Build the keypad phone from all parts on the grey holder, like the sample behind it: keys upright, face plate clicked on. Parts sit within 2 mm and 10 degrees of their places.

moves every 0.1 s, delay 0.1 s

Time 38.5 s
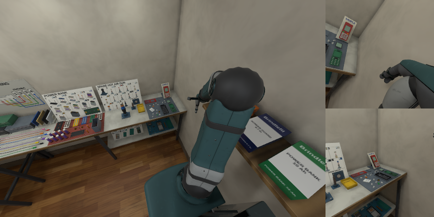C546 R564643397500600500528500596096t515488623i521606624m504606625e540536302 E482546

hold
Rm500498500
Ri498500500m500481499
Ri496500500m500456485
Ri495500500m501444462
Rm502457456
Ri498500500m502480467
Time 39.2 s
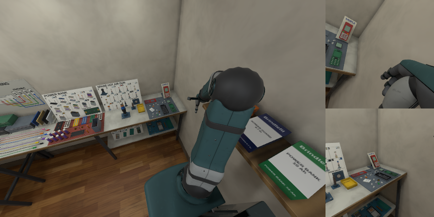C546 R564643397500600500529500596074t515488623i517605624m505549593e540536302 E482546

Rm501495486
Rm501498493
Rt500501500i499499500m500500495
R486500503498498502500t500511501i499489501
R465500507495496504500t500514501
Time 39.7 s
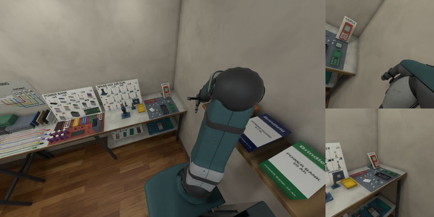C546 R564643397500600500528500596070t515489623i515604624m506543575e540536302 E482546

R449502509492495506500t500514499i500485496
R444505509491496507500t500512493i500487489
R444510508491496506500t500513486i501486483
R445515507490497506500t500511484i501489486
R446522504489498506500t501511488i501490493
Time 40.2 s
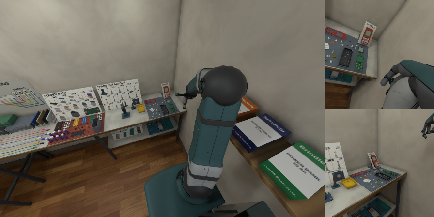C546 R538646400490598485520517597035t516512615i516580612m506543574e535538307 E482546

R448527501489500505500t501512494i501490498
R451532499489501504500
R453535497489501503500t501509500i501495500
R455537496489502502500t500501500i500499500
R457538495489502501500t500501499i501494498m500500498
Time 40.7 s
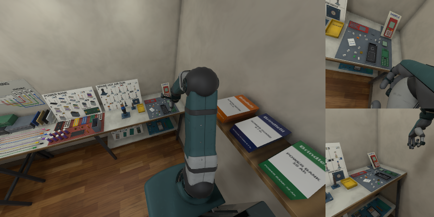C546 R513662400483592465518538591015t517526607i517568608m506543574e528545322 E482546

R458538495489502501500t500500499i500498500m500500501
R458538495490502500500t501502500m500500501
R468528496493502500500t501506498i501494498m500500499
R485513498t501513495i502487494m500500497
R497502499t500503499i500497499m500500499
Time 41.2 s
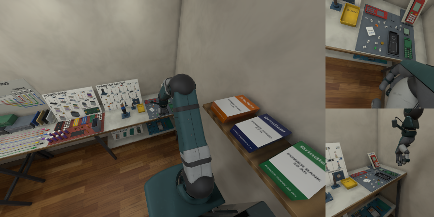C546 R494679397481585450521553582005t518532604i518560605m506543573e517558335 E482546

Rt500497502i499505503m500500502
hold
Ri499505502
hold
R501499500e501502498
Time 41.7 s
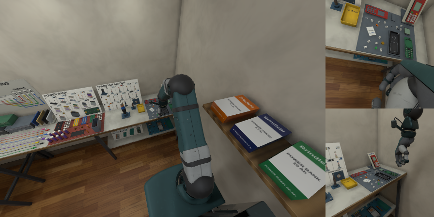C546 R494679397481585451521552583010t518529606i517565608m506543574e517558336 E482546

Rt500499500e501503497
Re501504496
Re501505495
R500500500e501505496
Re502511491
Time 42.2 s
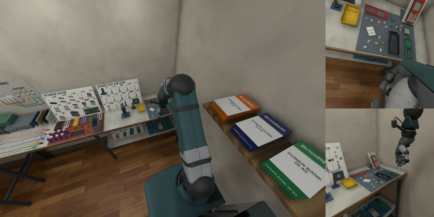C546 R494677397481585451521552583011t518528606i517565608m506543574e517557334 E482546

Re502511491
Re502507493
Re502508494
Re502508493
Re502508493
Re502508493
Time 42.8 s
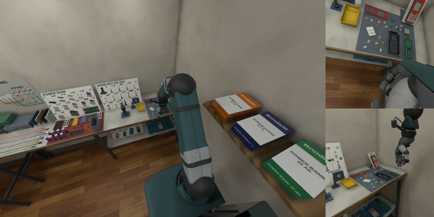C546 R494675397481585451521552583011t518528606i517565608m506543574e517556334 E482546

Re502508493
Re502508493
Re502508493
Re502508493
Re502508493
Re502508493
R500499500e501505496
Re502508493
R500500500e501506495
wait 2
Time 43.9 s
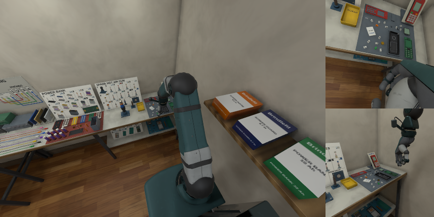C546 R494672397481585451521552583011t518528606i517565608m506543574e518555332 E482546

R500500500
B506500496
B517500488
B531499479
R500502503 B544499470
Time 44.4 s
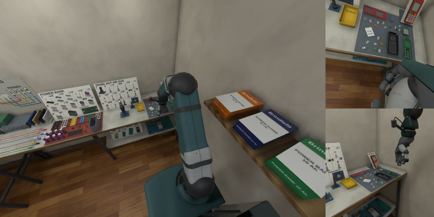C546 R494671397481585451521552583011t518528606i517565608m506543574e518555335 E482546

B554498464
B560498459
R501501501 B562498457
B562498458
B557498461
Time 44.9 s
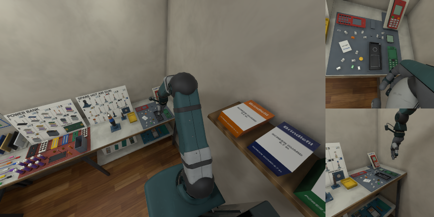C546 R494672397481585451521552583011t518528606i517565608m506543574e518555332 E482546

B548498467
B537499475
R500498498 B524499485
hold
hold
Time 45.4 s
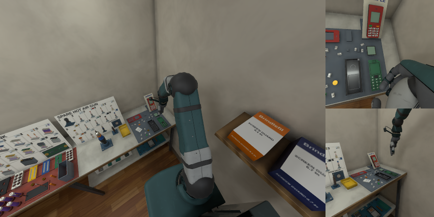C546 R494672397481585451521553582011t518528606i517565608m506543574e518555332 E482546

hold
hold
hold
hold
hold
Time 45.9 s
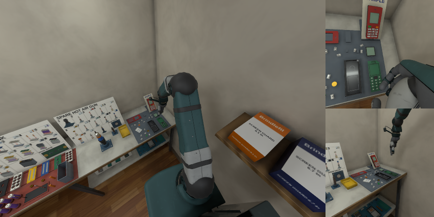C546 R494672397481585451521552583011t518528606i517565608m506543574e518555332 E482546

hold
hold
hold
hold
R500499500
Re501503497
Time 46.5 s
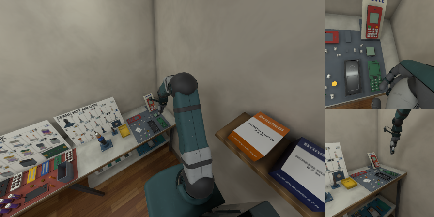C546 R494671397481585451521552583011t518528606i517565608m506543574e518555332 E482546

Re501505496
Re502508494
Re502509493
Re502509493
Re502509493
Re502509493
Re502509493
Re502509493
Re502508493
Re502508493
Re502508493
Re502508493
Re502508493
Re502508493
Re502508493
Re502508493
Re502508493
Re502508493
Re502508493
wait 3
R500504500e500504500
R500510500e500510500
R500517500e500517500
R500522500e500521501
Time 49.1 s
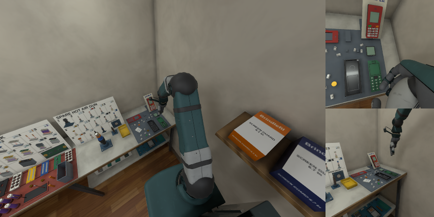C546 R494672397481585451521552583011t518528606i517565608m506543574e518556332 E482546

R500527500e499524503
R500525500e500523502
R500522500e500522500
R500520500e500521499
R500520500e500521500
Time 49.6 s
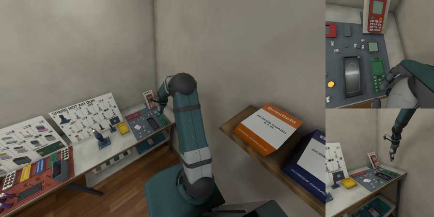C546 R494673397481585451521552583011t518528606i517565608m506543574e517556333 E482546

R500521500e500521500
R500521500e500521500
R500520500e500521500
R500521500e500521500
R500521500e500521500
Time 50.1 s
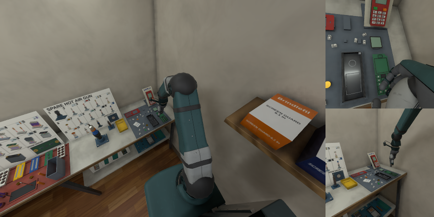C546 R494673397481585451521552583011t518528606i517565608m506543574e517557333 E482546

R500520500e500521500
R500520500e500521499
R501518500e501520498
R501512500e501515497
hold
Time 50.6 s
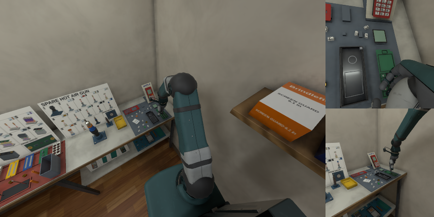C546 R494672397481585451521552583011t518528606i517565608m506543574e518555333 E482546

R500501500
hold
hold
hold
R487504495512496503500
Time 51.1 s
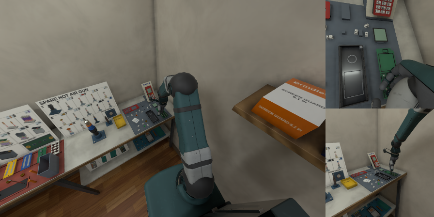C546 R494671397481585451521552583011t518528606i517565608m506543574e518555332 E482546

R474508491525493507500
R468508488530491509500
R467509488530491509500
R461515486526490509500
R458517485520490508500
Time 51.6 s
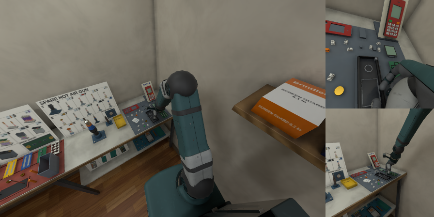C546 R482675395476595483506519598011t518528606i517565608m506543574e514550325 E482546

R471513489512493505500
R488505495
hold
hold
hold
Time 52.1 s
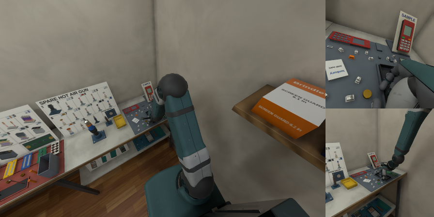C546 R471680391470595499496500600011t518528606i517565608m506543574e508553326 E482546

hold
R490507500500498500500
R482513500500496500500
R486512500
R495505500500499500500
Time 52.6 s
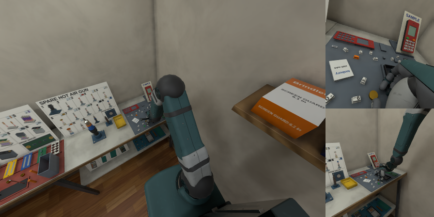C546 R467683391470595498493500600011t518528606i517565608m506543574e506555328 E482546

hold
hold
Rt500505500i501495500
hold
Ri501495500
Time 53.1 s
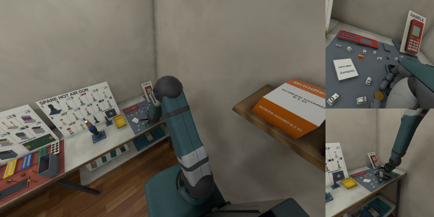C546 R466684391470595498492500600010t518529606i518565608m506543574e505556329 E482546

Ri500495500
Rt500498500i500499500
Rt500499499i500498498m500500498
Rt500501499m500500497
Rt500503499i500497499m500500497
R500498500i500498500m500500497
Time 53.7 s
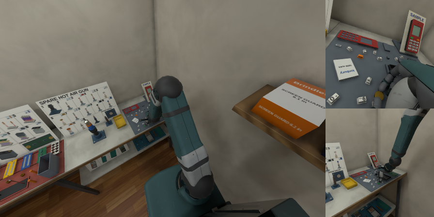C546 R466684391470595498492500600006t518531606i518560607m506543572e505556329 E482546

R500489501m500500497
R502480505501500500500
R507479520506500499500t500501499
R512486535510499499500
R515496545510500497500
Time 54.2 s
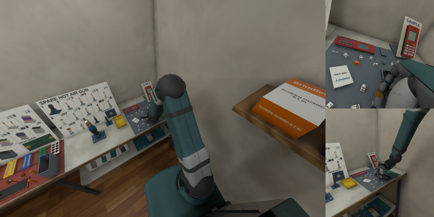C546 R468677397470595503492495600005t518532606i518560608m506543569e508554328 E482546

R515502544507500497500
R511503528504500498500
R506502511502500499500
hold
hold
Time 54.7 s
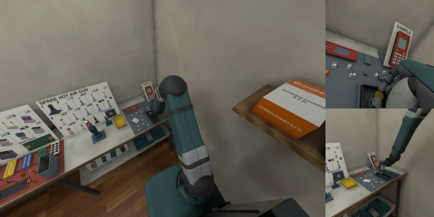C546 R472677411474596511491486599005t518532606i518560608m506543569e509558333 E482546

hold
hold
R500503500
R500507500
R500509500
R500508500
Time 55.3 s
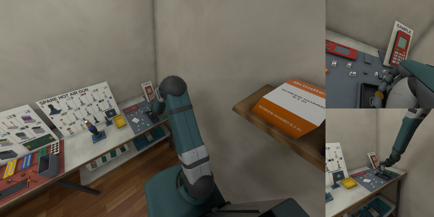C546 R473679411474596511491486599005t518532606i518560608m506543569e509559333 E482546

R500508500
R500508500
R500505499
R500502498
R500501498
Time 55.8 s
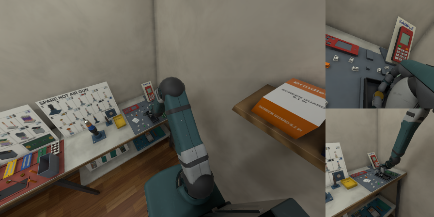C546 R473683411474596511491486599005t518532606i518560608m506543569e508561335 E482546

hold
Rt499500500i501496498m500501499
hold
Ri501497498
Rt500501500i500499500m500499501
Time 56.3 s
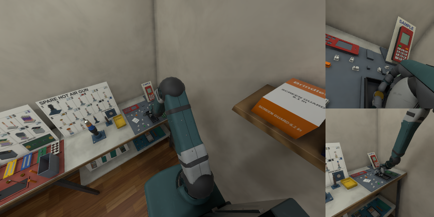C546 R473683411474596511491486599005t518532606i518561608m506544568e508561335 E482546

Rt500499500i499501500
Rt500498500i499502500
hold
hold
R500499500
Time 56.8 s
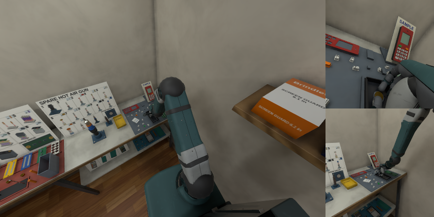C546 R472683410474596511491486599006t517532605i518563608m506543569e508561335 E482546

R500495500t501497501
R502490500
R509488502500502500500t501499500i500501500m500500501
R515491504500503500500t500501500m500500503
R512495504m500500504
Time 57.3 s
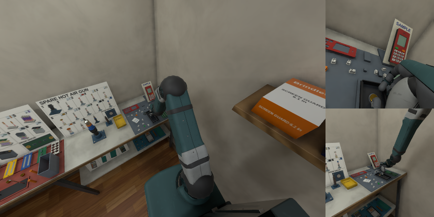C546 R475679411474596511493486599009t518529606i518563608m506543570e510559334 E482546

R505499501500501500500
R501500500t499500500
Rm500501501
Ri500499499
Rm500500501
R496496498500497498500t499489501i499511499m500500501
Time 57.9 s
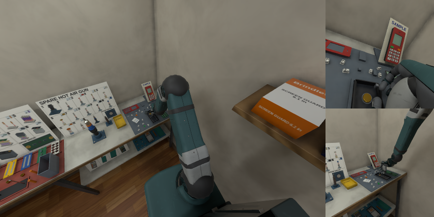C546 R477678412474596512494486599008t518531606i518564608m506544573e511558333 E482546

R487490494500491494500t497481508i498519507
R481488491500487491500t496482509
R481493491500486489500t497488507i498512507
R483498492500485489500
R483499492501485489500
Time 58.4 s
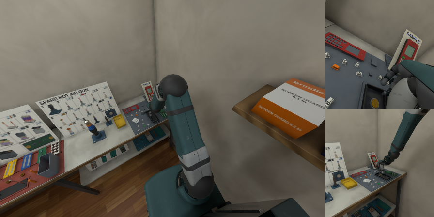C546 R470675408486599508474488596037t514511615i515583616m506544574e509555330 E482546

R482499491502484489500
R482499491502484489500t501500500
R483499492502484490500
R483499492503484490500
R483500491503484491500
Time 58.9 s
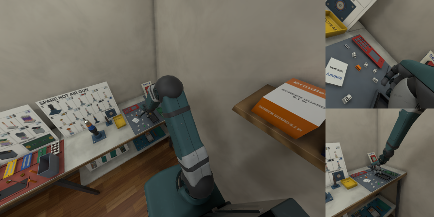C546 R462674404503599510446493584039t515510615i515585616m506544574e505555328 E482546

R483500491504484491500
R482500491504484491500
R481500490505484492500
R477503487505484493500
R472507484505484494500
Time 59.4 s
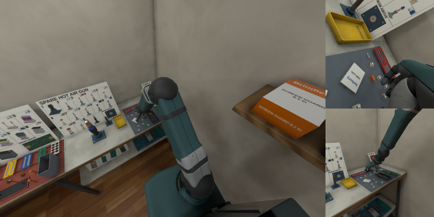C546 R452675399515596522421498562039t515510615i515585616m506544574e499556325 E482546

R474507486503488496500
R486504492501494498500
hold
hold
R499500500
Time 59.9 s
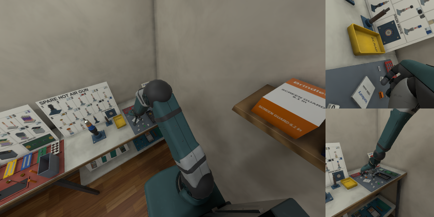C546 R446677396517595526415500553039t515510615i515585616m506544574e496557325 E482546

R498504497500499500500
R495512493500498500500
R494515492
R497513495
R500508498
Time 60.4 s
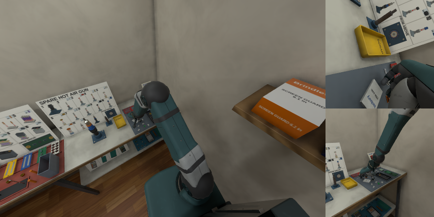C546 R444681393516595527414500551039t515510615i515584616m506544574e494559326 E482546

R500506499
R500506500500500500500t501499500i501499500
Rt502505493i502494493
hold
Rt502505493i501495493
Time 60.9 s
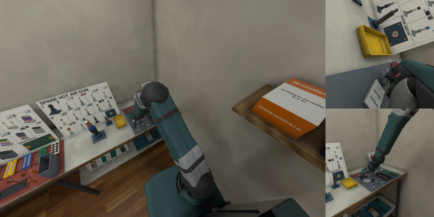C546 R444682393516595527414500551035t515512612i515581612m506544574e493560326 E482546

Rt501504497i501496497
Rt500500502i500498501m500500499
Rt499501503i500497501m500500497
hold
Rt500504499i500497498m500500497
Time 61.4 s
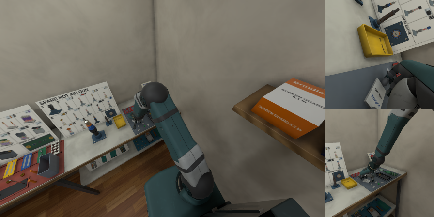C546 R444683393516595527414500551031t515515610i516578609m506544572e493560326 E482546

Rm500500497
Rm500500497
Rm500500497
Rm500500497
Rm500500497
R500495500
R500485500m500501498
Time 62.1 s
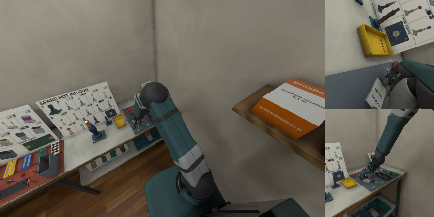C546 R444682393516595527414500551030t515516609i516578608m506544566e493560326 E482546

R507480501498503500500
R519483504495508501500t500502498i500497499
R529490506493512501500
R527495506493511501500t501500498i501495500m500499510
R516498504t501503499
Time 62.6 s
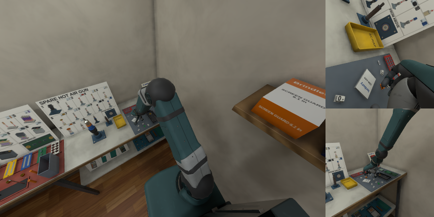C546 R452676394517597518421503561024t515520607i517573607m506545565e498555324 E482546

R505500502499502500500i500496501
Ri500496501
Rt500502500i500496500
R500500500t501504500i501495500
Ri501495500
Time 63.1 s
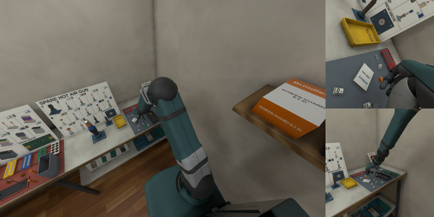C546 R454675395518597515423504563016t517524606i517566608m506544575e500554324 E482546

Rt501504500i501495500
Rt500499500i499503500
R500499500t498487505i497519506
Rt497484508i497521509
R500498500
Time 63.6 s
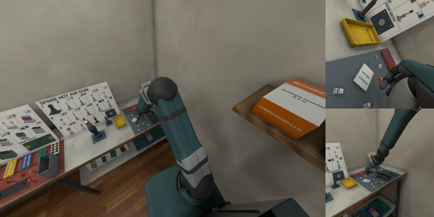C546 R454675395518597515423504563024t516520609i516574612m506544575e500554324 E482546

hold
R501498500t499497502
R500498500
R500491500t501499501
R500482500
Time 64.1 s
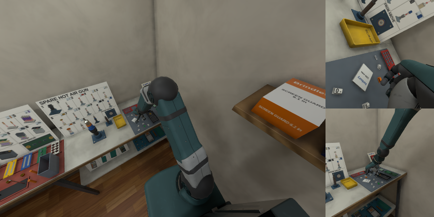C546 R454674395518597515423504563039t514510615i515584617m506544575e500554324 E482546

R501483500
hold
hold
hold
R493506500503496500500
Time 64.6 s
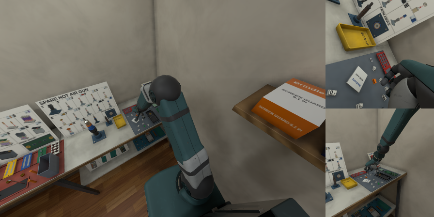C546 R454669395518597515423504563039t515509615i515584617m506544575e502551321 E482546

R485513500505492499500
R479518501506491499500
R478519501506491499500
R485512500
R494505500
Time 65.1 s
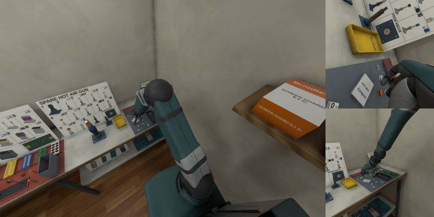C546 R446676396517595526415501553039t515509615i515584617m506544575e497556324 E482546

hold
hold
R495507494501498500500
R492514490501496500500
R494515492
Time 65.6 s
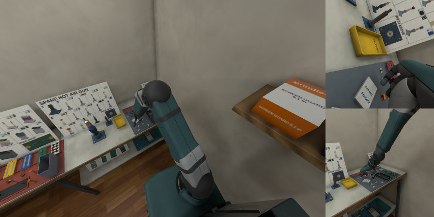C546 R444680394516595528414500550039t515509615i515584617m506544575e494558325 E482546

R498511496500499500500
R499506499
hold
Rt501503497i501496493
Rt501505493
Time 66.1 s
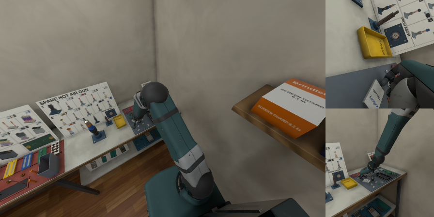C546 R443682393516595528413500550039t514509615i514584616m506544575e493560326 E482546

R500505500t502506493i501496493
Rt502505495i501496497
Rt501504497i501495498
Rt500502500i500498500m500500499
Rt499503500i500497500m500500497
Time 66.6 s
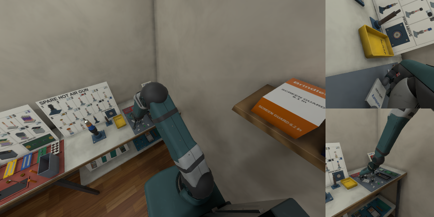C546 R443683393516595528413500550030t516516607i516578608m506544575e493560326 E482546

hold
Rt500503499i501496499m500500497
Rm500500497
Rm500500497
Rm500500497
hold
Rm500500497
hold
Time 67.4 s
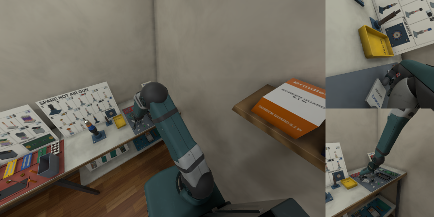C546 R443683393516595528413500550030t516516608i516578608m506544568e493560326 E482546

R500499500
R500490500m500501498
R503481500499501500500
R513480502497505500500t500505499i500495499
R525486505494510501500t500504499i500497499
R532493508492514502500t501504500i500496500m500499510
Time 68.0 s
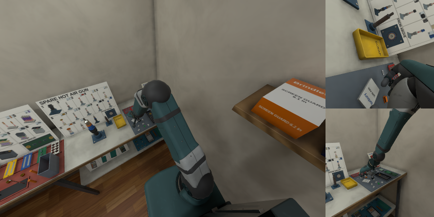C546 R445677393516595526415501552026t516519607i517574607m506545565e496556324 E482546

R523497506494510501500i500496501
Ri501496501
Rt500501500i500495500
R500500500t501503500i501495500
Rt500504500i500495500
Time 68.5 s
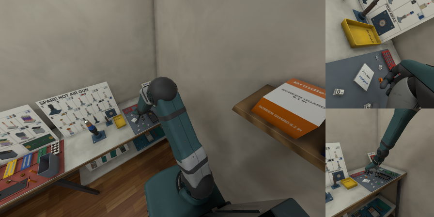C546 R454675394518597516422504563017t517523607i517567608m506544574e500554324 E482546

Rt501504500i501495500
Rt500499500i500503500
Rt498486504i497519506
R500499500t497484507i497521508
R500498500
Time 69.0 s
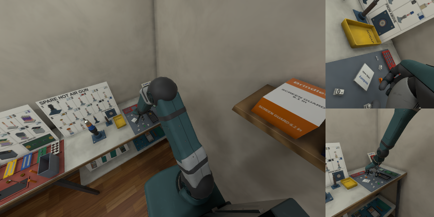C546 R454675394518597516422504563024t516520609i516574612m506544574e500554324 E482546

R500498500
R500498500t500497503
R500498500
R500491500
R500482500
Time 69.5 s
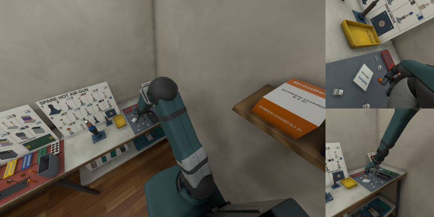C546 R454674394518597516422504563039t515510615i515584616m506544574e501553323 E482546

R500483500
hold
hold
hold
R493506500503496500500
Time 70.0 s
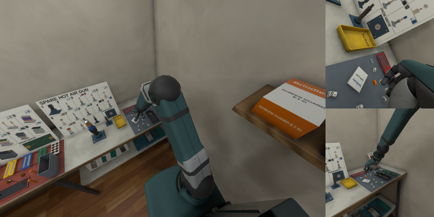C546 R454669394518597516422504563039t515510616i515584616m506544574e502551321 E482546

R486513501506492499500
R479518502507491499500
R478519501506491499500
R485512500
R494505500
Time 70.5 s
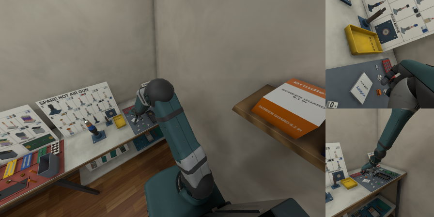C546 R446675395517595526415500553039t515510616i515584616m506544574e497556324 E482546

hold
hold
R496507494501498500500
R492514490501497500500
R494515492
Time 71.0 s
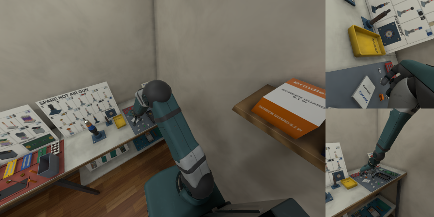C546 R444678395516595528414500551039t515510616i515584616m506544574e495558325 E482546

R498512497500499500500
R499506499
R500506499
Rt502505493i501495493
hold
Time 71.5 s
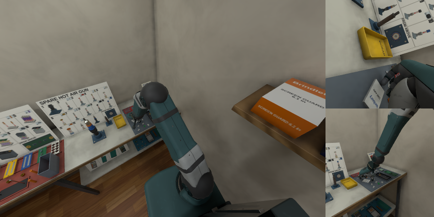C546 R443682393516595528413500549039t514509615i515584616m506544574e493560326 E482546

R499504500t502506493i501495493
Rt501504496i501496497
Rt500501500i500498499
Rt499502502i500497500m500500497
Ri500496500
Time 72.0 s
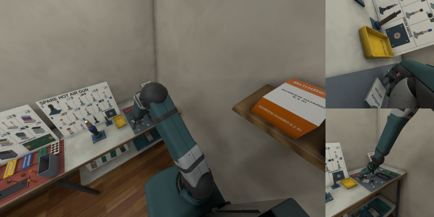C546 R443683393516595528413500549030t516516607i516578608m506544574e493560326 E482546

Rt500503500i500496499m500500497
Rm500500497
Rm500500497
Rm500500497
Rm500500497
hold
R500495500m500500497
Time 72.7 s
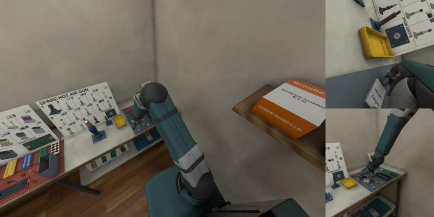C546 R443683393516595529413500549030t515515608i516577608m506544568e493560326 E482546

R501485500
R508480501498503500500t501504498m500501498
R520483504495508501500t500503498i500498499
R529490506492512501500t500500499i500496501m500499509
R521496505494509501500t501503500i501496501
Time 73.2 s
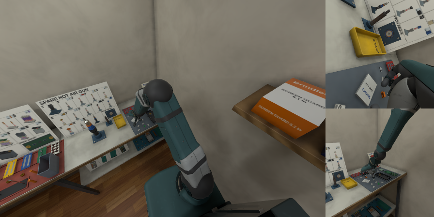C546 R448676394517596523417501556024t516520607i517574607m506545565e496556324 E482546

Rt501503500i500496501
R502500501t501504500i501495500
R500500500i500495500
Rt501503500i501495500
Rt500503500i500495500
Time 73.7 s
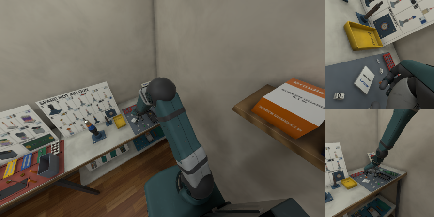C546 R452675394517597518420503560016t517523607i517566608m506543574e499554324 E482546

Rt500499500i500503500
Rt498487505i497519507
R500499500t497485508i498518507
R500498500i498515507
R500498500
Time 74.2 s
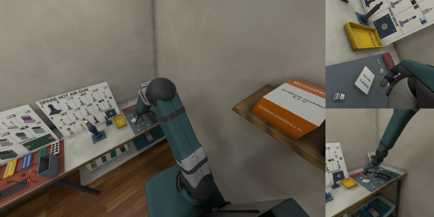C546 R452675394517597518420503560033t515513613i515581615m506543574e499554324 E482546

R500498500t500497502
R500498500
R500491500
R500482500
R501484500
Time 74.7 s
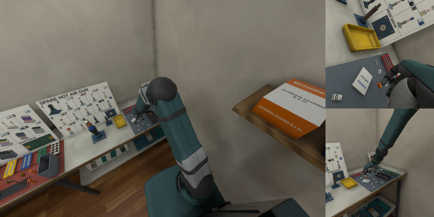C546 R452672394517597518420503560040t515509616i515584617m506543574e500553322 E482546

R501493500
R500499500
hold
R499500500t500501498i500499498
R493509499502497500500t500503500i500497500
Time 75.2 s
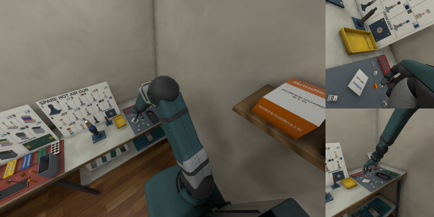C546 R451669394517597518420503560039t515509615i515584616m506543574e501551321 E482546

R484520497505492499500t500501498i500499498
R479527495506490498500
R479527496506490498500
R485521497505493499500
R493515498
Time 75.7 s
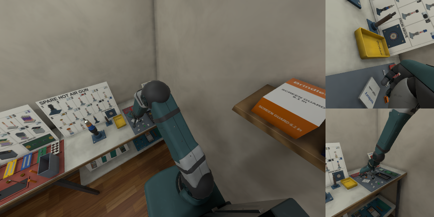C546 R443680393517594529412501548037t515511614i515583615m506543574e495558324 E482546

R498508499
R500505499
hold
Rt501500501
Ri501500501
Rt502500501
Rt502502498i501497496
Rt502505494i502495493
Ri501495494
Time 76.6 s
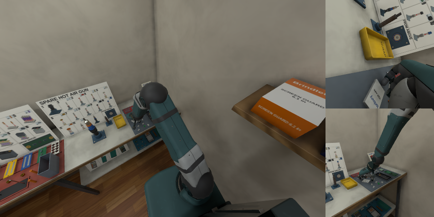C546 R442682393516594530412500547036t514511612i515581612m506543574e492560326 E482546

Rt502505496i501496497
Rt500500502i500499501
Rt499502502i500497500m500500498
Rm500500497
Rt500503499i501496498m500500497
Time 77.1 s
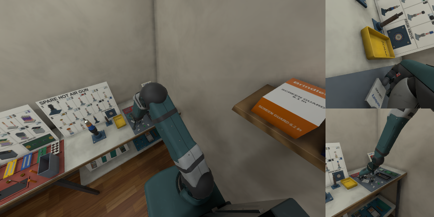C546 R442683393516594530412500547031t515515609i516578609m506543574e492560326 E482546

Rt500503499m500500497
Rm500500497
Ri500497499m500500497
Rm500500497
Rm500500497
hold
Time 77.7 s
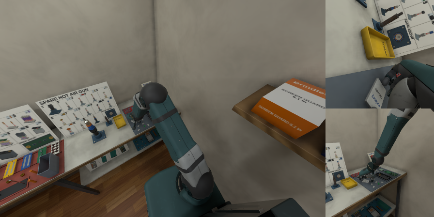C546 R442683393516594530412500547030t515515609i516578608m507543567e492560326 E482546

hold
R500500500m500501498
R500499500
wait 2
R500499500t501504499i501496499
R500498500
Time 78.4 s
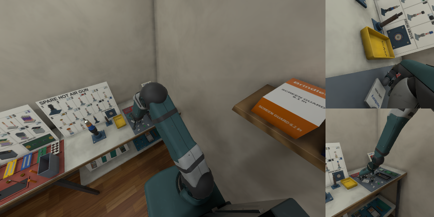C546 R442683393516594530412500547031t515515609i516577608m507544564e492560326 E482546

R500498500
R500498500
R500497500
R500495500
R500493500
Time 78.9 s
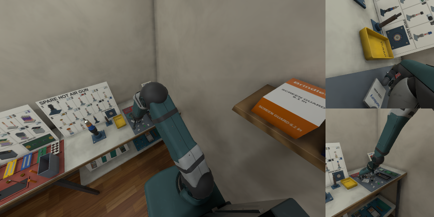C546 R442681393516594530412500547030t516515609i516577608m507544564e493559325 E482546

R500492500
R500492500
R500494500
hold
hold
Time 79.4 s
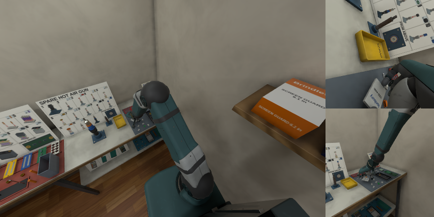C546 R442678393516594530412500547030t516515609i516577608m507544564e494558324 E482546

hold
R508494501498504500500
R517489503495507501500
R526491505493511501500t500503498
R531496507492514501500i500498500
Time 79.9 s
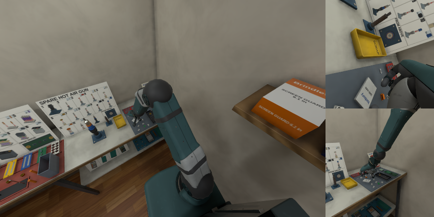C546 R447675393517595525415501553025t516519608i517574607m507544564e496556323 E482546

R527499507493512501500t501504499i500496501m500499510
R515500504
R505500501499502500500i500496501
Ri500495500
Rt500503500i500495500
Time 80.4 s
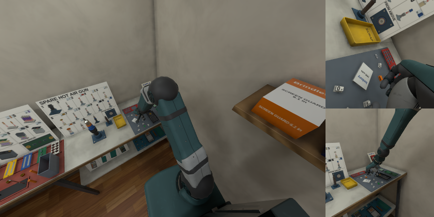C546 R455675395518597514423505564018t517523607i517569608m507543574e501554324 E482546

R500500500t500503500i500495500
Rt501504500i501495500
Rt501504500i501495500
Ri501495500
Rt500503500i500495500
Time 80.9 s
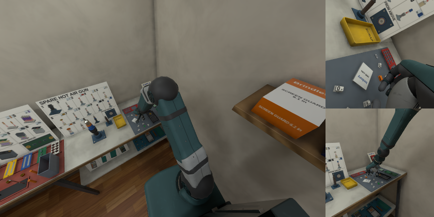C546 R455675395518597514423505564010t518528607i518561608m507543574e501554324 E482546

Rt500503500i500495500
Rt500504500i500495500
Rt500504500i501495500
Rt500504500i501495500
Rt500504500
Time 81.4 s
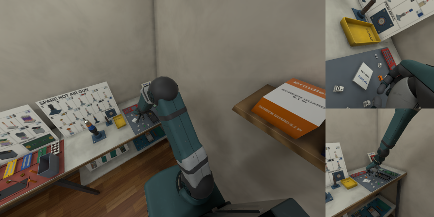C546 R455675395518597514423505564001t518533607i519554608m507543574e501554324 E482546

Rt500504500i500497500
R497500500501498500500t500493500i498514500
R490500502505493499500t499482500i497526499
R481502503508488498500t496477505i496528505
R475507504509487497500t497483505
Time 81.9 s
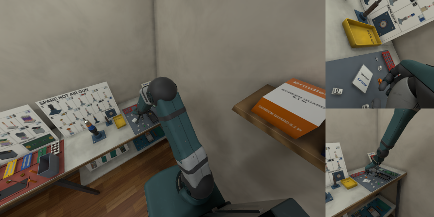C546 R453675395518596520419503559016t517525607i517569608m507543574e500554324 E482546

R475508504508489498500t498491504
R486505502505494499500
R495501500i500501500
hold
hold
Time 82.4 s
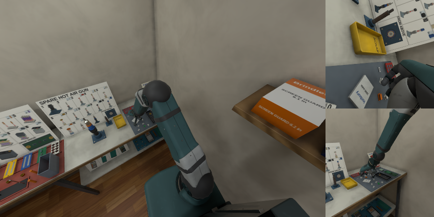C546 R445677397517593531412500548036t515512612i515582613m507543574e495558325 E482546

R500500500500500500500
R500500499
R498507496501498500500
R495516491501497500500t501502497i501497495
R495516493501497500500t501505494i501495494
R498509498
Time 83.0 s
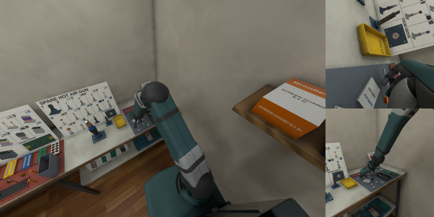C546 R444681395517593532411500546034t515513611i516580610m507543574e494559326 E482546

R500504500500500500500t501504497i501496499
Rt500499500i500499500
R500501501496504502500t500501500i500497499m500500499
R501501501492510504500m500500497
R501501501491513506500
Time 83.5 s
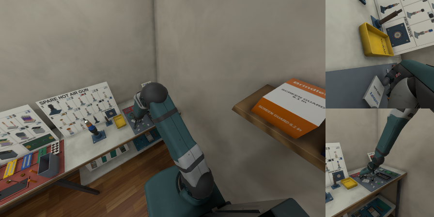C546 R443683395516595527414500551030t515516607i516578607m507543573e493561327 E482546

R501501500491514507500m500500497
R501502501491514507500
R501502501491515507500m500500497
R501502501491515507500
R501502500492515507500
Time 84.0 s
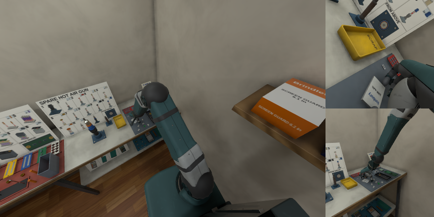C546 R443683394508599508430500571030t515516607i516579607m507543569e494561328 E482546

R502502500493515508500
R502503500494514508500
R502503500496510506500
hold
R501503500499501500500
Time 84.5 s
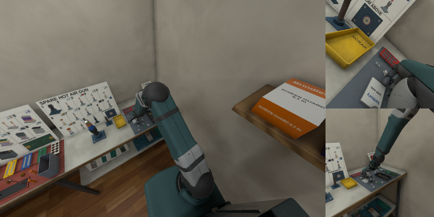C546 R443683394498600500445499584030t515516607i516579607m507543568e494561328 E482546

hold
hold
R501501499
R501498499t500501500i500499500
R501494500t500499501i500501501
R500491500t499496505i499505506m500500501
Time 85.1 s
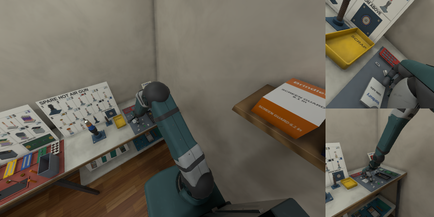C546 R443683394498600499445500584029t515516607i516577607m507543568e494561328 E482546

R500493500m500500502
Rt500497503m500500504
Rm500500504
Rm500500503
R501498501t500498502i500501502m500500502
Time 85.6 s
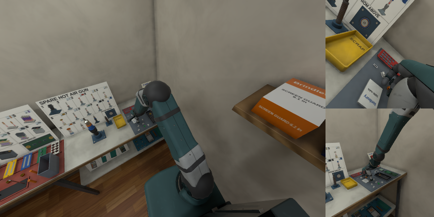C546 R443680394498600499445500584036t515512612i515582613m507543572e495559327 E482546

R504492503501500499500
R507487504501499498500
R506490503i500500501
hold
hold
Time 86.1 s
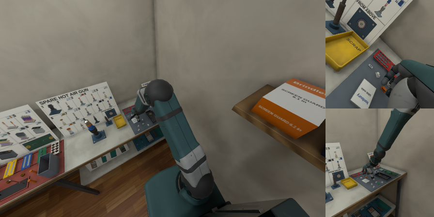C546 R445677395500600500444500583038t515510614i515584615m507543574e497557326 E482546

hold
R493507495500498500500
R486514491500496500500
R488515493
R495511498
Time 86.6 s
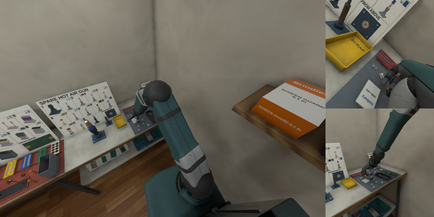C546 R443679393500600500442500582038t515510614i515583615m507543574e495559326 E482546

R499507499500499500500
hold
R500503499
R500503500500500500500t501504496i501495493
Rt501506494
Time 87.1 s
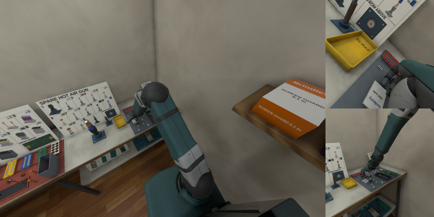C546 R441682393500600500441500581037t515511613i515582614m507543574e494561327 E482546

Rt501505494i501495494
Rt501504496i501496498
Rt500499500i500499499
Rt499501502i500497499m500500499
Rt499502501i500496498m500500497
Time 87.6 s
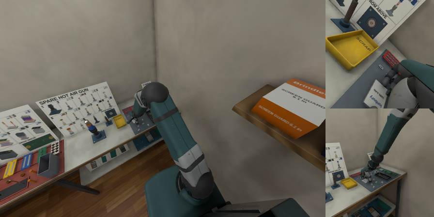C546 R441683393500600500441500581031t516515608i516578608m507543574e494561327 E482546

Rt500504499i501496499
Rm500500497
Rm500500497
Rm500500497
Rm500500497
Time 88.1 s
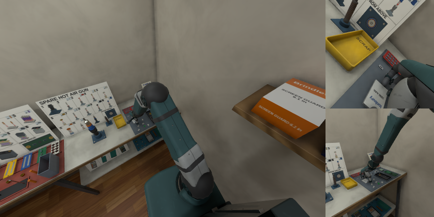C546 R441683393500600500441500581030t516515608i516577607m507543569e494561327 E482546

hold
Ri500496499m500500497
hold
R500499500
R500498500m500501499
R501497500
R501496500
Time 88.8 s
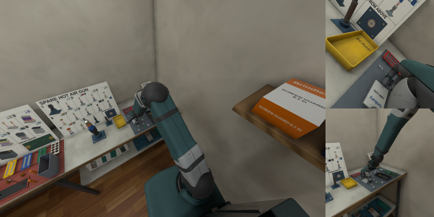C546 R441682393500600500441500581031t516515608i516577607m507544565e494561327 E482546

R500494500
hold
hold
hold
R501496500
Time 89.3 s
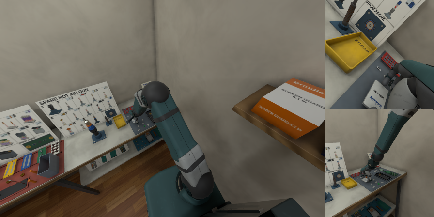C546 R441681393500600500441500581031t516515608i516577607m507544565e494560326 E482546

R503493500
R509493501500502500500
R515494502500503500500
R518496503500503500500
R520497503500503500500
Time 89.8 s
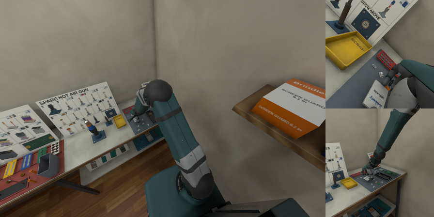C546 R446678393500600500443500582031t516515608i516577607m507544565e496557325 E482546

R521498504500503499500
R522498504499503498500
R524498504498502497500
R527498504498501495500
R529499505498500494500
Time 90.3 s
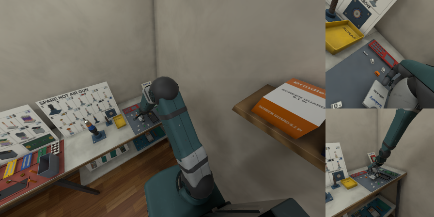C546 R457677395503600499447503585031t516515608i516577607m507544565e501555325 E482546

R529499505498500494500
R529499505498500495500
R529499505498500495500
R526500505499500496500
R523501504500500496500
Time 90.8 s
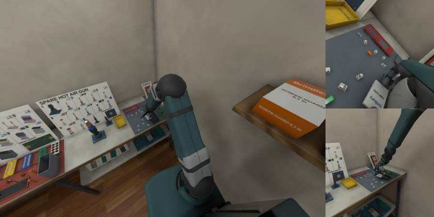C546 R473676397513599495448511584031t516515608i516577607m507544565e508553326 E482546

R521502504
R520502503501500497500
R513502502
hold
hold
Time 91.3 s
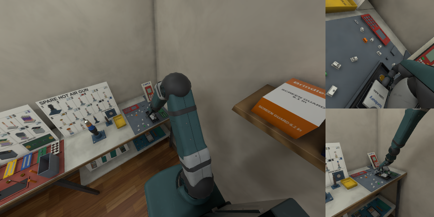C546 R481677398516599496448512584031t516515608i516577607m507544565e511552327 E482546

hold
R502503500
R502507499
R502509499
R500508500
hold
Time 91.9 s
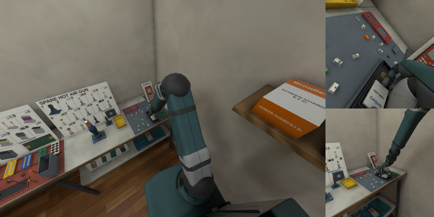C546 R482680398516599496448512584031t516515608i516577607m507544565e510554329 E482546

R498501500
R499501500
R501503500
hold
hold
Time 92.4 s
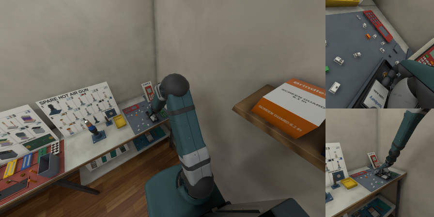C546 R481681398516599496448512584031t516515608i516577607m507544565e510554330 E482546

hold
R500498500t500502500i500498500
R500496500t500499500i500499500
R499496500t500498503i500502502
R500497501t499497505i499503504
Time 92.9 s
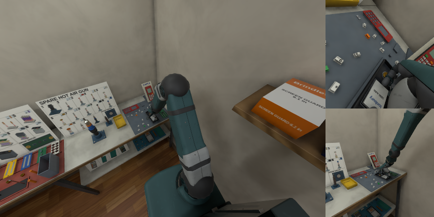C546 R481680398516599496448512584031t516514608i516577608m507544565e510554329 E482546

R506490504500501500500t499498503i499504505m500500502
R511482506500502500500m500499505
R509484505500502500500m500499507
Rm500500506
Rm500500505
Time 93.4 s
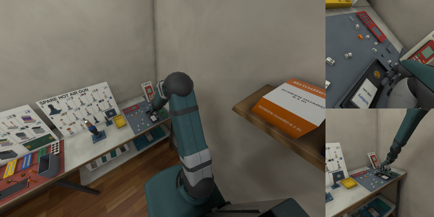C546 R484675400516599496449512585035t515512612i515581613m507543569e512551327 E482546

hold
R501496500t501504495i501496495
R500477500t501506499i501494499
R499456499t501503496i501497496
R495445496t500507499i501494498m500500499
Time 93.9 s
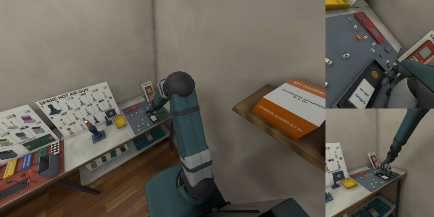C546 R484669400516599496450512586029t516516609i516577610m507543574e515547321 E482546

R489446492499499500500t500500497i500501497m500500501
R480451487497498501500t501506497i501494497m500500499
R471457482497497501500t500497499i499503500m500500501
R465464478496496501500i500502500
R460468475496495501500
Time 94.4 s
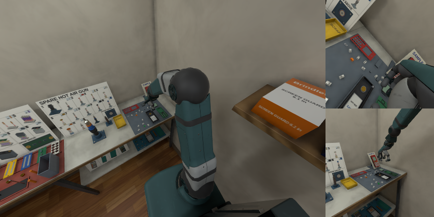C546 R477645395515599494447513584023t516521606i517573607m507543574e517540309 E482546

R458470473496495501500
R458470473496495501500
R458472472496495501500
R457473471496495501500
R457475468497494501500
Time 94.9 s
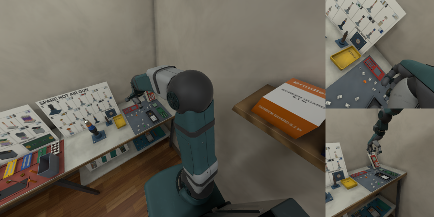C546 R456629382514598489439518577028t516517607i516577607m507543574e515537300 E482546

R458478465497493501500
R459483461498491500500
R460487458498490500500
R462491455499490500500
R464494453499489500500
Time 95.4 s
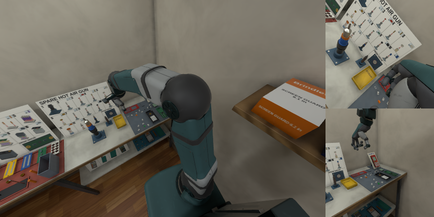C546 R435618364515598487429520567028t516517607i516577607m507543574e511536295 E482546

R465497451499488500500
R466499450500488500500
R468499449500488501500
R470498447500488500500
R473498446500488500500
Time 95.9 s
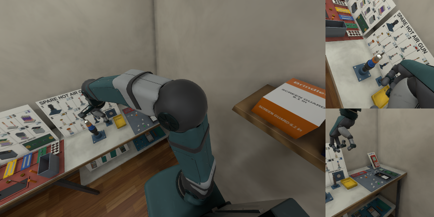C546 R418616340518598490416521550028t516517607i516577607m507543574e508536289 E482546

R476499445500488500500
R479499444500488500500
R482499442500488500500
R484499441500488501500
R486498441500488501500
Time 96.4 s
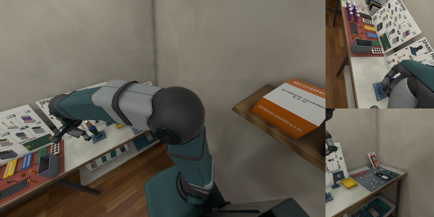C546 R407615312520598494407521530028t516517607i516577607m507543574e506536283 E482546

R489498441500488500500
R491499440500487500500
R494499440500488500500
R497498440500488500500
R500498440500488500500
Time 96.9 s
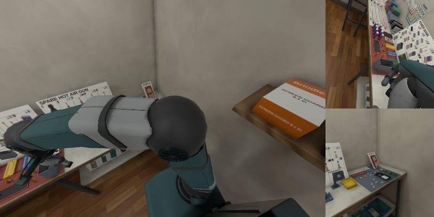C546 R402615283521598499403521508028t516517607i516577607m507543574e505535277 E482546

R503499440500488500500
R507499439500488500500
R509498440500488500500
R511498440500488500500
R511499440500488500500
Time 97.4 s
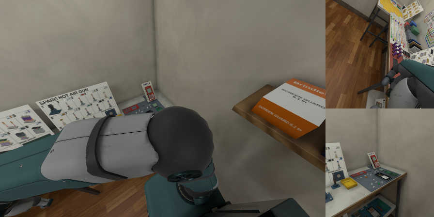C546 R403614254521598503403521486028t516517607i516577607m507543574e505535271 E482546

R511499440500488500500
R511499444500489500500
R507499464499493500500
R503500484
hold
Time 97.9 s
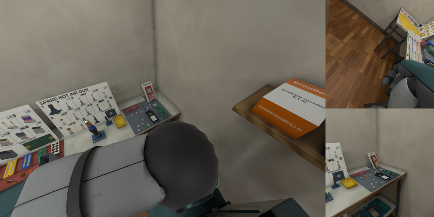C546 R408613228520598507408521467028t516517607i516577607m507543574e504536266 E482546

hold
R501500499
hold
B500500499
B499500494
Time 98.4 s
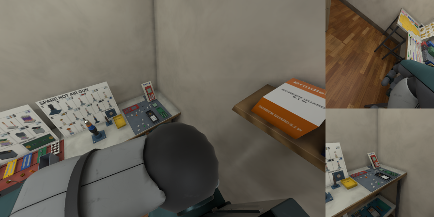C546 R408613226520598507408521467028t516517607i516577607m507543574e504536265 E482546

B499500487
B498500478
R500500501 B498500472
R500500501 B497500465
B496500458
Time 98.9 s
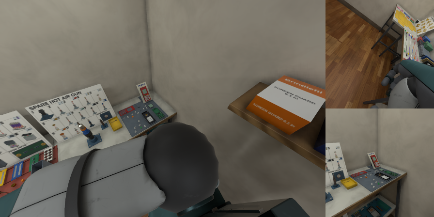C546 R408613227520598507408521467028t516517607i516577607m507543574e504536265 E482546

B495500452
B494500446
B494500440
R500500501500500500500 B494500435
B493500430
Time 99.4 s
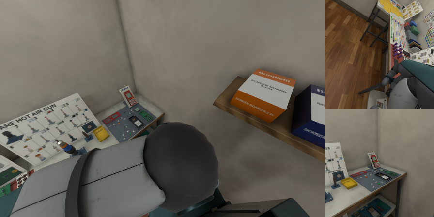C546 R408613227520598507408521467028t516517607i516577607m507543574e504536265 E482546

B492500426
B492500421
B492500417
B492501414
B491501412
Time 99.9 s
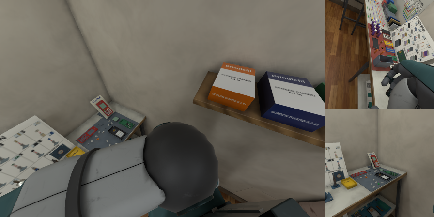C546 R408613227520598507408521467028t516517607i516577607m507543574e504536264 E482546

B491501411
B491501410
B491500409
B491500410
B490500409
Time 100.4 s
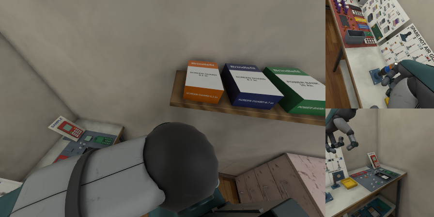C546 R408613227520598507408521467028t516517607i516577607m507543574e504536264 E482546

B491500411
B491500412
B492500415
B491500418
B492500423
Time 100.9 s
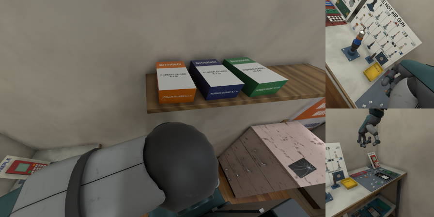C546 R408613227520598507408521467028t516517607i516577607m507543574e504536265 E482546

B492500426
B493500431
B494500437
B494500442
B494500448
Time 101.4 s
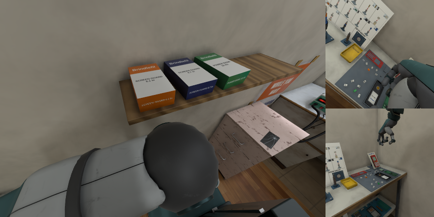C546 R408613227520598507408521467028t516517607i516577607m507543574e504536265 E482546

B495500454
B496500462
R500500500 B497499469
B497499476
B498499483
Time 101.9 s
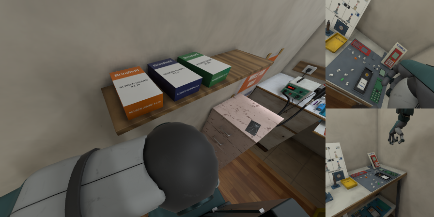C546 R408613227520598507408521467028t516517607i516577607m507543574e504536265 E482546

R501499499 B498499491
B498499496
R500500500 B493499497
B485499492
B476500483
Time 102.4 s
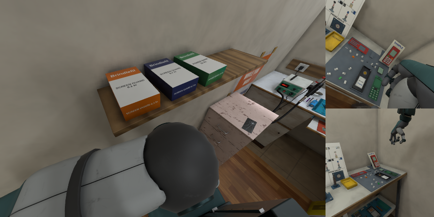C546 R408613226520598507408521467028t516517607i516577607m507543574e504536265 E482546

B468500473
B459501466
B452502460
B445503456
R500500501 B439504455
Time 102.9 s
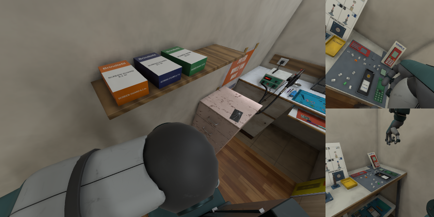C546 R408613226520598507408521467028t516517607i516577607m507543574e503536267 E482546

B435504454
B431505454
B429505453
B426505454
B426505456
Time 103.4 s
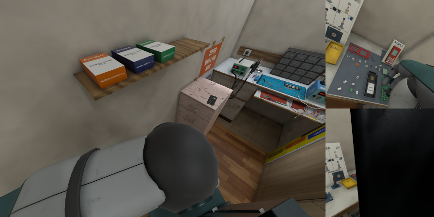C546 R408613227520598507408521467028t516517607i516577607m507543574e503536268 E482546

B428505458
B430505460
B433504464
B437504467
B443503470
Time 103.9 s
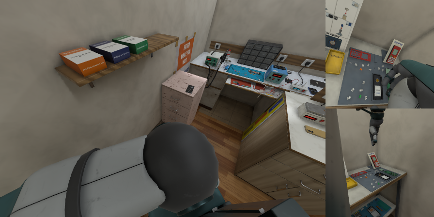C546 R408613227520598507408521467028t516517607i516577607m507543574e503536268 E482546

B449503474
B456502478
B464502482
R500500500 B473502486
B482502492
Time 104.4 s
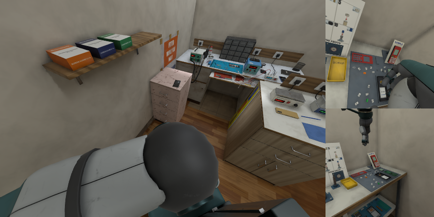C546 R408613227520598507408521467028t516517607i516577607m507543574e504536265 E482546

B490501498
hold
hold
hold
hold
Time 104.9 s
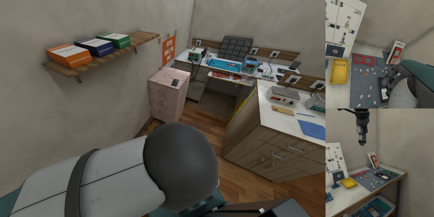C546 R408613226520598507408521467028t516517607i516577607m507543574e504536265 E482546

hold
hold
hold
hold
hold
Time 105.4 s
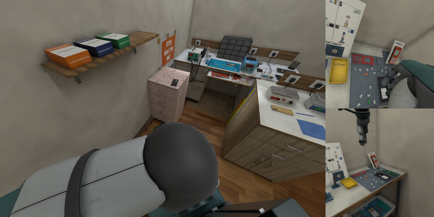C546 R408613226520598507408521467028t516517607i516577607m507543574e504536265 E482546

E507500
E526499
E554497
E586495
E615493
E639492
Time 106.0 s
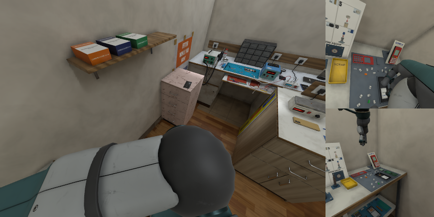C545 R409613248521598502403521490028t516517607i516577607m507543574e512536263 E495546

E656491
E665491
E665491
E656491
E639492
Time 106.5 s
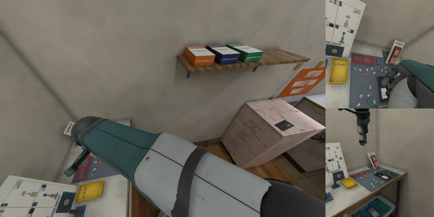C543 R449614309516598486427521565028t516517607i516577607m507543574e530537244 E543543

E616493
E586495
E552497
hold
hold
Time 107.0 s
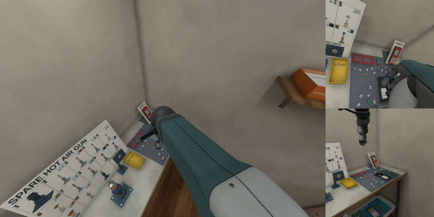C541 R494615324507598480468521592028t516517607i516577607m507543574e532538227 E572541

hold
hold
hold
hold
R508508515501507502500
R517517530502514505500
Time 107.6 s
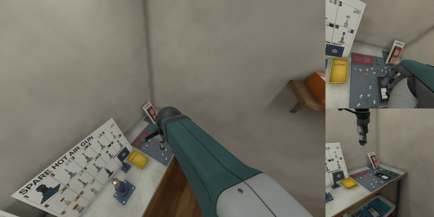C541 R496615324506598480471521593028t516517607i516577607m507543574e532538226 E573541

R521522538502517506500
R522521538503517506500
R523521538504517507500
R524522539504517507500
R524523540505517507500
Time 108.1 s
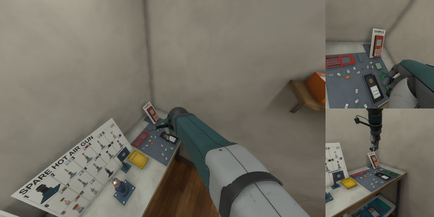C541 R507627346488598485501515599028t516517607i516577607m507543574e533545242 E573541

R524523540505517508500
R524523540506517508500
R524523541507516508500
R525523541507515508500
R525523541507515508500
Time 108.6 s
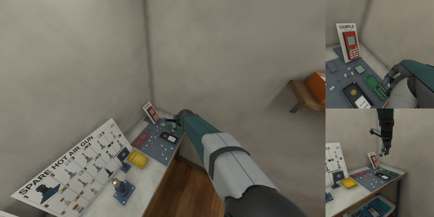C541 R517638365474596499526509596029t516517607i516577607m507543574e535553253 E573541

R524525540508515509500
R523527540509514509500
R519532537508512508500
R514538534507510507500
R508543529506507506500
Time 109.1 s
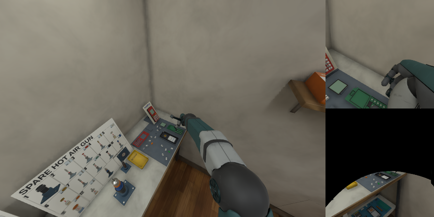C541 R527655387461590519549503587029t516517607i516577607m507543574e539572270 E573541

R502547524505504504500
R496549518
R492547513502500501500
R494529506
R498510502
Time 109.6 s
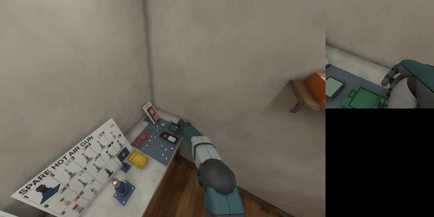C541 R526677396459588524551501586029t516517607i516577607m507543574e538590279 E573541

R500500500
R500500499501500500500
hold
hold
hold
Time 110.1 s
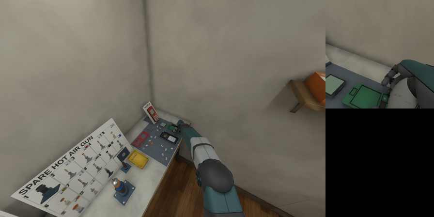C541 R526677396458588525551500586029t516517607i516577607m507543574e538590279 E573541

hold
hold
R500499500
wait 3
R499508500
R499515500
R500516500
R501511500
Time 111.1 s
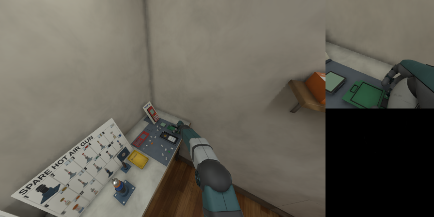C541 R525682396458588525551500586029t516517607i516577607m507543574e538593280 E573541

R501505500
R500502500
hold
Rt501505499i500495500
hold
Rt501505500
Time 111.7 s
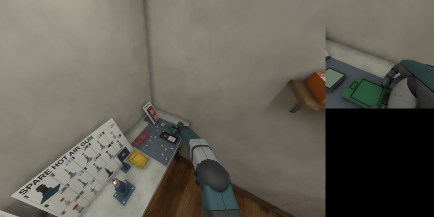C541 R525683396458588525551500586028t516517607i516576607m507543574e538595281 E573541

Rt500501500i500499500
R500501500t500503499i501496499m500500498
Rt500504499m500500497
Ri501495499m500500497
Rt499505499m500500497
Rm500500497
hold
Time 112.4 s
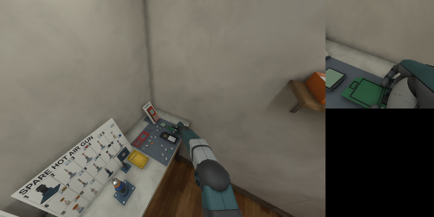C541 R525683396458588525551500586026t517518607i517575608m507543570e538595281 E573541

Rm500500497
hold
Rm500500497
R499496499
R499487498m500500497
R494483491498500501500
R486487479496500502500
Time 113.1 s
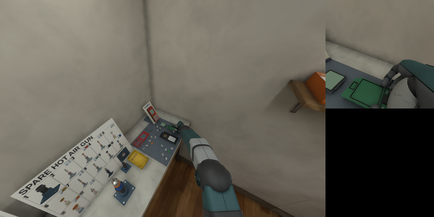C541 R525680396458587525551500586026t516518607i517575608m507543565e538593280 E573541

R480494471495500502500m500501498
R478499468495499503500
R478502469496500503500
R480505472498500503500
R485505480
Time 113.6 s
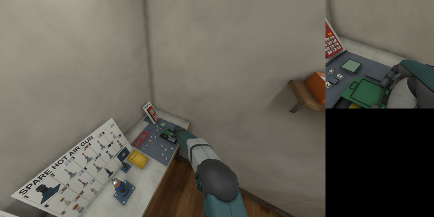C541 R515678381454587519551509586026t516518607i517575608m507544563e534580275 E573541

R492503490
hold
hold
R497502499501501502500
R496505499501502503500
R499504499
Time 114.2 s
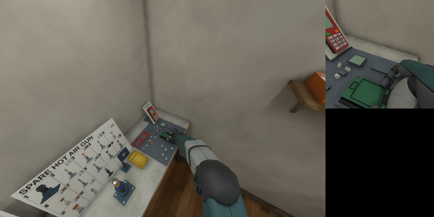C541 R512680377452586519551510585026t516518607i517575608m507544563e532577273 E573541

R501501499
R501501499
R500503499
R501503501500500500500
R502502501501500500500
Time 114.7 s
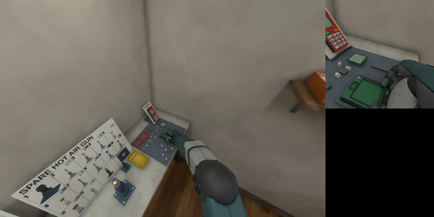C541 R511681377451585520552510585026t516518607i517575608m507544563e532578274 E573541

R501502501505500501500t501505499m500501500
R500503499509500501500
R500502499508500501500
hold
hold
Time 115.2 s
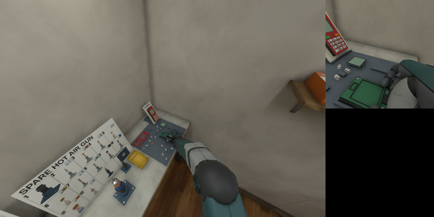C541 R512682377451582528552502585027t516518607i517575608m507545563e532578274 E573541

hold
Rt500503499i500498499
Rt501500500i500499500
Rt499498500i500502500
Ri500503500
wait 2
Rt500499501
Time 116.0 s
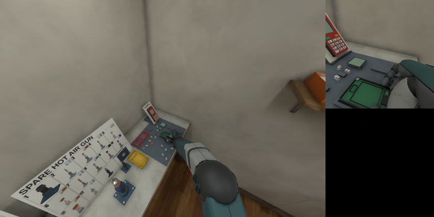C541 R512682377450582529552502585030t516516607i517577608m507545563e532578274 E573541

hold
R500494500t500498501
R500482500
R500478500t500500499m500499503
R500487499t500501499i499500500m500499506
R500497500
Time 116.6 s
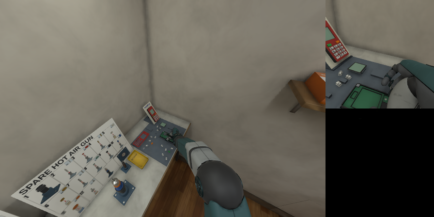C541 R512676377450582529552501585031t516515607i517578608m507545564e533575272 E573541

Rm500500506
Rm500500505
R504492491499499498500t501512499i501488500m500499505
R510480477496496494500
R517473466495493490500t501511499i501488500
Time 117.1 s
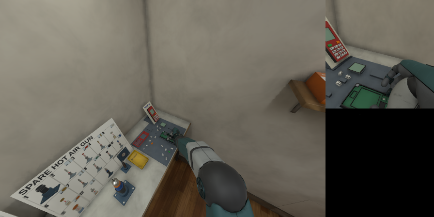C541 R514672372453584526550502587018t517524607i517569608m507543573e534569268 E573541

R521478464494491488500t501506500i501495500
R522485465493489486500i501495500
R523489466493488486500t500503500i500496500
R524490466494488486500t499497499i500496499
R524491466495487486500t500505496i502489495m500500498
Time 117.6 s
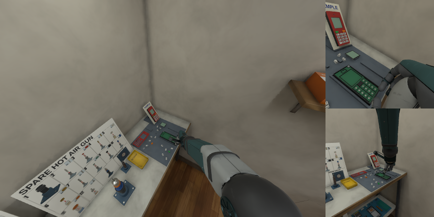C541 R525665356469594511536501593007t518531607i518562608m507543574e537557258 E573541

R524491466496486486500t500502500i500499500m500500501
R525491465497486486500
R526491464497486486500t500499501i499503501m500500501
R526491463498486486500t500501501i499502501
R520493471498489489500
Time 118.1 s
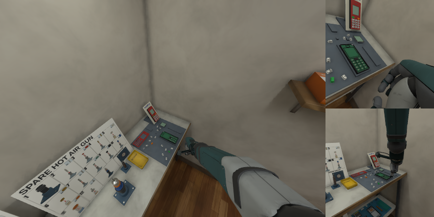C541 R538660337492600501512500599004t517532606i518559607m507543574e541547246 E573541

R511496485
Ri500501500
hold
R501500500500500500500
hold
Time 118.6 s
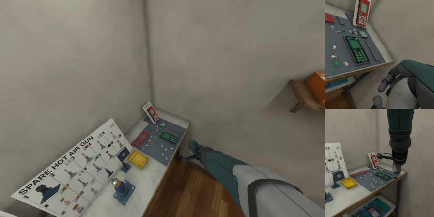C541 R543659331500600500505500600003t517534607i518561608m507543574e542544240 E573541

hold
B502500502
B508500508
B516500516
B525500521
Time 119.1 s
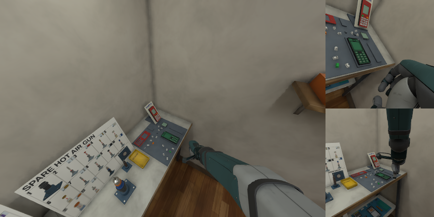C541 R543659331500600500505500600003t517534607i518561608m507543574e542544240 E573541

R500500500 B534500526
B543500532
B550501540
B556501548
R499500500 B561501554
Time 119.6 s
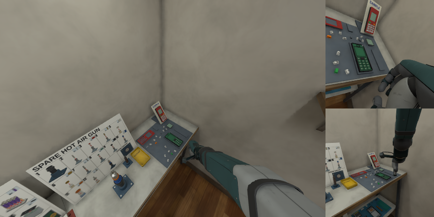C541 R543659331500600500505500600003t517534607i518561608m507543574e541544239 E573541

B565502560
R500500500500499500500 B569502567
B571503570
B572503573
R499500500 B571503574
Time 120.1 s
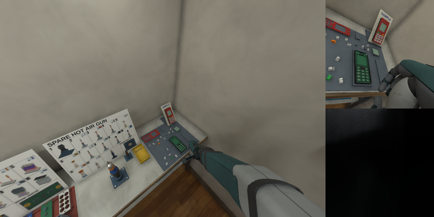C541 R542659331500600500504500600003t517534607i518561608m507543574e540544239 E573541

B570504573
B567504571
R499500500500500500500 B565503566
B560503560
R500500500 B554502556
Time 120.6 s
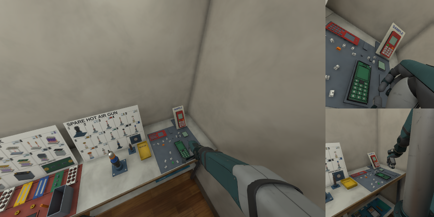C541 R542659331500600500504500600003t517534607i518561608m507543574e540543239 E573541

R499500500 B547502550
B539501541
B532501534
R500499500 B523501524
B514500515
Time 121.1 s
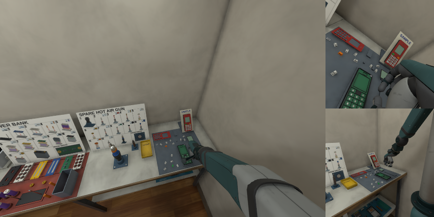C541 R542659331500600500504500600003t517534607i518561608m507543574e541544240 E573541

R501500499 B506500506
hold
R500500500
hold
hold
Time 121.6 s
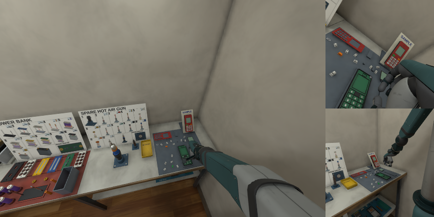C541 R543659331500600500504500600003t517534607i518561608m507543574e543544240 E573541

hold
R484507510500497500500
R468514520500493500500t501505498i501496498m500500499
R460518525500492500500t500503500i500497500m499500500
R459517524500492500500t501506497i501494498m500500499
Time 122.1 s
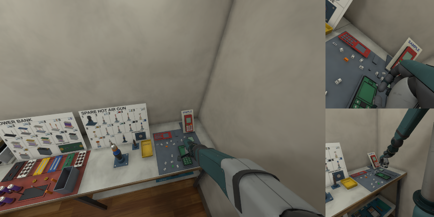C541 R535663337500600499498501600001t518535606i519559607m507543573e541546245 E573541

R459516524501492500500t501511494i502490495m500500497
R459517525501493500500t500500499i500498499m500500501
R459517525501493501500t500503499i500496499m500500499
R459517524501494501500t500496503i499504503m500500502
R459517523501494500500
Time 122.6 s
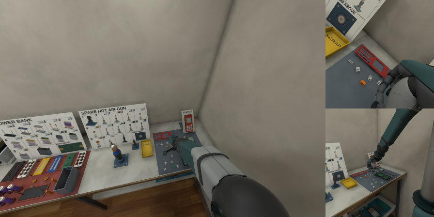C541 R514671350500600500485500599000t518540604i519553605m506543573e533557258 E573541

R458517524500494500500i499504502
R459518524501494500500t499498501
R463519521501495500500
R476513513
R490504505501499501500
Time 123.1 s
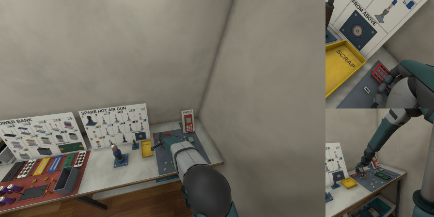C541 R495681362500600499475501597000t517537606i518557608m507543574e523571268 E573541

hold
R500499499
R500500500500500500500
hold
R500501498t500505500i500495500
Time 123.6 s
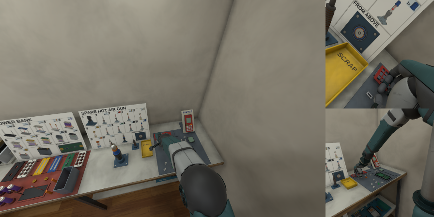C541 R493681362500600500475500597000t517537606i518557608m507543574e522573269 E573541

R498503496500499500500
R497504495
R497504495500499500500t500500499i500499500
R497505496t501502498i501497498m500500499
R498507497m500500497
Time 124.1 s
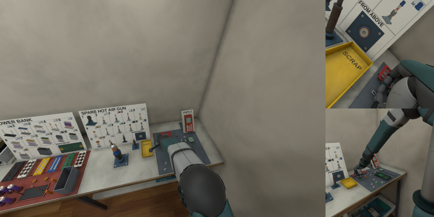C541 R492683360500600500473500596000t517540606i519553608m507543574e521573269 E573541

R499507496
R500504491500499500500t500501500i500499500m500500497
R500501490i500499500m500500497
R500501493
Rt500502499m500501498
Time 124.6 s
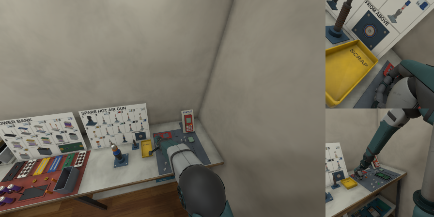C541 R492685357500600500473500596000t518541606i519552607m507543569e521573268 E573541

hold
hold
hold
R501496501500502501500t500501500m500500501
R502491502499505503500t500498500i499502500m500500502
R504490505499510507500t500495500i499505500m500501503
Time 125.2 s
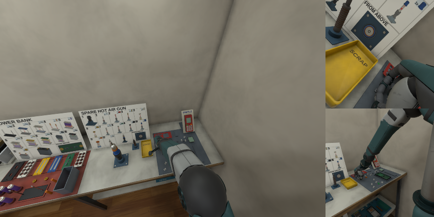C541 R492683357498600500476500597000t517540606i519553608m507544569e521571268 E573541

R506492506498513509500t500495500i499506500m500501503
R505496505499509506500m500500502
R502498502m499500502
hold
R500500500500500500500m500500502
R500501500
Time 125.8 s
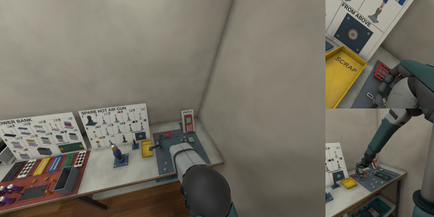C541 R493681359490599499488500599001t517536606i518559608m506545572e523571268 E573541

R496507499m500499501
R493513498500499500500m500499501
R494512499
R498506500
hold
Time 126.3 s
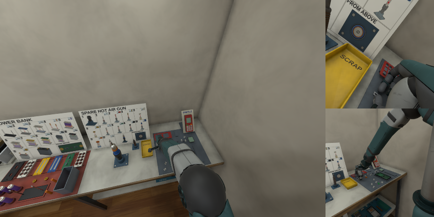C541 R491685359490599499487500599001t517535606i518559608m506544574e521573269 E573541

hold
Rt500504500i500495500
hold
hold
Rt500499500i500497500
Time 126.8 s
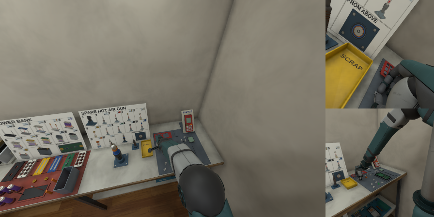C541 R491686359490599499487500599000t517538606i519556608m506543574e521574269 E573541

Rt500499499i500498498m500500499
Rt501500498i501497498m500500497
R501494499t501503498i501497498
R503483499m500500497
R514479499501500498500m500500497
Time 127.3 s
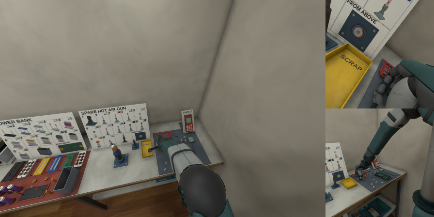C541 R492683359490599499487500599000t518537606i519554608m506544571e522572268 E573541

R533485498503499496500t500503499m500500497
R548493497505499494500m500500497
R553496496505499493500m500500497
R553497496505499492500
R554498496505499492500
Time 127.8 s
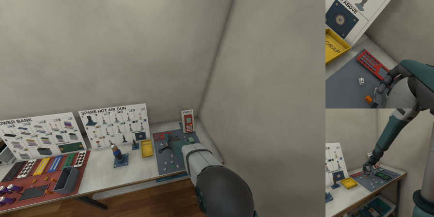C541 R512678357498600505485494599000t518537606i519555608m507544567e529566265 E573541

R554501496505499492500
R554504496504500492500
R542505497502500494500
R523503498
R507501499500500499500
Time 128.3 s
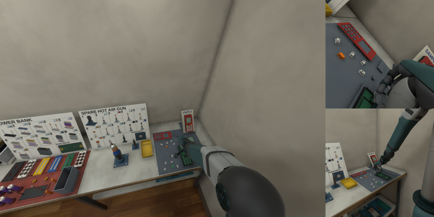C541 R536679356511599512484490598000t518537606i519555608m507544566e540563264 E573541

R502500500
hold
hold
hold
R501500500
hold
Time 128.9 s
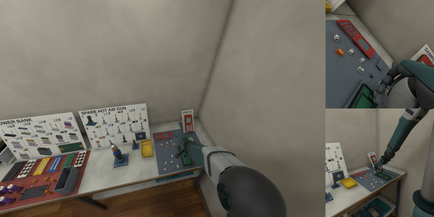C541 R537679356511599512484490598000t518537606i519555608m507544566e540563264 E573541

hold
hold
R500503500
R500506500
R500507500
R500506499
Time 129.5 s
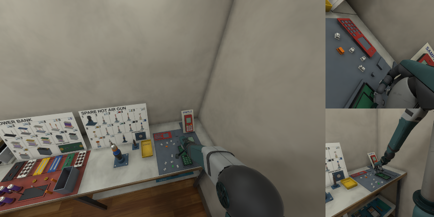C541 R537681356511599512484490598000t518537606i519555608m507544566e540564265 E573541

R499504498
R499502497
R499500498
hold
hold
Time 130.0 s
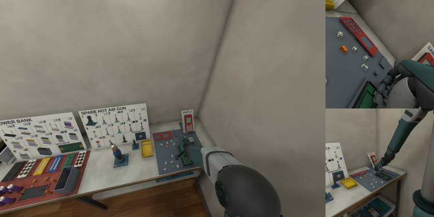C541 R537682355511599512484490598000t518537606i519555608m507544566e540565265 E573541

Ri500498499
Rt500501500i500499500
Rt500499500i500501500
Rt500497500i500503500
hold
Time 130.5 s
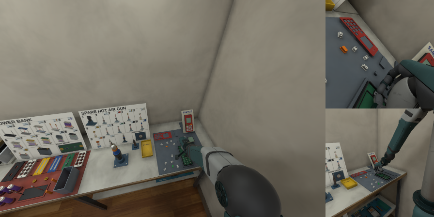C541 R537682355511599512484490598000t518536606i519556608m507544566e540565265 E573541

Rt500499500
hold
R500497500
R501493500
R504492501i499502500m500500503
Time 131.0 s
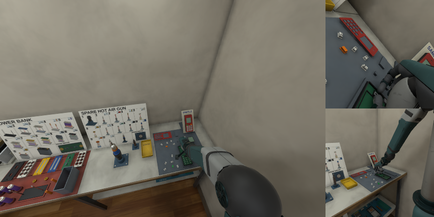C541 R537681355511599512484490598000t518535606i519558608m507544566e540564265 E573541

R507493502500501500500m500500505
R506496502500501500500m500500506
Rm500500502
Rm500500502
Rm500500502
R502500502t500493500i499506500
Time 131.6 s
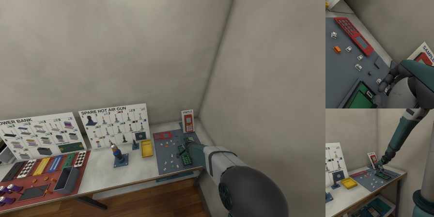C541 R539679356512599512485490598001t518535606i518560608m507543572e541563264 E573541

R513498510499500498500t499483501i498517500m500500502
R525497520497500496500t498483502i498518500
R532497525496500495500t498488502
R533497525496499495500t498493500
R533496525496499495500t499497500
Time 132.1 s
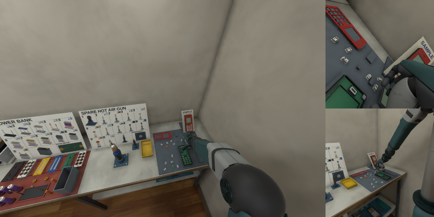C541 R549678364517598508484495599028t516518608i516578608m507543574e545568268 E573541

R531496523496499496500t500498500
R521498514
R509499505
R502499500501500499500
hold
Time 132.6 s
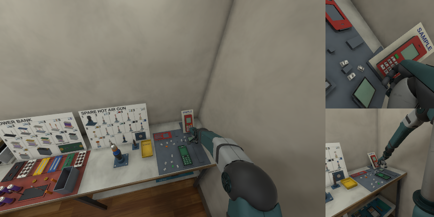C541 R560677372522598503483500599031t515515608i516579608m507543574e549573271 E573541

hold
R494507499500499500500
R489514499500498500500
R491516499
R496512499
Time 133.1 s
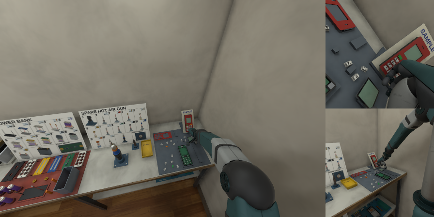C541 R558680371522597504481500598031t515515608i516579608m507543574e548574272 E573541

R499506499
R500502500
hold
Rt501504499i501495500
hold
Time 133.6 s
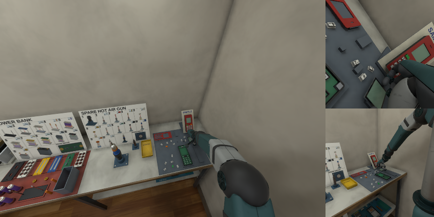C541 R557683371522598504481500598031t515515608i516579608m507543574e548576273 E573541

Ri500496500
Rt501505499i500500499
Rt500501499i500498499
Rt500503499i501495499m500500498
R500500500t500503499i501494499m500500497
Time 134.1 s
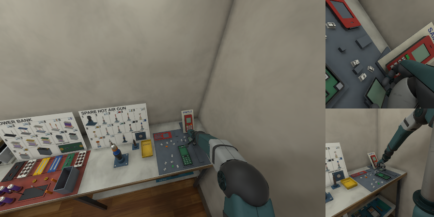C541 R557683371522598504481500598026t517519607i516576608m507543574e548576273 E573541

Rm500500497
Rt500505499m500500497
Rm500500497
Rm500500497
hold
Rm500500497
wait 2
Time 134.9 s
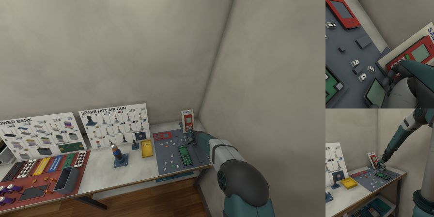C541 R557683371522598504481500598026t516518607i517575608m507543567e548576273 E573541

R500499500m500500497
R500497500
R500492500
R499488498m500501499
R493487490500500501500
R486490481499500502500
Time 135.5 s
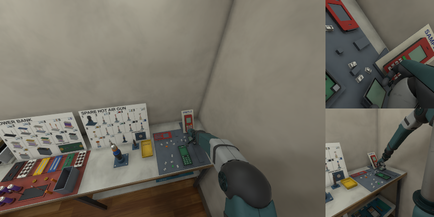C541 R556680371522598505481500598026t516518607i517576608m507544563e547573271 E573541

R481493473499500503500
R478497468499500503500
R476501466499500503500
R476503468499500503500t500503499i500497499m500501499
R479506472499500503500t500501501i500496501m500499511
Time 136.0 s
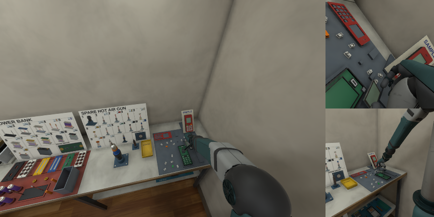C541 R545678355517598504481500598020t516523606i517571607m507544563e543562263 E573541

R487505483i500496501
Rt501502501i500496501
Rt501504500i501495500
R500500500i501495500
Rt500504499i500495500
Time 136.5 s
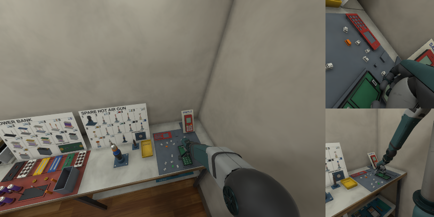C541 R541680350515599503481500598013t517526607i518564608m507543574e541561262 E573541

Rt500503500i500495500
Rt500501500i500500501
R500499500t499486503i498518501
Rt498486502
R500498500
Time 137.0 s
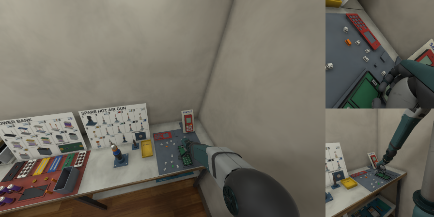C541 R541680350515599503481500598012t517527607i518564609m507543574e541561262 E573541

Rt499495499i499505499
R500498499
R500498499
R500491500
R500482500
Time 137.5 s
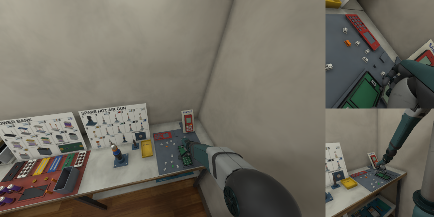C541 R541679349515599503481500598031t516515608i516579608m507543574e541560261 E573541

R500483500
hold
R500499500
hold
R501500500
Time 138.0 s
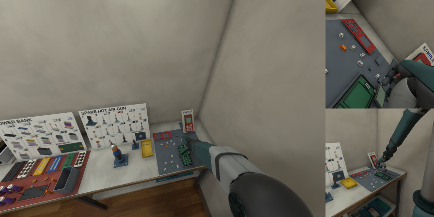C541 R541673349515599503481500598031t516515608i516579608m507543574e541557259 E573541

R509502510501500499500
R520504524501501498500
R527506533501501497500
R530506535501501497500
R530505535501501497500
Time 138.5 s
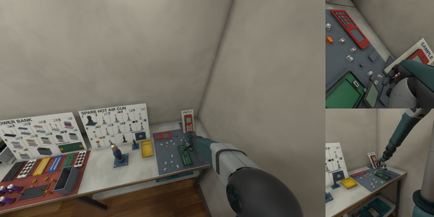C541 R547675358518598503482500598031t516515608i516579608m507543574e544563264 E573541

R529505535501500497500
R522504525501500497500
R510502511
hold
hold
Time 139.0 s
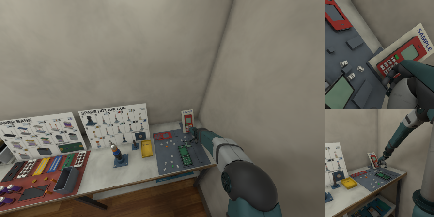C541 R559677372522598504483500598031t516515608i516579608m507543574e549573271 E573541

R507488499500507504500
R513477499499513508500
R515471498499516510500
R514472498499516510500
R515473498500516510500
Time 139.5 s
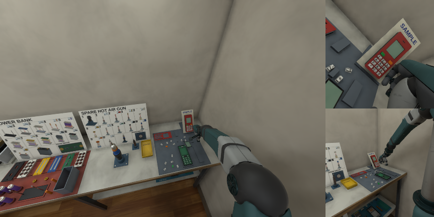C541 R563670371513599501497500600031t516515608i516579608m507543574e550570268 E573541

R515474498501515509500
R510484499501510506500
R504494500
hold
hold
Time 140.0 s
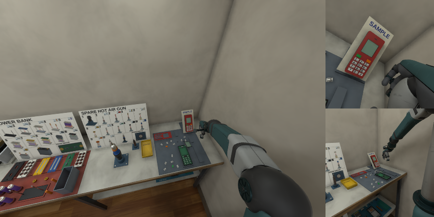C541 R568660371500600500518500598031t516515608i516579608m507543574e553565265 E573541

R494508496499494496500
R487518493499488493500
R484523492499485491500
R484522492500485491500
R483522491500485491500
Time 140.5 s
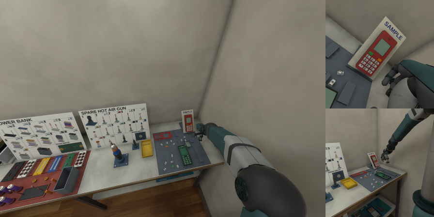C541 R564666368508600500504500600031t516515608i516579608m507543574e551566266 E573541

R482522490501485491500
R476523487501486492500
R472522485501488494500
R480514490501492496500
R492505496
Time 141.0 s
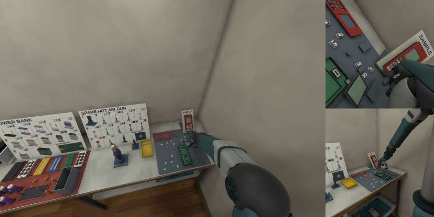C541 R553678362523597506477500597031t516515608i516579608m507543574e546567267 E573541

hold
hold
hold
hold
R504491499499506504500
R509483499498511507500
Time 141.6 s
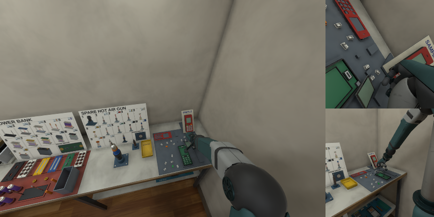C541 R552679362524597506476500597031t516515608i516579608m507543574e545567267 E573541

R512478499498513508500
R512479499499513508500
R511479500500513508500
R511479499500513508500
R512479499500513508500
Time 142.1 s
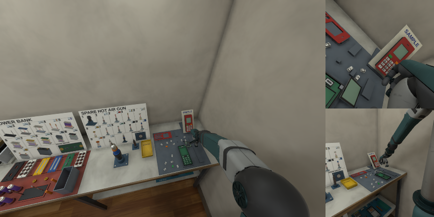C541 R556669361510599500497500600031t516515608i516579608m507543574e548562263 E573541

R512481498500513508500
R507487499500508505500
hold
R501500500
R501501500500500500500
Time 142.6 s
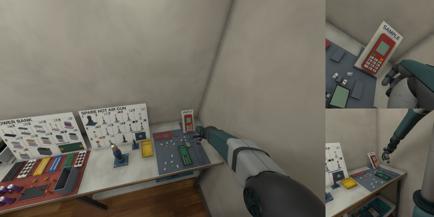C541 R560661361500600500514500599031t516515608i516579608m507543574e549559260 E573541

R501497499t501504499i501494500
R500481495499502501500t502512499i502488500
R499466490497504503500
R497465481495507505500t501504499i501494499
R496475474492509507500i500498499
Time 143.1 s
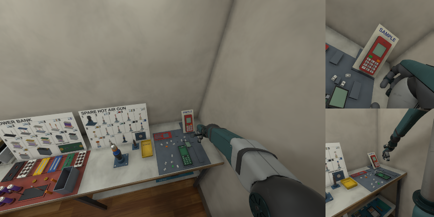C541 R560652358497600497518503598016t517525607i517568608m507543574e549553254 E573541

R496483470491511508500i500499500
R495486468490512508500t499500500
R495487467490512508500t500503500
R495487467491512507500
R495487467491513507500i500497499m500500499
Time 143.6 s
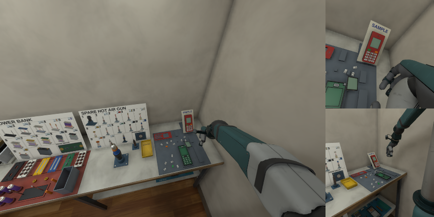C541 R557644341481597484536521591015t517525606i518567608m507543574e548545243 E573541

R495487466491513507500t500502500i500500499m499500500
R495487466491513506500t500502500i500498499
R495487467492513505500t500501500i500501500m500500501
R497492479495508503500
R499497492
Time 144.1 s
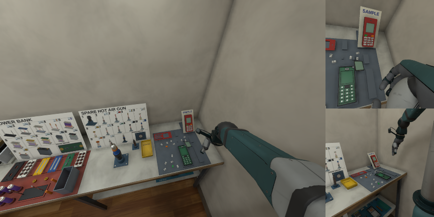C541 R553636324466592478552537577012t517527606i518565607m506543574e546540232 E573541

hold
R500500500499500500500
hold
hold
R499505510502493498500t499494500i499506500
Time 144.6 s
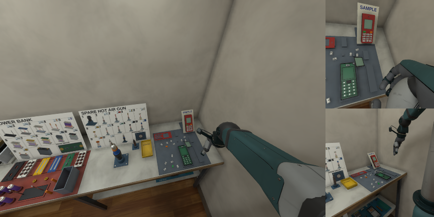C541 R553636323466591477553539576012t517527606i518566607m506543574e546540232 E573541

R498509518504486496500t498488501i498513501
R497511522504483494500
R497510522505483494500t499493501
R498510521506483494500
R498510521507483493500
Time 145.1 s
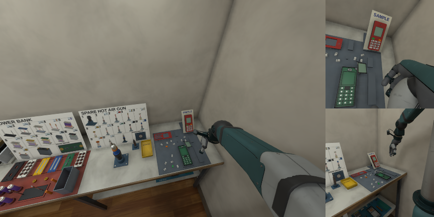C541 R553640332478595476537531588030t515516607i516578608m506543574e546543239 E573541

R497511521507484493500
R497512520507485493500
R497514520508485492500
R497517521509485492500
R496521523509485492500
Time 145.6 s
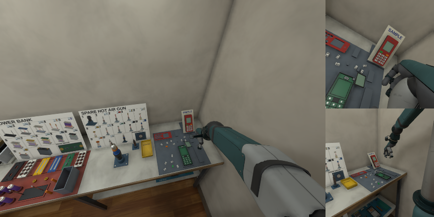C541 R553647343497599484512516598031t515515607i516579608m506543574e546547246 E573541

R496526524509486491500
R496535524508487492500
R496542525507489493500
R496548523505493495500
R496547518503496498500
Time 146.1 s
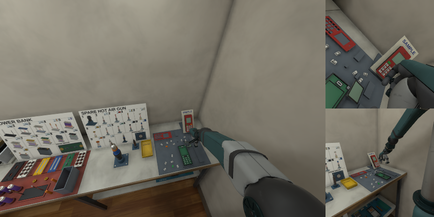C541 R551663356514599499489503599031t515515607i516579608m506543574e545557258 E573541

R497531510
hold
hold
R500500499501500500500
hold
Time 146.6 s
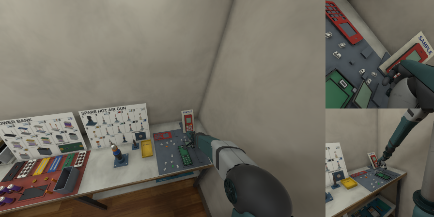C541 R550675362516599502486500599031t515515607i516579608m506543574e545565266 E573541

R500500500
R500500499500499500500t500498501i500501501
R497505498500495497500
R494511497501491494500
R494514496502490493500
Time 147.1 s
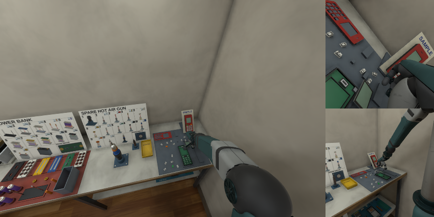C541 R550677361519598503481500598033t515514608i516580609m506543574e545566266 E573541

R495513496502491494500
R497510498
R499508499500498499500
R500505498
R501502497
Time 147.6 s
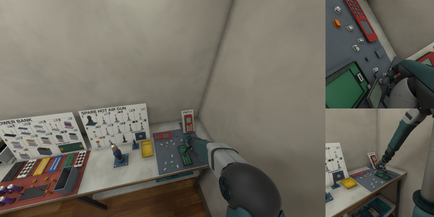C541 R548682360526596508471500596033t515514608i516580609m506543574e544568268 E573541

R501500495
R502499493500500500500
R502499492
R502500492
R502500492
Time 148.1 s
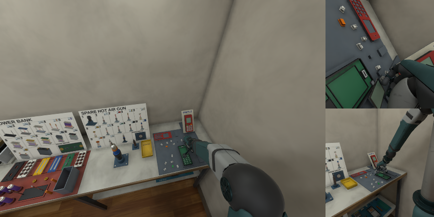C541 R549683357526596508471500596033t515514608i516580609m506543574e544567267 E573541

R502500492500500500500
R502500492
R501500493
hold
R501499499
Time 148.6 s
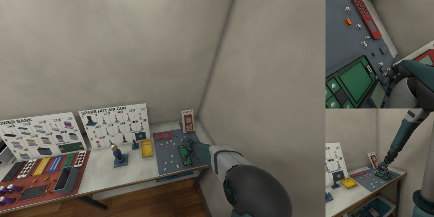C541 R550683353526596507471500596033t515514608i516580609m506543574e544564265 E573541

hold
hold
R501501503500504503500
R502502506499507505500
R502504505499506504500
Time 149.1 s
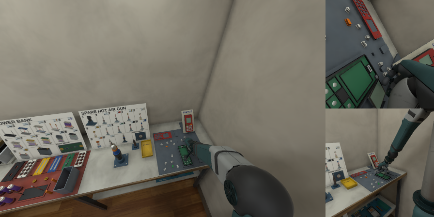C541 R550683354524597506475500597033t515514608i516580609m506543574e545565266 E573541

R501506502t501505498i501495498
R500505500
R500503500500500500500t501505498i501495499
Rt500499500i500499499
Rt500501500i500497499m500500498
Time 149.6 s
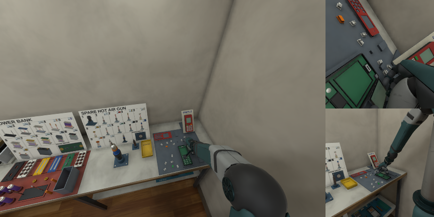C541 R550685355522598505478500598028t516517607i516577607m506543574e545567267 E573541

Rm500500497
Rt500503500i500496500m500500497
Rm500500497
Rt500503499m500500497
Rm500500497
R500499500
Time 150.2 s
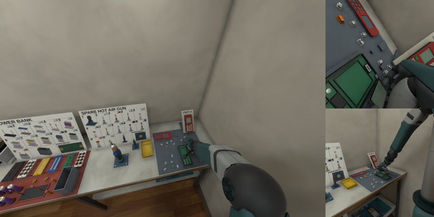C541 R550685355522598505478500598027t516517607i516576608m506543570e545567267 E573541

Rm500500497
R500498500
R500497500
R500494500
R500492500
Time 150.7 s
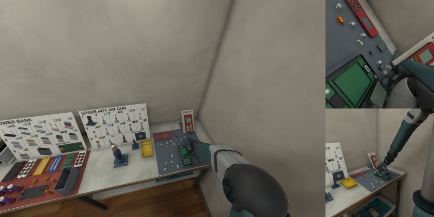C541 R550684355521598505478500598026t516518607i516576608m506543566e545566266 E573541

hold
hold
hold
hold
R500497499
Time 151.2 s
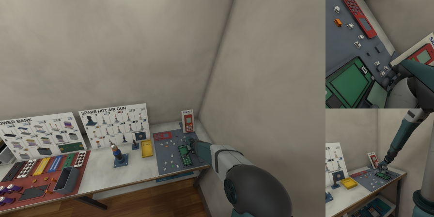C541 R550682355522598505478500598026t516518607i516576608m506543566e545565266 E573541

R500495500
R500493500
R499492499
R496494496500501502500
R492497494499502503500
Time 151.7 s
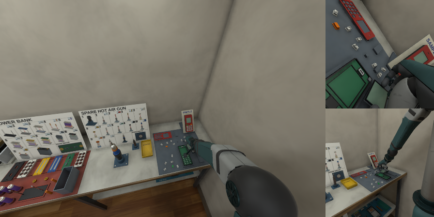C541 R550679355521598505478500598026t516518607i516576608m506543566e545564264 E573541

R489499493499502503500
R488499492499502503500
R487499492499502503500
R487500491499502503500
R487501492500502503500
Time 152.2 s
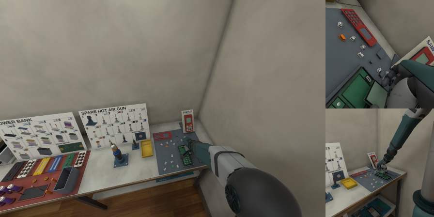C541 R544679351516599503482500598026t516518607i516576608m506543566e543561263 E573541

R488501492500502503500
R488502492499501503500
R489503494
R493503496
hold
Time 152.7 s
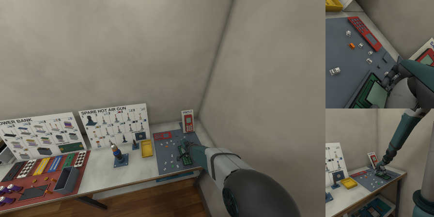C541 R538680347512599502484500599026t516518607i516576608m506543566e540560261 E573541

hold
hold
R500502500
R501504500500501501500t500501500i501496498m500501500
R500503500
R499501500
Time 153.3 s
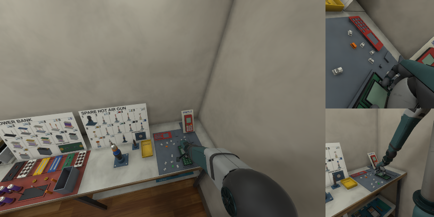C541 R538681347511599501485500599027t516518607i516575608m506544566e540561262 E573541

R499502500
R501503500
hold
hold
hold
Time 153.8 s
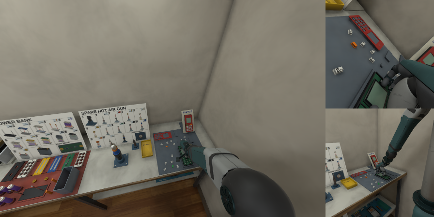C541 R538682347511599501485500599027t516517607i517575607m506544566e540561262 E573541

Ri500498500
R500499499t501500500i500499500
Rt499498501i500502500
R500498500t499496502i499504501
R500495500m500500501
R502490500t500498500m500499504
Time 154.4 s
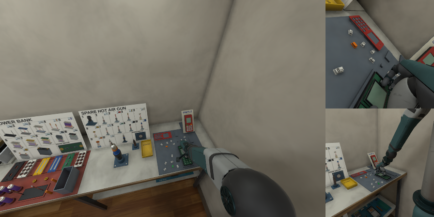C541 R537682347511599501485500599031t516515609i516578608m506544566e540561262 E573541

R507486501500501500500m500500505
R512484502500502500500m500500506
R509489502500502500500m500500504
R504496500
Rm500500501
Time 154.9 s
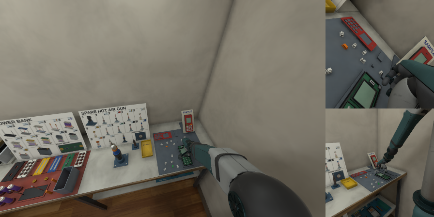C541 R541676347511599501487500599032t516514608i516579608m506544573e542558259 E573541

Rm500500501
Rt500501500
R500498500
R500497500
hold
R500499500
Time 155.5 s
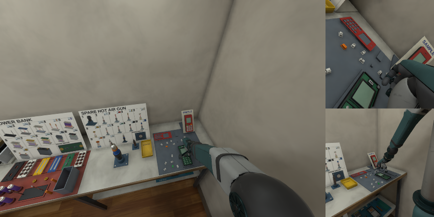C541 R541675347511599501487500599032t516515608i516579608m506544574e542558259 E573541

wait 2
Ri500501501
Rt514507503i500508504m499500505
Rt539525502i502527507m498511532
Rt551547490i506549498m497553551
Rt541563474i507552486m498598530
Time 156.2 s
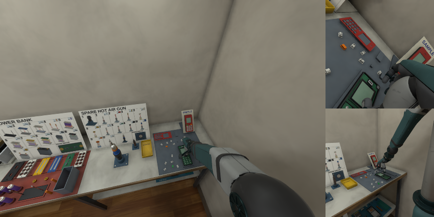C541 R541675347511599501487500599029t541527612i516596615m505546594e542557259 E573541

Rt510565465i508534485m500599496
Rt493547470i507516488
Rt486526483i504504497m501513492
Rt491506499i499492508m500494505
Rt493487510i491462525m499456520
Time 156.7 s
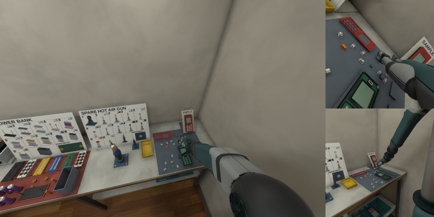C541 R541675347511599501487500599029t563601574i526641599m504648608e542557259 E573541

Rt486471515i490429528m500414501
Rt475458508i494420516m502408465
Rt469458497m503439451
Rt476470493i501474497m502479464
Rt485482494m501497489
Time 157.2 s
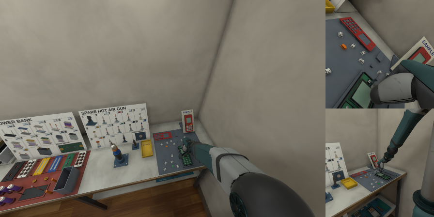C541 R541675347511599501487500599000t532557585i516555626m506545583e542557259 E573541

Rt493495496i500498500m500499495
R499500498t498498499
R493500490500503503500t498498499i501495499
R486499482500506506500
R482499477500507507500
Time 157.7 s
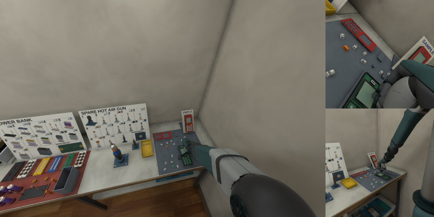C541 R539675345508600501490500599000t522545581i517549625m506543575e541557258 E573541

R482500478499506507500
R488503486499504505500
R495506495
R499507499
R500507500
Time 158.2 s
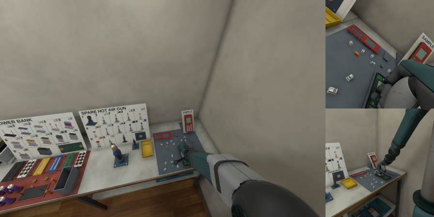C541 R533677337500600500497500600000t521545580i518548625m506543575e539554255 E573541

R500504501
R501501503
R502501504i500499500
R503501504500501500500
R503500503i499501500
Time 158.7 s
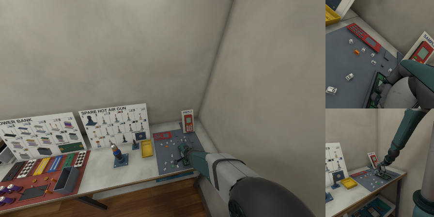C541 R533678339500600500497500600000t521544580i518546624m506543575e539555257 E573541

R502500503i499502501
R502500503i500502501
R502499503
R502492502i500501500
R504486503500501500500
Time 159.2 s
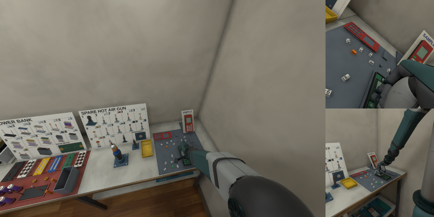C541 R534678340500600500498500600000t521544580i518547624m506543575e540556257 E573541

R515484512500503500500
R526486522500505500500
R521492518500504500500i500502501
R509497507
hold
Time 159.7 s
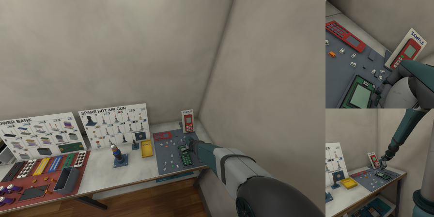C541 R542672347500600500504500600000t521544580i518546624m506543575e542555256 E573541

R501500499
hold
hold
Rt500500502i499503501
Rt499498518i497517504
Rt497481539i497538504
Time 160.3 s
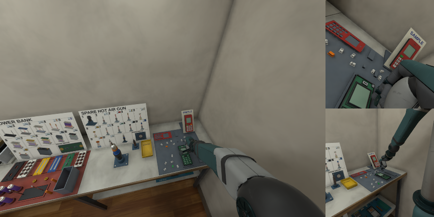C541 R542672347500600500503500600000t521544581i517549625m506543575e543555257 E573541

Rt495458541i498545500
Rt496447526i500542496
Rt498461508
Rt499479498
hold
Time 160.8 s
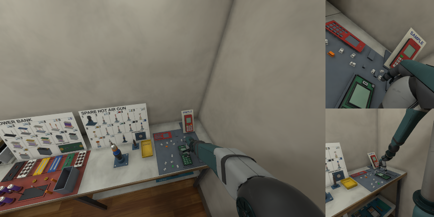C541 R542672347500600500503500600067t516492624i515604624m506543575e543555257 E573541

hold
hold
Rt500499500
R500500500t500502500i500499500
R487500505500498500500t500515501i500488501
R467501512500494500500t500513501i500487501
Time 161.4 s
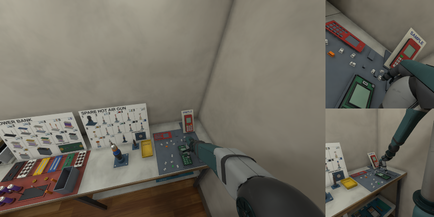C541 R540672348500600500502500600066t515490623i515600625m506543575e542556257 E573541

R453502516500491500500t500513501i500489499
R448502517500491500500i500490490
R449505517501491500500i501488483
R450511517501491500500t500505494i501489484
R461511512500494500500t501510487i501491491
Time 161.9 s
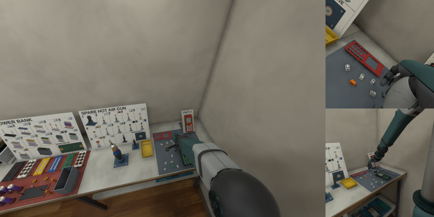C541 R516674357500600500486500599041t515505624i516578610m506543575e532563263 E573541

R480506505t501511483i501490497
Rt500510486i501487499
R499499499501500500500t500509493i501488500
Rt500510498i501490500
Rt501511499i500495500
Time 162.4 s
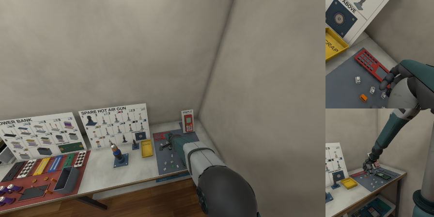C541 R511676358500600500484500599016t516521607i518562608m506543575e530565265 E573541

Ri500497500
Rt501508500
hold
Rt500502498i501492496m500500498
Rt500501500i500499500m500501500
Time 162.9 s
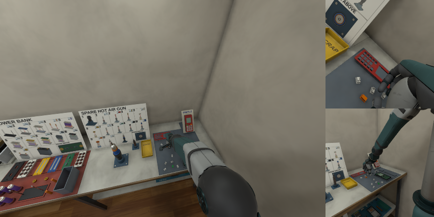C541 R511676358500600500484500599004t517532607i518560608m506543575e530565265 E573541

Rt500501499i500498499
Rt501508497i501495497m500500498
Rt500501500i500501500m500500501
Rt500500501i499503501m500500501
Rt500498502
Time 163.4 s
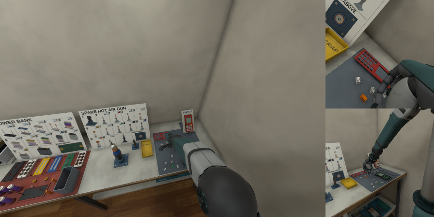C541 R511676358500600500484500599000t518536605i519557607m506544574e530565265 E573541

hold
R499504500500500500500
R495515499500499500500
R493524498
R495521499
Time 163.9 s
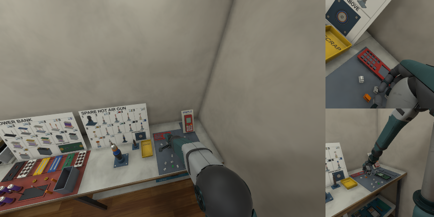C541 R509680358500600500483500599001t518535606i518559607m506544575e529566266 E573541

R498512499
R499505500
Rt500505500i501496500
R500501500
Rt500505500i501496500
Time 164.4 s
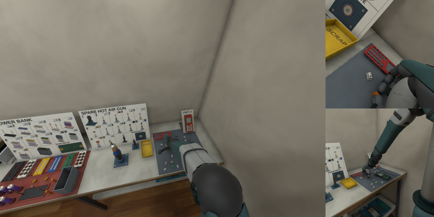C541 R508685358500600500483500598000t518537606i519557608m506544575e528570268 E573541

Rt500501500i500498500
Rt500500499i500498499m500500499
Rt500501498m500500497
R500498499t500502498i500497498
R500492500m500500497
R501489498500502502500i500498499m500500497
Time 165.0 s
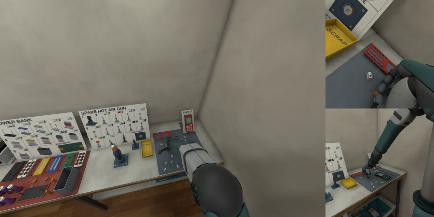C541 R508684357500600500483500598000t517538606i519556608m506544572e528569268 E573541

R505492491499510507500m500500497
R508499486499515510500m500500497
R506507490499510507500
R502511496
R500508500
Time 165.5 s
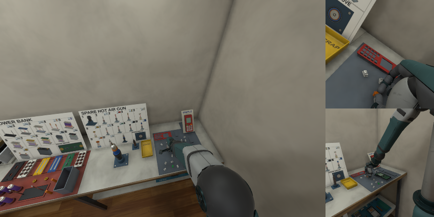C541 R510684354490599500498500600000t517538606i519556608m506544568e530567266 E573541

hold
hold
hold
Rt500502499
Rt500501500i500499500
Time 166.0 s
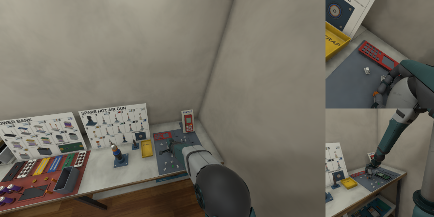C541 R510685354490599500497500600000t517538606i519556608m506544568e530567267 E573541

Rt500498500i500502500
hold
hold
Rm500500502
R502498499500501501500i499501500m500499503
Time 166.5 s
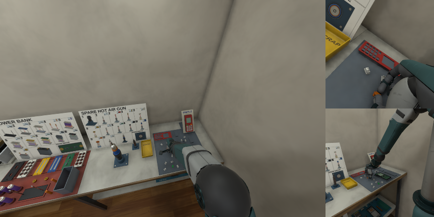C541 R510685354490599500497500600000t517536606i519558608m506544568e530567267 E573541

R507492499500504502500m500500505
R510488500500506503500i500501500m500499503
R507491500m500500502
Rm500500502
hold
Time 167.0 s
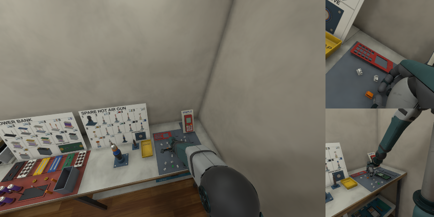C541 R513681354487599500503500600000t517536606i518559608m507543573e531565265 E573541

hold
R495506500500497499500
R490511501500495497500
R492510501500496498500
R497504500
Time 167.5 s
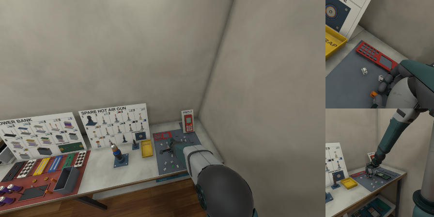C541 R511684354489599499499500600001t517536606i518559608m507543574e530567266 E573541

hold
hold
R499500500t500504500i500495500
hold
R500500500i500495500
Rt500498500i500499500
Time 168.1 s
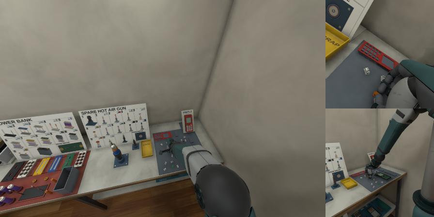C541 R510685354489599500498500600000t517538606i518556608m507543574e530568267 E573541

Rt501500499i501498498m500500499
Rt501501498i501497498m500500497
R501498499t501502499
R504488498501499499500i500497499m500500497
R510479496502498498500m500500497
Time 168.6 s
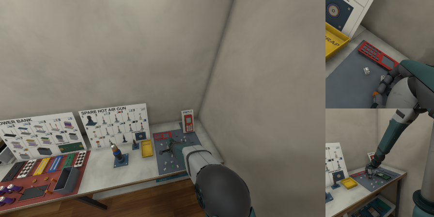C541 R510685354489599500498500600000t518537606i519555608m507543572e530567266 E573541

R525481489505496494500m500500497
R541490482509494490500t500503499m500500497
R549496478510493488500
R550498477510494487500
R551502478508496487500
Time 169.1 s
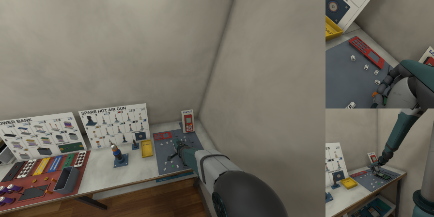C541 R528678346503599512488488599000t518537606i519555608m507543567e538557259 E573541

R548506480506498489500
R531505487503500493500
R513502495
hold
hold
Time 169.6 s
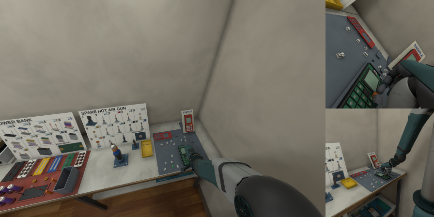C541 R544679340516597520484482597000t518537606i519555608m507543567e543556258 E573541

R501504500
R501507500
R500506500
R499502499
R498500498500499500500
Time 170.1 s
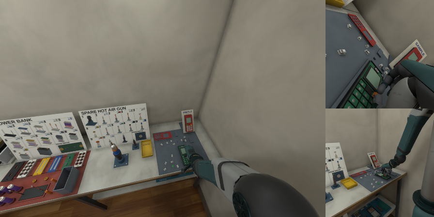C541 R544681340516597520484483597000t518537606i519555608m507543567e543558259 E573541

R498500498
hold
hold
hold
hold
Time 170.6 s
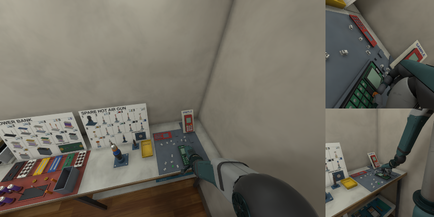C541 R544681339516597520483483597000t518537606i519555608m507543567e543557259 E573541

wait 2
Rt500502499i500499499
Rt499500500i500499500
Rt500498500i500502500
hold
Ri499504500m500500501
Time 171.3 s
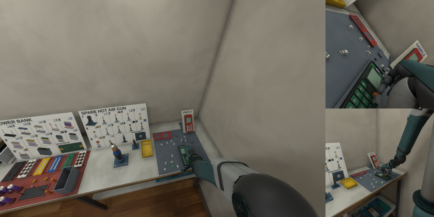C541 R544681339516597520483483597000t517536606i519555608m507543567e543557259 E573541

Rt501500500m500500502
R500498500t500501500i500502500m500499504
R500495500
R502494501m500499503
R507495503500501500500m500500502
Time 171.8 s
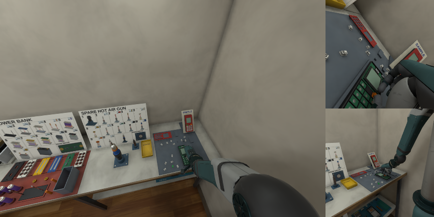C541 R544680339516597520483483597000t518536606i518559608m507542571e543557258 E573541

R508497503500502500500m499501503
hold
hold
Rm500501501
hold
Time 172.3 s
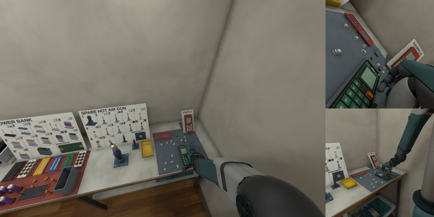C541 R546679340516597520485483597000t518536606i519559608m506543574e544556258 E573541

R492499495498500502500t500501499i500498499
R475498485493501506500t500503498i500496498m500500498
R462497477490502509500t500501499i500498499m500500499
R458498473489503510500t501503498i501496498m500500498
R458502474490501508500t501506497i501494497m500500497
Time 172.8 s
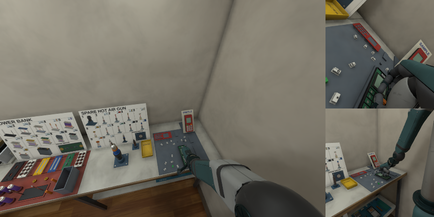C541 R533678332506600508489493599000t518538605i519556607m506543573e539553254 E573541

R458508474492498505500
R466510480495497503500t499497502i499503502m500500502
R482506490t499496503m500500502
Rm500500502
Rm500500502
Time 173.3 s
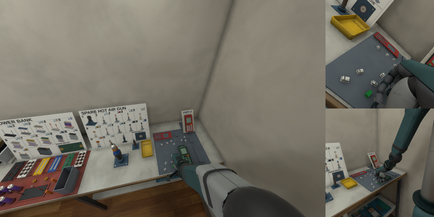C541 R520681323500600500486500599000t518538606i519556607m506543573e534552252 E573541

hold
R499499500
R499500499500500500500t500505500i500495500
R498501498
R496502496500499500500t500505500
R495502495t500500499i500499499
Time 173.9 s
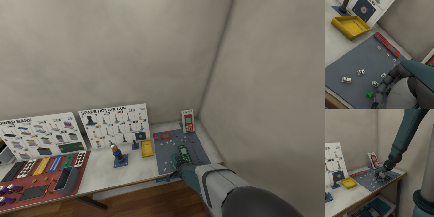C541 R519682323500600500486500599000t517540607i519554608m506543574e533552252 E573541

R496502495500499500500t501502498i501497498m500500498
R497505497m500500497
R498508498500499500500m500500497
R495506496500499500500i500498500m500500497
R492502492500498500500m500500497
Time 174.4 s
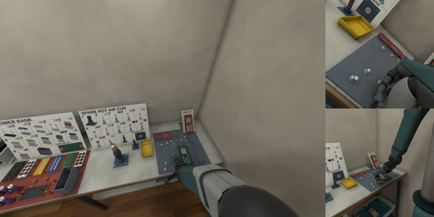C541 R518684321500600500485500599000t518541606i520552607m506543572e532553253 E573541

R490501490500497500500i500499500
R490501491500497500500
R493501494
Rt500501500
hold
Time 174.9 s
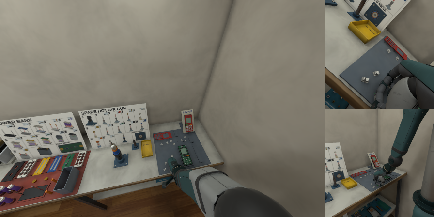C541 R513684318500600500481500598000t518541606i519552607m506543569e530552252 E573541

Rt500501499
R500500500500499499500
R500497500500496497500
R500494501501492494500i500499500
R499493501503486491500t500499500i500502500m500500501
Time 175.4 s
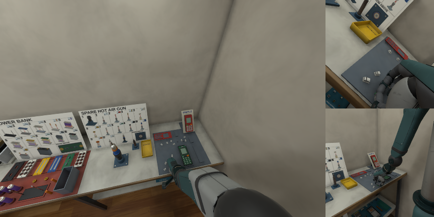C541 R513684318502600500478500598000t518540606i519552607m506543569e530552252 E573541

R498495501505482488500t500495500i499506500m500500502
R498498501506479486500t500493501i499508500m500501504
R499499501508478485500
R499499501510478485500m500500502
R498498501511479485500m500500502
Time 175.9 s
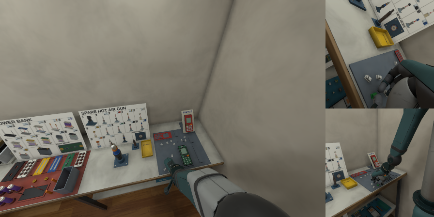C541 R513682319522597513448500585002t518535606i518560607m506544572e529551250 E573541

R498499500513480485500
R499499500515481486500
R499500500517482486500
R499500500517484487500
R499500499511491492500
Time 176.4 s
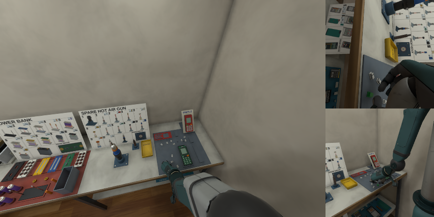C541 R513680321535581546421499561004t518533607i518561608m506544574e527553252 E573541

R500500500504497497500
hold
hold
R500500500495504504500t500499500i500502500
R501500501489509508500
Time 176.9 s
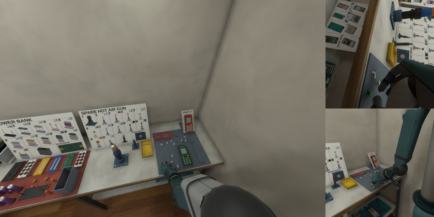C541 R513680321537574556416500555004t518533607i518561608m506544574e526554253 E573541

R501500501487511509500
R501500501488512509500i499500500
R501500501489513510500
R501500501490513510500i500499500
R501500501491514510500
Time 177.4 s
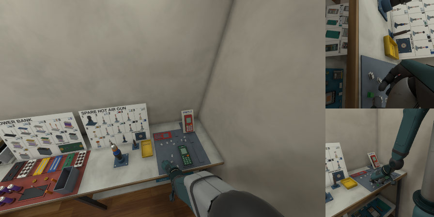C541 R513681321532589531430500571006t518532607i518562608m506544574e528552251 E573541

R501500501492514510500
R501501500492514510500
R501501500493515510500
R501501500494515510500
R501501500495515510500
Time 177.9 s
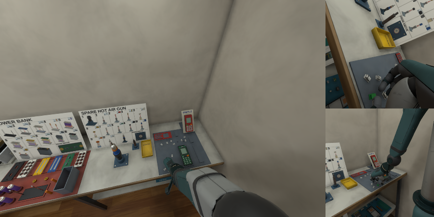C541 R513682320520597511451500587005t518532607i518562608m506544574e529552251 E573541

R501500501496516510500
R502501501496516511500
R502501500497516511500
R502501500497516511500
R502502500498515511500
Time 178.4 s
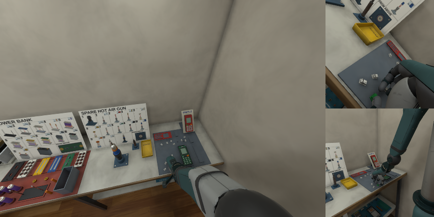C541 R513682320504600501475500597005t518532607i518562608m506544574e530552252 E573541

R501503500499515510500
R501504499499514510500
R501505499499512509500
R501505500500507505500
R501503500t500505500i500495500
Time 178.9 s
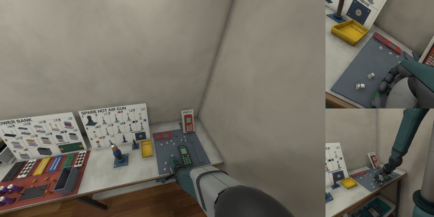C541 R513684320486599500501500600005t518532607i518562608m506544574e531553253 E573541

hold
R500500499500500500500
Rt500498499i500499499
Rt500500498i500497498m500500498
Rm500500497
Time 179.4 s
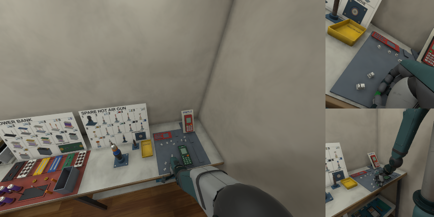C541 R513685320484599501503500600001t518535607i518559608m506544574e531554254 E573541

R500499500i500498499m500500497
R500494500t500502499m500500497
R500489500500502501500m500500497
R501491499501510508500m500500497
R501497499502518515500
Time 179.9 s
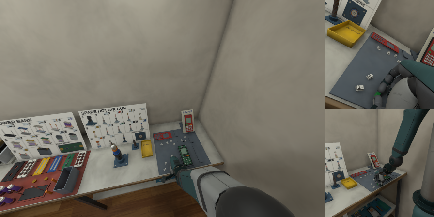C541 R513682320482598501506500600002t518534606i518558607m507544569e531552252 E573541

R501500499504522518500
R501502499504520518500
R501507499503513512500
R501511500502506506500
R501509500504507507500
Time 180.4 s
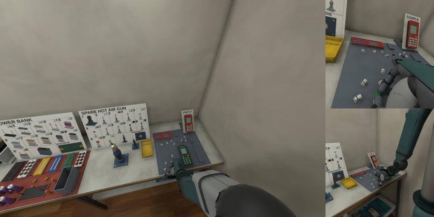C541 R512683320460590515535500594002t518534606i518558607m507544568e532554254 E573541

R501504499505510511500
R500501498504508509500
R500500499
hold
hold
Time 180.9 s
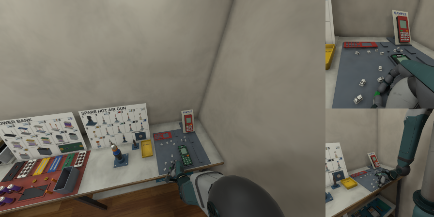C541 R512685320451584525545500589002t518534606i518558607m507544568e531557258 E573541

R500500500t500501500i500499500
Rt501500500i500499500
Rt500498500i500502500
hold
Ri500503500
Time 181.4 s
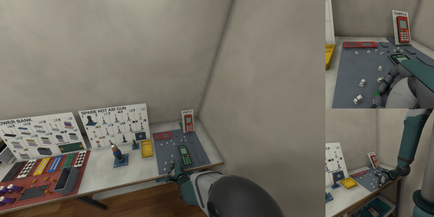C541 R512685320451584525545500589003t518533606i518558607m507544568e531557258 E573541

Rm500500503
R500497500499498498500m500500505
R500493500497494493500
R499491501495490489500m500500503
R499494501495488487500m500500502
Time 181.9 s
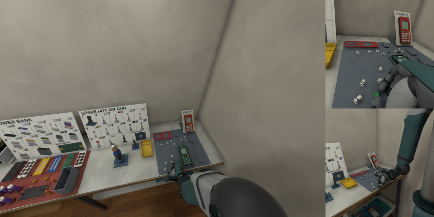C541 R513684320454586521542500591005t518532606i518561607m507544572e531556256 E573541

R499497501496487487500i500501500
R500499501496486487500
R499498501497484486500t500501500i500499500
R499498501498481484500t500505498i500495498m500500498
R498498501499478483500t500502499i500498499m499500500
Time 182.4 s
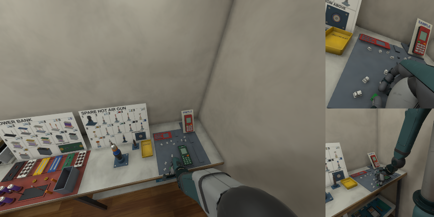C541 R513682320475597504514499599005t518533606i518561607m507544574e531552252 E573541

R498498500500476482500t501506498i501495498m500500498
R498498500501475482500t500499501i500500501m500500501
R498499500503474482500t500503499i500497499m500500499
R498499501505474482500t499497502i499503502m500500502
R498499500507474482500
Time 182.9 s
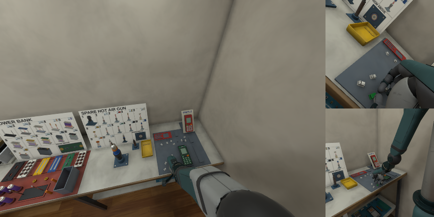C541 R513682320508600503470500595000t518537605i519557606m506544573e530551251 E573541

R498498500509475483500
R498499499511475483500t500499501
R498499499513476483500
R498500498515477483500
R499500498513483487500
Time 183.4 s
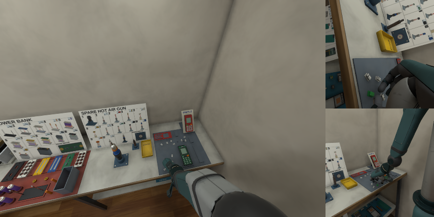C541 R513681321530592527434500575002t517534606i518560608m506544574e528552251 E573541

R499500499507492494500
hold
R500500500500500500500
hold
R500504500
R499510500
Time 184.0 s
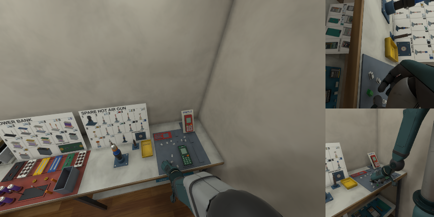C541 R513680321535584542423500564002t517534606i518560608m506544574e527552252 E573541

R499512500
R499507500
Rt500505500i500495500
hold
Ri501495500
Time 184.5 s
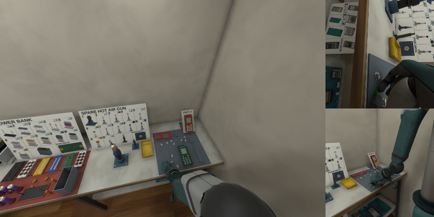C541 R513684321535584542423500564000t517536607i518558608m506544574e526555255 E573541

Rt500497500i500499500
Rt501499499i501497498m500500499
Rt501500498m500500497
R501500500497503502500i500497498
R501500501492510507500t500502499m500500497
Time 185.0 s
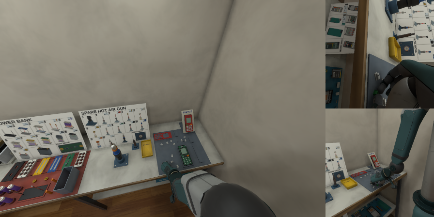C541 R513684321535584542423500564000t518536606i519555608m506544573e526555254 E573541

R501500501489515511500i500498499m500500497
R501500501488517513500m500500497
R501500500489518513500m500500497
R501500501491519513500
R502500501492519513500
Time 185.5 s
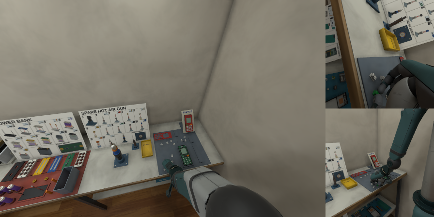C541 R513685321526595519441500581000t518536606i519555607m507544569e528554253 E573541

R502500500493520513500
R501500500494520514500
R501500500496520514500
R502500500497520514500
R502500499497520514500
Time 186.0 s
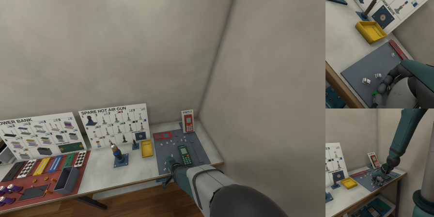C541 R513685320504600501474500597000t518536606i519555607m507544568e529554254 E573541

R501500499498515511500
R501500500
R501500500500502501500
hold
R500500500
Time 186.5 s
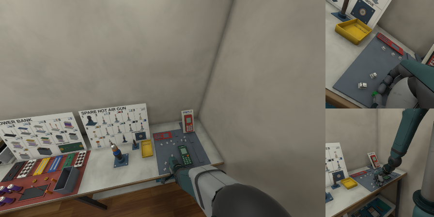C541 R513685320489599499495500600000t518536606i519555607m507544568e530554254 E573541

Rt500501500i500499500
Rt500500499i500499500
Rt500498500i500502500
hold
Ri500503500
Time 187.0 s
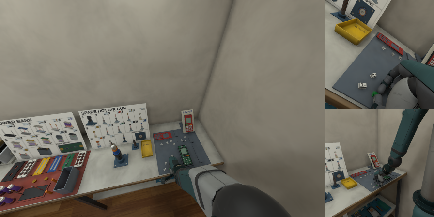C541 R513685320489599499495500600000t518536606i519555608m507544568e530554254 E573541

Rt500500501i499503500m500500502
R502496500m500500505
R506490500500501500500m500500502
R507488500500502500500m500500502
R505493500m500500502
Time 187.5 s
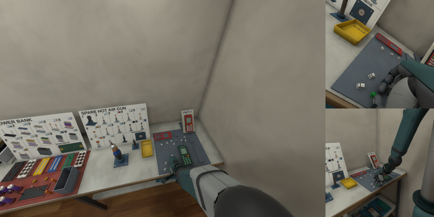C541 R514683320490599499496500600001t518535607i518559608m507544571e531552252 E573541

hold
hold
Rm500500502
R497503499500499500500
R492509499500498500500
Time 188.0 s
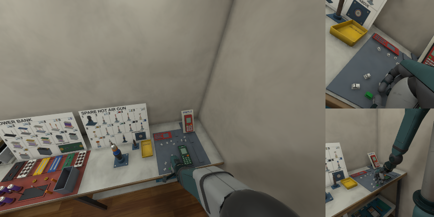C541 R514682320490599499497500600001t518535607i518559608m507543574e531552252 E573541

R491511499
R495507499500499500500
hold
hold
Rt500504500i501495501
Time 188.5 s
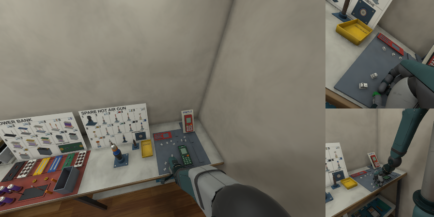C541 R512685320490599499495500600001t518535607i518559608m507543574e530554254 E573541

hold
R500500500i501495500
Rt500498499i500499499
Rt500500498i500497498m500500499
Rt500501498i500497498m500500497
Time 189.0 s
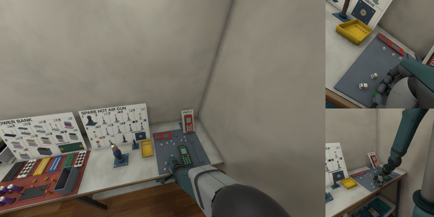C541 R512685320490599499495500600000t518536606i519555608m507543574e530554254 E573541

R500498500t500503499
R501490501501500500500m500500497
R504481503502499499500m500500497
R516482512505497496500m500500497
R528489521508495492500m500500497
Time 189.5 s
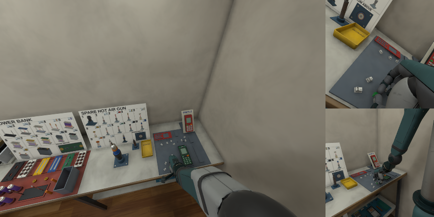C541 R514680321491600501494498600000t518537606i519555608m507544570e531551251 E573541

R535495527510495490500
R536497527511495489500
R537501527509496490500
R535505526506498491500m500501499
R524505517503500495500
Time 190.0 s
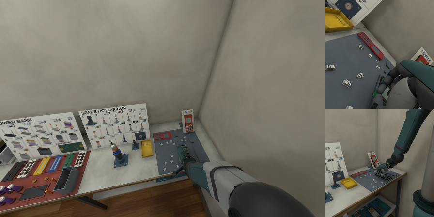C541 R532678335508598517484484598000t518537606i519555608m507544567e537553255 E573541

R510502506502500498500
hold
R501500499
hold
hold
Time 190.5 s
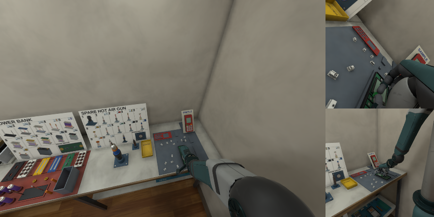C541 R536679338511598519484482597000t518537606i519555608m507545567e540556257 E573541

R500504499
R500507499
R499506499
hold
R498500498
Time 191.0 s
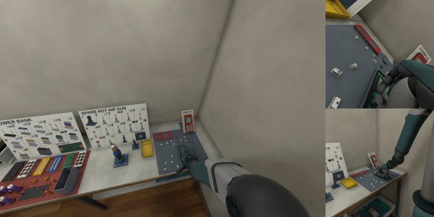C541 R536681338511598520484482597000t518537606i519555608m507545567e540557258 E573541

hold
R499500499
hold
hold
Rt500501499i500498499
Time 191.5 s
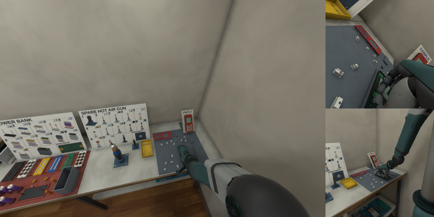C541 R535681337510598520483482597000t518537606i519555608m507545567e539557258 E573541

Rt500499500i500499500
Rt500498500i500502500
Rt500498500
Rt500499500i500504500m500500501
Rm500500502
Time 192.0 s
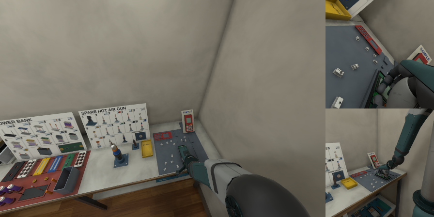C541 R535681337510598519483482597001t518535606i519557608m507545567e539557258 E573541

R500498500m500499505
R500495500m499499505
R502493501m499499505
R506495503500501500500
R507498503
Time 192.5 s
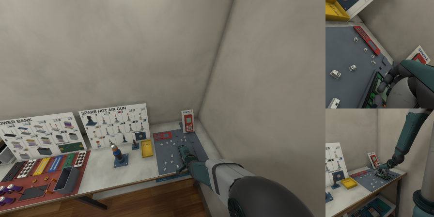C541 R536679338511598519484482597001t518535606i519559608m506543573e539556257 E573541

R505499502500501500500
R502500500
hold
hold
hold
R493498516495505506500t500499500i499501500
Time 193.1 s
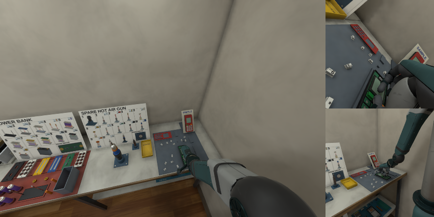C541 R537679338511598519485482597001t518535606i519559608m506543574e540556257 E573541

R485497532490510512500
R481498540489513514500
R481499540490512513500
R481504539493509509500m500500501
R483509535496505506500
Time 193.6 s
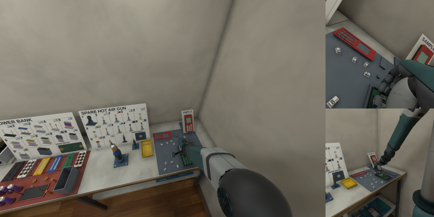C541 R530679353495600504503496600002t518534606i518560608m506543574e538562263 E573541

R490508521
R496502508500501501500
hold
hold
R494507500501499500500
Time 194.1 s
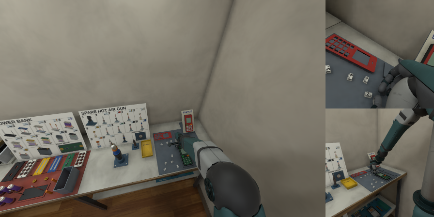C541 R525681362489599500508500600003t518534606i518560608m506543574e536569269 E573541

R489512500500498500500
R491510500500498500500
R497504500
hold
hold
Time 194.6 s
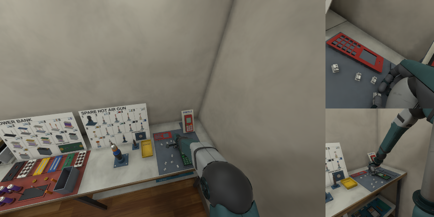C541 R522685362489599500506500600003t518534606i518560608m506543574e535572270 E573541

Rt500505500i501494500
hold
hold
Rt500497500i500499499
Rt500499499i500497498m500501499
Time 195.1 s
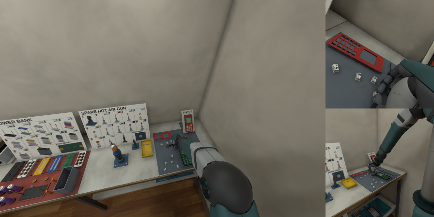C541 R522685363489599501506500600000t518537607i519556609m506543574e535572270 E573541

Rt500500498m500500497
Rt500502499i500497499
Rm500500497
R501498500i501497499m500500497
R502488497501499499500t501503499m500500497
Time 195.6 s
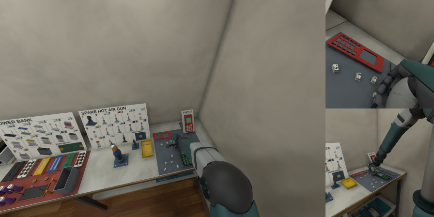C541 R522685362489599501506500600000t517536606i519554608m506543570e535571270 E573541

R506479492502497498500m500500497
R513481479505494494500m500500497
R521490468507491490500
R524496462509489488500
R525498461509490488500
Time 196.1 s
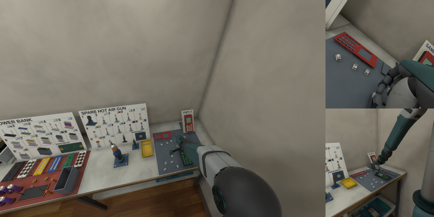C541 R529678353499600509495491600000t518536606i519554608m506543567e537562263 E573541

R527502459508493489500
R527506460506496491500
R518505473503498494500
hold
hold
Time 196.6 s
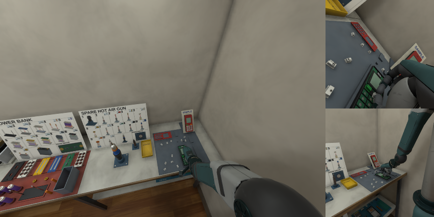C541 R540679336513597521484482597000t518536606i519554608m506543566e541555256 E573541

R501500501499500500500
hold
hold
R500504500
R500508499
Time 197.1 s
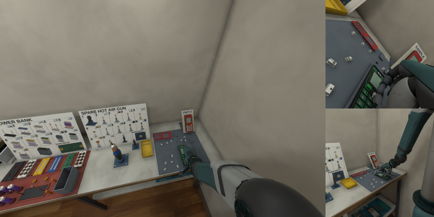C541 R541680336514597520484483597000t518536606i519554608m506543566e541555257 E573541

R499507499
hold
R498500498
hold
R499500498
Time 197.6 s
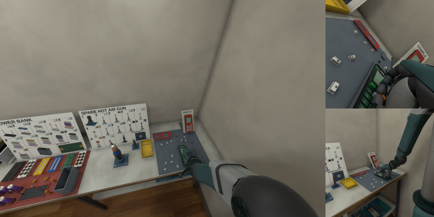C541 R540681336513597520483483597000t518536606i519554608m506543566e541556257 E573541

R499500499
hold
hold
Rt500502499m500501500
Rt500501500i500499500m500501500
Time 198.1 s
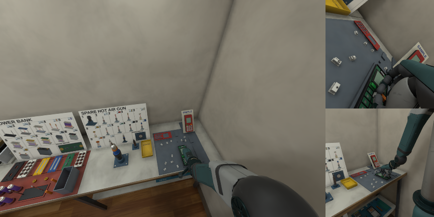C541 R540681335513597520483483597000t518536606i519554608m506543566e541556257 E573541

Rt500499500i500501500m500499500
Rt500497500i500503500m500499500
Ri500502500
Rt500500501i500504500m500500501
R500499500t500501500i499502500m500500504
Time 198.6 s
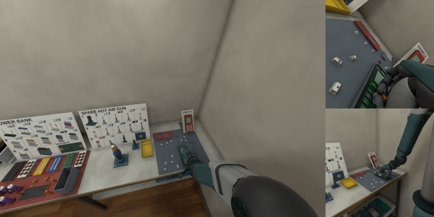C541 R540681335513597520483483597001t518534606i519557608m506543566e541556257 E573541

R500496500m500500506
R501494500m500500506
R505494502m500501503
R508496504500501500500m500501502
R506498503500501500500
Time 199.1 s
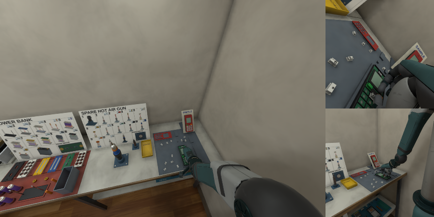C541 R541679336514597520484483597001t518535606i518558608m506543573e541555256 E573541

hold
Rm500500501
hold
R498500498t500499500i500501499
R483499492497496500500
R466498485494492499500i500501500
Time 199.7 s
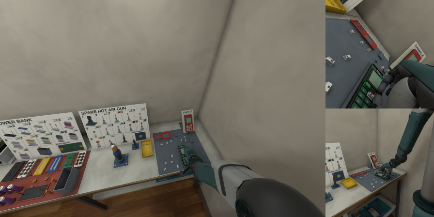C541 R539679335513597518483484597002t518535606i519559608m506544574e541554256 E573541

R457497481493489498500
R455498480493489498500
R455498481493489499500
R454500481493489498500
R455505481495489499500
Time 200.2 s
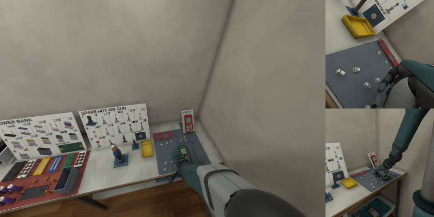C541 R517678325514599509463497593002t518534606i518560608m506544574e532551251 E573541

R458510482497490499500
R473508488498493500500
R488503495
hold
hold
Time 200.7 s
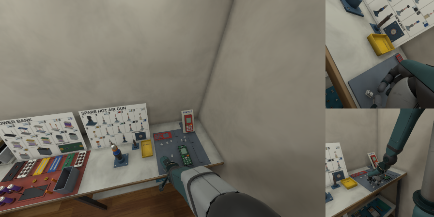C541 R506681320514599507454500589002t518534606i519560608m506544574e526552251 E573541

R499500500500500500500
hold
R499501499501498499500
R497503498503493496500
R496506498503491494500
R496509498503492495500
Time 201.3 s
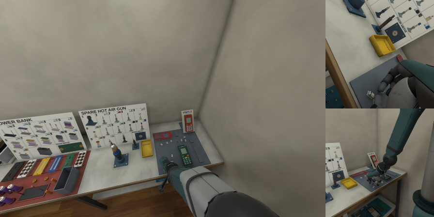C541 R505682320517598511448500586002t518534606i519560608m506544574e526553251 E573541

R498508498502495497500
R499505499
hold
hold
Rt500505500i500495500
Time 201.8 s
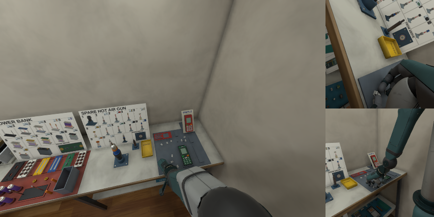C541 R505685319520597514443500582002t518534606i519560608m506544574e525554253 E573541

hold
Ri501495500
Rt500497500i500499499
Rt500499499i500497498m500500499
Rt500500499i500497498m500500497
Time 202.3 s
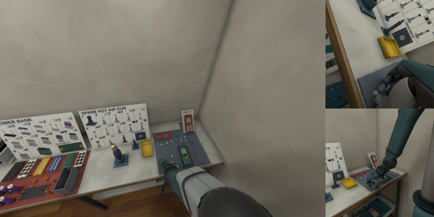C541 R505685319520597514443500582000t518537606i519556608m506544574e525554253 E573541

R500500500500501501500
R499500499497506504500t500502499m500500497
R499500498495512508500m500500497
R499500498494515510500m500500497
R499500498495516511500m500500497
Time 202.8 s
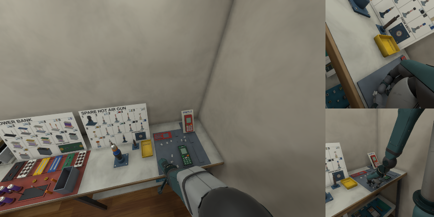C541 R504685319514599507453500588000t518536606i519555608m506544570e525554253 E573541

R498500498496516511500i500498499
R498500497496516511500
R499500497497516512500
R499500497497515511500
R499500498498510507500
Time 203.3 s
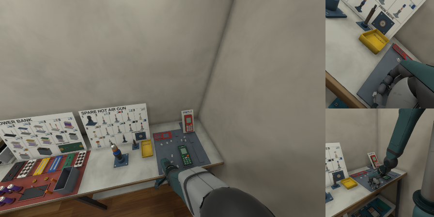C541 R502685317492600499483500599000t518536606i519555608m506544567e525554253 E573541

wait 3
Rt500501500i500499500
Rt500501500i500499500
Rt500498500i500502500
hold
hold
Rt500500501i499503500m500500502
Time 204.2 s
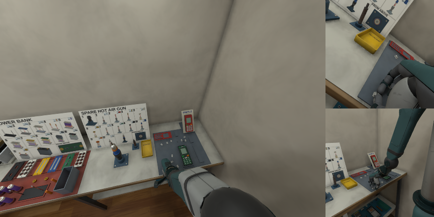C541 R502685317489599498487500599000t518535606i519556608m506544567e525554253 E573541

R502496500m500501503
R505490501500501500500m500501504
R506488501m500501503
R504493500500501500500
Rm500500502
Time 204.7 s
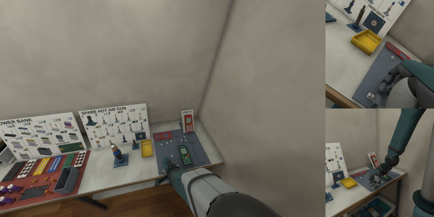C541 R504681317490599499488500599001t518535607i518559608m507544571e527552251 E573541

hold
hold
R497506499500499500500m500499501
R494511498500498500500
R495510498m500499501
R498505499
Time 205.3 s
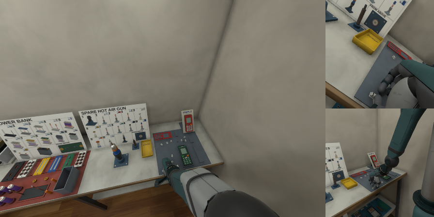C541 R502684317490599498487500599001t518535607i518559608m507543574e526553252 E573541

R499501500
hold
Rt500504499i501495500
hold
Rt500504500i501495500
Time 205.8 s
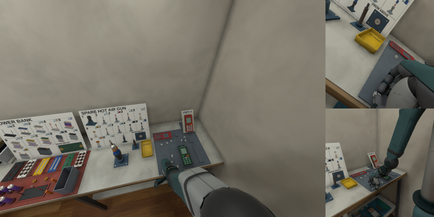C541 R502685317490599498486500599000t518537606i519557608m507543574e525554253 E573541

Rt500498500i500499500
Rt500500498i500498498m500500499
Rt500501498m500500497
R500498500t500503499i500497499
R501490500501500500500m500500497
R505482502m500500497
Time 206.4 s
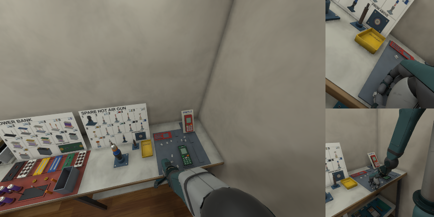C541 R502685317490599498486500599000t517537606i519555607m507543572e525553252 E573541

R518483509504500497500m500500497
R531489516506499495500m500500497
R538495520508499494500
R540497521508500493500
R542498521508500492500
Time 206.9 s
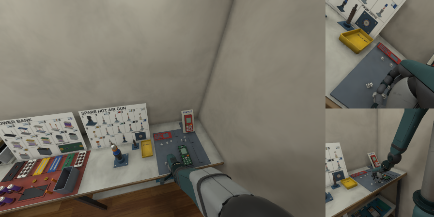C541 R513678323495600507486493599000t517537606i519555608m507543568e531550250 E573541

R542499521508500492500
R542502522507500492500
R539505520505500492500i501497498m500501499
R526505512
R511502504501500498500
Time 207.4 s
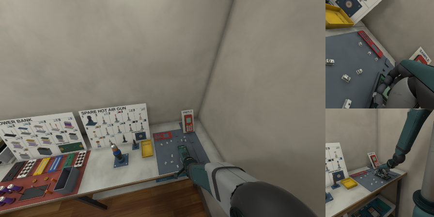C541 R535679335510598519484483597000t517537606i519555608m507544567e539555256 E573541

hold
hold
R501504500
R501507500
R500506499
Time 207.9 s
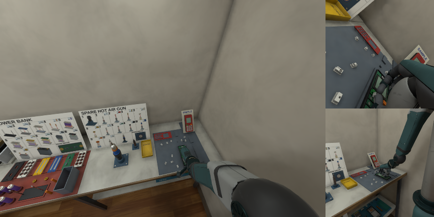C541 R536680335511597519483483597000t517537606i519555608m507544566e540555256 E573541

R499502498
R498500498
R498500498
hold
hold
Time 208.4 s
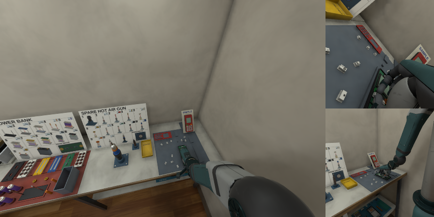C541 R536681335511598519483483597000t517537606i519555608m507544566e540556257 E573541

hold
hold
Rt501502499i500498499
Rt500501500i500499500
Rt500499500i500501500
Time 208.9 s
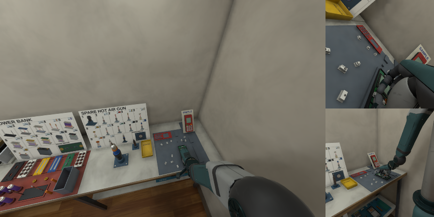C541 R536681335511598519483483597000t517537606i519555608m507544566e540556257 E573541

Rt500497500i500503500
hold
Rt500499500i500503500m500500502
R500499500m500499505
R500496500i499501500m500500506
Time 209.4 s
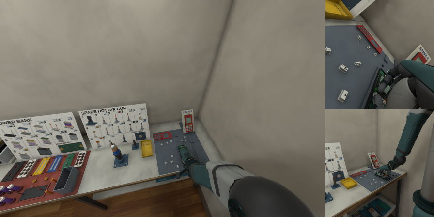C541 R536681334511598519483483597001t517535607i519558608m507544567e540556257 E573541

R500494500m499500505
R504494502500501500500
R508496504m500500502
R507498503500501500500
Rm500500501
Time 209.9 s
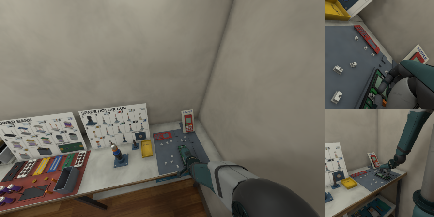C541 R537679335511598519484483597001t518535607i518559608m506544573e540555256 E573541

hold
R500500500
R500499500
R500492500
R500486500
R500489500
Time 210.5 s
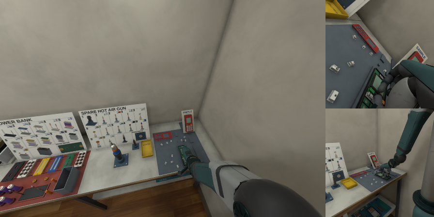C541 R538677336511597519485483597001t518535607i518559608m506544574e540553254 E573541

hold
hold
hold
Rt512506502i500505503m500499504
Rt533520499i498536511m499509530
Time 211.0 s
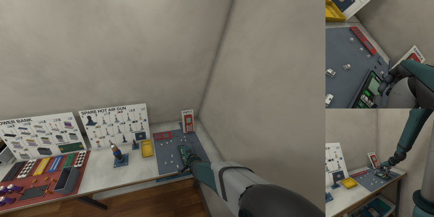C541 R538675336511598519485483597001t518535607i518559608m506544574e540552253 E573541

Rt544537489i502567502m497551551
Rt536549475i507573487m497596533
Rt511551467i508550479m499597502
Rt494537474i508521484
Rt487521485i503503497
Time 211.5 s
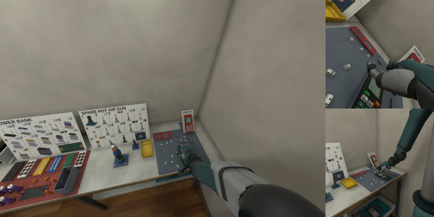C541 R538675336511598519485483597034t568583588i523636605m503627621e540552253 E573541

Rt493505497i499489510m500501498
Rt496488508i491460525m500464517
Rt491471513i491429526m500414506
Rt480458510i495422514m502406471
Rt470456499m503434453
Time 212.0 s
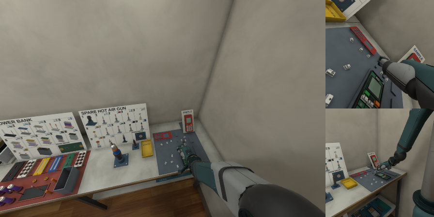C541 R538675336511598519485483597000t550585586i517591628m503587624e540552253 E573541

Rt477467494i500475497
Rt486482495i499494499
Rt493494497i500498500m500499493
R501499503501501500500t497497499i501497499
R506499519504503502500t497498499i501497499
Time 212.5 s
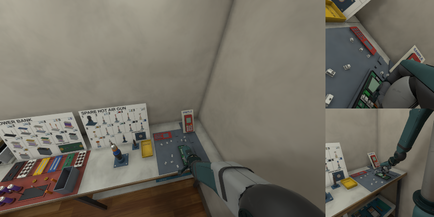C541 R538675336511598519485483597000t524547581i516552626m506544577e540552253 E573541

R511500536508506504500t498498499i500497499
R513501545510507505500i500497499
R514500546511506505500
R514499546511506505500t500499500i500499500
R514499546511506505500
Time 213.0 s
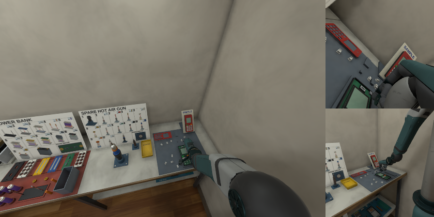C541 R543675353507595531495470595000t521545580i517548624m506544574e543560261 E573541

R514500547512506505500
R513500544511505505500
R509500527508503503500
R504499510
hold
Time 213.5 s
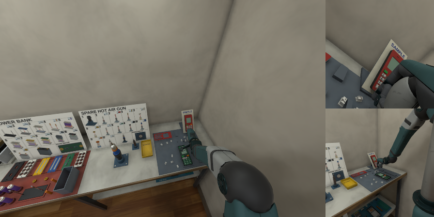C541 R549675375503589546506454589000t521544580i517548625m506544574e545572270 E573541

hold
R492508501500499500500
R485515502500498500500
R488514501500498500500
R495509501
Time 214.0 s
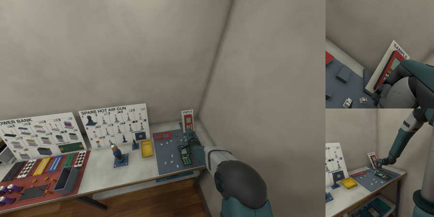C541 R546678376502588547505453588000t521544580i517548625m506544574e544575272 E573541

R495503503500499500500
R490501506500498500500
R488501507500498500500
R489500507500498500500
R493500504
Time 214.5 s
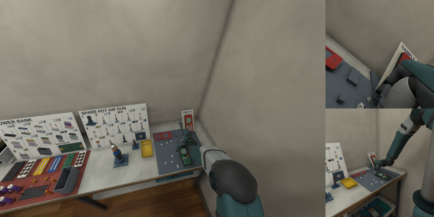C541 R542680379501588547503453588000t521544580i517548625m506544574e543578274 E573541

R497500502
hold
hold
R501493497496500500500
R503487493492500500500
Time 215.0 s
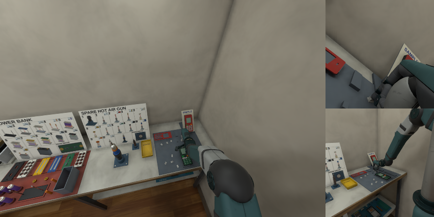C541 R540680380501589546502454589000t521544580i517548625m506544574e542578274 E573541

R505487489487501500500
R506493486483501501500
R507495486481501501500
R507495485480501500500
R507495485480501500500
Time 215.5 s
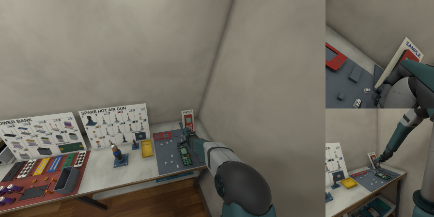C541 R543676372501598517504483598000t521544580i517548625m506544574e543569269 E573541

R506497486482501501500
R504497491489501501500
hold
R501499500499500500500
hold
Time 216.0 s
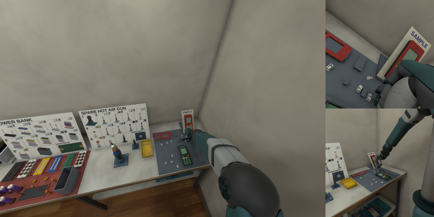C541 R545675367500600501505499600000t521544580i517548625m506544574e544568268 E573541

hold
R500500504507500500500
R500500509514500499500
R499501511517499499500
R499501512517500499500
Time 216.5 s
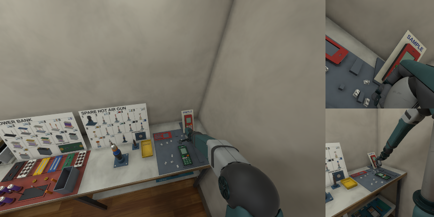C541 R545675370501599513505487599000t521544580i517548625m506544574e544568268 E573541

R499501512517500500500
R500501512517500499500
R500501512517500499500
R499501511516500500500
R499501507510500500500
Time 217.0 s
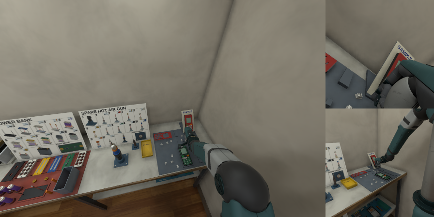C541 R545675378502591541504459591000t521544580i517548625m506544574e544572271 E573541

hold
hold
hold
R492508500500499500500
R485514500500498500500
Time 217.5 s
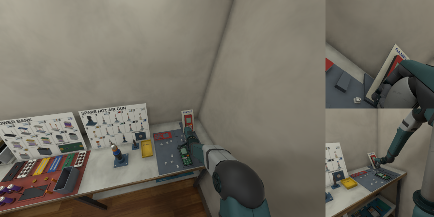C541 R544675379502588547504453588000t521544580i517548625m506544574e544574272 E573541

R488514501500498500500
R495508501
R498504505
R498501510
R498500508
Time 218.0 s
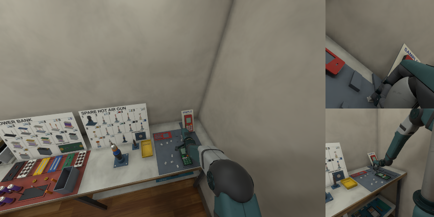C541 R540680381501588547502453588000t521544580i517548625m506544574e542579274 E573541

hold
hold
hold
hold
R502493496497500500500
R504488492492500500500
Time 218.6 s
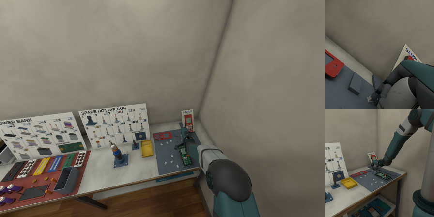C541 R539680382500588547502453588000t521544580i517548625m506544574e542580275 E573541

R505488487487501500500
R506492484483501500500
R507495482481501500500
R508495482480501500500
R508495482480501501500
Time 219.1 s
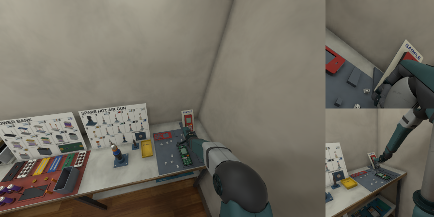C541 R542676373501598521503479598000t521544580i517548625m506544574e543570269 E573541

R507496483482501501500
R504497489488501501500
R502498496
R501500499499500500500
hold
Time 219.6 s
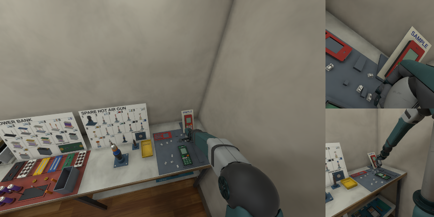C541 R545675367500600500505500600000t521544580i517548625m506544574e544568268 E573541

R500500501501500500500
R500500506507500500500
R499500512513499499500
R499500514516499499500
R498500515517500499500
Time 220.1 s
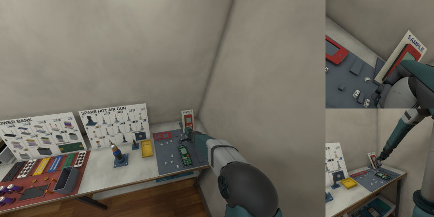C541 R545675371501599512504488599000t521544580i517548625m506544574e544569268 E573541

R498501514517500500500
R499501514517500500500
R499502515517500499500
R499501514516500499500
R499501508511500500500
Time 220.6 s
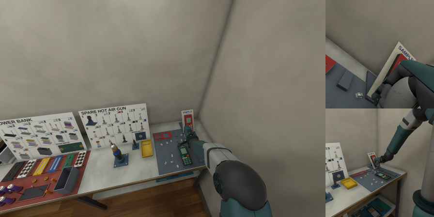C541 R544675380502591541503459591000t521544580i517548625m506544574e544573271 E573541

hold
hold
hold
R492507501500498500500
R485514501
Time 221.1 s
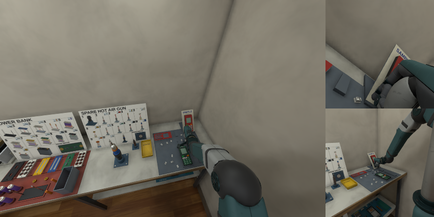C541 R544675381502588547504453588000t521544580i517548625m506544574e543576273 E573541

R487514501500498500500
R494509501
R494504502500499500500
R490502503500498500500
R492500502
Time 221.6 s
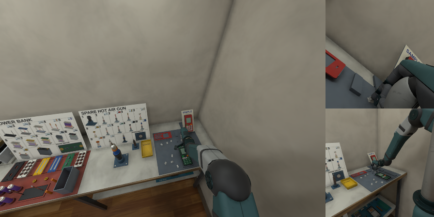C541 R537680382500588547500453588000t521544580i517548625m506544574e541580275 E573541

hold
hold
hold
R501493496496500500500
R503487491491500500500
R506488486487501500500
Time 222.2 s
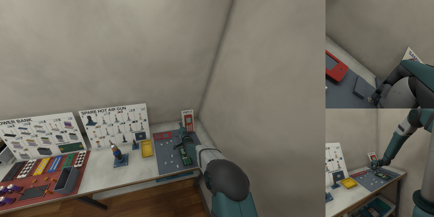C541 R537679382500589545500455589000t521544580i517548625m506544574e541579274 E573541

R507493483483501500500
R507495481481501500500
R508495480480501500500
R508495480480501500500
R508496482482501500500
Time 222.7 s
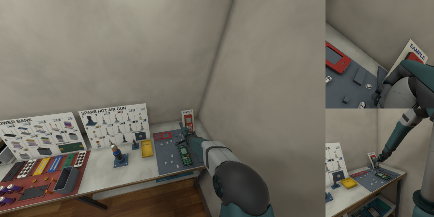C541 R540676372500598518502482598000t521544580i517548625m506544574e542570269 E573541

R505497489488501500500
hold
hold
hold
R500500506507500500500
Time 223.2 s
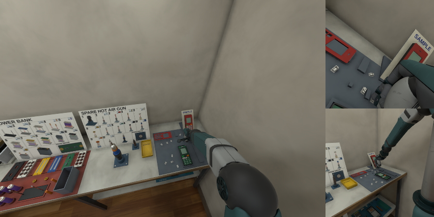C541 R542675366500600500503500600000t521544580i517548625m506544574e543568268 E573541

R499500512514500500500
R498501515517500500500
R499501516517500500500
R499501516517500500500
R499500516517500499500
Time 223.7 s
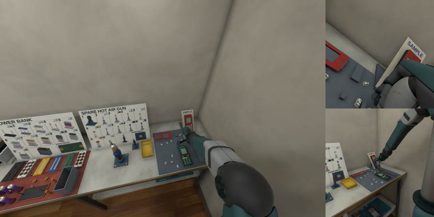C541 R542675374501597524503476597000t521544580i517548625m506544574e543571270 E573541

R498501516517499499500
R499501515516500500500
R499501509511500500500
hold
hold
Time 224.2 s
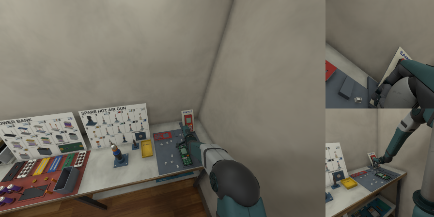C541 R541675382501589546502454589000t521544580i517548625m506544574e542576273 E573541

hold
R493508500500499500500
R486514501500498500500
R488514501
R495509501500499500500
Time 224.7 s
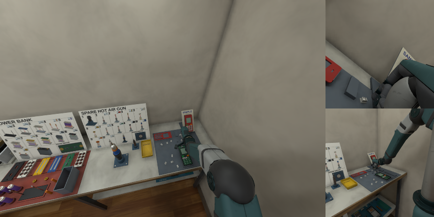C541 R538678382500588547501453588000t521544580i517548625m506544574e541578274 E573541

R497504504
R495501509
R496500507
R498500503500500500500
R500500500
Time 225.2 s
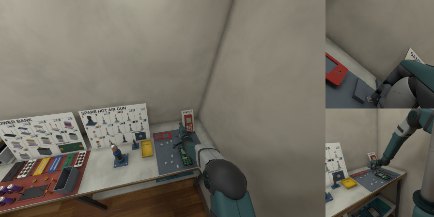C541 R536680385500588547499453588000t521544580i517548625m506544574e540581276 E573541

hold
hold
R502493495496500500500
R503487490492500500500
R505487484487501500500
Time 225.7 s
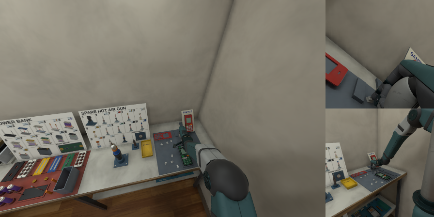C541 R536679383500590544500456590000t521544580i517548625m506544574e540580275 E573541

R507493479483501500500
R508495478481501500500
R508496478480501500500
R509495478480501500500
R508496479481501500500
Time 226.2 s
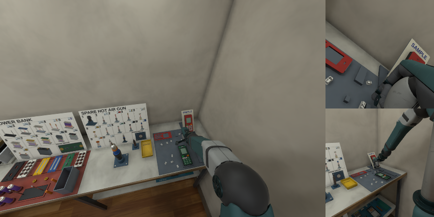C541 R540676372500599514502486599000t521544580i517548625m506544574e542570269 E573541

R505497486488501500500
hold
hold
hold
R500500508506500500500
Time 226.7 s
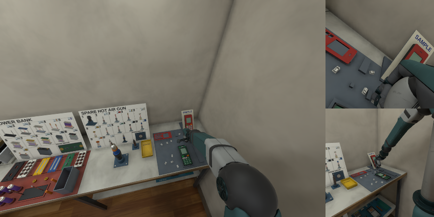C541 R541675366500600500502500600000t521544580i517548625m506544574e542568268 E573541

R499500515513500500500
R498501518517500500500
R498500518518500500500
R498500518517500500500
R498501518517499499500
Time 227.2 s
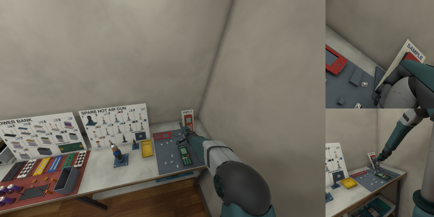C541 R541675375500597524502476597000t521544580i517548625m506544574e542570269 E573541

R498501519517499499500
R499502517516500500500
R499501511511500500500
hold
R500500500501500500500
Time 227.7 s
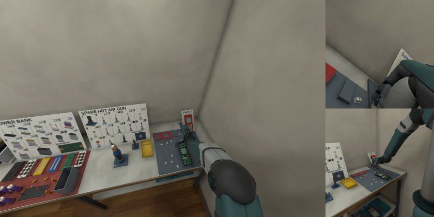C541 R540675384501588547501453588000t521544580i517548625m506544574e542577273 E573541

hold
R500500500499500500500
R497500501493500500500
R495500503487499500500
R494500504484499500500
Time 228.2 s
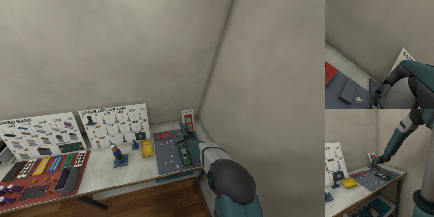C541 R539675384501591541501459591000t521544580i517548625m506544574e542577274 E573541

R494501504483499500500
R494501503483499500500
R494500503483499500500
R493501504483499500500
R494502504484499500500
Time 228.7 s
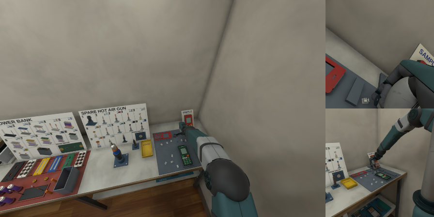C541 R536676385500599512499488599000t521544580i517548625m506544574e541580275 E573541

R496504502490500500500
R499505500
R500506499
R500506500
hold
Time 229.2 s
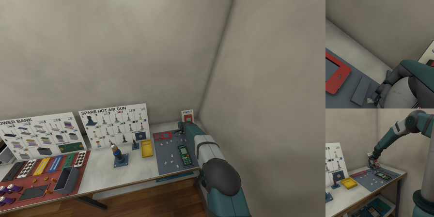C541 R535679385500600500499500600000t521544580i517548625m506544574e540586278 E573541

R500502500
R499500501
hold
R498500502
R498500502500499500500
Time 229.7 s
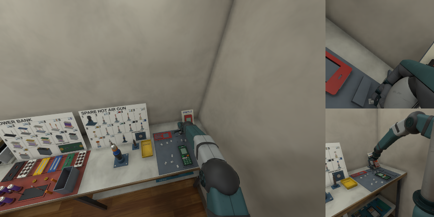C541 R534680386500600500499500600000t521544580i517548625m506544574e540587278 E573541

R498501502
R499501502
R499502501
R499502501
R499501501
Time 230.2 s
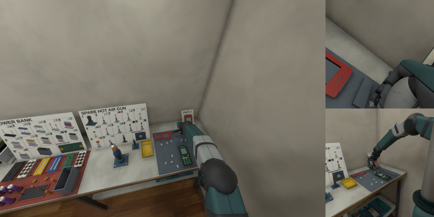C541 R533681387500600500498500600000t521544580i517548625m506544574e539589279 E573541

R498500502
hold
R498499502
R499497501
R499494501
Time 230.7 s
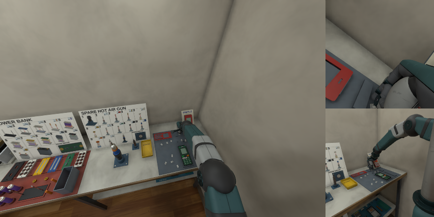C541 R533680388500600500498500600000t521544580i517548625m506544574e539590279 E573541

R499492501
R501492498
R512490484500501500500
R522487471500503500500
R518489476
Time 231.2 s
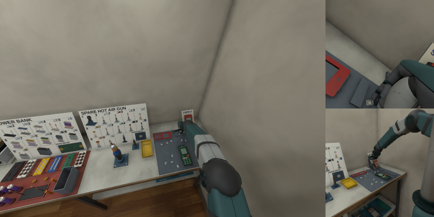C541 R536676384500600500499500600000t521544580i517548625m506544574e540585277 E573541

R508496490
hold
hold
R501499501507500500500
R501500502514500500500
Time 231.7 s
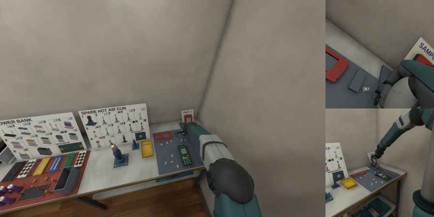C541 R539674380500600501501499600000t521544580i517548625m506544574e541578274 E573541

R501501501516500500500
R501501501516500500500
R501501502517500500500
R501502502517501500500
R502502501517501500500
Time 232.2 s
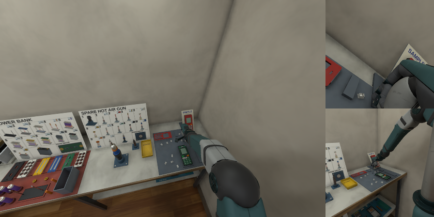C541 R539674382501595530501470595000t521544580i517548625m506544574e542575272 E573541

R502502501516500500500
R501501501510500500500
R500500501504500500500
hold
hold
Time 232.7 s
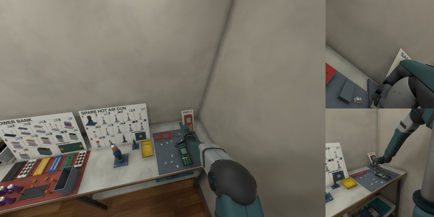C541 R540675383501588547502453588000t521544580i517548625m506544574e542577273 E573541

R492508501500499500500
R485515502500498500500
R488514502500498500500
R495508500
R500504494
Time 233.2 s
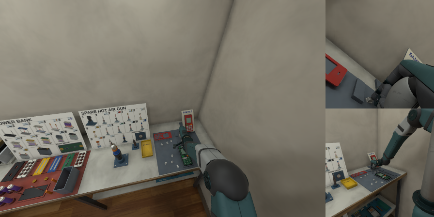C541 R536680384500588547500453588000t521544580i517548625m506544574e540581275 E573541

R502501489
R502500491
hold
hold
hold
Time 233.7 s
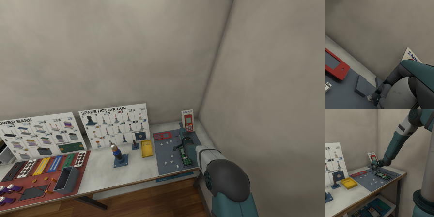C541 R536680381500588547500453588000t521544580i517548625m506544574e540579275 E573541

R502493496496500500500
R503487492491501500500
R505487488486501500500
R506493485483501500500
R507495484481501500500
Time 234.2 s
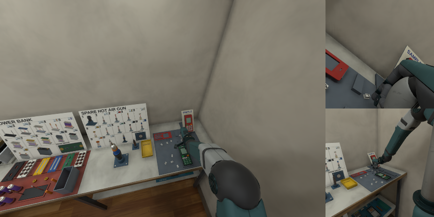C541 R538677376500595531501469595000t521544580i517548625m506544574e541572271 E573541

R507495483481501500500
R507495482481501500500
R507496484482501500500
R505497490488501500500
hold
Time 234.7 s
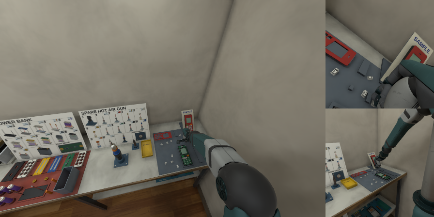C541 R541675367500600502503498600000t521544580i517548625m506544574e542568268 E573541

hold
hold
R500500506506500500500
R499500512513500500500
R498501514517500500500
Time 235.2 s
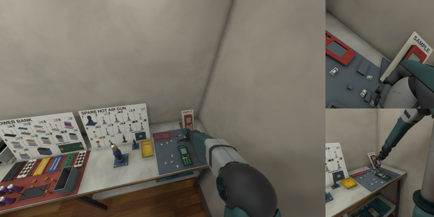C541 R541675369500600509503491600000t521544580i517548625m506544574e542568268 E573541

R499500514517500499500
R499500514517500499500
R499501514517500500500
R499502514517500500500
R499501514516500500500
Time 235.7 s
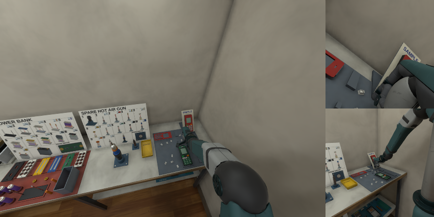C541 R541675377500594535502465594000t521544580i517548625m506544574e542571270 E573541

R499501509511500500500
hold
hold
hold
R492507500500499499500
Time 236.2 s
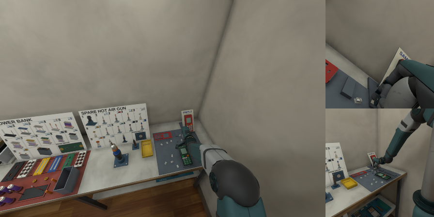C541 R540675380501588547502453588000t521544580i517548625m506544574e542575273 E573541

R486514500500497499500
R488514500
R496509499
R504504498500501501500
R510501496500502501500
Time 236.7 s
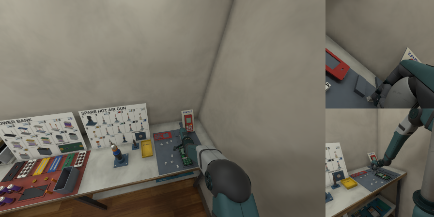C541 R537680380500588547500453588000t521544580i517548625m506544574e541579275 E573541

R513500495500502500500
R514500495500502500500
R514500495500502500500
R513500496500502500500
R508500497
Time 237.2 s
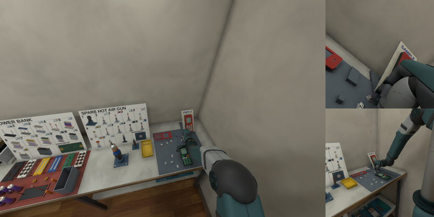C541 R543680378502588547503453588000t521544580i517548625m506544574e543578274 E573541

hold
R501500500
hold
hold
R502493497496500500500
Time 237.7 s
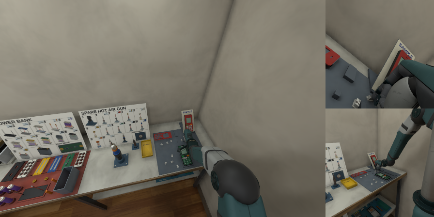C541 R545680378502588547504453588000t521544580i517548625m506544574e544577274 E573541

R503487495491500500500
R504488492486501501500
R505493490483501501500
R506495490481501501500
R507495489481501501500
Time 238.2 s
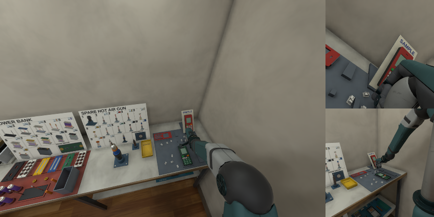C541 R546676373501596527505473596000t521544580i517548625m506544574e544571270 E573541

R506495489481501501500
R505496490482501501500
R504497493488501501500
R502499497495500500500
hold
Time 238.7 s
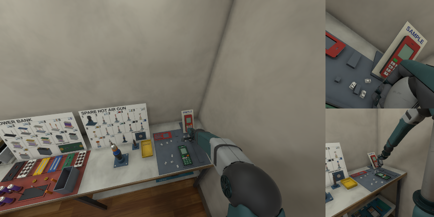C541 R549675368500600500507500600000t521544580i517548625m506544574e546569268 E573541

hold
Ri500501500
Rt500500508i499509502
Rt498492529i497528504
Rt496468543i497546503
Rt495449535i499546500
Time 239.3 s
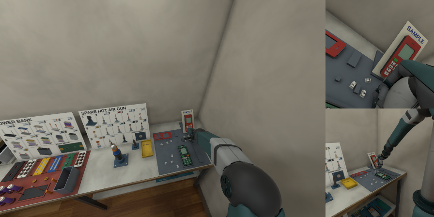C541 R549675368500600500507500600000t520542598i516560628m506544574e546569268 E573541

Rt496453517i500537495
Rt498470500
Rt499487497
hold
hold
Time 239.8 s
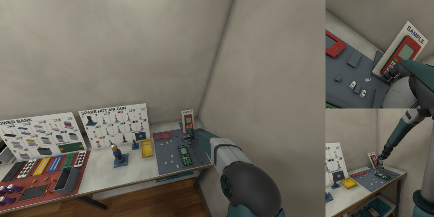C541 R549675368500600500507500600072t515487623i515605624m506544574e546569268 E573541

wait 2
R500499502501510507500t500511502i500490502
R501499504503519514500t500517500i500482498
R501499504504523517500t500516499i500484497
R501499504505523518500t500511494i500487489
R501499505507523518500t500511487i501488484
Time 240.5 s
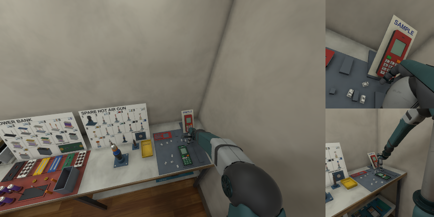C541 R548675369485599505529500596049t515502624i515588623m506544574e546569268 E573541

R501500505509522518500t501511485i501489487
R500501504511520517500t501511488i501490493
R500502505513519517500t501512494i501491499
R500505508515518518500i502488500
R500508509515515517500t501511499i501493500
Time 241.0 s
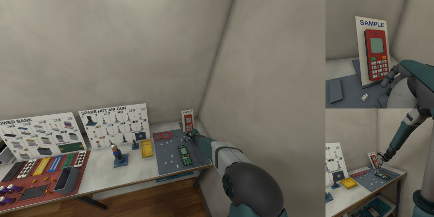C541 R548674373461586532563500578024t516519607i517572608m506544574e547569269 E573541

R499507505510509511500i501495499
Ri500497500
Ri500499500
Rt500499499i501493498m500500499
Rt500501500i500499500m500500501
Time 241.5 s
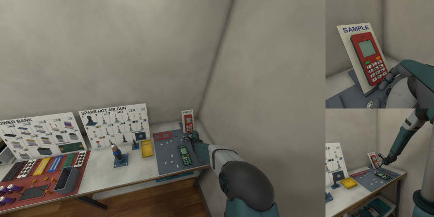C541 R547676376454573550573500568009t517530607i518563608m506544574e547573271 E573541

Rt501503498i501495498m500500499
Rt500502500i499502501m500500501
Rt500503499i500497499m500500499
R500500501t500500501i500502501m500500501
Ri500502501
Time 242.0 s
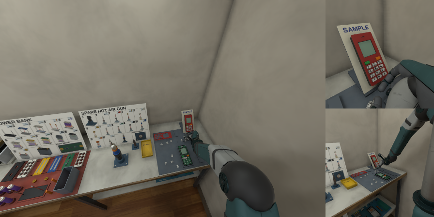C541 R547676376454574549573500568004t518533605i518560607m506544574e547573271 E573541

hold
hold
R502495500496497495500
R504491500492493491500
R505489500490491489500
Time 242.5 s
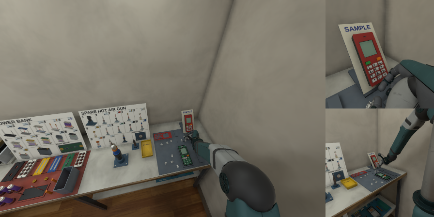C541 R548675376455577545571500570006t518532606i518562608m506544574e547573271 E573541

R505490499490490489500
R505489500491489489500
R505488500491489489500
R506488500492488489500
R506488500493488489500
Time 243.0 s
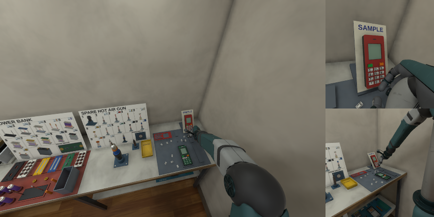C541 R551670375466591523557500582006t518532606i518562608m506544574e548569268 E573541

R505489501494488489500
R505489501494487489500
R505489500495487489500
R505488500496487489500
R505488500496487489500
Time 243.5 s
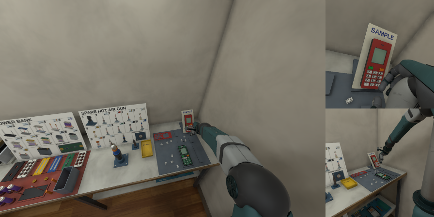C541 R554664375482598508536500593006t518532606i518562608m506544574e548568268 E573541

R505489500496486489500
R505489500497486489500
R505489500498487490500
R503493500499492494500
hold
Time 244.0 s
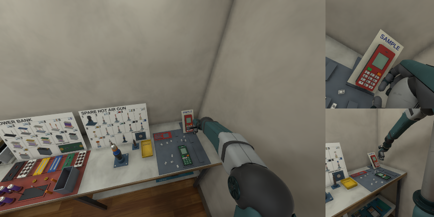C541 R557659375500600500512500599006t518532606i518562608m506544574e549567267 E573541

hold
hold
Rt512506502i499505503m500499504
Rt534521500i497537510m499509530
Rt545539489i503565501m497551551
Rt536552475i505569487m497597532
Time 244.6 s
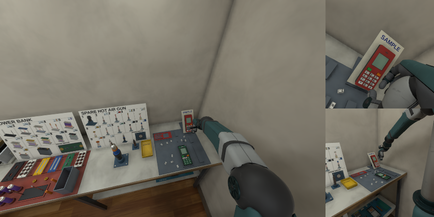C541 R557659375500600500511500599010t549549608i516596619m505552606e549567267 E573541

Rt509554467i509543483m499597501
Rt490540474i507516489
Rt495517484i505507493m501520486
Rt499499500i499494506m501501499
Rt498484511i492464523m500458518
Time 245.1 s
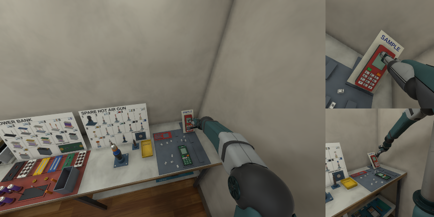C541 R557659375500600500512500599027t561601573i525640601m504648608e549567267 E573541

Rt487471516i491429528m500411503
Rt474460510i495423517m502404467
Rt467458497i499441502m503438453
Rt475469494i500471496
hold
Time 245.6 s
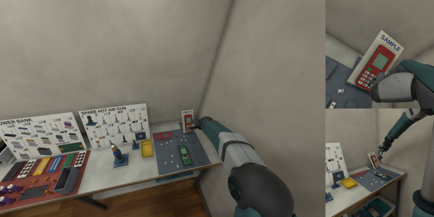C541 R557659375500600500511500599000t533557586i517555627m506545584e549567267 E573541

Rt493494496i500496499m500499494
R500501499501500500500t497498498m500500495
R496508500507499499500
R492515500513499499500t499499498i500499500
R489519500516498499500
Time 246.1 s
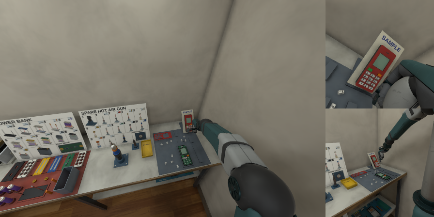C541 R556661375501600506511494599000t523544582i517549625m506544574e548567267 E573541

R489519500517498498500t498500499
R489520500517498498500
R489520500517498499500t499500500
R489521500517499499500
R490520500516499499500
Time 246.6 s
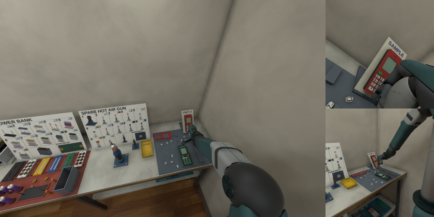C541 R551671376503593536507464593000t521544580i517547624m506544574e546569268 E573541

R493512499510499499500
R497504499
R499500500501500500500
hold
hold
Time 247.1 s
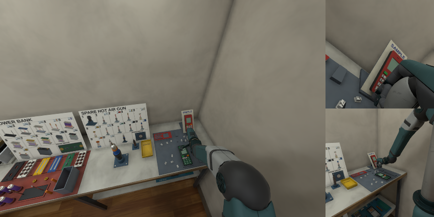C541 R549675377503588547506453588000t521544580i517547624m506544574e545573271 E573541

hold
hold
R492507501500499500500
R485514502500498500500
R488514502500498500500
R495509501
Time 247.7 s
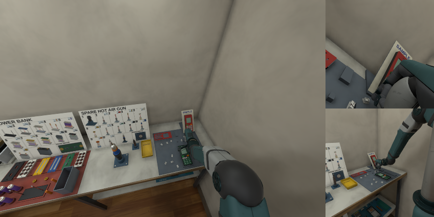C541 R545679377502588547504453588000t521544580i517547624m506544574e544576273 E573541

R495504503500499500500
R491501506
R488500508500498500500
R489500507
R493500504
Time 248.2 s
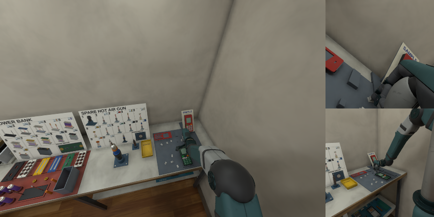C541 R541680380501588547502453588000t521544580i517547624m506544574e543578274 E573541

hold
R499500500500500500500
Ri500502501
hold
hold
hold
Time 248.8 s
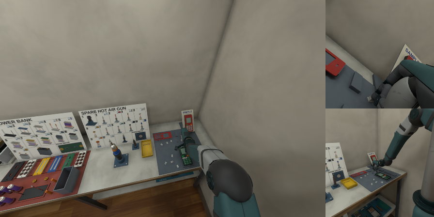C541 R539680381501588547501453588000t521544580i517548625m506544574e542579275 E573541

hold
R502493496496500500500
R503487492492501500500
R505487488487501500500i500499500
R506493485483501500500
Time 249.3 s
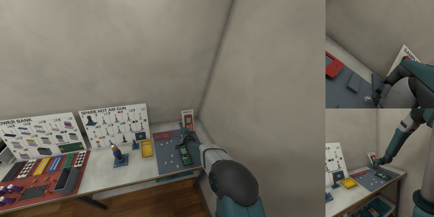C541 R541677378501593537502463593000t521544580i517549625m506544574e542574272 E573541

R507495485481501500500
R507495484480501501500
R507495483480501501500
R507496484482501501500
R505497490489501500500
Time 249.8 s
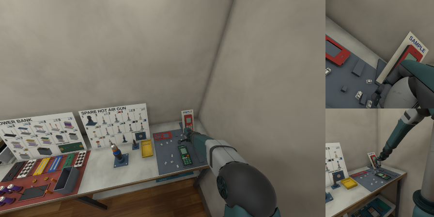C541 R544675368500600504504496600000t521544580i518547624m506544574e544568268 E573541

hold
R500500500499500500500
hold
R500500500
R500500501501500500500
R500500505507500500500
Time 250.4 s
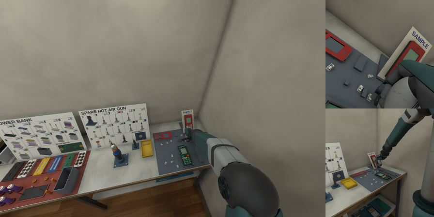C541 R544675367500600500505500600000t521544580i518547624m506544574e544568268 E573541

R500500510513500499500
R499500512516500499500
R499500513517500499500
R499501513517500499500
R499501513517500499500
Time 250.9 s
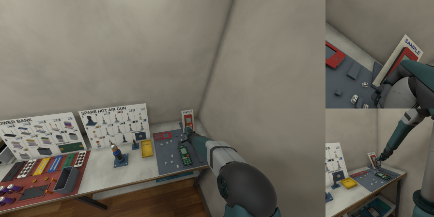C541 R544675373501598521504479598000t521544580i518547624m506544574e544569269 E573541

R499502513517500500500
R499501513516500500500
R499501508510500499500
R500500503
R500500500501500500500
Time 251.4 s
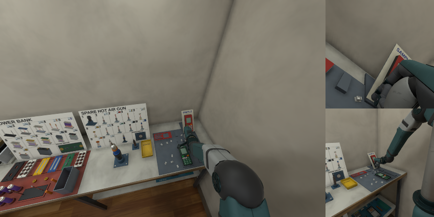C541 R544675380502589546503454589000t521544580i518547624m506544574e543575272 E573541

hold
R499501500
R492507501500499500500
R485513502500498500500
R488513502500498500500
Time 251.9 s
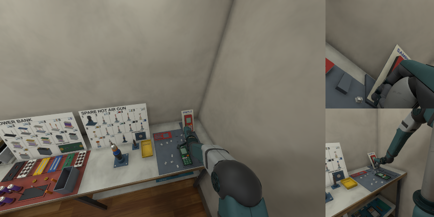C541 R543676380501588547503453588000t521544580i518547624m506544574e543576273 E573541

R496509502
R499504505
R498502509
R498500508
hold
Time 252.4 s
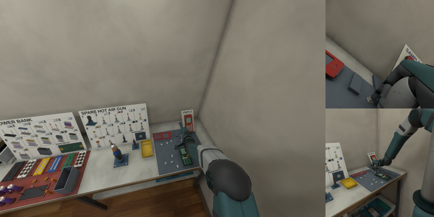C541 R539680383501588547501453588000t521544580i518547624m506544574e542580275 E573541

R500500500
hold
R500499499
R501493495497500500500
R503488491492500500500
R506488486487501500500
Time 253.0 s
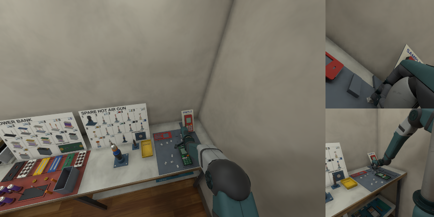C541 R539679383500589545501455589000t521544580i518547624m506544574e542579275 E573541

R507492482483501500500
R508495480481501500500
R508495479480501501500
R508496479480502501500
R507496481481501501500
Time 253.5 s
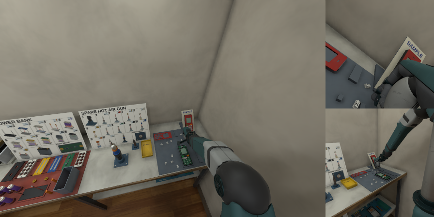C541 R543675372500599514504486599000t521544580i518547624m506544574e543569269 E573541

R505497488488501500500
hold
R501500499499500500500
R500500500
hold
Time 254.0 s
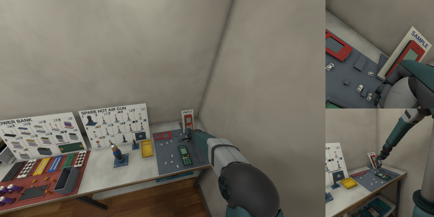C541 R545675367500600500505500600000t521544580i518547624m506544574e544568268 E573541

R500500501501500500500
R500500507507500500500
R499500512513500499500
R498500514516499499500
R498500515517500499500
R498501516517500500500
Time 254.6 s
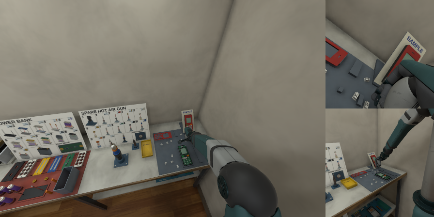C541 R544675373501598518504482598000t521544580i518547624m506544574e544570269 E573541

R499502516517500500500
R499501515518500499500
R499501514517500499500
R499501509510500500500
R499501503504500500500
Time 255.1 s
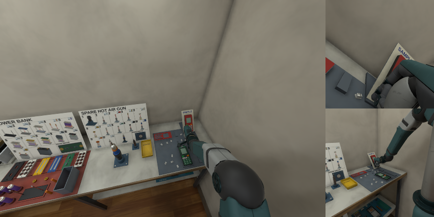C541 R544675381502589546503454589000t521544580i518547624m506544574e543576273 E573541

hold
hold
R492507502500499500500
R484514504500497500500
R487514503
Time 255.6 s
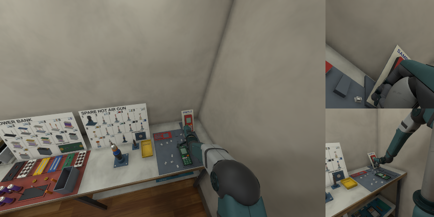C541 R541677382501588547502453588000t521544580i518547624m506544574e542579274 E573541

R495509501
R494504501500499500500
R490501503
R492500503500499500500
hold
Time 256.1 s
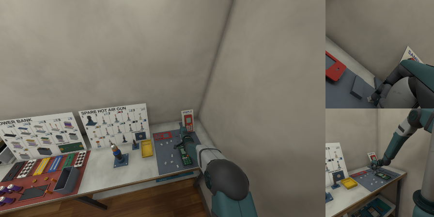C541 R537680384500588547500453588000t521544580i518547624m506544574e541581276 E573541

hold
R501494495496500500500
R503488490491500500500
R506487484487501500500
R507491481483501500500
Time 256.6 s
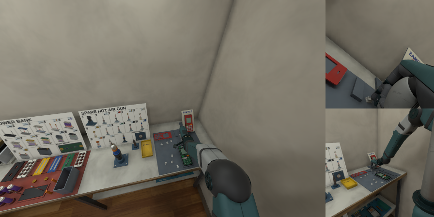C541 R537678382500591542500458591000t521544580i518547624m506544574e541577274 E573541

R508495479481501500500
R508496479480501500500
R508496478480501500500
R508495480482501500500
R505497488488501500500
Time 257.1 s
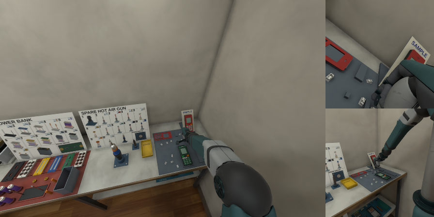C541 R541675369500600507502493600000t521544580i518547624m506544574e542568268 E573541

R502498496
hold
hold
R500501507507500500500
R499501514514500500500
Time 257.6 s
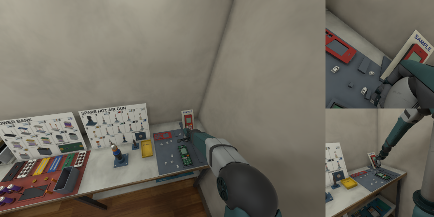C541 R542674366500600500503500600000t521544580i518547624m506544574e543568268 E573541

R498501517517500500500
R498500518517500500500
R499501517517500500500
R499501518517500499500
R498501518517499499500
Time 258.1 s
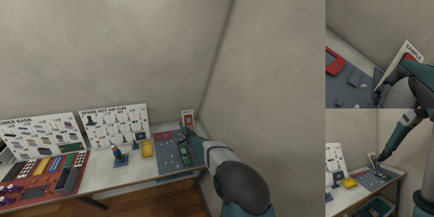C541 R541675376500596527503473596000t521544580i518547624m506544574e542571270 E573541

R498501516516500500500
R499500510511500500500
hold
R500500500
hold
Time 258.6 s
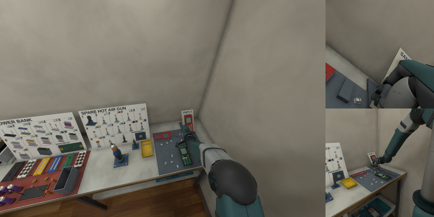C541 R541675383501588547502453588000t521544580i518547624m506544574e542577273 E573541

hold
hold
R492507500500499500500
R485514500500498500500
R488514500500498500500
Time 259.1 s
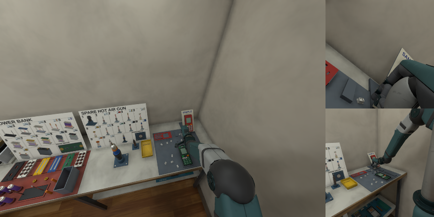C541 R538677383500588547501453588000t521544580i518547624m506544574e542578274 E573541

R495509499
R499504494
R499501490
R499500491
hold
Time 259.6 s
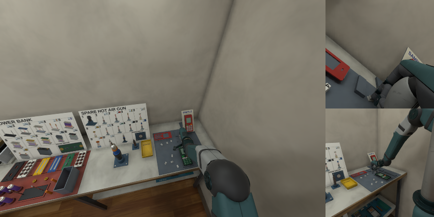C541 R536680381500588547500453588000t521544580i517547624m506544574e540579275 E573541

hold
hold
R501493496496500500500
R503487493491501500500i499501500
R505487489486501500500
R506492485483501500500i500501500
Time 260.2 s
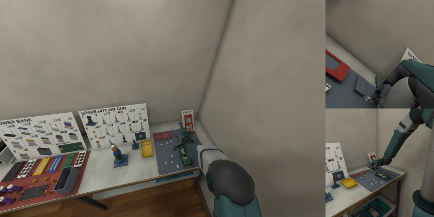C541 R537678378500591542500458591000t521544580i517547624m506544574e541575273 E573541

R507495484481501500500
R507496483481501500500
R507496484481501500500i500502501
R507496485482501500500
R505496490488501500500
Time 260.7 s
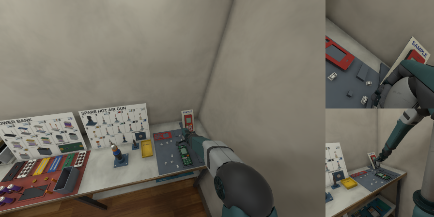C541 R540676369500599511502489599000t521544580i518546624m506544574e542568268 E573541

hold
hold
hold
R500501506506500500500
R499501511513500500500
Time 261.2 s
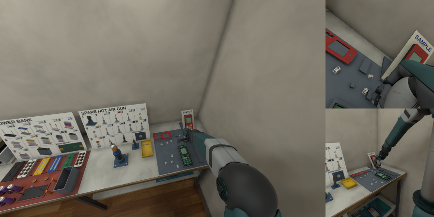C541 R541675366500600501503499600000t521544580i518547624m506544574e542568268 E573541

R499501513517500500500
R499500514517500499500
R499500514517499499500
R499501514517500500500
R499501514517500500500
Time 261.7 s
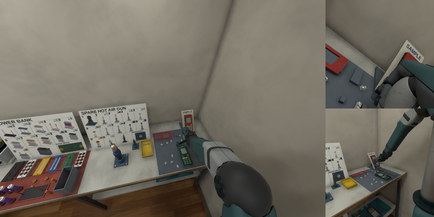C541 R541675374501596527502473596000t521544580i518547624m506544574e542570269 E573541

R499501513516500500500
R499501507511500500500
R500500502
R500500500
hold
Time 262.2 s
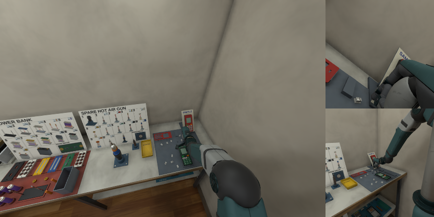C541 R540675380501588547502453588000t521544580i518547624m506544574e542575272 E573541

R499502500
R492507500500499500500
R486513500500497500500
R488513501
R495509501
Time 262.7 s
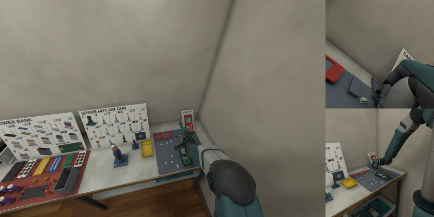C541 R537679380500588547500453588000t521544580i518547624m506544574e541578274 E573541

R498504505
R498501509
R498501508
Ri499501500
hold
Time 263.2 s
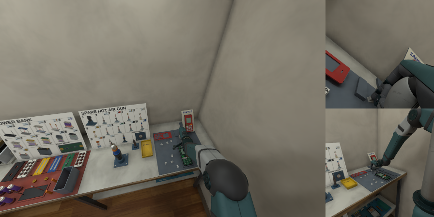C541 R535680383499588547500453588000t521544580i518547624m506544574e540580275 E573541

R500500500
R501499499i499502501
R502493496496500500500
R503488492492500500500
R505488486487501500500
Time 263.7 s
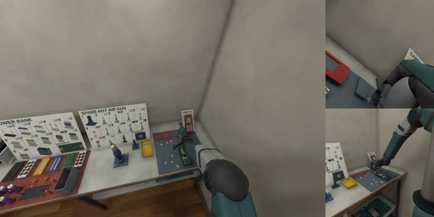C541 R536679382500589545500455589000t521544580i517548625m506544574e540579274 E573541

R507492481483501500500
R508495480481501500500i500499500
R508495480480501500500
R508495480480501500500
R507496481482501500500
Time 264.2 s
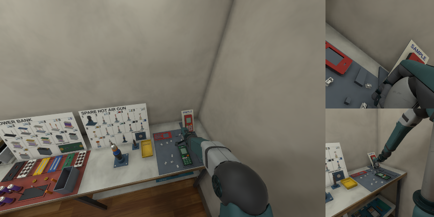C541 R539676372500598518501483598000t521544580i517548625m506544574e542570269 E573541

R505498488488501500500
hold
R501500499
hold
R500499501501500500500
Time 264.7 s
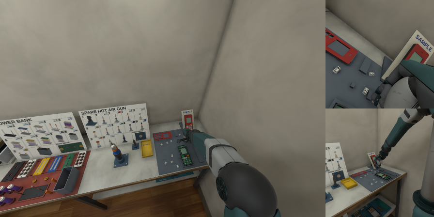C541 R541675366500600500503500600000t521544580i517547624m506544574e542568268 E573541

R499500507507500500500
R498500513513499500500
R498501515516499499500
R499500516517500500500
R499501516517500500500
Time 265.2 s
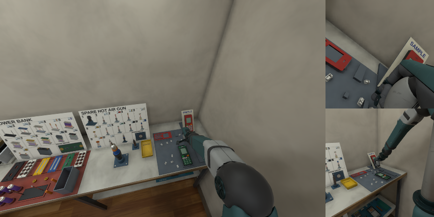C541 R540675372501598518502482598000t521544580i517547624m506544574e542569268 E573541

R498501517517500500500
R498501517517500500500
R499501515516500500500
R499501509511500499500
hold
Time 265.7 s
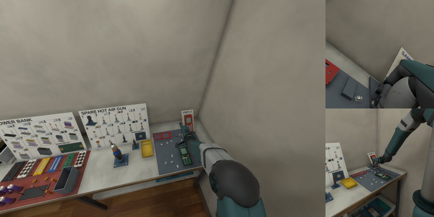C541 R540675382501589546501454589000t521544580i517547624m506544574e542576273 E573541

R500499500501500500500
hold
R499501500
R492507500500499500500
R486513500500498500500
R489514500
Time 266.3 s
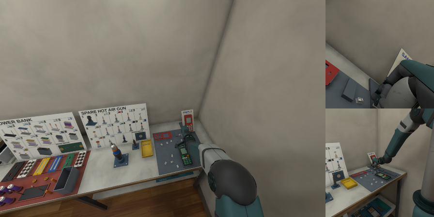C541 R538677382500588547500453588000t521544580i517547624m506544574e541578274 E573541

R495509501
R498504505
R498501510
R498500508500500500500
hold
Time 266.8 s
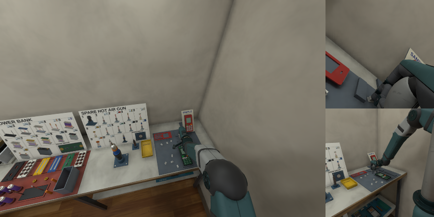C541 R535680385499588547499453588000t521544580i517547624m506544574e540582276 E573541

R500500500i500502501
hold
hold
hold
R502493495497500500500
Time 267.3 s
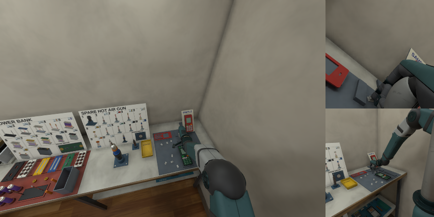C541 R535680385499588547499453588000t521544580i517548625m506544574e540582276 E573541

R504488490492500500500
R506487483487501500500
R507492479483501500500i500499500
R508495477481501500500
R508496477480501500500
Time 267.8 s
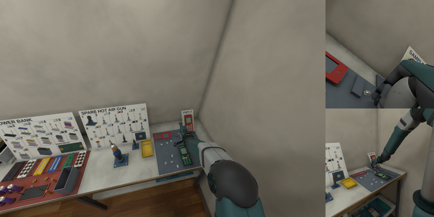C541 R537676378500595531501469595000t521544580i517549625m506544574e541574272 E573541

R508496477480501500500
R508495479481501500500
R506497486488501500500
hold
hold
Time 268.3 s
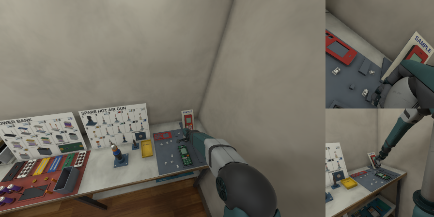C541 R541675366500600501502499600000t521544580i518547624m506544574e542568268 E573541

R500500500
R500500501501500500500
R499500508506500500500
R498500515513500500500
R498501518516499500500
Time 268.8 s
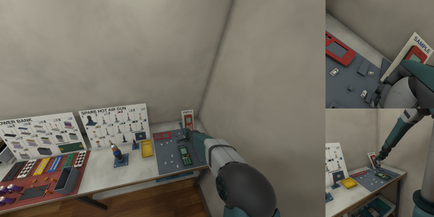C541 R541675370500600509502491600000t521544580i518547624m506544574e542569268 E573541

R498500519517499499500
R498500519517499500500
R498501519517500500500
R498501519517500500500
R498502517517500500500
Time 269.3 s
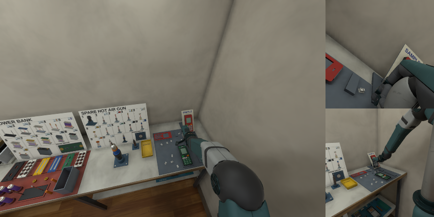C541 R540675381501592538501462592000t521544580i518547624m506544574e542575272 E573541

R499501511511500500500
hold
hold
hold
R503496483
R506493469500501500500
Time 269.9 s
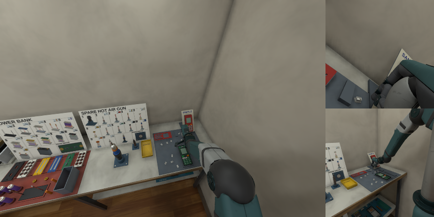C541 R539675384501588547501453588000t521544580i518547624m506544574e542576273 E573541

R505494474
hold
hold
hold
hold
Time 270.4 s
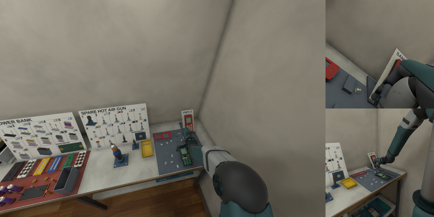C541 R541673375501588547502453588000t521544580i518547624m506544574e542571270 E573541

Rt500500508i499510503
Rt498492529i497528505
Rt496468543i498546502
Rt495451535i499547497
Rt496451516i500535495
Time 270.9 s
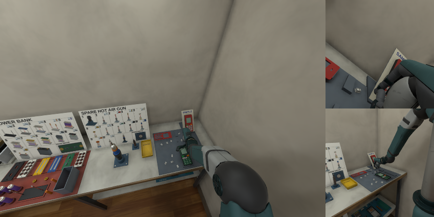C541 R541673376501588547502453588005t519537607i515571629m506544574e542571270 E573541

Rt498471501
Rt499486497
Rt500495499
hold
hold
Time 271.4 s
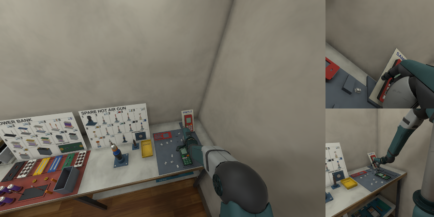C541 R541673376501588547502453588072t515488623i515605624m506544574e542571270 E573541

hold
R497499506491496494500t500511502i500495502
R495498513482492488500t500516501i500488502
R493498516478489486500t500515499
R492500517478488487500t500511494i500488497
R490504522479487488500t500510488i500490492
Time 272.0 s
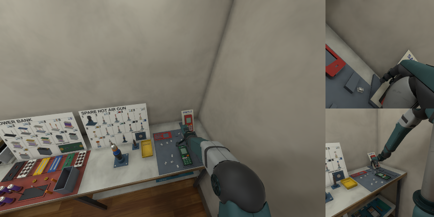C541 R540673379510595528488473595052t515502624i515595626m506544574e541572271 E573541

R489508524482488490500t501511484i500489485
R492507515489492494500t501511487i501489484
R497502505t501513493i501490490
Ri501490496
Rt501512499i501490499
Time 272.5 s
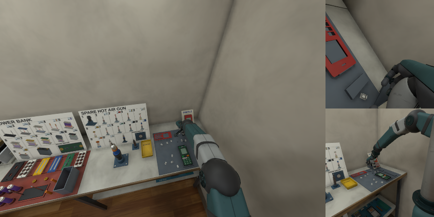C541 R536676387521598506470501595026t517519607i516577608m506544574e539585277 E573541

Rt501507500i502488500
Ri501490500
Rt500502500i500495500
Rt500503500i500499500
Rt500501498i501493497m500500499
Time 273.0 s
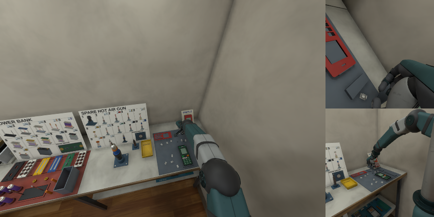C541 R536676387521598506470500596008t518530607i518562608m506544574e539585277 E573541

Rt500501500i500498500m500500501
Rt500501499i500498499m500500501
Rt501509497i501493497m500500498
Rt500501500i500501500m499500500
Rt501504499i501497499m500500499
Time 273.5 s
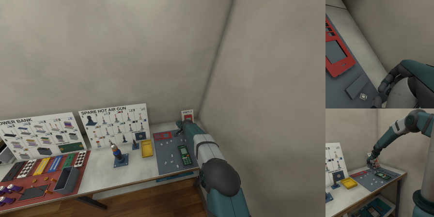C541 R536676387521598506470500596000t518536605i519556606m506543573e539585277 E573541

R499503500t500497502i499505503m500500502
R498514499i499503502m500500501
R498524499
R498522499
R499513500
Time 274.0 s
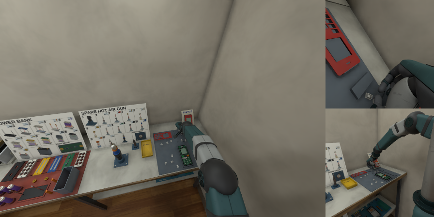C541 R536681387521598506470500595002t518534606i518560608m506543574e539588279 E573541

R500506499
R500503500t500505500i501495500
hold
Ri501495500
Rt500498499i500499499
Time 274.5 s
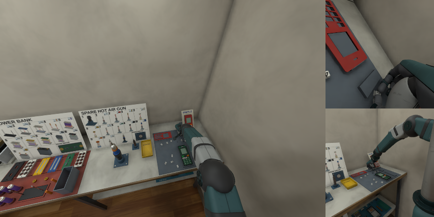C541 R535685387520598507470500595000t518537607i519557608m506543574e539590279 E573541

R500500499t500500498i500497498m500500498
Rm500500497
Rm500500497
Rt500502500m500500497
R500500500500501501500m500500497
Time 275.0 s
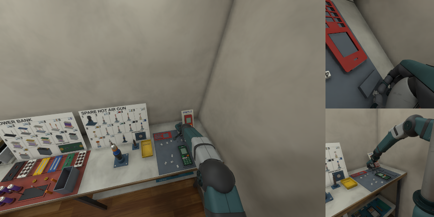C541 R535685387520598507470500595000t518536605i519555607m506543571e539590279 E573541

R500500500499504503500m500500497
R501500500498508506500i500498499
R501500500498510507500m500500498
R501500500499510507500
R501500499499510507500
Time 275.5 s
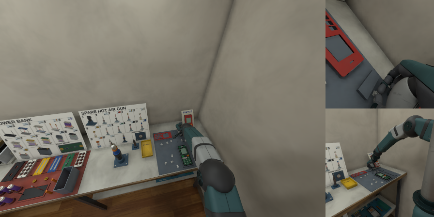C541 R535685387514599503480500598000t518537606i519555608m506543568e539591280 E573541

R501498499499509507500
R501492500499506504500
R498487496500500500500
R488490481501491495500
R477496466502484491500
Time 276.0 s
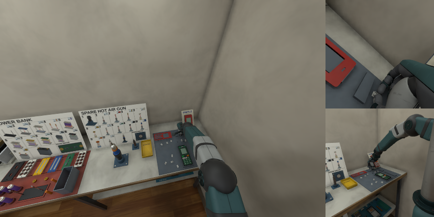C541 R534682385507600501489500599000t518536606i519555607m506543567e539585277 E573541

R472499459502480489500
R471499458503480489500
R471500458504480489500
R471500457505479489500
R471500457506479488500
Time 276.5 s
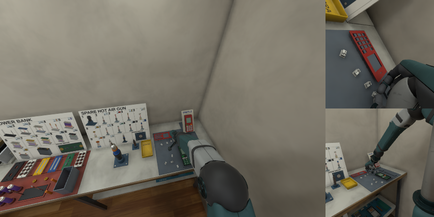C541 R522681366522597511459499591000t518536606i519555607m506543567e533571270 E573541

R473501461506481490500
R483504477503489494500
R493508492500496498500
R498510500
R499509500501499499500
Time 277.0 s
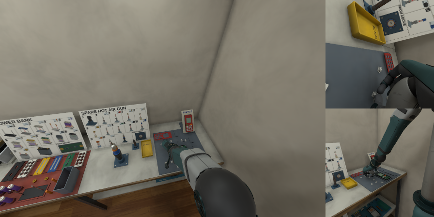C541 R512682352531592526437500578000t518536606i519555607m506543567e528564264 E573541

R499505499504494496500
R500502499507490492500
R500501499510488490500
R500501499512487489500
R500501499512488489500
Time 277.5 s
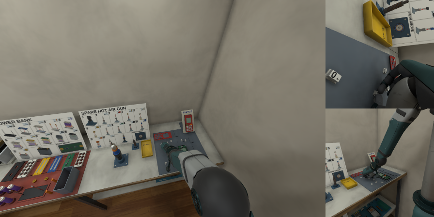C541 R512684352536585538428500569000t517537606i519555608m506543567e527566265 E573541

R500501499511490491500
R500501499507494494500
R500501500503498498500
hold
hold
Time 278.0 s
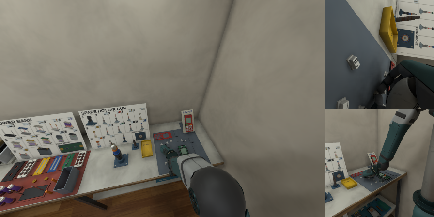C541 R512684353540573555419500558000t517537606i519555607m506543567e526567265 E573541

Ri500499500
Rt500501500
Rt500499500i500501500
Rt500498500i500502500
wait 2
R500499500499501501500t500500501i499502500m500500502
R501494500496503503500
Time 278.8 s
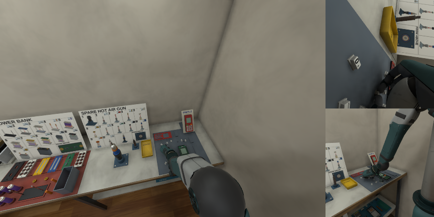C541 R512684353540574555419500559000t517535606i519557608m506543567e526567265 E573541

R502490500492507506500t500497500i499505500m500499503
R502492501488512511500m500499503
R503496501485516514500m500499503
R503498501485519515500m500500502
R503498500486520516500m500500502
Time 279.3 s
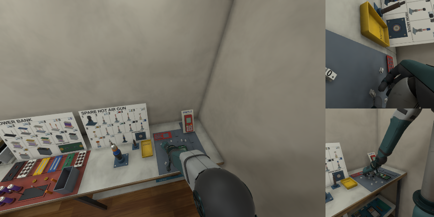C541 R513682352534588532432500573005t517532606i518562608m506542572e528564263 E573541

R503499500488522516500m500501502
R504499500490522516500
R504500500492523516500
R504499500494524516500m500501501
R504500499496524517500
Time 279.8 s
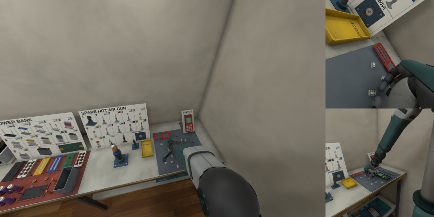C541 R514682351510599503471500596005t517532606i518562608m506543574e530564264 E573541

R504500499497524517500
R504500498498524517500
R504500499500523517500
R504500499501523517500
R504500498503523518500
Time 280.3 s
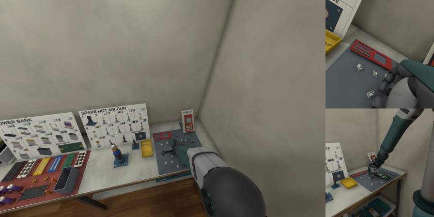C541 R514682351482598502510499600006t517532606i518562608m506544574e532564264 E573541

R504500498505522519500
R503500498505519517500
R502500499503512511500
hold
hold
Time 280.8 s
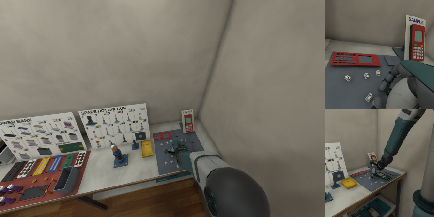C541 R515681350460590517540500592006t517532606i518562608m506544574e533563264 E573541

R500500499501500501500
R501500497504506506500
R501500496506510511500
R501500496504508509500
hold
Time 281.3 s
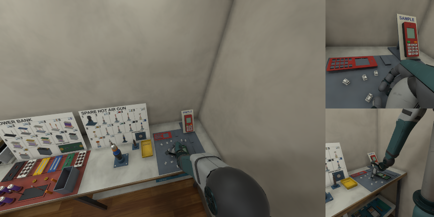C541 R515681350453584526548500588006t517532606i518562608m506544574e533563264 E573541

hold
hold
R493507504500499500500
R486512508500497500500
R488510507
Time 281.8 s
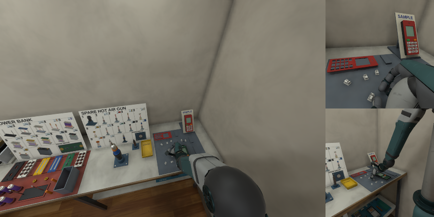C541 R513683351452584526549500587006t517532606i518562608m506544574e533564265 E573541

Rt501505500i501495500
hold
Ri500495500
Rt500499500i500499500
Rt500499499i500498498m500500499
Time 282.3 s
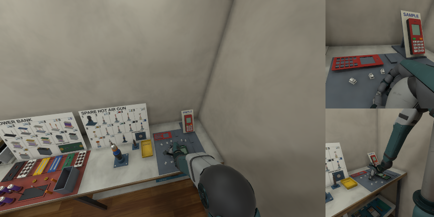C541 R511685352452584526547500588001t518535607i518559609m506544574e531567266 E573541

Rt500500499i501497498m500500497
R500501500500499499500t500502499
R501500501497494493500m500500497
R502499502494489487500m500500497
R503499503494485484500m500500497
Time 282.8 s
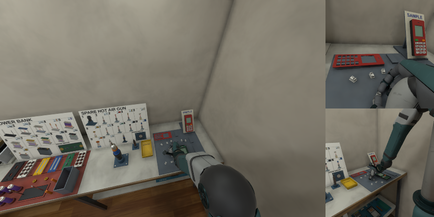C541 R512685352458589519540500592002t518534606i519558607m506544570e532567266 E573541

R503499502494484484500m500500497
R503499502495483484500
R503499503497483485500
R503499503498482485500
R502500502499483487500
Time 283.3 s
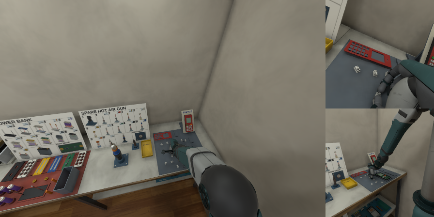C541 R514685353480598503513499599002t518534606i519558607m506544567e532566266 E573541

R501500501499490492500
R501500500500496497500
hold
R500500500500500500500
hold
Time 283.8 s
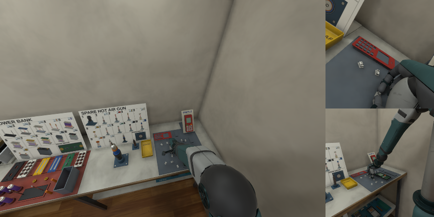C541 R515685353490599500500500600002t518534606i519558607m506544567e532567266 E573541

hold
Ri500498500
Rt500501500i500499500
Rt500499500i500501500
Rt500498500i500502500
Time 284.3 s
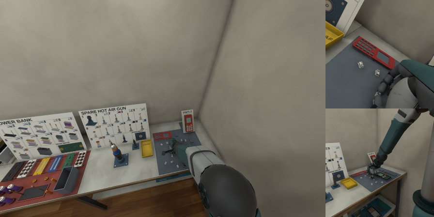C541 R515685353490599500500500600003t518533606i519558607m506544567e532567266 E573541

hold
Ri500502500
R501498500i499502500m500500503
R505492500500499499500i499502500m500500505
R510488500500498497500m500500505
R508490500m500499503
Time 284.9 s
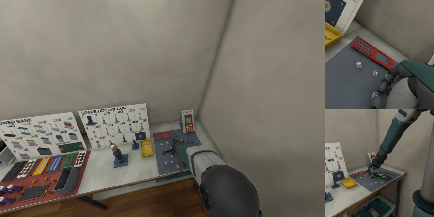C541 R516683353491600500500500600005t518532606i518561608m506543571e532566266 E573541

Rm500500502
Rm500500502
hold
R499501499
R495506500500499500500
R491511500500498500500
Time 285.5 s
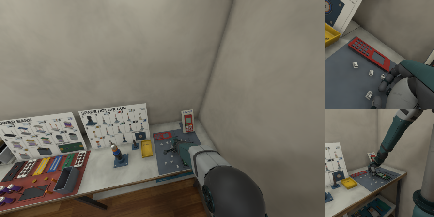C541 R518682353492600500499500600005t518532606i518562608m507543574e533565265 E573541

R493509500
R497505499t500505500i501495500
hold
R500500500i501495500
Rt500498500i500499500
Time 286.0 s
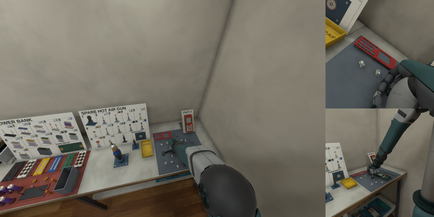C541 R515685353492600500497500600001t517535607i519559608m507543574e532567266 E573541

Rt500500498i500498498m500500498
Rm500500497
R500500499500499499500t500502499i500498499m500500497
R500500500501492495500m500500497
R499500500501485490500m500500497
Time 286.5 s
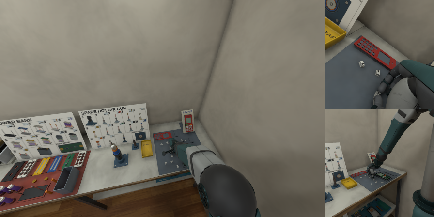C541 R515685353493600500496500600001t517534606i518558607m507543572e532567266 E573541

R499500500502482487500m500500497
R499500500503481487500i500498499
R499500500504481487500
R498500500505481487500
R498500499506482487500
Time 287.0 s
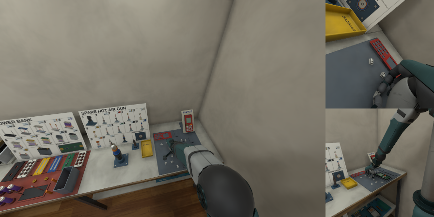C541 R516685353514599505466500594001t517534606i518558607m507543568e530567266 E573541

R499500499507482487500m500501499
R499500499508482487500
R499501499509483487500i500498500
R499501499511484487500m500500501
R500501499511486488500
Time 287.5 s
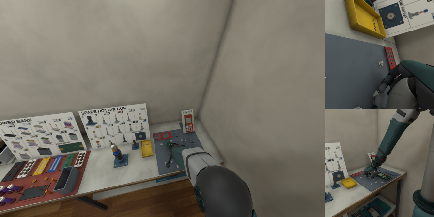C541 R515684354533590529435500576002t517534606i518557607m507544567e529566265 E573541

R500501499507491492500
hold
R500501500
Rt501503499
hold
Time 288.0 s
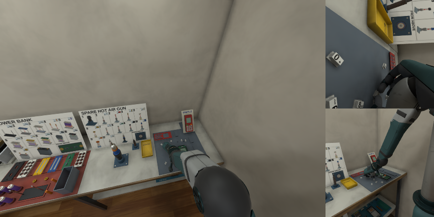C541 R515684354538583540427500569002t517534606i518557608m507544568e528566265 E573541

Rt500501500i500499500
Rt500499500i500501500
Rt500498500i500502500
hold
hold
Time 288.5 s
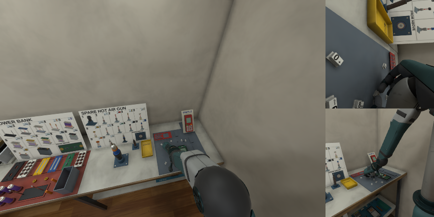C541 R515684354538584540427500569002t518533606i518558607m507544568e528566265 E573541

R500500500500501501500t500501500i500502500
R501495500497504504500m500500503
R502490500493508507500m500499504
R503491501490514511500m500500505
R504496501488519515500
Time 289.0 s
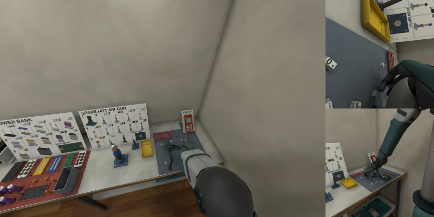C541 R516682354535588531433500575003t518533606i518560607m507543571e529565264 E573541

R504498501489522516500
R504499500491522516500
R504499499493523516500
R504500499494524517500
R504499499495524517500
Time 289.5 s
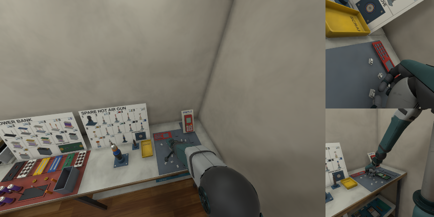C541 R517682353516598507464499593004t518534606i519560607m507544574e531565265 E573541

R504499499497524516500
R505499499498524517500
R505500499500524517500
R504500498502523517500
R504500498503522518500
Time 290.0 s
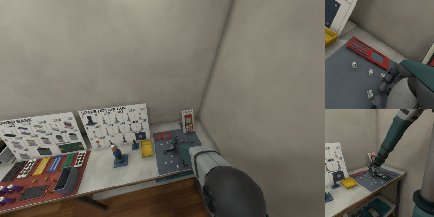C541 R518682352486599501507500600004t518534606i519560607m507544574e533564264 E573541

R504500498505522518500
R504501498506520518500
R502501498504513512500
R501500499
hold
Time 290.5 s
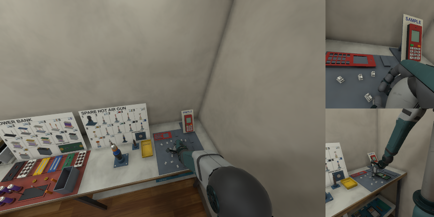C541 R518681352461590518542500591004t518534606i519560607m507544574e535564264 E573541

hold
R495502501502503504500
R490504502504506508500
R490508502504506508500
R493509501504504506500
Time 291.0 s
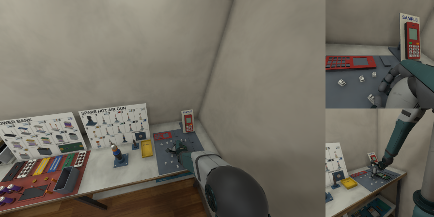C541 R516682353455586524547500588004t518534606i519560607m507544574e533566266 E573541

R497507500502502503500
R499503500t500504500i500495500
hold
Rt500504500
Ri501495500
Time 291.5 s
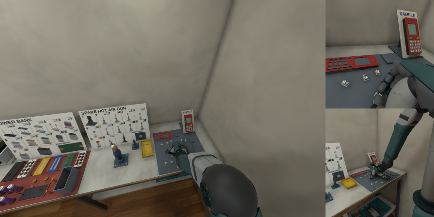C541 R514685353453584527549500587000t518536606i518557608m507544574e533567267 E573541

R500500500t500497500i500500501
Rt500499499i500498499m500500499
R500500500500499499500m500500497
R500500500497494493500t500502499i500498499
R499499501494488487500m500500497
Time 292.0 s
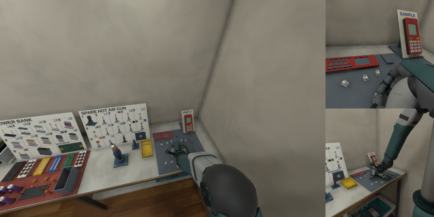C541 R514685353453584526549500587000t518536606i519555608m507544573e533567267 E573541

R499499501493485485500m500500497
R499499501494484484500
R499499501495483484500i500498499
R499499501496482485500
R499499501498482485500
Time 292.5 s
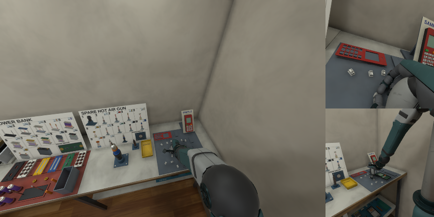C541 R515685353472596507524500597000t518536606i519554608m507544569e532567266 E573541

R499499500499482486500
R499500500499489491500
R500500500500496497500
R500500500
hold
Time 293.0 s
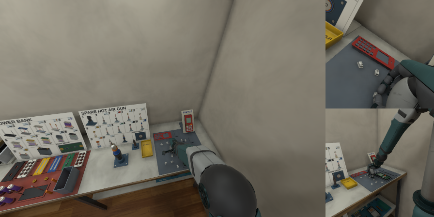C541 R515685353490599500501500600000t518536606i519554608m507544568e532567266 E573541

hold
Rt500501500i500499500
Rt500499500i500501500
Rt500498500i500502500
hold
Rt500499500i499503500m500500501
R501498500500501501500t500501500m500500502
R507493499500507505500m500499504
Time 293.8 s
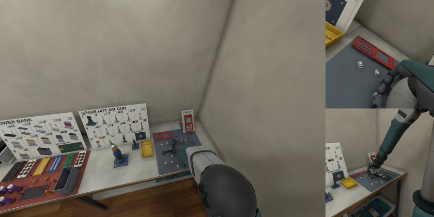C541 R515685353489599500501500600001t517534606i518557608m507544569e532567266 E573541

R513488498500513508500i500501500
R511490498500510506500i500501500m499499503
Rm499500502
R501500500500501500500
hold
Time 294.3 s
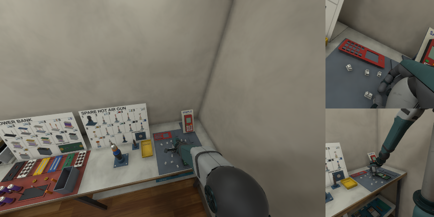C541 R518681352482598502514500599000t518535606i518559608m506543573e534564264 E573541

R500500500500500500500
R495502500500496498500
R490504501500492496500
R491507501500493496500
R494508500500496497500
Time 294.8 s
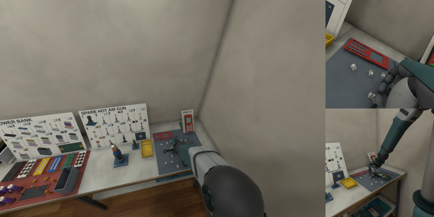C541 R516683353485599501507500600001t518535606i518559608m506543574e533565265 E573541

R497506499500498499500
R499503500
hold
R500500500
Rt500504500i500495500
hold
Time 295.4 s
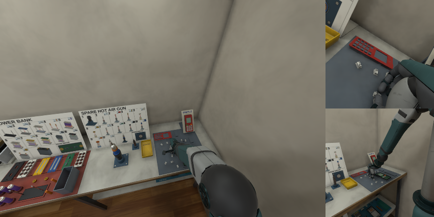C541 R515685353487599501505500600001t518535606i518559608m506543574e532567266 E573541

hold
Rt500498500i500499499
Rt501500499i501497498m500500499
Rm500500497
R501498499t500502499
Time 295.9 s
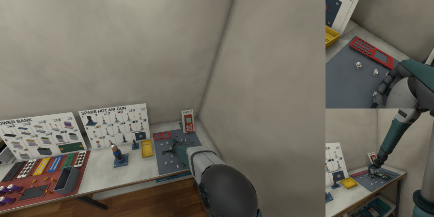C541 R515685353487599501505500600000t518537606i519555608m506543573e532567266 E573541

R504488498501499499500t500503499m500500497
R509479495502497497500m500500497
R521482487505494493500m500500497
R533490480508491489500m500500497
R540496477509490487500m500501498
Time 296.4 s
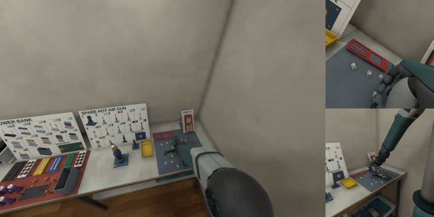C541 R520679350492600504500496600000t518537606i519555608m506543569e534561262 E573541

R540498477509491486500
R543502475508494487500
R543505475506496488500
R530504484503498492500
R512502494
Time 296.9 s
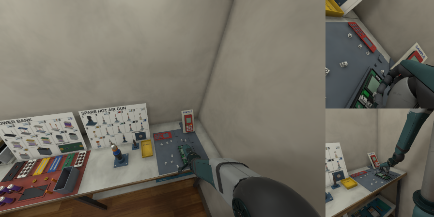C541 R542679338514597519484483597000t518537606i519555608m506544567e542555257 E573541

hold
hold
R501504500
R501508500
R500506500
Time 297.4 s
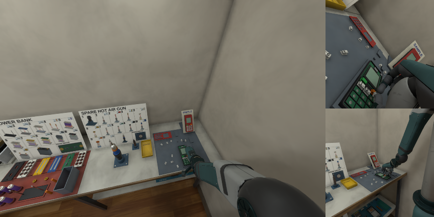C541 R545680337516597520483483597000t518537606i519555608m506544567e543556258 E573541

R499502499
R498500498
R498500498
hold
hold
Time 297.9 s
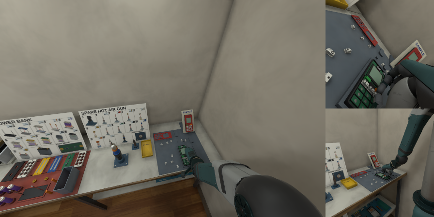C541 R544681336516597520483483597000t518537606i519555608m506544567e543556258 E573541

hold
Rt500501499i500499500
Rt501500500i500499500
Rt500498500i500502500
hold
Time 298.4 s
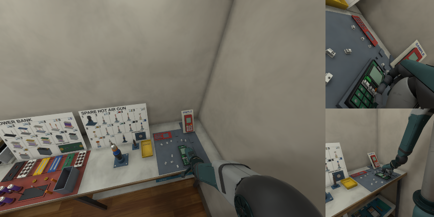C541 R544681336516597520483483597000t518537606i519555608m506544567e543556258 E573541

Ri500503500
Rm500500504
R500498500i499501500m500500505
R500495500m500500506
R502493501m500499504
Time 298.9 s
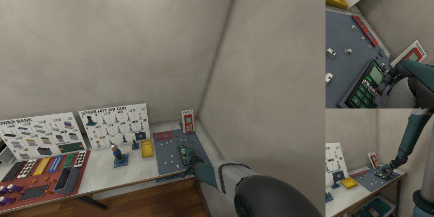C541 R544681336516597520483483597001t518535606i519558608m506544570e543556258 E573541

R507495503500501500500m500500502
R508498503500502500500m500500502
R505500502
hold
hold
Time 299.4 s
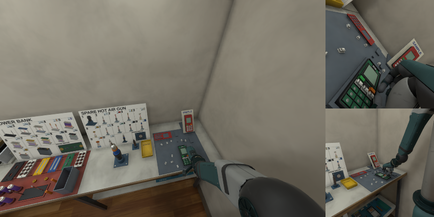C541 R546679337516597520485483597001t518535606i518558608m506543574e544555257 E573541

R484499514497499503500
R467498528494499506500t500502499i500497499m500500499
R459498535492500507500t500499500i500499500m500501500
R458497535492500507500t500503499i501497499m500500499
R458497535492501507500t500506497i501495497m500500497
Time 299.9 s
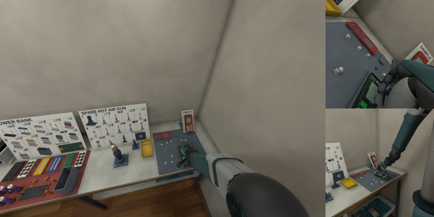C541 R534679348508599511486490598000t518536606i518557608m506544574e538560261 E573541

R457499534492501506500t500507497i501494497
R458505533494500505500t500499501i500502501m500500502
R462510530497499503500i499504502m500500502
R476508519
R490503507500499501500m500500501
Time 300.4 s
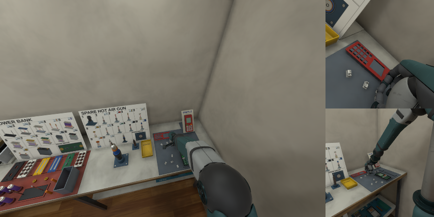C541 R515680364500600500486500599000t518538605i519556607m506543573e531571269 E573541

hold
hold
R498501498t500505500i501496500
R497502496501499500500
R496502495i501495500
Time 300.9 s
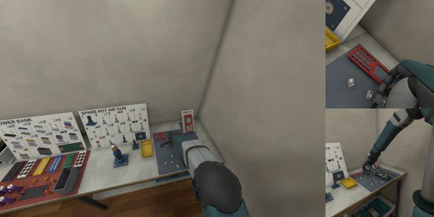C541 R512682365500600500485500599000t518537606i519557608m506543574e530573270 E573541

R496503495500499500500t500503500i500496500
R497505497t500501499i500498499m500500499
R499507498i500498499m500500497
R503506495t500502499
R507502492500501500500i500498499m500500497
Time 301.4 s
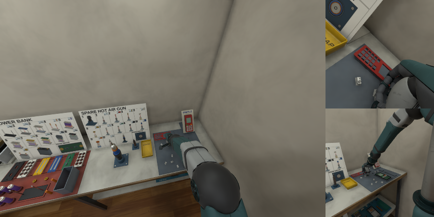C541 R510684363500600500484500599000t518541606i519552607m506543572e529573270 E573541

R506502493m500500497
R503502497
Rm500500498
hold
hold
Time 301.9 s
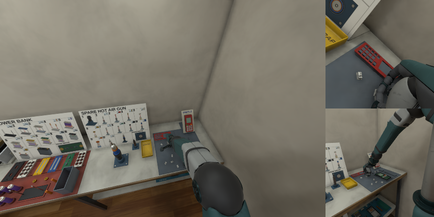C541 R512684362500600501485499599000t517541606i519552607m506543569e530572270 E573541

R501497501500496497500t500501499i500499500
R502492502501491493500t500499499i500502500m500500501
R502491505503486490500t500494500i499506500m500500502
R501494506503484489500t500491502i499509500
R500498505502489492500t500492501m500500502
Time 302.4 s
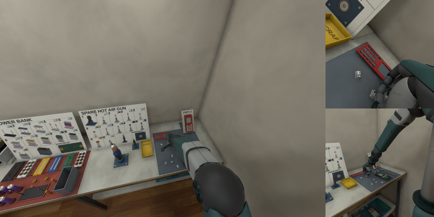C541 R513682363508600503474499596000t517539606i519554607m507543569e530571269 E573541

Rm500500502
Rm500500502
Rm500500502
R500501499m500500502
R498506498
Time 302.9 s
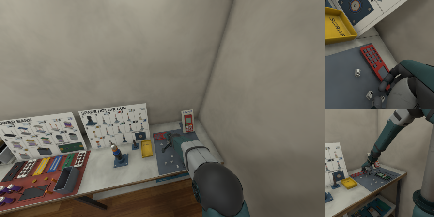C541 R513681364515599506464500593006t517532607i518562608m507543573e530571269 E573541

R496511498500499500500
R496510498
R499505499t500505500i500496500
hold
Ri500496500
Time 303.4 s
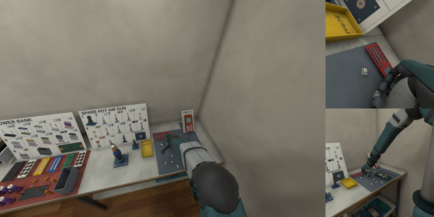C541 R512685363515599506463500593003t517534607i518560608m507543574e529573270 E573541

Rt500501500i500497500
R500500500t501499499i501498499
Rt501500498i501497498m500500497
R500500500501499499500t501502498i501497498
R499500500503493495500m500500497
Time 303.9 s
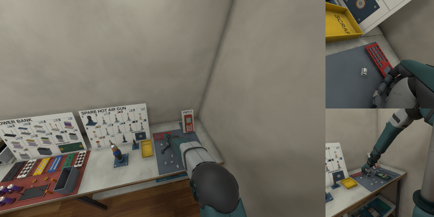C541 R512685363515599506463500593002t518534606i519558608m507543572e529573270 E573541

R499500499505486490500m500500497
R499500499506483488500m500500497
R499500499507483488500
R499500499509484488500t500502499
R499500499510484488500
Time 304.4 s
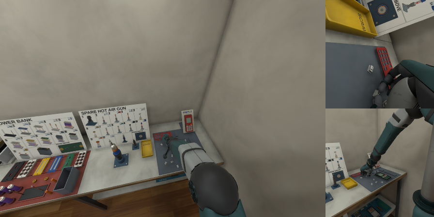C541 R512684364529593522441500581001t518534606i519558607m507543568e528572270 E573541

R499501499511485488500
R499501499512486488500
R500501499513486488500
R500501499513488489500
R500501499508493493500
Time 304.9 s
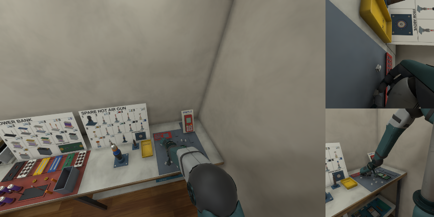C541 R512684364539578549422500563001t518534606i519558607m507543568e527572269 E573541

hold
hold
R501501500500500500500t500501500i500499500
hold
Rt500499500i500501500
Rt500498500i500502500
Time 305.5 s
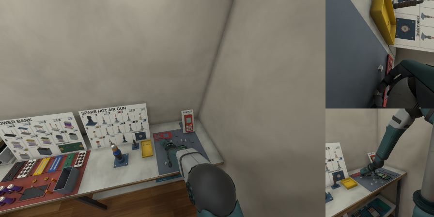C541 R512684365540573555420500559002t518533606i519558607m507543568e526572269 E573541

hold
Rt500499500
R500499500
R501495500496503503500
R502491501492507507500i499501501m500500506
R503491501488513512500t500501501
R503495501485517515500
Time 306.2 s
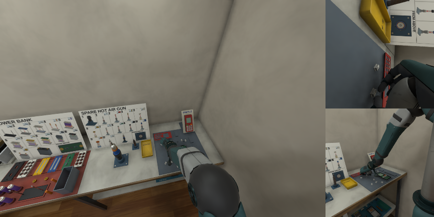C541 R512682364538582543426499567003t518533606i518560608m507543572e527570268 E573541

R503498501484520516500
R504499501486521516500
R504499500489522517500
R504499500491523517500
R504499500492524517500
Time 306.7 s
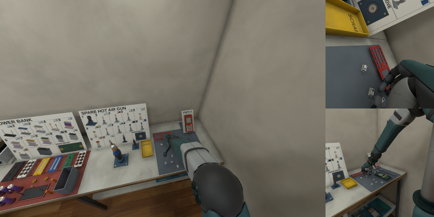C541 R513682363522597513453499588003t518534607i518560608m507543574e529570269 E573541

R504500500494524517500
R504499500496525517500
R505499499497525517500
R505499499499525518500
R504500499501524518500
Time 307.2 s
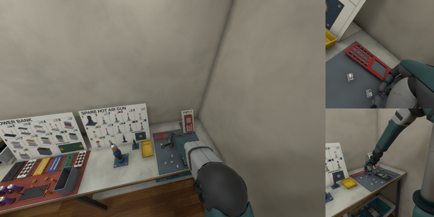C541 R515682363489599501501500600003t518534607i518560608m507543574e532570269 E573541

R504500498502523518500
R504500498503522517500
R503500499503514511500
R501500500501505504500
hold
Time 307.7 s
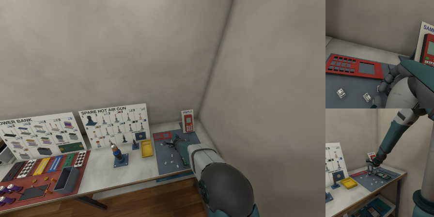C541 R515681363468594510530500595003t518534607i518560608m507543574e533569268 E573541

R500500500500500500500
hold
R499500499
R495502499501503504500
R490504500503506508500
R490507500503506508500
R493509500502504505500
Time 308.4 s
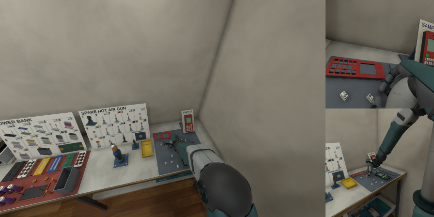C541 R513682363464592514535500594003t518534607i518560608m507543574e532570269 E573541

R496507500
R498503500
hold
Rt500504500i501495500
hold
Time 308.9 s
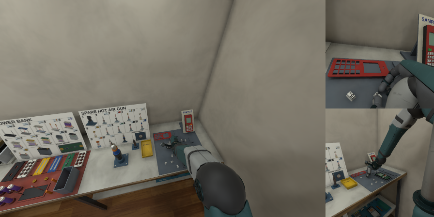C541 R511685363460590517538500593002t518534607i518559608m507543574e531572270 E573541

Rt500504500i501495500
Ri501495500
Rt500497500i500499500
Rt500499498i500498498m500500499
R500501500500499499500t500501498m500500497
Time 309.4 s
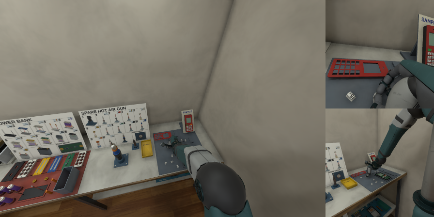C541 R511685363460590517538500593000t518536607i519554608m507543574e531572270 E573541

R500500500498495495500t500503499i500497499
R500499500497489490500t500503499m500500497
R499499501496486487500m500500497
R499500501497486487500
R500500500498491492500m500500498
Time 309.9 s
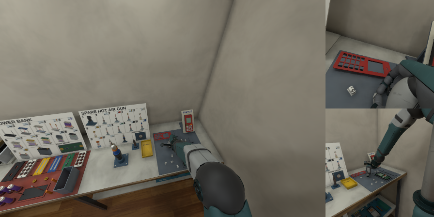C541 R511685363472596507523500597000t518536606i519554608m507543569e531572270 E573541

hold
hold
R500500500500500500500
Rt500502499
Rt500501500i500499500
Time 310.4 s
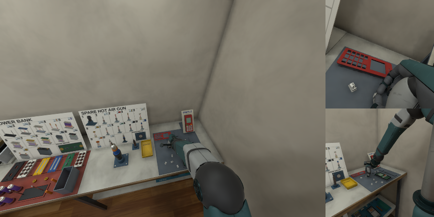C541 R511685363476597504517500598000t518536606i519554608m507543568e531572270 E573541

Rt500499500i500501500
Rt500497500i500503500
hold
Rt500499500i499504500m500500501
R501499500t500501500m500500503
R506493498500503502500t500502500m500500505
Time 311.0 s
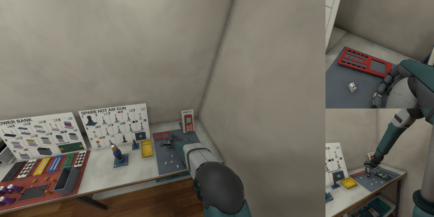C541 R511685363476597504517500598002t517533606i519557608m507543568e531572270 E573541

R511488497501505503500
R509490498501504502500
R503496499500502501500m499500502
hold
hold
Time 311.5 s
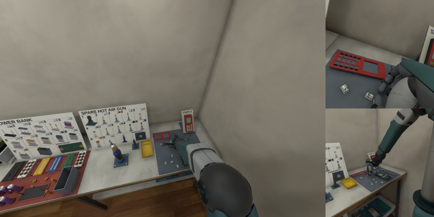C541 R514682362473596506523500597001t518535606i518559608m506543573e532569268 E573541

R495505501500499500500
R490511501500498500500
R491510501
R497505500
hold
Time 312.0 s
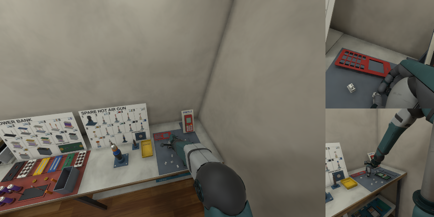C541 R511685362473596506521500598001t518535606i518559608m506543574e531572269 E573541

hold
Rt500504500i501494500
hold
hold
Rt500499499i500499498
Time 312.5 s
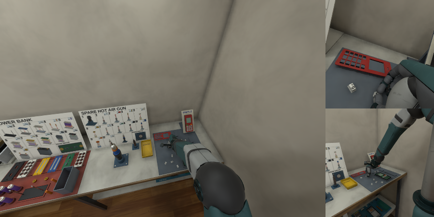C541 R511685362473596506521500598000t518537607i519555609m506543574e531572270 E573541

Rt500501498i500497497m500500498
Rm500500497
R500498500t501503499
R501489499500499499500m500500497
R505480496501498498500m500500497
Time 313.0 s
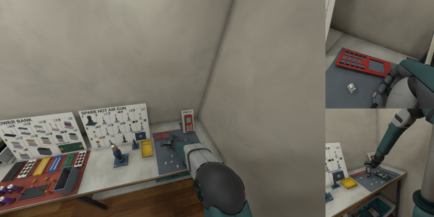C541 R511684362473596506521500598000t518536606i519555608m506543571e531572270 E573541

R514482487502495494500m500500497
R523490479503491490500t500502499i500498500m500500497
R527496475503489487500
R528497474504489487500m500501500
R529498474504489487500
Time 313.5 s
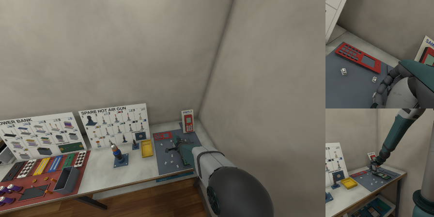C541 R523678352489599509505492600000t518537607i519555608m506543567e536561262 E573541

R529498475505490487500
R529498475506490487500
R529499474506491487500
R532503471504494488500
R533506471503496489500
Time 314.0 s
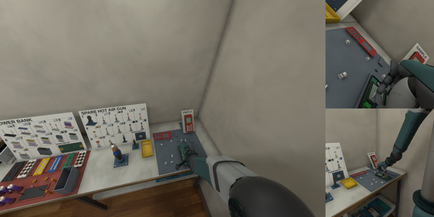C541 R539678339511598518486483598000t518537607i519555608m506544568e541555256 E573541

R522505481502498493500
R510502493
hold
R501500500
hold
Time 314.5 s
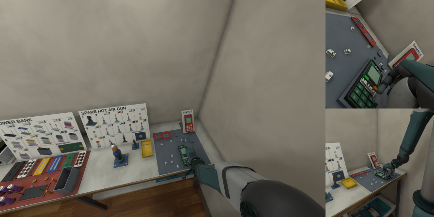C541 R545679334516596520483482597000t518537606i519555608m506544568e543554255 E573541

R500504500
R500508500
hold
R499502499
R498500498
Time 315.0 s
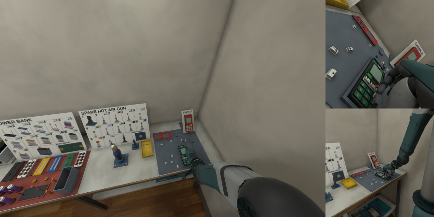C541 R545681334516597520483482597000t518537606i519555609m506544568e543555257 E573541

R498500498
hold
hold
hold
Rt500501499
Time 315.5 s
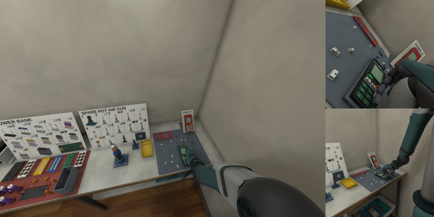C541 R544681333516597520483482597000t518537606i519555609m506544568e543555257 E573541

Rt501500500i500499500
Rt500498500i500502500
Rt500497500i500503500
Rt500498500i500504500m500500501
Rt499500500m500500502
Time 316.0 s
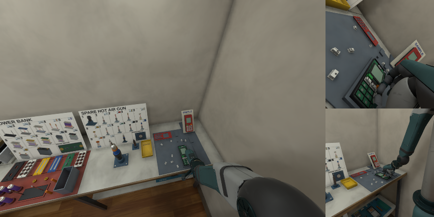C541 R544681333516597520483482597001t518535606i519557609m506544568e543555257 E573541

R500498500t500501500i500501499
R500495500m500500502
R502494501m500500502
R508496503500501500500m500500502
R509498504500502500500m500500502
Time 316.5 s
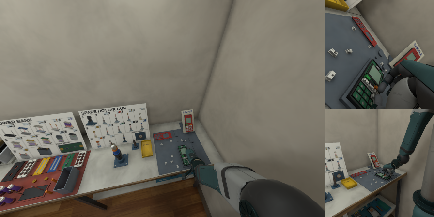C541 R546679334517597520484482597001t518535606i519558608m506544571e543554256 E573541

R506499502m500500502
Rm500500502
hold
Rm500500501
R493500509498500502500t500501499i500499499
R481499526495500505500t500504498i500496498m500500499
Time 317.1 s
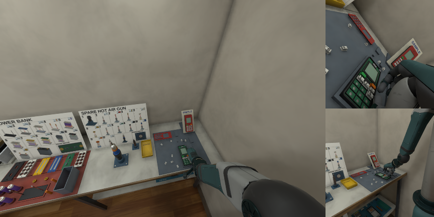C541 R547679334517597520485482597001t518535606i519558608m506544574e544554256 E573541

R471498539493501507500t500501499i500498499m500500501
R468498543492502507500t500504498i500496498m500500498
R468498543492502507500t501506497i501494497m500500497
R467498543492502507500
R466501542494502506500t499497503i499503503m500500502
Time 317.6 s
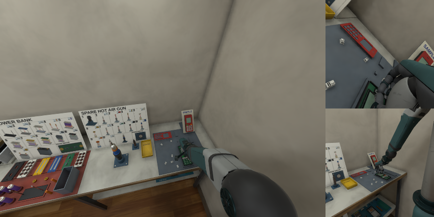C541 R534679352506600507489493599000t518540604i519554605m506544572e539561263 E573541

R468508541496501504500t499496503
R475510531498500502500m500500502
R487506515m500500502
Rm500500501
R499499499501500500500
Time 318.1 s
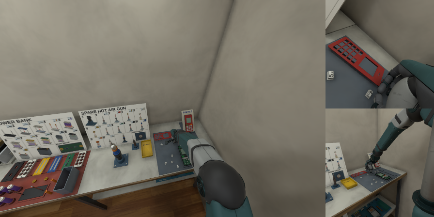C541 R520681369500600499490501600000t517537606i518557608m506544573e534574271 E573541

R500500500
hold
R499500499t500505500i501495500
R497501497500499500500
R496502496i500495499
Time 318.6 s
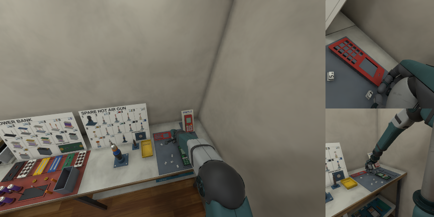C541 R520681369500600500490500600000t517537606i519556608m506543574e533575272 E573541

R496503495500499500500t500500499i500499499
R496504496t501502498i501497498m500500498
R498506498m500500497
R498507497m500500497
R496504493500499500500i500498499m500500497
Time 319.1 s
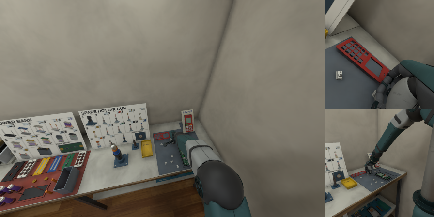C541 R518684367500600500489500599000t518541606i520552608m506544572e532575272 E573541

R493501488500498500500t500501500m500500497
R492501487
R493501490500499500500
R496500495500499500500m500500499
Rt500502499
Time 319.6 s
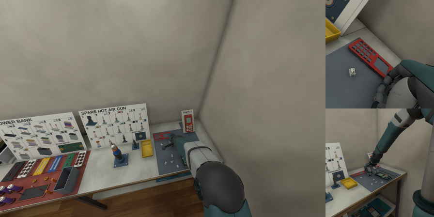C541 R515684363500600500487500599000t518540606i519552608m507544569e531572270 E573541

R500500500
hold
R503497502500504502500t500501499i500499499
R507491506499510507500t500497500i499504500m500500502
R507489506499512507500t500492501i499508500m500501504
R504494503t500492502i499509500
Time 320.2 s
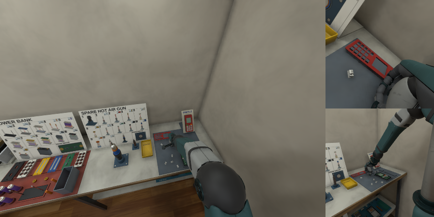C541 R516683364496600500493500600000t517540606i519553607m507544569e532572270 E573541

R501499500500502501500t500494500m500500502
Rm500500502
hold
R505490500500499499500
R513474499500497497500m500499501
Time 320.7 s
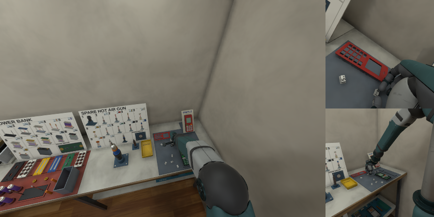C541 R517682364492600500499500600006t517532606i518562608m507544573e532571270 E573541

R520461498501496495500
R522458498501496495500
R517467499500497496500
R509484499
hold
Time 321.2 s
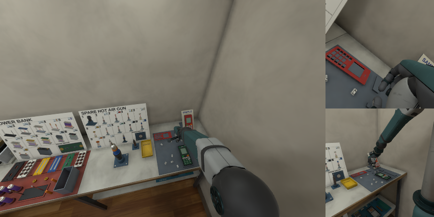C541 R525665364499600501494499600005t517532606i518562608m507543574e536562263 E573541

hold
R500500500
R497509502500499500500t500504500i500495500
R491526506
R487539510500498500500t500501500i499500500
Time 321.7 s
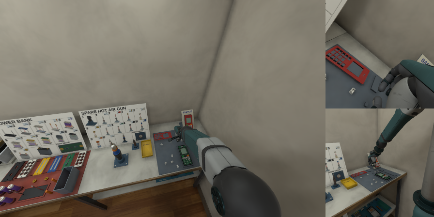C541 R525667364500600500493500600003t517534606i518560608m507543574e536562263 E573541

R484541511500497500500t501504498i501497498m500500499
R487531508t500502500i500499500m499500500
R493515504t501502499i501495498m500500499
R498504501t501507496i502491496m500500497
Rt500500499i500499500m500500501
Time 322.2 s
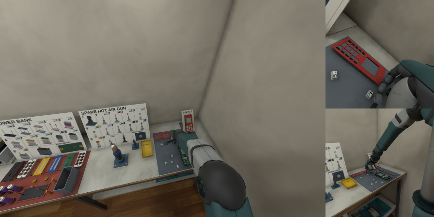C541 R519681368500600500490500599000t518538604i519554606m506543573e533574271 E573541

Rt500504499i500497499m500500499
Rt499497503i498505503m500500502
Ri499504502
hold
hold
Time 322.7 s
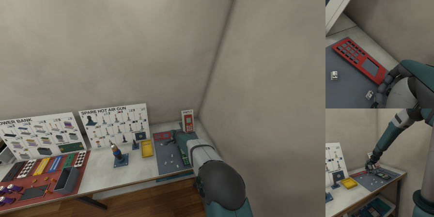C541 R519681368500600500490500599000t518538606i519556607m506543574e533574271 E573541

hold
R498500498500499500500t500505500i501495500
R497501496
R496502495500499500500
R496503495t500500499i500499500
R497505497t500501499i500498499m500500498
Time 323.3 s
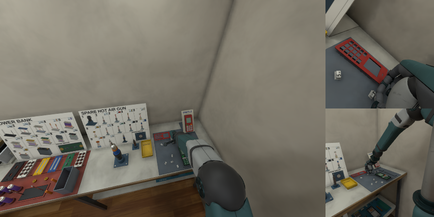C541 R518682367500600500489500599000t518541607i519553608m506543574e532573271 E573541

R498507498t500502499m500500497
R496506495500499500500i500497499m500500497
R494502491i500498499m500500497
R492501487500498500500m500500497
R492501488
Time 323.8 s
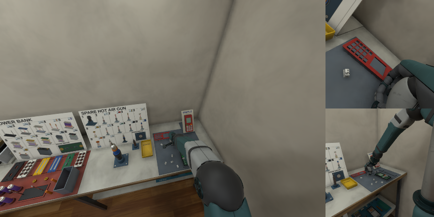C541 R516684364500600500488500599000t517541606i519552607m507543570e531572270 E573541

R495501492
hold
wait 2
Ri500499500
Rt500501499
R502498502500503502500t501500499i500501500
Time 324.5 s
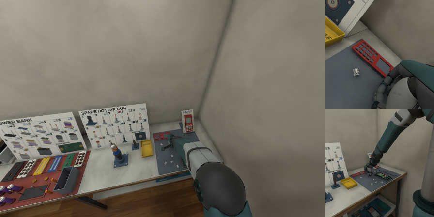C541 R514684362500600500486500599000t517541606i519552607m507543568e531571269 E573541

R506493505499510506500t500496500i499504500m500500502
R508490506499511507500t500492501i499508500
R505493504500507504500t500492500i499509500
Rt500494500m500500502
R500500500500500500500m500500502
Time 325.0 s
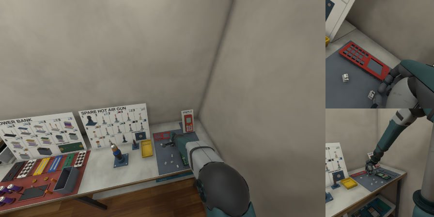C541 R516681363492600500499500600003t517533606i518561608m507543570e532571269 E573541

Rm500500502
R498503500i500499500m499500503
R495510502500499500500i500499500
R495511502
R497507501
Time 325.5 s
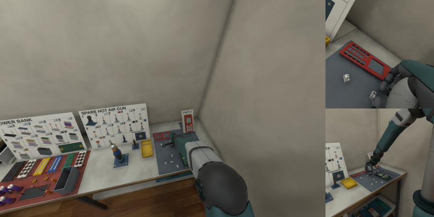C541 R515683364492600500498500600006t517532606i518562608m506543574e532572270 E573541

Rt500505500i500495500
hold
hold
Rt500501500i500497500
Rt500499499i500498498m500501499
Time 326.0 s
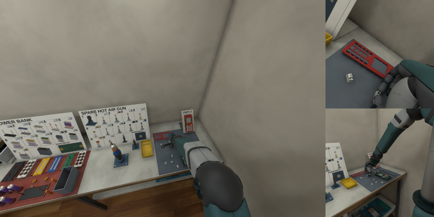C541 R514685364492600500497500600001t517535607i518559608m506543574e531573271 E573541

Ri501497498m500500497
R500500500500496497500t501501498i501497498
R500500500501489492500t501502499m500500497
R499500500502483488500i500498500m501500497
R499500500503481487500
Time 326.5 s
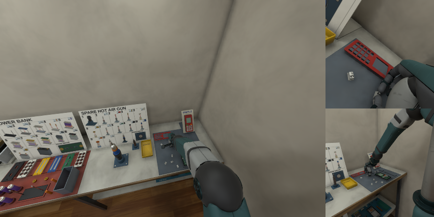C541 R515685364497600500490500600001t518534606i519558607m506543571e531573271 E573541

R499500500503481487500m500500498
R499500500504481487500m500501498
R499500500505481487500
R499500499506482487500
R498500499508482487500
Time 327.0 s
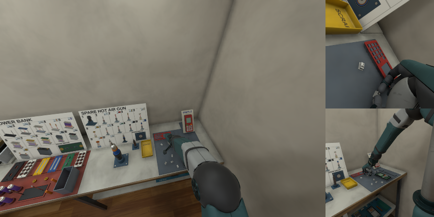C541 R515685364520597510457500590002t518534606i519557608m507544567e530573270 E573541

R498501499509483487500
R499501499510484487500m500500501
R500501499511484487500
R500501499509488490500
R500501499504494495500
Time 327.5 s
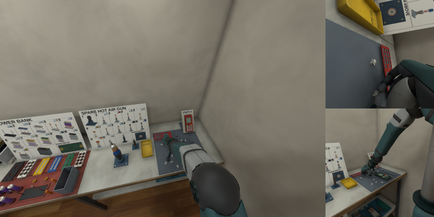C541 R515684365536587534432500573002t518534606i519557608m507544568e528572269 E573541

hold
R501501500500500500500
hold
Rt499502499m500500499
Rt500501500i500499500
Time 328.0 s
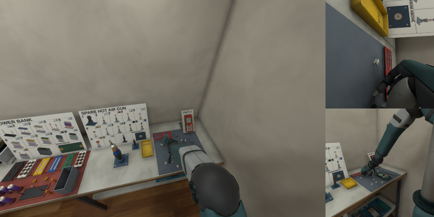C541 R515684365538583540428500569002t518534606i518557608m507544568e528572269 E573541

Rt501500500i500499500m500500501
R500501500t501498500i500502500m500500501
Rt500498500
hold
Rt499500500
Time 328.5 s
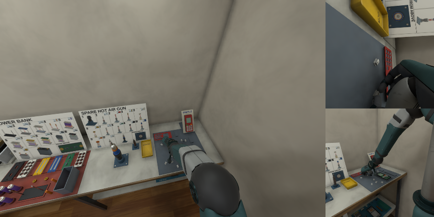C541 R515684365538584539428500569004t518532606i519558607m507544568e528572269 E573541

R501497500498502502500t500501500i500501500m500500503
R502492500495506505500m500499504
R502490501492511510500t500501500m500499504
R503493501490517513500m500500503
R504497500489520516500
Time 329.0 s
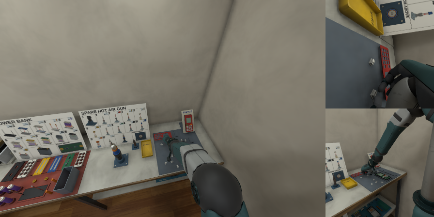C541 R515682365533590528436500577003t518533606i519560608m507543572e529571269 E573541

R504499500490522516500
R504499500491523516500
R504499500493523516500m500500501
R504499500495524517500
R504500499496524517500
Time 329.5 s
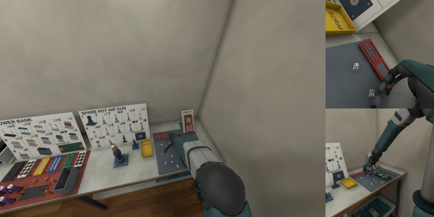C541 R516682364511599503472500596003t518533606i519560608m507544574e531571269 E573541

R505500498498524517500
R504499498499523517500
R504499498501523517500
R504500498502523518500
R504500498504522518500
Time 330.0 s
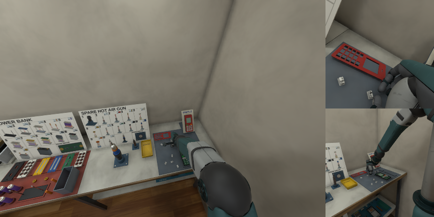C541 R517682363480598504516500599003t518533606i519560608m507544574e534570269 E573541

R504500498506522519500
R503500498505517515500
R502500499503508507500
hold
R500500500500500500500
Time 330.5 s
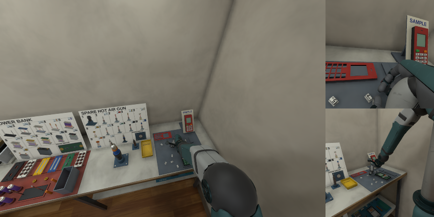C541 R518681363461590518542500591003t518533606i519560608m507544574e534569268 E573541

R500500500
R497501501501502502500
R492503501503505507500
R490506501504506508500
R492509501504505507500
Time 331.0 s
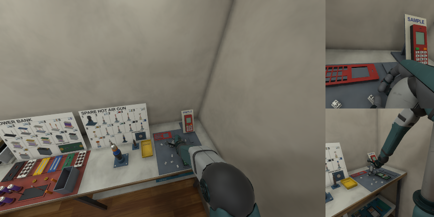C541 R515682364455586524547500588003t518533606i519560608m507544574e533570269 E573541

R495509501503503505500
R498505500
Rt499505500i500495500
R500500500500500500500
R500500500t500504500i500495500
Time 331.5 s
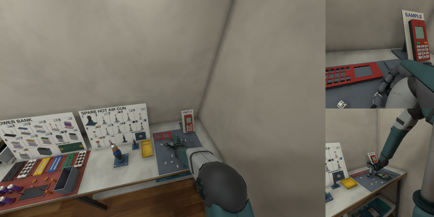C541 R514685364452584527549500587000t517535606i518558608m507544574e533572270 E573541

Rt500502500i500495500
Rt500498499i500499499
Rt501500498i501498498m500500497
R500500500498497497500
R500500500496492491500t500502499i500498499m500500497
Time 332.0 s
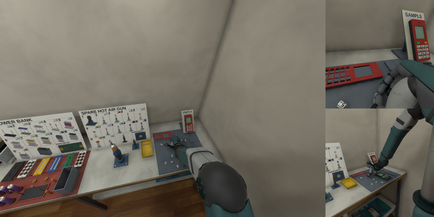C541 R514685364453585526548500588000t518536605i519554607m507544572e533572270 E573541

R500499501494488487500i500498500m500500497
R500499501494486486500m500500497
R499499501495485486500m500500497
R499499501496484486500
R499499500497487489500
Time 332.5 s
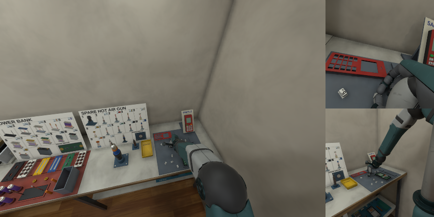C541 R514685364472596508525499597000t517536606i519554608m507544568e532572270 E573541

hold
R500500500
hold
hold
Rt500501500
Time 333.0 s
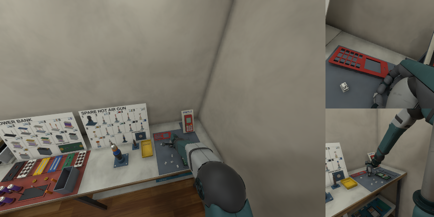C541 R514685364476597505519500598000t517536606i519554608m507544568e532573270 E573541

Rt501500500i500500501
Rt500498500i500502500
hold
hold
Rt500501500i499503500m500500503
R504496498500503502500m500500504
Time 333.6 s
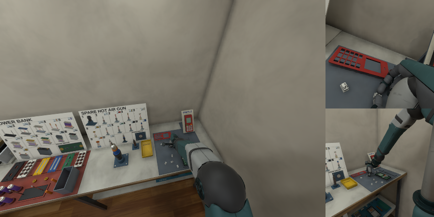C541 R514685364476597505519500598001t517534606i519556608m507544568e532573270 E573541

R512490496501508505500t500501501m499500505
R514488496501509505500m499500502
R508492498501505503500m500500502
Rm500500502
R500500500
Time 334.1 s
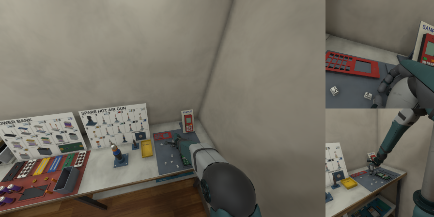C541 R518681363471595509529500596001t517535607i518559608m506543573e534569268 E573541

hold
R498501500499497498500
R492502502498492495500
R489505503498490493500
R491508502499492494500
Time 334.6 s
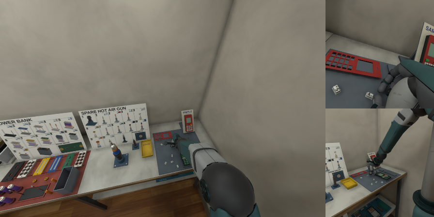C541 R517682363474596506524500597001t517535607i518559608m506543574e533570269 E573541

R495508501500495497500
R498505500
R499502500
hold
Rt500504500i501495500
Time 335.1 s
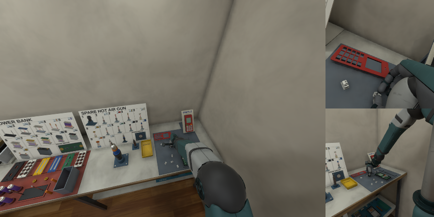C541 R514685364479598504516500599001t517535607i518559608m506543574e532572270 E573541

hold
Ri500495500
Rt500499499i500499499
Rt501501497i501497497m500500498
Rm500500497
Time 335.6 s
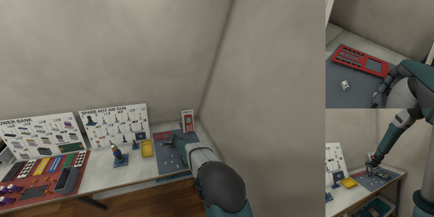C541 R514685364479598504516500599000t517536607i519556609m506543574e532572270 E573541

R500498499t501503499i501497499m500500497
R502488497500499499500m500500497
R505480494501497497500i500497499m500500497
R512482483503494494500t500503499m500500497
R519490472504490490500m500500497
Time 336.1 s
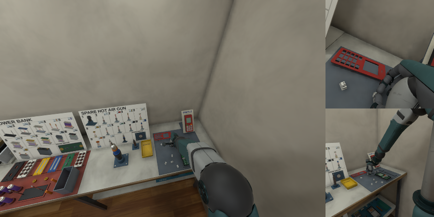C541 R516680362481598504513498599000t518537607i519555608m506544569e533569268 E573541

R523496466505488488500
R523497465506488488500
R522498465507489488500
R523499465507490487500
R526502462506492488500
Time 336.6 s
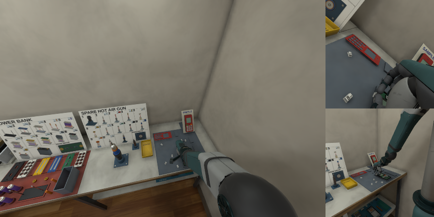C541 R528678344501599514491486599000t518537607i519555608m506544567e537558259 E573541

R526505463504495491500
R518505475502498495500
hold
hold
R501500500499500500500
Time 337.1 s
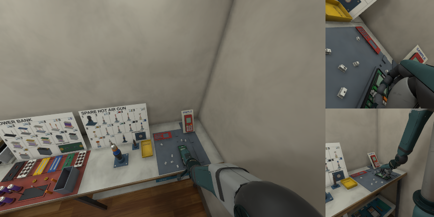C541 R537679332511597520483482597000t518537607i519555608m506543567e540554255 E573541

hold
R500500500
R500504500
R500508500
R499506500
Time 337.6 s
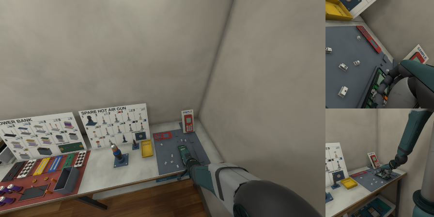C541 R537681332511598519483483597000t518537607i519555608m506543567e540555256 E573541

R499502499
R498500498
R498500498
hold
hold
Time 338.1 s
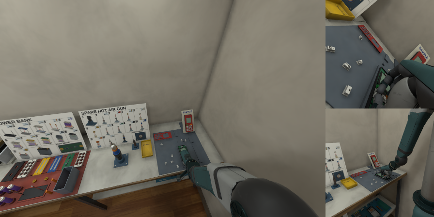C541 R536681332511598519483483597000t518537607i519555608m506543567e540555256 E573541

Ri500498499
Rt500501500i500499500
Rt500499500i500501500
Rt500497500i500502500
hold
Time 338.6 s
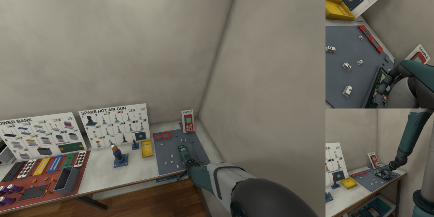C541 R536681332511598519483483597000t517537607i519555608m506543567e540555256 E573541

Rt500499500i500503500m500500502
R500499500m500500505
R500496500t500501500
R501494500m500500505
R505494502
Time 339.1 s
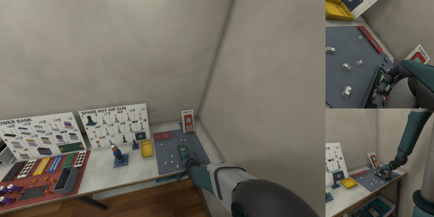C541 R536680332511598519483483597001t517535607i519558608m506543571e540554256 E573541

R509497503500502500500
R507499503
hold
hold
hold
R485499512499491494500t500497500i499503500
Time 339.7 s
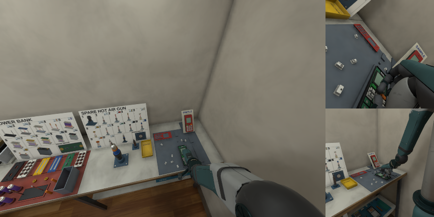C541 R538679333511598519485483597000t518535607i519559608m506543574e541554255 E573541

R469498523498481488500
R460498528499477485500
R460498528500477485500
R460498528501478486500
R459498528503479486500
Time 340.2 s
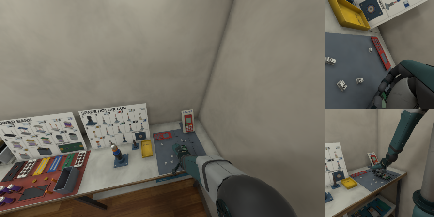C541 R525678344524594522455491589005t517533606i518561608m506543574e534557259 E573541

R459498527505479487500
R460500526506480488500
R461506526505484491500
R464510524504489494500
R477508515502494497500
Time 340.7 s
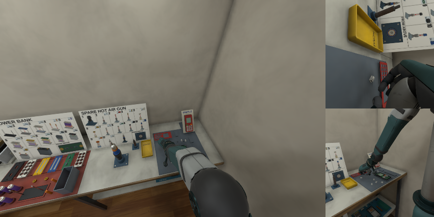C541 R505679359535585539425500567005t517533606i518561608m506543574e525566265 E573541

R490503504
hold
hold
hold
hold
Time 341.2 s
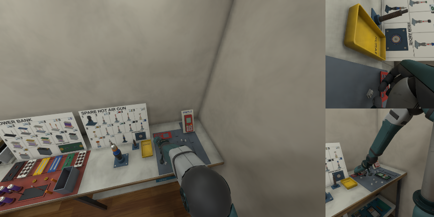C541 R499681363534584543422500562005t517533606i518561608m506543574e522570267 E573541

R500507500
R500513500
R500511500500500500500
hold
hold
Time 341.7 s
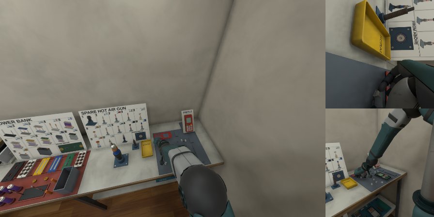C541 R499684363534584543422500562005t517533606i518561608m506543574e522572268 E573541

Rt500505500i501494500
hold
hold
Rt500500499i500498498
R500501500500501501500t500501498i500497497m500500498
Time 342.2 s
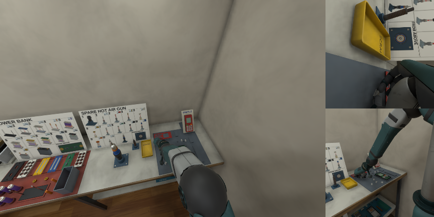C541 R499684363534584543422500562001t517535607i518559609m506543574e522572268 E573541

R501501500497504503500m500500497
R501500500493507506500t501503498m500500497
R501500501491510507500m500500497
R501500501492510507500
R501500500496506505500m500500497
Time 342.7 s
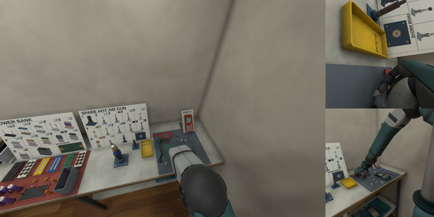C541 R500685363530591529430500572002t517534606i518558608m506543570e522573269 E573541

hold
hold
R500500500500500500500
Rt500502499i500498499
Rt500501500i500499500
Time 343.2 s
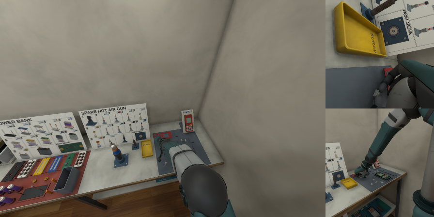C541 R500685363529591528432500573002t518534606i518558608m506543568e522573269 E573541

Rt500499500i500501500
Rt500498500i500502500
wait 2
R500498500499501500500i500502500m500500503
R501492501497504503500m500500505
R502487501496508505500m500500505
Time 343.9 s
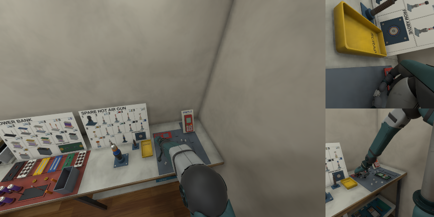C541 R500684363529592526433500574005t518532606i518561608m506543569e523572268 E573541

R502489501497506504500m500500504
hold
hold
hold
R499507499
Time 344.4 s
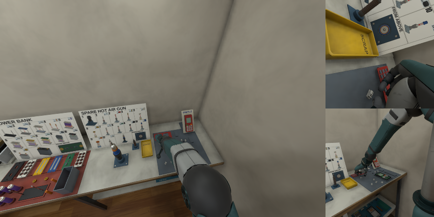C541 R500681363527594521438500578006t518532606i518562608m506543574e523571268 E573541

R498513498
R498511498
Rt500505500i500495500
R500500499500500500500
R500500500i500495500
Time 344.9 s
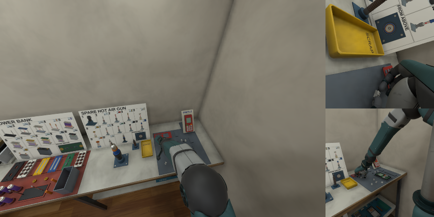C541 R499685362526594521438500578003t518534606i518560608m506543574e522573269 E573541

Rt500498500i500499500
Rt500500498i500497498m500500499
Rm500500497
R500500500499501501500t501502499
R500500500496507505500i500498499m500500497
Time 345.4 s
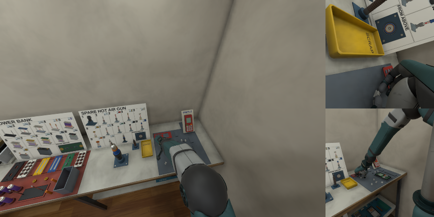C541 R499685362526594521438500579002t518534606i518558608m507543572e522573269 E573541

R501500500493514510500m500500497
R502500500493518513500m500500497
R502500500493519513500
R501500500494519513500
R501500500495519513500m500501499
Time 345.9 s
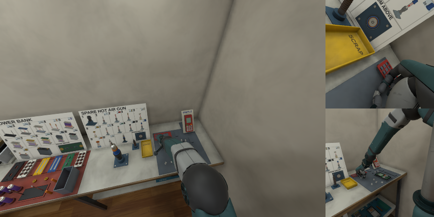C541 R499685362511599505461500592001t518534606i518558607m507543568e523574270 E573541

R502500500496519513500t499502499
R502500499497519513500
R502500499498519514500t500502499
R501501499499519514500i500498499
R501501500500519515500
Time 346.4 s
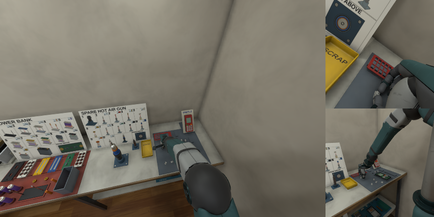C541 R499685362487599499495500600002t518534606i518558607m507544567e525574270 E573541

R501501499501518515500
R501500499502518515500
R501500499503516515500
R501501499502510509500
R501500500501504503500
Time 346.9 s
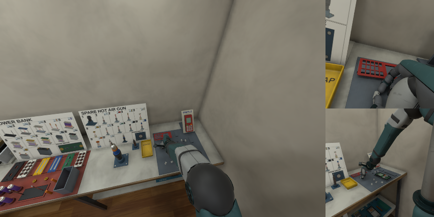C541 R498685362462592511527500596001t518534606i518558607m507544567e526573269 E573541

hold
hold
hold
R500500499500500500500t500501500i500499500
Rt500499500i500501500
Rt500498500i500502500
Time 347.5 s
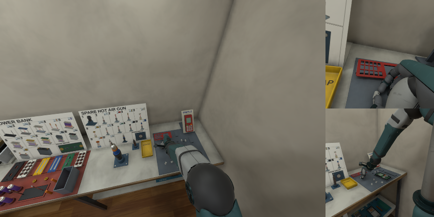C541 R498685362462592511528500596002t518534606i518558608m507544567e526573269 E573541

hold
Rt500499500i500502500m500500502
R500499500500499499500m500499504
R500495501499495496500i500501500m500499505
R499491501498491492500m500500504
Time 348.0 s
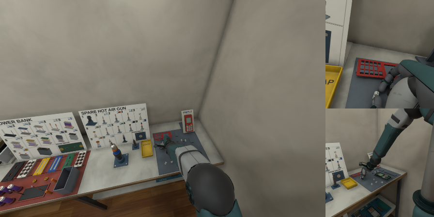C541 R498685361462592511527500596004t518533606i518560608m507544569e526572269 E573541

R499493500498488489500t500500501m500500503
R499496500498486488500
R498498501499484487500t500501500
R498498501500482486500t500501500
R498498500501479484500
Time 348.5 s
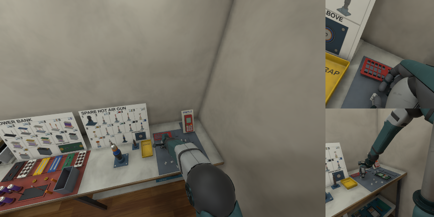C541 R499682362479598501506500600004t518533607i518561608m507543574e525572269 E573541

R498498501502476483500
R498499500503475482500
R498499500505475483500
R498498500507476483500
R497498500509476484500
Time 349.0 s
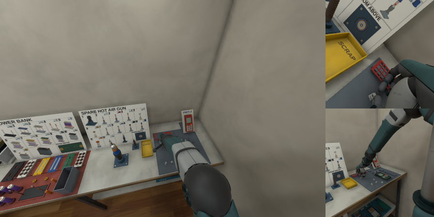C541 R499682362512599506460500592003t518533606i518561608m507543574e523572269 E573541

R497499499510477484500
R498499499512477484500
R498499499514478484500
R498499499515481485500
R499500499510488491500
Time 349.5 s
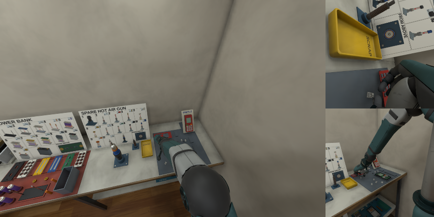C541 R498681363531590532429500570003t518533606i518561608m507543574e522571267 E573541

R500500499
hold
R500500500500500500500
hold
R500500500501499500500
R500501499505496497500
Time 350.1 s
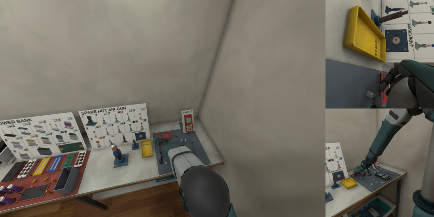C541 R498681363534584543421500562003t518533606i518561608m507543574e522570267 E573541

R500504498508493494500
R500508498509492494500
R500510499508494495500
R500507499505496497500
R500504499t500504500i500495500
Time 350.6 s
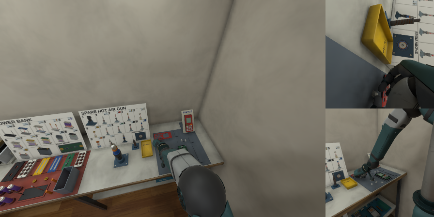C541 R498684363536574557415500553003t518533606i518561608m507543574e521572268 E573541

hold
R500500500500500500500i500495500
Rt500502500i501495500
Rt500498499i500499499
Rt500499499i500499499m500500498
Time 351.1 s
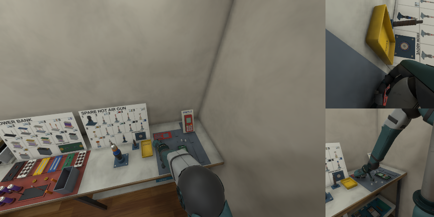C541 R498684363536573558415500553000t518537607i519556609m507543574e521573268 E573541

R501500500499501501500m500500497
R501499501493506505500t500502499i500497499
R501499501487511509500m500500497
R501499501484514512500
R501500501485516512500m500501498
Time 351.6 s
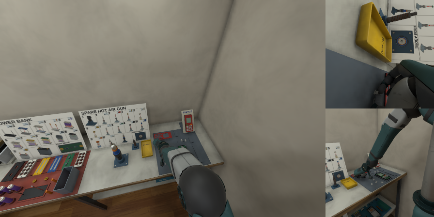C541 R499684363534583544421500561000t518536606i519555608m507543570e521573268 E573541

R501500501487517513500
R501500500488518513500
R501499500489518513500
R501499501491518513500
R501500501492519513500
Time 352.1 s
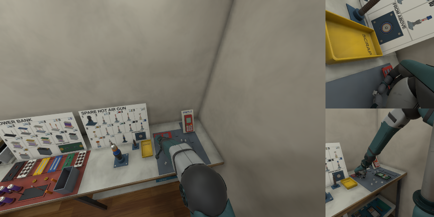C541 R499685362520597513447500585000t518536606i519554607m507544569e523574269 E573541

R501500500493519513500
R501500500494520513500
R502500500495520514500
R502501500497520514500
R502501499498519513500
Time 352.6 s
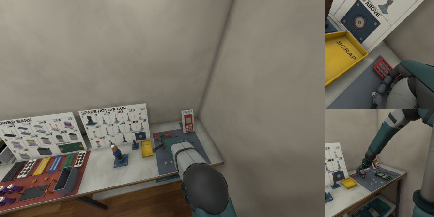C541 R498685362497600500481500598000t518536606i519554607m507544569e524574270 E573541

R501500499499512508500
hold
hold
R500500500500500500500
hold
hold
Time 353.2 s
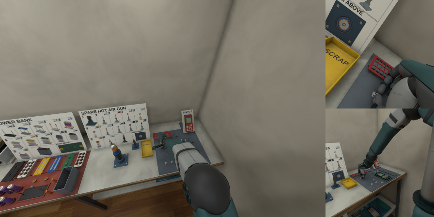C541 R498685362489599499492500600000t518536606i519554607m507544569e524574270 E573541

Rt500501500i500499500
Rt500499500i500501500
Rt500498500i500502500
hold
Rt500499500i499504500m500500501
R500498500t500501500m500500502
R502493500
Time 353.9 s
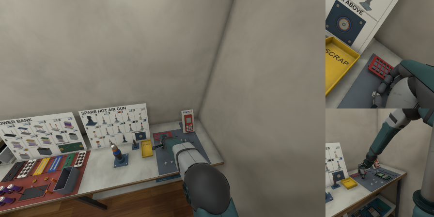C541 R498685362489599499491500600001t518534606i518557607m507544569e524574270 E573541

R504488500500501500500m499500502
R504490500m499500502
Rm500500502
Rt500500501m500500502
Rm500500502
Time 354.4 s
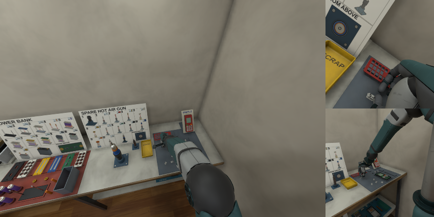C541 R499682362489599499492500600001t518535606i518559608m506544573e525572269 E573541

R499500499
R497506499500499500500
R495511498m500500501
R496509498500499500500
R498504499
hold
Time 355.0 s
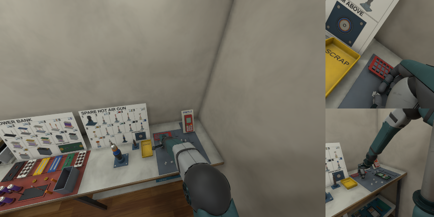C541 R498685361490599499491500600001t518535607i518559608m506544574e524574270 E573541

hold
Rt500504500i501495500
hold
hold
Rt500498499i500500499
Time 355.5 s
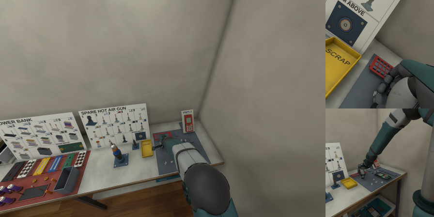C541 R498685361490599499491500600000t518537607i519556608m506544574e524574270 E573541

R500500500t500500498i500498498m500500499
Rt500501498m500500497
R500498500t500502499i500497499
R502489499m500500497
R505481496501500499500m500500497
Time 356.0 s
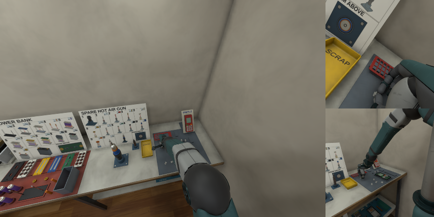C541 R498683361490599499491500600000t518537606i519555607m506544571e524572269 E573541

R518483488503498497500m500500497
R532490479505497495500t500503499m500500497
R539496474506498494500m500500497
R541497473506498494500
R540498473506498493500
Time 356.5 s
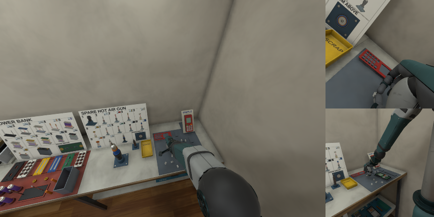C541 R511678352496600507487493599000t517537606i519555607m506544567e529563263 E573541

R541498473506498493500
R542499473506499493500
R541500473506500493500
R541503473504500492500
R539506475503500492500
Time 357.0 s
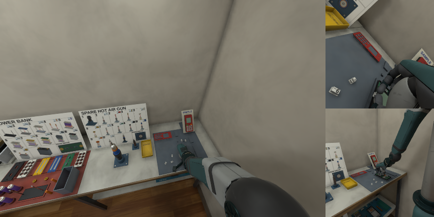C541 R532678338508598518484483597000t517537606i519555608m506544566e538555257 E573541

R525504485
R510502495
hold
R502500500
hold
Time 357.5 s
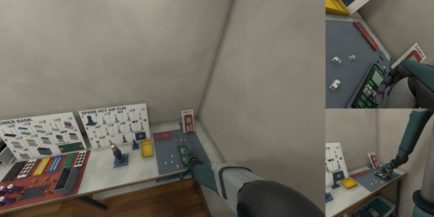C541 R541679333514597520483483597000t517537606i519555608m506544566e542554255 E573541

R501500500500500500500
hold
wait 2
R500504500
R500508500
R500506499
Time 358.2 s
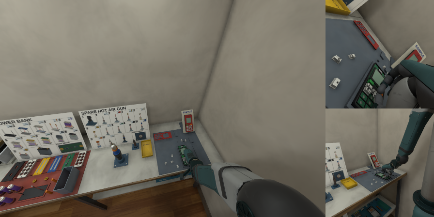C541 R541680333514597520483483597000t517537606i519555608m506544566e542554256 E573541

R499502498
R498500498
R498500499
R499500499
hold
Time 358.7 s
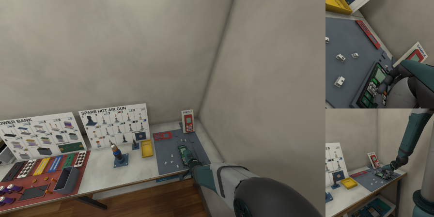C541 R541681333514597520483483597000t517537606i519555608m506544566e541555257 E573541

hold
hold
hold
hold
R499500499
hold
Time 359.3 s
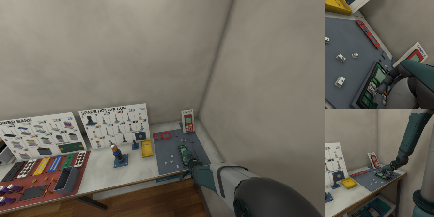C541 R541681333514597520483483597000t517537606i519555608m506544566e541555257 E573541

hold
hold
Rt500501499i500498499
Rt500499500i500499500
Rt500498500i500502500
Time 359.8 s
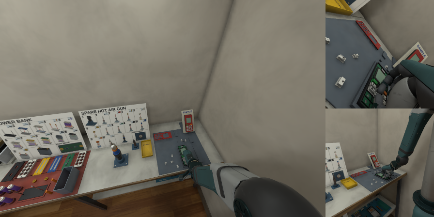C541 R540681332514597520483483597000t517537606i519555608m506544566e541555256 E573541

R500500500500500500500
R500498500t500499500i500503500m500500501
R500494500m500500502
R502493501m500500506
R507495503500501500500m500500506
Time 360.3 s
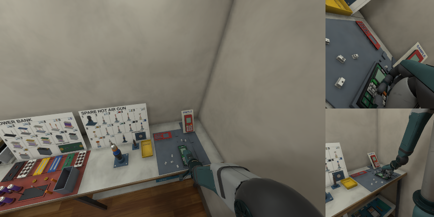C541 R540680332514597520483483597001t517535606i519558608m506544567e541555256 E573541

R508498504500502500500m500500502
Rm500500502
Rm500500502
hold
hold
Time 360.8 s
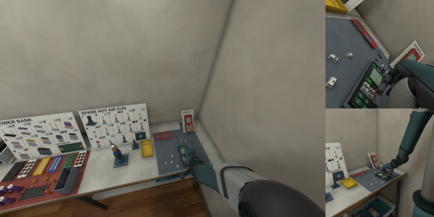C541 R543679334514597520485483597001t517535606i519558608m507544574e542554255 E573541

R490499503496507509500t500497500i499504500
R479498507492514518500
R473498508490518522500
R470499509491519522500
R464504511494515519500
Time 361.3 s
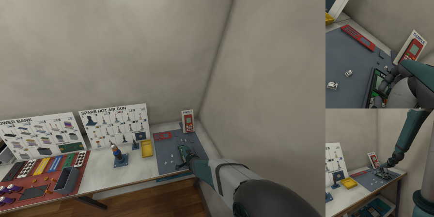C541 R533679336493599508508492599005t517532606i518562608m507544574e540554255 E573541

R460510511496510514500
R472509507498505508500
hold
hold
hold
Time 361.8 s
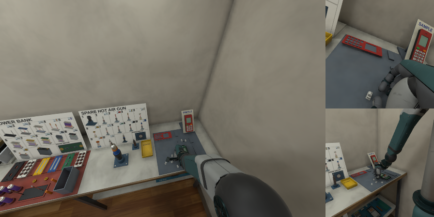C541 R520682340476597505521500598006t517532606i518562608m507544574e535558259 E573541

hold
hold
R494506501500499500500
R489511502500498500500
R491510502
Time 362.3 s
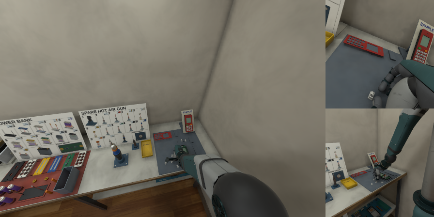C541 R518683340476597505520500598006t517532606i518562608m507544574e534559260 E573541

R497504501
hold
Rt501505500i501495500
hold
Rt500504500
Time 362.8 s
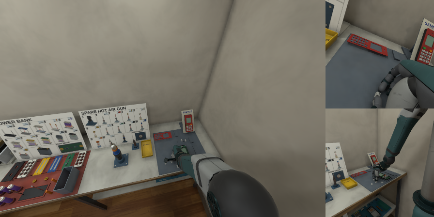C541 R517685340476597505519500598003t518534606i518560608m507544574e533561261 E573541

Rt500499500i500499500
Rt500500499i500498499m500500499
Ri500497498m500500497
R500500500500501501500t500502499
R500500499501505504500m500500497
R500501499502510508500m500500497
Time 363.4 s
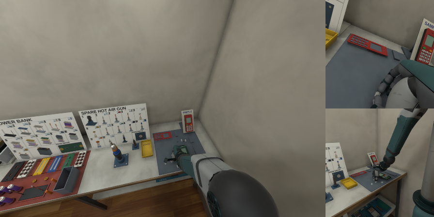C541 R517685340476597505520500598002t518534606i518558608m507544572e533561261 E573541

R501500499503512510500m500500497
R501500499503511510500m500500497
R501501499502507507500
R500500500501503503500
hold
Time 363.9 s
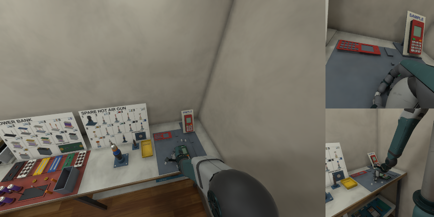C541 R517685340463592514536500593002t518534606i518558607m507544567e534561262 E573541

hold
hold
Rt500502499i500498500
Rt500501500i500499500
Rt500499500i500501500
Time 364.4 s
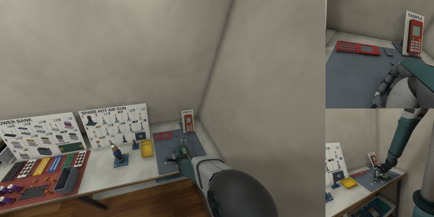C541 R517685340463592515537500593001t518534606i518558608m507544567e534561262 E573541

Rt500498500i500502500
hold
hold
R500500500500499499500t500499500
R500496500499495496500t500499500
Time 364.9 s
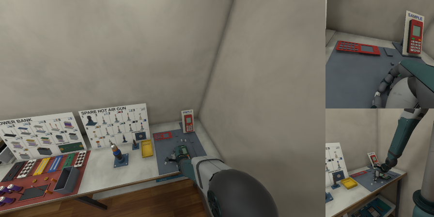C541 R517685340463592514537500593004t518533606i518560608m507544567e534561262 E573541

R500492500497491492500
R500492501497488489500i500501499m500500502
R499495501497486488500t500501500m500500504
R499498501498485488500i500501500m500500505
R499498501498484487500m500500505
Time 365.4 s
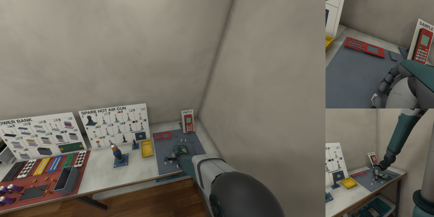C541 R517682340475597506521500598005t518532606i518560607m507544569e533559260 E573541

R499499500499480485500t500501500m500500502
R498498500500477483500m500500502
R498498500502475482500
R498498500503475482500
R498499500505475482500
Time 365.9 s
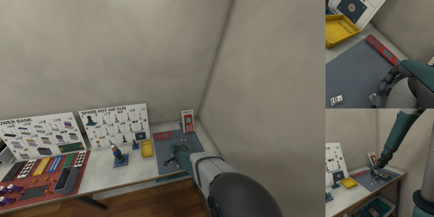C541 R518682340502600501483500599004t518533606i518561608m507544574e532559260 E573541

R498499500507475482500
R498499500509476483500
R498499499511477483500
R498499499513477483500
R499499499514480484500
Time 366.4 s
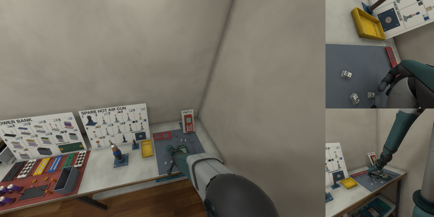C541 R518681341531592525439500579004t518533606i518561608m507544574e530558259 E573541

R499500499509487490500
R500500499503495496500
hold
hold
R499502499504496497500
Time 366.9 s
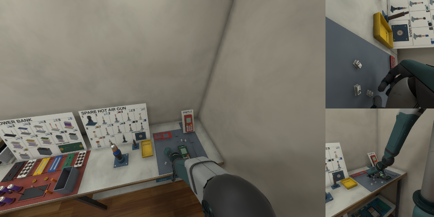C541 R518680342538584540427500569004t518533606i518561608m507544574e529559259 E573541

R499505499509492493500
R499508499509492493500
R500510499507494494500
R500507500505496497500
R500504500502499499500t500504500i500495500
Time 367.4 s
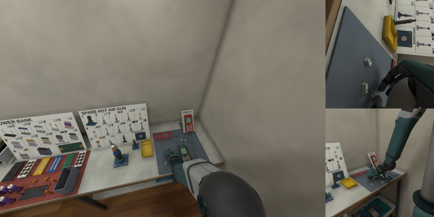C541 R517683342540575552421500561004t518533606i518561608m507544574e528561261 E573541

hold
R500500500500500500500i500495500
Rt500502500i501495500
Rt500498499i500499499
Rt500499499i500499499m500500498
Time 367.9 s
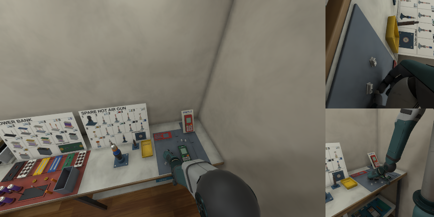C541 R517684342541573554420500560000t518537607i518556608m507544574e528563262 E573541

R501500500499501501500i500499498m500500497
R501499500494505505500t500502499i500497499
R501499501488511510500m500500497
R501499501485515513500m500500497
R501500501486516514500
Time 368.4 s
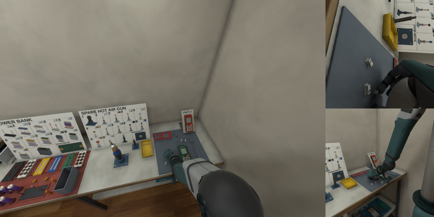C541 R518684342539581545425500566000t518536606i519555607m507544571e529561262 E573541

R500500501488517514500
R501500500489518514500
R501500500490518514500
R501500500492519514500
R501500501493519514500
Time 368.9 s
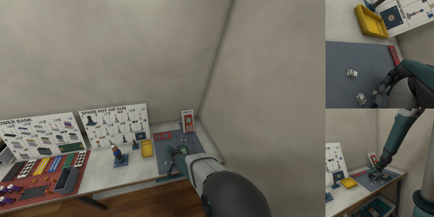C541 R517685341525596515449500586000t517536606i519554607m507544569e530561261 E573541

R502500500494520514500
R502500500496520514500
R502500500497520514500
R501500500498520514500
R501500499499519513500
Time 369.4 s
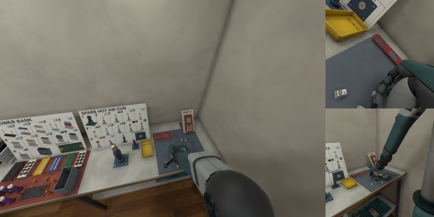C541 R517685341499600500487500599000t517536606i519554607m507544569e532561261 E573541

R501500499499512508500
R501500500
hold
hold
Rt500501500
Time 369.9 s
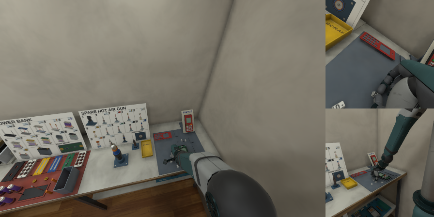C541 R517685340489599500501500600000t517536606i519554607m507544569e533561261 E573541

Ri500499500
Rt500499500i500501500
Rt500498500i500502500
hold
Rt500500501i499504500m500500502
R501499500
R504493500500501500500
R506488500m499500502
R505490499500501500500m499500502
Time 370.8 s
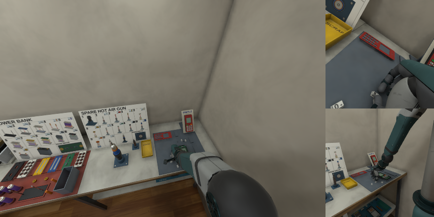C541 R518684340490599500501500600001t517535607i518558608m507544570e533560261 E573541

Rm500500502
Rm500500502
Rm500500502
R499500500
R495506499501499500500
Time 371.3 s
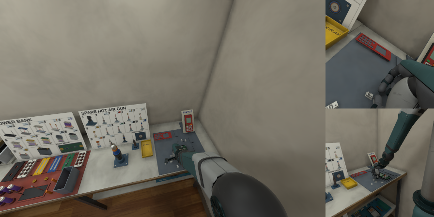C541 R519682340489599500502500600001t518535607i518559608m506543574e533559260 E573541

R491511499501498500500
R493509499
R497504500
hold
hold
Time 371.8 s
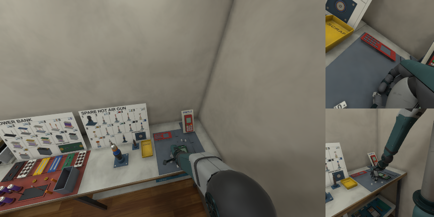C541 R516685340489599500500500600001t518535607i518559608m506543574e532561261 E573541

Rt500504500i500495500
R500500499
Ri501495500
Rt500498500i500499500
Rt500500498i500498498m500500499
Ri500498498m500500497
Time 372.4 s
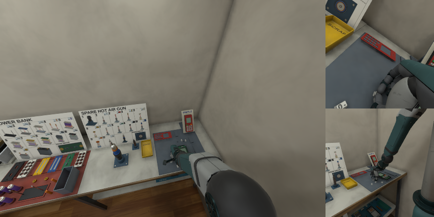C541 R516685340489599501500499600000t518537607i519556608m506543574e532561261 E573541

R500498500t501503498i501497498
R502489499m500500497
R506480498501498498500m500500497
R517482493505495495500i500497499m500500497
R527489489508493491500m500500497
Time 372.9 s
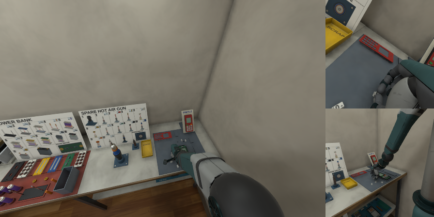C541 R517681339490600501500499600000t518537606i519555607m506543570e533558259 E573541

R533495486510492489500
R535498485510493488500
R539502483508495488500
R540505484506497489500
R528504489504499493500
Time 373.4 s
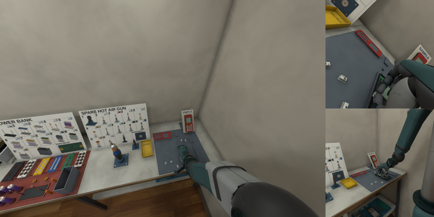C541 R534678333508598517486485598000t518537606i519555608m506543567e539553254 E573541

hold
R503501500500500499500
hold
hold
R500503499
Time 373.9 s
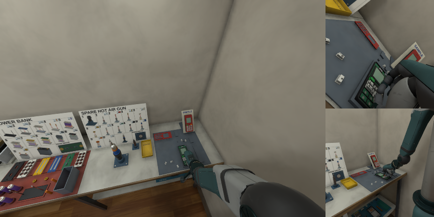C541 R542679330514597520484482597000t518537606i519555608m506543567e542553254 E573541

R500507499
R499506499
R499503499
R498500498
hold
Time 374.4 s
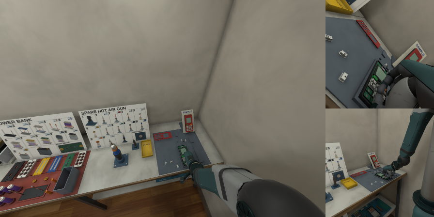C541 R541681330514597520484482597000t518537606i519555608m506543567e542554256 E573541

R499500499
hold
hold
Rt500501499i500499499
Rt500499500i500499500
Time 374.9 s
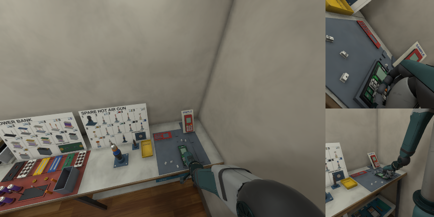C541 R541681330514597520483482597000t518537606i519555608m506543567e542554255 E573541

Rt500498500i500502500
hold
R500498500500500500500t500499500
R500495500t500501500i500502500m500500502
R502493501t500501500
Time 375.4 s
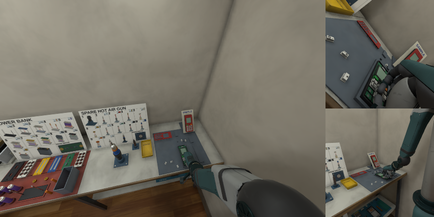C541 R541681330514597520483482597000t518535606i519557608m506543567e542554255 E573541

R507495503500501500500m500500502
R508498504m500500502
R505499502500501500500m500500505
hold
Rm500500502
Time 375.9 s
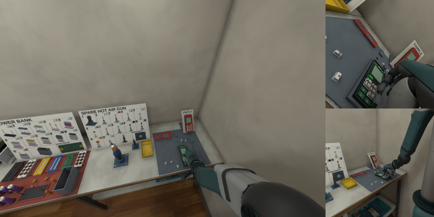C541 R543679331514597520485483597000t518536606i519558608m506543572e543553254 E573541

R500500500m500500502
R499500511498501501500t499496501i499504500
R498499530495503504500
R497498544493506506500i499503500
R497498549492507507500t500499500
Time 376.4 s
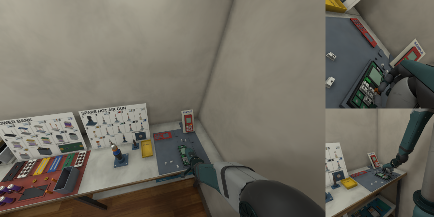C541 R543679336512598516487485598003t517533607i518561608m506543574e542555256 E573541

R496498548493507507500
R496498549493507506500
R497501548494505505500
R497508547496504503500
R498510535499502502500
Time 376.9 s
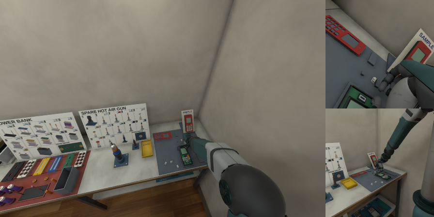C541 R541679361502600501500499600005t517533607i518562608m506543575e542567267 E573541

R499506517500501501500
hold
R500499499
hold
R498504500
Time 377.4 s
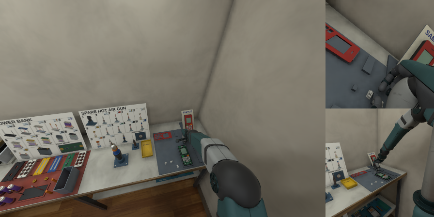C541 R540681370500600499502501600005t517533607i518562608m506543575e542574272 E573541

R494509500501499500500
R493511500
R496507500500499500500
Rt500505500i500495500
hold
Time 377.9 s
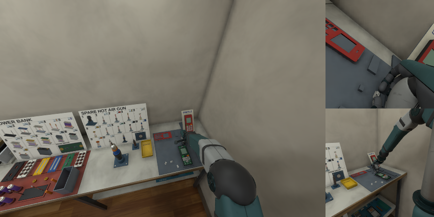C541 R538685370500600500501500600005t517533607i518562608m506543575e541576273 E573541

Ri500495500
Rt500498499i500499499
Rt501500498i501497498m500500498
Rm500500497
R500496500t500502499m500500497
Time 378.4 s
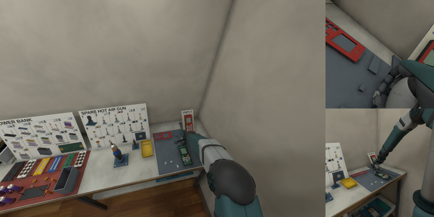C541 R538685371500600500501500600001t517534606i518558608m506543574e541577273 E573541

R500489500m500500497
R488487496500503504500t500503499m500500497
R469492489501508510500m500500497
R454499484501512515500
R449501483502513517500
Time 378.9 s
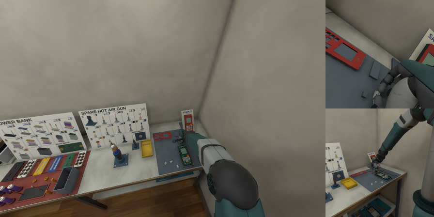C541 R529681368491600501508500600001t517535606i519558608m506543569e537572270 E573541

R460503487502510514500m500501499
R479505493501505507500
R493508498
R499509500
R500506500501503503500
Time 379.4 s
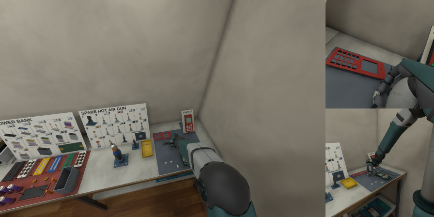C541 R516683364476597505520500598001t517535606i519558608m506544568e533571270 E573541

R500503499502510508500
R501502498503514512500
R501501499505515514500
R501501499506515514500
R501501499507514515500
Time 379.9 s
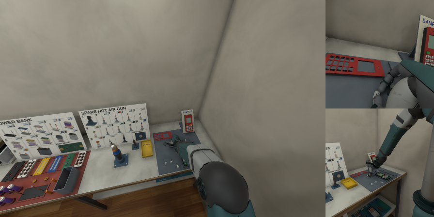C541 R515685364461591517539499592001t518535606i519558608m506544568e533572270 E573541

R500501499506511512500
hold
hold
hold
Rt500501500i500499500
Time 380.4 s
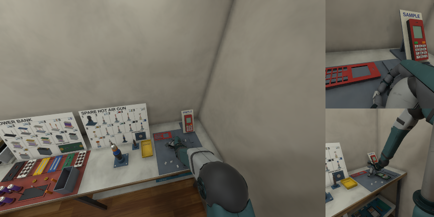C541 R515685364453584528550500586001t518535606i519558608m506544568e533572270 E573541

Rt499500500i500499500
Rt500498500i500502500
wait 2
Ri499502500m500500502
R500497500499498497500m500500504
R500492500496494493500m500499505
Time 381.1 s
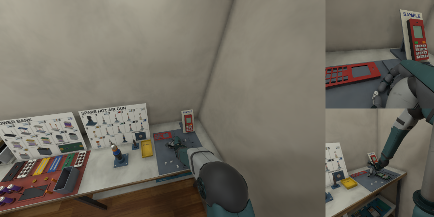C541 R515685364453584528550500587004t517533606i519560608m506544568e533572270 E573541

R500491500494490489500
R500494501494488487500m500500502
R499497501495487487500t500501500i500498499m500500502
R499498501496486487500t501503499i501496498m500500499
R499498501496483486500t500501500i500499500m500500501
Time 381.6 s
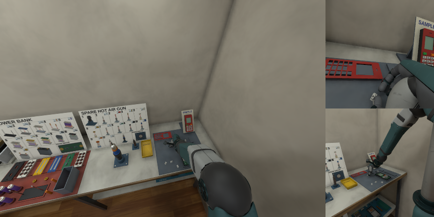C541 R515683364465593513534500594004t518533606i518561608m507543573e533570269 E573541

R499498501496479483500t500503499i500498499m500500499
R498498501498476481500t500499501i500501501m500500502
R498498501500474481500i500501501
R498498501501474481500
R497498501503474481500
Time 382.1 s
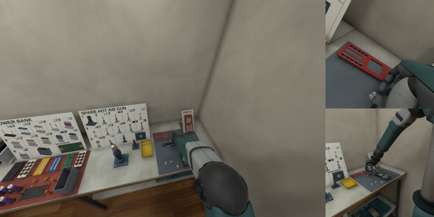C541 R516682364494600500496499600002t518535606i518559607m507543574e532571270 E573541

R497499500505474481500
R498499499507474482500
R498499499509475482500
R498499499511476482500
R498499499509481486500
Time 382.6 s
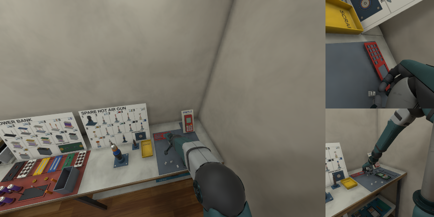C541 R516681365525596515451499587003t518534606i518560608m507543574e530571269 E573541

R499499500505491492500
R500500500501498498500
R501500500500500500500
hold
R499501500502498498500
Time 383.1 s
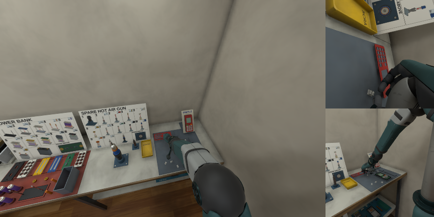C541 R516681365534590528437500577003t518534606i518560608m507543574e529570268 E573541

R498503500504494495500
R498506499506492494500
R498509499506493494500
R498509500504495496500
R499505500
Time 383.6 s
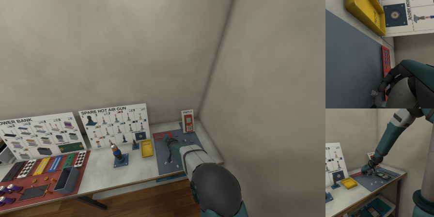C541 R515684365538584538429500570003t518534606i518560608m507543574e528571269 E573541

R500502500t500505500i501495500
hold
Ri500495500
Rt500497500i500499500
Rt500499498i500498498m500500499
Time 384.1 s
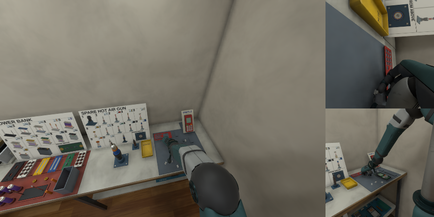C541 R515684366538584539428500570000t518537607i519556609m507543574e528572270 E573541

Rt500500498m500500497
R500500500497503503500t500502499i500497499
R501499501493509508500m500500497
R501499501490515512500t500501500i500499500m500500497
R501500501489517514500t500502500i500498499
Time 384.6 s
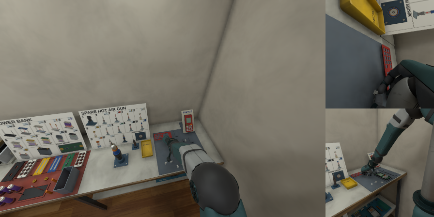C541 R515685365533590528437499578000t518536606i519555608m507543571e529572270 E573541

R501500500490518514500m500501498
R502499500491518514500
R502499500493519514500
R501500500494519514500
R501500500495519513500t500502499
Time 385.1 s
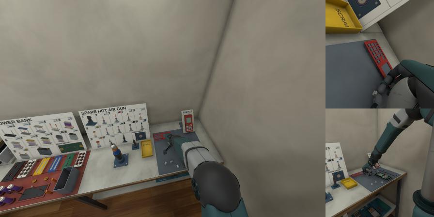C541 R515685365516598507463500593000t518536606i519555608m507544569e530573271 E573541

R501500500497519513500
R502500500498520514500
R502500499498520514500
R501500500499515511500
R500500500500507505500
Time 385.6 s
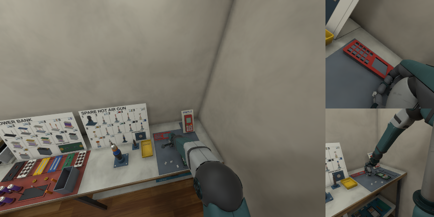C541 R515685364492600500498500600000t518536606i519555608m507544569e531573271 E573541

hold
R500500500500500500500
hold
Rt500501500i500499500
Rt500501500i500499500
Rt500498500i500502500
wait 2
Rt500500501i499503500m500500502
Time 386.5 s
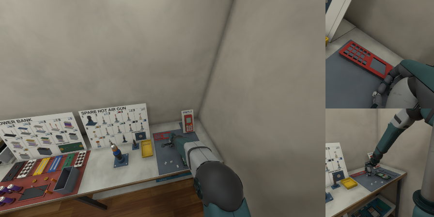C541 R514685364490599500501500600001t517535606i519557608m507544569e532573271 E573541

R503496499500501500500t500500501m500499503
R507490499m500499504
R507488500500501500500i500501500
R504493500t500500499m499500502
Rm499500502
hold
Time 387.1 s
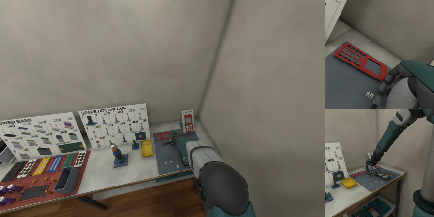C541 R517681364490599500502500600001t518535607i518559608m506543573e533571270 E573541

hold
R495506500
R491511500500499500500
R493510500
R497505499
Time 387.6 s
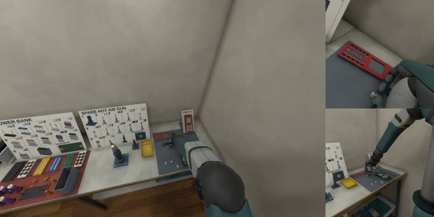C541 R514685364489599500501500600001t518535606i518559608m506543574e532573271 E573541

hold
hold
Rt500504500i500495500
hold
hold
Rt500497500i500499499
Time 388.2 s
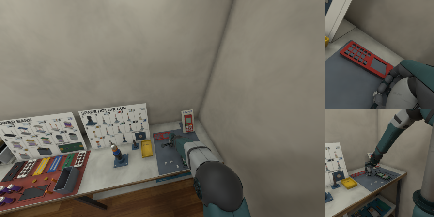C541 R514685364489599500501500600000t517538606i518556608m506543574e531573271 E573541

Rt500499499i500498498m500501499
R500500500t501501499i501497498m500500497
R500498500
R501489498501500500500m500500497
R504481494501499499500t500502499m500500497
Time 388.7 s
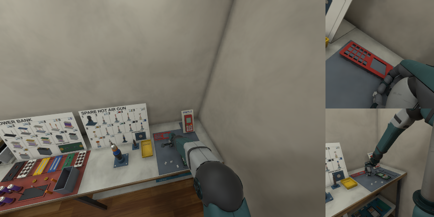C541 R514684364489599500501500600000t518536606i519555607m506543571e531573271 E573541

R512482481503496496500m500500497
R521490468506494494500m500500497
R526495460508493492500i500498499
R527497458508493491500
R527498458507494491500
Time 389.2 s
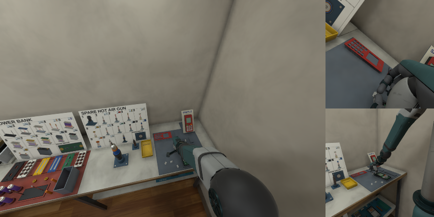C541 R523678351498600509492490599000t518537606i519555607m506543567e535562263 E573541

R527500459506495491500
R527503459505497492500
R525506462504498493500m500501499
R517505476
R507502491
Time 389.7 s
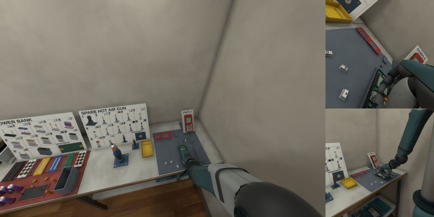C541 R537679330511597520483482597000t518536606i519555607m506544567e539553254 E573541

hold
R501500500
hold
hold
R500504500
R500508500
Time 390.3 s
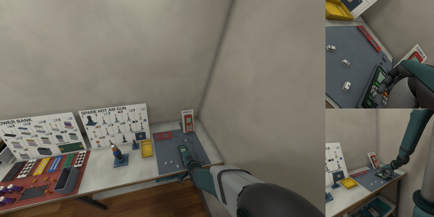C541 R538680329512597520484482597000t518536606i519555607m506544566e540553254 E573541

R499507500
R499503499
R498500498
hold
R499500499
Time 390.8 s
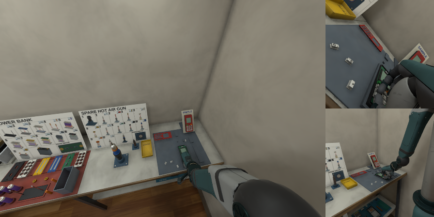C541 R537681329511597520483482597000t518537606i519555607m506544566e540554255 E573541

hold
hold
hold
Rt500501500i500499500
Rt501500500i500499500
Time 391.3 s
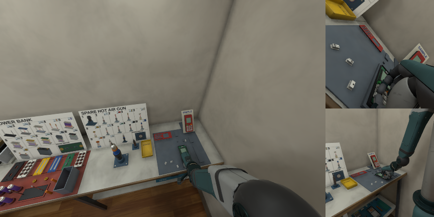C541 R537681329511597520483482597000t518537606i519555607m506544566e540554255 E573541

R500498499t500498500i500502500
R500495499
R502493501t500499500i500503500
R507495503500501500500m500500502
R508497504m500501504
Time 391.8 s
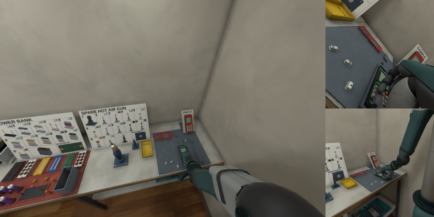C541 R537680329512597520484482597001t518535606i519557607m506544566e540553254 E573541

R504499502500501500500
Rm500501503
Rm500500502
R501500500m500500502
hold
R497499500499499500500i500501500m500500502
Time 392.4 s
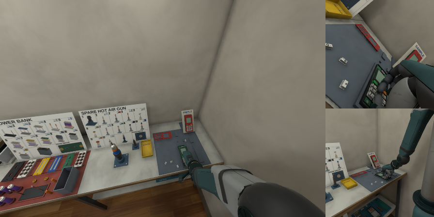C541 R539679330512597519485483597001t518535606i519558608m506545571e541553254 E573541

R478498502493493498500
R458497504488487496500m500499501
R449502505489485496500m500499501
R451508504492487497500
R467508502495492499500m500499501
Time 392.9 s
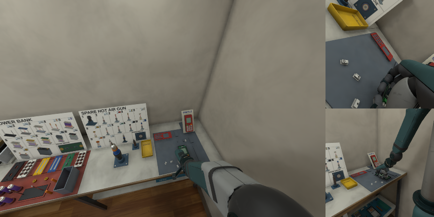C541 R526679331514599509470496595001t518535606i519559608m506544573e535553254 E573541

hold
hold
hold
Ri499500500
hold
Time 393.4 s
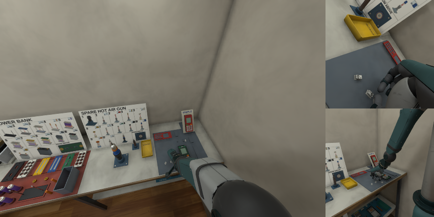C541 R517681331515599506464500593001t518535606i519559608m506543574e531555255 E573541

R498503499
R496509498500499500500
R495511498
R497507499
R499503500t500504500i501495500
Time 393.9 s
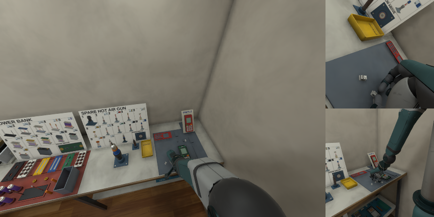C541 R516685331515599506463500593001t518535606i518559608m506543574e530557257 E573541

hold
hold
Rt500498500i500499500
Rt500500499i500498498m500500498
Rm500500497
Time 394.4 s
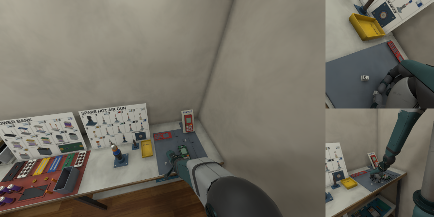C541 R516685331515599506463500593000t518537607i519556608m506543574e530557257 E573541

R500500500502496497500t500502499i500497499m500500497
R500499499504489492500m500500497
R499499499506484489500i500498500m500500497
R499500499507483488500m500500497
R499501499508483488500t500503499
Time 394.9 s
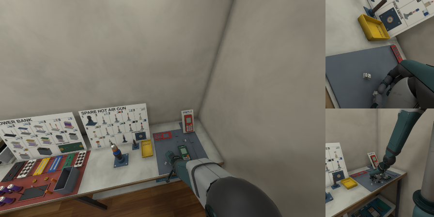C541 R516685331522597513451500587000t518536606i519555608m506543570e530557257 E573541

R499501499510483488500m500501498
R499501499511484488500
R499501499511485488500
R500501499512486488500
R500501499514487488500
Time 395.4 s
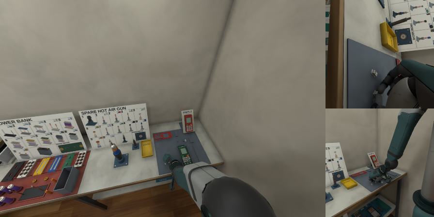C541 R516684332536584541426500567000t518537606i519555608m506544567e528558258 E573541

R500501498512490491500
R500501499506495495500
hold
hold
hold
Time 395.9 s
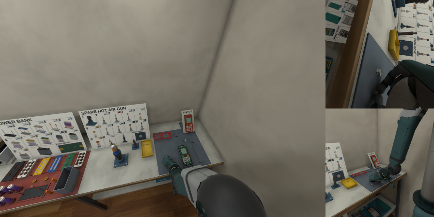C541 R516684332539573555418500558000t518537606i519555608m506544567e527559259 E573541

Rt500501500i500499500
Rt500499500i500501500
Rt500497500i500503500
hold
Rt500499500
R500499500500501501500t500497500i499505500m500500502
R501495500496504504500m500498504
R502491500491508507500m500499505
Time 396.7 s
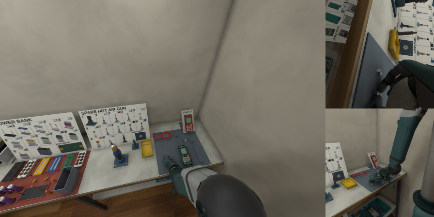C541 R516684332539574554419500559003t517534606i518559608m506544568e527559259 E573541

R502492501486513511500m500500505
R503495501484518515500m500500502
R504498501484522517500m500500502
R504499500486523518500
R504499499488524518500
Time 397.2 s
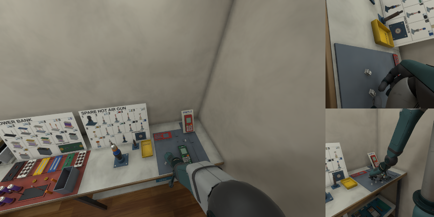C541 R517682331529593523440499580005t517532606i518562608m506543573e530555255 E573541

R504499499490525517500
R504499499492526518500
R504499500495526518500
R504499499497526518500
R505500498498526518500
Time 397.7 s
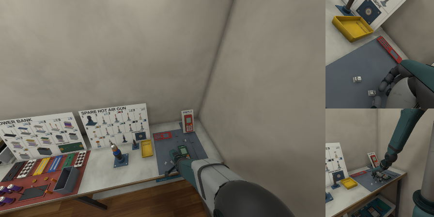C541 R518682330499600501487499599005t517532606i518562608m506543574e533554255 E573541

R505500498499526519500
R505501498501526519500
R504500498504525520500
R504501498506524520500
R504501498508523521500
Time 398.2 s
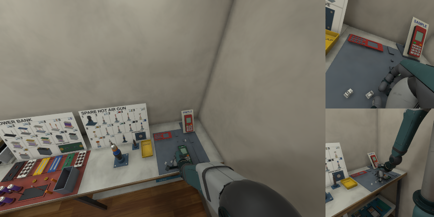C541 R518681329469595510529499596005t517532606i518562608m506543574e534555255 E573541

R504501498509520520500
R502500498506512513500
hold
hold
R500500500500500500500
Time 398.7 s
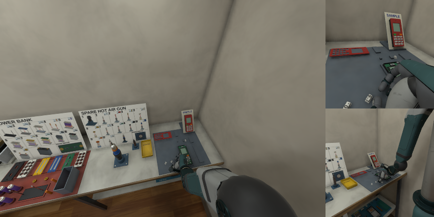C541 R519681329453584528551500586005t517532606i518562608m506543574e535557258 E573541

hold
R500500500501500501500
R495502502503503505500
R490504503505505509500
R490508504506505510500
R493509503505504508500
R496507501503502504500
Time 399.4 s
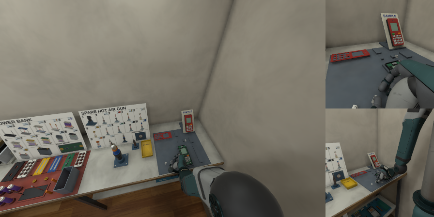C541 R516683331446577536555500583005t517532606i518562608m506543574e533560261 E573541

Rt500505500i501495500
R500501500
Ri500495500
Rt500499500i500499500
Rt500500499i500498499m500500499
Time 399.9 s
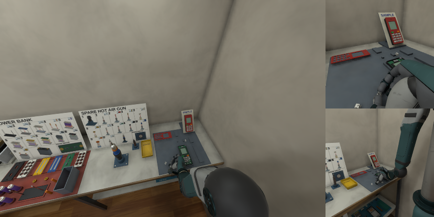C541 R515685331444574539557500582001t518535607i518559609m506543574e532563263 E573541

Ri500497498m500500497
R500500500500499499500t500501499
R500500501496495493500m500500497
R501499501492490487500t500502499i500498499m500500497
R501498502490487483500
R501499502491485483500m500501498
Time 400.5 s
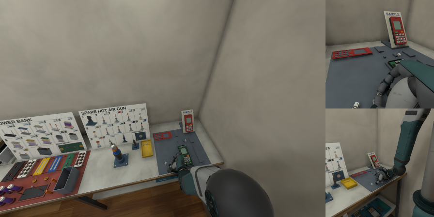C541 R515685331449581531551499586001t518534606i518558608m507543570e533561262 E573541

R501499502493484483500
R501499502494484484500
R501499502495483484500
R501499503496482484500
R501499502497481485500
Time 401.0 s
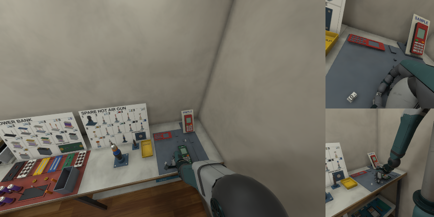C541 R516685331471596508524499597002t518534606i518558608m507544568e533558259 E573541

R500499502498482486500
R500500501500489491500
R500500500500496497500
hold
R500500500
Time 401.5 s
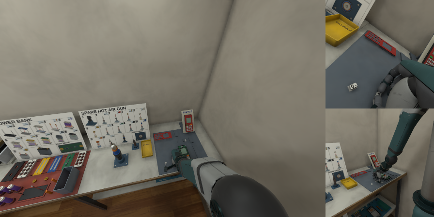C541 R517685332490599500500500600002t518534606i518558608m507544568e533557258 E573541

hold
Rt500501500i500499500
Rt500499500i500501500
Rt500498500i500502500
hold
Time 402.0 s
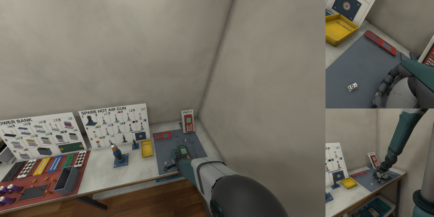C541 R517685332489599500501500600002t518534606i518558608m507544568e533557258 E573541

Rt500499500i500502500m500500502
R501499500i499502500m500500504
R506493500500499498500m500500505
R510487500500498497500m500499503
R508489500m500500502
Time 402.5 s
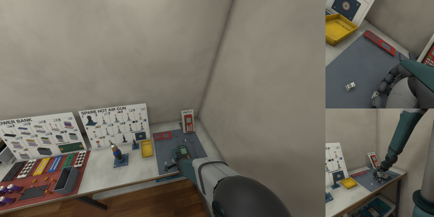C541 R520682332492600500499500600005t518532606i518561608m507544572e534556256 E573541

Rm500500502
R501500500
hold
R500501500
R495506500500499500500
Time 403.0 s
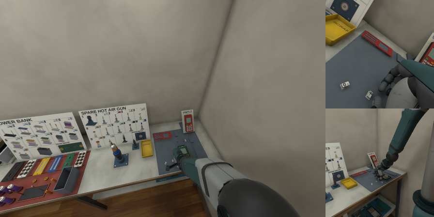C541 R520681332492600500499500600005t518532606i518561608m507544574e534555256 E573541

R491511500500498500500
R493510499
R497504500t500505500i501495500
hold
Ri501495500
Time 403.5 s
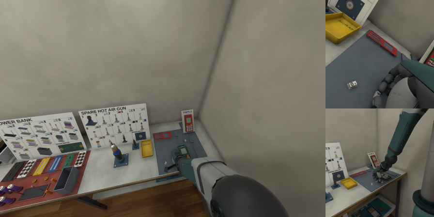C541 R518685332492600500497500600002t518534606i518559608m507544574e533557258 E573541

Rt500498500i500499499
Rt500500499i500497498m500500498
Ri500498498m500500497
R500501500500499499500t500502499i500498499m500500497
R500500500501492495500m500500497
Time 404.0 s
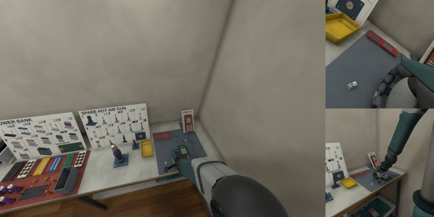C541 R518685332493600500497500600002t517534606i518557607m507544572e533557258 E573541

R499500500501485490500m500500497
R499500500502481487500m500500497
R499500500503481487500
R499500499504481487500
R498500499505481487500
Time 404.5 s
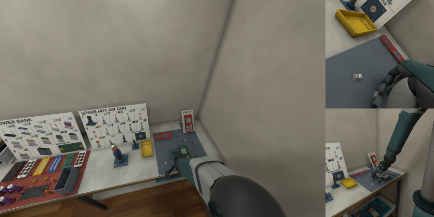C541 R518685332514599505466500594001t517534606i518558607m507544568e532557258 E573541

R498500500506481487500
R499500500507482487500
R499501499508482487500i500498500
R499501499510483487500t501502499
R499501499511484487500
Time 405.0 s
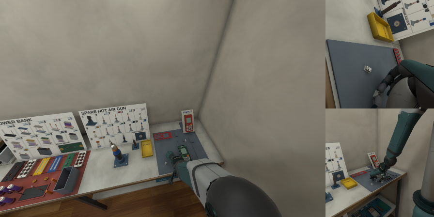C541 R518684333532591526437500578001t517534606i518557608m507544568e530557258 E573541

R499501498511485488500
R499501499507491492500
hold
hold
hold
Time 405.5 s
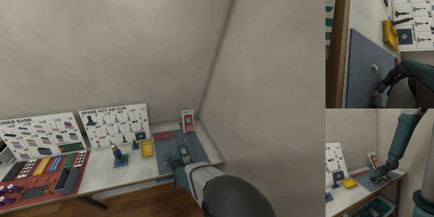C541 R518684333537584540427500568001t518534606i518557608m507544568e529558258 E573541

Rt500501500i500499500
Rt501500500i500499500
Rt500498500i500502500
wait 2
Rt500501500
R501497500498502502500i500502500m500500502
R502492500495506505500m500500504
R502491500492512509500
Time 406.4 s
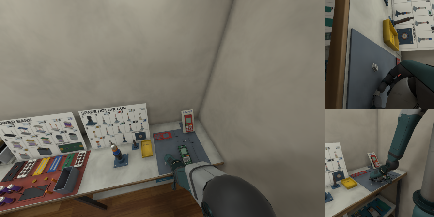C541 R518684333537584539428500569003t518533606i518559608m507544568e529558258 E573541

R503494500489517513500m500500504
R504497501488521516500
R504498501490522516500t499500500
R504499500492523516500
R504500499493524516500
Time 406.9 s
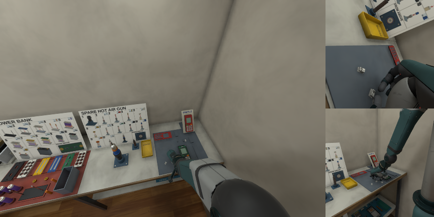C541 R519682332521597511456499590004t518533606i518561608m507543574e532555256 E573541

R504500499494524517500
R504499499496524517500
R505499499498524517500
R505500499499524517500
R504500498501524517500
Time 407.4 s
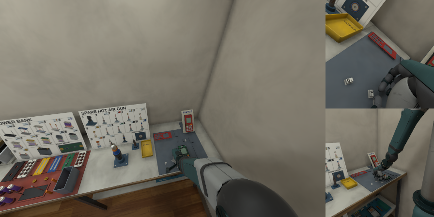C541 R520682331492600500499500600004t517533606i518561608m507543574e534555256 E573541

R504500498502523518500
R504500498504523518500
R504500498506522519500
R504500498505517515500
R502500499503508507500
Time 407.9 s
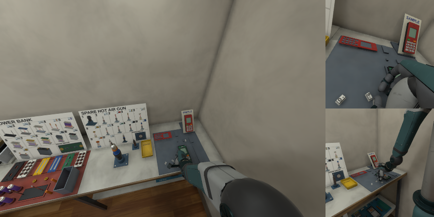C541 R521681331465593514536500593004t517533606i518561608m507543574e535555256 E573541

R501500500501502502500
hold
hold
R494502501502503504500
R489505502504506508500
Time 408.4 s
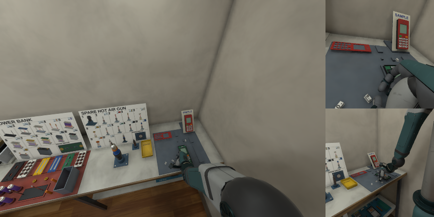C541 R521681331460590519543500590004t517533606i518561608m507543574e536556257 E573541

R490508501504505508500
R493509500504504506500
R497507500
Rt500505500i500495500
R500501500
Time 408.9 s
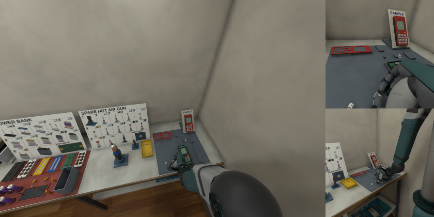C541 R517685332452584527549500587003t517534606i518561608m507543574e534560261 E573541

R500500500
Ri500495500
Rt500498499i500499499
Rt500499499i500498499m500500498
R500500500499499499500m500500497
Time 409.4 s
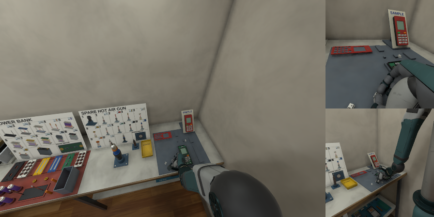C541 R517685332453584527549500587000t517536606i519555607m507543573e534560261 E573541

R499500500497494493500t501502499i501497499
R499499501494488487500i500498500m500500497
R499499501493485485500t500501500m500500497
R500499501494484484500
R500499501495482484500
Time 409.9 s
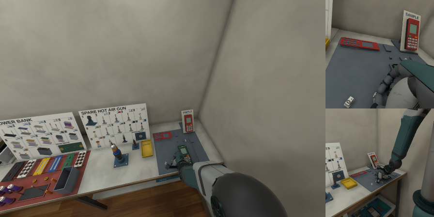C541 R517685332465593513534500594000t518536606i519554608m507544569e534558259 E573541

R499499501496482485500t500503499
R498499501498482485500
R499500500499482487500
R499500500499489491500
hold
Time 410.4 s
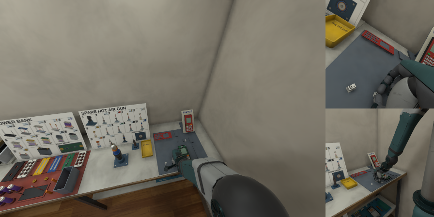C541 R518685332488599501502500600000t517536606i519555608m507544568e533557258 E573541

hold
R500500500500500500500t500502499
Rt500501500i500499500
Rt500499500i500501500
Rt500497500i500503500
hold
Rt500499500i499503500m500500501
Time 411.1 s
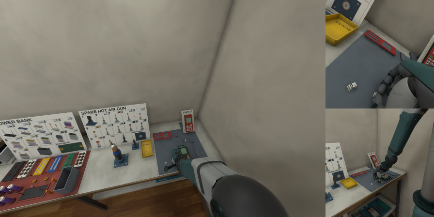C541 R518685332490599500501500600000t517536606i519555608m507544568e533557258 E573541

R501499500500501501500t500501500m500500503
R507493499501508505500m500500504
R513488498501513508500m499499503
R511490498500510506500m499500502
R505496499500504503500m500500502
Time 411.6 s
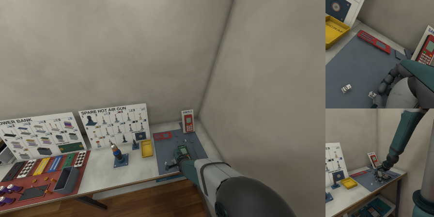C541 R521682332482598503513500599001t517535606i518559608m506543572e535555256 E573541

hold
R500500500500500500500
hold
R495502500500496498500
R490504501500492495500
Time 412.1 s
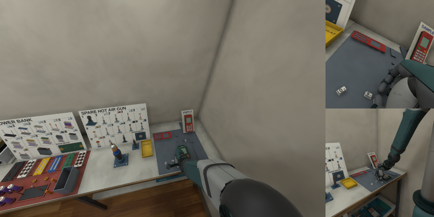C541 R520682332482598502513500599001t517535606i518559608m507543573e534555256 E573541

R490507501500492496500m499500501
R494508500500495497500
R497506500
R499503500
hold
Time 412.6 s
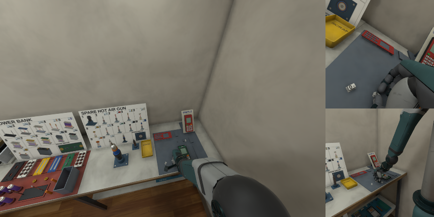C541 R518685332487599501504500600001t517535606i518559608m506543574e533557258 E573541

hold
Rt500504501i501495500
hold
Rt500504500i501494499
Rt500498499i500499499
Rt500500498i500497498m500501498
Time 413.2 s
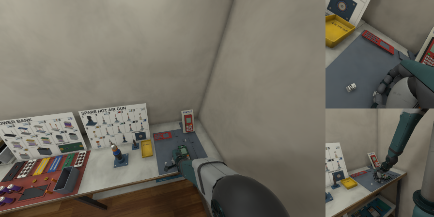C541 R518685332487599501504499600000t517538607i519556609m506543574e533557258 E573541

Rm501500497
R501498500t501503499
R503488500500499499500m500500497
R508479499502498497500m500500497
R519481498505494493500i500497499m500500497
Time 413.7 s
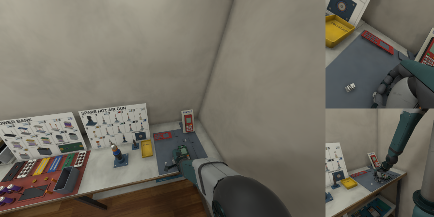C541 R519682332488599501503499600000t518537606i519555608m507543570e534554255 E573541

R529490499508492489500m500500497
R535497499509491487500
R537498498509491486500
R542501497508493486500
R544505498507496487500
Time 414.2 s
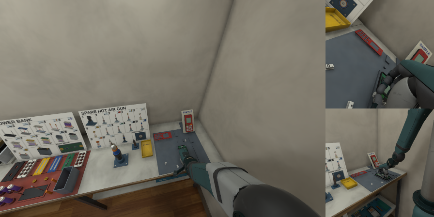C541 R533678331505599514489487599000t518536607i519554608m507543567e539552253 E573541

R531505499504498492500
hold
R503500499500500499500
hold
hold
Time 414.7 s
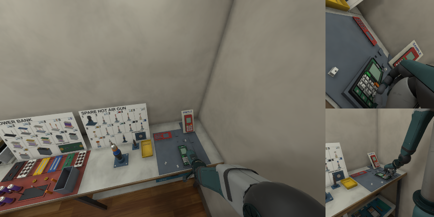C541 R546679331517596520483483597000t518536607i519554608m507543567e543553254 E573541

R501503500
R500507500
R500506500
R499503499
R498500498
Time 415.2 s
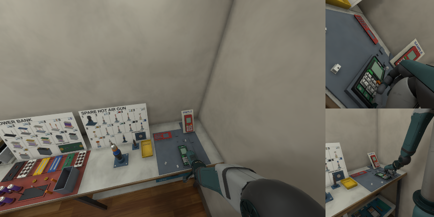C541 R546681331517596520483483597000t518537607i519554608m507543567e543555256 E573541

R498500498
hold
R499500499500500500500
hold
hold
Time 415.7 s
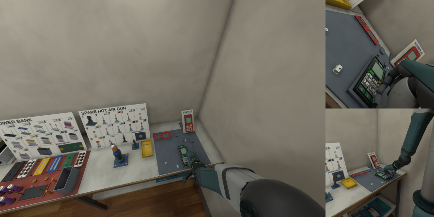C541 R545681331517597520483483597000t518537607i519555609m507543567e543554256 E573541

Rt500502499
Rt500501500i500499500
Rt500499500i500501500
Rt500497500i500503500
hold
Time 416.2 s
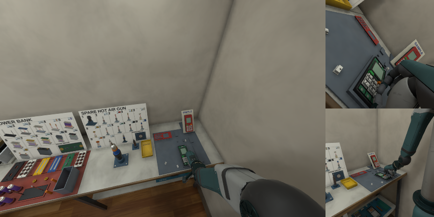C541 R545681330517597520483483597000t518537607i519555609m507543567e543554256 E573541

Rt500499500i499504500m500500502
Rt500501500i500502499m500500504
R500496500m500500502
R501493500m500500502
R505494502500501500500m500500502
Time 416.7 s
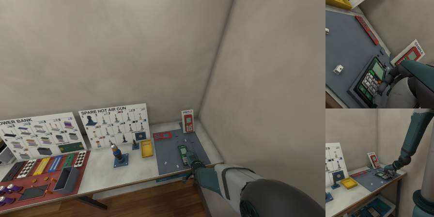C541 R545680330517596520483483597001t518535606i519559608m506543570e543554255 E573541

R509497504500502500500m500499503
Rm500500502
R503500501m500500502
hold
Rm500501502
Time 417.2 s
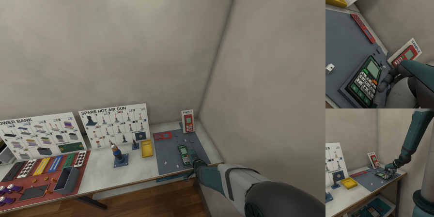C541 R548679332517596520485483597000t518536606i519559608m507543573e544554255 E573541

R497500500500498499500t500498500i500501500
R479499498498490495500
R460498497497482491500
R450497496496478488500
R448497497497477488500
R447498496498476488500
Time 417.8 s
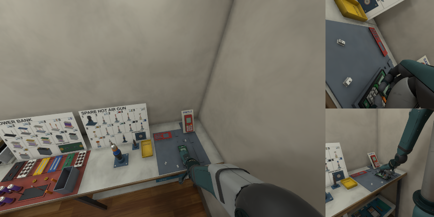C541 R535679331524595521463489592003t518534606i519560608m507544574e538553253 E573541

R447499496500477489500
R448505496500480492500
R452510496500484495500
R468509497500491498500
hold
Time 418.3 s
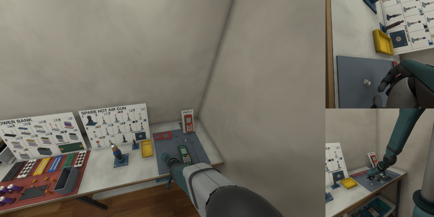C541 R508680330531590531429500570003t518534606i519560608m507544574e525555254 E573541

R497500498
hold
hold
hold
R500506500
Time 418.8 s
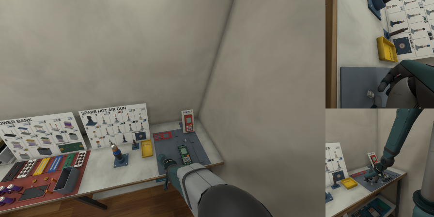C541 R506681329530590531429500570003t518534606i519560608m507544574e525555254 E573541

R499512500500499500500
R499511500
R500505500t500505500i500495500
hold
Ri500495500
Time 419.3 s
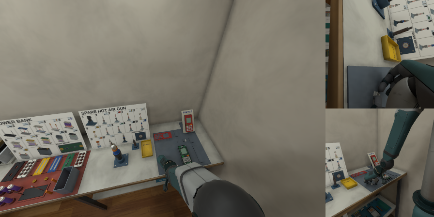C541 R506685329530590531428500570002t518534606i519559608m507544574e524557256 E573541

R500500500500500500500t500499500
Rt500499499i500498499m500500499
Rt500500498m500500497
R500500500500501501500t500502498i500497498
R501500500496507505500m500500497
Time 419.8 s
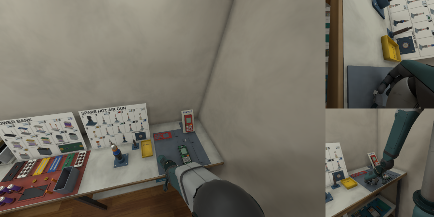C541 R506685329530590531428500570000t518536606i519555608m507544572e524557256 E573541

R501500500491514510500m500500497
R501500501490518512500m500500497
R502500501491519513500m500500497
R502500500492520513500
R502500500493520513500t500502500i500498500
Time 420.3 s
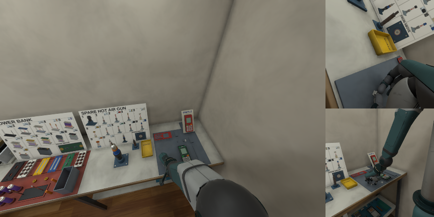C541 R506685329518598511450499587000t517536605i519555607m507544568e525557256 E573541

R501500500494520513500
R501500500495520514500
R501500500497520514500t501502500
R502500500498518513500
R502500499499512508500
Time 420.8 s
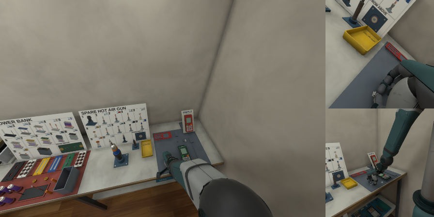C541 R505685328492600500487499599000t517537606i519555608m507544568e527557257 E573541

hold
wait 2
Rt500501499i500499499
R500500500500500500500t499500500i500500501
Rt500498500i500502500
Rt500497500i500503500
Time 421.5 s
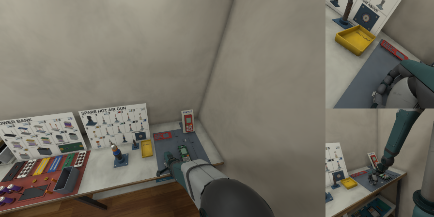C541 R506685328489599500491500600000t518537606i519555608m507544568e527557257 E573541

hold
Rt501500500i499503500m500500502
R501496500t500501500m500500504
R504490501500501500500t500501500m500500505
R505488500i500500499m500499503
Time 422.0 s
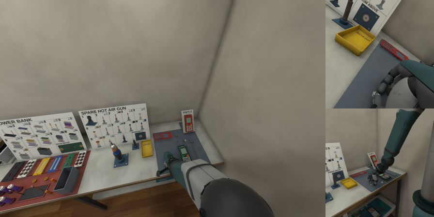C541 R506684328489599499491500600002t518535606i518559608m507544569e527557256 E573541

Rm499500502
R501498500m499500502
hold
hold
R497506499
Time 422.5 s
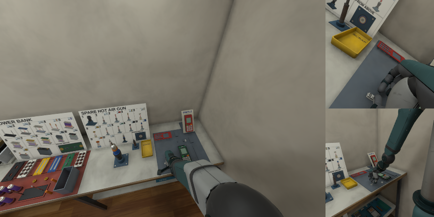C541 R507681328490599500492500600001t518535606i518559608m506543574e528555254 E573541

R494512499500499500500
R495510499
R498505499
R500501500500500500500
R500500500
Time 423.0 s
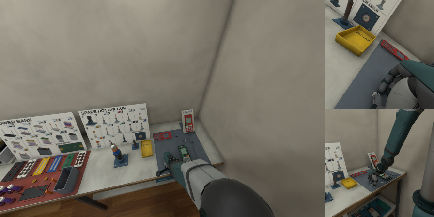C541 R505685328489599499491500600001t518535606i518559608m506543574e527557257 E573541

hold
Rt500504500i501495500
hold
hold
Rt500497500i499500500
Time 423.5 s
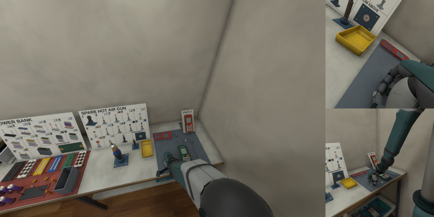C541 R505685328489599499491500600000t518538607i519556608m506543574e527557257 E573541

Rt500500499i500498499m500500499
Rt500501498i500497498m500500497
R501498500
R504488500501500499500t500502499m500500497
R510479500502499498500m500500497
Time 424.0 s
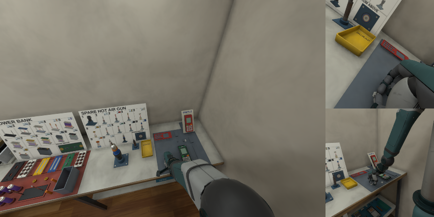C541 R506683328490599500491499600000t518537606i519555608m506543571e528556255 E573541

R527482499505498495500m500500497
R545491498509497491500m500500497
R554496498511497489500
R555498498511497488500
R555501499508499488500
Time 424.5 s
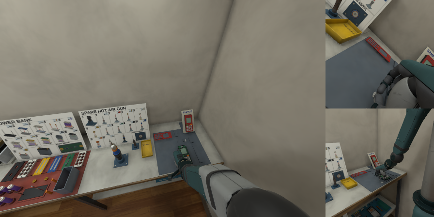C541 R525678328502599513486488598000t518537606i519555608m506544567e534551252 E573541

R552505499506500489500
R534505499503500493500
R514502499501500497500
hold
hold
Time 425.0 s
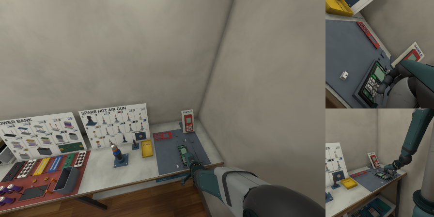C541 R542679328515597520483483597000t518537606i519555608m506543567e542552253 E573541

hold
hold
R500504500
R500508500
hold
R499502499
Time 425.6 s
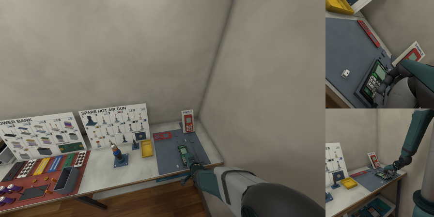C541 R542681327515597520483483597000t518537606i519555608m506543567e542553254 E573541

R498500498
R498500498
hold
hold
hold
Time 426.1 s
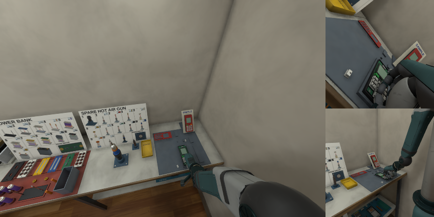C541 R542681327515597520483483597000t517537606i519555608m506543567e542553254 E573541

Rt500501500i500499500
Rt501500500i500500501
R500498499t500498500i500502500
R500495499
R502494501t500499500i500503499m500500502
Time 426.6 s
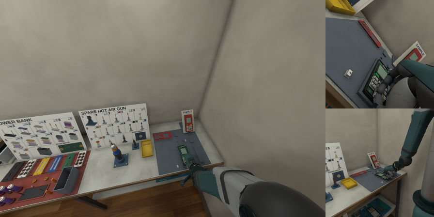C541 R542681327514597520483483597000t518536606i519555608m506543567e542553254 E573541

R507495504500501500500
R508497504500502500500m500501504
hold
R501500500i500500501m500501503
Rm500500502
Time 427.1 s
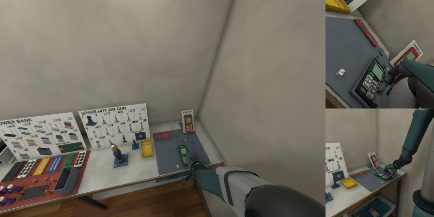C541 R544679328515597519485483597001t518535606i519558607m506544571e543552253 E573541

Rm500500502
R491499498497497499500t500497501i499503500
R475497495490493499500m500500502
R463500493487490499500t500497500
R460506492489490499500
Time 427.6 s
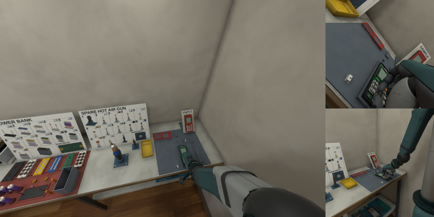C541 R535679326515598510477494597005t518533607i518561608m506544574e539551252 E573541

R468508493493492499500i500501500
R483505496
R494501498
hold
hold
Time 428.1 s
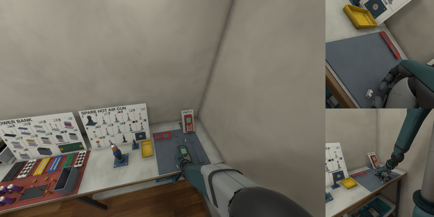C541 R527681324515599505470500595006t518532606i518562608m506544574e536552252 E573541

hold
R497506499500499500500
R494512499
R495510499
R498504500t500505501i501495500
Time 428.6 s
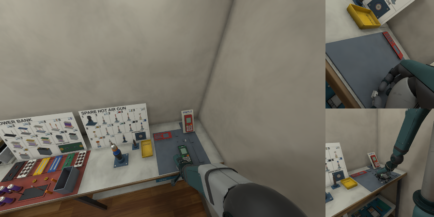C541 R526684324515599505469500595006t518532606i518562608m506544574e535553254 E573541

R500501499
Rt500504500i501495500
Rt500498499i500499499
Rt500500498i500497498m500499498
Rm500500497
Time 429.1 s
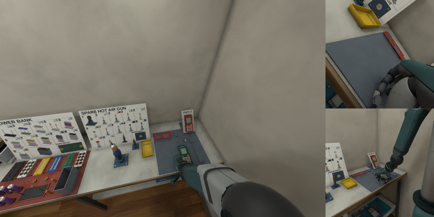C541 R525685323515599505469500595002t518534607i519558608m506544574e534554255 E573541

R500500500501499499500
R500500500502492495500t500502499m500500497
R499500500504486490500m500500497
R499500499506483488500m500500497
R499500499507483487500m500500497
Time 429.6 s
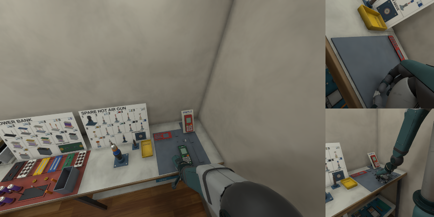C541 R526685324525596514454500589002t518534606i518558608m506544569e534554255 E573541

R499500499508483487500
R499501499509484487500
R499501499510485487500
R499501499511485487500
R499501499513486487500
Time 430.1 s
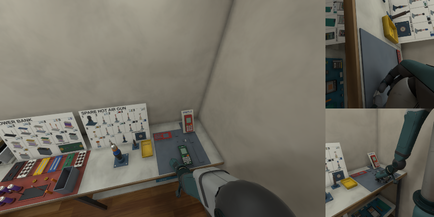C541 R525684324539584539430500571001t518534606i518558607m506544567e532555256 E573541

R499501499513488489500
R500501499508493493500
R500501499503497497500
hold
R501501500
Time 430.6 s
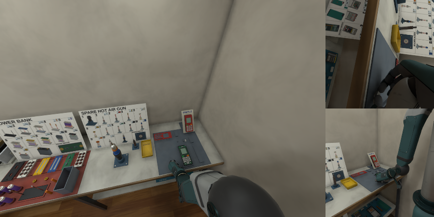C541 R525684325543573553422500562001t518534606i518558607m506544567e531557258 E573541

Rt500501500
Ri500499500
Rt500499500i500501500
Rt500498500i500502500
hold
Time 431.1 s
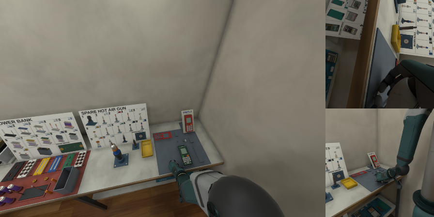C541 R525684325543573553422500562003t517534606i518558607m506544567e531557258 E573541

Rt500499500
R500499500500501501500i500502500m500500502
R501495500496503504500m500500505
R501491501492507507500i499500500m500500507
R502492501489511511500t500501501
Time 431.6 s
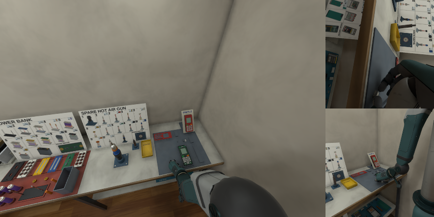C541 R526683324542577549424500565005t517533606i518561607m506544570e531556257 E573541

R503496501487515514500m500500502
R503498501486518516500m500500501
R503498501487520516500
R504498500489522516500
R504499500491522516500
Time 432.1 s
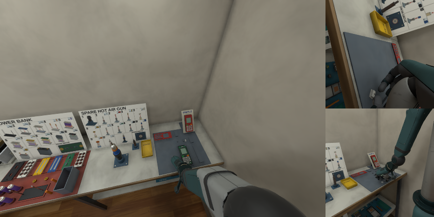C541 R527682324527595516451500587003t518533607i518560608m506543574e534552252 E573541

R504500500493523516500
R504499500495524516500
R504499500496524516500
R504500500497524516500
R504500499499524516500
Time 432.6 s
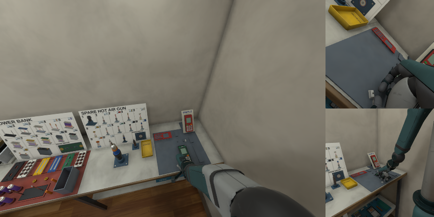C541 R527682323500600500492500600003t518533607i518560608m506543574e537552252 E573541

R504500498501524517500
R504500498502523517500
R503500499503521516500
R502500499502513510500
R501500500501505504500
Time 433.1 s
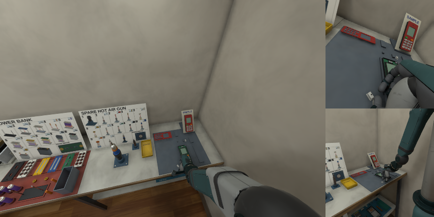C541 R528681323474596508529500596003t518533607i518560608m506543574e538552253 E573541

R501500500
hold
R500500500500499499500t500504499i500495500
R499500500499494496500
R497500499498490492500t500504500i501495500
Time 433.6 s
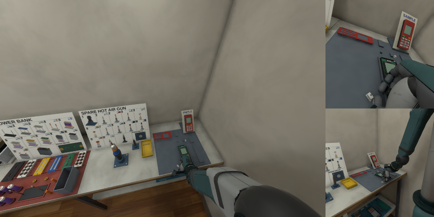C541 R528682323475596508529500596001t518535606i518558608m506543574e538552253 E573541

R496500499498487491500i501495500
R496500500499487490500i501495500
R496501499499486490500t500502500
R496501499499486491500t500504500i500498500
R496501499500487491500t500504500
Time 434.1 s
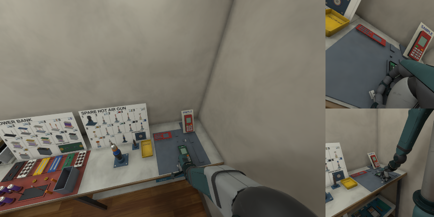C541 R527682322490600501505500600000t518538607i519552608m506543574e537552252 E573541

R496501499500488492500t500502500
R497504499500492495500t500502498i500497498m500500499
R498507500m500500497
R494506502500498500500
R489502504500497500500m500500497
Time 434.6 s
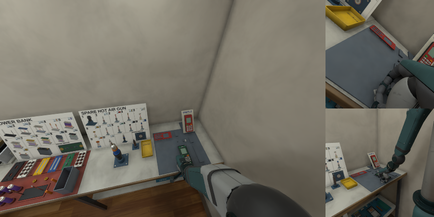C541 R526684322500600500491500600000t517540606i519551607m506544572e536553254 E573541

R487501504500497500500m500500497
R488501504500498500500m500500497
R492501502
R496501501500499500500
hold
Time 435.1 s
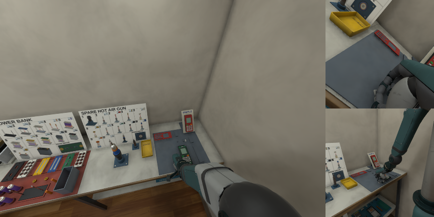C541 R520684324500600500487500599000t517540606i519551607m507544569e533554255 E573541

Rt500501499i500499500
hold
R500501499499501501500
R502497499499507504500t501500499i500502500m500500501
R504493499499513508500t500496500i499507501m500500502
R507493500500519513500t500494500i499510500m500501504
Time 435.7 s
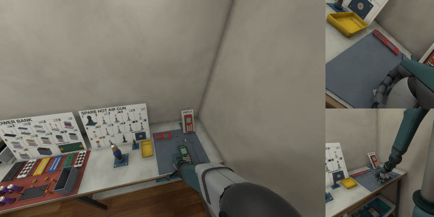C541 R521683324496600500493500600000t517539606i519552607m507544569e534554254 E573541

R507496500501523516500
R508499500503524518500i499505500m500500502
R508500499504523517500m500500502
R505499499503515511500
Rm500500501
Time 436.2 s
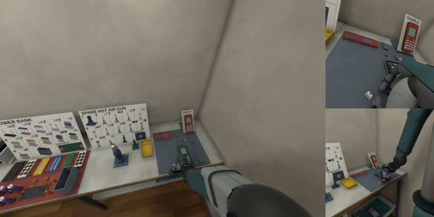C541 R523681324469594511533500595004t517533606i518561608m507544573e536553254 E573541

R501500501
R501500500500500500500
hold
R499501500
R493506502500498500500
R487511504500497500500
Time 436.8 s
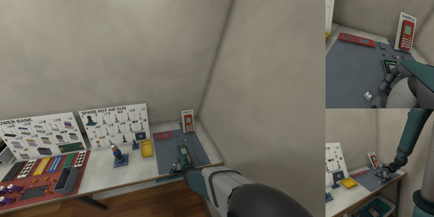C541 R523682324468594511533500594005t517533606i518561608m507544574e536553254 E573541

R489509503
R496505501500499500500
hold
hold
Rt500504500i500496500
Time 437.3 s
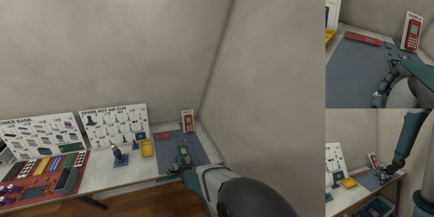C541 R519685325468594510531500595005t517533606i518561608m507544574e534556257 E573541

hold
hold
Ri500496500
Rt500501500
Ri500496500
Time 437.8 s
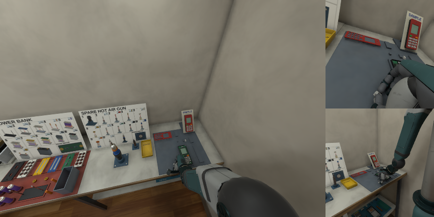C541 R519685325468594510531500595000t517537606i518557608m507544574e534556257 E573541

Rt500498500i500500499
Rt500500499i500499499m500499499
R500500500500499499500t501500499m500499497
R499500500499494495500t501501499i501497499
R499499500498489491500m500500497
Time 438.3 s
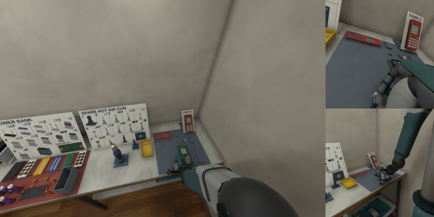C541 R519685325469595510529500596000t518536605i519555607m507543572e534556257 E573541

R500499501498491493500i500498500m500500497
Rt500502500
R500500500
hold
R500500499500500500500
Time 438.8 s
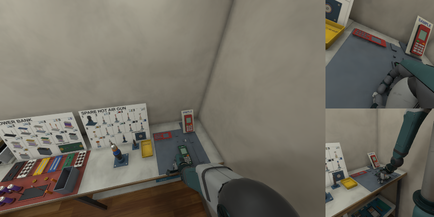C541 R520685326476597505520500598000t518536606i519554608m507543569e534555256 E573541

Rt500501500i500499500
Rt500499500i500501500
Rt500498500i500502500
hold
Rt500499500i499503500m500500501
R501499500500501501500t500501500m500500502
R507493498501506503500t500501500i500502500
R513488496502510506500i500501500m500500502
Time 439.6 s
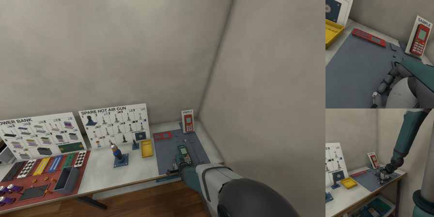C541 R521684325474596506523500597000t518535606i518558608m507543570e535555255 E573541

R511490496501508505500m499500502
Rm499500502
Rm500500502
Rm500500502
R499500500500499499500
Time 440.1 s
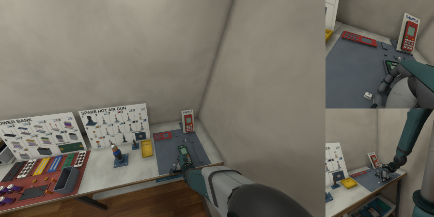C541 R523682324471595509530500595000t518535606i518559608m506543573e536553254 E573541

R493506502500496498500
R487511504500494497500m500501501
R489509503499495498500
R495504501
hold
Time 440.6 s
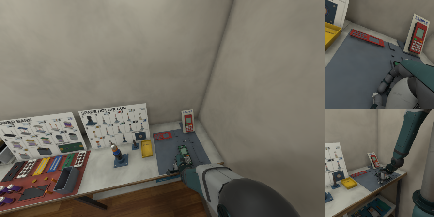C541 R519685325473596506524500597001t518535606i518559608m506544574e534555256 E573541

hold
Rt500504500i501495500
hold
Ri501495500
Rt500498500i500499499
Rt500501499i500497498m500500498
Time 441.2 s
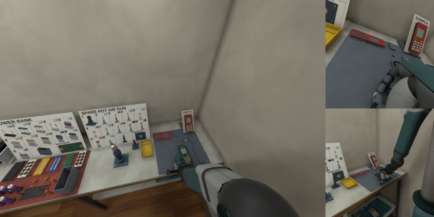C541 R519685325473596506524500597000t518538607i519555609m506544574e534555256 E573541

Rt500501498m500500497
R500498500t500503499m500500497
R502489500501498498500m500500497
R505480500502496496500m500500497
R509482500502492492500m500500497
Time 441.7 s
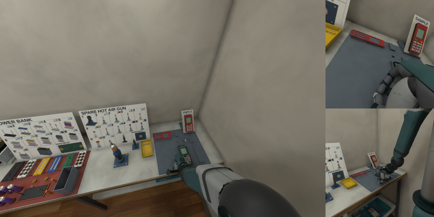C541 R520683325474596506522500597000t518537606i519555608m506544571e534554255 E573541

R512490501503489489500m500500497
R513496502504488487500
R514497501505487487500
R515498500506488487500
R517499500506489487500
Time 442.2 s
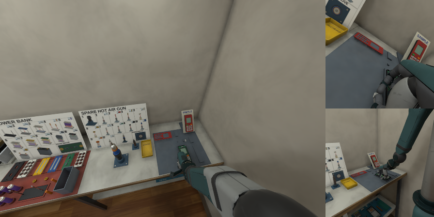C541 R526678326492599509503491600000t517537607i519555608m506544567e537551251 E573541

R523502501506490486500
R526505501506492486500
R519504500504495491500
R508501500
hold
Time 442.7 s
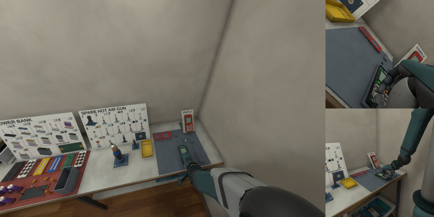C541 R537679327512597520483483597000t517537607i519555608m506544567e540552252 E573541

hold
R501505500
R500508500
R499506499
R498502499
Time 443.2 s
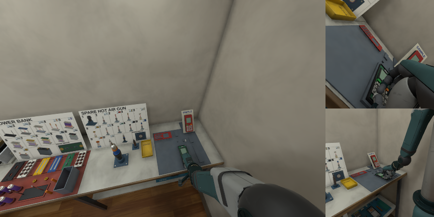C541 R538681327512597519484483597000t517537607i519555608m506544567e540553254 E573541

R498500498
hold
R499500499
hold
hold
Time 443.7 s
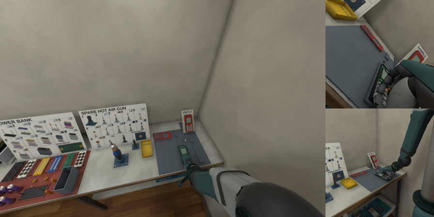C541 R537681326511597520483482597000t517537607i519555608m506544567e540553254 E573541

hold
Rt500501499i500499499
Rt501500500i500499500
Rt500498500i500502500
Rt500497500
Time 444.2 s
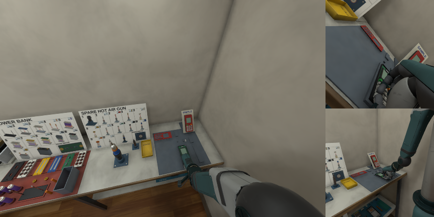C541 R537681326511597520483483597000t518537606i519555608m506544567e540553254 E573541

Rt500498500i500504500
Rt500499500m500499503
R500498500t500501500i500501500m500500505
R500494500m500500506
R503493501
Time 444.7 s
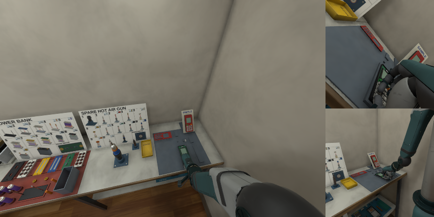C541 R537680326511597519483483597001t518535606i519558608m506544572e540552253 E573541

R508496503500501500500
R509499504500502500500m500500501
hold
hold
hold
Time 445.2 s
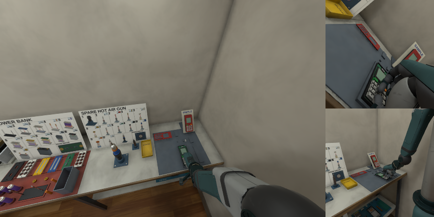C541 R539679327512597519485482597000t518536606i519558608m506544574e541552253 E573541

R504499521497502501500t500497500i499503500
R508498543494503501500
R511498554493504502500t500497500
R511497553493504502500
R510497552493504502500
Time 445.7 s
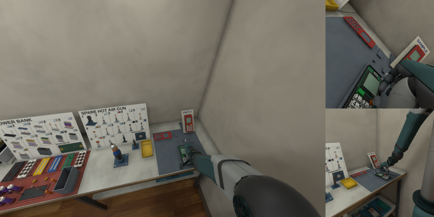C541 R543679347510599509491492599005t518533606i518561608m506544574e543559260 E573541

R510499552493503502500
R510505552495503501500
R510509548497502501500
R506508529
hold
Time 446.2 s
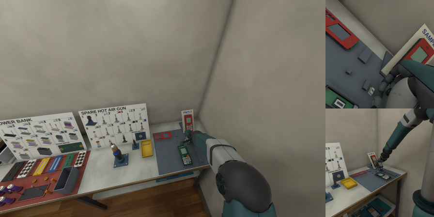C541 R548681369508600499495501600005t518533606i518561608m506544574e545572270 E573541

hold
hold
R496507501
R493512500501499500500
R494510500
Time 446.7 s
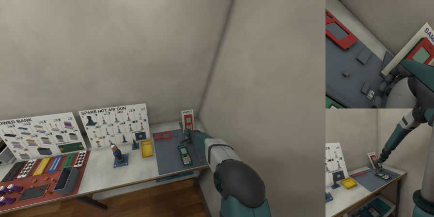C541 R546684370508600500494500600005t518533606i518561608m506544574e544576273 E573541

R498504500t500505500i501495500
hold
Ri501494500
Rt500499500i500499499
Rt500500498i500497497m500500498
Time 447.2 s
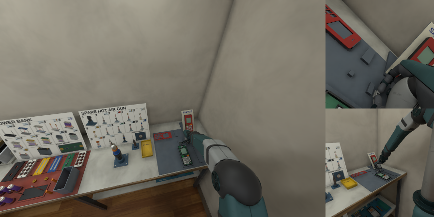C541 R546685371508600501494499600001t517535607i519558609m506544574e544576273 E573541

Ri500498498m500500497
R500499500t501503499i501497499m500500497
R500492500t501503499m500500497
R497487499500500501500i500498499m500500497
R481489495499503504500m500500497
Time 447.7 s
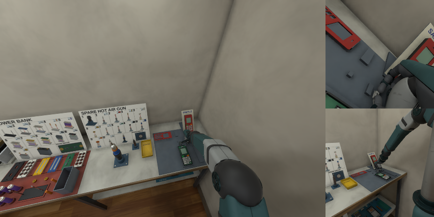C541 R546683370508600501494499600001t518534606i519557608m507544570e544576273 E573541

R464496491499506508500
R455500490500507510500
R453500489500507511500
R453500489500507511500
R456500490501506511500
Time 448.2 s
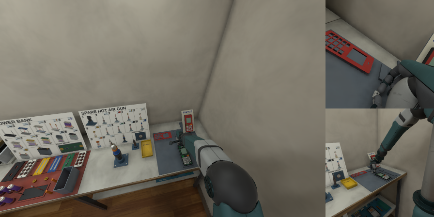C541 R523681365490600501506500600001t518534606i518557608m507544568e535571270 E573541

R472504493501504507500
R488507497
R498509499
R499508500500501501500
R500505500500507505500
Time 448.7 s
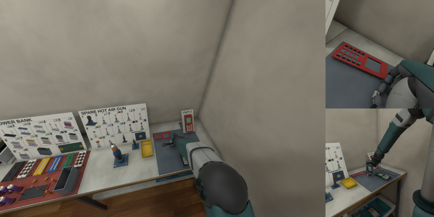C541 R516684364484599502509499600001t518534606i518557608m507544568e532572270 E573541

R500502499501512510500
R501501499503515513500
R501501499504516513500
R501501499504515513500
R501501499505514514500
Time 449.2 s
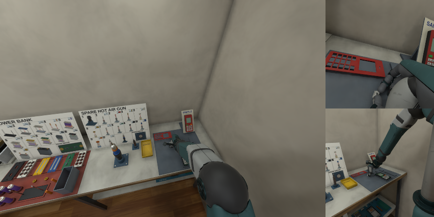C541 R515685364467594512532500595001t518535606i518557608m507544568e533572270 E573541

R501501499506514514500
R501501498506512513500
R501501499504508509500
hold
R500500500
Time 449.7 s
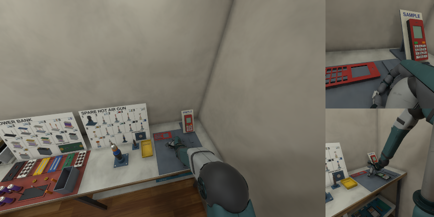C541 R515685364453584528551500586001t518535606i518557608m507544568e533572270 E573541

hold
Rt500502499
Rt500501500i500499500
Rt500499500i500501500
Rt500498500i500502500
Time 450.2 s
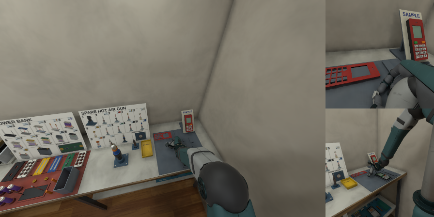C541 R515685364453584528550500586001t518535606i518557608m507544568e533572270 E573541

hold
Rt500499500i500503500m500500502
R500499500500499499500m500500504
R500495500498496495500m500500505
R500491500496492491500m500500504
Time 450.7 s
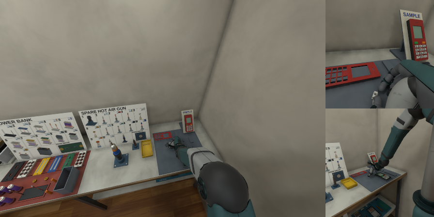C541 R515684364454585525548500588004t518533606i518561608m507544571e533572270 E573541

R499492501494489488500
R499495501494487487500i500499500m500500502
R499498501495486487500t500501500
R499498501496485486500
R499498501497481484500
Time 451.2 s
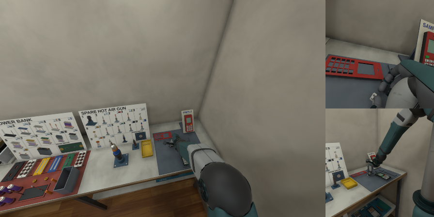C541 R515682364469595510529500596004t518533606i518560608m507543574e533570269 E573541

R498498501497477481500
R498498501498475481500
R498498501500474481500
R498498501502474481500
R498498500504474481500
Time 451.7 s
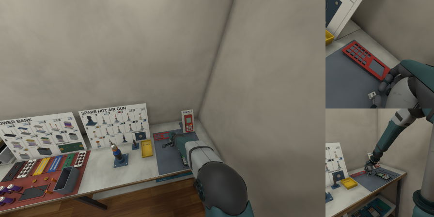C541 R516682364504600501482500598003t518534606i518560608m507543574e531571270 E573541

R497499500506474482500
R497499500508474482500
R498499499510475482500
R498499499511478483500
R499500499507486489500
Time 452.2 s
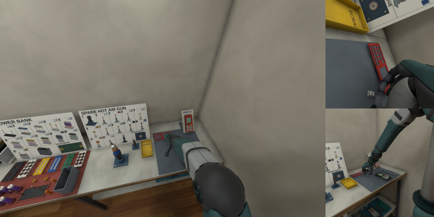C541 R516681365530593521443499583003t518534606i518560608m507543574e530570269 E573541

hold
R500500500501499499500
hold
hold
R499502500503496497500
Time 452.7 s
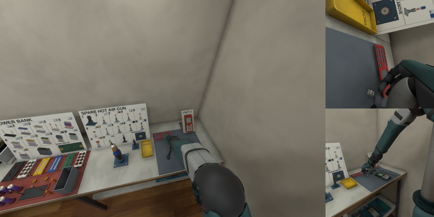C541 R516681365534590528436500577003t518534606i518560608m507543574e529570268 E573541

R498504500505492494500
R498508500506492493500
R499510500505494495500
R499507500503497497500
R499503500t499504500i500495500
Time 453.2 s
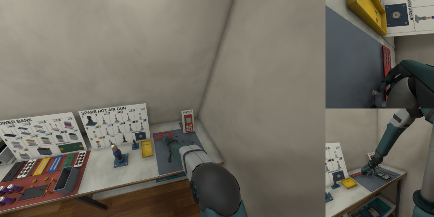C541 R515684366538584539428500570003t518534606i518560608m507543574e528572269 E573541

hold
Rt500503500i501495500
Rt501502500i501495500
R500500500500500500500t500498499i500499499
Rt500500499i500498498m500500497
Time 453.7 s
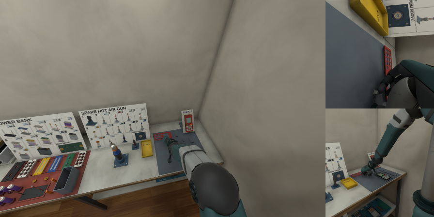C541 R515684366538584540428500569000t518537607i519555609m507543574e528572270 E573541

R500500500499501501500
R501500500495506506500t500503499i500497499m500500497
R501499501491513511500m500500497
R501500501489516513500i500498500m500500497
R501500501489517513500m500500497
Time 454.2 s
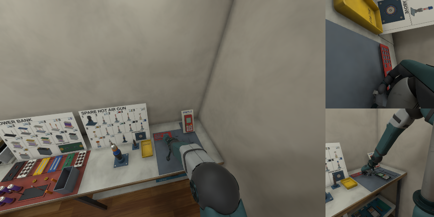C541 R515685366532592525439499580000t517536606i519554608m507544570e529573270 E573541

R502500500491518514500
R502500500492519514500
R501500500494519514500t501502499
R501500500495519514500
R501500500496519514500
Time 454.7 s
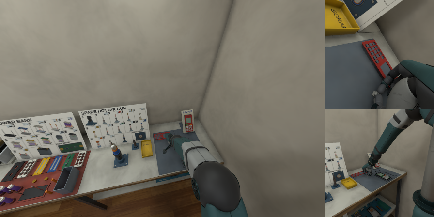C541 R515685365512599504470500595000t517536606i519555608m507544568e530574271 E573541

R502500500497519514500
R502500500498519514500
R502500499499518513500
R501500499499512508500
hold
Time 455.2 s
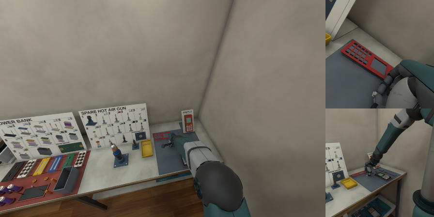C541 R515685364490599500501500600000t518536606i519555608m507544568e532573271 E573541

hold
R500500500500500500500t500501500
Ri500499500
Rt500499500i500501500
Rt500498500i500503500
hold
Rt500499500i499504500m500500501
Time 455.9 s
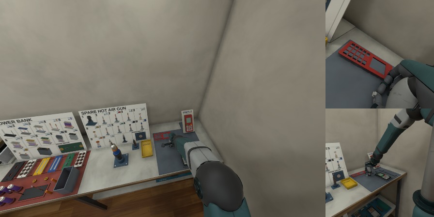C541 R515685364489599500502500600000t518535606i519556608m507544568e532573271 E573541

R501498500m500500504
R504493500m500500505
R507488500500501500500m500500502
R506490500m499500502
Rm499500502
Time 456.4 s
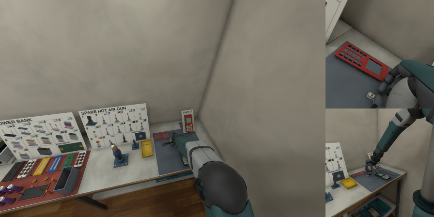C541 R516681365489599500502500600002t518535606i518559608m507543572e532571270 E573541

hold
hold
R495506499
R491511498500499500500
R493510499
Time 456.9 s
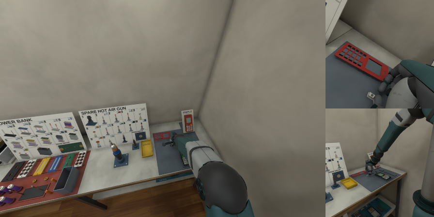C541 R515684364489599500502500600002t518535606i518560608m506543574e532573270 E573541

hold
R499500500501500500500
Rt500504501i501494500
R500500499
hold
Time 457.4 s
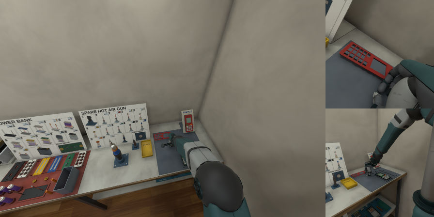C541 R514685364489599500501500600000t518537607i519556609m506543574e531573271 E573541

Rt500499500i500497499
Rt500499498i500497498
Rt500501498m500500497
R500498500t501503498i501496498
R502488497500499499500m500500497
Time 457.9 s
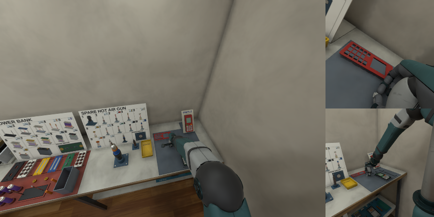C541 R514685364489599500501500600000t517536606i519554608m506543572e531573271 E573541

R507479492501498498500m500500497
R519482478504496496500t500503499m500500497
R530492465506495493500m500500497
R535497459507494491500
R536498459507494490500
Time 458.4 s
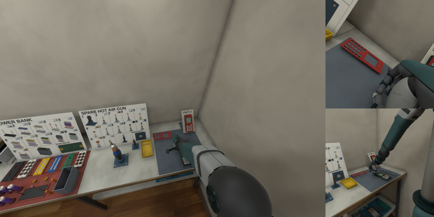C541 R525678352498600508494492599000t518536606i519554608m506543568e536561262 E573541

R536498458507494489500
R537499458507495489500
R537503458506497490500i500498499m500501499
R535506461504499491500
R523505475
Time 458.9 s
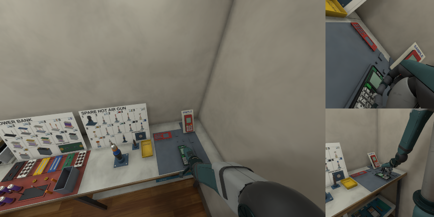C541 R544679330515597520484482597000t517536606i519554608m506544567e543553254 E573541

R509502491500500498500
hold
hold
hold
hold
R501504501
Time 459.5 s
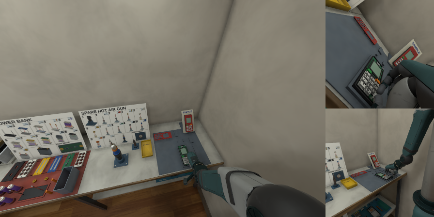C541 R546679328517596520484482597000t517536606i519554608m506544566e544552253 E573541

R501507500
R500506500
R498502499
R498501498
R498500498
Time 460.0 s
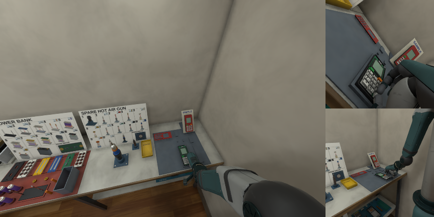C541 R546681328517596520484482597000t517536606i519554608m506544566e544554255 E573541

hold
hold
hold
Rt500502499i500499499
Rt501500500i500499500
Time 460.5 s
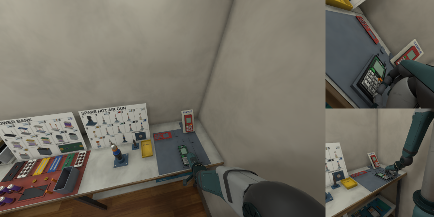C541 R546681328517596520484482597000t517536606i519554608m506544566e543554255 E573541

Rt500498500i500502500
Rt500497500i500503500
hold
Rt500501500i499503500m500499503
R500498500m500499505
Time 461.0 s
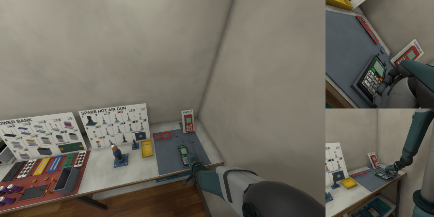C541 R546681328517596520484482597002t517534606i519557608m506544566e543554255 E573541

R500495500m500500505
R503494501i500500499m500500505
R507496503500501499500m500500502
R508498503m500500502
R505499502500501500500
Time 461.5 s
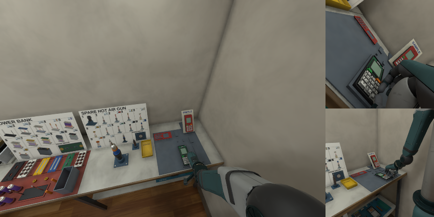C541 R547679328518596520484483597000t518536606i518558608m506543573e544553254 E573541

Rm500500502
hold
hold
R500492500
R500486500
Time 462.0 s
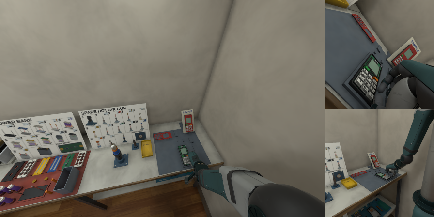C541 R548678329518596520485483597000t518536606i518558608m506543574e544552253 E573541

R500489499
hold
R500500500
hold
Ri500501501
Rt512505502i499510506m500502504
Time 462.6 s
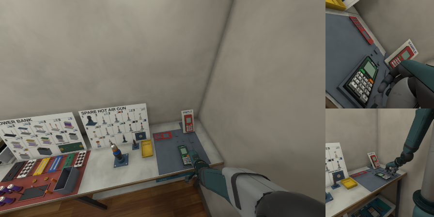C541 R548675329518596520485483597000t518536606i518558608m506543574e544550251 E573541

Rt533520499i497532512m498511532
Rt544536489i500563503m497554551
Rt536549476i507567489m498598530
Rt511551468i508547483m500599496
Rt494538473i508521487
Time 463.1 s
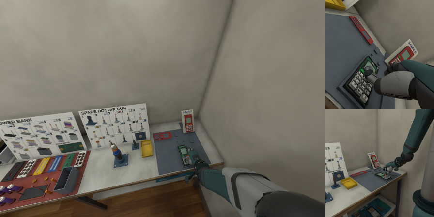C541 R548675329518596520485483597033t569584588i522632608m503631620e544550251 E573541

Rt495518483i505509492m501512492
Rt495502499i499495505m500494505
Rt497485511i492464522m499456520
Rt487471516i491429526m500414501
Rt476459510i495421515m502408465
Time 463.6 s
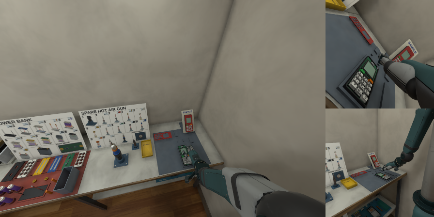C541 R548675329518596520485483597011t558595581i520619617m504623622e544550251 E573541

Rt468456497m503439451
Ri501475497m502479465
Rt485482494i500492498
Rt492494497i500497499m500499495
R500499500499501501500i500496499m500500496
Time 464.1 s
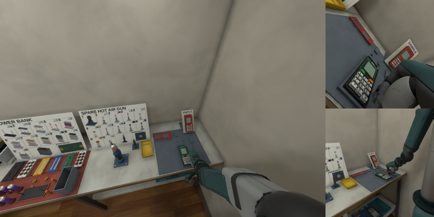C541 R548675329518596520485483597000t523546581i517551625m506543578e544550251 E573541

R501499500496504504500t498498499i500497499
R503499500494508507500
R504499499492510509500
R504499499492510509500
R504498499492511509500
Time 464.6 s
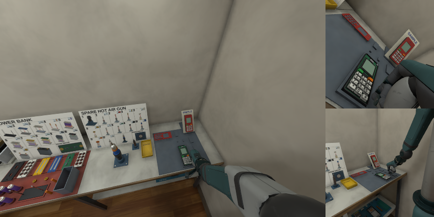C541 R549675328507599508500492600000t521544580i517548625m506543575e545550249 E573541

R504500499492510508500
R503504500495507505500
R501508500
R498505500500500500500
R496502499500499500500
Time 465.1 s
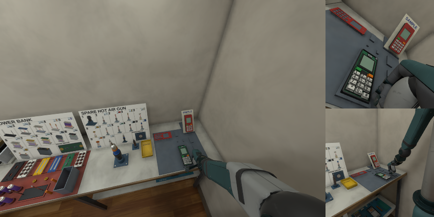C541 R550677327500600500510500599000t521544580i517548625m506543575e546550250 E573541

R495500498500499500500
R495500499500499500500
R495500499500499500500
R495499499500499500500
R497495499i500499500
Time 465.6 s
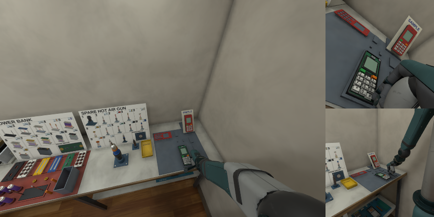C541 R547677327500600500508500600000t521544580i517548625m506543575e545550251 E573541

R500491499
R507488501500501500500
R512487502500502500500i500501500
R510491502500502500500
hold
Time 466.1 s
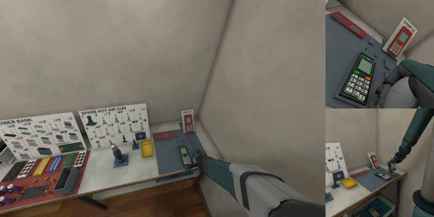C541 R550672327500600500510500600000t521544580i518546624m506543575e545548248 E573541

Ri500502501
Ri500502501
R498501499
R485506497500497500500
R474512494500494500500
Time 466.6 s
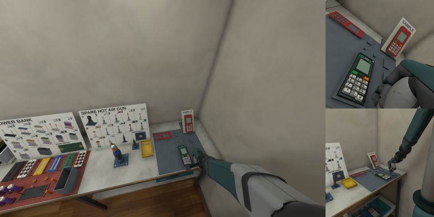C541 R549672327500600500510500600000t521544580i518547624m506543575e545548247 E573541

R479513495
R492511498500498500500
R501506500500500500500
R503502501
R504501500500501500500i499502500
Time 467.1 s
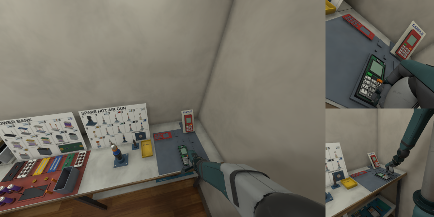C541 R543677326500600500505500600000t521544580i518547624m506543575e543550250 E573541

R505501501
R506501501500502500500
R505499501
R503495500
R503491500
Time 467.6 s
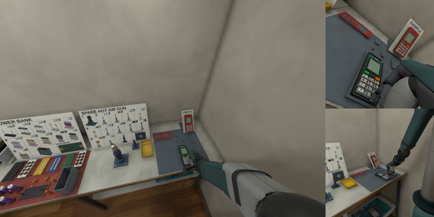C541 R545676327500600500507500600000t521543580i518545624m506543575e544550250 E573541

R509487500500502500500i500502501
R516487500500504500500
R513492500
hold
hold
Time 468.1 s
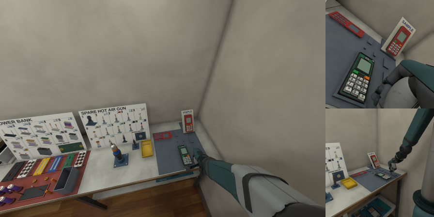C541 R550672327500600500510500599000t521544580i518547624m506543575e545548247 E573541

hold
R498506495
R496512492
R497513494
R499510498
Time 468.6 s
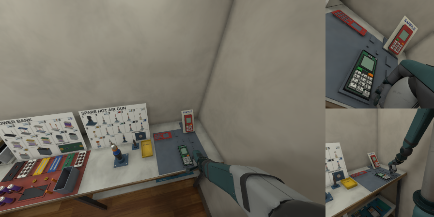C541 R549676325500600500510500599000t521544580i518547624m506543575e546549248 E573541

R498506501500499500500
R497503503
R496500504500499500500
R496499503500499500500
R496499503
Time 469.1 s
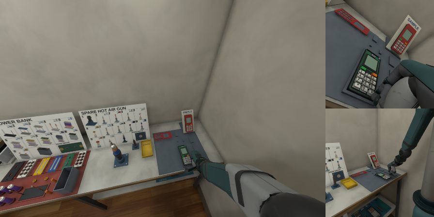C541 R548677326500600500509500600000t521544580i518547624m506543575e545550250 E573541

R497499503500499500500
R498496502
R500491501i499501500
R507487500500502500500
R512487499500503500500
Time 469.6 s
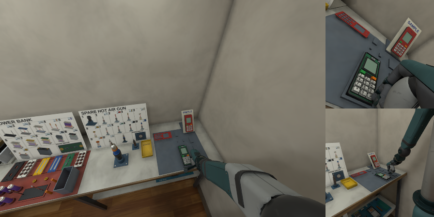C541 R547675327500600500508500600000t521544580i517547624m506543575e545549249 E573541

R510491499i500502501
Ri500502501
hold
hold
Rt500501502i499503501
Rt499499518i498517504
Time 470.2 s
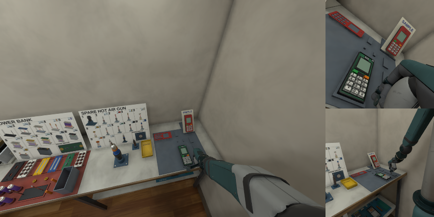C541 R550672327500600500510500599000t521544581i517548625m506543575e546547246 E573541

Rt496481538i497538504
Rt495458541i498545501
Rt495447526i500542496
R500500500t498461508
Rt499479498
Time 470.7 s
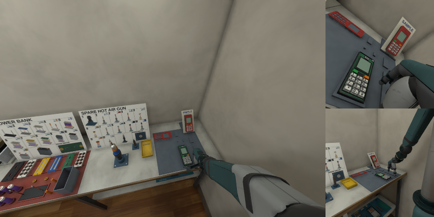C541 R550672327500600500510500599054t516501626i515596626m506543575e546547246 E573541

hold
hold
hold
R486500515500497500500t500511501i500487501
R473500529500494500500t500511501
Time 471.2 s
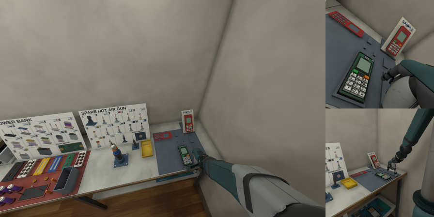C541 R548672329500600500509500600067t515490624i515601625m506543575e545548248 E573541

R466501537500493500500t500512501i500490501
R465501536500493500500t500512501i500493501m500500499
R465500535501493501500t500504500i500499500
R464500535501494501500t500510500i500490500m500500499
R464500536501494501500t501522499i501477498m500500497
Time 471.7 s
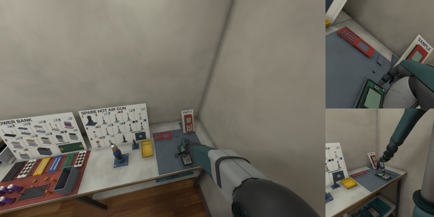C541 R533672346500600500497500600046t516505625i516588626m506543574e540554256 E573541

R465500536501494500500t500503500i500499500m500500501
R465500535500495500500t499492499i499510499m500500501
R465500535500495500500
R465501535501495500500
R465502535501496501500t500497500i500502500
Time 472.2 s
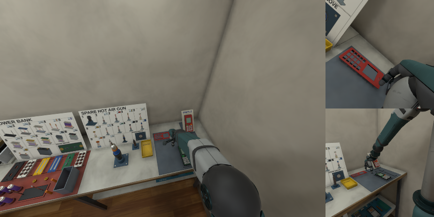C541 R513672367500600499486501599047t515505624i515589625m506543574e531569268 E573541

R466505535501496501500
R468509532501496500500
R480507520
hold
hold
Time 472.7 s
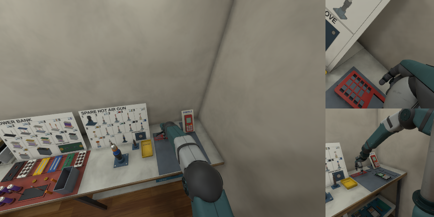C541 R501675379500600499481501598048t515504624i515590626m506543574e526582275 E573541

hold
R500506500
R500511500
R500513500
R500512500
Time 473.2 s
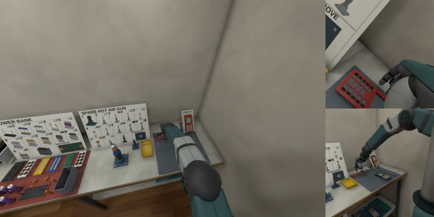C541 R501679379499600500481500598048t515504624i515590626m506543574e525584275 E573541

hold
R500502500
hold
Rt500505500i500496500
hold
Ri500496500
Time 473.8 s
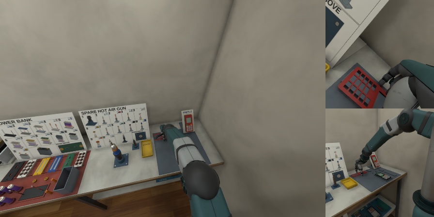C541 R501681379499600500481500598043t515507624i515587626m506543574e525585276 E573541

Rt500504500i500496500
Rt500501500i500498500
Rt500503500i500497500m500500498
Rt500501500m501500500
Rt500502500i500497500m500500498
R500500500501497498500t500503500i500497500m500500498
R500500499502491494500m500500497
R500500499503487491500
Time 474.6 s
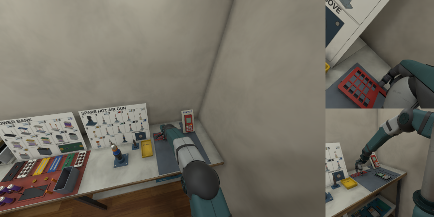C541 R501681380500600500480500598038t515510624i515583626m506544572e525585276 E573541

R500500499503485490500i500497500m500500498
R500500499504485490500
R500500499504486490500
R500500499505486490500
R500501499506486490500
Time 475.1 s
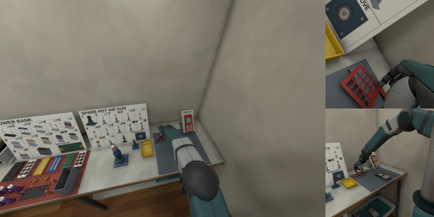C541 R502681379517598509456500590037t515511624i515583626m506544569e525585276 E573541

R500501498506486490500
R500501498507487490500
R501500498508487491500
R501501498508488491500
R501501498509488491500
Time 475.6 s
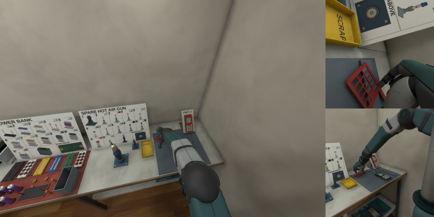C541 R502681379530592526435499576037t515511624i515583626m506544569e524582274 E573541

R501502497510488490500
R501501497511489491500
R501501497511490491500
R501501498509492493500
hold
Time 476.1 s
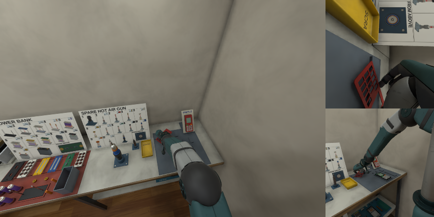C541 R503681379538577551420500560037t515511624i515583626m506544569e523580273 E573541

R501500500501499499500
hold
hold
R500500500t500502500i500499500
Rt501500500i500499500
Rt500498500i500502500
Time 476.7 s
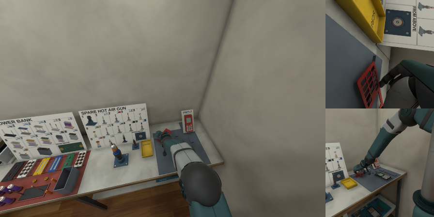C541 R503681379538576553419500558038t515510624i515583626m506544569e523580273 E573541

Rt500495500i500504500
Rt500494500i500507500m500500501
Ri500505500m500500503
Rt500498500m500500504
hold
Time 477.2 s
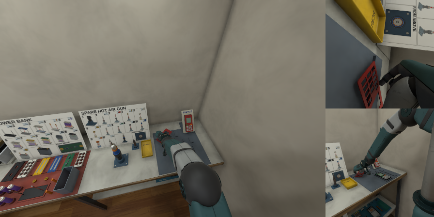C541 R503681379538576553419500558047t515504625i515589626m506543572e523580273 E573541

R500494500m500500502
R500484500
R500482499m500500501
R500489499
hold
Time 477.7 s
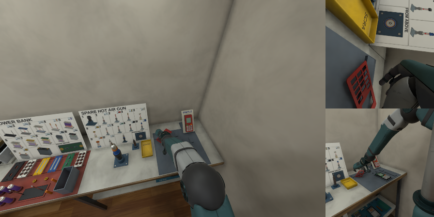C541 R503675379538576553419500558047t515505624i515589626m506543574e524576271 E573541

hold
hold
R507494500495504503500t500495500i500505500
R512490499491509506500
R513491499489511508500
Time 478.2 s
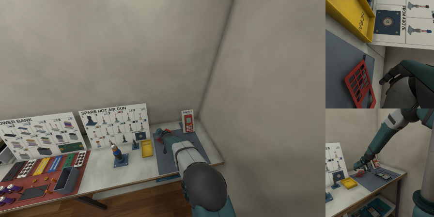C541 R506674379538580546422500563052t515501625i515593626m506543574e525575271 E573541

R509495498488512508500
R508497499489512508500
R508497499490513508500
R508498499490513508500
R507498499491513508500
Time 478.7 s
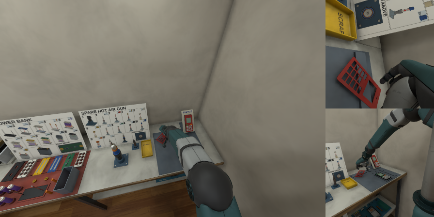C541 R510672377532592521438504578054t515500625i515594626m506543574e527575271 E573541

R507498499492514508500
R508497499492514508500
R508498499493515508500
R508499499494515508500
R508499499494515508500
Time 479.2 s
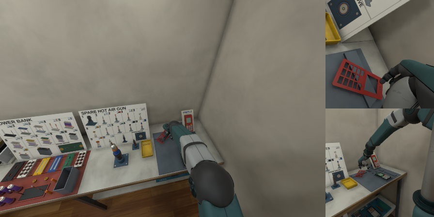C541 R513672376520598501459507591054t515500625i515594626m506543574e529577273 E573541

R508499498494515508500
R510500499495515508500
R512501499496515507500
R518506499497515507500
R522510499498514506500
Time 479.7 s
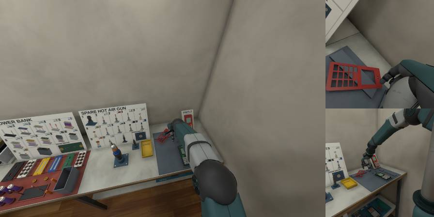C541 R517672375506599490482511598054t515500625i515594626m506543574e532578273 E573541

R517508499499509503500
R507503499499503501500
hold
hold
R501508501
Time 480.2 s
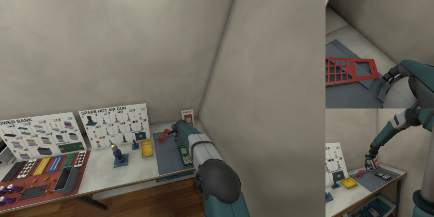C541 R522675374501599488492512599054t515500625i515594626m506543574e534579274 E573541

R500516502
R496514505
R492504509501499500500
R490499511
R490499512500498500500
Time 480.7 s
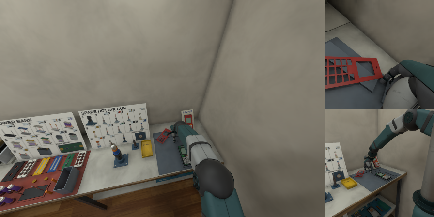C541 R520679377501599488491512599054t515500625i515594626m506543574e534583276 E573541

R490501512
R489500511500499500500
R488499510501498500500
R488500509
R487500508500498500500
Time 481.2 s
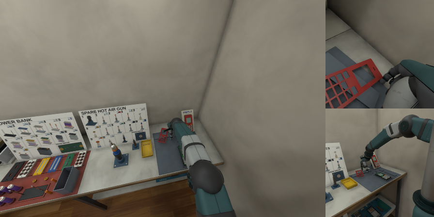C541 R515679383502599488488512599054t515500625i515594626m506543574e531591279 E573541

R486500507
R486499506500498500500
R486499505501498500500
R485500504501498500500
R485500503500498500500
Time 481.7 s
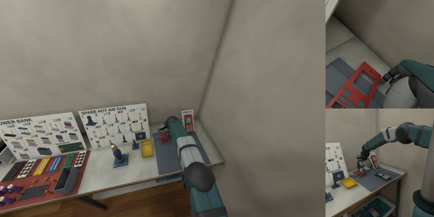C541 R508679386502599488485512598054t515500625i515594626m506543574e528598281 E573541

R485500501500498500500
R486498501500498500500
R493490501
R500483502500500500500
R503485502
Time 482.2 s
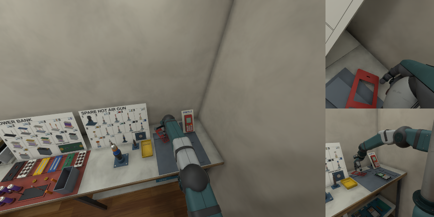C541 R502676388502599488482512598054t515500625i515594626m506543574e526602281 E573541

hold
hold
hold
R501479494t500493500i500507500
R503458489t500490499i500510499
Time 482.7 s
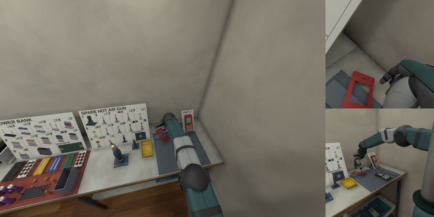C541 R503672387502599488482512598056t515498625i515596626m506543574e526598280 E573541

R505446483
R507450479499501500500i501503499
R510455474
R514459469498501500500
R517463464498502500500
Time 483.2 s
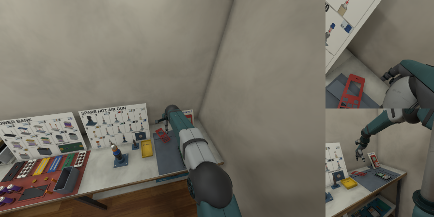C541 R506649377502599488483512598068t515490624i515603624m506543574e528576272 E573541

R519468461497502500500
R520470459497502499500
R520471459497502499500
R520471459497502500500
R520471459497503500500
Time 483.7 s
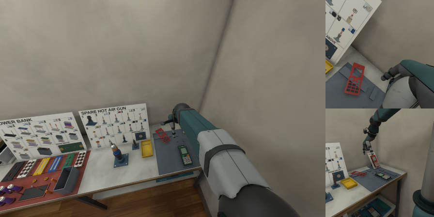C541 R516633357502599485487515598068t515490624i515604624m506543574e533554254 E573541

R520471459497503500500
R520471459497502499500
R521471459496503499500
R520473461
R513483476498502500500
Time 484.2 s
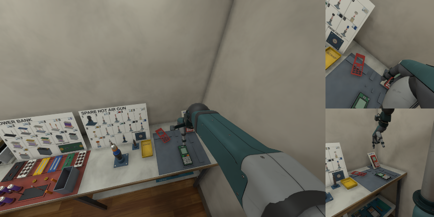C541 R526616333501598481492519598068t515490624i515604624m506543574e538538229 E573541

hold
R501500500
hold
hold
hold
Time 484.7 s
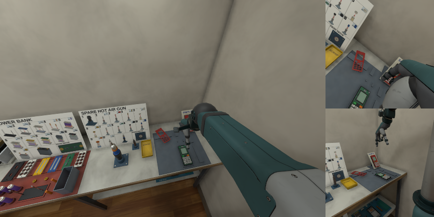C541 R528615331501598480493520598068t515490624i515604624m506543574e539537227 E573541

hold
B500500499
B496500492
B488500479
R500500500 B479501464
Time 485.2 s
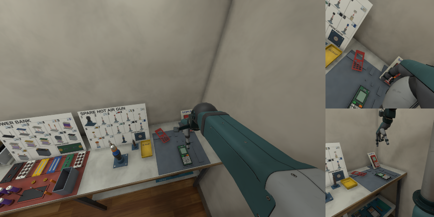C541 R528615331501598480493520598068t515490624i515604624m506543574e539538227 E573541

B471501450
R501499500 B465502440
B460502432
R501500500 B457503427
B456503425
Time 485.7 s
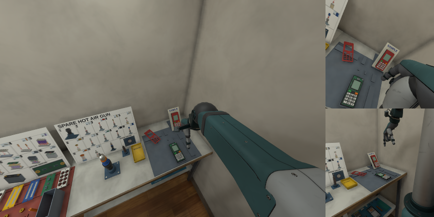C541 R528614331501598480493520598068t515490624i515604624m506543574e540538228 E573541

B458503427
B461503433
B466502442
B473501455
R500500500 B481501468
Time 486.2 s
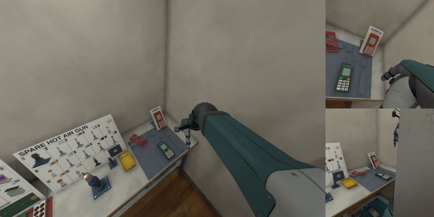C541 R528615331501598480493520598068t515490624i515604624m506543574e540538228 E573541

B489501481
R500500500 B494501493
B489501497
B477501496
B464501494
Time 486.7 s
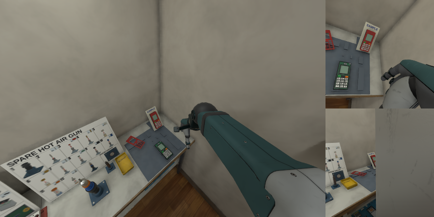C541 R528615331501598480493520598068t515490624i515604624m506543574e538538227 E573541

B453501494
B445501492
B438501490
B435501489
B434501488
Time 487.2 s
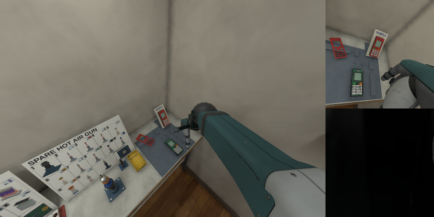C541 R528615331501598480493520598068t515490624i515604624m506543574e539538227 E573541

B435501488
B440501489
B447500490
R501500500 B456500493
B467500494
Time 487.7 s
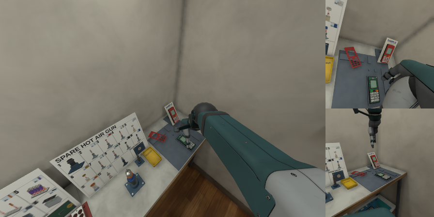C541 R528615331501598480493520598068t515490624i515604624m506543574e539538227 E573541

B479500496
hold
hold
hold
hold
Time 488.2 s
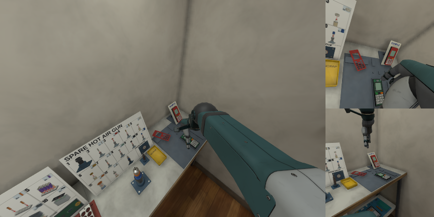C541 R528615331501598480493520598068t515490624i515604624m506543574e538538227 E573541

hold
hold
hold
hold
hold
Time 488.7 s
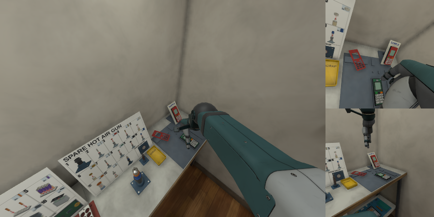C541 R528615331501598480493520598068t515490624i515604624m506543574e539538227 E573541

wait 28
Rt501499500i500501500
Rt500498500
Ri500502500
hold
Rt500499500
hold
hold
hold
R500502501500501501500t500501501i500498501
R499513508502507503500t500511501i500487501
R498525515504513506500t500512501
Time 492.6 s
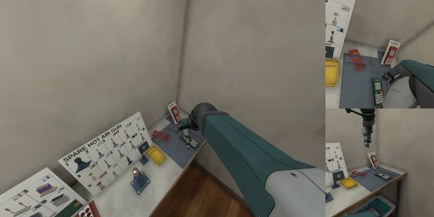C541 R528615331500598480495520598070t515488623i515603625m506543574e539538228 E573541

R498530518505516508500t500513501i500488496
R498531518506516509500t500509501i500495497
R498531518507516509500i500496494
R498531518508515510500t500501497
R498531518508514510500
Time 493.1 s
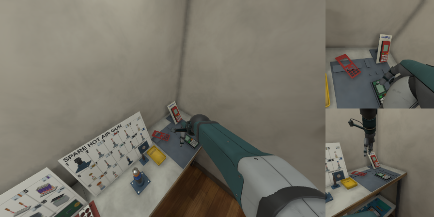C541 R526631341481598492520512597046t515504625i516586621m506543574e538542237 E573541

R496532518509514510500t500503495
R493535521509513511500t500504499i500498500
R489538525510512511500t500507501i500494500m500500498
R485540528509509510500t500500498i500500501m499500500
R480539530508506509500t500502498i500499500m499500500
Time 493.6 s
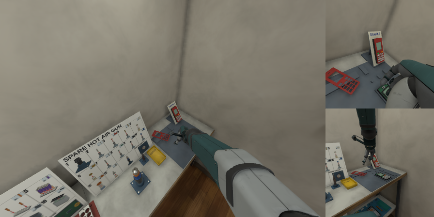C541 R522647352465593511539504592041t515508623i516584619m506543574e537547247 E573541

R475536532506502506500t500505497i500496500m500500498
R471533532504499504500t500499498i500502500m501500501
R469531532502497502500t499497498
R467531532501496501500m500500502
R466530533501496500500t500498499
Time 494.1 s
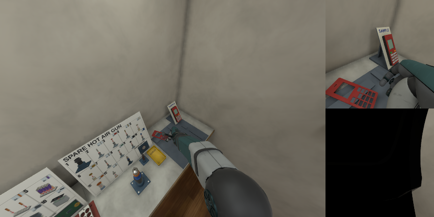C541 R507667370456588519541501591041t515509619i515585620m506543574e530568267 E573541

R468527530501496500500
R480517519
R492506507501499500500
hold
hold
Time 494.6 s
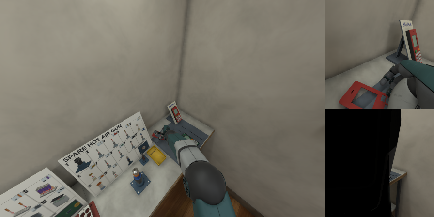C541 R496677380455588517537501593042t515508618i515586620m506543574e526580273 E573541

hold
hold
R501507500
R501515500
R501516500
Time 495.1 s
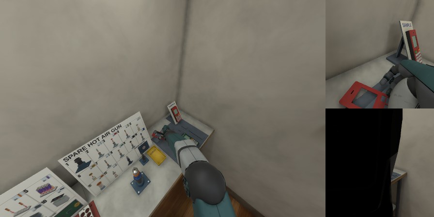C541 R496677381455588518537500593042t515508618i515586620m506543574e526580274 E573541

R500511499
R500508499
Rt498502497i499496493
Rt498504493
Rt499504492i500496492
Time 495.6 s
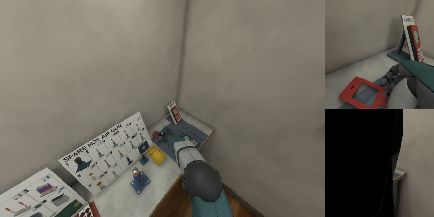C541 R496681381455588517537501593040t517509617i515585618m506543574e525583275 E573541

Rt499505493i501496493
Rt499505495i501496495
Rt500505497i501495497
Rt499501501i500497501m500500499
Rt499503502i500493501m500500497
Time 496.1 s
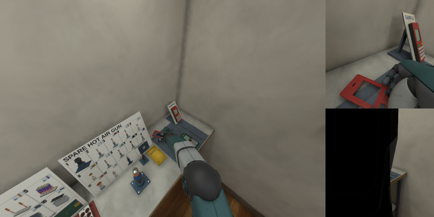C541 R496683381455588518537500593033t516514608i515582609m506543574e526584275 E573541

Rt499505501i501492500
Rm500500497
Rm500500497
Rm500500497
Rm500500497
hold
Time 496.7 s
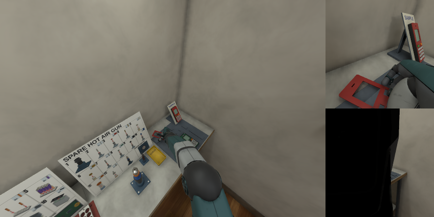C541 R497682381455588518537500593033t516513610i516580610m506544568e526583275 E573541

Rm500500497
hold
R500499500m500500497
R500497500
R500493500t500506499m500501498
R501489500
R501491500
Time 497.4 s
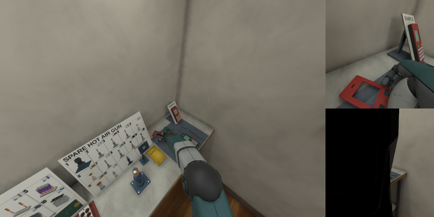C541 R497681380455588517537500593034t516513610i516580610m506544564e526583275 E573541

hold
hold
hold
hold
R505495499500501500500
R512491497501502501500
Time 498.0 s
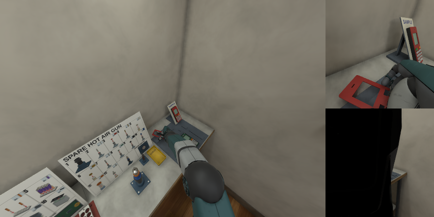C541 R497679380455588518537500593034t516513610i516580610m506545564e526581274 E573541

R521491495501504502500
R529494494501506502500
R535497493501508503500
R538499492501509503500
R540500492502509503500
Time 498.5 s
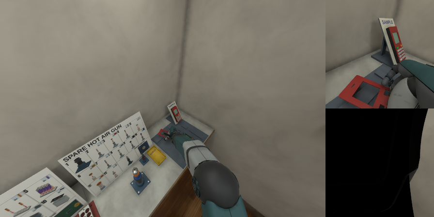C541 R510676378454585524546500589034t516513610i516580610m506545564e531576272 E573541

R540500492502509503500
R539500492502509503500
R540499491502509503500
R540500491502509503500
R539500492502509503500
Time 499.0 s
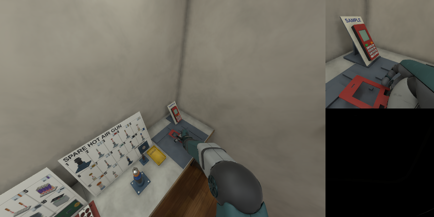C541 R531676374454582535560500580034t516513610i516580610m506545564e539571270 E573541

R537501493501508502500
R536503493500506500500
R532504494498503498500
R526505495497501497500
R516503497
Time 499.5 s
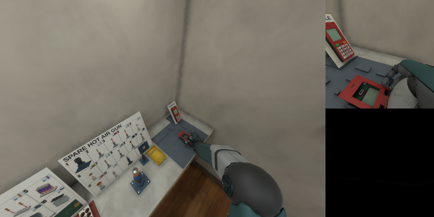C541 R548677370458582540568500573034t516513610i516580610m506545564e547570269 E573541

R506501499499500499500
hold
R501500500
R501501499
R500504499501501500500t501506499i500494499m500501499
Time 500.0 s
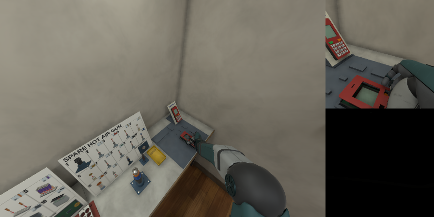C541 R551678370459583538569500573034t516513610i516580610m506545564e549570269 E573541

R500506500501501501500
R500506500
R500504500
R500503500
R499503500501500500500
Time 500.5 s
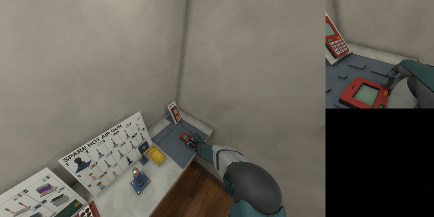C541 R551680370459582539569500572035t516513610i515580610m506546563e549571270 E573541

R499503500
R500503500
hold
R500503500
R500503500
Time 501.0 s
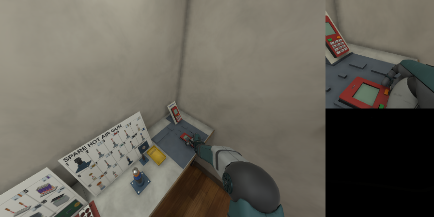C541 R551681370459582540569499572035t517513610i515580610m506546563e549572270 E573541

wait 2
R501501499t500503500i500497500
R501499499t500500501i500499500
R502497498t500498503i500502504
R502496498t500499502i500501502
Rt500497505i500505507m500499502
Rt499497505i500505506m500499505
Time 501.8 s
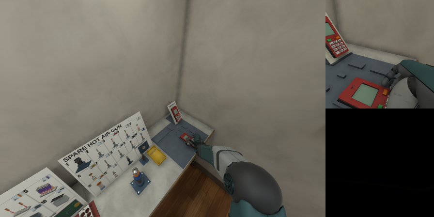C541 R552680369459582540569499572037t517512612i515581613m506546563e549571270 E573541

R500499500i500504505m500500506
Rt499499502m500500506
Rt499499501m500500505
R500498500m500499505
R499491501
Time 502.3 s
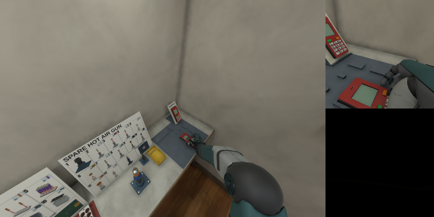C541 R552680369459582540569499572041t516509618i515586619m506545570e549571270 E573541

R498484502
R498487501
Rm500500501
hold
hold
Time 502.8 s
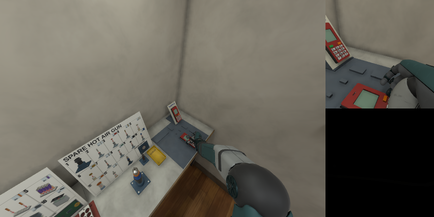C541 R551675370459582540569500572042t515508618i515586619m506544574e548568268 E573541

hold
R501484499497497497500
R503471497493493493500
R504471495491490490500
R504482494491488489500
R504489495491487488500
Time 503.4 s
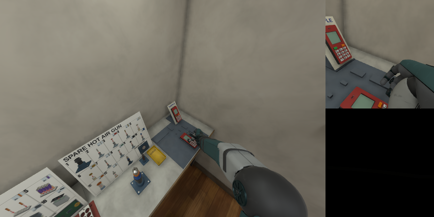C541 R552667368463588530563500578042t515508618i515586619m506544574e548563264 E573541

R504490495492487488500
R504491493493486488500
R504491494494486488500
R504491493495485488500
R503491493495485488500
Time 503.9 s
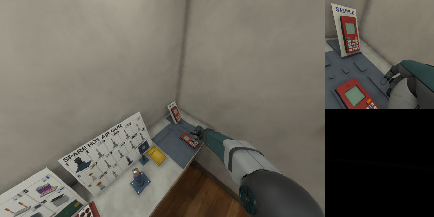C541 R555662364480598509539500592042t515508618i515586619m506544574e549559260 E573541

R503492493496485489500
R504492493497485489500
R504491493498485488500
R504491492498484488500
R503492492499484488500
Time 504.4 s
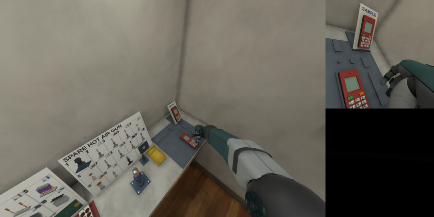C541 R558657360501600501512499599042t515508618i515586619m506544574e548556257 E573541

R503493493499486489500
R502495495500491493500
hold
hold
hold
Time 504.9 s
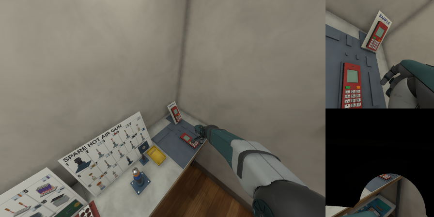C541 R560655358514599501495499600042t515508618i515586619m506544574e548554255 E573541

hold
hold
hold
hold
hold
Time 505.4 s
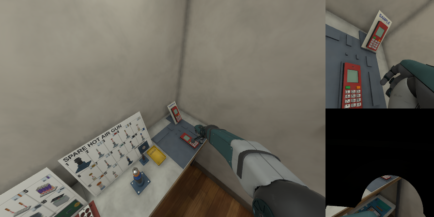C541 R560655358513599501495500600042t515508618i515586619m506544574e548554255 E573541

hold
hold
hold
hold
hold
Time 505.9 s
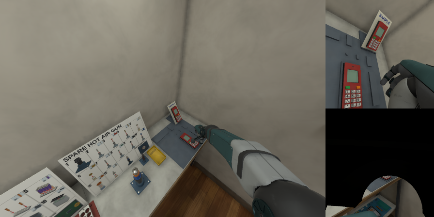C541 R560655358513599501496500600042t515508618i515586619m506544574e548554255 E573541

done
